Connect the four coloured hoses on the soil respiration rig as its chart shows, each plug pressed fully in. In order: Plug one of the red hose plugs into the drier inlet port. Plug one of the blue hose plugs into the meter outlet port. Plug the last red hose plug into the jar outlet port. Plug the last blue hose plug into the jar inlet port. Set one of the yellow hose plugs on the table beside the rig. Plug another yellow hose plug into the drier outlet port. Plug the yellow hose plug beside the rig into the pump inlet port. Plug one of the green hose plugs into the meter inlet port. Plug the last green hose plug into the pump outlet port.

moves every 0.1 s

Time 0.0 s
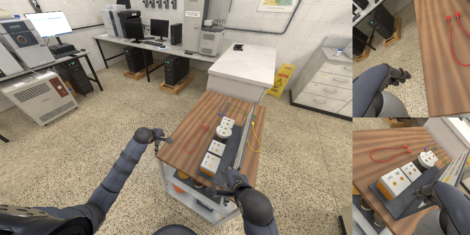C544 R548643294500600500521500598096t515488623i521606624m504606625r487607622l472604602e560635203 L475652352500600500479500402096t515512623i521394624m504394625r487393622l472396602e428633267

hold
Rm500498500
Ri498500500m500481499r500489501l500498501
Ri496500500m500456485r500458494l502476507
Ri495500500m502445462r502436467l506446496
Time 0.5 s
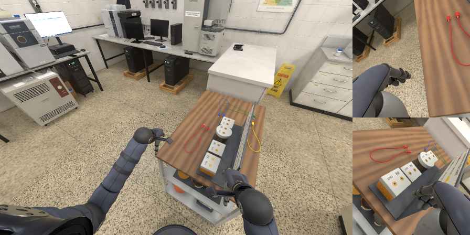C544 R548643294500600500521500598092t515488623i519606624m504585623r487591622l472598605e560635203 L475652352500600500479500402096t515512623i521394624m504394625r487393622l472396602e428633267

Rm502458456r503449447l507439468
Ri498500500m502482468r502476456l504462454
Rl502488463
Rm500499494l500500483
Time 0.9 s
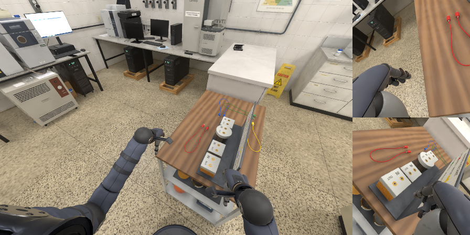C544 R548643293500600500521500598072t515488623i516605624m506544578r490539571l478539563e560635203 L475652352500600500479500402096t515512623i521394624m504394625r487393622l472396602e428633267

Rm500500496r500501495l501500494
Rr500500498 Lm500502500
Rr500500498 Li498500500m500519499r500511501l500502501
Rr500500499 Li496500500m500544485r500542494l502524507
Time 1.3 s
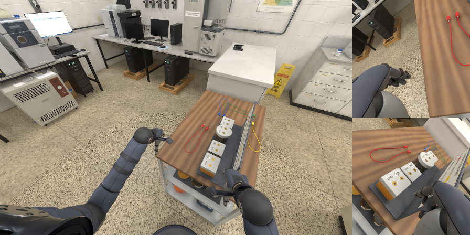C544 R548643294500600500521500598072t515488623i516605624m506544575r490540568l479539560e560635203 L475652352500600500479500402096t515512623i521394624m504399625r487395622l472396603e428633267

Li495500500m501555462r502564467l506554496
Lm502542456r503552448l507561468
Li498500500m502518468r502524456l504538454
Ll502512463
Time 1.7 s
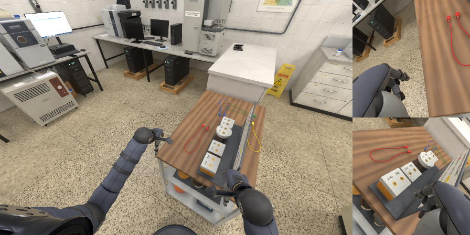C544 R548643294500600500521500598072t515488623i516605624m506544575r490540567l479539559e560635203 L475652352500600500479500402071t515512623i516396624m506456582r490461575l478462577e428633267

Lm501501494r500500495l500500483
Rt500501500i500499500 Lt500499500i500501500m500500496r500499495l501500494
R496498503t500509501i500491501e503501506 L499496500500500499500t500491501i500509501
R490496508t500511501i500488501e508503516 L496491500501500498500t500487501i500512501
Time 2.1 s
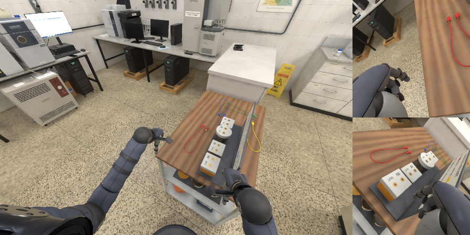C544 R547642295500600500521500598064t515493624i516599625m506544575r490540567l479539559e560635204 L475651352501600500479500402064t515507624i516401625m506456575r490460567l479461559e428633267

R485492515501499501500t500514500i499484496e512504528 L493483500501500497500t500486499i499515495r500500499
R482486522503498504500t500512494i500486489e516504537 L491476500501500495500t500488493i500514489
R491477529505496508500t500513487i501486483e523501543 L488468501502500494500t500487486i501514483
R507466535507495511500t500512484i501490487e532495545 L484461501502500492500t500489485i501511488
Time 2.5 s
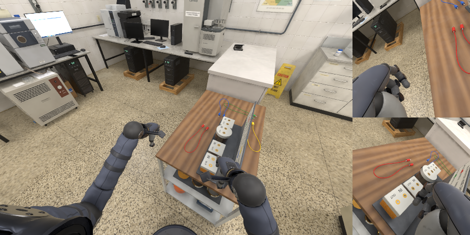C544 R542634305492600505517496598036t515510616i516579611m506544575r490540567l479539559e568636219 L471639352509600503479505402035t516489615i516421611m506456575r490460566l479461559e425632268

R521460536508494513500t501510488i501490494e536490541 L483456501502501491500t501488489i501510494
R529459534508493514500t501513494i501490499e531489533 L484455500502501491500t501488494i501510498
R533459532508492514500i500495500e523489529 L483456500502501491500i500506500
R535460531508492514500t501504499i501495500 L483456500503501491500t501497499i501505500
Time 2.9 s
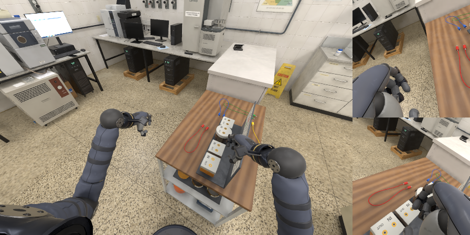C544 R552618319473595514509488599019t516523607i517570608m506544575r490540567l479539559e581632235 L464621353521598506479510403019t516477606i517431608m506456575r490460566l479461559e420629273

R535461531507492514500t500500499 L482456501503501492500
R535461531507491514500 L482457501502501492500t500501500
R533463529507492513500t500502500 L484459501502501492500t500498500
R529468526505493511500t501504500 L487464501502501492500t500497500
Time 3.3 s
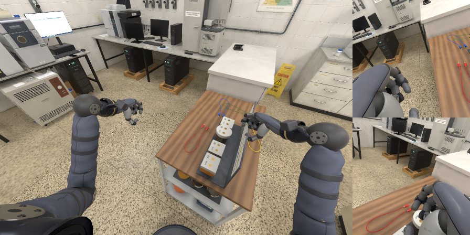C544 R568599334451585519499478598017t517524606i518567608m506544575r490540567l479539559e589625248 L457600353535593510479518404016t517476606i518433608m506456575r490460566l479461559e417624280

R523474520504494509500t501503500i500499499 L489471500501501494500
R518480515503495507500t500503499i500495498m500500499r500500498 L491477500501501496500t500497499i500505498m500500499r500500499
R510488509502497505500t500502500i500499500r500500499 L494486500501501497500t500498500i499501500r500500499e492493506
R504496504t500503499i500497499r500500499 Lt500497499i500503498
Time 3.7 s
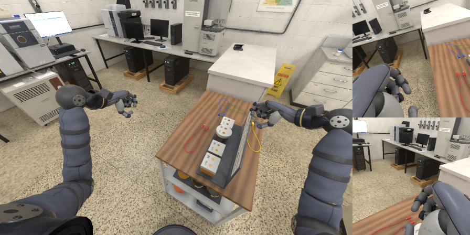C544 R574592340441579518495474597012t517528606i518565607m506544574r490540566l479539559e593619256 L454592353541591511479521404012t517473606i518435607m506456574r490460566l479461559e415621285

R500500500t500500501i500502501m500500501 Lt501500501i500498501m500500501r500500501
hold
Lt500501501
Re507498495
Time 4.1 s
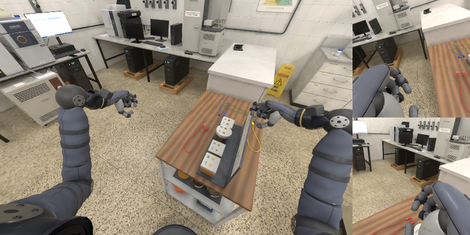C544 R574592340442579518495474597012t517528607i518566608m506544575r490540566l479539559e593619256 L454592353541591511479521404012t518472607i518434608m506456575r490460567l479461559e414621285

Re522492486 L500499500
R500500500e533487480
Re536483479
Re534480480
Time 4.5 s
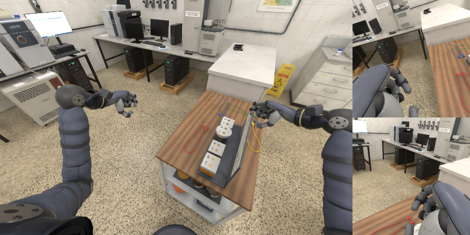C544 R574592340442579518495474597012t517528607i518566608m506544575r490540566l479539559e605614249 L454592353541591511479521404013t517472607i518434608m506456575r490460567l479461559e414621285

Re532477481 L500500500
Re531474482
Re529472484
Re526471485
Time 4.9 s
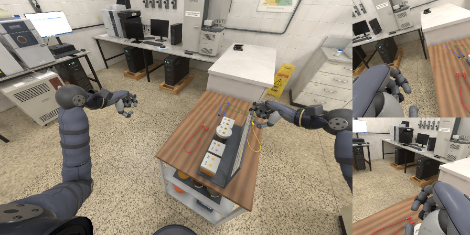C544 R574592340442579518495475597012t517528607i518566608m506544575r490540566l479539559e619602242 L454592353541591511479521404013t517472607i518434608m506456575r490460567l479461559e414621285

Re524469487
Re520471489
hold
hold
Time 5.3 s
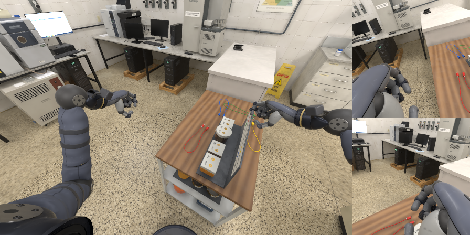C544 R574592340442579518495474597012t517528607i518566608m506544575r490540566l479539559e627591238 L454592353541591511479521404013t517472607i518434608m506456575r490460567l479461559e414621285

hold
R500500500
hold
B500500501
B500500506
B500500515
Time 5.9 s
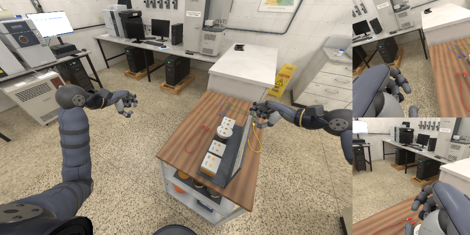C544 R574592340442579518495474597012t517528607i518566608m506544575r490540566l479539559e627592238 L454592353541591511479521404013t517472607i518434608m506456575r490460567l479461559e414621285

B500500525
R498500501 L498500500 B500500534
B500500543
B500500551
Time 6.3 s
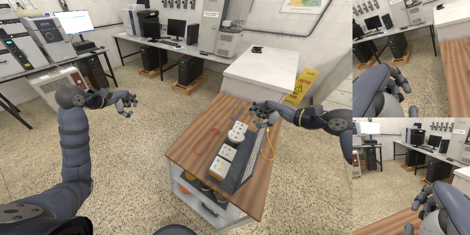C544 R574592340442579518495474597012t517528607i518566608m506544575r490540566l479539559e627592235 L454592353541591511479521404013t517472607i518434608m506456575r490460567l479461559e415621287

R499499500 B500500557
L499500499 B500500563
B500500569
R499500500 B500500573
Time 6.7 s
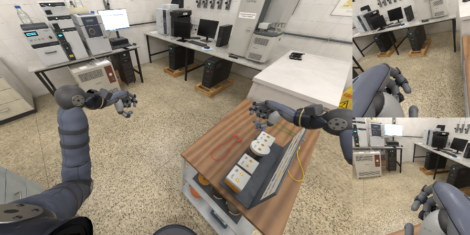C544 R574592340442579518495474597012t517528607i518566608m506544575r490540566l479539559e627592234 L453592353541591511479521404013t517472607i518434608m506456575r490460567l479461559e416621287

L499500500500499500500 B500500576
L499500500 B500500579
B500500580
B500500580
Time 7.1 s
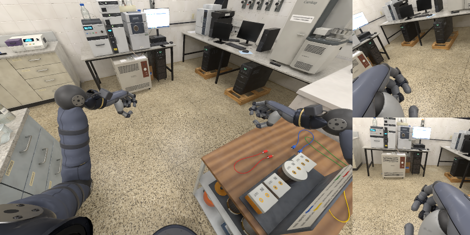C544 R574592340442579518495474597012t517528607i518566608m506544575r490540566l479539559e626592238 L453592353540591511480521404013t517472607i518434608m506456575r490460567l479461559e414621285

B500500579
B500500577
B500500573
B500500569
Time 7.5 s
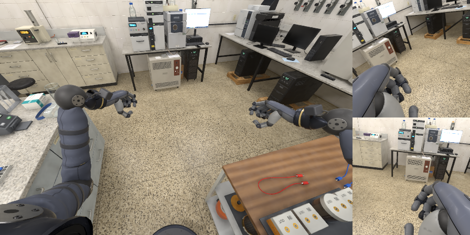C544 R574592340442579518495474597012t517528607i518566608m506544575r490540566l479539559e627592234 L453592353541591511480521404013t517472607i518434608m506456575r490460567l479461559e416621287

B500500563
B500500557
B500500549
L501500500 B500500542
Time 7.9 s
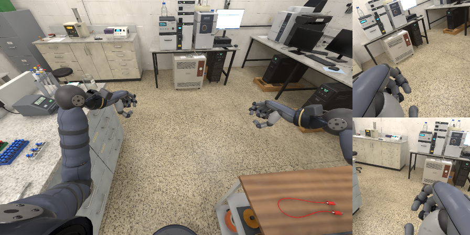C544 R574592340442579518495474597012t517528607i518566608m506544575r490540566l479539559e627592236 L453592353541591511480521404013t517472607i518434608m506456575r490460567l479461559e415621286

R501500499 B500500533
B500500524
L501499500500501500500 B500500515
R502500499 L502499500
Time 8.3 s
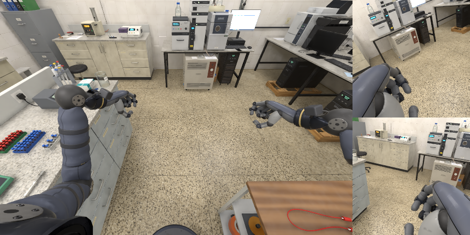C544 R574592340442579518495474597012t517528607i518566608m506544575r490540566l479539559e627592238 L454592353541591511479521404013t517472607i518434608m506456575r490460567l479461559e414621285

hold
hold
hold
hold
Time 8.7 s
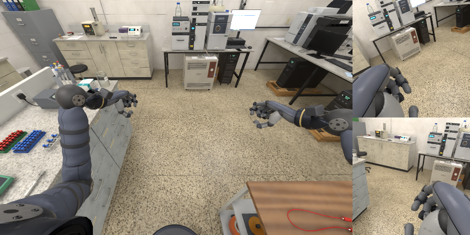C544 R574592340442579518495474597012t517528607i518566608m506544575r490540566l479539559e627592238 L454592353541591511479521404013t517472607i518434608m506456575r490460567l479461559e414621285

hold
B503500503
B513500512
B526501524
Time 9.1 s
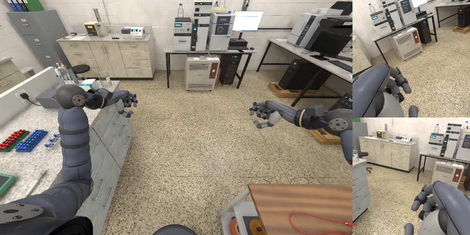C544 R574591341442579519495474596012t517528607i518566608m506544575r490540566l479539559e627592237 L454591354541591511479521405013t517472607i518434608m506456575r490460567l479461559e415621287

B539501535
R499503508 L499504507 B549502543
B556502549
L498501502 B560503553
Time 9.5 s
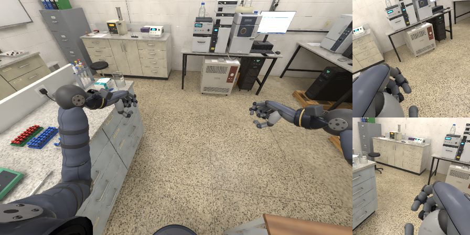C544 R574592340442579518495474597012t517528607i518566608m506544575r490540566l479539559e626592232 L454592353541591511479521404013t517472607i518434608m506456575r490460567l479461559e414621283

R498499499 B560503553
R498499499 B557503550
B551502544
B541502536
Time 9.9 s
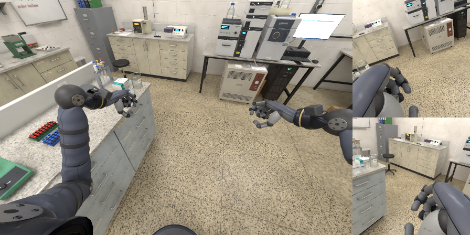C545 R574592340442579518495475597012t517528607i518566608m506544575r490540566l479539559e626592237 L453592353541591511479520404013t517472607i518434608m506456575r490460567l479461559e414620284

B529501526
L500498495 B516501513
R501497493 L501497494
hold
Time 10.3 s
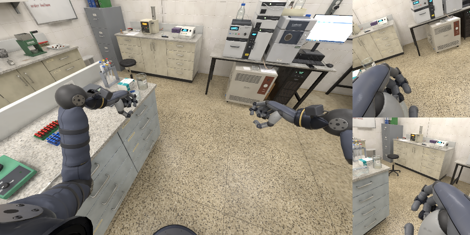C544 R574592340442579518495475597012t517528607i518566608m506544575r490540566l479539559e627592237 L454592353541591511479521404013t517472607i518434608m506456575r490460567l479461559e414620285

hold
hold
hold
hold
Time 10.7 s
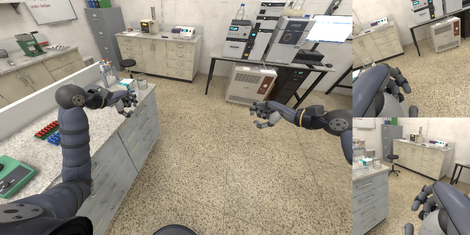C545 R574592340442579518495474597012t517528607i518566608m506544575r490540566l479539559e627592237 L454592353541591511479521404013t517472607i518434608m506456575r490460567l479461559e414620285

hold
hold
hold
hold
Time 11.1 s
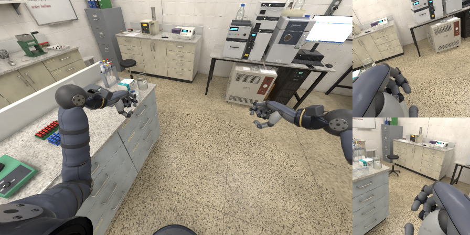C544 R574592340442579518495474597012t517528607i518566608m506544575r490540566l479539559e627592238 L454591353541591511479521404013t517472607i518434608m506456575r490460567l479461559e414621286

B501500499
B504500496
B508500491
B512500485
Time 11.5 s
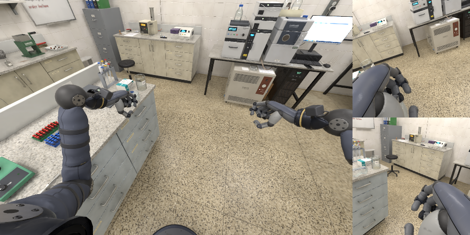C544 R575592340442579518495474596012t517528607i518566608m506544575r490540566l479539559e627592238 L454591354541591511479521404013t517472607i518434608m506456575r490460567l479461559e414621285

B516500480
B520499476
B524499471
R501500500 L501500501 B528499468
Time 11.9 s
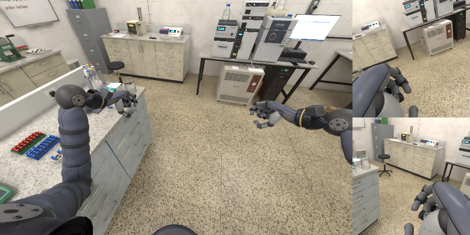C544 R574592340442579518495474597012t517528607i518566608m506544575r490540566l479539559e626592238 L454592353541591511479521404013t517472607i518434608m506456575r490460567l479461559e413621283

B532499464
B536498459
R501501501 L502501501 B540498455
B543498452
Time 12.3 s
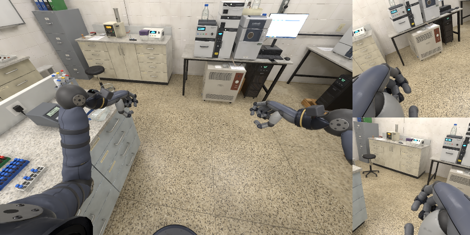C544 R575592340442579518495474597012t517528607i518566608m506544575r490540566l479539559e626592237 L454592354541591511479521404013t517472607i518434608m506456575r490460567l479461559e413621282

B546497449
B549497445
B553497444
R502501500 B556496441
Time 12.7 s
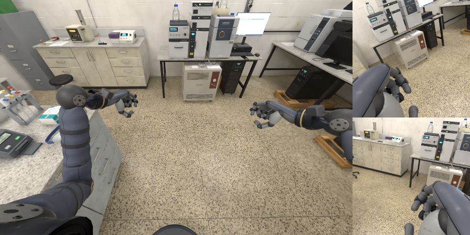C544 R575592340442579518495474597012t517528607i518566608m506544575r490540566l479539559e627592238 L454592354541591511479521404013t517472607i518434608m506456575r490460567l479461559e415621286

B558496438
B560496437
L502499500 B563496435
B565495431
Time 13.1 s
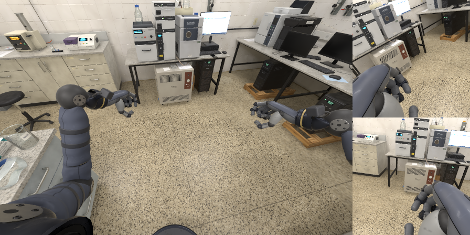C544 R575592340442579518495474597012t517528607i518566608m506544575r490540566l479539559e626592237 L454592354541591511479521404013t517472607i518434608m506456575r490460567l479461559e412621280

B567495429
B569495428
B570495427
B571494425
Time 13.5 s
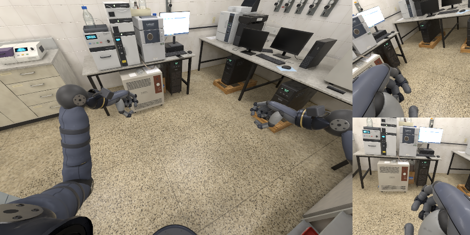C544 R575592340442579518495474597012t517528607i518566608m506544575r490540566l479539559e626592237 L454592353541591511479521404013t517472607i518434608m506456575r490460567l479461559e412620279

B572494424
B574494424
B574494423
B574494422
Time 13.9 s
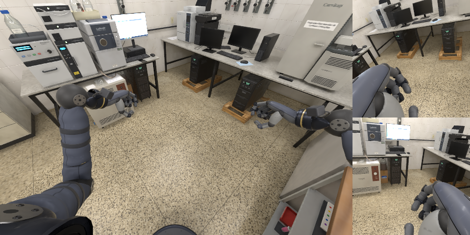C544 R575592340442579518495474597012t517528607i518566608m506544575r490540566l479539559e627592237 L454592354541591511479521404013t517472607i518434608m506456575r490460567l479461559e415620285

B574494422
B575494422
B574494422
B573494423
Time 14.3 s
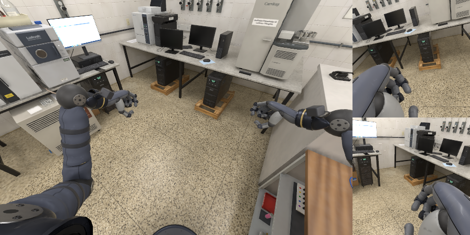C544 R575592340442579518495474597012t517528607i518566608m506544575r490540566l479539559e626591237 L454592353541591511479521404013t517472607i518434608m506456575r490460567l479461559e412620279

B573494424
B572494425
B570494426
B569494429
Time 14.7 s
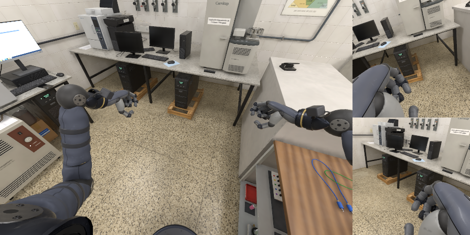C544 R575592340442579518495474597012t517528607i518566608m506544575r490540566l479539559e626591237 L454592353541591511479521404013t517472607i518434608m506456575r490460567l479461559e412620279

B567495432
B565495435
B563496436
B561496439
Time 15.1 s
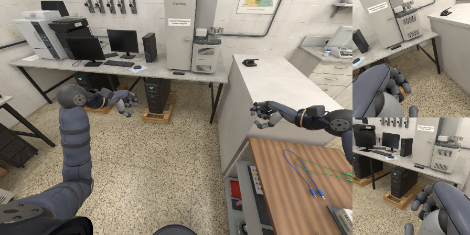C544 R575592340442579518495474597012t517528607i518566608m506544575r490540566l479539559e627591237 L454592353541591511479521404013t517472607i518434608m506456575r490460567l479461559e415620285

B559496441
B556497444
B553497448
L499499498 B551497450
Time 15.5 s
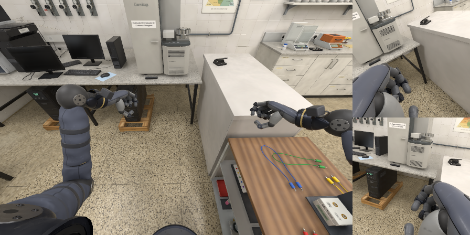C544 R575592340442579518495474597012t517528607i518566608m506544575r490540566l479539559e626592237 L454592353541591511479521404013t517472607i518434608m506456575r490460567l479461559e412620280

L499499498 B548498453
R500499499 B544498458
B540498460
R499499499 B537499464
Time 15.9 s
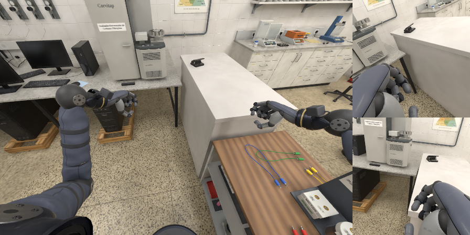C545 R575592340442579518495474597012t517528607i518566608m506544575r490540566l479539559e626591237 L454592353541591511479520404013t517472607i518434608m506456575r490460567l479461559e413620282

B533499469
B530499472
B526499475
B522500480
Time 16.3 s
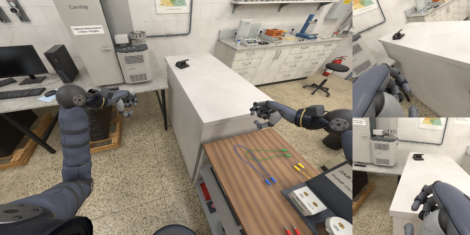C545 R575592340442579518495474597012t517528607i518566608m506544575r490540566l479539559e626592237 L454592353541591511479520404013t517472607i518434608m506456575r490460567l479461559e413620283

L499499498 B518500484
R498499499 L498499498 B514500487
B510500490
B506500493
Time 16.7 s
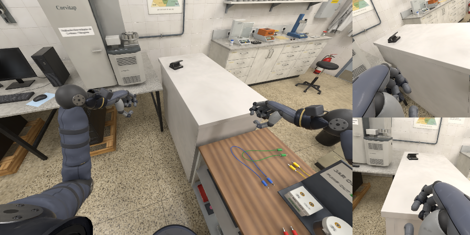C544 R574592340442579518495474597012t517528607i518566608m506544575r490540566l479539559e626592237 L454592353541591511479521404013t517472607i518434608m506456575r490460567l479461559e414620285

hold
hold
B500500500
B500500498
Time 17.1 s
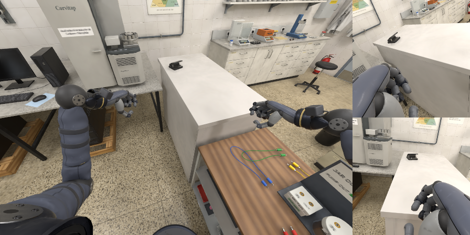C544 R574592340442579518495474597012t517528607i518566608m506544575r490540566l479539559e627592238 L454591354541591511479521404013t517472607i518434608m506456575r490460567l479461559e414620286

B500500490
B500500480
B500500470
R502500498 L502499499 B500500462
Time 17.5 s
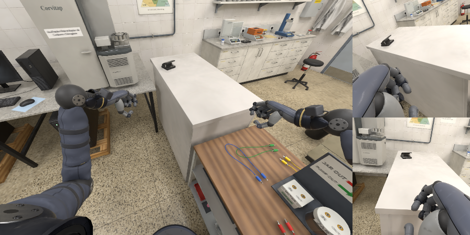C544 R574592340442579518495474597012t517528607i518566608m506544575r490540566l479539559e627592239 L454592353541591511479521404013t517472607i518434608m506456575r490460567l479461559e413620284

B500500454
L501500500 B500500447
R501500500 B500500440
L501500500 B500500434
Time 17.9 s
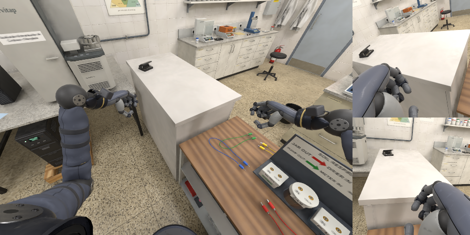C544 R575592340442579518495474597012t517528607i518566608m506544575r490540566l479539559e627592237 L454592354541591511479521404013t517472607i518434608m506456575r490460567l479461559e414620285

B499500429
B499500425
B500500422
B500500420
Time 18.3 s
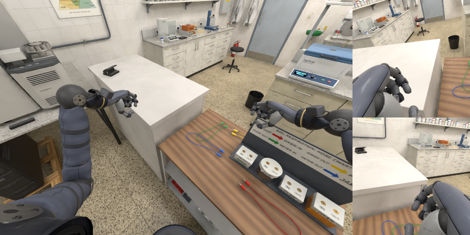C544 R575592340442579518495474597012t517528607i518566608m506544575r490540566l479539559e626592241 L454592354541591511479521404013t517472607i518434608m506456575r490460567l479461559e412620283

R500500500 L500500501 B500500420
B499500421
B499500422
B500500425
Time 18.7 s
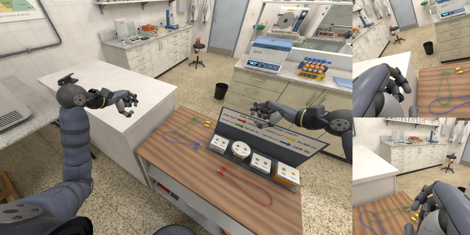C544 R575592340442579518495474597012t517528607i518566608m506544575r490540566l479539559e626592241 L454592354541591511479521404013t517472607i518434608m506456575r490460567l479461559e412620283

B500500429
B499500435
L499500500 B499500440
B500500447
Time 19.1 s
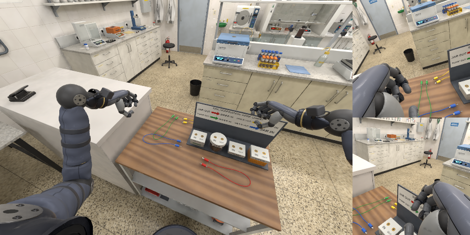C544 R575592340442579518495474597012t517528607i518566608m506544575r490540566l479539559e627592237 L454592354541591511479521404013t517472607i518434608m506456575r490460567l479461559e414620285

B500500454
R499500501 L499500500 B500500463
R498500501 B500500472
B500500482
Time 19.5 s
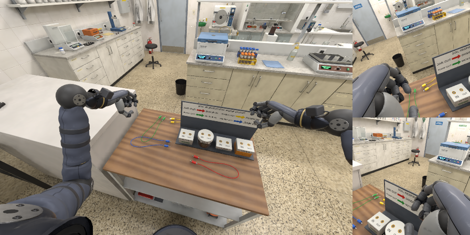C544 R575592340441579518495474597012t517528607i518566608m506544575r490540566l479539559e626592238 L454591354541591511479521404013t517472607i518434608m506456575r490460567l479461559e413620285

L498500499 B500500491
R498499500 L498500499
hold
hold
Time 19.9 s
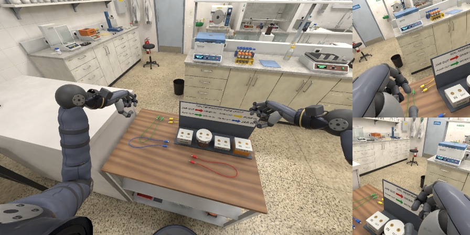C544 R574592340442579518495474597012t517528607i518566608m506544575r490540566l479539559e627592238 L454591353541591511479521404013t517472607i518434608m506456575r490460567l479461559e414620285

hold
hold
R500501500 L500501500
R500505500e500505500 L500505500e500505500
R500510500e500510500 L500510500e500510501
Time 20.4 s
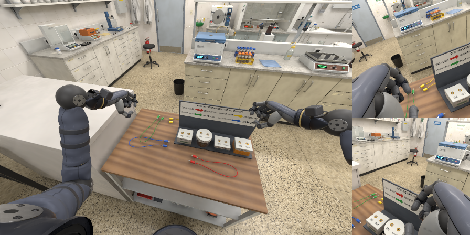C544 R574592340442579518495474597012t517528607i518566608m506544575r490540566l479539559e627592238 L454592354541591511479521404013t517472607i518434608m506456575r490460567l479461559e414621285

R500514500e500515500 L500514500e500515501
R500518500e500518500 L500518500e500518500
R500523500e500521499 L500522500e500521498
R500525500e499522498 L500525500e500523496
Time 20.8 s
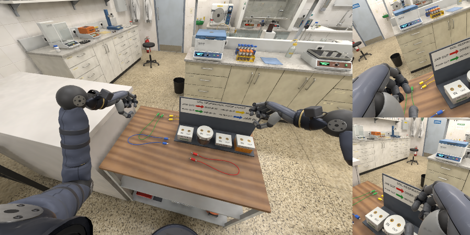C544 R574593340442579518495474597012t517528607i518566608m506544575r490540566l479539559e627591237 L454593354541591511479521404013t517472607i518434608m506456575r490460567l479461559e414620285

R500523500e500522499 L500524500e500522497
R500520500e500521500 L500521499e500521500
R500521500e500521500 L500521500e500521500
R500520500e500520500 L500520500e500520501
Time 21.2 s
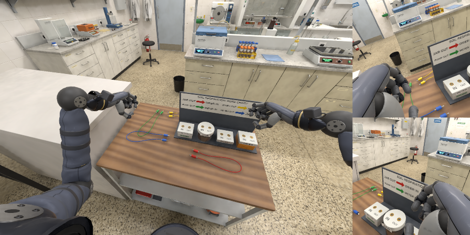C544 R574594340442579518495474597012t517528607i518566608m506544575r490540566l479539559e626591237 L454593354541591511479521404013t517472607i518434608m506456575r490460567l479461559e414620284

R500520499e500520500 L500520500e500520500
R500519499e500520500 L500518500e500519501
R500520500e500520500 L500520500e500520500
R500520500e500520501 L500520499e500520500
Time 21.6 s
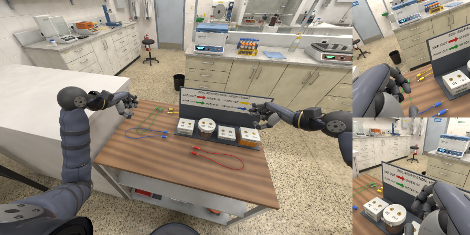C544 R574594340442579518495474597012t517528607i518566608m506544575r490540566l479539559e626591237 L454593354541591511479521404013t517472607i518434608m506456575r490460567l479461559e414620284

R500520500e500520500 L500521500e500521500
R500521500e500521500 L500521500e500521500
R500520500e500521500 L500520500e500520501
R500520500e500520500 L499519500e500520501
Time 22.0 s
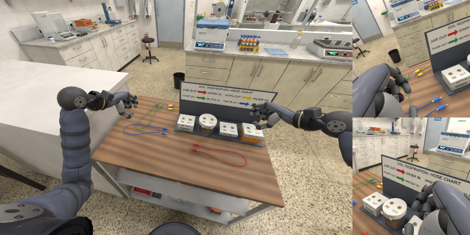C544 R574593340442579518495474597012t517528607i518566608m506544575r490540566l479539559e626591237 L454593354541591511479521404013t517472607i518434608m506456575r490460567l479461559e414620284

R500520500e500520500 L499520500e500520500
R500520500e500520500 L500520500e500520500
R500519500e500520500 L500519500e500520500
R500519500e500520500 L500519500e500520500
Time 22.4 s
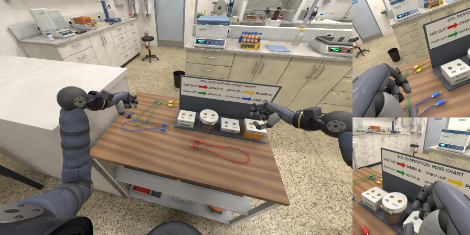C544 R574593340442579518495474597012t517528607i518566608m506544575r490540566l479539559e626591237 L454593354541591511479521404013t517472607i518434608m506456575r490460567l479461559e414620284

R499519500e500520500 L500520499e500520500
R499520500e500520500 L500520499e500520500
R500520500e500520500 L500519500e500520501
R500518499e500520500 L500518500e500519502
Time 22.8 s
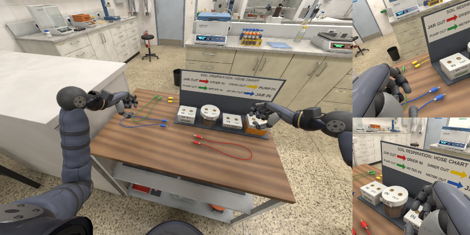C544 R574593340442579518495474597012t517528607i518566608m506544575r490540566l479539559e627591237 L454593353541591511479521404013t517472607i518434608m506456575r490460567l479461559e414620284

R500515499e501518501 L500516500e499518504
R500511500e501514502 L500511500e499513504
R500506500e500508501 L500506500e500507502
hold
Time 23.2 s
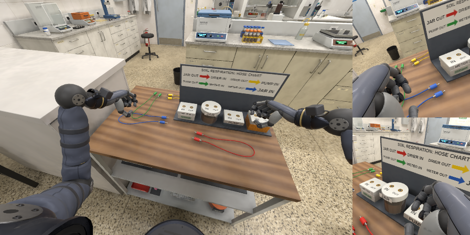C544 R574591340442579518495474597012t517528607i518566608m506544575r490540566l479539559e627592237 L454591353541591511479521404013t517472607i518434608m506456575r490460567l479461559e414620285

hold
R492506501500501500500
R483512503499502499500
R474517505497505497500
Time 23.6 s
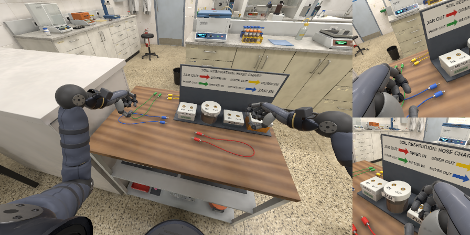C544 R569595341443580519497476597012t517528607i518566608m506544575r490540566l479539559e626593239 L454591353541591511479521404013t517472607i518434608m506456575r490460567l479461559e414620285

R467520506495509496500
R460523507493512495500
R457526508492514494500
R455528509492515495500
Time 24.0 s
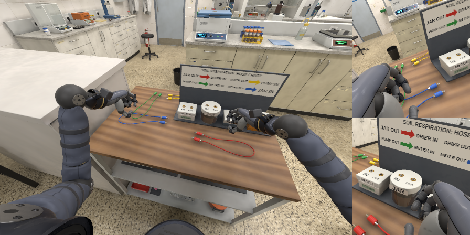C544 R552606344453586519514486598012t517528607i518566608m506544575r490540566l479539559e618600249 L454592353541591511479521404013t517472607i518434608m506456575r490460567l479461559e414620285

R455528509492515495500
R456529508492514495500
R459530509492513495500
R467530508493511496500
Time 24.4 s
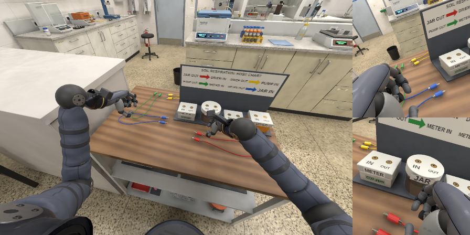C544 R536618347461591517531496595012t517528607i518566608m506544575r490540566l479539559e599610264 L454592353541591511479521404013t517472607i518434608m506456575r490460567l479461559e414620285

R477528507494509498500
R489523505497505499500
R497517503499502499500
R500510501
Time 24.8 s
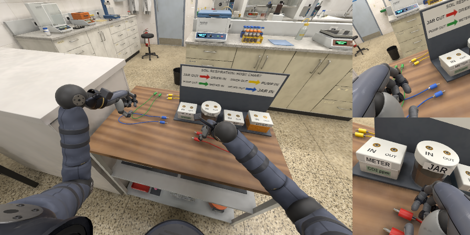C544 R529629350465592515540500592012t517528607i518566608m506544575r490540566l479539559e591614267 L454592353541591511479521404013t517472607i518434608m506456575r490460567l479461559e414620285

hold
hold
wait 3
R501499500
hold
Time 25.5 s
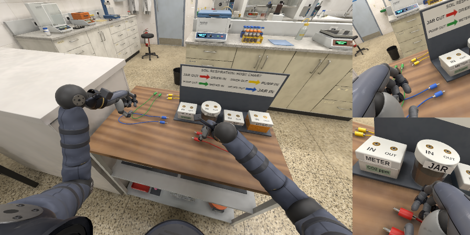C544 R530629350465592515540500592012t517528607i518566608m506544575r490540566l479539559e591614266 L454592353541591511479521404013t517472607i518434608m506456575r490460567l479461559e414620285

hold
hold
R507507502
R514513503500501499500
R512515503
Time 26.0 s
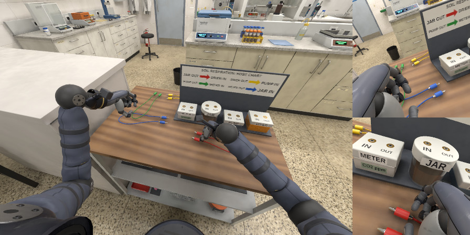C544 R533631351466593515540500592012t517528607i518566608m506544575r490540566l479539559e593614265 L454592353541591511479521404013t517472607i518434608m506456575r490460567l479461559e414620285

R506514503
R498510504
R491504504
R489501504
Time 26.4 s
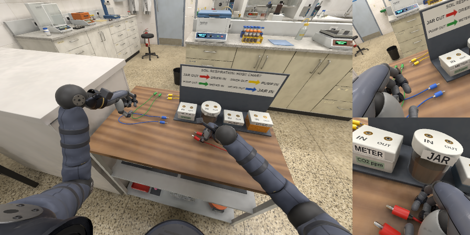C544 R533636352466593515540500591013t517528607i518566608m506544575r490540566l479539559e591615264 L454592353541591511479521404013t517472607i518434608m506456575r490460567l479461559e414620285

R491501504
R495501502t501500499
R498501501
hold
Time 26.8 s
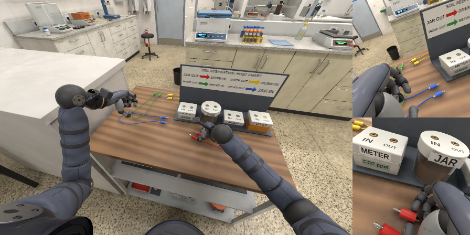C544 R530636353466593515540500591012t517528606i518566608m506544575r490540566l479539559e589615266 L454592353541591511479521404013t517472607i518434608m506456575r490460567l479461559e414621285

Rt500504500i500496500
Ri500495500
Ri501495500
Rt500503500i501495499
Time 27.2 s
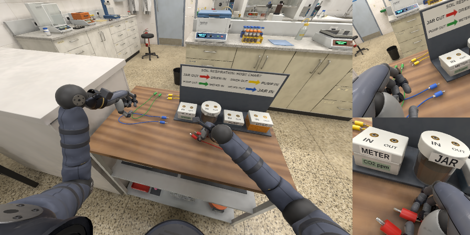C544 R530636353466593515540500591008t518530606i518562608m506544575r490540566l479539559e589615266 L454592353541591511479521404013t517472607i518434608m506456575r490460567l479461559e414621285

Ri501495500
Rt500503500i500495500
Rt500501499i500497499m500500499
Rt500506497i501493496m500500497r500501498l500501498
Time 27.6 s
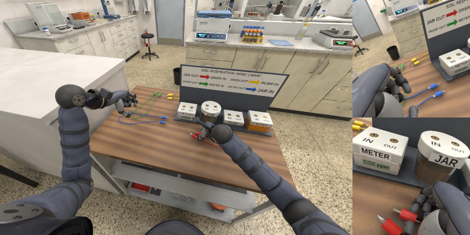C544 R530636353466593515540500591005t518531607i518559609m506544574r490540566l479539559e589615266 L454592353541591511479521404013t517472607i518434608m506456575r490460567l479461559e414620285

Rt501510495i502490494r500500497l501500497
Rt501511495i502490494m500500497r500500497l501500497
Ri502490495m500500497r500500497l501500498
Rm500500497r500500497l500500498
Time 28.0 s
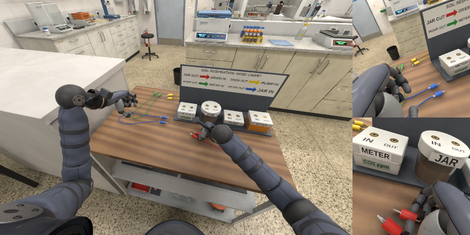C544 R530636353466593515540500591003t518533606i519558608m506544571r490540563l479539556e589615266 L454592353541591511479521404013t517472607i518434608m506456575r490460567l479461559e414621285

Rm500500497r500500497l500500498
Ri501489495m500500497r500500497l500500498
hold
R500499500i501489494m500500497r500501497l500501498e503497502
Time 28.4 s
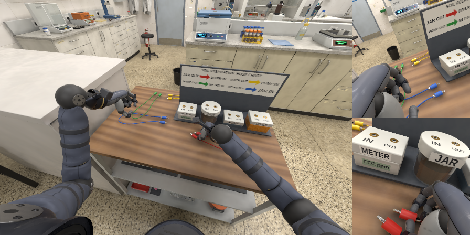C544 R530636353466593515540500591003t518534606i518558608m506544567r490540559l479539554e589615266 L454592353541591511479521404013t517472607i518434608m506456575r490460567l479461559e414620285

R500492500
R501484499499499499500t500510496m500500497l500501498
R504478497498494495500
R507474495497489490500m500501498r500501499l500501499
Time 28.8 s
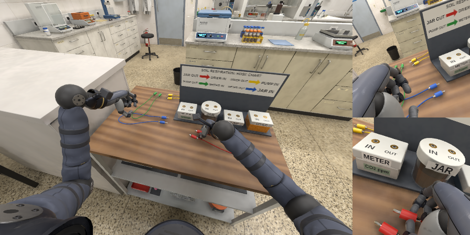C544 R531630353468594513537500593003t517533606i518558608m506544564r490541557l478541552e591612269 L454592353541591511479521404013t517472607i518434608m506456575r490460567l479461559e414620285

R515475489496485486500
R521476483495481483500
R526479481496480482500r499502499l500501500
R528481482498480481500
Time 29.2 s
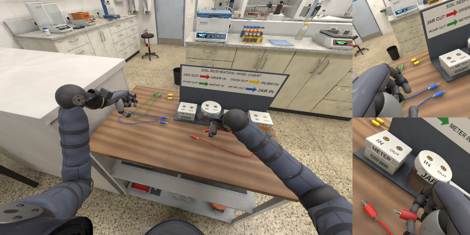C544 R540620346490600502511499599003t517533606i518558608m506545563r490542556l478541551e600602272 L454592353541591511479521404013t517472607i518434608m506456575r490460567l479461559e414620285

R529481486499480481500
R531481490500480481500
R532482493502480481500
R533482496503480482500
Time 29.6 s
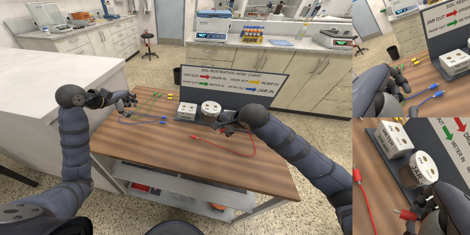C544 R553613341516599503484499599003t517533606i518558608m506545563r490543556l478542551e611592269 L454592353541591511479521404013t517472607i518434608m506456575r490460567l479461559e414620285

R533482499505480482500
R534483501506480483500
R534484504508480483500e525479477
R534484506509480484500
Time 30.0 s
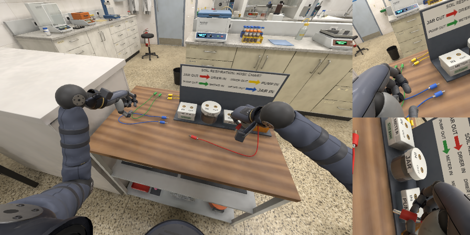C544 R570604342540589523451500587003t517533606i518558608m506545563r490543556l478542551e622583261 L454591353541591511479521404013t517472607i518434608m506456575r490460567l479461559e414620285

R534485509510480485500
R533486512512480486500
R533488514513480486500
R533489516514480487500
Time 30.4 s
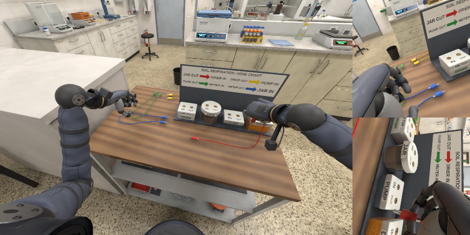C544 R584597347548575547430500571003t517533606i518558608m506545563r490543556l478542551e630576248 L454591353541591511479521404013t517472607i518434608m506456575r490460567l479461559e414620285

R532490519515480489500
R530492521515479490500
R525497523515481491500
R519500525515483493500e502492498
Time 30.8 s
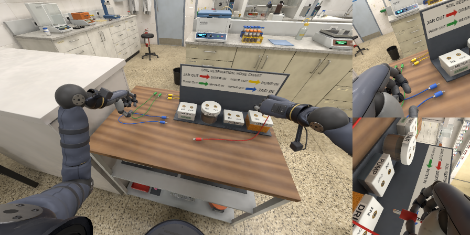C544 R598593359538551577410500544003t517533606i518558608m506545563r490543556l478542551e633572240 L454591353541591511479521404013t517472607i518434608m506456575r490460567l479461559e414620286

R514506526512487495500e499494508
R511512526509491497500
R506517521505495498500
R503516514502498499500
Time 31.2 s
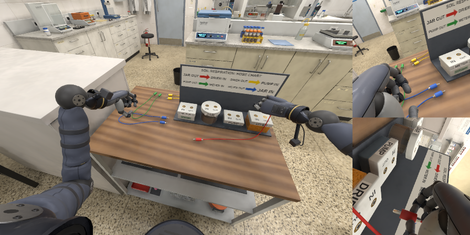C544 R603597370529538588405500531003t517533606i518558608m506545563r490543556l478542551e632573244 L454592353541591511479521404013t517472607i518434608m506456575r490460567l479461559e414621285

R501510507
hold
hold
hold
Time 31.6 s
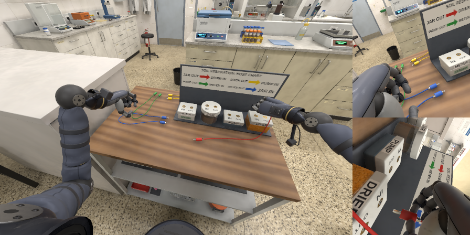C544 R603600372528538588405500530003t517533606i518558608m506545563r490543556l478542551e631575246 L454592353541591511479521404013t517472607i518434608m506456575r490460567l479461559e414621285

R500501500
R499506501498500504500
R498511502496500507500
R499513502497500505500
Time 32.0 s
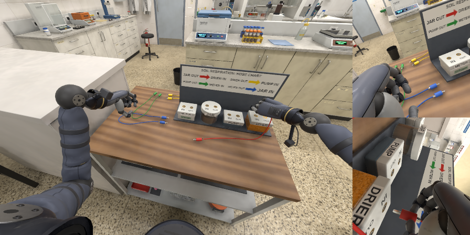C544 R602603372526542587405495530003t517533606i518558608m506545563r490543556l478542551e630577247 L454592353541591511479521404013t517472607i518434608m506456575r490460567l479461559e414621285

R500511501499500502500
R500509500
R500506500
R500504500
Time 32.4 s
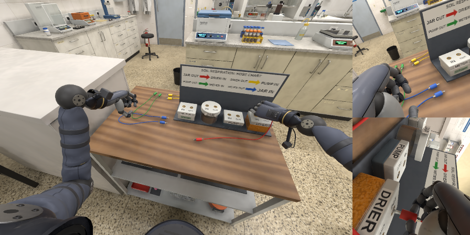C544 R602607372525543587405494530003t517533606i518558608m506545563r490543556l478542551e629579247 L454592353541591511479521404013t517472607i518434608m506456575r490460567l479461559e414621285

R500504500
hold
R500501500499500500500
R500501500
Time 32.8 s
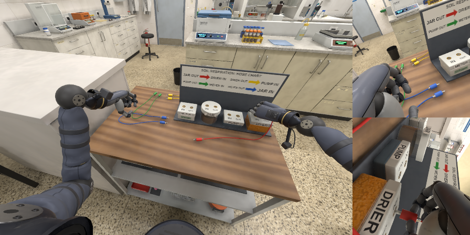C544 R603608372525544586405495531003t517534606i518558608m506545563r490543556l478542551e629580247 L454592353541591511479521404013t517472607i518434608m506456575r490460567l479461559e414621285

hold
Rt503512494i503487493
R501503500t503518489i504481488m500500501
R501506500t503519488i503480487
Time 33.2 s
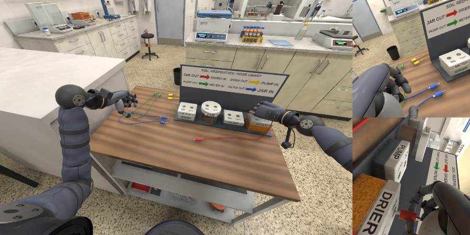C544 R603608372525543587405494531002t517534606i521558608m506545563r490543556l478542551e629580248 L454592353541591511479521404013t517472607i518434608m506456575r490460567l479461559e414621285

R503509499
R503510499499500500500t504519489m500500499
R502511499
R502511499 L501500501
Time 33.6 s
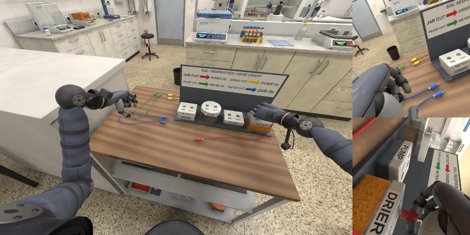C544 R603609372525544586405494531002t516535605i518558608m506545562r490543556l478542551e629581248 L454592354541591511479521404013t517472607i518434608m506456575r490460567l479461559e415621286

R502512499500500499500
R502513499501500499500
R502513499502500499500
R502514499
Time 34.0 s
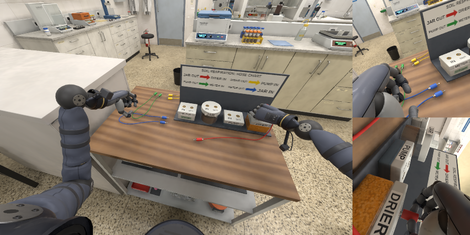C544 R603610372526540588405494531002t516535605i518558608m506545562r490543556l478542551e629583247 L454592354541591511479521404013t517472607i518434608m506456575r490460567l479461559e415621286

R502515499501499498500
R503515499502499498500
R503513499 L501500501
R503515500
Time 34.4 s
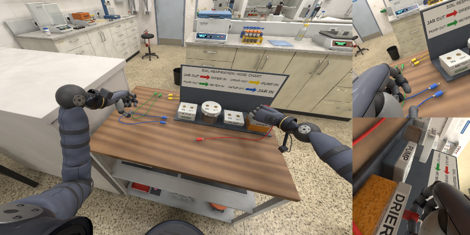C544 R603611372526537589405494530002t516535605i518559608m506545562r490543556l478542551e628585246 L454592354541591511479521404013t517472607i518434608m506456575r490460567l479461559e415621286

hold
R503514499 L503501502
hold
hold
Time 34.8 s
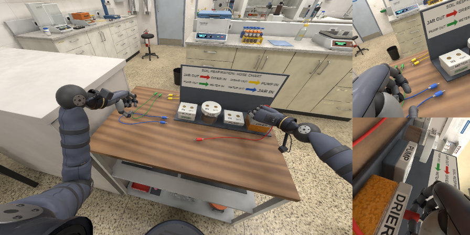C544 R603611372526537589405494530002t515535605i518559608m506545562r490543556l478542551e628586246 L454592354541591511479521404013t517472607i518434608m506456575r490460567l479461559e415621286

R502506499 L507506505
R501500499500500500500t504514493i503484491e503494499 L513514510499500501500
R501500500t501505498i501494498 L518521514497499501500
R501500498t499499500i499500500 L521526516495499501500
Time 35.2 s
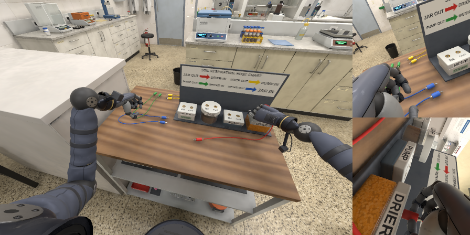C544 R603611372526538589405494530002t516535605i519559609m506545562r490543556l478542551e628584245 L458597357540591509479519404013t517472607i518434608m506456575r490460567l479461559e417622285

R498500491t499498500i499502499 L525532519494499501500
R495499483t500497500i500502499 L528536522493498501500
R492497473500498499500t500496500i500503499 L528538522492498501500
R490495465500496499500t501496501i499506500m500499505r500498504l501498503 L527538521493498502500
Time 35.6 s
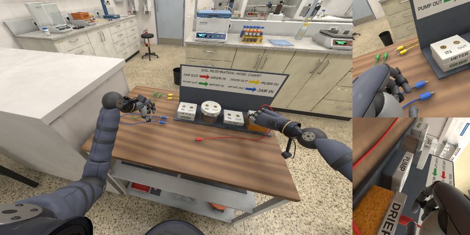C544 R600610362524538589404495528008t515531605i518563608m506545562r490543556l478542551e631580240 L471615367538592498481506402013t517473607i518434608m506456575r490460567l479461559e424623287

R487495458500494499500t501496501m500499506r500499504l500499503 L520536517494498501500
R484494454500491498500t502498501m500501507r500498507l500499504 L514531512496498501500
R480491454500489497500m500500506r500500504l500499502 L507523507
R478488457499488497500m500500505r500500504l501498504 L503516504
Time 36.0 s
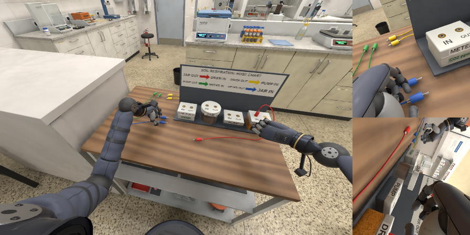C544 R592607343514537592401498515013t517528606i517567608m506544571r490541563l478540555e634576224 L476627371537593494483500401013t517473607i518434608m506456575r490460567l479461559e429624287

R480487464499490498500i500499500m500499504r500500502 L500509502
R483489471500492499500t500499500r500500502l501499503
R487492479 L500501500
R491494486r500500501l500500502
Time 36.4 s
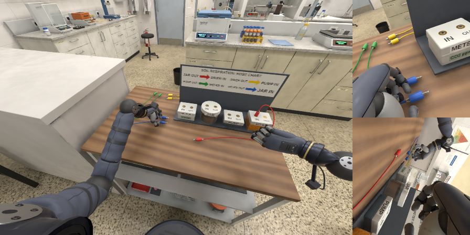C544 R585603331506537593400500506012t517527606i517566608m506543574r490541565l479539559e636568215 L477629372537593494483501401013t517473607i518434608m506456575r490460567l479461559e429625286

R495497493r500499501
hold
hold
hold
L497506504499500499500
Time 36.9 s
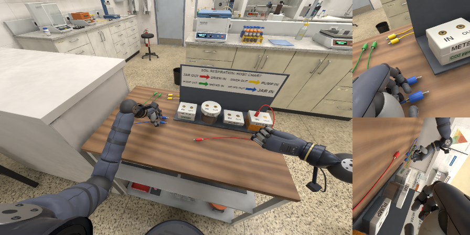C544 R584602330506537593400499506013t517527606i517566608m506543574r490540566l478539560e636567214 L477629372537593494483501401013t517473607i518434608m506456575r490460567l479461559e429625286

L494512508
L494514509
L496514506
L501510502
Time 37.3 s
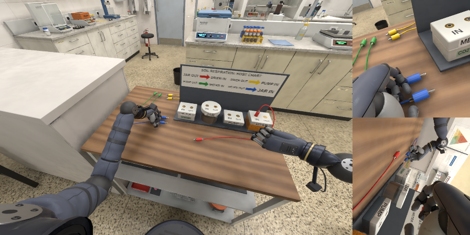C544 R584602330506537593400500506013t517527606i517566608m506543574r490540566l478539560e636567214 L475633375538592493483500401013t517473607i518434608m506456575r490460567l479461559e429625286

L506504500
L509501499
L508500498
L505500499
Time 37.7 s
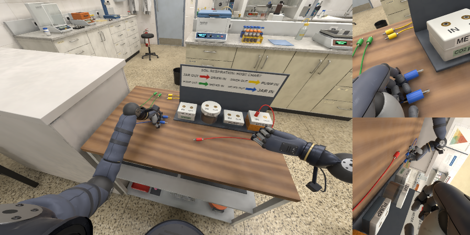C544 R584602330506537593400499506013t517527606i517566608m506543574r490540566l478539560e636567214 L478635374538592494483500401013t517473607i518434608m506456575r490460567l479461559e430626286

L502500499
hold
Lt500496500i500504500
Lt500495500i500505500
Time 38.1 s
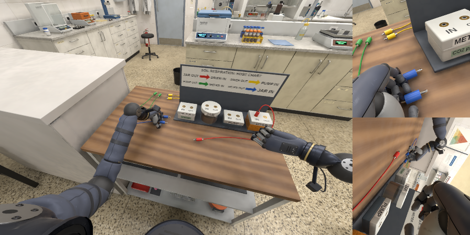C544 R584602330506537593400499506013t517527606i517566608m506543574r490540566l478539560e636567214 L478635374538592493483500401013t517472607i518434608m506456575r490460567l479461559e431626286

Li500505500
Lt500497500i500505500
Li501505500
Lt500502499i500501499r500500499
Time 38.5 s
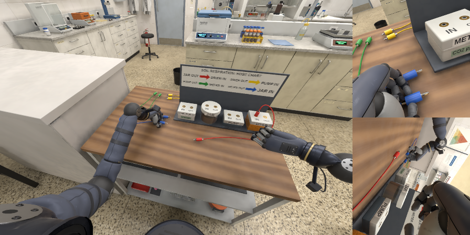C544 R584602330506537593400499506013t517527606i517566608m506543574r490540566l478539560e636567214 L478635374538592493483500401005t517468607i518440609m506456575r490460567l479461559e431626286

Lt501499498i501504497m500500498l500500499
Lt501494496i501507495m500500497r500500497l500500498
Lt501491496i502508496m500500497r500500497l501500497
Lm500500497r500500497
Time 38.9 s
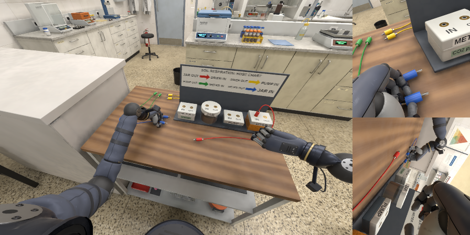C544 R584602330506537593400499506013t517527606i517566608m506543574r490540566l478539560e636567214 L478635374538592493483500401003t518467605i518441607m506456572r490460564l479461558e431626286

Lt501491496i502509496m500500497r500500497l501499497
Lm500500497r500500497
Li501510496m500500497r500500497l500500498
L500498500m500500497r500500497l500500498
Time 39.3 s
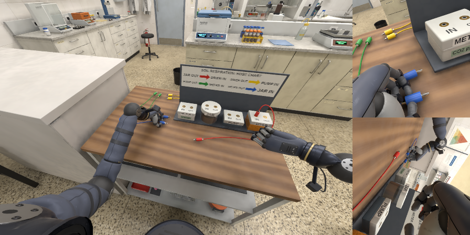C544 R584602330506537593400499506013t517527606i517566608m506543574r490540566l478539560e636567214 L478635374538592493483500401003t518466606i519441607m506456568r490460561l479460555e431626286

L500492500
L500483500501501501500m500500497r500499497l500499498
L499471500503502503500
L498461501505504506500
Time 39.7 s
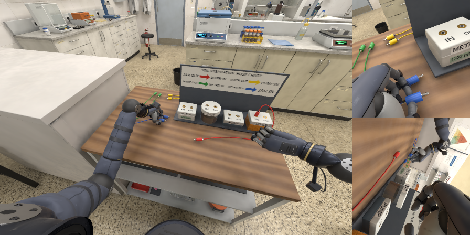C544 R584602330506537593400499506013t517527606i517566608m506543574r490540566l478539560e636567214 L478630374536593494482501402003t518467606i519442608m506456565r490460558l479460552e430624289

L492453503508507510500m500499498r500499499l500499499e494484522
L484447505511509513500
L479446506512510515500
R500499500 L475447507512510515500r499499499
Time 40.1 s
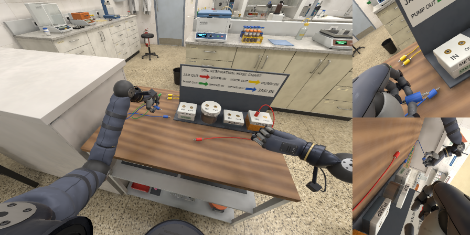C544 R584602330506537593400499506013t517527606i517566608m506543574r490540566l478539560e636567214 L471606377518598507468512406003t518466606i519442608m506455563r490459557l478459551e425615299

L472449508513510515500
R500500500500500499500 L471451509513510514500
R500500500 L472451509512510514500
L473449508512510514500
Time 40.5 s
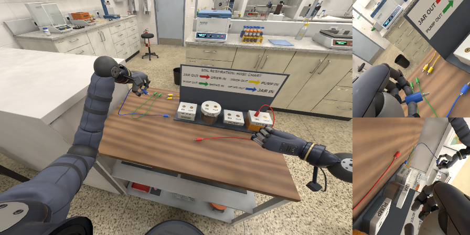C544 R585602330506537593400500506013t517527606i517566608m506543574r490540566l478539560e636567214 L458584381498597525451521415003t518466606i519442608m506455563r490458556l478459551e416601307

L475448507512510515500
L477448507512510515500
L480446506513509514500
L482445504513509514500
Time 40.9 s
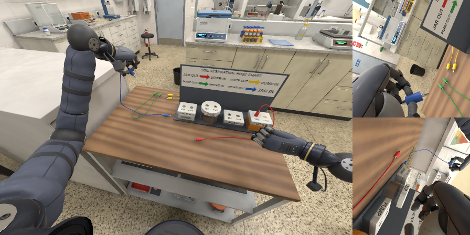C544 R585602330506537593400500506013t517527606i517566608m506543574r490540566l478539560e636567214 L448563385484590541436522426003t518466606i519442608m506455563r490458556l478459551e409586313

L485444503513510514500
L488444502513510514500
L491443501513510515500e501466510
Re501496500 L493443501513510515500
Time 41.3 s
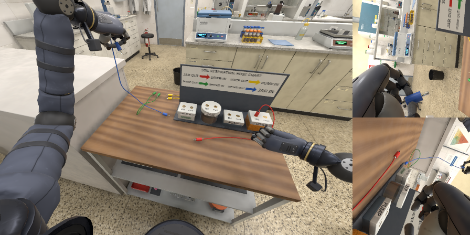C544 R585602330506537593400500506013t517527606i517566608m506543574r490540566l478539560e636567214 L441534387472572563420519443003t518466606i519442608m506455563r490458556l478459551e408571318

L494443501513510514500
L494443500512509514500
L494443500513509515500
L495445500513510514500
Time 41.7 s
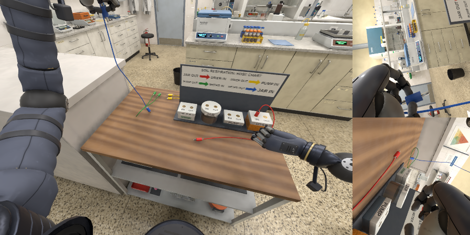C544 R585602330506537593400500506013t517527606i517566608m506543574r490540566l478539560e636566214 L439509388469552579409509459003t518466606i519442608m506455563r490458556l478459551e409554320

L495451500510508512500
L496459500508506509500
L497470500505503505500
L498479500
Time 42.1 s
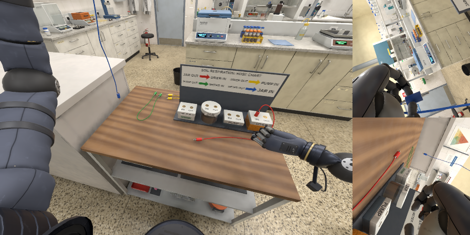C544 R585602330506537593400500506013t517527606i517566608m506543574r490540566l478539560e636566214 L437490388470538588405500468003t518466606i519442608m506455563r490458556l478459551e411542320

L499489500
L500497500
L500500500500501500500
hold
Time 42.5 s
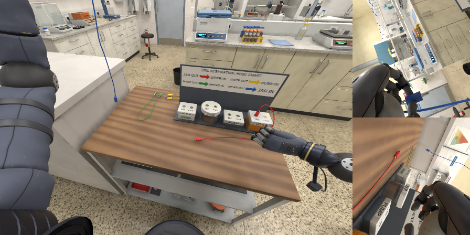C544 R585602330506537593400500506013t517527606i517566608m506543574r490540566l478539560e636566214 L437487388471538588405500468003t518466606i519442608m506455563r490458556l478459551e412539320

hold
hold
L500500500
hold
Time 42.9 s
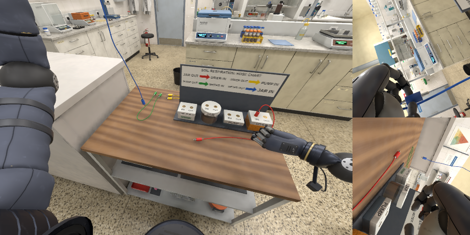C544 R585602330506537593400500506013t517527606i517566608m506543574r490540566l478539560e636566214 L437487388471538588405500469003t518466606i519442608m506455563r490458556l478459551e412539320

hold
hold
hold
hold
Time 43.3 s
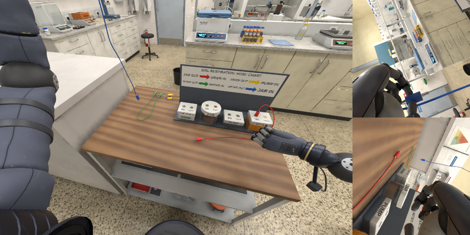C544 R585602330506537593400500506013t517527606i517566608m506543574r490540566l478539560e636566214 L437487388471538588405500468003t518466606i519442608m506455563r490458556l478459551e412539320

hold
hold
hold
hold
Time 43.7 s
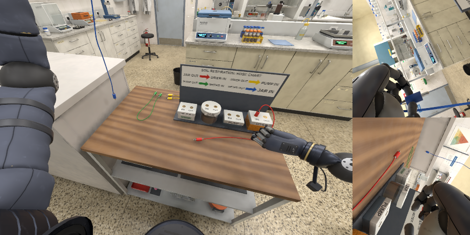C544 R585602330506537593400500506013t517527606i517566608m506543574r490540566l478539560e636566214 L437487388471538588405500468003t518466606i519442608m506455563r490458556l478459551e412539320

hold
hold
hold
hold
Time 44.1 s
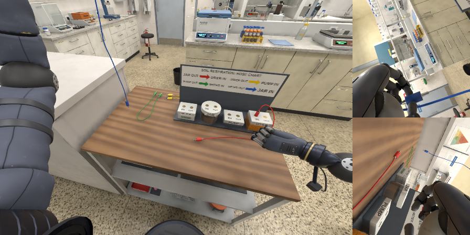C544 R585602330506537593400500506013t517527606i517566608m506543574r490540566l478539560e636566214 L437487388471538588405500468003t518466606i519442608m506455563r490458556l478459551e412539320

hold
hold
hold
hold
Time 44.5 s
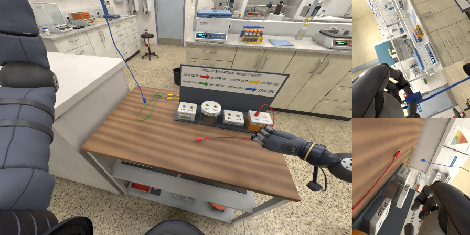C544 R585602330506537593400500506013t517527606i517566608m506543574r490540566l478539560e636566214 L437487388471538588405500468003t518466606i519442608m506455563r490458556l478459551e412539320

hold
hold
hold
hold
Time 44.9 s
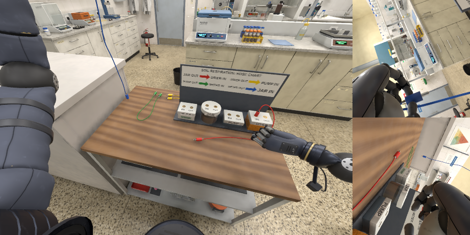C544 R585602330506537593400500506013t517527606i517566608m506543574r490540566l478539560e636566214 L437487388471538588405500468003t518466606i519442608m506455563r490458556l478459551e412539320

hold
hold
hold
hold
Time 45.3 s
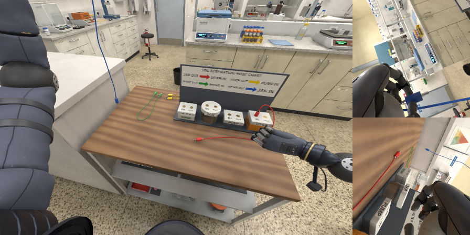C544 R585602330506537593400500506013t517527606i517566608m506543574r490540566l478539560e636566214 L437487388471538588405500468003t518466606i519442608m506455563r490458556l478459551e412539320

hold
hold
hold
hold
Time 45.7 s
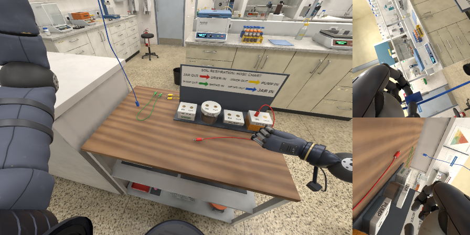C544 R585602330506537593400500506013t517527606i517566608m506543574r490540566l478539560e636566214 L437487388471538588405500468003t518466606i519442608m506455563r490458556l478459551e412539320

hold
hold
Lt501492497i501510494r500499499l500499500
hold
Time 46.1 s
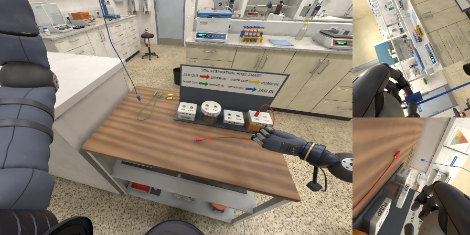C544 R585602330506537593400500506013t517527606i517566608m506543574r490540566l478539560e636566214 L437487388471538588405500468003t518466606i519442608m506455563r490458556l478459551e412539320

hold
hold
hold
hold
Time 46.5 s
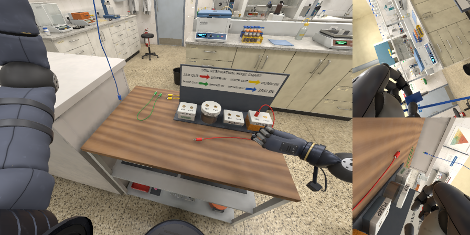C544 R585602330506537593400500506013t517527606i517566608m506543574r490540566l478539560e636566214 L437487388471538588405500468004t518467607i518442607m506455563r490457556l478458551e412539320

hold
hold
hold
hold
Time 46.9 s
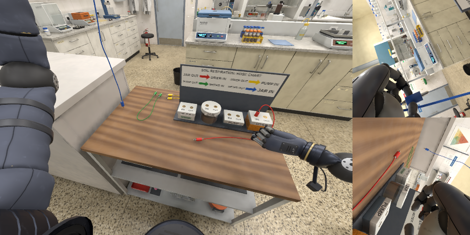C544 R585602330506537593400500506013t517527606i517566608m506543574r490540566l478539560e636566214 L437487388471538588405500468004t518467607i518442607m506455563r490457556l478458551e412539320

hold
hold
hold
hold
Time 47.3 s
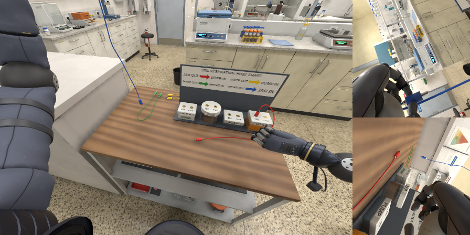C544 R585602330506537593400500506013t517527606i517566608m506543574r490540566l478539560e636566214 L437487388471538588405500468004t518467607i518442607m506455563r490457556l478458551e412539320

L505501494
L511502486500502500500
L517503478500503500500
L523503470500504500500
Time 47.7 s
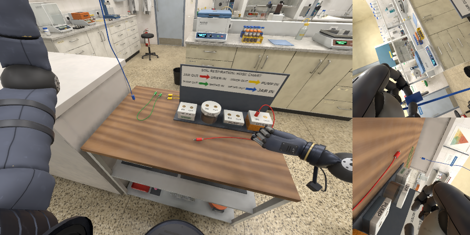C544 R585602330506537593400500506013t517527606i517566608m506543574r490540566l478539560e636566214 L440488384472537588405500470004t518467607i518442607m506455563r490457556l478458551e412541320

L530505462500506500500
L536507455500507500500
L539508452500507500500e496498498
L539509453499507500500t500491495e488490493
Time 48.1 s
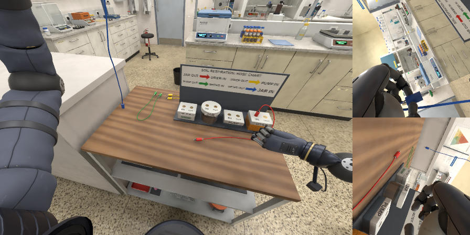C544 R585602330506537593400500506013t517527606i517566608m506543574r490540566l478539560e636566214 L456491364481536591402500480004t518467607i518442607m506455563r490457556l478458551e412542320

L538512453499508500500e488488492
L538517455499508500500e492491494
L538526462499507500500e494498497
L536536471499508500500
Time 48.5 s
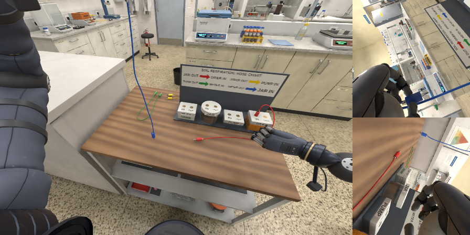C544 R585602330506537593400500506013t517527606i517566608m506543574r490540566l478539560e636566214 L473499345491537593401500490003t518467606i518442607m506455563r490457556l478458551e408539318

L528548487499508499500
L519555503499508499500
L515557513499508500500
L516557518500507500500e495553496
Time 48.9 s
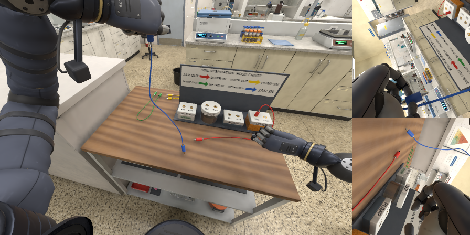C544 R584602330506537593400500506013t517527606i517566608m506543574r490540566l478539560e636566214 L483518343500537593400500500003t518467606i518442607m506455563r490457556l478458551e405555318

L520555520500507500500e499553495
L522554521500508500500
L523553522500508500500
L522552523500507500500
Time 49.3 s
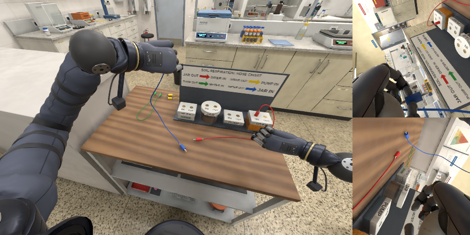C544 R585602330506537593400500506013t517527606i517566608m506543574r490540566l478539560e636566214 L494546354512538592401500513003t518467606i518442607m506455563r490457556l478458551e404576315

L523551524500507500500
L525551524500507500500
L526551524500507500500
L526550525500507500500
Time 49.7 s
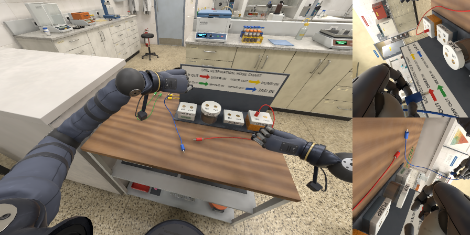C544 R585602330506537593400500506013t517527606i517566608m506543574r490540566l478539560e636566214 L505568364521538590403500523003t518467606i518442607m506455563r490457556l478458551e407589311

L525549527500508500500
L525548529500508500500
L524544532500507499500
L521538535501506499500
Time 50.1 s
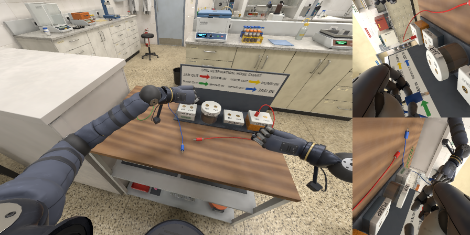C544 R585602330506537593400500506013t517527606i517566608m506543574r490540566l478539560e636566214 L516589377531538587406500534003t518467606i518442607m506455563r490457556l478458551e413596310

L515529534
L509521530500501500500
L505515521
L502511512
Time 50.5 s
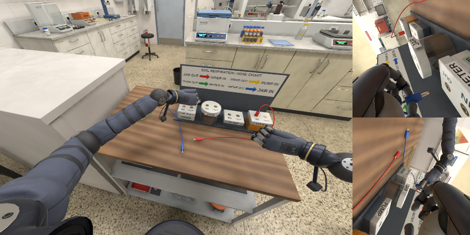C544 R585602330506537593400500506013t517527606i517566608m506543574r490540566l478539560e636566214 L521600389534538586407500536003t518467606i518442607m506455563r490457556l478458551e420595313

L501506504
L500502501
hold
hold
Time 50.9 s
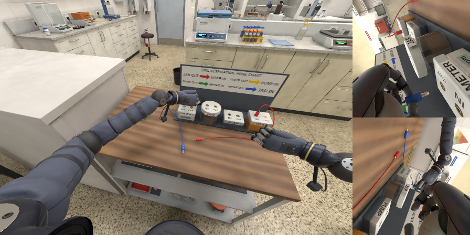C544 R585602330506537593400500506013t517527606i517566608m506543574r490540566l478539560e636566214 L522602391534538586407500536003t518467606i518442607m506455563r490457556l478458551e421596313

hold
hold
L500499500
hold
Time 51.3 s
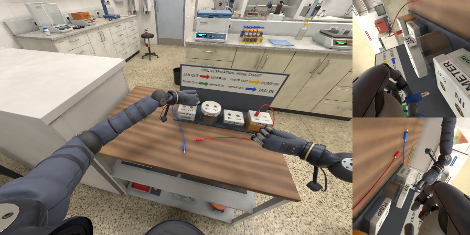C544 R585602330506537593400500506013t517527606i517566608m506543574r490540566l478539560e636566214 L522602391534538586407500536003t518467606i518442607m506455563r490457556l478458551e421596313

L500499500
hold
hold
hold
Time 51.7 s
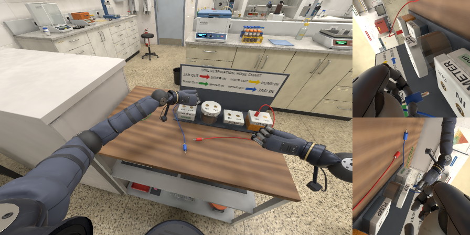C544 R585602330506537593400500506013t517527606i517566608m506543574r490540566l478539560e636566214 L522602391534538586407500536003t518467606i518442607m506455563r490457556l478458551e421595313

hold
L501507501496500501500
L502513502492500501500
L501514502494500501500
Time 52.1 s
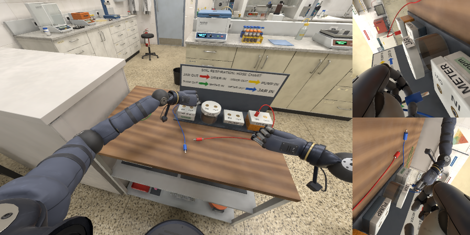C544 R585602330506537593400500506013t517527606i517566608m506543574r490540566l478539560e636566214 L522605391533543584407501536003t518467606i518442607m506455563r490457556l478458551e422595314

L500512501
L500509500
L500506499
L500505500
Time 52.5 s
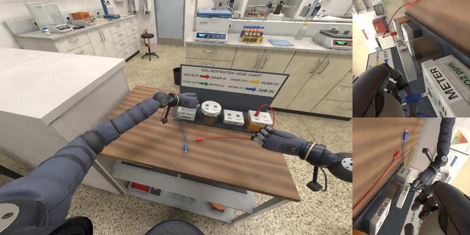C544 R585602330506537593400500506013t517527606i517566608m506543574r490540566l478539560e636566214 L522609392533544583407501536003t518467606i518442607m506455563r490457556l478458551e423596313

L500504500
L500502500
hold
hold
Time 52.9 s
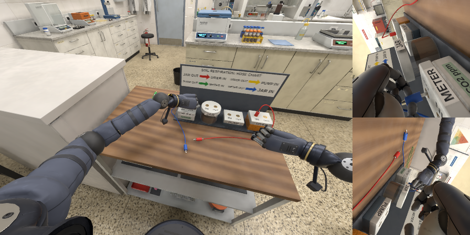C544 R585602330506537593400500506013t517527606i517566608m506543574r490540566l478539560e636566214 L522610392533544583407501536003t518467606i518442607m506455563r490457556l478458551e423597313

L499503501499500500500t502486492i503514492r500500501
L499505501t502482489i504517489
L499507501t502482489i504518489
L499509501499500501500t502481489i504519489r500500499
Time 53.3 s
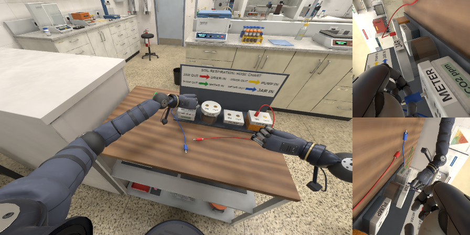C544 R585602330506537593400500506013t517527606i517566608m506543574r490540566l478539560e636566214 L522611392533545583407502536003t517466606i518442607m506455563r490457556l478458551e423597313

L499511501
L498511501500500500500
L498512501501500500500
L498513501
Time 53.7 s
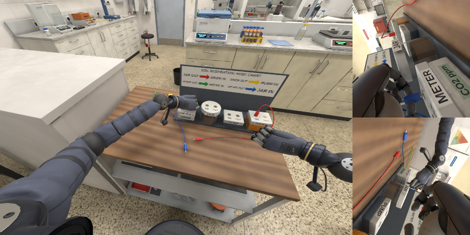C544 R585602330506537593400500506013t517527606i517566608m506543574r490540566l478539560e636566215 L522612392534544583407502536002t516466605i518442608m506455563r490457556l478458551e423598313

L497514501501500500500
L497515501502500500500
L497515501502499501500
L497515501502499501500
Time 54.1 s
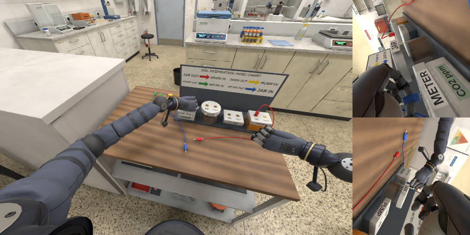C544 R585602330506537593400500506013t517527606i517566608m506543574r490540566l478539560e636566215 L522612392534541585407502536002t515465605i518441608m506455563r490457556l478458551e422599312

L497516502
L497517502
hold
hold
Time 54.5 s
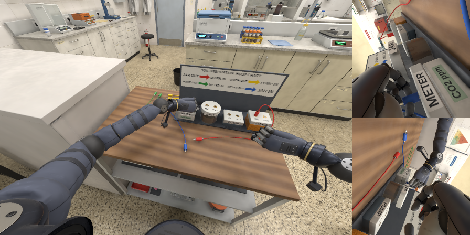C544 R585602330506537593400500506013t517527606i517566608m506543574r490540566l478539560e636566215 L522614392534539586407502536002t514465605i518441608m506455563r490457556l478458551e422600312

hold
hold
R493503503498501500500 L498507502
R486505504496503500500 L499501500500500500500
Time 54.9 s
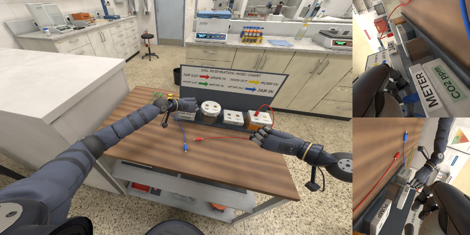C544 R582603331507539592400500507013t517527606i517566608m506543574r490540566l478539560e636566215 L521614392533540586407502536002t515465605i518441608m506455563r490457556l478458551e422600312

R485504504495504501500 L500499500t502491496i502511495
R488502503495504501500 L500499500t499500500i500501500
R491502501495505501500e500503508 Lt499501500i500499500
R493502501494506501500e499504509 Lt499503500i500498499
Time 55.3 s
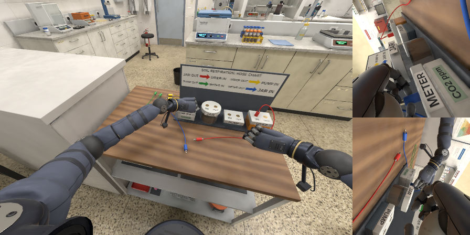C544 R578604331513546588401500514013t517527606i517566608m506543574r490540566l478539560e636567219 L521613391534539586407502536004t515467606i518439609m506455563r490457556l478458551e422600311

R493501502494506501500 Lt500504499i500497499
R490502503493507502500 L500500498t500506500i499494499m500501503r500501502l500501501
R484504504487512503500 L496499489t501505500i499494499m500501507r500503503l501502504
R477504506482517505500 L492497479t502502501i499497500m500502507r500502506l500501503
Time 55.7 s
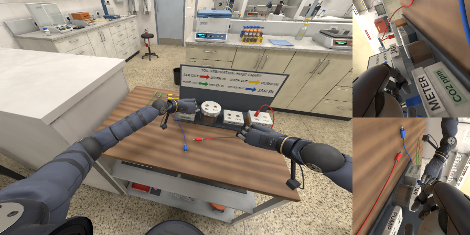C544 R572606332523560577404500529013t517527606i517566608m506543574r490540566l478539560e635573226 L520613388534539586407502536013t515473606i517433607m506456568r490459558l478459553e420600310

R473504508481520507500 L486497468i500499500m500500506r500501504l501502505
R473505508481520509500 L481496460m500500505r500500503l500500503
R473506507481520510500 L471494458501501500500t501500500r500500502l500500503e463506474
R475506506482520511500 L460492462501502500500r500500502l500500502e454496472
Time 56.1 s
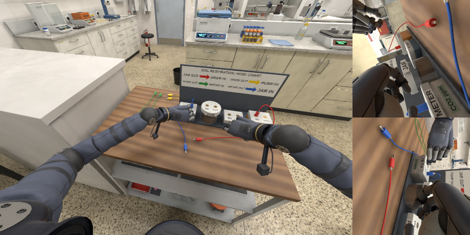C544 R561609335531582547417499556013t517527606i517566608m506543574r490540566l478539560e627586247 L510611371534538586407501537013t517472606i517433608m506457574r490460562l478460557e407604301

R475507506483520512500 L450491471r500500502
R475507507484519514500 L444488479500502500500r500500502
R476508507485519515500 L442487484501502501500r500500502l501500501
R477508507486519516500 L443487487r500500502
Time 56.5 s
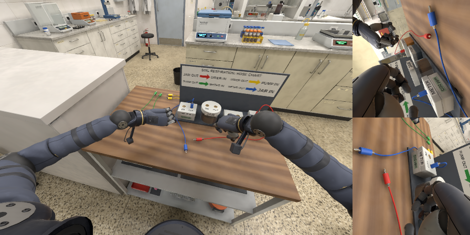C544 R552613336524595521435500576013t517527606i517566608m506543574r490540566l478539560e616592262 L489606362536538585408500539013t517473606i517433608m506457574r490460565l478460558e384590289

R477508506488519517500 L450489489500501500500
R478509506489520517500 L459491492500501500500l500501501
R479510506491520518500 L470493496
R479511506492519519500e486516500 L481495498
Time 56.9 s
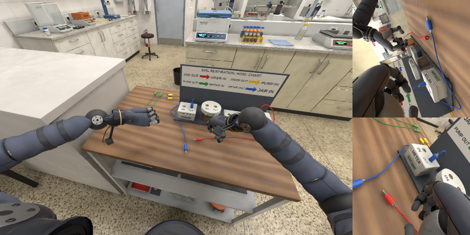C544 R539618339496600499464500593013t517527606i517566608m506543574r490540566l478539560e607599268 L470602358537538585408500540013t517473606i517433608m506457574r490460566l478461560e371575277

R480512506494519520500 L491498499
R482514505495519520500 L497499500501500500500
R486515504497516517500
R490515504499512513500
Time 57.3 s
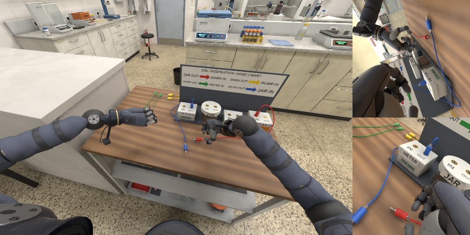C544 R531624341468595496489500599013t517527606i517566608m506543574r490540566l478539560e601608264 L468602358537537585408500540013t517473606i517433608m506457574r490460566l478461560e370574276

R494516503499507508500
R498516502500504504500
R500509501
R500503500500500500500
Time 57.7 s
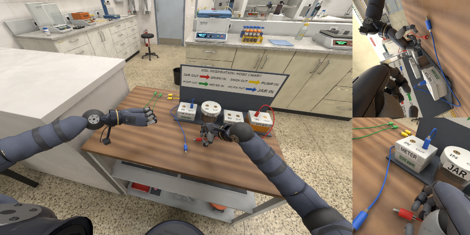C544 R530629342463593498494500600013t517527606i517566608m506543574r490540566l478539560e599612261 L468602358537537585408500540013t517473606i517433608m506457574r490460566l478461560e370574276

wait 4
L500501500
hold
hold
R500500501
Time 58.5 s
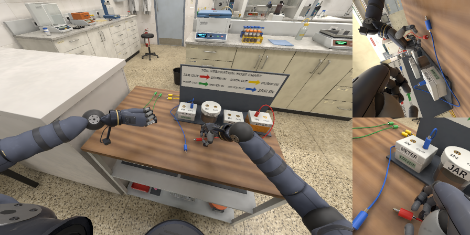C544 R530629342463593498494500600013t517527606i517566608m506543574r490540566l478539560e599612261 L468602358537537585408500540013t517473606i517433608m506457574r490460566l478461560e370574276

R498503504
R496506506
R497510506
R499511505
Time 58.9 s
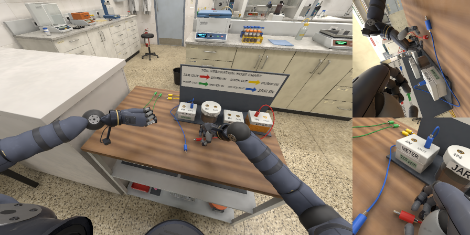C544 R529631344463593497494500600013t517527606i517566608m506543574r490540566l478539560e598613262 L468602358537537585408500540013t517473606i517433608m506457574r490460566l478461560e370574276

R500510503
R500508501
R500506501
R500504500
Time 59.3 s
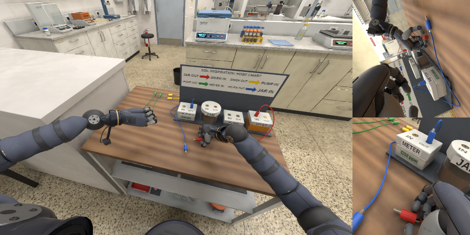C544 R529635345463593498494500600013t517527606i517566608m506543574r490540566l478539560e597614261 L468602358537537585408500540013t517473606i517433608m506457574r490460566l478461560e370574276

R500502500
R500501500
hold
Rt501504500i501495500
Rt501505500i501494500
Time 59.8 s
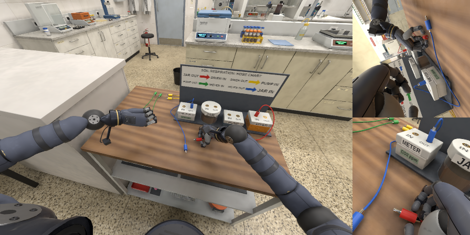C544 R529636345463593498494500600012t517528607i517565608m506543574r490540566l478539560e597614261 L468602358537537585408500540013t517473606i517433608m506457574r490460566l478461560e370574276

hold
Rt500503500i500494500
Ri501494500
Rt500499499i500498498
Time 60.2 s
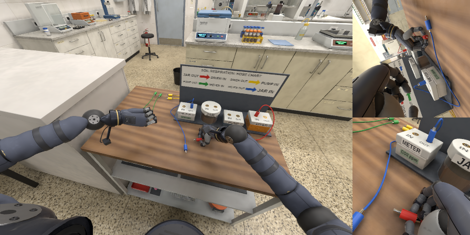C544 R528636345463593498494500600005t518532607i518560609m506543574r490540566l478539560e597614261 L468602358537537585408500540013t517473606i517433608m506457574r490460566l478461560e370574276

Rt500503497i501495496m500500498r500500498l501501498
Rt501508495i501493494m500500497r500500497
Rt501510495i502490495m500500497l501501497
Rt501509496m500500497r500500497l501500497
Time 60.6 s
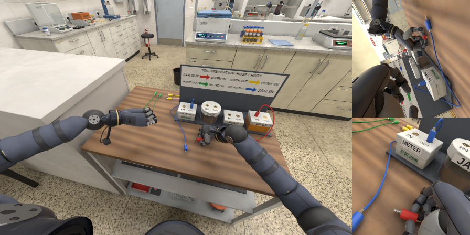C544 R528636345463593498494500600003t518533605i518558607m506544571r490540563l479540558e597614261 L468602358537537585408500540013t517473606i517433608m506457574r490460566l478461560e370574276

Rm500500497r500500497
Rm500500497l500500498
Rm500500497r500500497l500500498
R500499500
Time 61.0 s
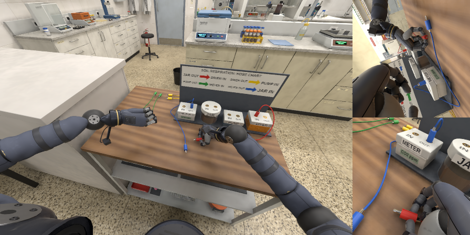C544 R528636345463593498494500600003t518533606i519558607m506544568r490540560l479540555e597614261 L468602358537537585408500540013t517473606i517433608m506457574r490460566l478461560e370574276

R500492500m500500497r500501497l500501498
R500484500500498499500
R501478502501494493500m500500497r500501498l500501498
R502476505502490487500
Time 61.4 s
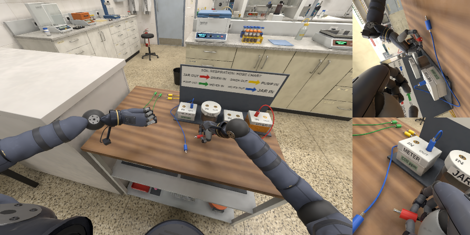C544 R529630345467594497490500599003t518533606i519558607m506544564r490541558l478541553e597611265 L468602358537537585408500540013t517473606i517433608m506457574r490460566l478461560e370574276

R503474508503486483500
R506473511504483480500m500501499r500501499l500501499
R507472513506482478500
R508472513508482478500
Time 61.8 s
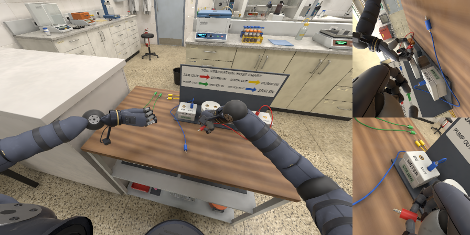C544 R533617351501600501463500593003t518533606i519558607m506545563r490542556l478542551e597599276 L468602358537537585408500540013t517473606i517433608m506457574r490460566l478461560e370574276

R509474513510482479500r500502499
R510475513511481480500 L500500499
R511475513512481481500
R511476513513482482500
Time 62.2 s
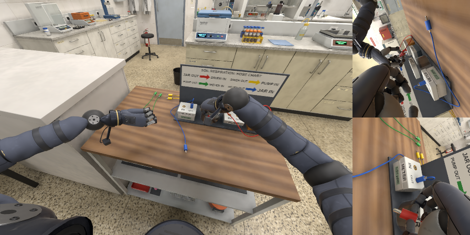C544 R538606357528593522438500578003t518533606i519558607m506545563r490543556l478542551e599588282 L468602358537537585408500540013t517473606i517433608m506457574r490460566l478461560e370574276

R511477513515482483500
R511477513516482484500
R513478513517482486500
R513479514518481487500
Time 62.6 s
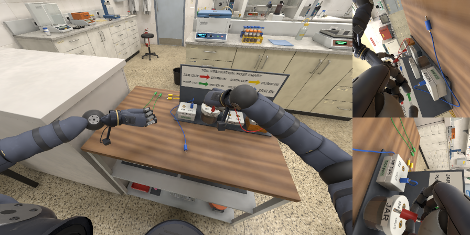C544 R544595364538576553419500558003t518533606i519558607m506545563r490543556l478542551e605582281 L468602358537537585408500540013t517473606i517433608m506457574r490460566l478461560e370574276

R514480516519481488500
R514483518520482489500
R513491521521482491500e517498484
R511500523520483493500
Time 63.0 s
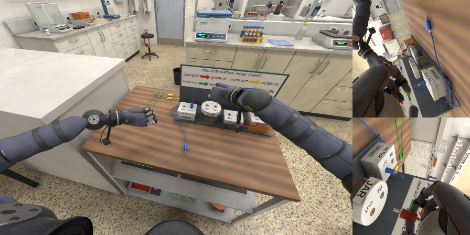C544 R549588374529549582406500534003t518533606i519558607m506545563r490543556l478542551e613580275 L468602358537537585408500540013t517473606i517433608m506457574r490460566l478461560e370574276

R510508524515487495500
R507515522510492497500
R504516517505496499500
R502514510
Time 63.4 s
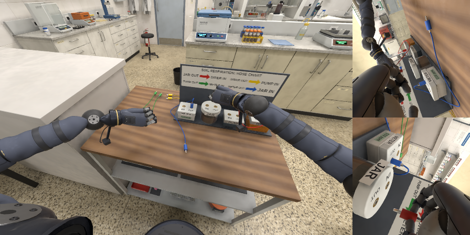C544 R552593383522538590403500524003t518533606i519558607m506545563r490543556l478542551e613582273 L468602358537537585408500540013t517473606i517433608m506457574r490460566l478461560e370574275

R501508504
hold
hold
hold
R500506502498500502500
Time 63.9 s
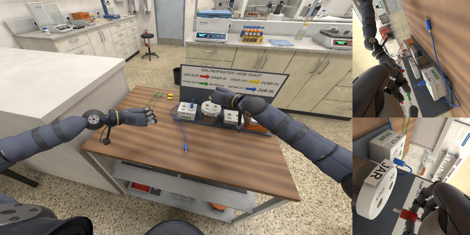C544 R552595384522538590403500524003t518533606i519558607m506545563r490543556l478542551e613582273 L468602358537537585408500540013t517473606i517433608m506457574r490460566l478461560e370574276

R500512503496500503500
R500513502497500502500
R500511500
R500509499
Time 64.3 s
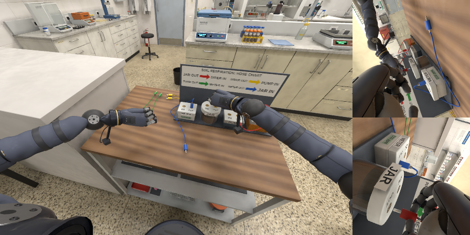C544 R552599384521542588403498524003t518533606i519558607m506545563r490543556l478542551e612583273 L468602358537537585408500540013t517473606i517433608m506457574r490460566l478461560e370574275

R500506500
R500504500
R500504500499500500500
hold
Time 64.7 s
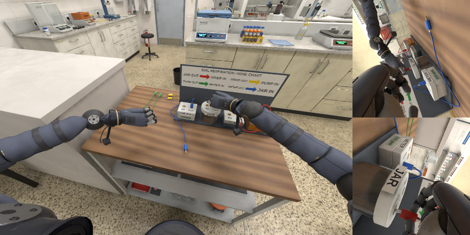C544 R552602384521542588403498524003t518534606i518558608m506545563r490543556l478542551e612584273 L468602358537537585408500540013t517473606i517433608m506457574r490460566l478461560e370574276

hold
R501504500t500510495i502487494
R501506500500500499500t501516491i503482489m500500501r499500501
R501508500t502517490i504481488
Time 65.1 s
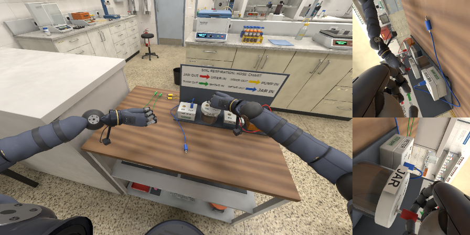C544 R552603385521542588403498524003t518534606i518558608m506545563r490543556l478542551e612585273 L468602358537537585408500540013t517473606i517433608m506457574r490460566l478461560e370574276

R502510500499500499500t502518490i504480488
R503512500m500500499
R504511500
R505512500500501499500 L501500501
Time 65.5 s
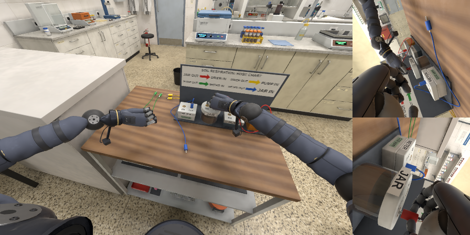C544 R552604385521542588403499523002t516534605i519558608m506545563r489543557l478542551e612585273 L468602358537537585408500540013t517473606i517433608m506457574r490460566l478461560e370574276

R505513500501501498500
R504514500501501498500
R505514499501501498500
R505514499502500499500
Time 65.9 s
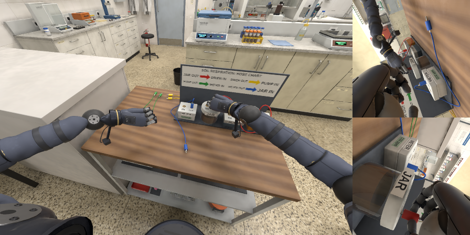C544 R552605384522539590403499524002t515535605i518559608m506545562r489543557l478542551e612588272 L469602358537537585408500540013t517473606i517433608m506457574r490460566l478461560e371574276

R505514500502500499500
R505512500
R505513500
hold
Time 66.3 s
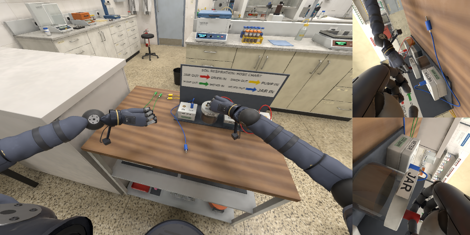C544 R553606384522536591403499524002t515535605i518559608m506545562r489543557l478542551e612590271 L469602358537537585408500540013t517473606i517433608m506457574r490460566l478461560e371574276

hold
R503506500 L509504497497500501500
R501500500500500500500t504513493i503484490r500500499 L516507493495499502500
R501500500t501505498i501494497r500500499 L518506491491497504500
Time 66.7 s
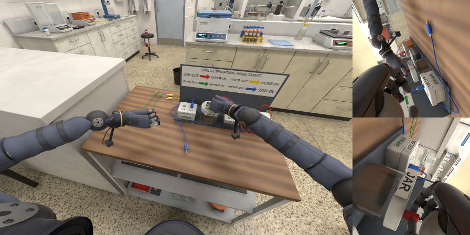C544 R552606384521536591403498524002t516535605i519559609m506545562r489543556l478542551e611589271 L473604355535542583408500539013t517473606i517433608m506457574r490460566l478461560e371574278

R501500499t499499500i500501500r500500501 L516505491486496506500
R499500492t499498500i500502500r500500501 L517505490481494507500
R496498483t499496500i499502499 L520507490477493508500
R493497472497502501500t499496500i499503499 L523507489475492508500
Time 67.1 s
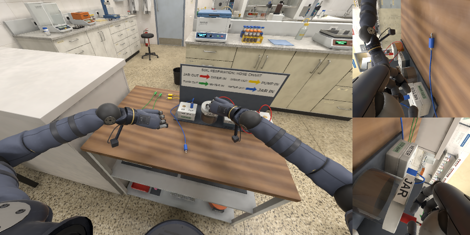C544 R551605378522537590403498524006t514532605i518562608m506545562r490543557l478542551e612591268 L480608351522569569405500531013t517473606i517433608m506457574r490460566l478461560e377579287

R492495465493506503500t501496500i499506499m500499505r500500502l501498502 L524507488474492508500
R493491463489511507500t502497501m500499506r500498506l500499503 L523508489473492507500
R496486464485515511500t503498501i500502500m500500506r500499504l501498506 L522509490473493506500
R503479468483517513500m500500506 L523509490473493505500
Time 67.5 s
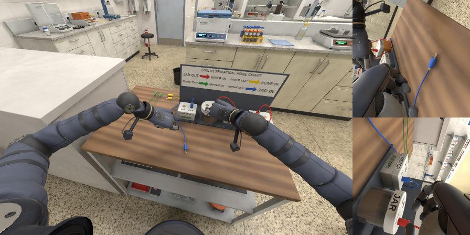C544 R549601362531556577409493541012t516528606i517567608m506544569r490542562l478540556e613595264 L490612345508592538402500519013t517473606i517433608m506457574r490460566l478461560e391585301

R512472474483517514500m500500506r500498504l500500503 L523509490474492505500
R518466478483516516500l500500502 L523511490474493504500
R520464480484516517500l500500502 L522512490473493503500
R521464481486516518500r500500502 L521513491473492502500
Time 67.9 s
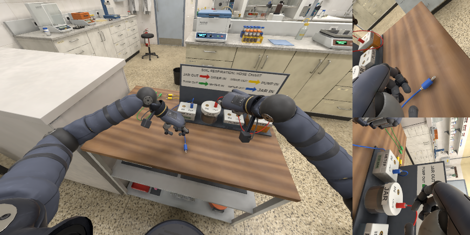C544 R556588351530579553425485564012t517528606i518566608m506544574r490540565l478539559e615590266 L499617339500600498400500508013t517473606i517433608m506457574r490460566l478461560e405588310

R522463481487516519500 L520514492474493501500
R524463481488515520500 L517516493477494501500
R525463482490514521500 L513517495481494500500
R525463482491514522500 L508517497487496500500e509507500
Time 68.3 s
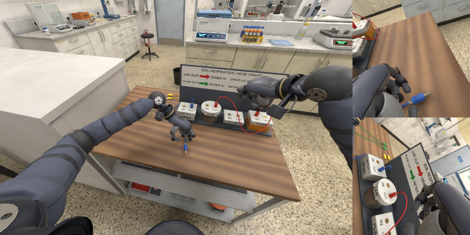C544 R565574343516592536444478580012t517528606i518566608m506544574r490540566l478539559e619583265 L506624335500595468400500499013t517473606i517433608m506457574r490460566l478461560e415593313

R525463481493514522500 L505517498
R526464480495514522500 L502512499499500500500
R526464480497513523500
R527464479498512523500
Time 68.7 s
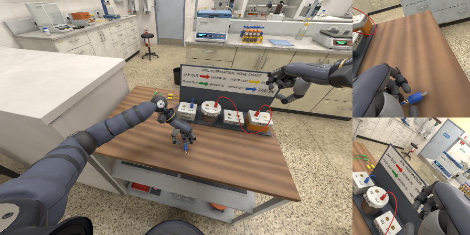C544 R577556333485595528475469592012t517528606i518566608m506544574r490540566l478539559e624579259 L507628334500593463400500498013t517473606i517433608m506457574r490460566l478461560e417595312

R527464479500512523500
R524468481501511520500
R520473483502509516500
R515478487502505510500
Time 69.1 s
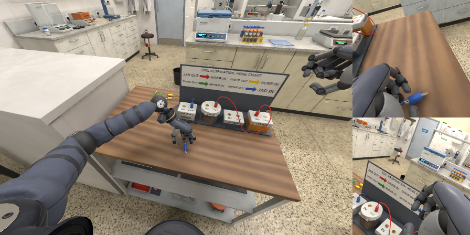C544 R586543325464587534499463593012t517528606i518566608m506544574r490540566l478539559e628577251 L507628334500593463400500498013t517473606i517433608m506457574r490460566l478461560e417595312

R511483491501502504500
R506490495
R502496498500500500500
hold
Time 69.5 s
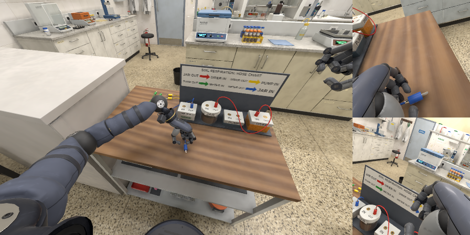C544 R588539323463586535500462593012t517528606i518566608m506544574r490540566l478539559e629575249 L507628334500593463400500498013t517473606i517433608m506457574r490460566l478461560e417595312

hold
L503503499499499500500
R500500500 L506507498
L506510498
L505511499
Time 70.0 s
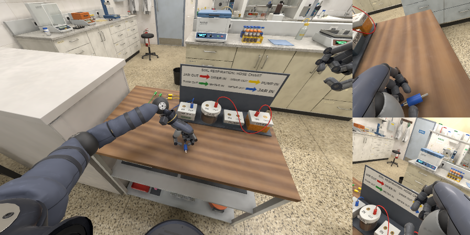C544 R588539324463586535500462593012t517528606i518566608m506544574r490540566l478539559e629575249 L509631334501593462400500497013t517473606i517433608m506457574r490460566l478461560e418596312

L503510500
L502509500
L501506500
L500504500
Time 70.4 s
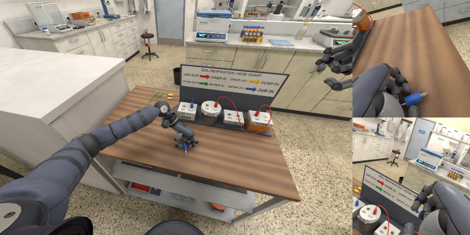C544 R588539324463586535500462593012t517528606i518566608m506544574r490540566l478539559e629575249 L510635334501593462400500497013t517473606i517433608m506457574r490460566l478461560e419598311

hold
hold
Lt500496500i500504500
Lt500495500i500505500
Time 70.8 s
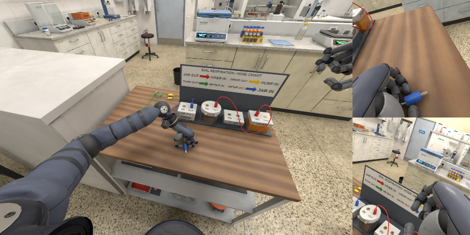C544 R588539324463586535500462593012t517528606i518566608m506544574r490540566l478539559e629575249 L510635334501593462400500497010t517471606i517435608m506457574r490460566l478461560e419598311

hold
Li500505500
Li500505500
Lt501499500i501505500
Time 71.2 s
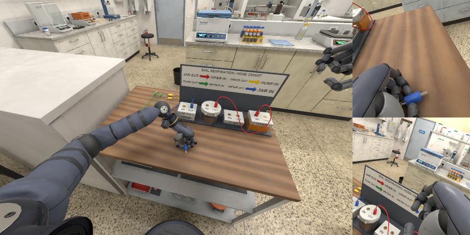C544 R588539324463586535500462593012t517528606i518566608m506544574r490540566l478539559e629575249 L510635334501593462400500497005t517468607i518440608m506457574r490460566l478461560e419598311

Lt500500499i500501499
Lt501496497i501504497m500500498r500499498l501499498
Lt501492495i501507495m500500497r500500497
Lt501492496m500500497l501500497
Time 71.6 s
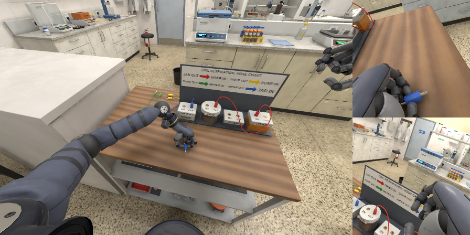C544 R588539324463586535500462593012t517528606i518566608m506544574r490540566l478539559e629575249 L510635334501593462400500497003t518467605i518441607m506457572r490460564l479460558e419598311

Lt501491497i502509496m500500497r500500497l501500497
Lm500500497r500500497
Lm500500497r500500497l500500498
Lt501491496i501509496m500500497r500500497l500500498
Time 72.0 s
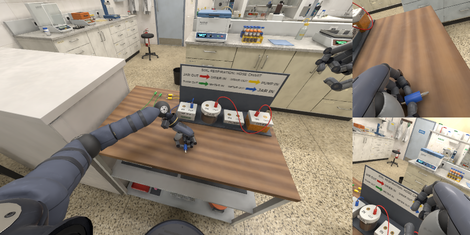C544 R588539324463586535500462593012t517528606i518566608m506544574r490540566l478539559e629575249 L510635334501593462400500497003t518467606i519441607m506456568r490460561l479460555e419598311

Lm500500497l500500498
L500498500m500500497r500499497l500499498
L500491500
L500482500501501500500m500499498l500499498
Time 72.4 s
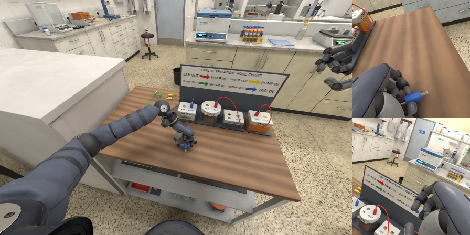C544 R588539324463586535500462593012t517528606i518566608m506544574r490540566l478539559e629575249 L510633334501593463400500498003t518466606i518441608m507456565r490459558l479460553e419597312

L498471501504502500500
L496461504507502500500m500499498r499499499
L492451511509503500500
L488444517511505500500
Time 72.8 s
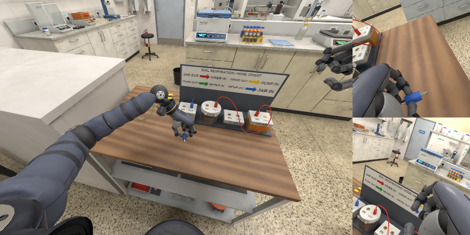C544 R588539324463586535500462593012t517528606i518566608m506544574r490540566l478539559e630575249 L507614338500597474400500502003t518466606i518441608m507455563r490458557l478459552e418590315

L485441521513505499500r500499499l500499499e495467512
L484442522513505499500e495466511
L483443523512505500500
L483444523512505500500
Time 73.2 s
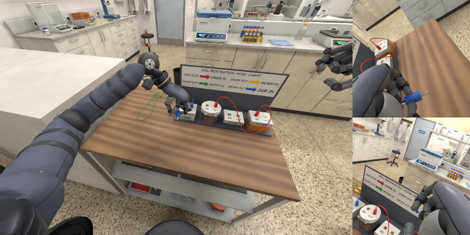C544 R588539324463586535500462593012t517528606i518566608m506544574r490540566l478539559e630576249 L501592347499600491400500509003t518466606i518441608m507455563r490458556l478458551e416576320

L483444523513505499500
L483444522513505498500
L484442521513505498500
L486441519513505498500
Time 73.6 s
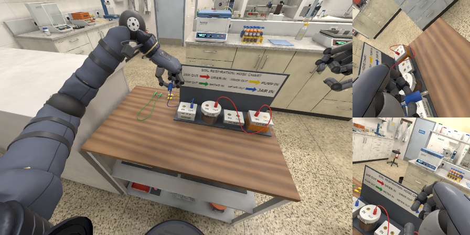C544 R588539324463586535500462593012t517528606i518566608m506544574r490540566l478539559e630576249 L494567358502599511401500516003t518466606i518441608m507455563r490458556l478458551e417563323

Re500499500 L489440515512505498500e506464504
L493439509512505498500e507464502
L500439499513505498500e509465501
L508442488513505497500
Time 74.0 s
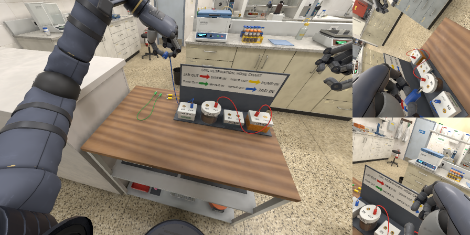C544 R588539324463586535500463593012t517528606i518566608m506544574r490540566l478539559e630576249 L492537362508595531403500525004t518466606i518441608m507455563r490458556l478458551e420547324

L520456472513505497500
L529476458513505497500i502510494r500499500
L533500452513505496500t500494498i501506498
L533521453512505495500
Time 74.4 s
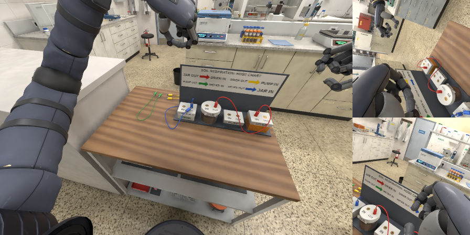C544 R588539324463586535500462593012t517528606i518566608m506544574r490540566l478539559e629576250 L504530345516586548405499532000t518460604i520449605m507455562r490457556l478458551e422543325

L526528467509504496500t499501503i500501503m500501512r500503510l501503509
L513517486t499499503
Lt500498502
Lt499500500i499500500
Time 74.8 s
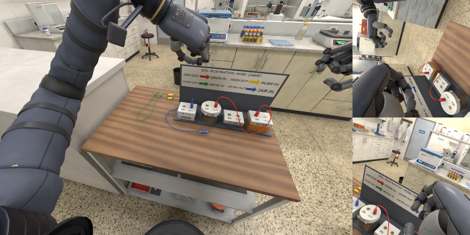C544 R588539324463586535500462593012t517528606i518566608m506544574r490540566l478539559e629576249 L510535338519583553406500535000t518460607i519448608m507456574r490460566l479461559e423548325

L500500500500500500500t500498498i500503499m500500499r500499499l500499499
Lm500500497r500500497l500500498
Lt501496498i501504498r500500497l501500497
Lt501498499i501502499m500500497r500500497l500500497
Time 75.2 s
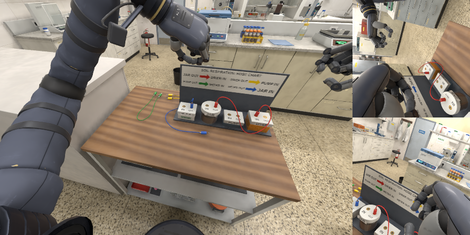C544 R588539324463586535500462593012t517528606i518566608m506544574r490540566l478539559e630576249 L510535338519583553406500535000t517460606i519449608m507456572r490460563l479461558e423548325

Lm500500497
L501504500499499500500t500499499i500501499
L503513502498497501500t500504501i499495500m500500501r500500501l501500501
L506521504497492501500t500510500i498488500m500500504r500500502l501501502
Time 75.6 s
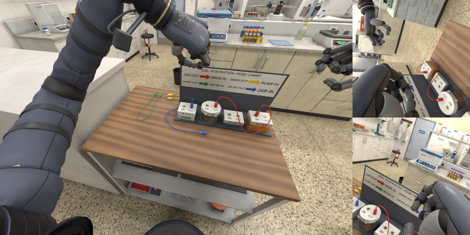C544 R588539324463586535500462593012t517528606i518566608m506544574r490540566l478539559e630576249 L511539339517584552405500531000t518462606i519446608m507456570r490460562l479461556e423549325

L508526505494487501500t500511500i498486500m499500505l501501503
L510531505490482502500t500509500m500500502r500500502l500500502
L512536506488478502500m500500502r500500502
L512538507487475501500m500500501r500500502l500500501
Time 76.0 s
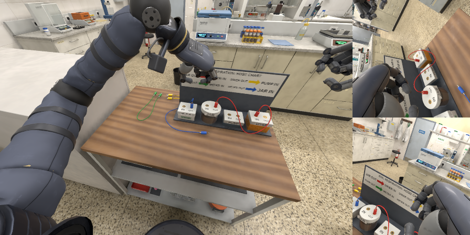C544 R588539324463586535500462593012t517528606i518566608m506544574r490540566l478539559e630576249 L515554341501591541400500502012t518472606i517434608m506457574r490460565l479461559e425553326

L511539507487475499500l500500501
L511539508487475498500
L511539508487475497500
L511539508488475495500
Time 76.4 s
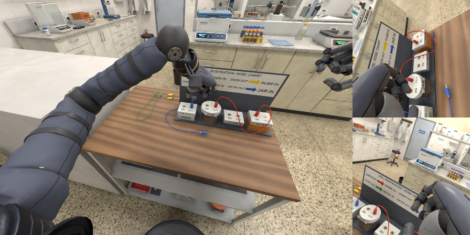C544 R588539324463586535500462593012t517528606i518566608m506544574r490540566l478539559e630576249 L519572344492598519407499464013t518473606i517434608m506456574r490460566l479461559e430560327

L510539507489475494500
L509539507489475493500
L509540507490475492500
L509540507490475491500
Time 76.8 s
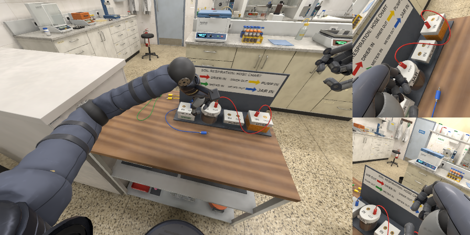C544 R588539324463586535500462593012t517528606i518566608m506544574r490540566l478539559e630576249 L524590346499600501427500432013t518473606i517434608m506456574r490460566l479461559e432571325

L509540507491475490500
L508540507492475489500
L507540506493475489500e500528490
L507540506495475488500
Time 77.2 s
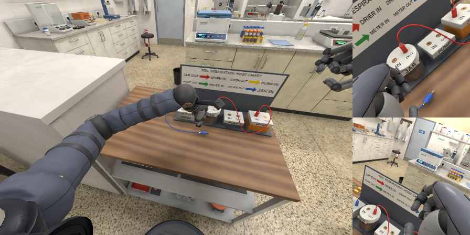C544 R588539324463586535500462593012t517528606i518566608m506544574r490540566l478539559e630576249 L528607349517598491458500409013t518473606i517434608m506456574r490460566l479461559e433584322

L507540505496475488500
L507538504497477488500
L506533504498481490500
L504528504499486492500
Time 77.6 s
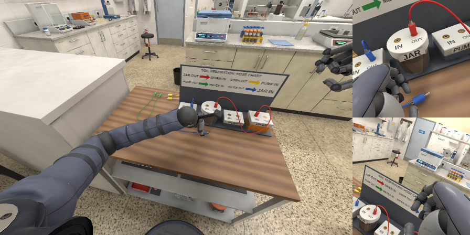C544 R588540324463586535500462593012t517528606i518566608m506544574r490540566l478539559e629576249 L532623351535593495488500401013t518473606i517434608m506456574r490460566l479461559e434598315

L502523504500492496500
L501516502
L501507501
hold
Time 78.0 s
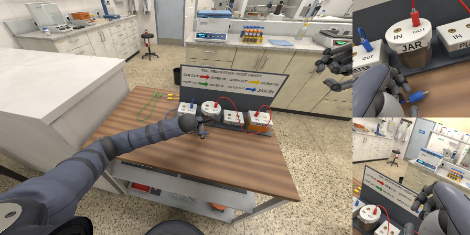C544 R588540324463586535500462593012t517528606i518566608m506544574r490540566l478539559e630576249 L532629352538593497493500400013t518473606i517434608m506456574r490460566l479461559e435602312

hold
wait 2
L502503503500499500500
L504507506e504499502
L503510506
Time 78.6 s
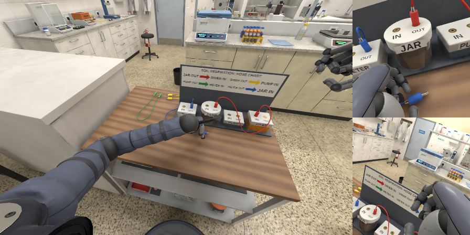C544 R588539324463586535500462593012t517528606i518566608m506544574r490540566l478539559e630576249 L533630354538593497494500400013t518473606i517434608m506456574r490460566l479461559e436602313

L500511506
L500510503
L500508502
L500506501
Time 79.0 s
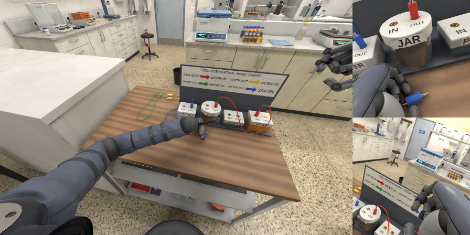C544 R588539324463586535500462593012t517528606i518566608m506544574r490540566l478539559e630576249 L534634355538593498494500400013t518473606i517434608m506456574r490460566l479461559e436603312

L500504500
hold
hold
Lt500496500i501504500
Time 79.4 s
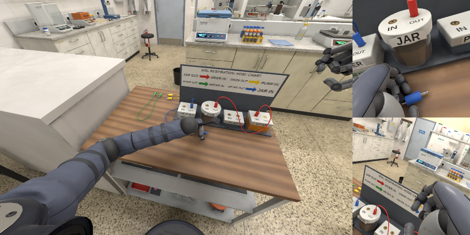C544 R588539324463586535500462593012t517528606i518566608m506544574r490540566l478539559e630576249 L534635355538593498494500400013t518473606i517434608m506456574r490460566l479461559e436604312

Lt500495500i501505500
Li500505500
Lt500497500i500505500
Li500505500
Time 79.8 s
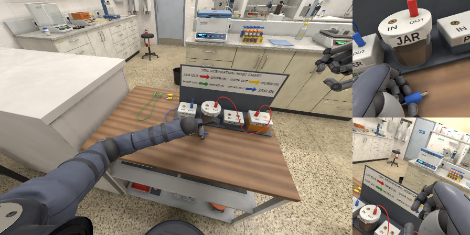C544 R588539324463586535500462593012t517528606i518566608m506544574r490540566l478539559e629576249 L534635355538593498494500400005t518468607i518439608m506457574r490460566l479461559e436604312

Lt500502500i500501500
Lt500499498i501503498m500500499r500500499l500500499
Lt500494496i501506496m500500497r500500497l501500497
Lt501491495i502508495
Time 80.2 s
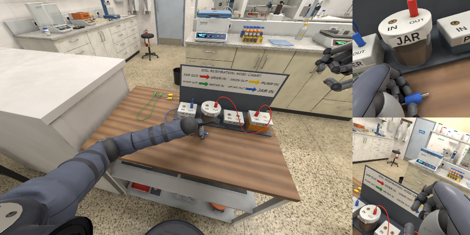C544 R588539324463586535500462593012t517528606i518566608m506544574r490540566l478539559e629576249 L534635355538593498494500400004t518467605i518441607m506456572r490460564l479461558e436604312

Lm500500497r500500497
Lt501491497i502509496m500500497r500500497l501500497
Lm500500497
Lm500500497r500500497
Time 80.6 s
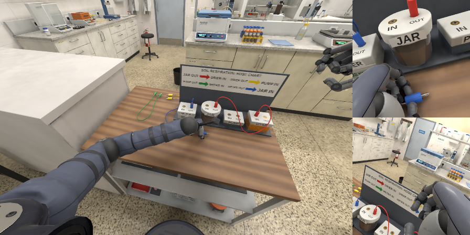C544 R588539324463586535500462593012t517528606i518566608m506544574r490540566l478539559e630576249 L534635355538593498494500400003t518467606i519441607m506456569r490460561l480461555e436604312

L500499500t501491496m500500497r500500497l500500498
L500492500500500501500
L499483500500502502500m500500497r500499498l500499498
L496475502501507505500
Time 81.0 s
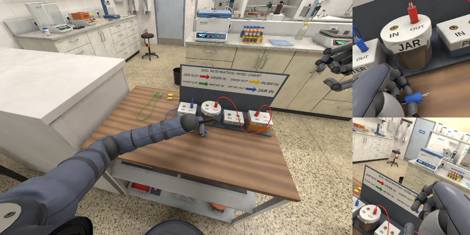C544 R588539324463586535500462593012t517528606i518566608m506544574r490540566l478539559e629576249 L533631355535594497491500400003t518467606i519441607m506456565r491460558l479461552e436602313

L490470505501512508500
L481469509502516512500m500499498r499499499l500499499
L473469512504519515500e481466515
L468471513505521515500e477465512
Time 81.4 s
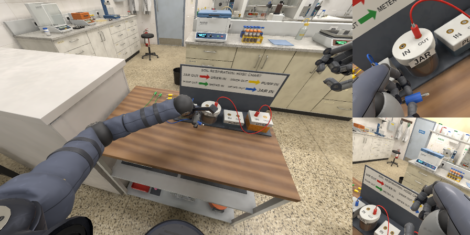C544 R588539324463586535500462593012t517528606i518566608m506544574r490540566l478539559e629576249 L523617360516599495466501406003t518467606i519441607m506455563r490459557l479459551e431590319

L465473513506522515500r500499499l500499499
L465475514507522514500
L465476515508521514500
L465476517509521513500
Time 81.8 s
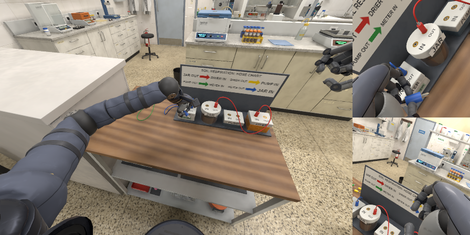C544 R588540324463586535500462593012t517528606i518566608m506544574r490540566l478539559e630576249 L507607366494600505437500422003t518467606i519441607m506455563r490458556l478458551e421578321

L466476518510522512500
L468476521512522511500
L471476524513521510500
L475476528513521509500
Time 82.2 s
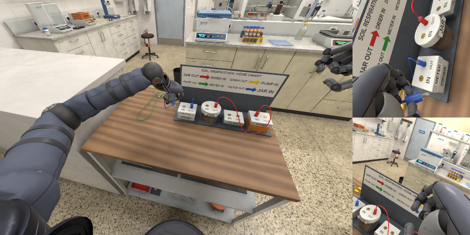C544 R588539324463586535500462593012t517528606i518566608m506544574r490540566l478539559e630576249 L493596377483595527416500446003t518467606i519441607m506455563r490458556l478458551e411570320

L478477530513521508500
L482477533515521507500
L485478535516522506500
L490477537516522504500
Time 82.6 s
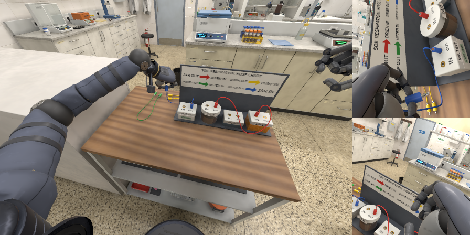C544 R588539324463586535500462593012t517528606i518566608m506544574r490540566l478539559e630576249 L486585393487584552403500477003t518467606i519441607m506455563r490458556l478458551e408566319

L496477537516521503500t502491496r500499500
L508477532516521502500
L520477525516522500500
L532482513517522499500
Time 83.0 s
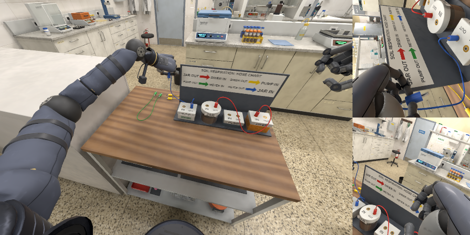C544 R588540324463586535500462593012t517528606i518566608m506544574r490540566l478539559e630576249 L492575407507569572400501509003t518467606i520442607m506455563r490457556l478458551e413565321

L539488502517521498500
L542493494517521497500e515510504
L542495490516521495500
L543500487515521494500
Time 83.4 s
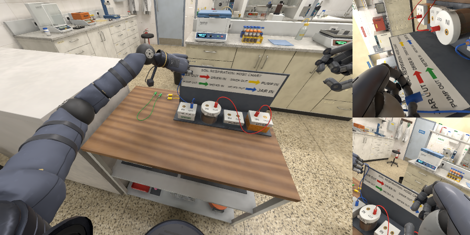C544 R588539324463586535500462593012t517528606i518566608m506544574r490540566l478539559e630576249 L512571404535549580408500540003t518467606i520442607m506455563r490457556l478458551e421569323

L545503485513520493500
L548509480509513495500
L550515476505506498500
L545526474e516513499
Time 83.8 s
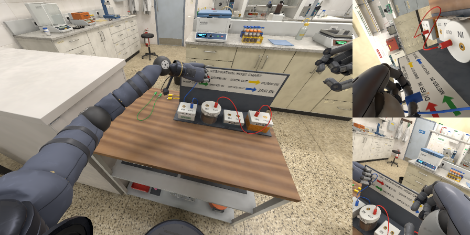C544 R588539324463586535500463593012t517528606i518566608m506544574r490540566l478539559e630576249 L531574396551538578416500555003t518467606i520442607m506455563r490457556l478458551e431577324

L535535475e510516497
L521539480e503519494
L509535486
L503526491
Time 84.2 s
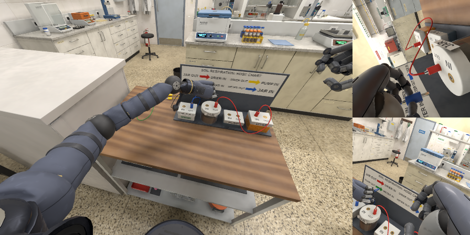C544 R588539324463586535500463593012t517528606i518566608m506544574r490540566l478539559e630576249 L542592387551538578416500555003t518467606i520442607m506455563r490457556l478458551e433584322

L502518493500501500500
L501508496
L500502499t502491495
hold
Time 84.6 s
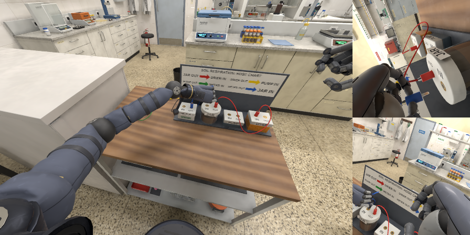C544 R588539324463586535500462593012t517528606i518566608m506544574r490540566l478539559e629576249 L542595386551537577417500555003t519467606i519441607m506455563r490457556l478458551e433587321

hold
hold
hold
L501506501496500501500
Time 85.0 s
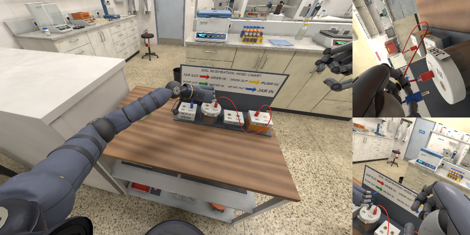C544 R588539324463586535500462593012t517528606i518566608m506544574r490540566l478539559e630576249 L542595386551538577417500555003t519466606i519441607m506455563r490457556l478458551e433587321

L501512502494500503500
L501513501496500502500
L501511500
L500509500
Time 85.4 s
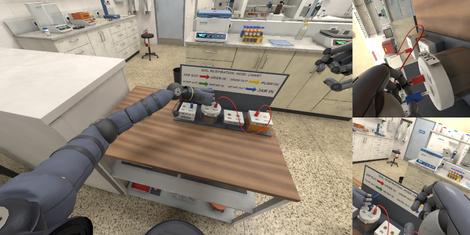C544 R588539324463586535500462593012t517528606i518566608m506544574r490540566l478539559e629576249 L542601386550543575417501555003t519466606i519441607m506455563r490457556l478458551e435588320

L499506500
L499504500
L500504500
L500502500499500501500
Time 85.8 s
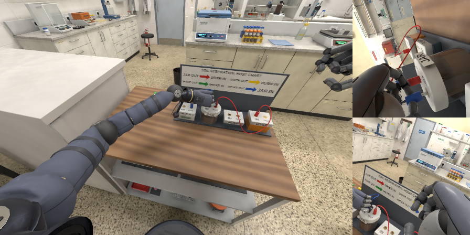C544 R588539324463586535500462593012t517528606i518566608m506544574r490540566l478539559e630576249 L542603386550543575417501555003t519466606i519441607m506455563r490457556l478458551e435589320

L500501500
L500501500500500500500
hold
Lt502489494i501511494
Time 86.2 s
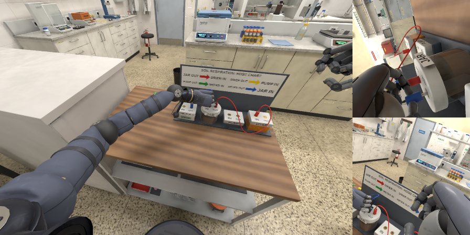C544 R588539324463586535500462593012t517528606i518566608m506544574r490540566l478539559e630576249 L542603386550544575417501555003t519466606i519441607m506455563r490457556l478458551e435589320

L499503501t502483491i502517490l500500501
L499505501499500500500t503482490i503517489
L500507501t503481489i504518489
L499509501499500500500i504519489
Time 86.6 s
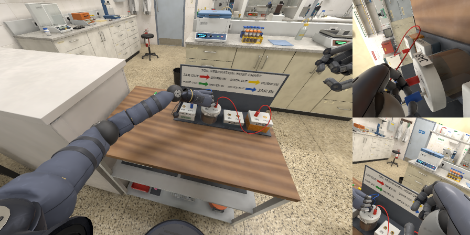C544 R588539324463586535500462593012t517528606i518566608m506544574r490540566l478539559e630576250 L542603387550544574417502555003t519466606i518442607m506455563r490457556l478458551e436590320

L499511501i504518489
L499513501
L499512501501500500500
L499514501501500500500
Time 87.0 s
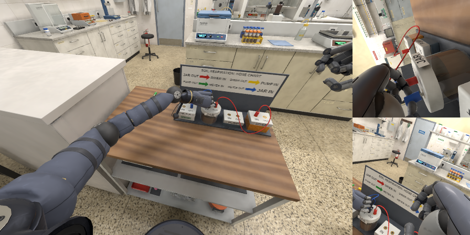C544 R588539324463586535500462593012t517528606i518566608m506544574r490540566l478539559e630576250 L542604387551543575417502555002t518466605i518441608m506455563r490457556l478458551e436591320

L498514501501500500500
L498515501502500500500t502482490i504519488l500500499
L498515502502500500500
L498516502501500500500
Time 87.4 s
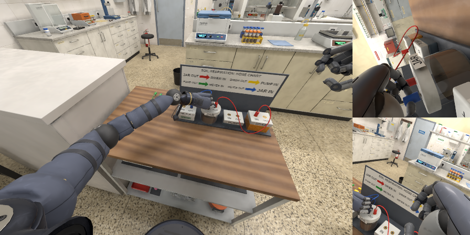C544 R588539324463586535500462593012t517528606i518566608m506544574r490540566l478539559e630576250 L542605387551539576417502555002t516465605i518441608m506455563r490457556l478458551e435593319

L498515502501500500500
L497516503
hold
hold
hold
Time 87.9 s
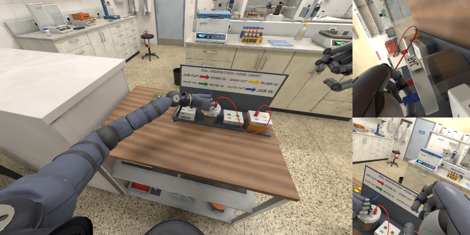C544 R588539324463586535500462593012t517528606i518566608m506544574r490540566l478539559e630576250 L542606387552538577417502555002t516465605i518441608m506455563r490457556l478458550e435594318

hold
L499506501
L500500500500500500500t503486493i503515491
L500499500t501495498i501506498
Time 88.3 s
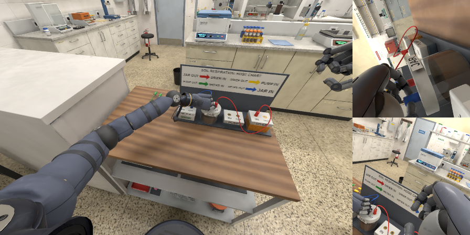C544 R588539324463586535500462593012t517528606i518566608m506544574r490540566l478539559e630576249 L542606386552538576417502555002t516466605i519441608m506455563r490457556l478458550e435594318

Lt499501500i499500500
Lt499502500i499498500
Lt499503499i499497499
Lt500504501i500496499
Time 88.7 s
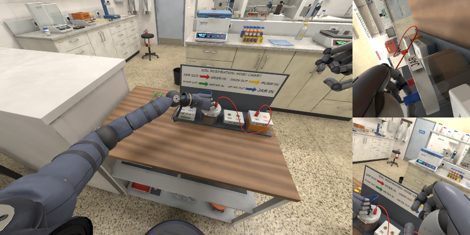C544 R588539324463586535500462593012t517528606i518566608m506544574r490540566l478539559e629576249 L542606386552538577417502555007t516468605i518438608m506455563r490457556l478458550e434594318

Lt500506500i499494499m500501505r500501502l501501503
Lt501503501m500502507r500502506
Li500498500m500502508r500501504l501502506
Lm500500506r500501503l500501503
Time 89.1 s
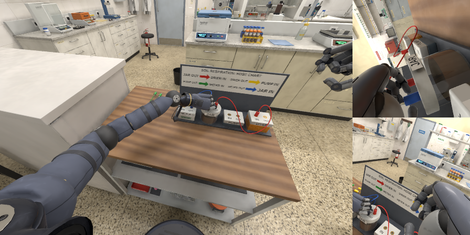C544 R588539324463586535500462593012t517528606i518566608m506544574r490540566l478539559e630576249 L542606386552538577417502555012t516472606i517433607m506457570r490459561l479460554e434594318

L499500498t501500500m500499504r500500502e496497501
L494499490l500500502
L488497482500499500500r500500502
L482496473498496501500m500500501r500500502
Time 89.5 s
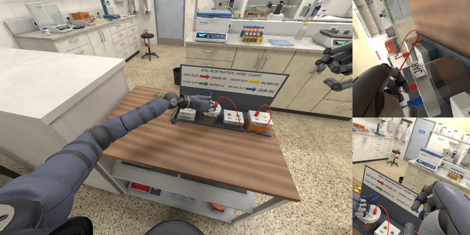C544 R588539324463586535500462593012t517528606i518566608m506544574r490540566l478539559e629576249 L539606382551538577416502555012t517472606i518433608m506456573r490459563l478461557e429593317

L478496466495492503500r500500502l500500502e469501491
L473495466491486505500r500500502e476512485
L466492472489480505500e482516484
L459489483488477504500r500501501l501500501
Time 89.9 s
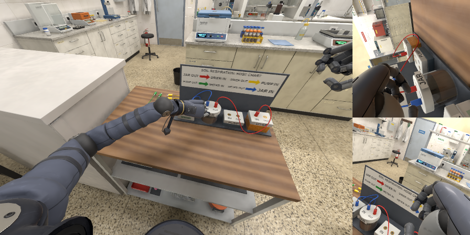C544 R588539324463586535500462593012t517528606i518566608m506544574r490540566l478539559e629575249 L524603367529552580406502533012t517472606i518433608m506457574r490459565l478461559e418597312

L454488491487477503500r500501501
L452488495486478503500
L452488497486478502500
L453488498486478501500
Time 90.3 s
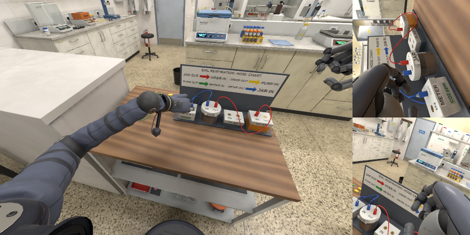C544 R588539324463586535500462593012t517528606i518566608m506544574r490540566l478539559e630575249 L502598365501568573400502500012t517472606i518433608m506457574r490460566l479461560e410595308

L452488499486478500500
L452488500486478499500
L451488500486478498500
L451489500486478497500
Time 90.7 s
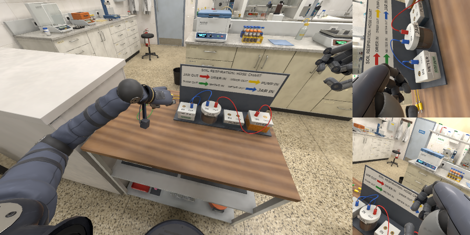C544 R588539324463586535500462593012t517528606i518566608m506544574r490540566l478539559e630575249 L480593364482581555406502467012t517472606i518433608m506457574r490460566l479461560e401590306

L451489500487478495500
L451488501487478494500
L450488501488478494500
L450488501489478493500
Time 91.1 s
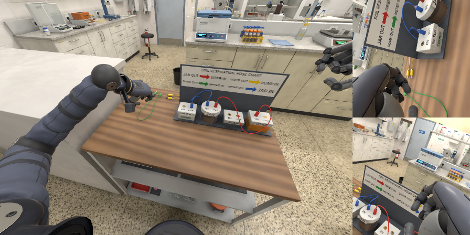C544 R588539324463586535500462593012t517528606i518566608m506544574r490540566l478539559e630575249 L458589363476592532422502437012t517472606i518433608m506457574r490460566l479461560e392585301

L451489501490479492500
L456490500492482492500
L463492500494486494500
L473494500496492497500
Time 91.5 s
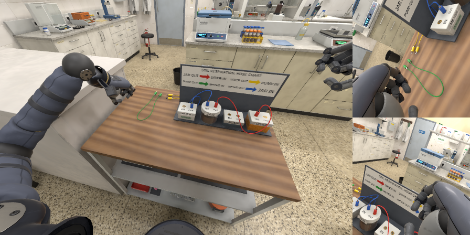C544 R588539324463586535500462593012t517528606i518566608m506544574r490540566l478539559e630576249 L440585363480597516440501420012t517472606i518433608m506457574r490460566l479461560e383580294

L481496500498496498500
L490498500
L496499499
hold
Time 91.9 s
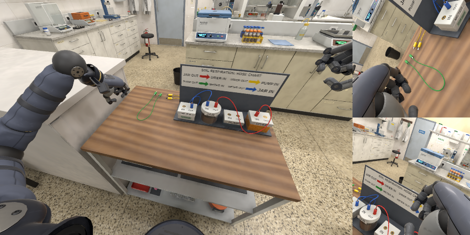C544 R588539324463586535500462593012t517528606i518566608m506544574r490540566l478539559e630575249 L436584362481597515442501419012t517472606i518433608m506457574r490460566l479461560e380578291

hold
B500500499
B501500492
B502500477
L502500501 B503500461
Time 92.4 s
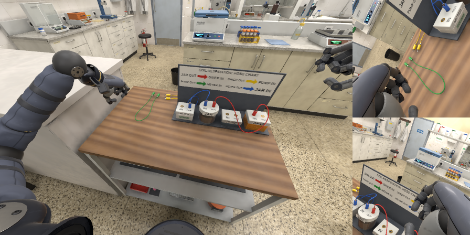C544 R588539324463586535500462593012t517528606i518566608m506544574r490540566l478539559e630575249 L437584362481597515442501419012t517472606i518433608m506457574r490460566l479461560e380578291

R503500499 B504500448
B506500439
L501500500 B506500433
L501500500 B506500431
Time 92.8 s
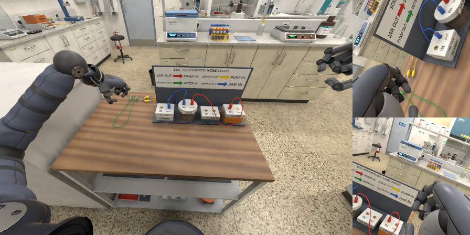C544 R588539323463586535500462593012t517528606i518566608m506544574r490540566l478539559e630575249 L437584363481597515442501419012t517472606i518433608m506457574r490460566l479461560e380579292

R500500499 B506500433
B505500440
B504500450
R499500500 B503500464
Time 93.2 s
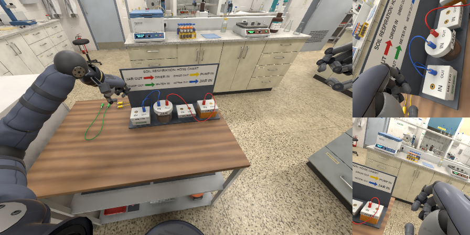C544 R588539323463586535500462593012t517528606i518566608m506544574r490540566l478539559e629575249 L437584362481597515442501419012t517472606i518433608m506457574r490460566l479461560e380579292

L498500500 B502500479
R498500501 L498500500
L497500499
R498499500 L498500499
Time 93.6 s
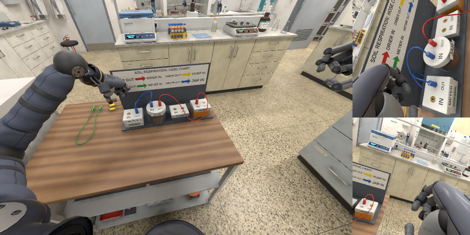C544 R588539323463586535500462593012t517528606i518566608m506544574r490540566l478539559e630576249 L437584362481597515442501419012t517472606i518433608m506457574r490460566l479461560e380578291

hold
hold
L495507497499498499500
L487515495499496498500
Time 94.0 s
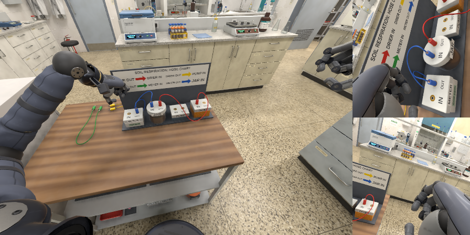C544 R588539323463586535500463593012t517528606i518566608m506544574r490540566l478539559e629575249 L436585362482597514443501418012t517472606i518433608m506457574r490460566l479461560e379578290

L481521495498492496500
L477525498496487493500
L473528507495482491500
L470530517495480489500
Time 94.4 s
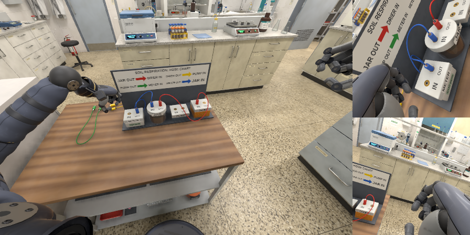C544 R588539323463586535500462593012t517528606i518566608m506544574r490540566l478539559e630575249 L426596362489599506459501409012t517472606i518433608m506457574r490460566l479461560e373577280

L469529524496480489500
L470526528497479489500
L472523531498479488500
L473522534499479488500
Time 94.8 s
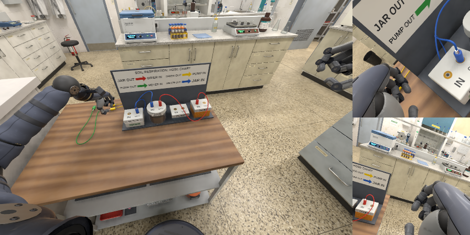C544 R588539323463586535500462593012t517528606i518566608m506544574r490540566l478539559e630575249 L414608373507600499490500401012t517472606i518433608m506457574r490460566l479461560e375582280

L474520536500479489500
L476518537501479489500
L477518537503480488500
L479520535503480489500
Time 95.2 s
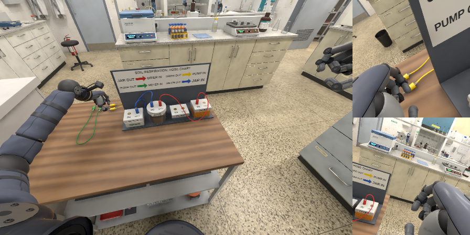C544 R588539323463586535500462593012t517528606i518566608m506544574r490540566l478539559e630575249 L403617389525597505521500402012t517472606i518433608m506457574r490460566l479461560e382590286

L484521528503482491500
L490522521503486493500
L496520512503492496500
L499516506502497499500
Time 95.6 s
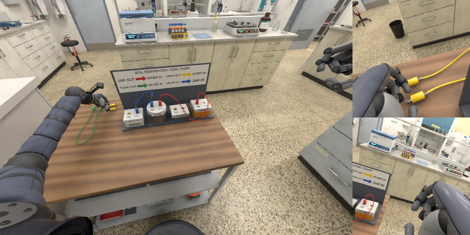C544 R588539323463586535500462593012t517528606i518566608m506544574r490540566l478539559e630575249 L398626399534593514540499409012t517472606i518433608m506457574r490460566l479461560e388595290

L500509502
L501503501
hold
hold
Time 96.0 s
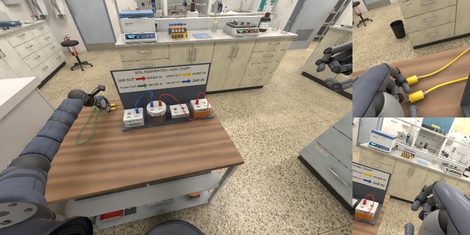C544 R588539323463586535500462593012t517528606i518566608m506544574r490540566l478539559e630575249 L398628400533593515541500409012t517472606i518433608m506457574r490460566l479461560e388596290

hold
hold
L493506502500501500500
L486512504500503499500
L488514504
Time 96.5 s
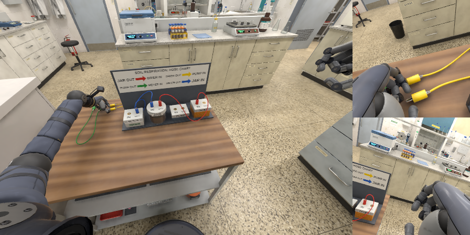C544 R588539323463586535500462593012t517528606i518566608m506544574r490540566l478539559e629575249 L395631401534593514539500408012t517472606i518433608m506457574r490460566l479461560e389596291

L493513503
L500509503
L506504503
L509501504
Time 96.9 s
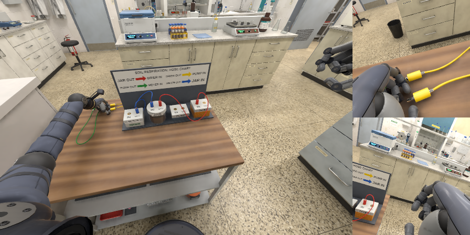C544 R588539323463586535500462593012t517528606i518566608m506544574r490540566l478539559e630575249 L394635402535593514538500408012t517472606i518433608m506457574r490460566l479461560e391597293

L510500504
L510500504
L508500503
L505500502
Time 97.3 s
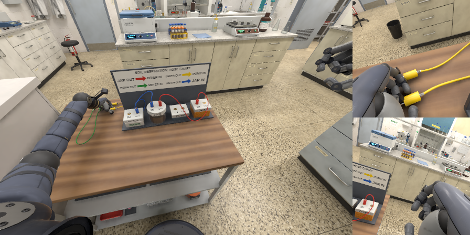C544 R588539323463586535500462593012t517528606i518566608m506544574r490540566l478539559e630575249 L399635404535593514539500408012t517472606i518433608m506457574r490460566l479461560e393597294

hold
hold
Lt500496500i500504500
Lt500495500i500505500
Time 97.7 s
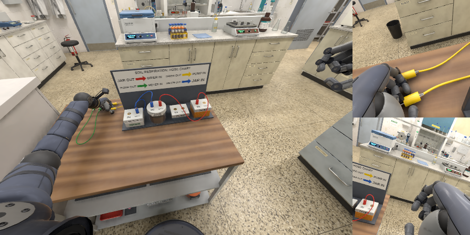C544 R588539323463586535500462593012t517528606i518566608m506544574r490540566l478539559e630575249 L399635404535593514539500408011t517472606i518434608m506457574r490460566l479461560e393597294

hold
Li500505500
Li500505500
Lt500501500i500501500
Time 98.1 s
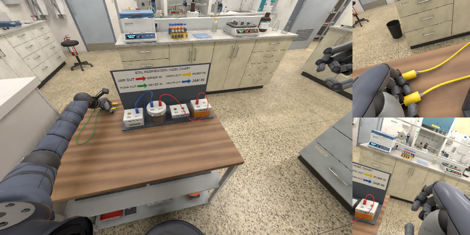C544 R588539323463586535500462593012t517528606i518566608m506544574r490540566l478539559e630575249 L399635404535593514539500408005t517468606i518440608m506457574r490460566l479461560e393597294

Lt501499498i501502498m500500499r500500499l500500499
Lt501494496i501505496m500500497r500500497l500500497
Lt501491495i501508495
Lt501493497m500500497r500500497
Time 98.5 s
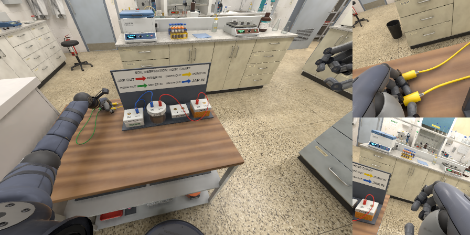C544 R588539323463586535500462593012t517528606i518566608m506544574r490540566l478539559e630575249 L399635404535593514539500408003t518466605i518440606m506457572r490460564l479461557e393597294

Lt501492498i502509497m500500497r500500497l501499498
Lm500500497l501499498
Lt501492497m500500497r500500497l501499498
Lt501491496i501509495m500500497r500500497l500500498
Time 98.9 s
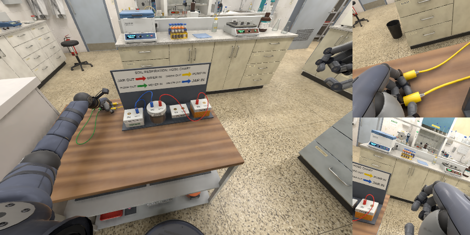C544 R588539323463586535500462593012t517528606i518566608m506544574r490540566l478539559e630575249 L399635404535593514539500408003t518466606i519441608m506456568r491460561l479460555e393597294

L500498500
L500491499m500500497r500499497l500500498
L499482499501501500500
L498470497503501501500
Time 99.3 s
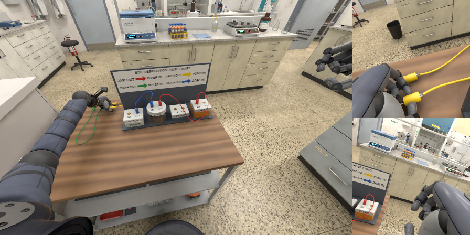C544 R588539323463586535500462593012t517528606i518566608m506544574r490540566l478539559e630575249 L399632404535593515538500408003t518466606i518441607m506456565r491459557l479460552e392596294

L497460495505500502500m500499498r499499499l500499499
L494450490509500504500
L492442486513500505500
L492438483513501505500r500498499l500499499
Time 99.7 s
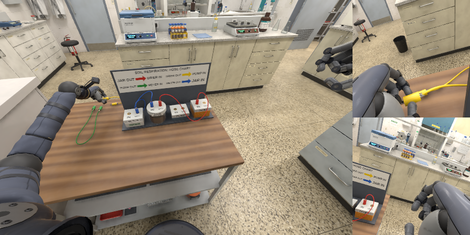C544 R588539323463586535500462593012t517528606i518566608m506544574r490540566l478539559e630575249 L396610400529592527538515409003t518466606i518441607m506455563r490459557l478459552e384592287

L494438482511502503500e476478480
L496438481508503502500
L498438481506504501500
L499438481505505500500
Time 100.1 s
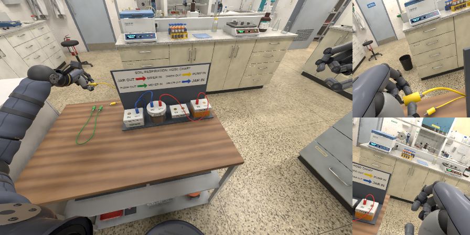C544 R588539323463586535500462593012t517528606i518566608m506544574r490540566l478539559e630575249 L394583393527588539533529410003t518466606i518441607m506455563r490457556l478458551e375582280

L500437481504505500500
L500437481503505499500
L501437481503505499500
L501438480502506499500
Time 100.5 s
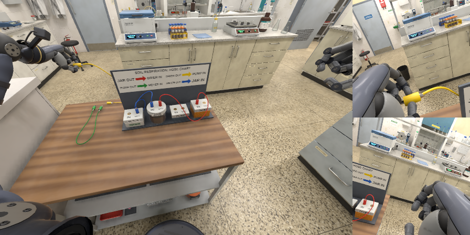C544 R588539323463586535500462593012t517528606i518566608m506544574r490540566l478539559e630575249 L395555384530586542527534410003t518466606i518441607m506455563r490457556l478458551e371571280

L502439478502506499500
L503440475503506499500
L505442472504506499500
L507445467505506499500
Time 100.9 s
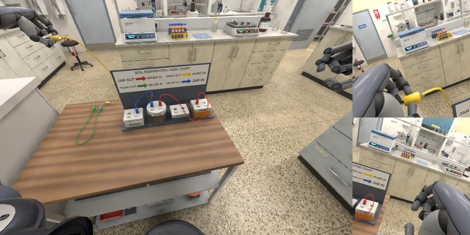C544 R588539323463586535500462593012t517528606i518566608m506544574r490540566l478539559e630575249 L396531375534584542520537409003t518466606i518441607m506455563r490457556l478458551e372562285

L509448462505506500500
L512455455506506500500
L514463449508506500500
L516473444510505500500
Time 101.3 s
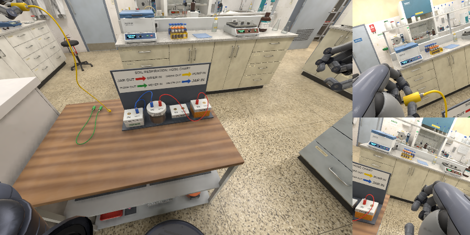C544 R588539323463586535500462593012t517528606i518566608m506544574r490540566l478539559e629575249 L401510357538580546512545412003t518466606i518441607m506455563r490457556l478458551e372556284

Re500499500 L521481442510506500500e490503480
L531488445508507500500
L540493452506509500500
L550497464503511500500
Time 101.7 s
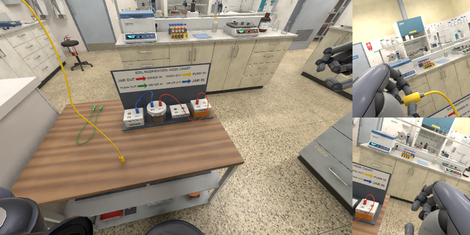C544 R588539323463586535500462593012t517528606i518566608m506544574r490540566l478539559e630575249 L414502330543573554502558419003t518466606i518441607m506455563r490457556l478458551e369557279

Re500500500 L556500475499512500500e499485498
Re500499500 L556502485497511500500e509485518
L553502494496511500500
L556505502494511500500
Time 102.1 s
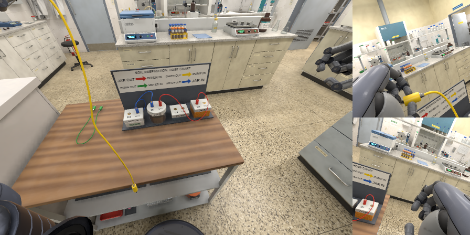C544 R588539323463586535500462593012t517528606i518566608m506544574r490540566l478539559e630575250 L435502323549574546491557418003t518466606i518441607m506455563r490457556l478458551e373551287

L561508505493511500500
L563512506493510501500
L562518507494509502500
L559524508494507502500
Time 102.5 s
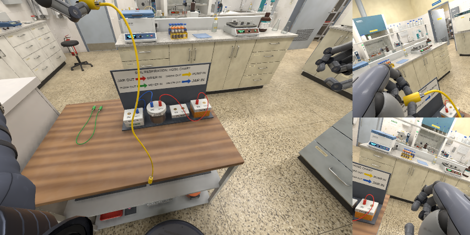C544 R588539323463586535500462593012t517528606i518566608m506544574r490540566l478539559e630575249 L465508324554579528475547415003t518466606i518441607m506455563r490457556l478458551e387546304

L556530509494504502500
L554535510494502502500
L552538510494501502500
L549541510495499502500
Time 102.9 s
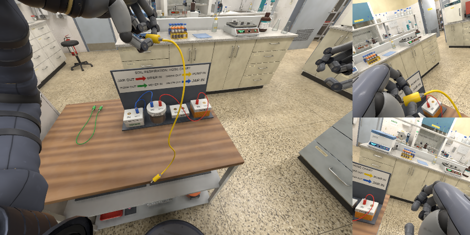C544 R588539323463586535500462593012t517528606i518566608m506544574r490540566l478539559e630575249 L490523328552584518470537412003t518466606i518441607m506455563r490457556l478458551e401548315

L546544510496498503500
L544547510496497503500
L542549510495495502500
L539550510496494502500
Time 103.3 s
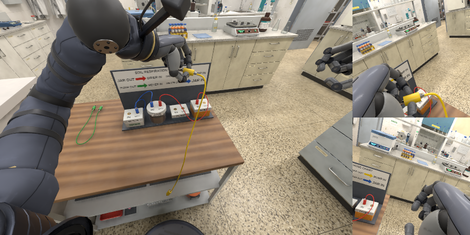C544 R588539323463586535500462593012t517528606i518566608m506544574r490540566l478539559e630575249 L509544332547587514473529408003t518466606i518441607m506455563r490457556l478458551e415555323

L537551511496494502500
L536552512495494502500
L535553513495494502500
L532555514495494503500e527524502
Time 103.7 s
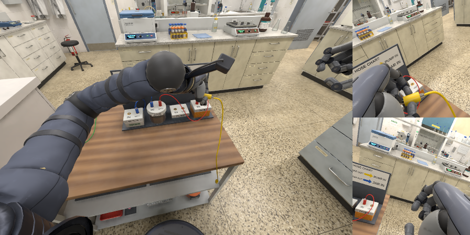C544 R588539323463586535500462593012t517528606i518566608m506544574r490540566l478539559e630575249 L525567337543590511480522404003t518466606i518441607m506455563r490457556l478458551e429565326

L529556516495494502500e522522500
L523557519494493502500e519528497
L516558522493492502500e516535493
L506558525493491501500e507533491
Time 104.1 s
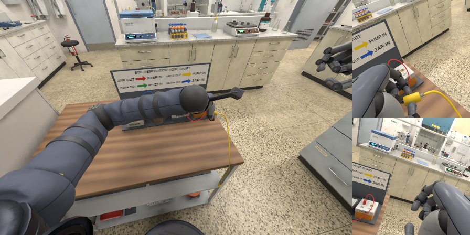C544 R588539323463586535500462593012t517528606i518566608m506544574r490540566l478539559e630575249 L536593345538592507489512401003t518466606i518441607m506455563r490457556l478458551e438578325

L494558527493491500500e495528490
L480556524493491500500e483524489
L468553518494491500500e473522487
L460546509496491499500e466520485
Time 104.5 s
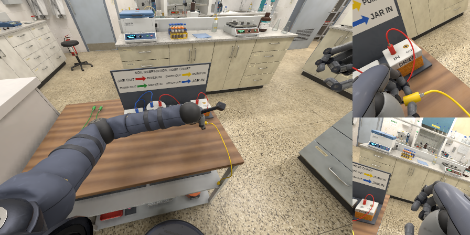C544 R588539323463586535500462593012t517528606i518566608m506544574r490540566l478539559e630575249 L529618355537593502502501400003t518466606i518441607m506455563r490457556l478458551e432589320

L455538500499493499500
L458530496500495500500
L467524495
L478518496
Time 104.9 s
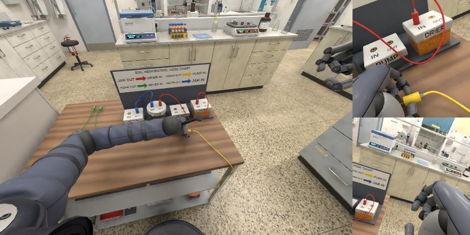C544 R588539323463586535500462593012t517528606i518566608m506544574r490540566l478539559e630575249 L512632354538593504510500401003t518466606i518441607m506455563r490457556l478458551e417595312

L487511498500499500500
L493506499
hold
hold
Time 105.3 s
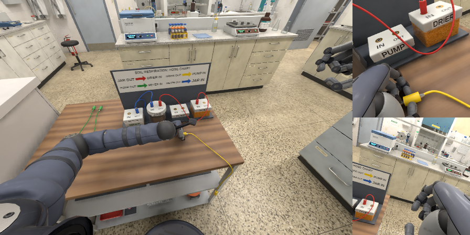C544 R588539323463586535500462593012t517528606i518566608m506544574r490540566l478539559e630575249 L508635353538593504511500401003t518466606i518441607m506455563r490457556l478458551e413596310

hold
hold
hold
hold
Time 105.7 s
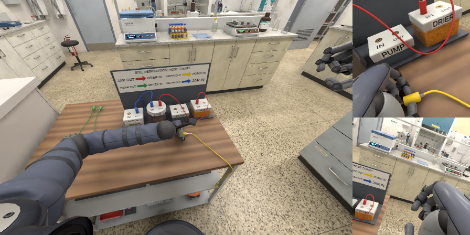C544 R588539323463586535500462593012t517528606i518566608m506544574r490540566l478539559e630575249 L508635353537593504511500401003t518466606i518441607m506455563r490457556l478458551e413596310

hold
hold
hold
hold
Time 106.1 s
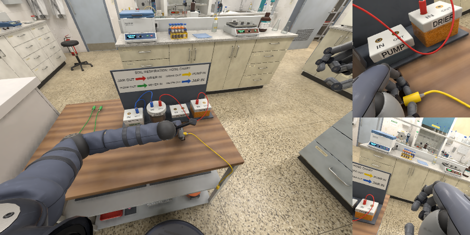C544 R588539323463586535500462593012t517528606i518566608m506544574r490540566l478539559e630575249 L508635353537593504511500401003t518466606i518441607m506455563r490457556l478458551e413596310

hold
hold
hold
hold
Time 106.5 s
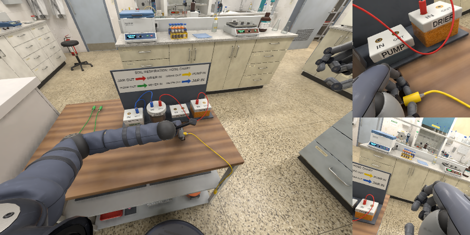C544 R588539323463586535500462593012t517528606i518566608m506544574r490540566l478539559e630575249 L508635353537593504511500401003t518466606i518441607m506455563r490457556l478458551e413596310

hold
hold
hold
hold
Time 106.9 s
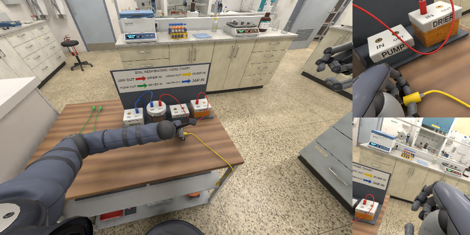C544 R588539323463586535500462593012t517528606i518566608m506544574r490540566l478539559e630575249 L508635353537593504511500401003t518466606i518441607m506455563r490457556l478458551e413596310

hold
hold
hold
hold
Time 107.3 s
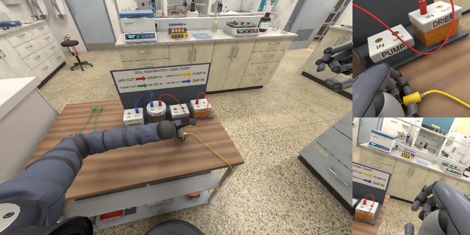C544 R588539323463586535500462593012t517528606i518566608m506544574r490540566l478539559e630575249 L508635353537593504511500401003t518466606i518441607m506455563r490457556l478458551e413596310

hold
hold
hold
hold
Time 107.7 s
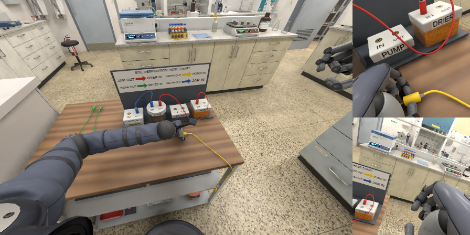C544 R588539323463586535500462593012t517528606i518566608m506544574r490540566l478539559e630575249 L508635353537593504511500401003t518466606i518441607m506455563r490457556l478458551e413596310

hold
hold
hold
hold
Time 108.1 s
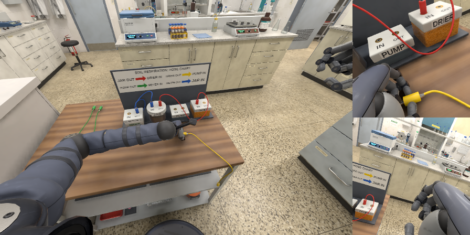C544 R588539323463586535500462593012t517528606i518566608m506544574r490540566l478539559e630575249 L508635353537593504511500401003t518466606i518441607m506455563r490457556l478458551e413596310

hold
hold
hold
hold
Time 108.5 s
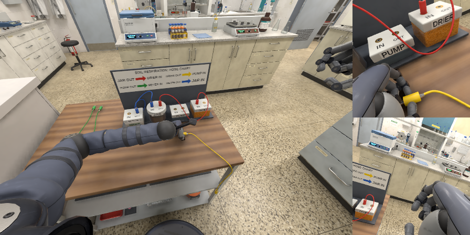C544 R588539323463586535500462593012t517528606i518566608m506544574r490540566l478539559e630575249 L508635353537593504511500401003t518466606i518441607m506455563r490457556l478458551e413596310

hold
hold
hold
hold
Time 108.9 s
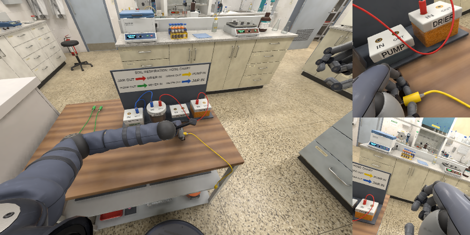C544 R588539323463586535500462593012t517528606i518566608m506544574r490540566l478539559e630575249 L508635353537593504511500401003t518466606i518441607m506455563r490457556l478458551e413596310

hold
hold
hold
hold
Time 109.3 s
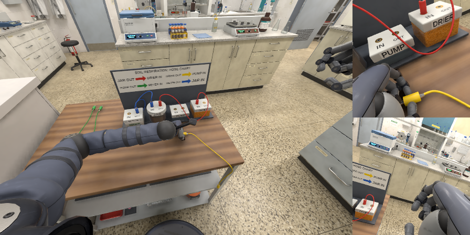C544 R588539323463586535500462593012t517528606i518566608m506544574r490540566l478539559e630575249 L508635353537593504511500401003t518466606i518441607m506455563r490457556l478458551e413596310

hold
hold
hold
hold
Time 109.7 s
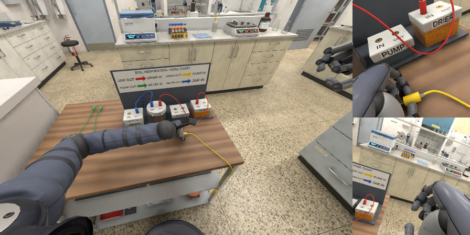C544 R588539323463586535500462593012t517528606i518566608m506544574r490540566l478539559e630575249 L508635353537593504511500401003t518466606i518441607m506455563r490457556l478458551e413596310

hold
hold
hold
hold
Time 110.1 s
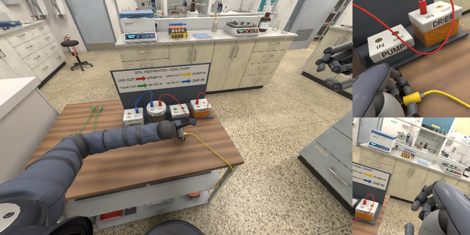C544 R588539323463586535500462593012t517528606i518566608m506544574r490540566l478539559e630575249 L508635353537593504511500401003t518466606i518441607m506455563r490457556l478458551e413596310

hold
hold
hold
hold
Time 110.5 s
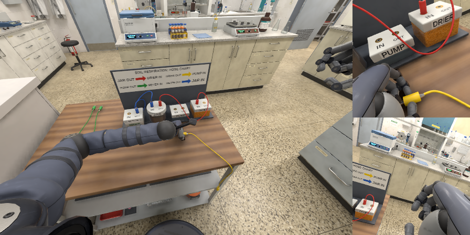C544 R588539323463586535500462593012t517528606i518566608m506544574r490540566l478539559e630575249 L508635353537593504511500401003t518466606i518441607m506455563r490457556l478458551e413596310

hold
hold
hold
hold
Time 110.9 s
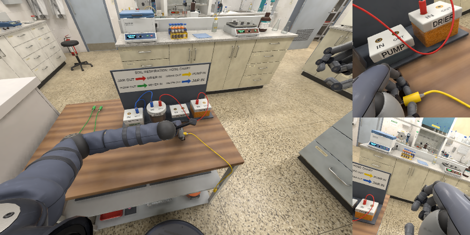C544 R588539323463586535500462593012t517528606i518566608m506544574r490540566l478539559e630575249 L508635353537593504511500401003t518466606i518441607m506455563r490457556l478458551e413596310

hold
hold
hold
hold
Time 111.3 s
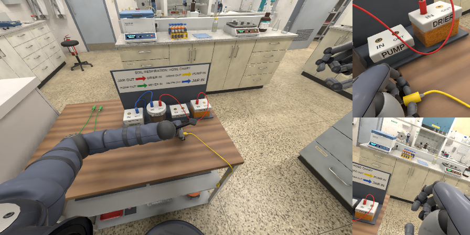C544 R588539323463586535500462593012t517528606i518566608m506544574r490540566l478539559e630575249 L508635353537593504511500401003t518466606i518441607m506455563r490457556l478458551e413596310

hold
hold
hold
hold
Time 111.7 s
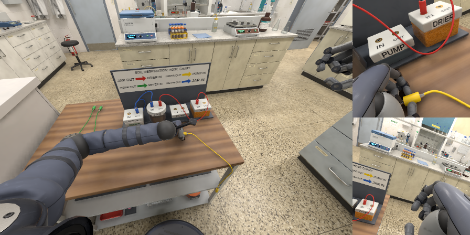C544 R588539323463586535500462593012t517528606i518566608m506544574r490540566l478539559e630575249 L508635353537593504511500401003t518466606i518441607m506455563r490457556l478458551e413596310

hold
hold
hold
hold
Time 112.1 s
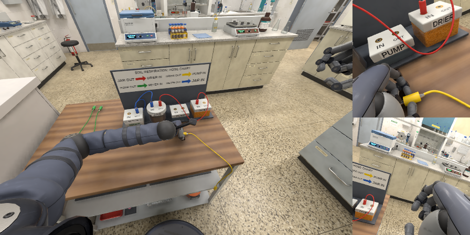C544 R588539323463586535500462593012t517528606i518566608m506544574r490540566l478539559e630575249 L508635353537593504511500401003t518466606i518441607m506455563r490457556l478458551e413596310

hold
hold
hold
hold
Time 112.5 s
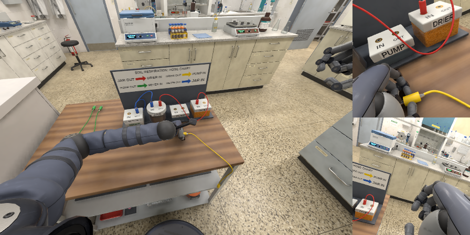C544 R588539323463586535500462593012t517528606i518566608m506544574r490540566l478539559e630575249 L508635353537593504511500401003t518466606i518441607m506455563r490457556l478458551e413596310

hold
hold
hold
hold
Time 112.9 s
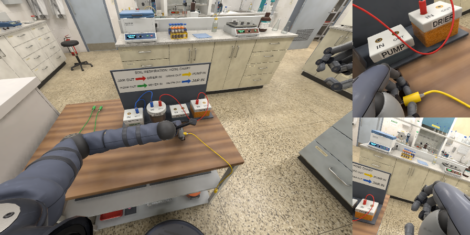C544 R588539323463586535500462593012t517528606i518566608m506544574r490540566l478539559e630575249 L508635353537593504511500401003t518466606i518441607m506455563r490457556l478458551e413596310

hold
hold
hold
hold
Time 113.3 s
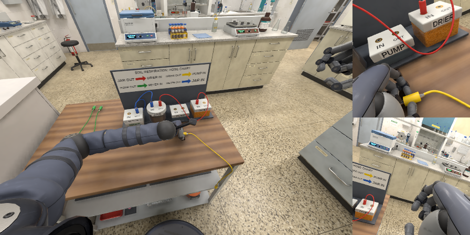C544 R588539323463586535500462593012t517528606i518566608m506544574r490540566l478539559e630575249 L508635353537593504511500401003t518466606i518441607m506455563r490457556l478458551e413596310

hold
hold
hold
hold
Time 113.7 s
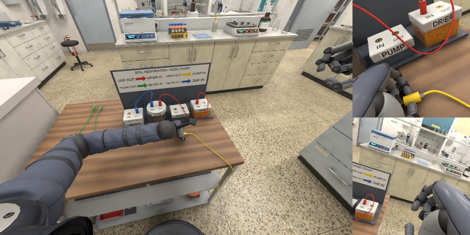C544 R588539323463586535500462593012t517528606i518566608m506544574r490540566l478539559e630575249 L508635353537593504511500401003t518466606i518441607m506455563r490457556l478458551e413596310

Lt501492497i502510495
hold
hold
hold
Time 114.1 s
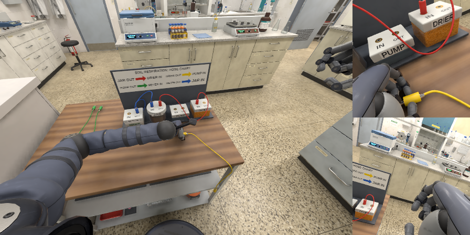C544 R588539323463586535500462593012t517528606i518566608m506544574r490540566l478539559e630575249 L508635353537593504511500401003t518467606i518441607m506455563r490457556l478458551e413596310

hold
hold
hold
hold
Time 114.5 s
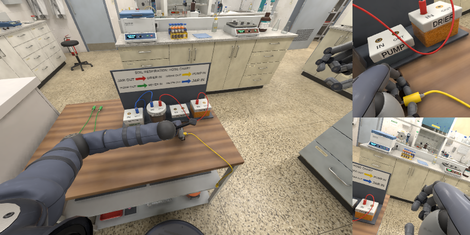C544 R588539323463586535500462593012t517528606i518566608m506544574r490540566l478539559e630575249 L508635353537593504511500401003t518467606i519441607m506455563r490457556l478458551e413596310

hold
hold
hold
hold
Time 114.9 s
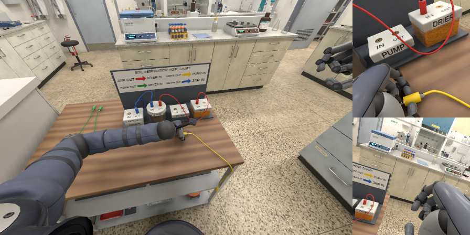C544 R588539323463586535500462593012t517528606i518566608m506544574r490540566l478539559e630575249 L508635353537593504511500401003t518467606i519441607m506455563r490457556l478458551e413596310

hold
hold
hold
hold
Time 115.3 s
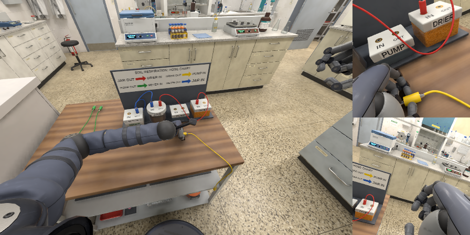C544 R588539323463586535500462593012t517528606i518566608m506544574r490540566l478539559e630575249 L508635353537593504511500401003t518467606i519441607m506455563r490457556l478458551e413596310

hold
hold
hold
hold
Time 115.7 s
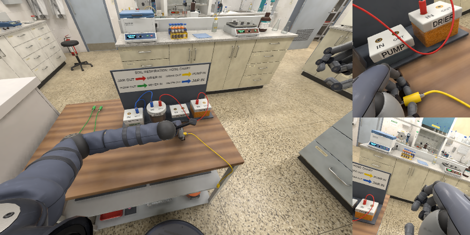C544 R588539323463586535500462593012t517528606i518566608m506544574r490540566l478539559e630575249 L508635353537593504511500401003t518467606i519441607m506455563r490457556l478458551e413596310

hold
hold
hold
hold
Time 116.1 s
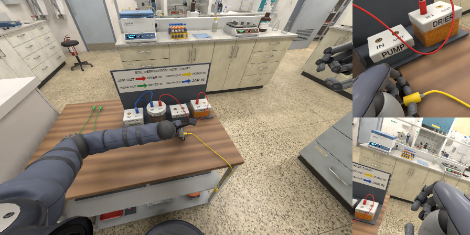C544 R588539323463586535500462593012t517528606i518566608m506544574r490540566l478539559e630575249 L508635353537593504511500401003t518467606i519441607m506455563r490457556l478458551e413596310

hold
hold
hold
hold
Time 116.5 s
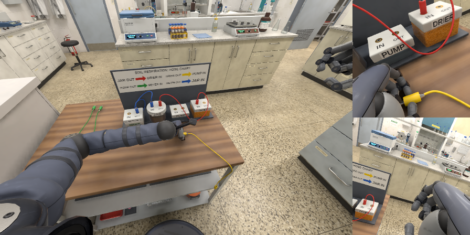C544 R588539323463586535500462593012t517528606i518566608m506544574r490540566l478539559e630575249 L508635353537593504511500401003t518467606i519441607m506455563r490457556l478458551e413596310

hold
hold
hold
hold
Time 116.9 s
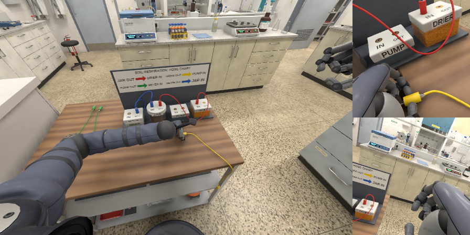C544 R588539323463586535500462593012t517528606i518566608m506544574r490540566l478539559e630575249 L508635353537593504511500401003t518467606i519441607m506455563r490457556l478458551e413596310

hold
hold
hold
hold
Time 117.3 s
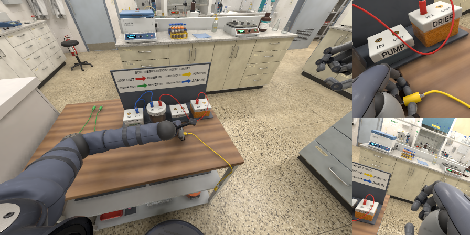C544 R588539323463586535500462593012t517528606i518566608m506544574r490540566l478539559e630575249 L508635353537593504511500401003t518467606i519441607m506455563r490457556l478458551e413596310

hold
hold
hold
hold
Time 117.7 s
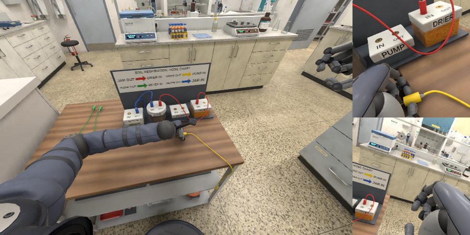C544 R588539323463586535500462593012t517528606i518566608m506544574r490540566l478539559e630575249 L508635353537593504511500401003t518467606i519441607m506455563r490457556l478458551e413596310

hold
hold
hold
hold
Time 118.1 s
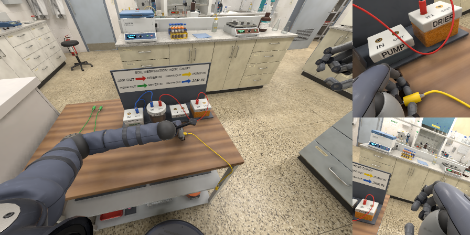C544 R588539323463586535500462593012t517528606i518566608m506544574r490540566l478539559e630575249 L508635353537593504511500401003t518467606i519441607m506455563r490457556l478458551e413596310

hold
hold
hold
hold
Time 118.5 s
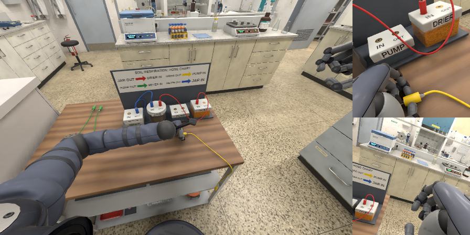C544 R588539323463586535500462593012t517528606i518566608m506544574r490540566l478539559e630575249 L508635353537593504511500401003t518467606i519442607m506455563r490457556l478458551e413596310

hold
hold
hold
hold
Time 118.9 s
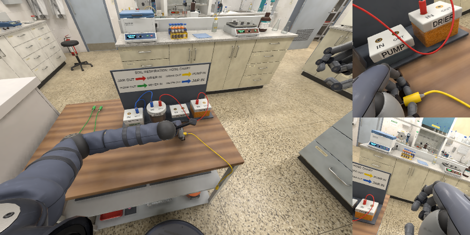C544 R588539323463586535500462593012t517528606i518566608m506544574r490540566l478539559e630575249 L508635353537593504511500401003t518467606i519442607m506455563r490457556l478458551e413596310

hold
hold
hold
hold
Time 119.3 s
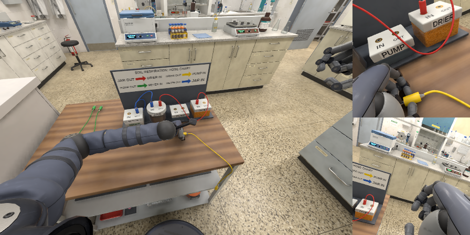C544 R588539323463586535500462593012t517528606i518566608m506544574r490540566l478539559e630575249 L508635353537593504511500401003t518467606i519442607m506455563r490457556l478458551e413596310

hold
hold
hold
hold
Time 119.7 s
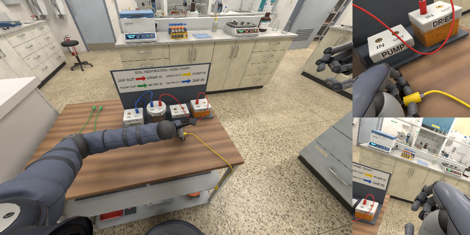C544 R588539323463586535500462593012t517528606i518566608m506544574r490540566l478539559e630575249 L508635353537593504511500401003t518467606i519442607m506455563r490457556l478458551e413596310

hold
hold
hold
hold
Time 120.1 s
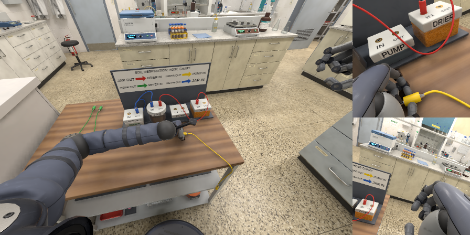C544 R588539323463586535500462593012t517528606i518566608m506544574r490540566l478539559e630575249 L508635353537593504511500401003t518467606i519442607m506455563r490457556l478458551e413596310

hold
hold
hold
hold
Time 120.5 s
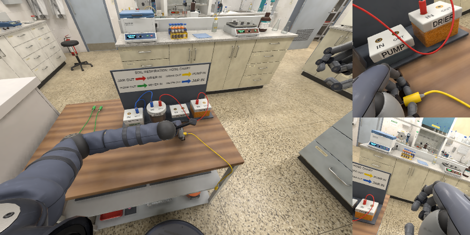C544 R588539323463586535500462593012t517528606i518566608m506544574r490540566l478539559e630575249 L508635353537593504511500401003t518467606i519442607m506455563r490457556l478458551e413596310

hold
hold
hold
hold
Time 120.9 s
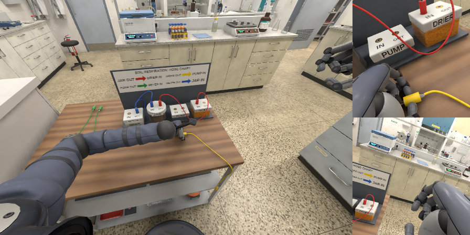C544 R588539323463586535500462593012t517528606i518566608m506544574r490540566l478539559e630575249 L508635353537593504511500401003t518467606i519442607m506455563r490457556l478458551e413596310

hold
hold
hold
hold
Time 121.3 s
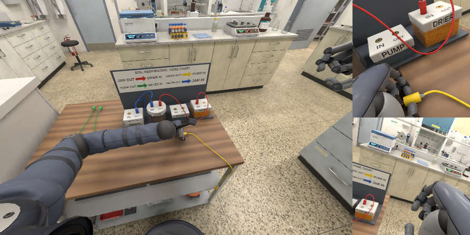C544 R588539323463586535500462593012t517528606i518566608m506544574r490540566l478539559e630575249 L508635353537593504511500401003t518467606i519442607m506455563r490457556l478458551e413596310

hold
hold
hold
Lt501491495
hold
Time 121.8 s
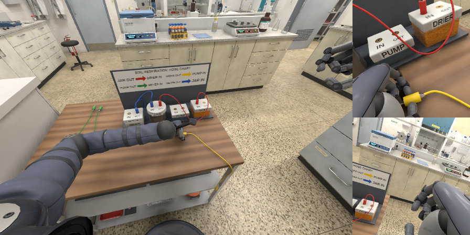C544 R588539323463586535500462593012t517528606i518566608m506544574r490540566l478539559e630575249 L508635353537593504511500401003t518467606i519442607m506455563r490457556l478458551e413596310

hold
hold
hold
hold
hold
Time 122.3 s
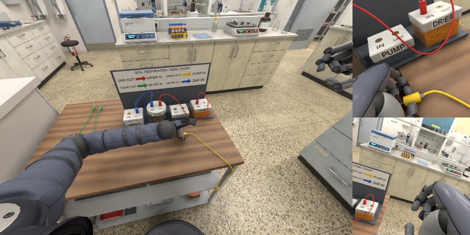C544 R588539323463586535500462593012t517528606i518566608m506544574r490540566l478539559e630575249 L508635353537593504511500401003t518466606i519441607m506455563r490457556l478458551e413596310

R499510495500499499500
R498521490499498497500
R497531486498496493500
R496539482498494489500
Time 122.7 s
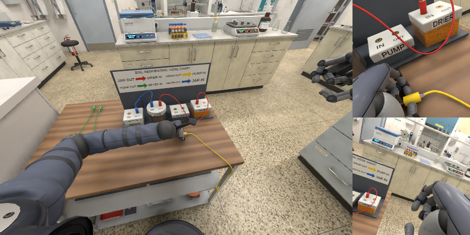C544 R587547320467588533495464593012t517528606i518566608m506544574r490540566l478539559e630579243 L508635353538593504511500401003t518466606i519441607m506455563r490457556l478458551e413596310

R494547479498491487500e499523470
R493553477498490485500e495528468
R492556477499489484500e491531467
R492557477500489484500e486533466
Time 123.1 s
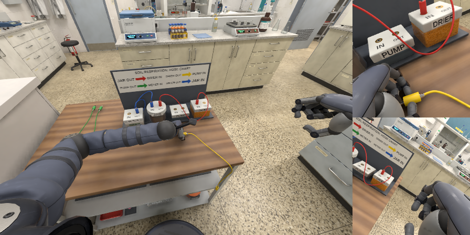C544 R585570310483594528474468591012t517528606i518566608m506544574r490540566l478539559e628591229 L508635353538593504511500401003t518466606i519441607m506455563r490457556l478458551e413596310

R492558479501489484500e481535465
R492558481502489483500e477535463
R491559482503489484500
R491559484504488484500
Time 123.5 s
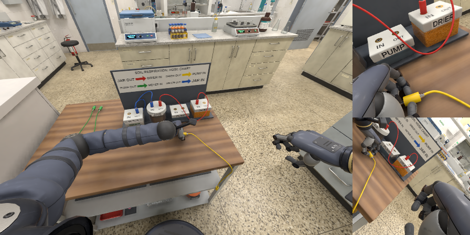C544 R582596301501595530453474584012t517528606i518566608m506544574r490540566l478539559e618607212 L508635353538593504511500401003t518466606i519441607m506455563r490457556l478458551e413596310

R492560487505488484500
R491561488506488485500
R489560487507488485500
R489560488508488485500
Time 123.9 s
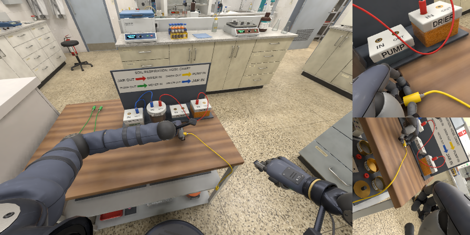C544 R579623296517590540433480572012t517528606i518566608m506544574r490540566l478539559e602614190 L508635353538593504511500401003t518466606i519441607m506455563r490457556l478458551e413596310

R489560491509487486500e472498462 L500500500
R490561493510487487500e480494470
R490561494511487487500e493490480
R489561496511486488500e507489492
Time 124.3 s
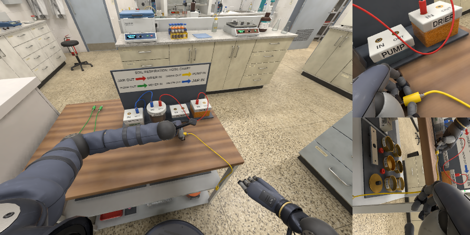C544 R575649293525578557417486555012t517528606i518566608m506544574r490540566l478539559e594612177 L508635353538593504511500401003t518466606i519441607m506455563r490457556l478458551e413596310

R489560499512486489500e524488508
R489558501513486490500e539487525
R492548502511489492500e546485539
R496537503508492494500e545485548
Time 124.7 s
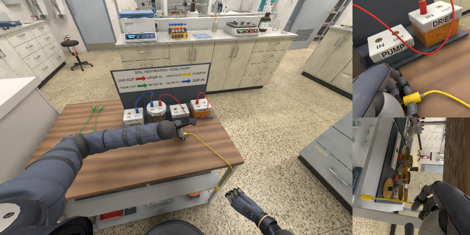C544 R570671294523565573407492537012t517528606i518566608m506544574r490540566l478539559e607607185 L508635353537593504511500401003t518466606i519441607m506455563r490457556l478458551e413595310

R498532503507492495500e533491547
R497535504508492495500e515503541
R492545507511489495500e500516543
R490551511513487494500e488526546
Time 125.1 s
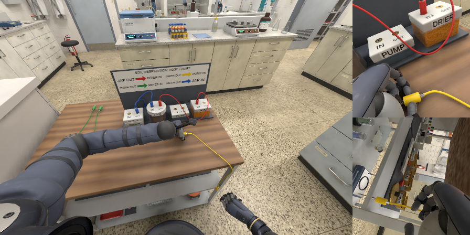C544 R567690296517550585403496522012t517528606i518566608m506544574r490540566l478539559e615609205 L508635353537593504511500401003t518466606i519441607m506455563r490457556l478458551e413596310

R490546514511488495500
R490535515508491497500
R492522515504494498500
R495512513
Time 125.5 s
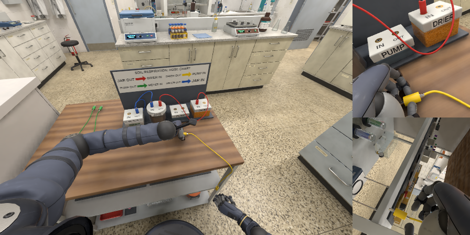C544 R563704302507538592400499508012t517528606i518566608m506544574r490540566l478539559e607619220 L508635353537593504511500401003t518466606i519441607m506455563r490457556l478458551e413596310

R498505507
R499501502500500500500
R501500500
hold
hold
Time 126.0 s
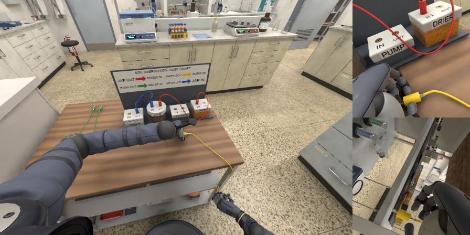C544 R562706305506537593400500507012t517528606i518566608m506544574r490540566l478539559e605620222 L508635353538593504511500401003t518466606i519441607m506455563r490457556l478458551e413596310

R500500500
hold
hold
Lt502491497
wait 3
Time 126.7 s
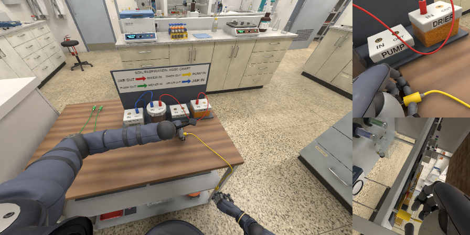C544 R562706305507537593400500507012t517528606i518566608m506544574r490540566l478539559e605620222 L508635353537593504511500401003t518467606i519442608m506455563r490457556l478458551e413596310

hold
hold
hold
hold
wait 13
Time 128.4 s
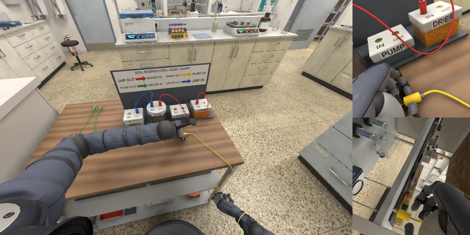C544 R562706305507537593400500507012t517528606i518566608m506544574r490540566l478539559e605620222 L508635353537593504511500401003t518467607i519442607m506455563r490457556l478458551e413596310

hold
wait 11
Lt501490495i501509495
hold
hold
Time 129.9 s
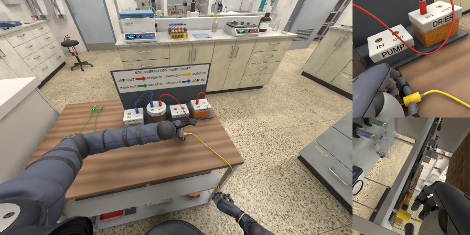C544 R562706305507537593400500507012t517528606i518566608m506544574r490540566l478539559e605620222 L508635353538593504511500401003t518467606i518442607m506455563r490457556l478458551e413596310

hold
hold
hold
hold
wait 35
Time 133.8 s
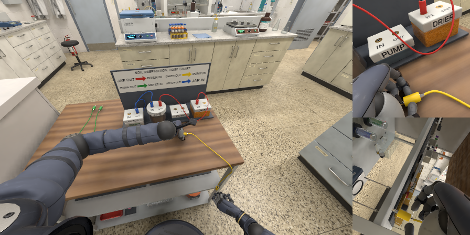C544 R562706305507537593400500507012t517528606i518566608m506544574r490540566l478539559e605620222 L508635353537593504511500401003t518467606i518442607m506455563r490457556l478458551e413596310

R496503510494500501500
R493505519490500502500
R494503519493500501500
R496502514
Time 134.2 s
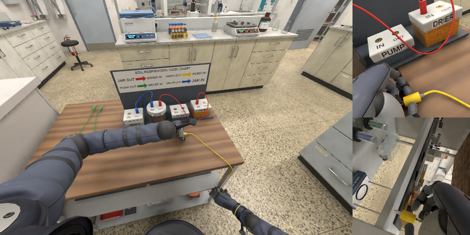C544 R560708312506546588400499507012t517528606i518566608m506544574r490540566l478539559e605620227 L508635353537593504511500401003t518467606i518442607m506455563r490457556l478458551e413596310

R497501510
R499501508
R500501506
R499500504
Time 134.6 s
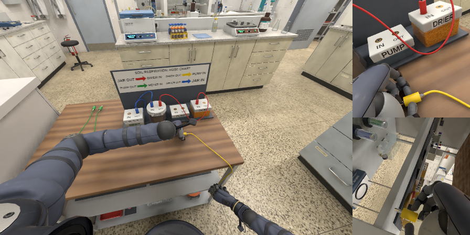C544 R560709315506546588400499507012t517528606i518566608m506544574r490540566l478539559e604621230 L508635353537593504511500401003t518467606i518442607m506455563r490457556l478458551e413596310

R500500502
hold
hold
Rt500504500i500495499
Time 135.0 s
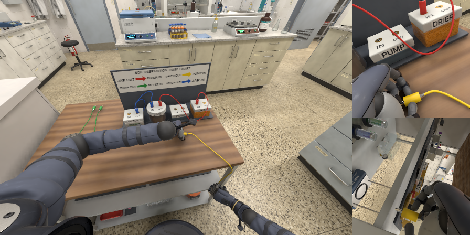C544 R559709315506546588400499507012t517528606i518566608m506544574r490540566l478539559e604621231 L508635353537593504511500401003t518467606i518442607m506455563r490457556l478458551e413596310

Rt500505500
Ri500495500
Ri500495500
hold
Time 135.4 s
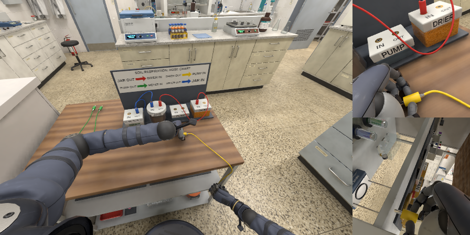C544 R560709315506546588400499507005t517532607i518560608m506544574r490540566l478539559e604621231 L508635353537593504511500401003t518467606i518442607m506455563r490457556l478458551e413596310

Rt500499499i500498499
Rt501503498i501496497m500500498r500500498l501500499
Rt501507496i501492495m500500497r500500497l501500497
Rt501510496i502490495m500500497
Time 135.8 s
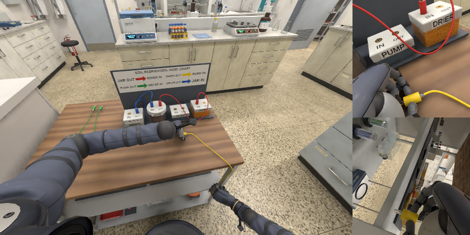C544 R560709315506546588400499507003t518533605i518559607m506544572r490540564l479540557e604621231 L508635353537593504511500401003t518467606i518442607m506455563r490457556l478458551e413596310

Rm500500497r500500497
Rt501509496m500500497r500500497l501501498
Rm500500497l501501498
Rm500500497r500500497l500500498
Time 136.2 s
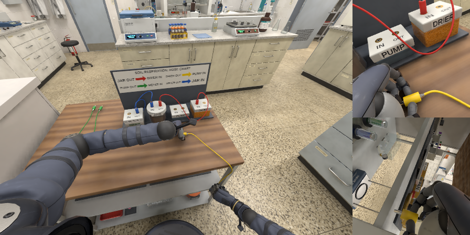C544 R560709315506546588400499507003t518534606i519559607m506544568r490540561l479540555e604621231 L508635353537593504511500401003t518467606i518442607m506455563r490457556l478458551e413596310

Rm500500497l500500498
Rm500500497r500501497l500500498
hold
Rm500501498r500501498l500501498
hold
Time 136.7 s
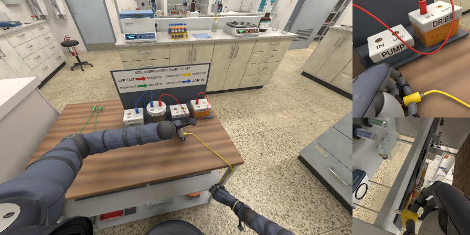C544 R560709315506546588400499507003t518534606i519559607m507545564r490541557l478541552e604621231 L508635353537593504511500401003t518467606i518442607m506455563r490457556l478458551e413596310

hold
Rm500501499r500501499l500501499
hold
hold
Rr499501499
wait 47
R501495493500499501500 L500492500
R503489486 L500482500
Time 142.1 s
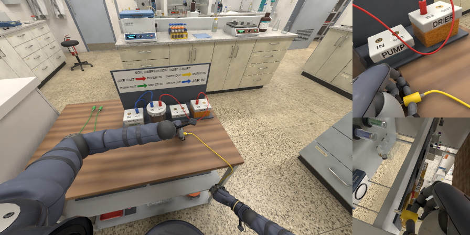C544 R560708314505546588400499507003t518534606i519559607m506546563r489542556l478542551e605620230 L508634353538593504511500401003t518467606i518442607m506455563r490457556l478458551e413595310

R505482479500498500500 L500470500501501501500e500485509
R506475474501497500500 L499461500503501501500e498481510
R507462473501496500500 L495449500504502500500e495478509
R507450476501495500500 L491441501505503500500e492474508
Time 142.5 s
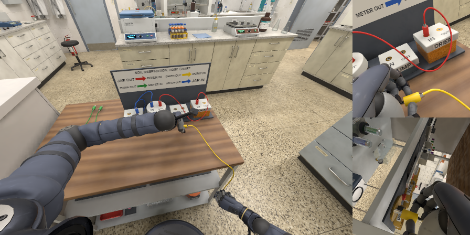C544 R562696304502546589400499503003t518534606i519559607m506546563r489542556l478542551e615611220 L507617353537593507509504400003t518467606i518442607m506455563r490457556l478458551e412588314

R506442483501495500500 L486438502506503501500e489471507
R505440488501495500500 L483439503506503501500e487470505
R505439492502494501500 L481440504506503501500e484472502
R505440494502494501500 L480440505506503500500e485471500
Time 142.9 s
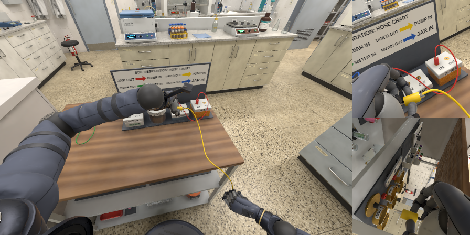C544 R564673298496545589400499496003t518534606i519559607m506546563r489542556l478542551e628592213 L501593355537592513505512401003t518467606i518442607m506455563r490457556l478458551e407575316

R505440496501495500500 L479440504506503500500
R504439497501495500500 L478440504506503500500
R504438499501495501500 L477440505506504500500
R503439501501495501500 L477441505507503500500
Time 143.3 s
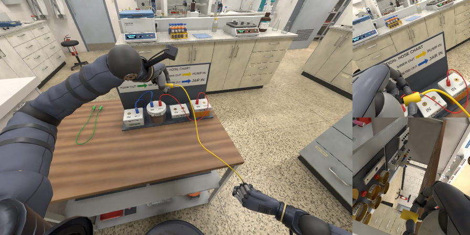C544 R566643296488544589401499487003t518534606i519559607m506546563r489542556l478542551e635570210 L491563357538590521499523403003t518467606i518442607m506455563r490457556l478458551e400563315

R502440506502494500500 L477441505507503500500
R502441511502494500500 L476441505506503500500
R501443519501495501500e500483495 L476442505506503500500e491474494
R499446526501495501500e500494501 L477442505506503500500
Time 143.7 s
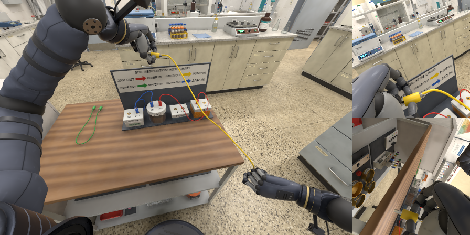C544 R567616301480542589402499479003t518534606i519559607m506546563r489542556l478542551e636555206 L480536360539588528495532406003t518467606i518442607m506455563r490457556l478458551e397552313

R496454534501495501500 L477443505506503499500
R495463541500496501500 L478446505506503499500
R493474549500496500500 L478446505506503499500
R492481556501496500500 L477443505507503499500
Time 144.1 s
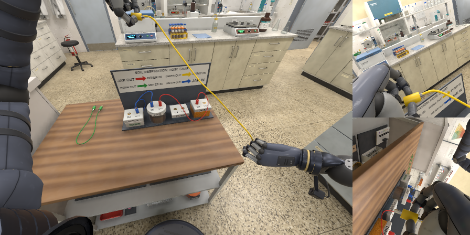C544 R565601316474541588404499472003t518534606i519559607m506546563r489542556l478542551e636565217 L472515362541585533491540409003t518467606i518442607m506455563r490457556l478458551e396543312

R491490559501495501500 L476442506507502499500
R490496560501495500500 L475442506507502499500
R489501560501496500500 L475441505507503499500
R489503560501496500500 L474440505507502499500t500489493i502508496
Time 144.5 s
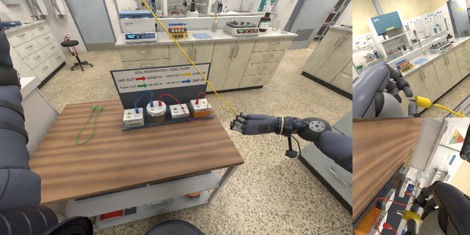C544 R559597345467539586407499464003t517534605i518559608m506546563r489542556l478542551e631579243 L460486365544580540487550414000t519462605i519447605m506455563r490457556l478458551e400531311

R488502559501495500500t501507497i502489494r500501500 L475441505506503499500t500493497i501506498
R488502559501495500500 L476442505506503499500
R489502552501496500500 L481453504506502499500t499501503i499501503m500501512r500503510l501503509
R493502528 L490476502t499499503i500501503
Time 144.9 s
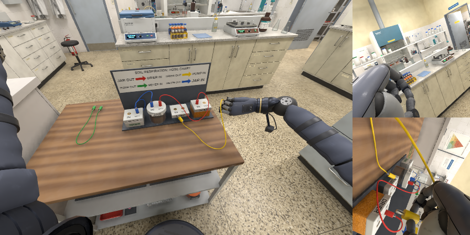C544 R554597370460538583410500457003t517534605i518559608m506546563r490543556l478542551e617583268 L450462367547576544484557419000t518460605i519448606m507456565r490458558l478459552e408515308

Lt500498502
R501500499 Lt500499500i500501500
Lt500497498i500503498m500500498r500500499l500500499
Lm500500497r500500497l500500497
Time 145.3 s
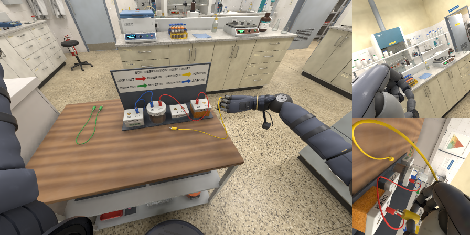C544 R554597372460538584410500457003t517534605i518559608m506546563r490543556l478542551e616583270 L449460367547576546484558420000t517460607i519448608m507457574r490460565l479461560e408514308

Lm500500497
Lm500500497r500500497l500500497
Lm500500497r500499498l500499498
hold
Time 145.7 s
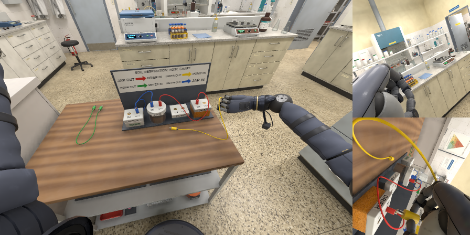C544 R554597372460538584410500457003t517534605i518559608m506546563r490543556l478542551e616583269 L449460367547576546484558420000t517460607i519448608m507456570r490460562l478461556e408515308

hold
R499500502 Lm500500499
R497500509
R495501517500499500500
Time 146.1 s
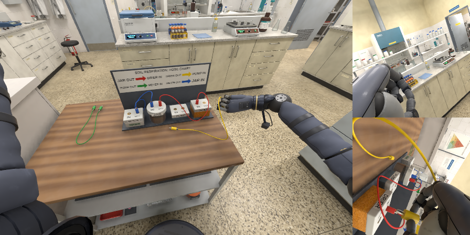C544 R553597374460538584410500457003t517534605i518559608m506546563r490543556l478542551e615583271 L449460367547576546484558420000t517460607i519448608m507456568r490459561l478460555e408515308

R492502526
R488503534500499500500
R484503539 Lt501498499i501502499
R480503538500499500500
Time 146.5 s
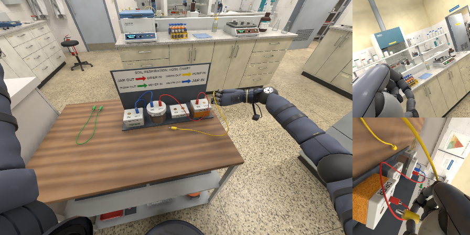C544 R548599388458538583411500455003t517534605i518559608m506546563r490543556l478542551e602581284 L449460367547576546484558420000t517460607i519448608m507456568r490459561l478460555e408515308

R478502530 Lr500500499
R478501520
R483500512t501509496i502489495
R490500506501500500500
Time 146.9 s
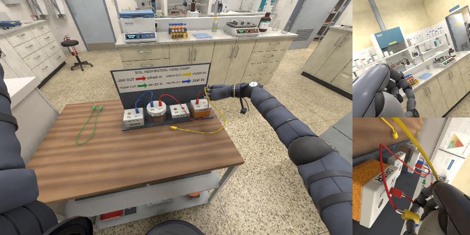C544 R539600398458538582411500454003t517534606i518559608m506546563r490543556l478542551e588578293 L449460367547576546484558420000t518460607i520448608m507456568r490459560l478460555e408515308

R496500503
hold
Li500501499
hold
R500501499 Lt500499499
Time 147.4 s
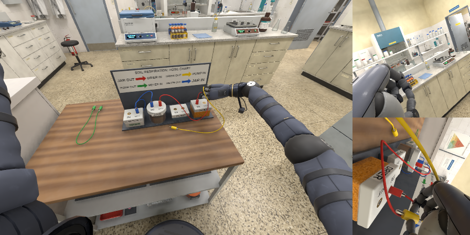C544 R538600399457537583411500454003t517534606i519559608m506546563r490543556l478542551e587578294 L449460367547576546484558420000t518460607i520448608m507456568r490459560l478460555e408515308

R500504500503500506500
R500508500507500512500
R499511500509501514500 Lt500498499
R500511500508501513500 Li500502499
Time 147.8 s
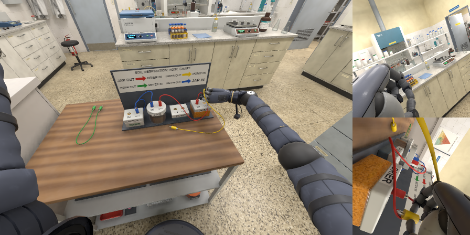C544 R537602399454524585412491454003t517534606i519559608m506546563r490543556l478542551e585584292 L449460367547576546484558420000t518460606i520448608m507456568r490459560l478460555e408515308

R500510500505500508500
R499510500
R500509500
R500506499
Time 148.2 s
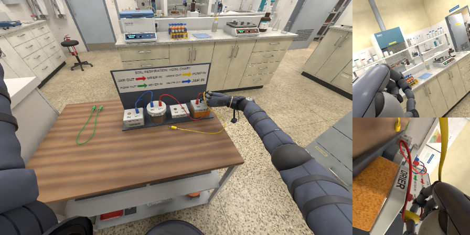C544 R538606399452517586412487454003t517534606i519559608m506546563r490543556l478542551e581587293 L449460367547576546484558420000t518460606i520448608m507456568r490459560l478460555e408515308

R500504500
R501504500
hold
hold
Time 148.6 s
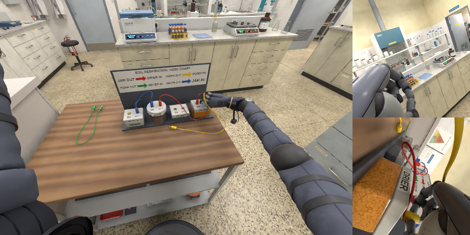C544 R538607399452517586412487454003t517534606i519559608m506546563r490543556l478542551e581587293 L449460367547576546484558420000t518460606i520448608m507456568r490459560l478460555e408515308

hold
R501501500499500498500
R501501500498500496500
R501501499497500495500
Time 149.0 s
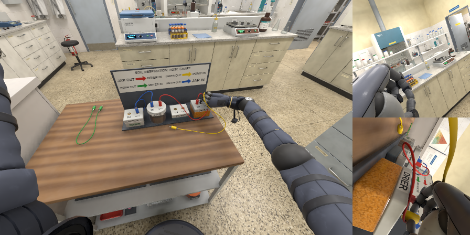C544 R538608399453519586412489454003t517534606i519559609m506546563r490543556l478542551e581587293 L449460367547576546484558420000t518460606i520448608m507456568r490459560l478460555e408515308

R501501499496500494500
R501501499495500492500
R502500499495500492500
R502500498495500492500
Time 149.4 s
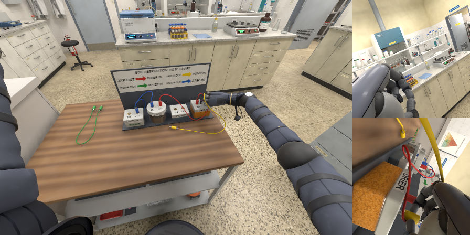C544 R538608398455530584411495454003t517534606i518559609m506546563r490543556l478542551e584584293 L449460367547576546484558420000t518460606i520448608m507456568r490459560l478460555e408515308

R502500498495499492500
R502500499497499495500
hold
hold
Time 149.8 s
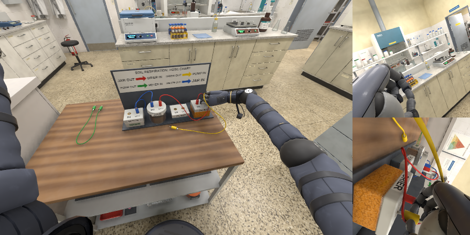C544 R538608398457537582411500454003t517534606i518559608m506546563r490543556l478542551e585582294 L449460367547576546484558420000t518460606i520448608m507456568r490459560l478460555e408515308

R501501501496500500500
R500501502492500500500
R500501502494500499500
hold
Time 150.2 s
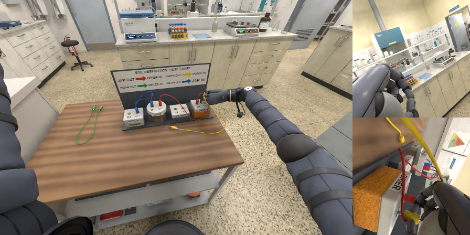C544 R538609398457543579411496454003t517534606i518559608m506546563r490543556l478542551e583579296 L449460367547576546484558420000t518460606i520448608m507456568r490459560l478460555e408515308

hold
hold
R501503500t502515492i503484490m500499500
R501505501499500500500t503519489i504480487
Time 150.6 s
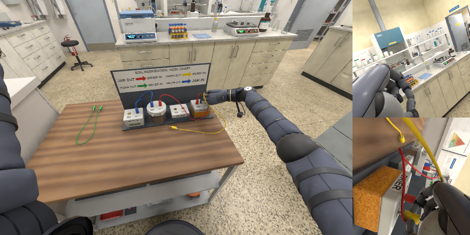C544 R538609398457544579411496454003t517534606i518559608m506545563r490543556l478542551e582579296 L449460367547576546484558420000t518460606i520448608m507456568r490459560l478460555e408515308

R501507501
R502509501t503519489
R502511501 L501500501
R503511501
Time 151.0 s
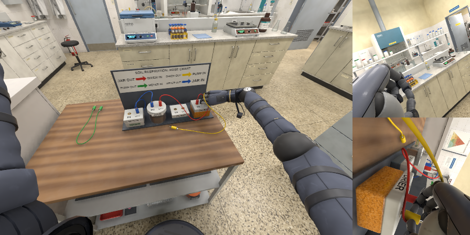C544 R538610399457544579411496454002t516535606i518559608m506545563r490543556l478542551e580578297 L449460367547576546484558420000t518460606i520448608m507456568r490459560l478460555e409515309

R503512501501500500500
R503513501502500501500
R504514501
R504514501502501501500
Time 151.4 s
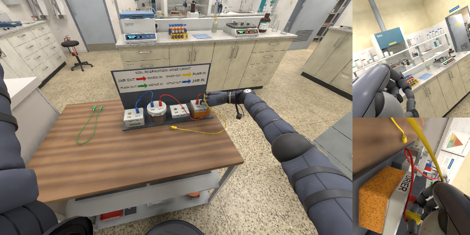C544 R539611399456541580411496454002t515535605i518559608m506545563r490543556l478542551e580579297 L449460367547576546484558420000t518460606i520448608m507456568r490459560l478460555e409515309

R504514501502501501500
R504515501502500500500
R504516502501500500500
R504515502
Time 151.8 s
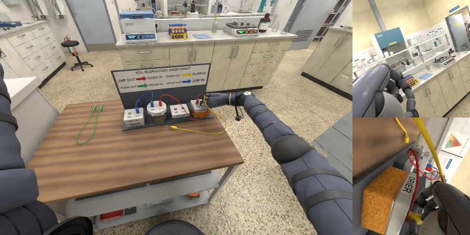C544 R539612399456538581411495454002t515535605i518559608m506545563r490543556l478542551e580581297 L449460367547576546484558420000t518460606i520448608m507456568r490459560l478460555e409515309

hold
hold
hold
R502506501
R500500500500500500500
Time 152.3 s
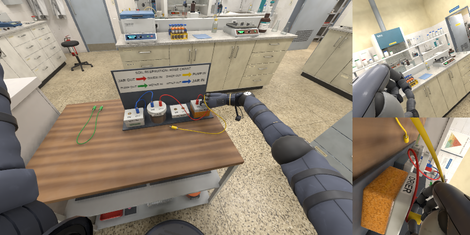C544 R539612399456538581411495454002t514535605i518559609m506545563r490543556l478542551e581581297 L449460367547576546484558420000t518460606i520448608m507456568r490459560l478460555e409515309

R500499500t504512494i503486491m500500502r500499502l500499501
Rt503502499i501498497m500499507r500499504l501498505
Rt502494501i499506499m500498508r500498508l501497506
Rt502492501i499507499m500500506r500499505l501498507
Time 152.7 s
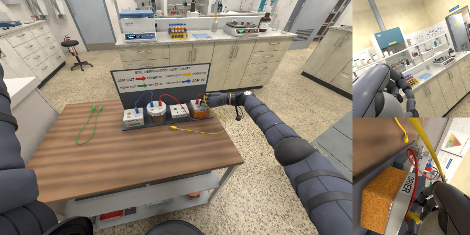C544 R538612398456538581411496454003t517534605i518561608m507543569r490541560l478540555e582582295 L449460367547576546484558420000t518460606i520448608m507456568r490459560l478460555e409514308

Rt501491502i498507500m500500505r500499504
Rt500496501i499504500r500500504l500500502
Rt500499500i500501500l500500501
R500499499t500501499i500499500m500500502r500500503
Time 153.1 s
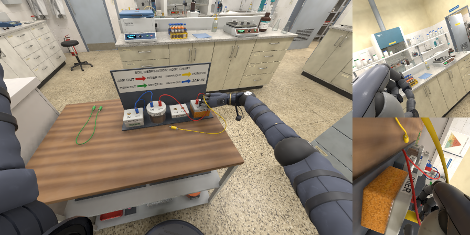C544 R538612398456538581411495454014t517526607i517568608m507543573r490541566l478539559e582582295 L449460367547576546484558420000t518460606i520448608m507456568r490459560l478460555e408514308

R504499491
R509498482500501501500
R514498475500504504500
R515497471499508507500
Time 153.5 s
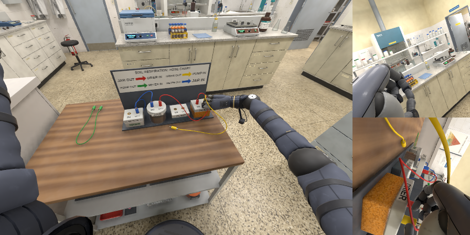C544 R542611391457537583410493456013t518527606i517567608m507543574r490540567l478539559e593587287 L449460367547576545484558420000t518460606i520448608m507456568r490459560l478460555e408514308

R513497470497514513500r500500499
R509498473495518518500 Lt500499499
R500500475493518521500
R491501478492518522500
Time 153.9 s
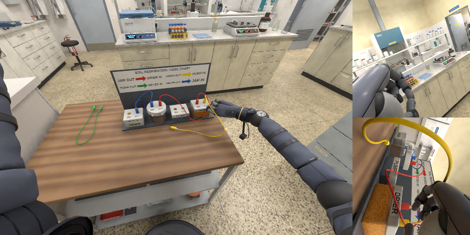C544 R546610381469535588406473477013t518527606i517567608m507543574r490540566l478539559e607598268 L449460367547576545484558420000t517460606i520448608m507456568r490459560l478460555e408514308

R483503482490517522500 Li500501499
R479503486489515522500 Lt500498499
R477503488488514522500
R477503490487514522500
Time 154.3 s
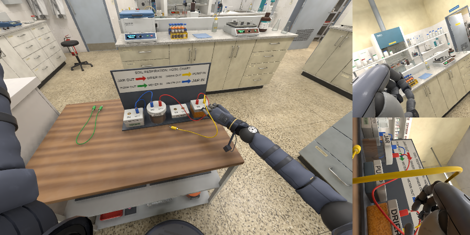C544 R538612373479542588422439510013t518527606i517567608m507543574r490540566l478539559e607605260 L449460367547576546484558420000t517460606i519448607m507456568r490459560l478460555e408514308

R477503491486514521500
R477503491485513521500
R478503493484512520500
R478504493483512520500
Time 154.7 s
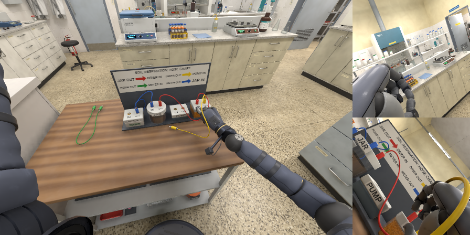C544 R528614369480555581450423540013t518527606i517567608m507543574r490540566l478539559e604607262 L449460367547576546484558420000t517460606i519448607m507456568r490459560l478460555e408514308

R478502494483512519500 Li500502499
R478503494482512518500
R478503494480512517500
R478503494479512517500
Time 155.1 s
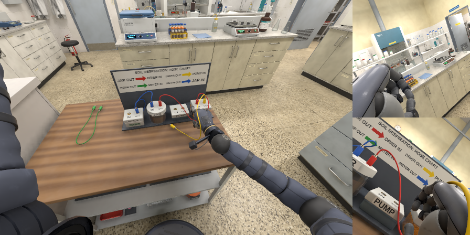C544 R519616366476568569478427564013t518527606i517567608m507543574r490540566l478539559e596610266 L449460367547576546484558420000t517460606i519448607m507456568r490459560l478460555e408514308

R479503495479512515500
R478504495478512514500e474503516
R478504495477512513500
R478505495476512511500
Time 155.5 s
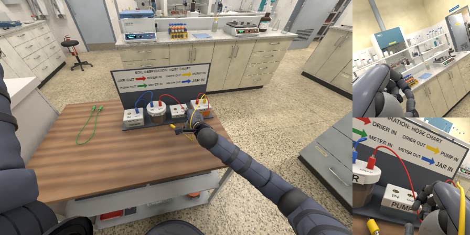C544 R508618363468583546510455589013t518527606i517567608m507543574r490540566l478539559e584612273 L449460367547576546484558420000t517460606i519448607m507456568r490459560l478460555e408514308

R477507496475512508500
R478508496475512506500
R483510498478510504500
R488512500483508502500e476493513
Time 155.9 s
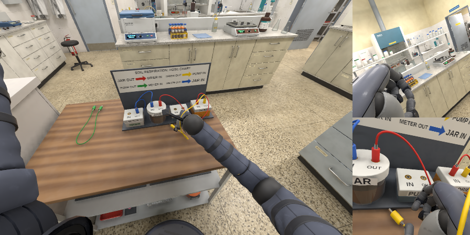C544 R499623360464591520529491595013t518527606i517567608m507543574r490540566l478539559e569611280 L449460367547576546484558420000t517460606i519448607m507456568r490459560l478460555e408515308

R494515502490505501500e487496507
R498516502496502500500
R500510501
R500503501
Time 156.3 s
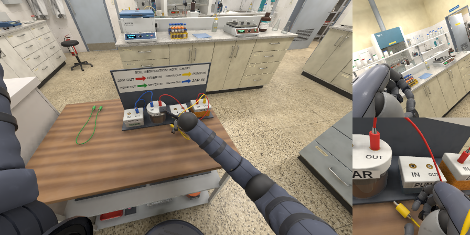C544 R497628360464593512533500594013t518527606i517567608m507543574r490540566l478539559e565611281 L449460367547576546484558420000t517460606i519448607m507456568r490459560l478460555e408514308

hold
hold
R498496500500503500500
R496493500500508500500
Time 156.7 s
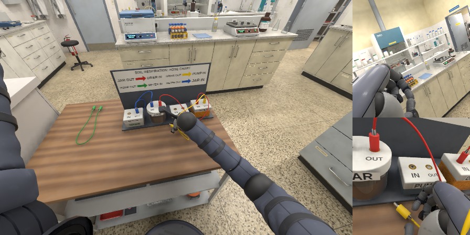C544 R497628361465593513535500594013t518527606i517567608m507543574r490540566l478539559e564611282 L449460367547576546484558420000t517460606i519448607m507456568r490459560l478460555e408514308

R495494500500513500500e491492508
R495498501500517500500e493486513
R497500502500519500500e491486513
R498502502500518500500e489488510
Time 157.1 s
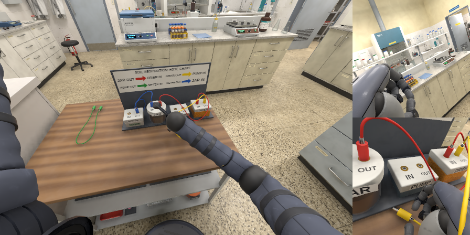C544 R495627362469592522559500581013t518527606i517567608m507543574r490540566l478539559e560606286 L449460367547576546484558420000t517460606i519448607m507456568r490459560l478460555e408514308

R498504503500512500500e491490507
R498505504500507500500e494493505
Re497497503
R500501501
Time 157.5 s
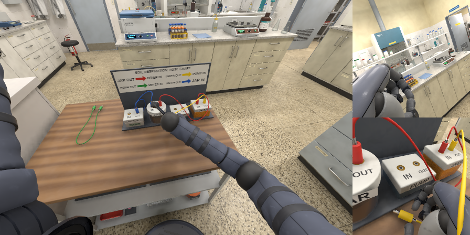C544 R494628363471592525566500575013t518527606i517567608m507543574r490540566l478539559e557603288 L449460367547576546484558420000t517460606i519448607m507456568r490459560l478460555e408515308

hold
hold
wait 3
R499500500
hold
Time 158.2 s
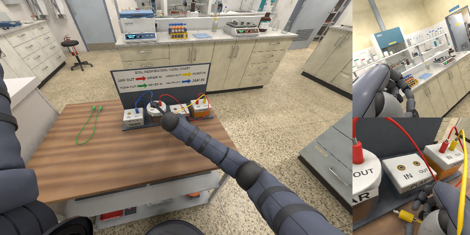C544 R494628363471592525566500575013t518527606i517567608m507543574r490540566l478539559e557603288 L449460367547576546484558420000t517460606i519448607m507456568r490459560l478460555e408514308

hold
hold
R501503503e501497502 Lt500498499
R502507505e503495504
R503510505e504496503
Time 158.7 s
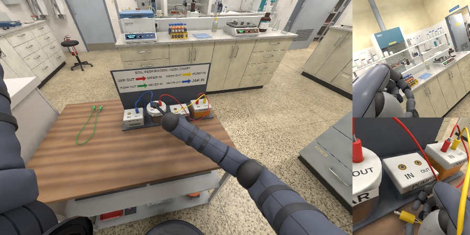C544 R494630365471593525566500575013t518527606i517567608m507543574r490540566l478539559e558602289 L449460367547576546484558420000t517460606i519448607m507456568r490459560l478460555e408514308

R503511504e504497502
R502510503e504496502
R501508501e503497502
R501506500e503496503
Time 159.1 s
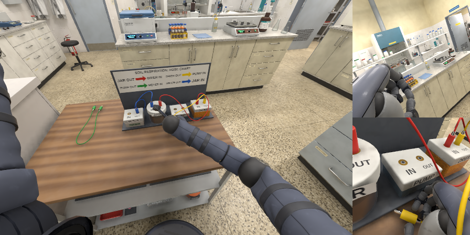C544 R495634366471592525566500575013t518527606i517567608m507543574r490540566l478539559e559601290 L449460367547576546484558420000t517460606i519448607m507456568r490459560l478460555e408515308

R500504500e503496503
R500501500
hold
hold
Rt500504500i501496500
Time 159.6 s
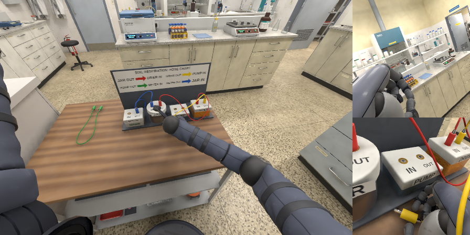C544 R495635366471592525566500575013t518527606i517567608m507543574r490540566l478539559e560600291 L449460367547576546484558420000t517460606i519448607m507456568r490459560l478460555e408514308

Ri501495500
Rt500504500
Rt500503500i500495500
Ri500495500
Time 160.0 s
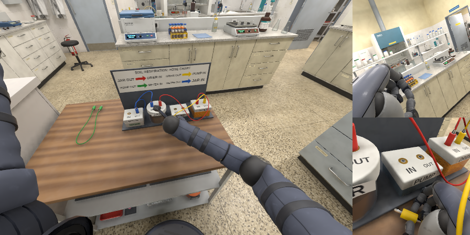C544 R495635366471592525566500575006t518532606i518561608m507543574r490540566l478539559e560600291 L449460367547576546484558420000t517460606i519448607m507456568r490459560l478460555e408514308

Rt500502500i500495500
Rt500500499i500498499m500500499
Rt501504498i501496497m500500497r500500497l501501498
Rt501508496i502492495
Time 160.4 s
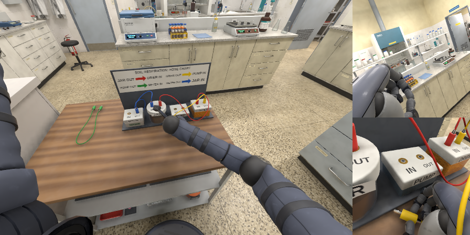C544 R495635366471592525566500575004t518532606i518559607m507543573r490540565l479539558e560600291 L449460367547576546484558420000t517460606i519448607m507456568r490459560l478460555e408514308

Rm500500497r500500497l501501497
Rt501510496i502491496m500500497r500500497
Ri501490496m500500497r500500497l500500498
Rm500500497r500500497l500500498
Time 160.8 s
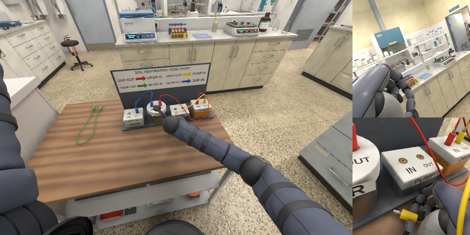C544 R495635366471592525566500575002t518533606i518558608m507543569r490540561l479540555e560600291 L449460367547576546484558420000t517460606i519448607m507456568r490459560l478460555e408514308

Rm500500497r500500497l500500498
Rm500500497l500501498
R500499500m500500497r500501497l500501498
R500493500e502491505
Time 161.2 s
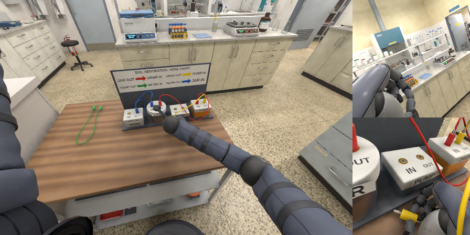C544 R495635366471593525566500575002t518533606i518558608m507543565r490541558l478541553e560600291 L449460367547576546484558420000t517460606i519448607m507456568r490459560l478460555e408514308

R500485500m500501498r500501498l500501498e505482510
R502475499499500499500e508474514
R505466496498500497500e508472514
R510457493495500494500m500501499r500501499e507465515
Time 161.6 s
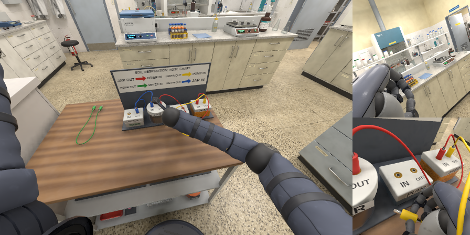C544 R496625365473593524566500575003t518533606i518558608m507544564r490541557l478542551e563590296 L449460367547576546484558420000t517460606i519448607m507456568r490459560l478460555e408515308

R515452490491500490500e505458516
R520451488489500488500e504457514
R521453486489500488500e506453511
R519458487490500490500e505450509
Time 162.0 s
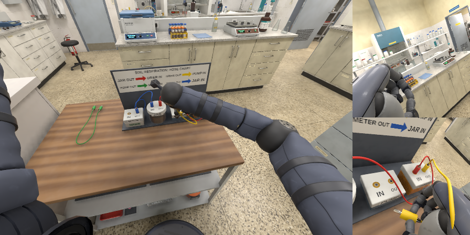C544 R506602359490599509566500575003t518533606i518558608m507545563r490542556l478542551e566571302 L449460367547576546484558420000t517460606i519448607m507456568r490459560l478460555e408514308

R516465489492500491500e506452505
R513474492493500493500e502462503 Lt501497499
R509481495495500495500t501511495i502489494r499501499e502472500
R505490498e501485500
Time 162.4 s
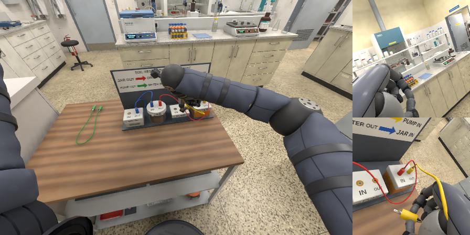C544 R511592355499600501566500575003t518533606i518558608m507545563r490543556l478542551e568554303 L449460367547576546484558420000t518460606i519448607m507456568r490459560l478460555e408514308

R502496499e500494500 Lt500498499
hold
hold
hold
hold
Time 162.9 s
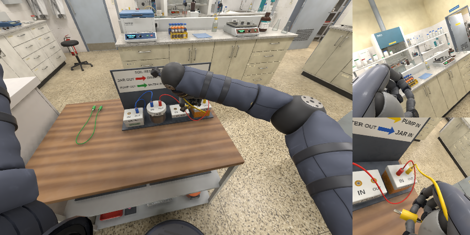C544 R511591355499600501566500575003t518533606i518558608m507545563r489543556l478542551e568552303 L449460367547576546484558420000t517460606i519448607m507456568r490459560l478460555e409514308

R503498502498498497500
R507495504497496494500e498487500
R512492506495493491500e499478499 Lt500499499
R516489508494491488500e499470497
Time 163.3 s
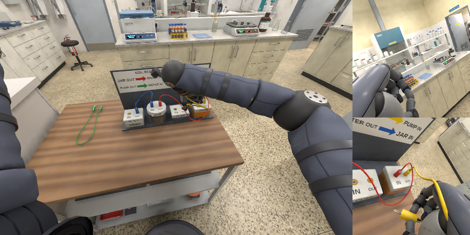C544 R514590356506600497563498578003t518533606i518558608m507545563r489543556l478542551e568548303 L449460367547576546484558420000t517460606i519448607m507456568r490459560l478460555e408515308

R520486511492487485500e498470496
R522485514491484482500e495477497
R521488514491482481500e495484498
R519491513492481481500
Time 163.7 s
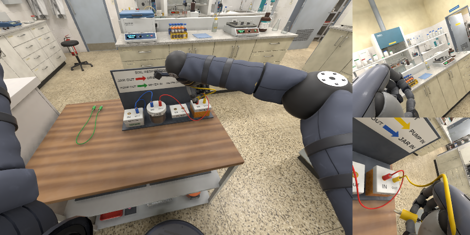C544 R525584362535593488541496591003t518533606i518558608m507545563r489543556l478542551e566537301 L449460367547576546484558420000t517460606i519448607m507456568r490459560l478460555e408514308

R517491511495481480500
R515491509498481480500
R511490506500481480500
R507491503502481479500
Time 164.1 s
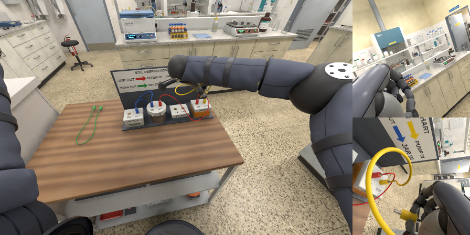C544 R532580366560580496515493599003t518533606i518558608m507545563r489543556l478542551e567533300 L449460367547576546484558420000t517460606i519448607m507456568r490459560l478460555e408515308

R503491501504481479500
R500491499506482479500
R497491498507482479500
R495492497507483479500
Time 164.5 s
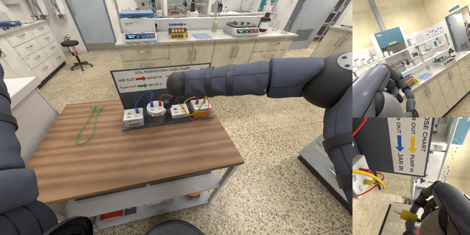C544 R533575367580555521484487598003t518533606i518558608m507545563r489543556l478542551e568527298 L449460367547576546484558420000t517460606i519448607m507456568r490459560l478460555e408515308

R493494497507483479500
R490495497506483479500
R488497497505483478500e497497499
R487499497505483478500e506508502
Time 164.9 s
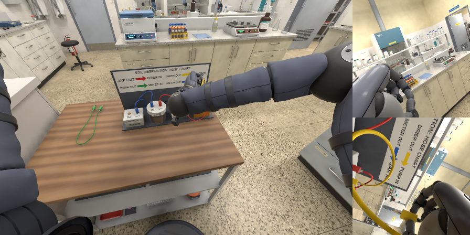C544 R529571367584520550451489586003t518533606i518558608m507545563r489543556l478542551e567524297 L449460367547576546484558420000t517460606i519448607m507456568r490459560l478460555e408514308

R485503498503482479500e514517504
R484506499500481481500e518521504
R483510500497479482500e523522502
R482512501495478484500e527520499
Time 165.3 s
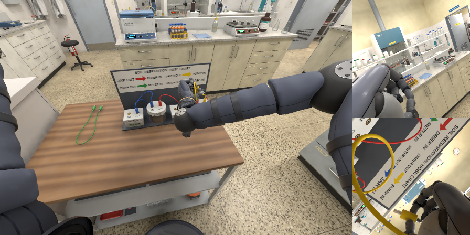C544 R521572368568497573427507568003t518533606i518558608m507545563r489543556l478542551e574533299 L449460367547576546484558420000t517460606i519448607m507456568r490459560l478460555e408515308

R483515502492477488500e524512496
R484518503490476491500e526506493
R487517503490478494500e525508493
R490515503490482497500
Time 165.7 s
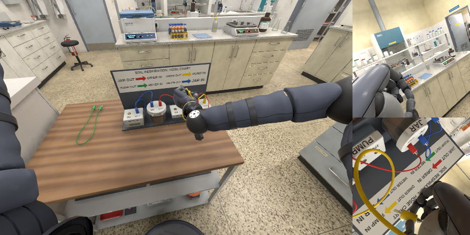C544 R513580369539499592411526538003t518533606i518558608m507545563r489543556l478542551e584537297 L449460367547576546484558420000t517460606i519448607m507456568r490459560l478460555e408515308

R493512503492486499500
R496508503494490500500
R498504502496494500500
hold
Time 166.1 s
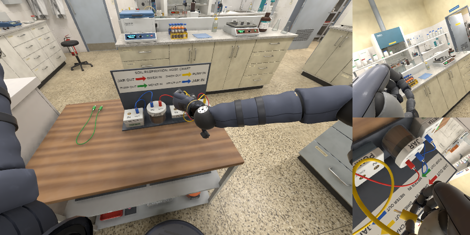C544 R510584371524507597407530521003t518533606i518558608m507545563r489543556l478542551e588537295 L449460367547576546484558420000t517460606i519448607m507456568r490459560l478460555e408515308

hold
hold
R498506500498497502500 Lt501498499
R495513500495493505500
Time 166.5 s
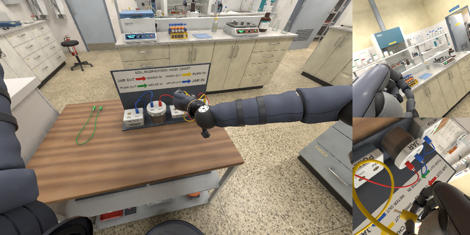C544 R510584371523508597407530519003t518533606i518558608m507545563r489543556l478542551e589538295 L449460367547576546484558420000t517460606i519448607m507456568r490459560l478460555e408515308

R493520501493488507500
R491525503491485508500 Lt500498499
R489530506488482510500
R487531511487480512500
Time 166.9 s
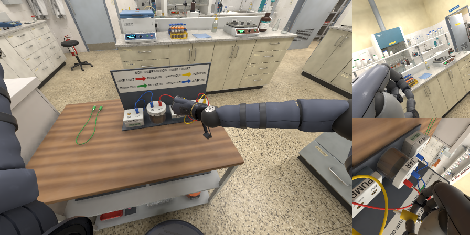C544 R504596372499524597402518494003t518533606i518558608m507545563r489543556l478542551e594548294 L449460367547576546484558420000t517460606i519448607m507456568r490459560l478460555e408515308

R488524520487480512500
R489515529488481510500
R490507532492488507500
R491504531497495503500
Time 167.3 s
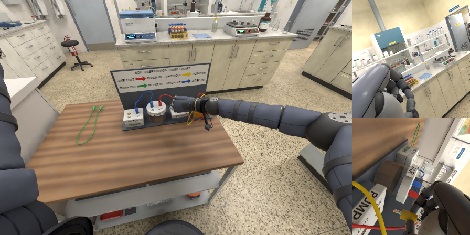C544 R499604381472537589405502469003t518533606i518558608m507545563r489543556l478542551e588560297 L449460367547576546484558420000t517460606i519448607m507456568r490459560l478460555e408515308

R493502523
R497500514
R499499507
R500499502
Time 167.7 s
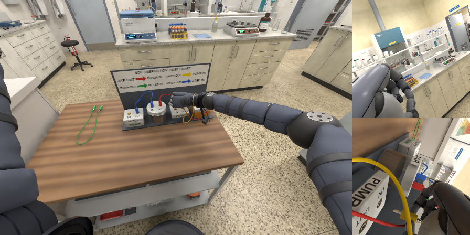C544 R496605391469538587406500467003t518533606i518558608m507545563r489543556l478542551e582561299 L449460367547576546484558420000t517460606i519448607m507456568r490459560l478460555e408515308

hold
hold
R499507501497500500500
R499513501495500500500
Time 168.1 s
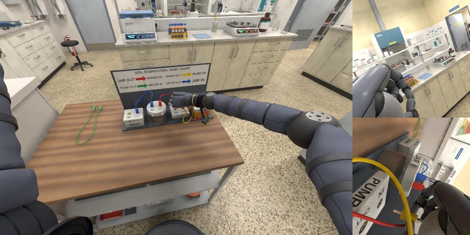C544 R496605391469538587406500467003t518533606i518558608m507545563r489543556l478542551e581561300 L449460367547576546484558420000t517460606i519448607m507456568r490459560l478460555e408515308

R499514500496500500500
R500512500
R500509500
R500506500
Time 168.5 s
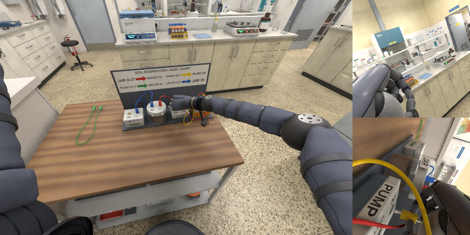C544 R496611391469542585406498467003t518533606i518558608m507545563r489543556l478542551e579564300 L449460367547576546484558420000t517460606i519448607m507456568r490459560l478460555e408515308

R500505500
R501504500
hold
hold
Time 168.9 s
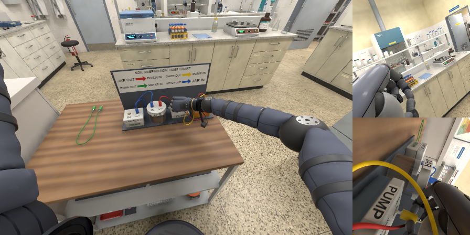C544 R496613391469542585406498467003t517533606i518558608m507545563r489543556l478542551e579565300 L449460367547576546484558420000t517460606i519448607m507456568r490459560l478460555e408515308

hold
R500504501t502516491i503485491r500500501
R501506501t503520488i504481488
R501508501
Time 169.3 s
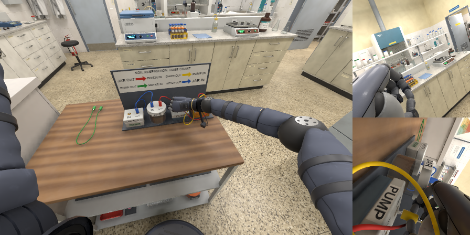C544 R496613391469542585406498467003t517534606i519558608m507545563r490543556l478542551e579566300 L449460367547576546484558420000t517460606i519448607m507456568r490459560l478460555e408515308

R502510501r500500499
R502512501
R502512501501500500500
R502513501
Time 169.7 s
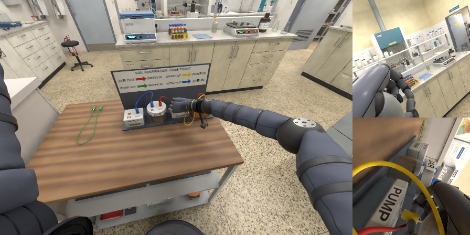C544 R496615391469541586406498467002t516534605i518558608m507545563r490543556l478542551e579568300 L449460367547576546484558420000t517460606i519448607m507456568r490459560l478460555e408515309

R502514501501500500500
R502514501502500501500
R503515501503500501500
R503515501503500500500
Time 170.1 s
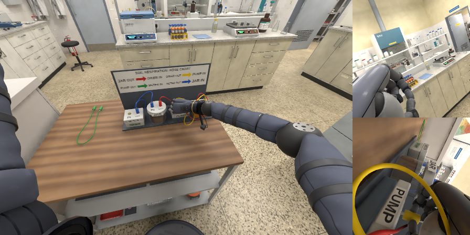C544 R496615391468538587406498467002t514535605i518559608m507545563r490543556l478542551e579571300 L449460367547576546484558420000t517460606i519448607m507456568r490459560l478460555e408515309

R503516502502501500500
R503516502
R503517502
hold
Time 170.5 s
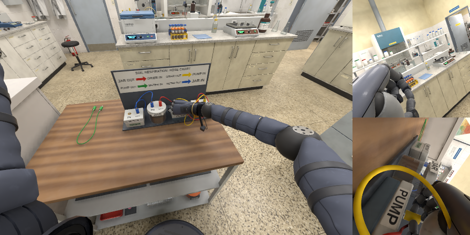C544 R497616391468535588406498467002t513535605i518559608m507545563r490543556l478542551e580574299 L449460367547576546484558420000t517460606i519448607m507456568r490459560l478460555e408515309

hold
hold
R501507502
R499501501500500500500t506518490
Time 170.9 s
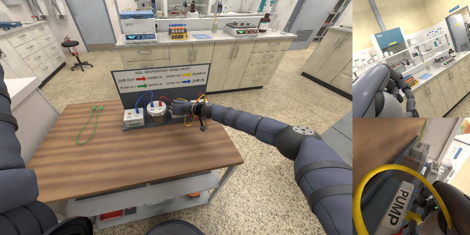C544 R496616391469536588406498467002t514535605i518558608m507545563r490543556l478542551e580573299 L449460367547576546484558420000t517460606i519448607m507456568r490459560l478460555e408515309

R499500501t506513494i503486492m500499502r500499502l500499501
Rt504501500i500498497m500500506r500498507l501499502
Rt503494502i499507499m500499510r500498506l501498507
Rt503492502i499508499m500499509l501499505
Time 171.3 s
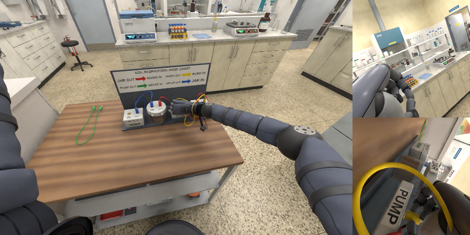C544 R496616391468536588406498467006t516532606i518562607m507544571r490540562l479540555e580573298 L449460367547576546484558420000t517460606i519448607m507456568r490459560l478460555e408515308

Rt502492502i499508500r500500502l500499503
Rt502494500i500503501r500500502l500500502
Rm499501502
Ri500499500m499501502r500500502
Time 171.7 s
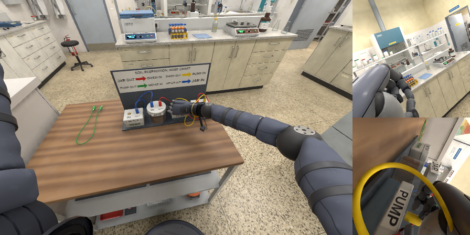C544 R496616390468535588406498467015t518525606i518567608m506543573r490540564l478540558e580573298 L449460367547576546484558420000t517460606i519448607m507456568r490459560l478460555e408515308

R500498501500500499500m499501502r500500502l501500501
R501496501499500498500t501500500
R501495502t500501500m500500502
R500495501499500499500
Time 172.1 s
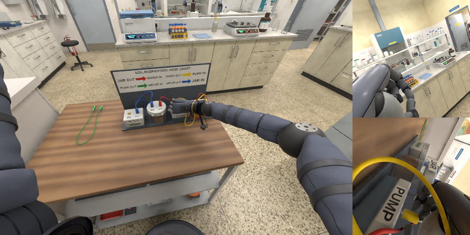C544 R496614391469537588406499467014t518526606i517567608m506544575r490540566l479540559e580571298 L449460367547576546484558420000t517460606i519448607m507456568r490459560l478460555e408515308

Rt499501500m501500500
R500499500500500499500m500500499
Rt499501500m500500499
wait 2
Rt500504500i500495500
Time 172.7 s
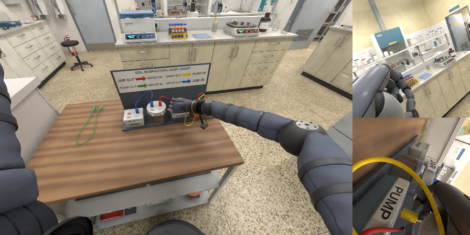C544 R496614391470538588406500467013t517527606i517567608m506544574r490540566l479540559e580569299 L449460367547576546484558420000t517460606i519448607m507456568r490459560l478460555e408515308

hold
Ri501495500
Rt501502500i501495500
Rt500502500i500495500
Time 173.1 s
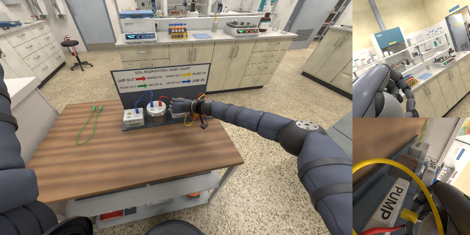C544 R496614391470538588406500467006t517531606i518561608m506543574r490540566l479540559e580569299 L449460367547576546484558420000t517460606i519448607m507456568r490459560l478460555e408515308

Rt500502500i500495500
Rt500503499i500496498
Rt501511494i502488493m500500497r500500498l500500498
Rt502519490i504482488r500500497
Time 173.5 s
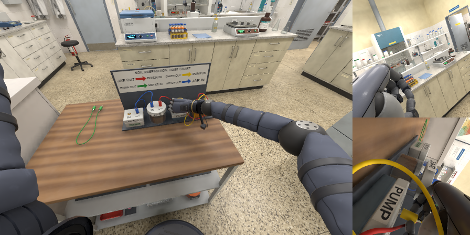C544 R496614391470538588406500467003t517533606i518559608m506543573r490540565l479540559e580569299 L449460367547576546484558420000t517460606i519448607m507456568r490459560l478460555e408515308

Rt502520489i504481488m500500497l500500497
Rt503519490m500500497r500500497
Rm500500497r500500497l501501498
Rm500500497l501501498
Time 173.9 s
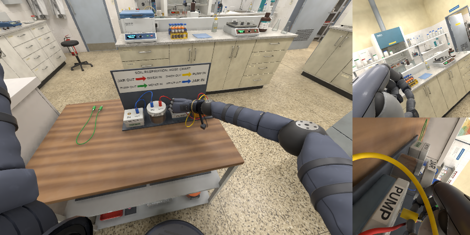C544 R496614391470537588406500467002t517534605i519558607m506543570r490540562l479540556e580569299 L449460367547576546484558420000t517460606i519448607m507456568r490459560l478460555e408515308

Ri504481488m500500497r500501497l501501498
hold
Rm500500497r500501497l500500498
hold
R500500500498500499500m500501497r500501498l500500498
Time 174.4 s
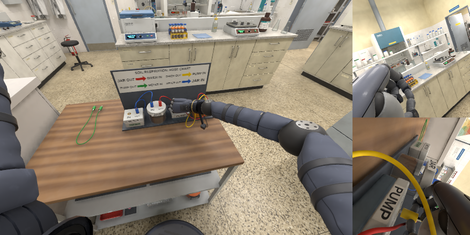C544 R496614391470538587406500467002t518534605i518558608m506544565r490541558l479541552e580569299 L449460367547576546484558420000t517460606i519448607m507456568r490459560l478460555e408515308

R500501501
R500502501498500500500
R501505501m500501499r500501499l500501499
R501509501
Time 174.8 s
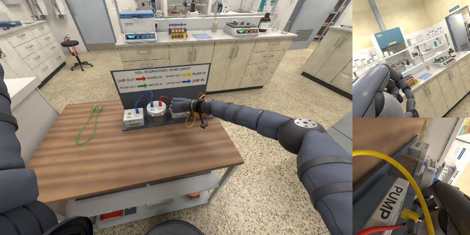C544 R496614391470540587406500467002t517534605i518558608m506545563r490542556l478541551e579568300 L449460367547576546484558420000t517460606i519448607m507456568r490459560l478460555e408515308

R502511501499500499500
R502512501
R502513502
R503513502
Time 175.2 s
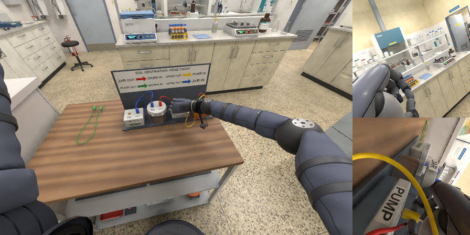C544 R496615392470541586406500467002t516535605i518559608m506545563r490543556l478542551e578568300 L449460367547576546484558420000t517460606i519448607m507456568r490459560l478460555e408515309

R503514502
R503515502
R503513502
R503514502499500499500
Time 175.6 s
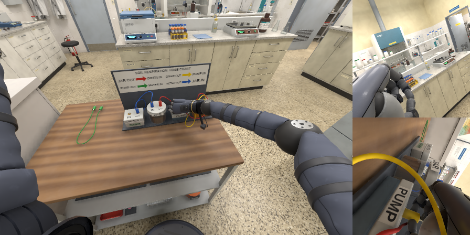C544 R496616392470541586406500467002t515535604i518559608m506545563r490543556l478542551e578569300 L449460367547576546484558420000t517460606i519448607m507456568r490459560l478460555e408515309

hold
hold
hold
R501506501500500500500 L497511506499499500500t500499500i500501500r500500501
R499500501t505517492 L491522509498496500500t500505500i499494500m500500502r500500502l500500501
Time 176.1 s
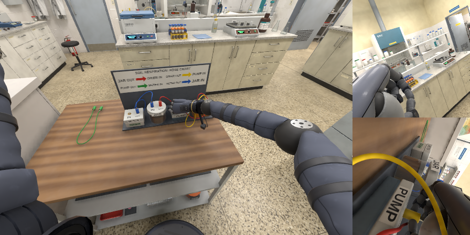C544 R496616392470542586406499467002t515535604i518559608m506545563r490543556l478542551e578568301 L449462367546576546485558420000t517460606i519448607m507456568r490459560l478460555e407516309

R499500501t504512495i503486492m500499503r500499502l500499501 L485532511497492500500t500511502i499487501r500500504l501501503
R499500500t502501501i501498497m500498507r500499504l501498505 L482538510496489501500t500512501i498486500r500501505l500501504
R501500496t501494502i499507499m500499507r500499506 L479545510495485501500m499500502r500501503
R503499490t501492503i499508500m500499508r500499505l501498507 L477550512494483500500t500504499m499500504r500500502l500500502
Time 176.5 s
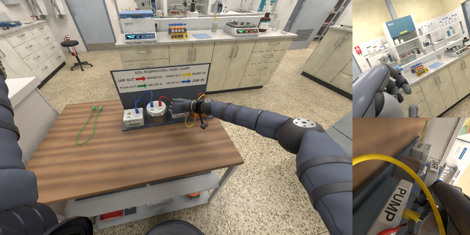C544 R496616391470542586406500467004t516533606i518561608m506543568r490541560l479540555e579568300 L441478371538579549499553415011t517472607i517434608m507457570r490460565l478461559e398528308

R506498482t501492502i499507500m500500503r500500502 L476553512494482499500t500501499
R509497475t501494500i499503500m500500502r500500502 L476553511494482499500e476527488
R510496467t501499499m500500502r500500502 L477552511494482499500e478526487
R509494461t500501499i500499500 L476552511494482499500e481523487
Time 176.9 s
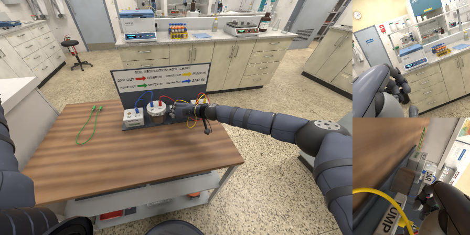C544 R499615382470541586406500467015t517525607i517567608m506543572r490541563l479539559e590565295 L431499376527582550520546414013t517473606i517433608m506457574r490460566l479461560e388541304

R508494459t500502500r500500502 L476553512494482498500
R507495458501499500500 L475553512494482498500
R507493459r500499501 L476553513494482497500
R508492459 L476553512495482497500
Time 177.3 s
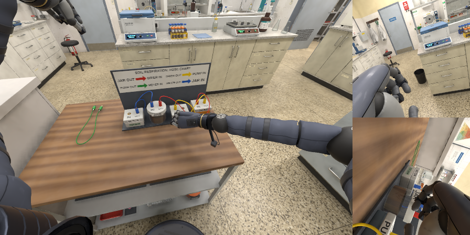C544 R503612363470541586406500467013t517527607i517567608m506543574r490541565l479539559e603563288 L420522381516586549545538419013t517473606i517433608m506457574r490460566l479461560e381550298

R508492459 L476553512495482497500
R509491460500499501500 L475552512495482496500e494512493
R513490462 L475553513495482496500e495509494
R518489466 L475553512496482496500
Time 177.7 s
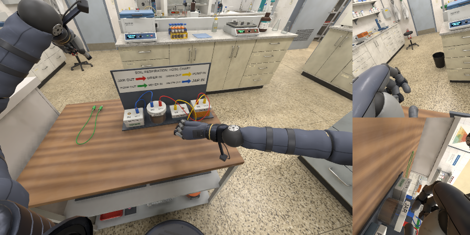C544 R508608344469540586406499466013t517527607i517567608m506543574r491540566l479539559e613560280 L407549387507589545570528435013t517473606i517433608m506457574r490460566l479461560e378556295

R526488474 L476553512497482496500
R534487483501499500500 L476553512497481495500
R539488492 L476553512497481495500
R542489498 L476553512497482495500
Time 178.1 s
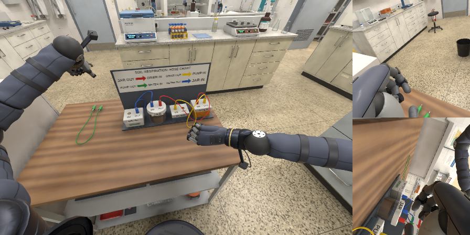C544 R521602335468539586406500465013t517527607i517567608m506543574r491540566l479539559e624555266 L396572393501591542588519456013t517473606i517433608m506457574r490460566l479461560e379562295

R542489502 L475553513498482495500
R541489504 L475553512498482495500
R541490506500500500500 L475553512498482495500e512513511
R541490506501500500500 L476553512499482494500e514513512
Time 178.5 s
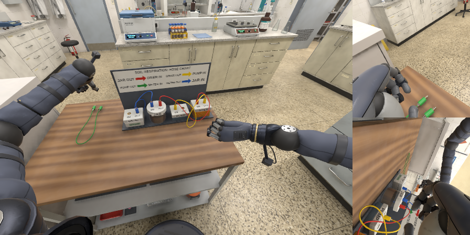C544 R540597336467539586406500465013t517527607i517567608m506543574r491540566l479539559e631550252 L384596398498592539598510481013t517473606i517433608m506457574r490460566l479461560e383568299

R542491506 L477553511500481494500e518516515
R541491507500499500500 L477553511500482495500e522517516
R541490507 L480547509500485496500e521513515
R540491507 L485538507501489497500e519512513
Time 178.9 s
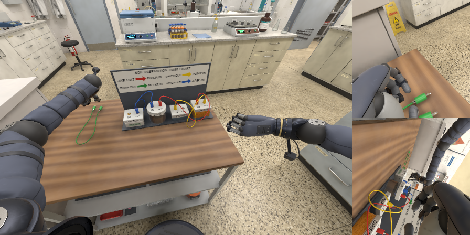C544 R558593339466538586407500464013t517527607i517567608m506543574r491540566l479539559e634549242 L374619402496593538600502507013t517473606i517433608m506457574r490460566l479461560e392575306

R535492506501500500500 L491527504501494498500e513510508
R528492504 L495519502500497499500
R521494503 L497510501
R514496503
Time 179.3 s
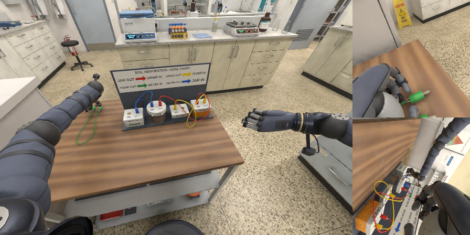C544 R570590341466537586407500464013t517527607i517567608m506543574r491540566l479539559e635548238 L371628404495593538599500514013t517473606i517433608m506457574r490460566l479461560e396578308

R507499501
R502500500 L500500499
hold
hold
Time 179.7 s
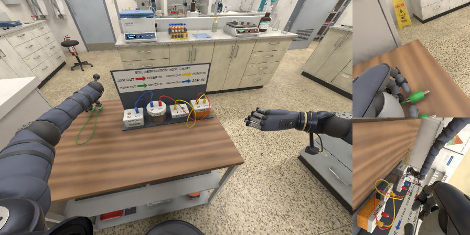C544 R573589341466537586407500464013t517527607i517567608m506543574r491540566l479539559e635548238 L371628404495592538599500514013t517473606i517433608m506457574r490460566l479461560e396578308

L497505490
L495511480499500500500
L494514483
L495514493
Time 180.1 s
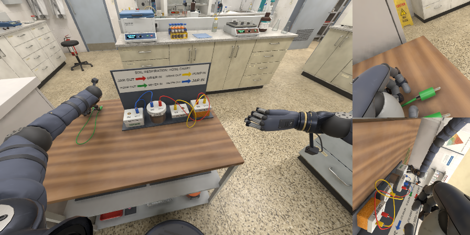C544 R573589341466537586407500464013t517527607i517567608m506543574r491540566l479539559e635548238 L370632398495593537599500514013t517473606i517433608m506457574r490460566l479461560e391580304

L497510504
L499504511
R500500500 L499501512
L498501511
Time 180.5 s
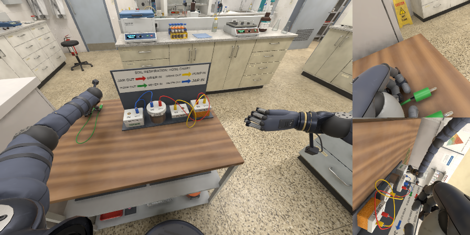C544 R573589341466537586407500464013t517527607i517567608m506543574r491540566l479539559e635548238 L368635401495593537599500513013t517473606i517433608m506457574r490460566l479461560e395581306

L498500511
L499501509
L500501505
Lt500500501
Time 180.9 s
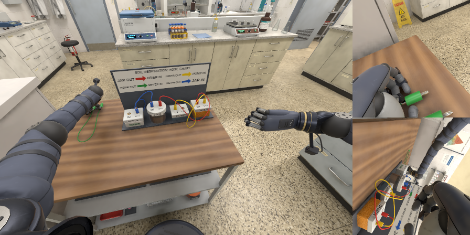C544 R573589341466537586407500464013t517527607i517567608m506543574r491540566l479539559e635548238 L368635405495593537599500513013t517473606i517433608m506457574r490460566l479461560e400580310

hold
Lt500496500i500504500
Lt500495500i500505500
hold
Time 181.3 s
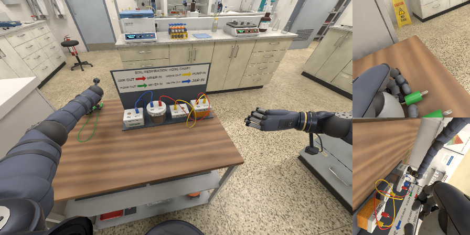C544 R573589341466537587407500464013t517527607i517567608m506543574r491540566l479539559e635548238 L368635405495593537599500513009t517470607i518436608m506457574r490460566l479461560e400580310

Li500505500
Li501505500
Lt500498500i501505500
Li500501500
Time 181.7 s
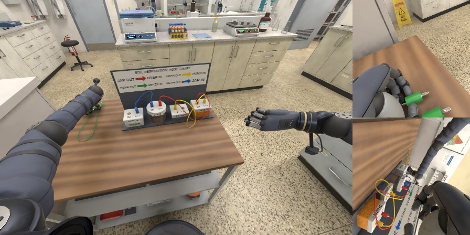C544 R573589341466537586407500464013t517527607i517567608m506543574r491540566l479539559e635548238 L368635405495593537599500514005t518469607i518440608m506457574r490460566l479461560e400580310

L500500501t500497498i500504498r500500499l500500499
Lt500494496i501507496m500500497r500500497l500500497
Lt501491495i502510495l501500497
Lm500500497r500500497
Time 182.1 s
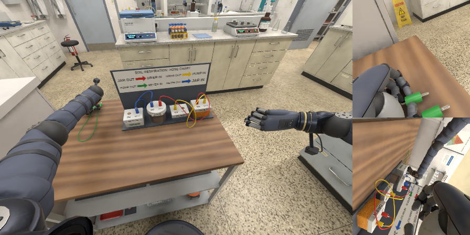C544 R573589341466537586407500464013t517527607i517567608m506543574r491540566l479539559e635548238 L368635405495593537599500514003t518467606i519442607m506457571r490460563l479461557e400580310

Lt501495498i501506497m500500497r500500497l501499498
Lt500496499i500505498m500500497l501500498
Li501505498m500500497r500500497l500500498
Lm500500497r500500497l500500498
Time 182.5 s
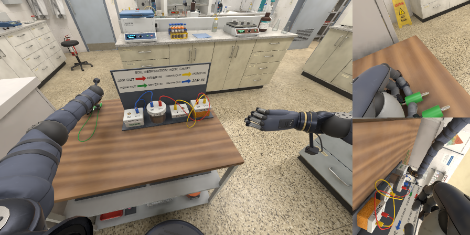C544 R573589341466537586407500464013t517527607i517567608m506543574r491540566l479539559e635548238 L368635405495593537599500514003t518467607i518441608m506457568r491460560l479460555e400580310

Lm500500497l500500498
Lm501500497r499499497l500499498
hold
Lm500499498l500499498
hold
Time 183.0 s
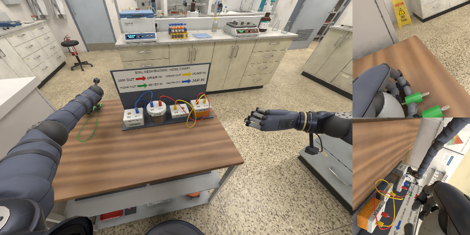C544 R573589341466537586407500464013t517527607i517567608m506543574r491540566l479539559e635548238 L368635405495593537599500514004t518467607i519441608m506456563r490459557l478459552e400580310

Lm500499499r500499499l500499499
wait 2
Lr500499500
Lt500498498i500502498m500500503r500500502l500501501
Lt500502500i499496499m500500506r500501504l501501503
Lt500506502i499493500m499501510r500502508l501502505
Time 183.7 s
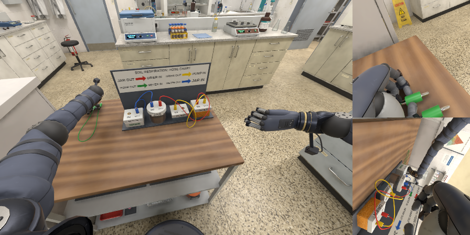C544 R573589341466537586407500464013t517527607i517567608m506543574r491540566l479539559e635548238 L368635405495593537599500514005t518467606i518440608m507456566r490459558l478459552e400580310

Lt500506501i499493500l500501504
Lt499505500m500500505
Lt500503499i500499500m500500502r500500502l500500502
Lr500500502
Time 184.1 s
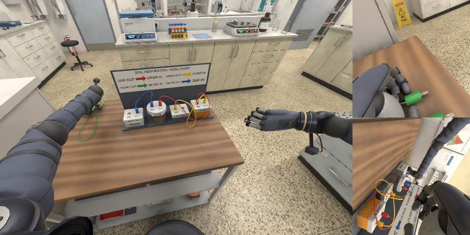C544 R573589341466537586407500464013t517527607i517567608m506543574r491540566l479539559e635548238 L368635405495593537599500514014t517473607i517433608m506456574r490460565l478460556e400580310

L501499500
L503493499l500500502
L505487499t499500500
L506484498t500499500
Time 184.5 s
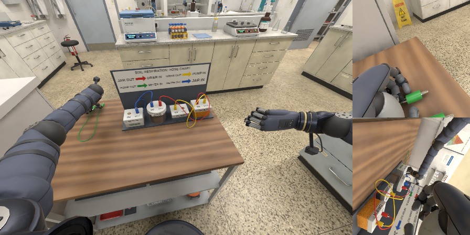C544 R573589341466537586407500464013t517527607i517567608m506543574r491540566l479539559e635548238 L369632405495593537599500513014t517474606i518434608m506457574r490460566l478460559e399579310

L505485498t500498500l501501501
L503491499
hold
hold
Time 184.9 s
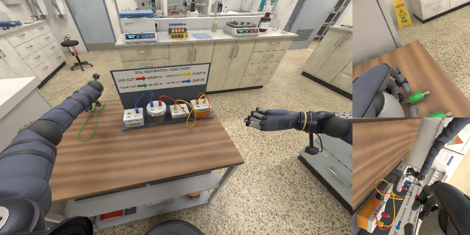C544 R573589341466537586407500464013t517527607i517567608m506543574r491540566l479539559e635548238 L371628404495593537599500514013t517473606i518434608m506457574r490460566l479461560e397578309

L499501498
L497508489500501500500
L495515480500502500500
L494517483
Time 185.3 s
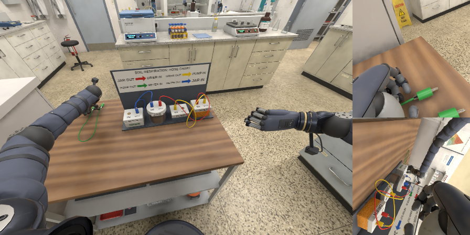C544 R573589341466537586407500464013t517527607i517567608m506543574r491540566l479539559e635548238 L369632399495593537599500512013t517472606i518434608m506457574r490460566l479461560e392580304

L495515492e494501494
L497510503
L498504511
L499502513
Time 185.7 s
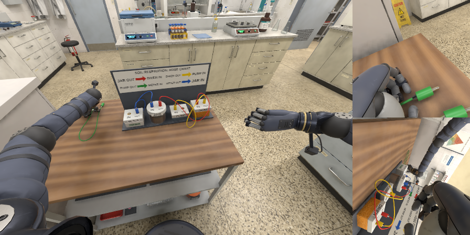C544 R573590341466537587407500464013t517527607i517567608m506543574r491540566l479539559e635548238 L368636401496593537599500512012t517472606i518434608m506457574r490460566l479461560e393581305

L499502512
L499502511
L499502510
hold
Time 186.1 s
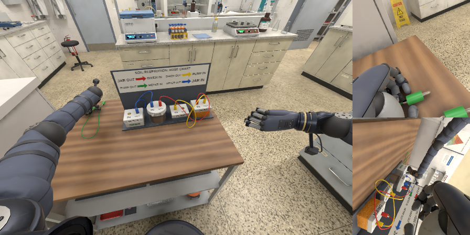C544 R573590341466537587407500464013t517527607i517567608m506543574r491540566l479539559e635548238 L367636405496593537599500512012t517472606i518434608m506457574r490460566l479461560e399580310

L500502502i499500500
hold
Lt500496500i500505500
L500502501
Li501505500
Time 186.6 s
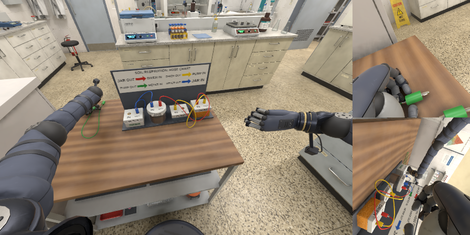C544 R573590341466537587407500464013t517527607i517567608m506543574r491540566l479539559e635548238 L367636405496593537599500512009t517470606i518437608m506457574r490460566l479461560e399580310

Lt501497500i501505500
Li501505500
Lt500497500i500505500
Lt500499499i500503499
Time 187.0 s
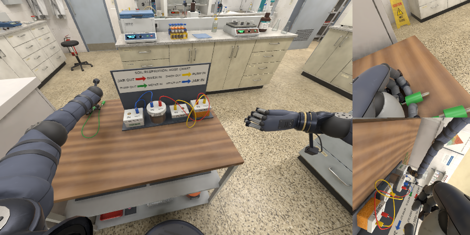C544 R573590341466537587407500464013t517527607i517567608m506543574r491540566l479539559e635548238 L367636405496593537599500512005t518469607i519441608m506457574r490460566l479461560e399580310

Lt500494498i501506497m500500498r500500498l500500498
Lt501490495i502510494m500500497r500500497
Lt501489495m500500497l501500497
Li502510495m500500497r500500497l501499497
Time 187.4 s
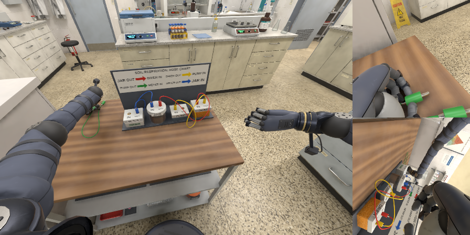C544 R573590341466537586407500464013t517527607i517567608m506543574r491540566l479539559e635548238 L367636405496593537599500512003t518467606i519442607m506456571r490460564l479461558e400580310

Lm500500497r500500497
Lm500500497r500500497l500500498
Li501511495m500500497r500500497l500500498
hold
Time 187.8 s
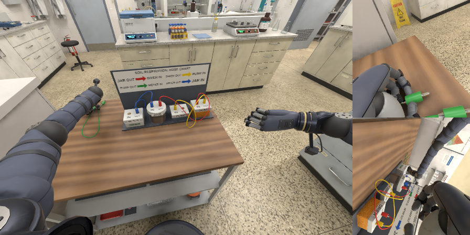C544 R573590341466537587407500464013t517527607i517567608m506543574r491540566l479539559e635548238 L367636405495593537599500512003t518466606i519442608m506456568r490460561l479461555e399580310

L500497500m500500497r500499497l500499498
L500489499
L501481499501504502500t501492496i502510495m500500497l500499498
L503476496501510505500t500495498i501507497m500499498r499499498l500499498
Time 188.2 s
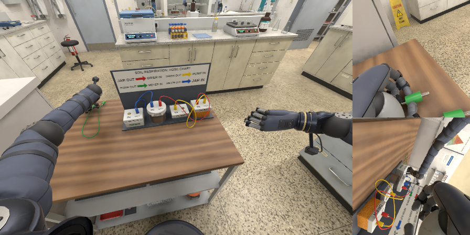C544 R573590341466537586407500464013t517527607i517567608m506543574r491540566l479539559e635548238 L368631405495593537600501509003t518466606i518442608m506456565r490460558l479460553e397579308

L508473491501517509500t500496498i501506497
L512472486502522512500i501507497m500499499r500499499l500499499
L516471483502525514500t500494497i501508496r500498499
L518472482501525515500t501493497i502509495
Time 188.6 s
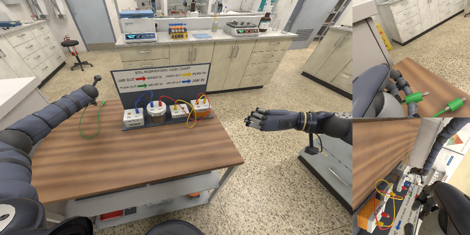C544 R573590341466537586407500464013t517527607i517567608m506543574r491540566l479539559e635548238 L372621401492591541597516484004t518467606i518441609m506455563r490459556l478458551e382575295

L519473482501525515500t500492496i502510494
L519474481500525516500t501491496i502511494
L518474481500524517500t501490495i502512494
L519475482501524517500
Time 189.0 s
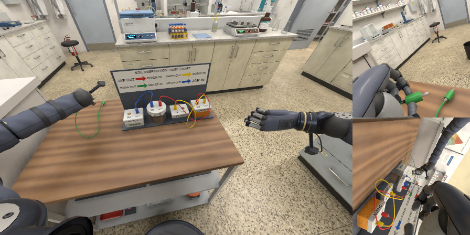C544 R573590341466537586407500464013t517527607i517567608m506543574r491540566l479539559e635548238 L380609392486588546578538450003t518467606i518442608m506455563r490457556l478458551e372567283

L520476482501524517500
L520477481500523518500
L521478481501522519500
L522479482501523519500
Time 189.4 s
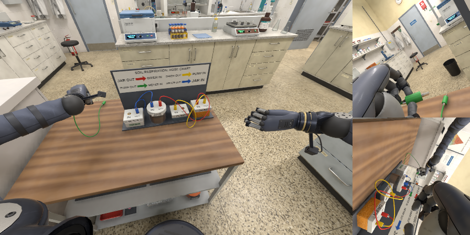C544 R573590341466537586407500464013t517527607i517567608m506543574r491540566l479539559e635548238 L388598384480582553543556429003t518467606i518442609m506455563r490457556l478458551e366559271

L523480482501523519500
L524482482501522519500
L525483483502521520500
L525484483502521520500
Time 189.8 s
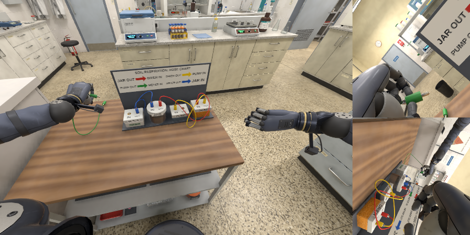C544 R573590341466537586407500464013t517527607i517567608m506543574r491540566l479539559e635548238 L398589377475575562499564423003t518467606i518442609m506455563r490457556l478458551e364551262

L526487483502522520500e498488483
L527489483503522519500e498491483
L528491484503521519500
L530494485503521520500
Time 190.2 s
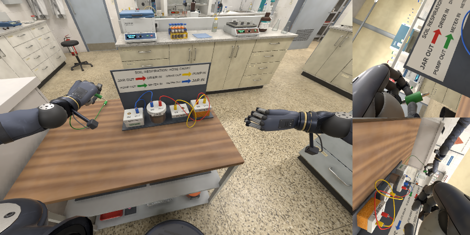C544 R573589341466537586407500464013t517527607i517567608m506543574r491540566l479539559e635548238 L412582369476563574451558435003t518467606i518442609m506455563r490457556l478458551e363546256

L531499487504522520500
L531504490504522519500
L529510493504521519500
L528515496505521519500
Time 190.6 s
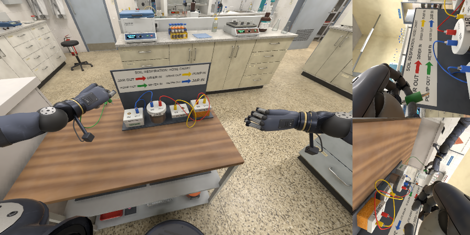C544 R573589341466537586407500464013t517527607i517567608m506543574r491540566l479539559e635548238 L426584364485551584418541460003t518467606i518442609m506455563r490457556l478458551e363546256

L526519500506522519500
L524522504506523519500
L518519508504519516500
L508512510503513510500
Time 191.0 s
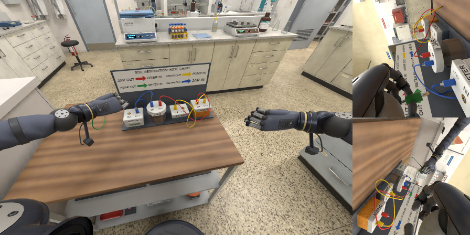C544 R573589341466537586407500464013t517527607i517567608m506543574r491540566l479539559e635548238 L437592366500542591402517492003t518467606i518442609m506455563r490457556l478458551e364551263

L502507510502510507500t501492496i502510494
L500504511502509506500t500495498i501507496
L500505511502509506500t500496498i501506497
L499508514503509506500
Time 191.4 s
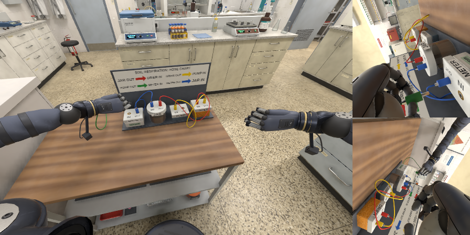C544 R573589341466537587407500464013t517527607i517567608m506543574r491540566l479539559e635548238 L438595371509539592400507507004t518467606i518441609m506455563r490457556l478458551e365556267

L496513518503508506500e504508515
Re499498501 L496516518501506504500e505506517
L497515513e504505513
L498511507500500501500e502504507
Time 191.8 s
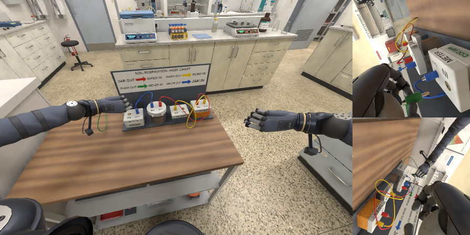C544 R573590341466537586407500464013t517527607i517567608m506543574r491540566l479539559e635549238 L437601377515538591401501516004t518467606i518441609m506455563r490457556l478458551e367560273

Le500501503
L500500500
hold
hold
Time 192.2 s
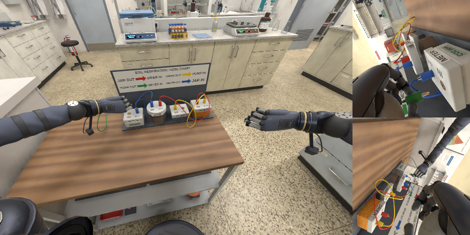C544 R573589341466537586407500464013t517527607i517567608m506543574r491540566l479539559e635548238 L436602379514538592401500515004t518467606i518441609m506455563r490457556l478458551e367559274

L501507501496500498500
L501512502493500496500
L500513501
L500512500
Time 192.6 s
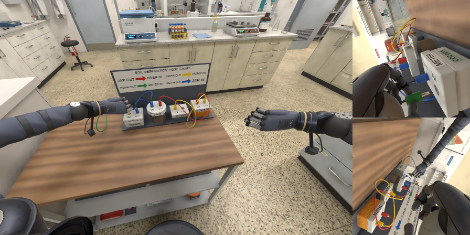C544 R573589341466537586407500464013t517527607i517567608m506543574r491540566l479539559e635548238 L436606379516543589401504515004t518467606i518441609m506455563r490457556l478458551e368560276

L500509500
L500506500
L500504500499500500500
L500504500
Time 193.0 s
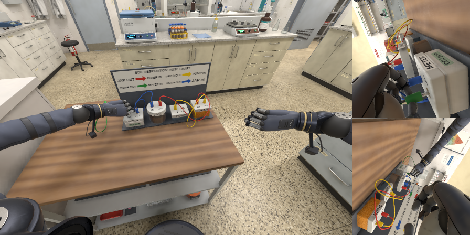C544 R573589341466537586407500464013t517527607i517567608m506543574r491540566l479539559e635549238 L436610379516543589401504515004t518467606i518441609m506455563r490457556l478458551e368561277

hold
hold
L499501500
hold
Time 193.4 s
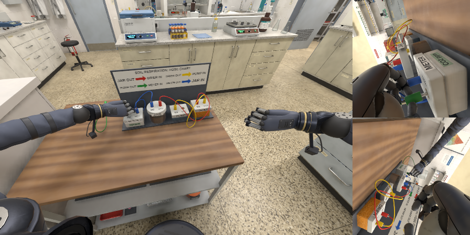C544 R573589341466537587407500464013t517527607i517567608m506543574r491540566l479539559e635549238 L436610379516544589401504515004t518467606i518441609m506455563r490457556l478458551e368561277

Lt500495498i501507496
Lt501494498i502508496
Lt501493497i502509495
L500501500t501492496i502510495
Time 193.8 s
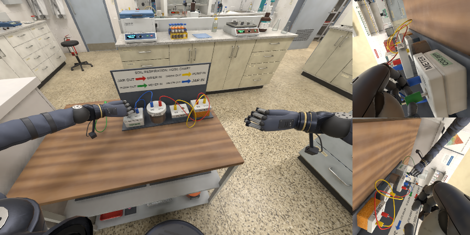C544 R573589341466537586407500464013t517527607i517567608m506543574r491540566l479539559e635549238 L436610379516544589401505515004t518467607i519442609m506455563r490457556l478458551e368561277

Lt501490495i502511494
hold
Lt501490495
hold
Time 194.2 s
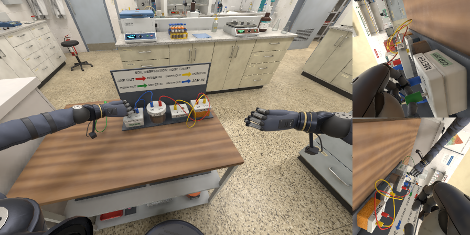C544 R573589341466537587407500464013t517527607i517567608m506543574r491540566l479539559e635549238 L436610379516544589401505515003t518466606i519442609m506455563r490457556l478458551e368561277

L499502500t501485492i502516490
L499504500499500500500t502481489i503520487
L498506501
L498508501499500500500
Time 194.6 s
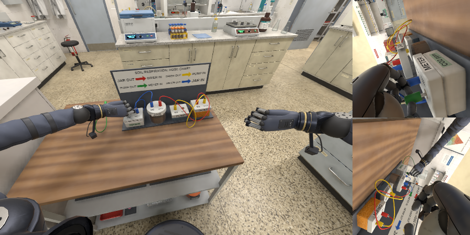C544 R573589341466537587407500464013t517527607i517567608m506543574r491540566l479539559e635549238 L436610379516544588401505515002t517466606i519442608m506455563r490457556l478458551e368562277

L498510501
L498509501
L497510501501500500500
L497511501
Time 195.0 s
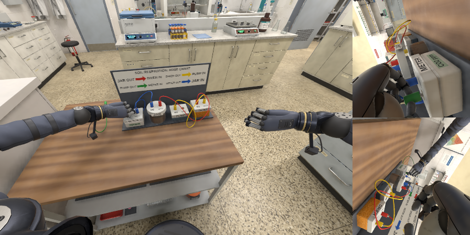C544 R572589341466537587407500464013t517527607i517567608m506543574r491540566l479539559e635549239 L436612380516543589401505515002t517465605i518442608m506455563r490457556l478458551e368563278

L497512501501500500500
L497512500502500500500
L497512500503500501500
L497511501503499500500
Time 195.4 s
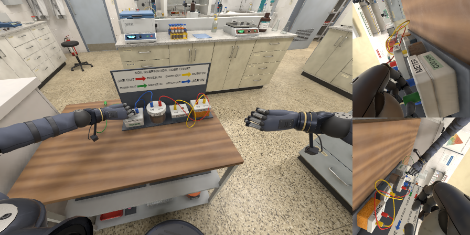C544 R573590341466537587407500464013t517527607i517567608m506543574r491540566l479539559e635549239 L436613379517540590401505516002t516465605i518441608m506455563r490457556l478458551e368564277

L496511501502499500500
L496512501
L496513502499500501500
hold
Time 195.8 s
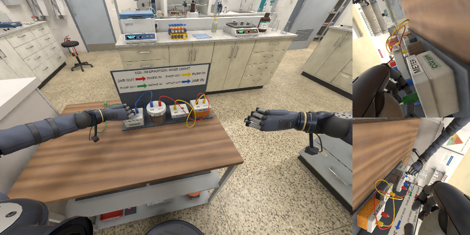C544 R572589341466537587407500464013t517527607i517567608m506543574r491540566l479539559e635549239 L435614380516538591401505516002t515465605i518441608m506455563r490457556l478458551e368565277

hold
hold
L498505501
L499500501500500500500t504487494i503516491
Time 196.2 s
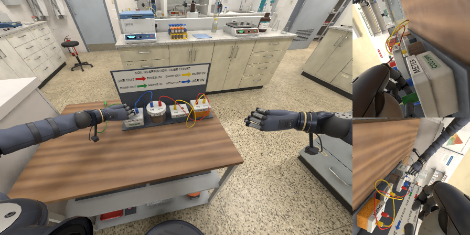C544 R572589341466537587407500464013t517527607i517567608m506543574r491540566l479539559e635549239 L436614379516539591401505516002t515465605i518441609m506455563r490457556l478458551e368564277

L500499501t501495498i501506497
Lt499501500i499500500
Lt499502500i499498500
Lt500503499i500498499
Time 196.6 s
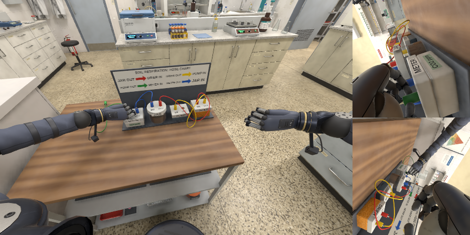C544 R573589341466537586407500464013t517527607i517567608m506543574r491540566l479539559e635548238 L436613379517539591401505516004t514466605i518439609m506455563r490457556l478458551e368564276

Lt500504499i500497499
Lt501507502i500494499m500501505r500500503l500502504
Lt502504501m500502507r500501504l500501503
Lt502502501i499497499m500502508r500502507l501502506
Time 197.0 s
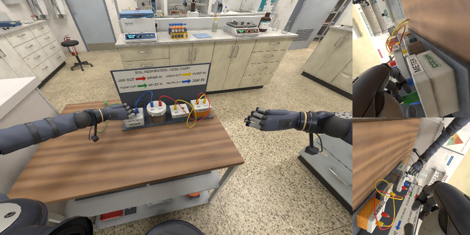C544 R573589341466537586407500464013t517527607i517567608m506543574r491540566l479539559e635548238 L436613379517539591401505516013t515473606i518434608m506457567r490458558l478460554e369564276

L500500500m500500506r500501504l501500503
Lt501500501i500501500m500499504r500499504l500500503
Lm500499503r500500502l500500502
Lr500500502e500494503
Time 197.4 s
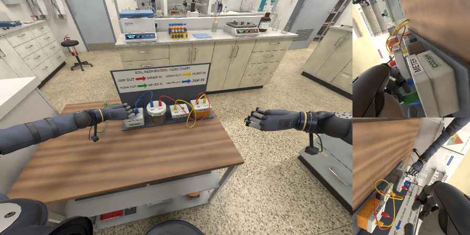C544 R573589341466537586407500464013t517527607i517567608m506543574r491540566l479539559e635548238 L436613379517539591401505516013t517473606i517433608m506457573r490458564l478460557e369564276

hold
Lm500500502r500501501l500500501e500493503
Lr500501501
Le500494503
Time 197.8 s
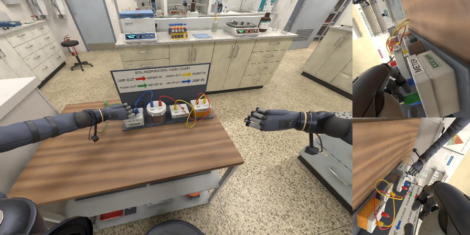C544 R573589341466537587407500464013t517527607i517567608m506543574r491540566l479539559e635549238 L436613379517538591401505516013t517473607i518434608m506457574r490459565l478460559e369561278

Lr500500501l501501501e500491504
Lr500500501
Le501494504
Lm500499501
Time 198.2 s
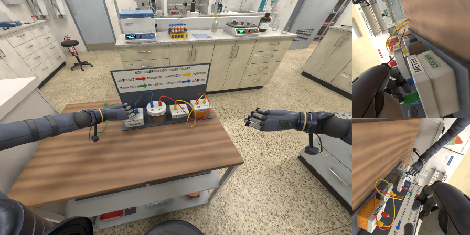C544 R573590341466537586407500464013t517527607i517567608m506543574r491540566l479539559e635549238 L436614379517539591401505516013t517473607i518434608m506457574r490460566l479461560e369559279

Re499499500 Le502492505
hold
Re499500500 Le502491505
Re499500500 Le503489506
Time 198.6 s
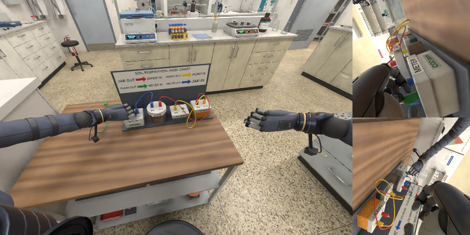C544 R573590341467537587407500464013t517527607i517567608m506543574r491540566l479539559e635549238 L436614379517539591401505516013t517473607i518434608m506456574r490460566l479461560e370556281

L500500497
L498499487m500500501
L496498475499499500500m500501500
L496495465497495500500
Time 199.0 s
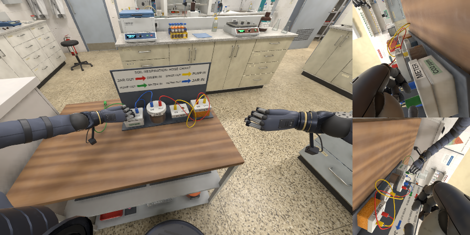C544 R573589341466537586407500464013t517527607i517567608m506543574r491540566l479539559e635548238 L435613373516539591401505515013t517473607i518434608m506456575r490460566l479461560e367555275

L497492461494489501500m500500499
L498487463491481501500
L497479470489476501500
L497470479488475500500
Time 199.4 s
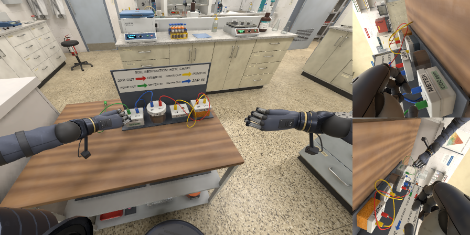C544 R573589341466537586407500464013t517527607i517567608m506543574r491540566l479539559e635548238 L433607358492550586401505488013t517473607i518434608m506456574r490460566l479461560e363558258

L497463489488475499500
L497461496487475497500
L496460500488475496500
L494460504489475496500
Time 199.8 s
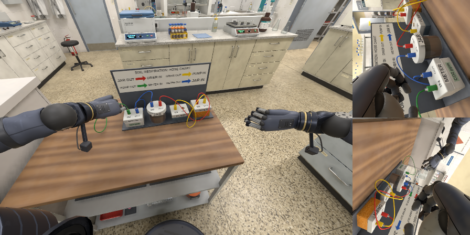C544 R573589341466537586407500464013t517527607i517567608m506543574r491540566l479539559e635548238 L430591354465566567412503452013t517473607i518434608m506456574r490460566l479461560e363556261

L491461508489475495500
L486463513489475493500
L481468518490475492500
L476474522492474491500
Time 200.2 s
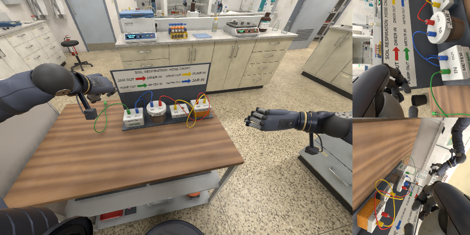C544 R573589341466537587407500464013t517527607i517567608m506543574r491540566l479539559e635548238 L425577357453577543433501426013t517473607i518434608m506456574r490460566l479461560e367552274

L473479525493474491500
L471485527493475491500
L470490528494475490500e511489520
L470495529496475489500e510490517
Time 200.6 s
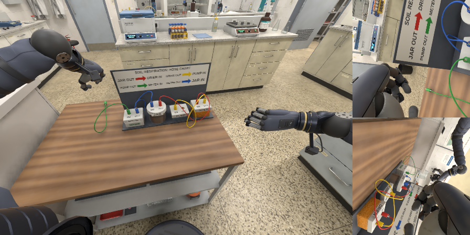C544 R573589341467537587407500464013t517527607i517567608m506543574r491540566l479539559e635548238 L413570366454588515466498406013t517473607i518434608m506456574r490460566l479461560e372547284

L470499529497475489500
L470505530498475489500
L472510530500475489500
L474515529501475489500
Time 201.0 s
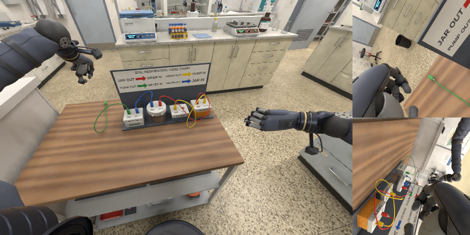C544 R573589341467537587407500464013t517527607i517567608m506543574r491540566l479539559e635548238 L401571378469595495503496400013t517473607i518434608m506456574r490460566l479461560e376545291

L477519528502475489500
L480524527503475489500
L482527525504475489500
L484530523505475490500e510504512
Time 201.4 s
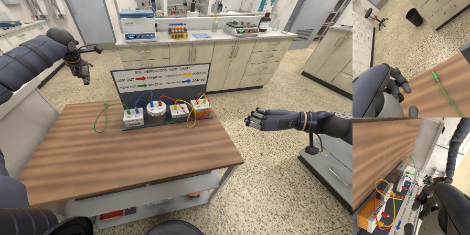C544 R573589341467537587407500464013t517527607i517567608m506543574r491540566l479539559e635548238 L392580390490599489540494408013t517473607i518434608m506456574r490460566l479461560e382547299

L487531522506475491500e510507511
Re500503499 L489531521508475491500e510511514
L490533519508475491500e510515512
L491534518509474492500e511514512
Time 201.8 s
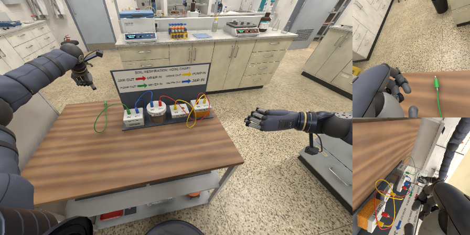C544 R573590341467537587407500464013t517527607i517567608m506543574r491540566l479539559e635548238 L387593400508600498571493430013t517473607i518434608m506456574r490460566l479461560e387552304

L492533518510474493500
L492533517510475493500
L493533516510475494500
L495534515511475496500
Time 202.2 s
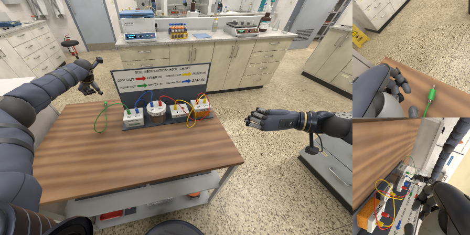C544 R573589341466537587407500464013t517527607i517567608m506543574r491540566l479539559e635548238 L384608408517597517591491461013t517473607i518434608m506456574r490460566l479461560e393558310

L497534514511476497500
L498532511509480497500
L499528508506486498500
L500523506504493500500
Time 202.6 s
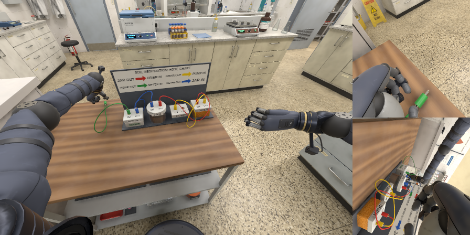C544 R573589341467537586407500464013t517527607i517567608m506543574r491540566l479539559e635548238 L382624415513592536599489492013t517473607i518434608m506456574r490460566l479461560e401565315

L500516504502497501500
L500507502
hold
L500500500
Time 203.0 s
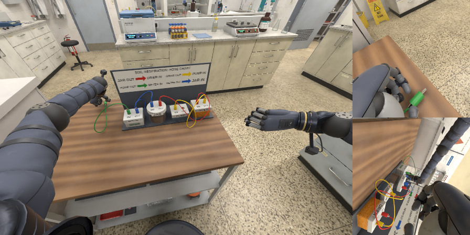C544 R573589341466537586407500464013t517527607i517567608m506543574r491540566l479539559e635548238 L382628416511592538599490495013t517473607i518434608m506456574r490460566l479461560e405568317

hold
hold
L500504503500496500500
L500508505500493500500
L501511504499495500500
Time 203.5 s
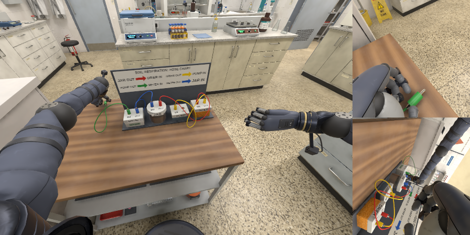C544 R573589341466537587407500464013t517527607i517567608m506543574r491540566l479539559e635548238 L382629417510592539599490499013t517473607i518434608m506456574r490460566l479461560e411569319

L498511501
L497510500
L498508499
L501506500
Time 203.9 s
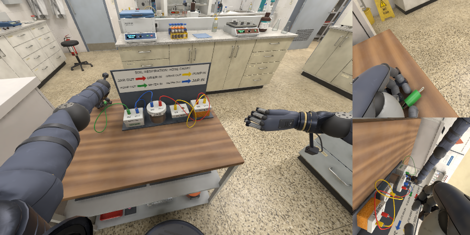C544 R573589341466537586407500464013t517527607i517567608m506543574r491540566l479539559e635548238 L382634418509592538599490502013t517473607i518434608m506456574r490460566l479461560e417572321

L500504500
hold
hold
Lt501496500i500503501
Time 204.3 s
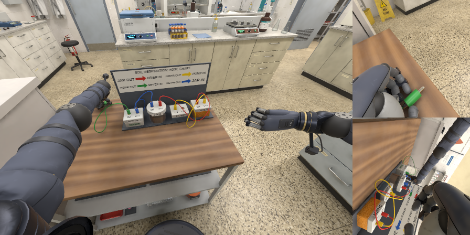C544 R573589341466537587407500464013t517527607i517567608m506543574r491540566l479539559e635548238 L381635418509592538599490502012t517473607i518435607m506456574r490460566l479461560e418572322

Lt501495500i500504501
Li500504501
Li500505500
Lt500501499i500501500
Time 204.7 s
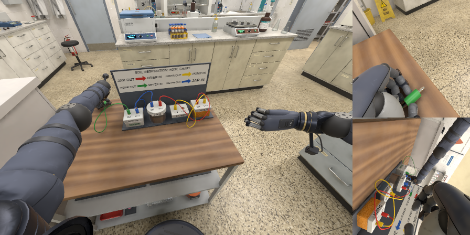C544 R573589341466537587407500464013t517527607i517567608m506543574r491540566l479539559e635548238 L381635418508592538600490502006t518468607i518438608m506456574r490460566l479461560e418572322

Lt500498498i501504498m500500498r500500498l500499498
Lt500493496i501507497m500500497r500500497l501500497
Lt501491496i501508496m500500497
Lt501492497i501508497m500500497r500500497l501500497
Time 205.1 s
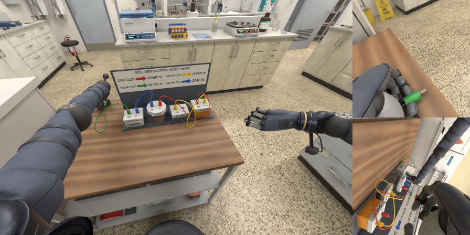C544 R573589341466537586407500464013t517527607i517567608m506543574r491540566l479539559e635548238 L381635418509592538599490502004t517467605i518440606m506456571r490460563l479461557e418572322

Lt501491497i501508497m500500497r500500497
Lm500500497l500500497
Li502509497m500500497r500500497l500500498
Li502509496m500500497l500500498
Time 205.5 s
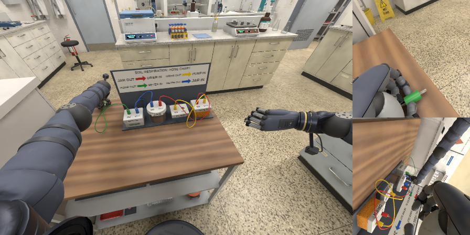C544 R573589341466537587407500464013t517527607i517567608m506543574r491540566l479539559e635548238 L382635418509592538599490502003t517466606i519441607m506456567r490460560l479461554e418572322

L501500501m500500497r500499497l500499498
L500493501
L499484499t502493497i501508496m500500497r499499498l500499498
L495473492t502496499i500505498m500499498r499499498
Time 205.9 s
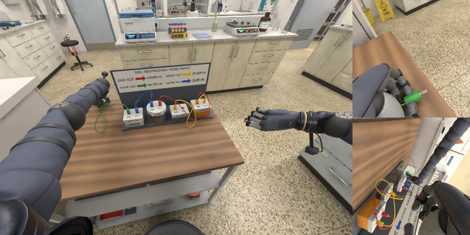C544 R573589341466537586407500464013t517527607i517567608m506543574r491540566l479539559e635548238 L381631417509592538599490502003t517466606i519441607m506456564r490459557l479460552e414570320

L492466485t502497499i500504498m500499498l500499499e454478480
L485462474499503500500i500505498r500499499e447475473
L481462464497506500500t501495497i501506497r500498499l500499500e445477465
L481463460493512500500t500493497i501507497
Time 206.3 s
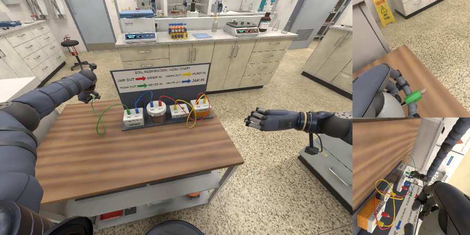C544 R573590341466537586407500464013t517527607i517567608m506543574r491540566l479539559e635548238 L375615405510593535599491496004t518467606i518440608m506455563r490457556l478459551e392561309

L485466458490518501500i502508496
L491469457488520502500t501491496i502509495
L496471456488521503500
L502474455488522504500t502490496i502510495
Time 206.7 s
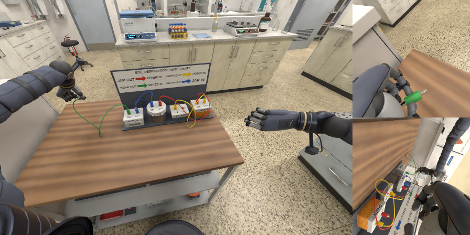C544 R573589341466537586407500464013t517527607i517567608m506543574r491540566l479539559e635548238 L372602385514598515594492468004t517466606i519441607m506455563r490457556l478458551e376555292

L505476453488521505500
L509477453488521505500
L513478453489522506500
L520480455490522507500
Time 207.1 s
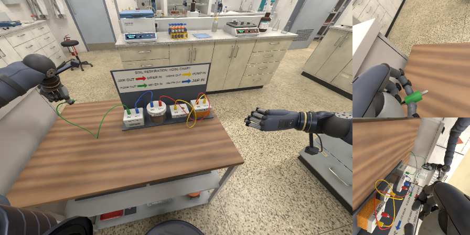C544 R573589341466537586407500464013t517527607i517567608m506543574r491540566l479539559e635548238 L377592364506600496580493441003t517466606i521441608m506455563r490457556l478458551e368554277

L526481458490521508500
L534483462491521509500
L541485467491521509500
L546487473492521509500
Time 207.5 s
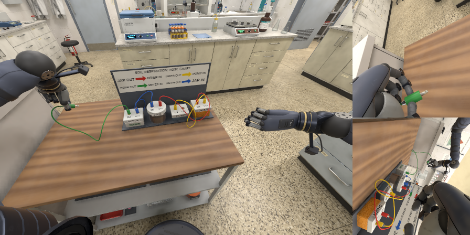C544 R573589341466537586407500464013t517527607i517567608m506543574r491540566l479539559e635548238 L389586349491599486562495422003t517466606i521441608m506455563r490457556l478458551e366553270

L550490479493521510500
L554492484493521511500e511493526
L556494489494521511500e515491535
L557495493496521512500e519491540
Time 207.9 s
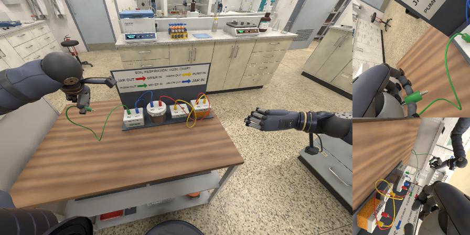C544 R573589341467537587407500464013t517527607i517567608m506543574r491540566l479539559e635548238 L411582342470594484536495407003t517466606i521441608m506455563r490457556l478458551e370551281

L557497495497521512500e524490543
L557497498497521511500e532485545
L557498500498520511500t503492497i500509495e536478543
L557498503500520512500t503493497i499508495e540469539
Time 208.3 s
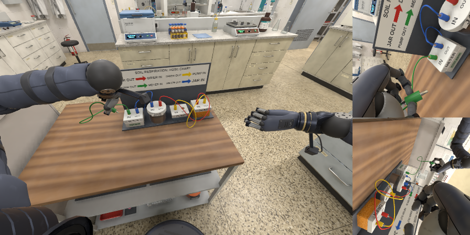C544 R573590341467537587407500464013t517527607i517567608m506543574r491540566l479539559e635548238 L439580341447585496502496400003t518466606i520441608m506455563r490457556l478458551e383544300

L555498505501520512500t502496499i499505497l500500499e544464533
L554499508502520511500e546470529
L553499511503521511500t501494498i501506497e547482527
L552500515504521511500t501493496i501507496e546490524
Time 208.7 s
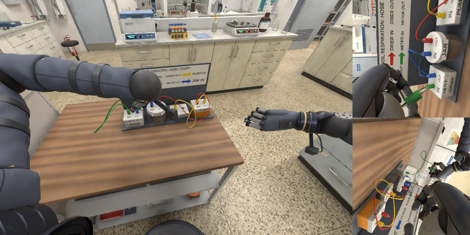C544 R573589341467537587407500464013t517527607i517567608m506543574r491540566l479539559e635548238 L459579345435575514475497403004t519467607i518441608m506455563r490457556l478458550e404532314

L551501518505520510500t501491496i501508496l501500501e544492519
L549502520505520510500i502509495
L547502523506521510500t501490496i502510495
L545503525508521509500
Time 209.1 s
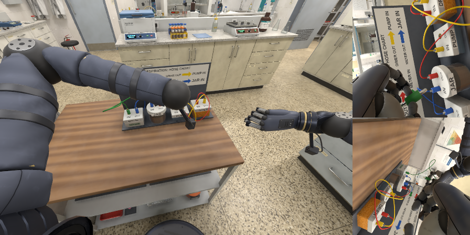C544 R573589341467537587407500464013t517527607i517567608m506543574r491540566l479539559e635548238 L483579356433560544444498417004t519467606i518441608m506455563r490457556l478458551e422529321

L544504527508521508500
L541505531509521508500e523501505
L537508535510520507500e517502504
L529512542509519506500
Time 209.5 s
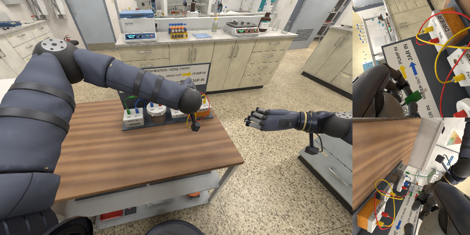C544 R573589341467537587407500464013t517527607i517567608m506543574r491540566l479539559e635548238 L502582372443544569422499437004t519467606i518441608m506455563r490457556l478458551e434530324

L519518547508517505500
L511527545506511502500
L506536539503505500500e508526507
L502538526e507523505
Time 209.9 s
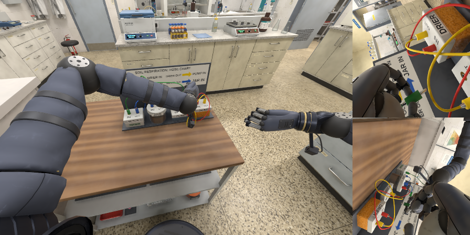C544 R573590341467537587407500464013t517527607i517567608m506543574r491540566l479539559e635549238 L507594390451537579415500448004t519467606i518441608m506455563r490457556l478458551e438539326

L499535513e505523504
L497527506e500516502
L497517503t500492496i502508496
L498508502t500495498i501505498
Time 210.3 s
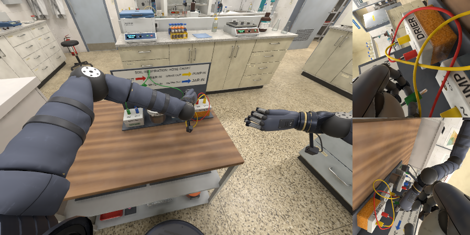C544 R573589341466537587407500464013t517527607i517567608m506543574r491540566l479539559e635548238 L507604392452537579415500448004t518466606i519441608m506455563r490457556l478458551e440546328

L499503501
hold
L499501500500501500500
hold
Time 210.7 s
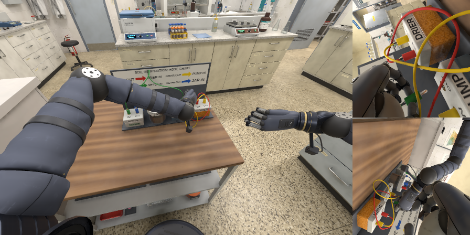C544 R573589341466537586407500464013t517527607i517567608m506543574r491540566l479539559e635548238 L507604392452537580414500449004t518467606i519441608m506455563r490457556l478458551e440547328

hold
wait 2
L499500501
L498499501
hold
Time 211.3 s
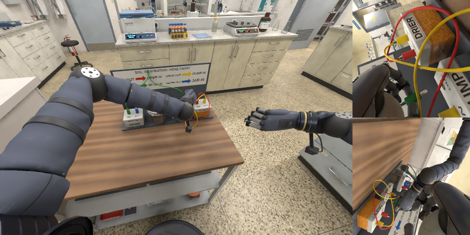C544 R573589341466537586407500464013t517527607i517567608m506543574r491540566l479539559e635548238 L507604393452537580414500449004t518467606i519441608m506455563r490457556l478458551e439547328

hold
hold
L501508501494501504500
L501515502489501508500
L501515502492501506500
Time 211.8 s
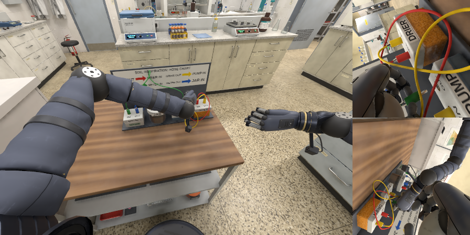C544 R573589341466537587407500464013t517527607i517567608m506543574r491540566l479539559e635548238 L507607393451540578414493449004t517467606i519441608m506455563r490457556l478458551e441546328

L500512501i501506497
L499510500t501493497i501507496
L498507500t501492497i501508496
L498505501t501491496i501509495
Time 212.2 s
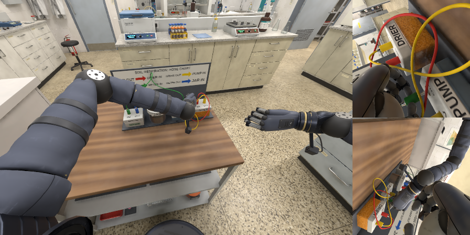C544 R573589341466537587407500464013t517527607i517567608m506543574r491540566l479539559e635548238 L507611393450542576414488450004t517467606i518441608m506455563r490457556l478458551e442548328

L499505501t502490496i502510495
Lt502489495i502511494
hold
L498502500t503490495
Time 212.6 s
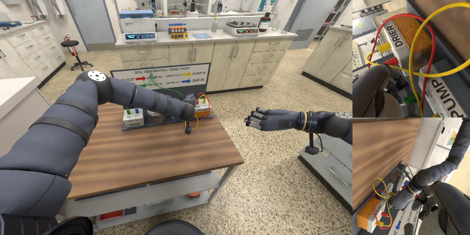C544 R573589341466537587407500464013t517527607i517567608m506543574r491540566l479539559e635548238 L507613393450542576414488450003t516466606i518441608m506455563r490457556l478458551e442549328

hold
hold
hold
hold
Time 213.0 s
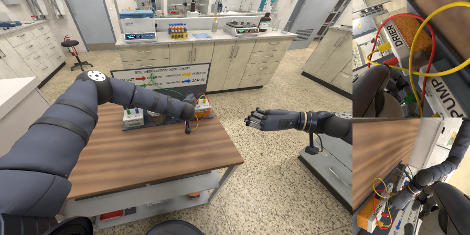C544 R573589341466537587407500464013t517527607i517567608m506543574r491540566l479539559e635548238 L507613393450542576414488450003t517466606i518441608m506455563r490457556l478458551e442549328

hold
L499502500
hold
hold
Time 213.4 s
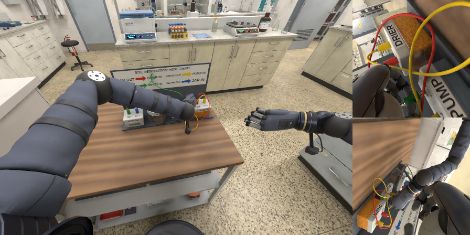C544 R573589341466537587407500464013t517527607i517567608m506543574r491540566l479539559e635548238 L507613393450542576414488450003t517466606i518441608m506455563r490457556l478458551e442549328

hold
hold
hold
hold
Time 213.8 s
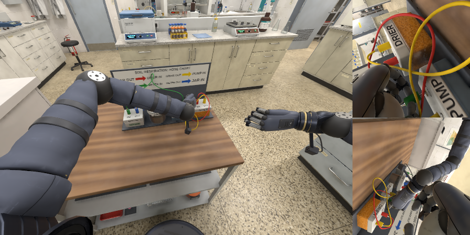C544 R573589341466537587407500464013t517527607i517567608m506543574r491540566l479539559e635548238 L507613393450542576414488450003t517466606i518441608m506455563r490457556l478458551e442549328

hold
hold
hold
hold
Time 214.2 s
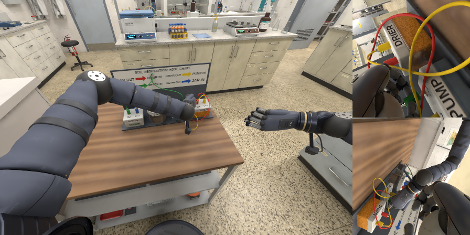C544 R573589341466537587407500464013t517527607i517567608m506543574r491540566l479539559e635548238 L507613393450542576414488450003t517466606i518441608m506455563r490457556l478458551e442549328

hold
hold
hold
hold
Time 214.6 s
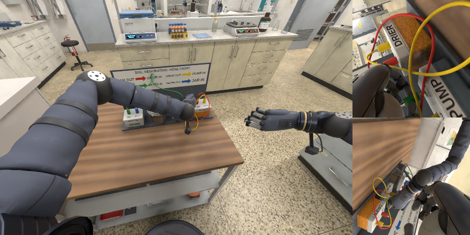C544 R573589341466537587407500464013t517527607i517567608m506543574r491540566l479539559e635548238 L507613393450542576414488450003t517466606i518441608m506455563r490457556l478458551e442549328

hold
hold
hold
hold
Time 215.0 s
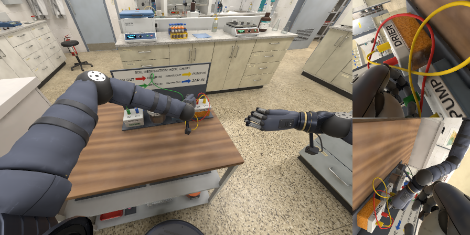C544 R573589341466537587407500464013t517527607i517567608m506543574r491540566l479539559e635548238 L507613393450542576414488450003t517466606i518441608m506455563r490457556l478458551e442549328

hold
hold
hold
hold
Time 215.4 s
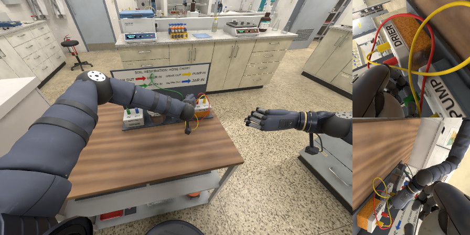C544 R573589341466537587407500464013t517527607i517567608m506543574r491540566l479539559e635548238 L507613393450542576414488450003t517466606i518441608m506455563r490457556l478458551e442549328

hold
L498503500500500498500t502488494i503513493
L497505500500500496500t503482489i504518488
L497507500499500497500t503481489i503520487
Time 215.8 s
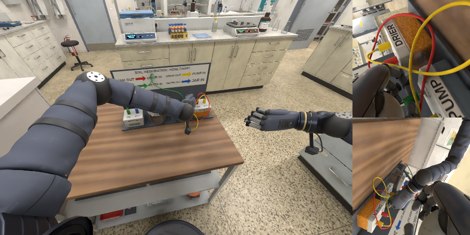C544 R573589341466537587407500464013t517527607i517567608m506543574r491540566l479539559e635548238 L507613393451543576414490450003t517465606i521440609m506455563r490457556l478458551e441550328

L497509499
hold
L497507499
hold
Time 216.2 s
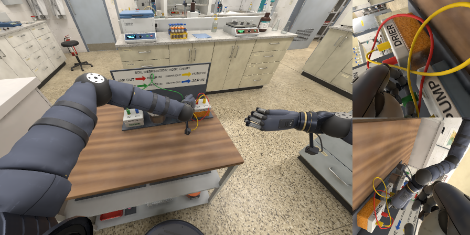C544 R573589341466537587407500464013t517527607i517567608m506543574r491540566l479539559e635548238 L506614393452544576414492450002t515464605i519440609m506455563r490457556l478458551e440551328

hold
L498504498504499498500e502502500
L500502498508497497500
L500502498506498498500
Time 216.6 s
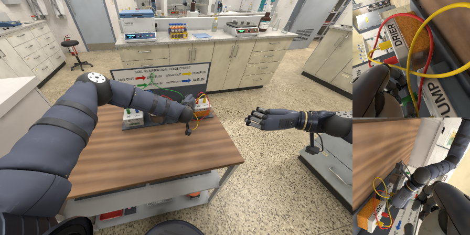C544 R573589341466537586407500464013t517527607i517567608m506543574r491540566l479539559e635548238 L507613393451541577415497448002t515465605i519440609m506455563r490457556l478458551e441551328

hold
hold
hold
L500503499
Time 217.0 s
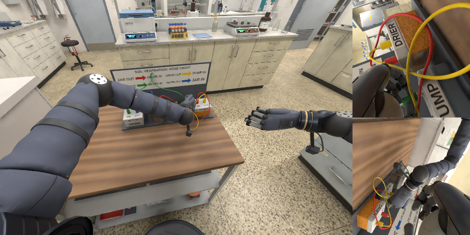C544 R573588341466537586407500464013t517527607i517567608m506543574r491540566l479539559e635548238 L507613393451540578415499447002t515465605i519440609m506455563r490457556l478458551e442551328

L500504498
L499506498
L499507499
L499508499
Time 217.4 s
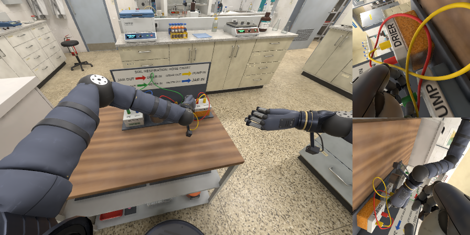C544 R573588341466537587407500464013t517527607i517567608m506543574r491540566l479539559e635548238 L507613393451539578415499447002t515464605i519440609m506455563r490457556l478458551e442552328

L499508498
L499506499
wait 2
L499503500500500500500
L499500501
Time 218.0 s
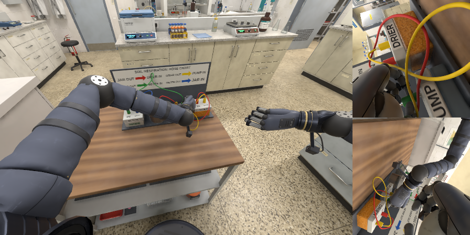C544 R573588341466537587407500464013t517527607i517567608m506543574r491540566l479539559e635548238 L507614393451539578415500447002t515464605i519440609m506455563r490457556l478458551e442552328

L499499501t504487493i502515490m500501503r500501502l500501501
Lt503497499i500504496m500501506r500502506l500501503
Lt502505501i498497499m500503508l501503506
Lt502506501i498495499m500501508r500501504l501502507
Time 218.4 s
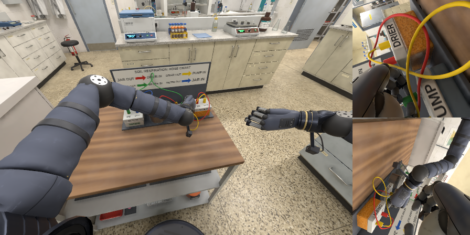C544 R573588341466537586407500464013t517527607i517567608m506543574r491540566l479539559e635548238 L506614392451539578415499447003t516466606i519439608m506457568r490459561l478460554e442552328

Lt502506501i498495500m500500506r500500502
Lt502504501i499497500r500500502
Li500499500r500500502
Lt503502501i500501500r500500502
L499499500t501499499i500502499r500501502
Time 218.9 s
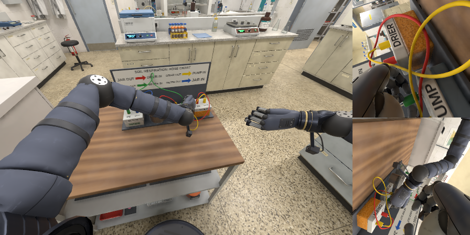C544 R573588341466537587407500464013t517527607i517567608m506543574r491540566l479539559e635548238 L506614393451539578415499447010t517471606i518435608m506457574r490459564l479461559e442552328

L500497500501500500500t501495498i501505498m500500498r500501500l500499499
L500496500502500500500t501492497i501507497m500500497r500500497l501500497
L500496500t501494498i501505498m500500497
L500497500501500500500t500499500i500501500m500500497r500500497l501499497
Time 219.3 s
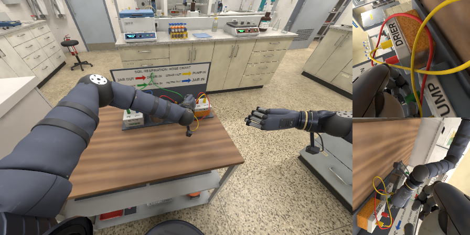C544 R573588341466537586407500464013t517527607i517567608m506543574r491540566l479539559e635548238 L506612392451538578415500447003t518466605i518439606m507457571r490459562l479461557e441552328

Lt500503502i500498502m500500497r500500497l500500498
Lt500502501r500500499l500499499
Li500499501m500499500r500500501l500500501
Lm500500502r500500503l500500502
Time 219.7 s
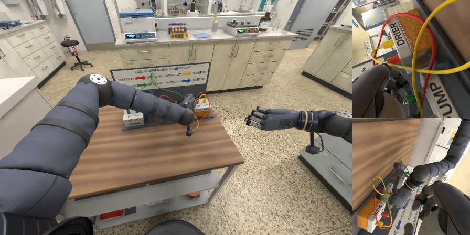C544 R573588341466537586407500464013t517527607i517567608m506543574r491540566l479539559e635548238 L507612392451537579415500447006t518468606i518438608m507457569r490459561l479460555e442551328

Lm500500503
Lr500500502l500500502
Lm500500502
L499500501t500498500i500502499r500500501
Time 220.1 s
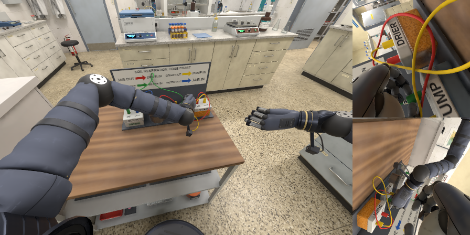C544 R573588341466537586407500464013t517527607i517567608m506543574r491540566l479539559e635548238 L507612392451537579415500447006t518468606i518438608m507457572r490459564l478460558e442551328

Lt500492497i501508496m500500499r500500499l500500499
Lt501485493i502514493m500500497r500500497l500500498
L500500500t502481490i503517490
Lm500500497r500500497l501499498
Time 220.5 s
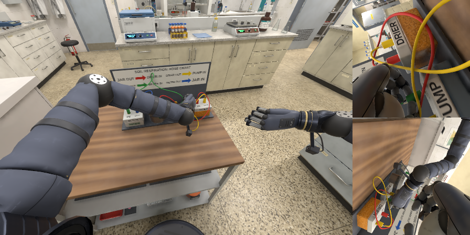C544 R573588341466537586407500464013t517527607i517567608m506543574r491540566l479539559e635548238 L506612393451537579415500447001t518465605i519440607m507457569r490459561l478460556e441551328

Lm500500497r500500497l501499498
Lt502482489i503518489m500500497l501499498
Li502518489m500500497r500499497l500499498
Lm500500497l500500498
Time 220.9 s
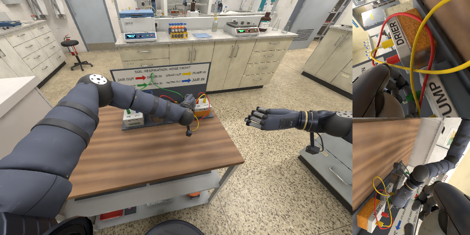C544 R573588341466537586407500464013t517527607i517567608m506543574r491540566l479539559e635548238 L506612393451537578415500447001t517464606i518440607m507457566r490459559l479459554e442552328

hold
Li504518489m500499498r499499498l500499498
L500501500
L500503500
L500505500499500500500
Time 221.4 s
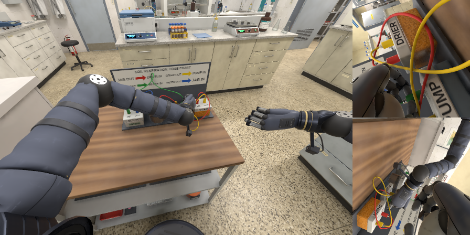C544 R573588341466537587407500464013t517527607i517567608m506543574r491540566l479539559e635548238 L506612393451537579415500447001t517464606i518440607m507456563r490458556l478458551e442552328

L500507500
L500509499
L500511499
L499512499
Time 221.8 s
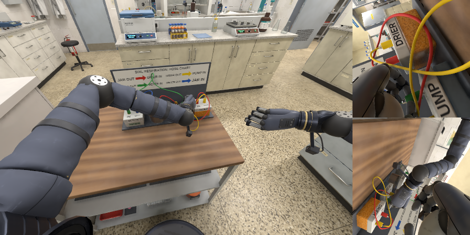C544 R573588341466537587407500464013t517527607i517567608m506543574r491540566l479539559e635548238 L507613393451538579415500447001t516464605i518440608m507456563r490458556l478458551e442553329

L499512499498500501500
L499513500
L499513500
L499513499
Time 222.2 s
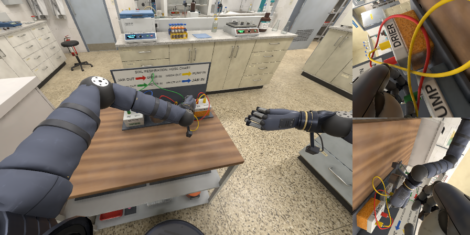C544 R573588341466537587407500464013t517527607i517567608m506543574r491540566l479539559e635548239 L507613393451538578415500447001t514464605i518440608m507456563r490458556l478458551e442553329

L498514499
L498514499
L498514499
L499511500
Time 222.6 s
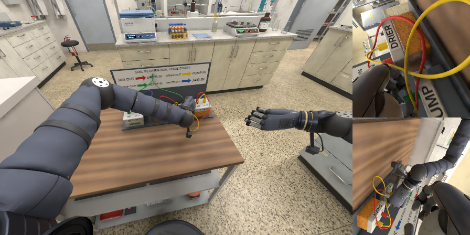C544 R573588341466537587407500464013t517527607i517567608m506543574r491540566l479539559e635548238 L507615393451538578415500447001t514464605i518440608m507456563r490458556l478458551e442554329

hold
hold
hold
L498505500
L499500501500500500500m500499500r500499500e500495500
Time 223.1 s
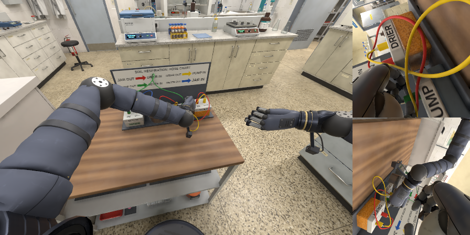C544 R573589341466537587407500464013t517527607i517567608m506543574r491540566l479539559e635548238 L507615392451538578415500447001t515464605i518440608m507456563r490458556l478458551e442554328

L499499501t505488494i503514492m500500502r500500502l501501501
Lt503498499i501504497m500500506r500502506l501501503
Lt502505501i499497500m500501510l501502507
Lt501506502i498496500m500501508r500501508
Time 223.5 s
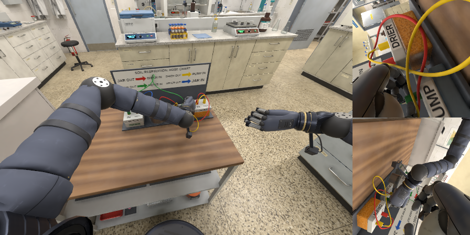C544 R573590341466537587407500464013t517527607i517567608m506543574r491540566l479539559e635549238 L507615392451538578415500447003t516465605i519439607m507456569r490459561l479459554e442554328

Lt502506501i499496500m500500505
L499500499t502505501r500500502l500501502
L502497495i500499500r500500501
L506492491t502503501i500501500
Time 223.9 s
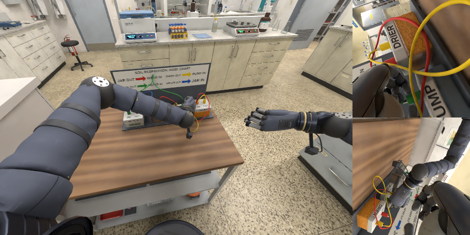C544 R573590341466537586407500464013t517527607i517567608m506543574r491540566l479539559e635548238 L507614391450538578415500447011t517472606i518435608m507456574r490460565l479461559e442553328

L511485483t501499500
L515479475500501500500t501496499i501503499m500500499r500500499
L513473465500504500500t500497499i500502499e501482499
L506471457500506500500t499500500i500499500m499500500r501500500e491478498
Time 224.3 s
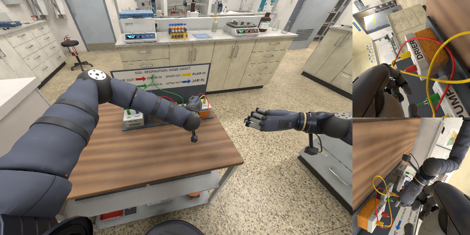C544 R573590341466537586407500464013t517527607i517567608m506543574r491540566l479539559e635549238 L512605378454538580413500450007t518469606i518437607m507456573r490460565l479461559e443548328

L483476456500508500500t499503501i499497501r500500501e473477495
L460484460500509500500i499497501m500500501l500500501
L446491467500510500500t500502500
L440495472500510500500i500499500
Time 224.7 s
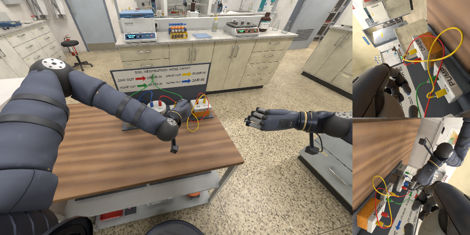C544 R573589341466537586407500464013t517527607i517567608m506543574r491540566l479539559e635548238 L499598363465538586408500462012t517472607i517434608m506456574r490460566l478461560e423540324

L439498475500510500500e417507466
L439499477500509500500
L440499479500509501500
L443499481500509501500
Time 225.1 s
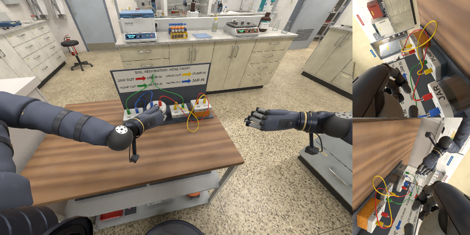C544 R573589341466537586407500464013t517527607i517567608m506543574r491540566l479539559e635548238 L473597353478538590403500476012t517472606i517434608m506456574r490460566l478461560e387544304

L448500483500508500500
L453501485500508500500
L457501487499507500500
L459501488499507500500e480531417
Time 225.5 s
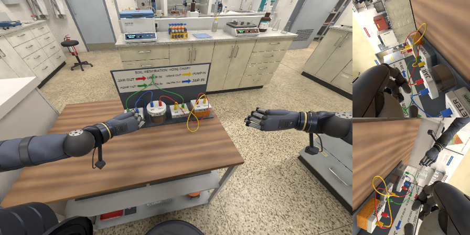C544 R573589341466537586407500464013t517527607i517567608m506543574r491540566l479539559e635548238 L453597346489538592401500488012t517472606i517434608m506456574r490460566l478461560e365557266

L461501489500507500500e490514429
L461501489501506500500e497493444
L459499488501504500500e500476453
L455499487500503500500
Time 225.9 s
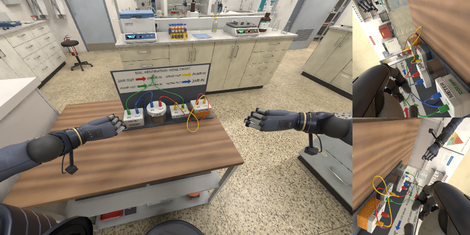C544 R573590341466537586407500464013t517527607i517567608m506543574r491540566l479539559e635549238 L435598341497537593400500497012t517472606i517434608m506456574r490460566l478461560e362557239

L453500486
L455500487
L461500489
L471501492
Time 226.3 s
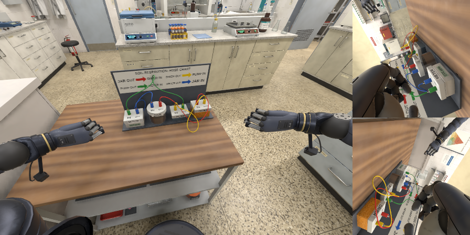C544 R573590341466537586407500464013t517527607i517567608m506543574r491540566l479539559e635549238 L414598335498537593400500498012t517472606i517434608m506456574r490460566l478461560e365543226

L480501494
L490500497
hold
hold
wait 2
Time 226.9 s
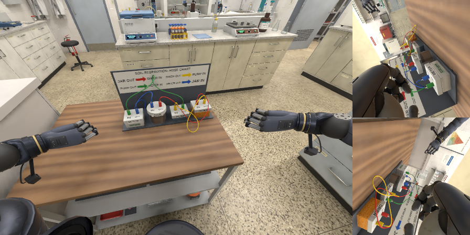C544 R573590341466537586407500464013t517527607i517567608m506543574r491540566l479539559e635549238 L411598334498537593400500498012t517472606i517434608m506456574r490460566l478461560e366541223

hold
hold
L501500500
hold
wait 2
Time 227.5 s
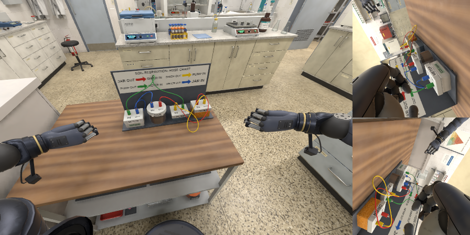C544 R573590341466537586407500464013t517527607i517567608m506543574r491540566l479539559e635549238 L411598334498538593400500498012t517472606i517434608m506456574r490460566l478461560e366541223

hold
hold
hold
hold
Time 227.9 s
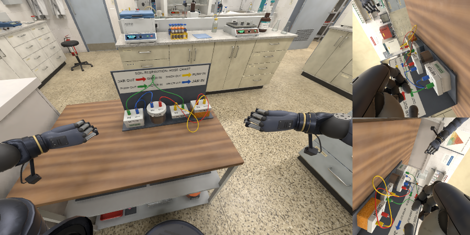C544 R573590341466537586407500464013t517527607i517567608m506543574r491540566l479539559e635549238 L411598334498537593400500498012t517472606i517434608m506456574r490460566l478461560e366541223

done
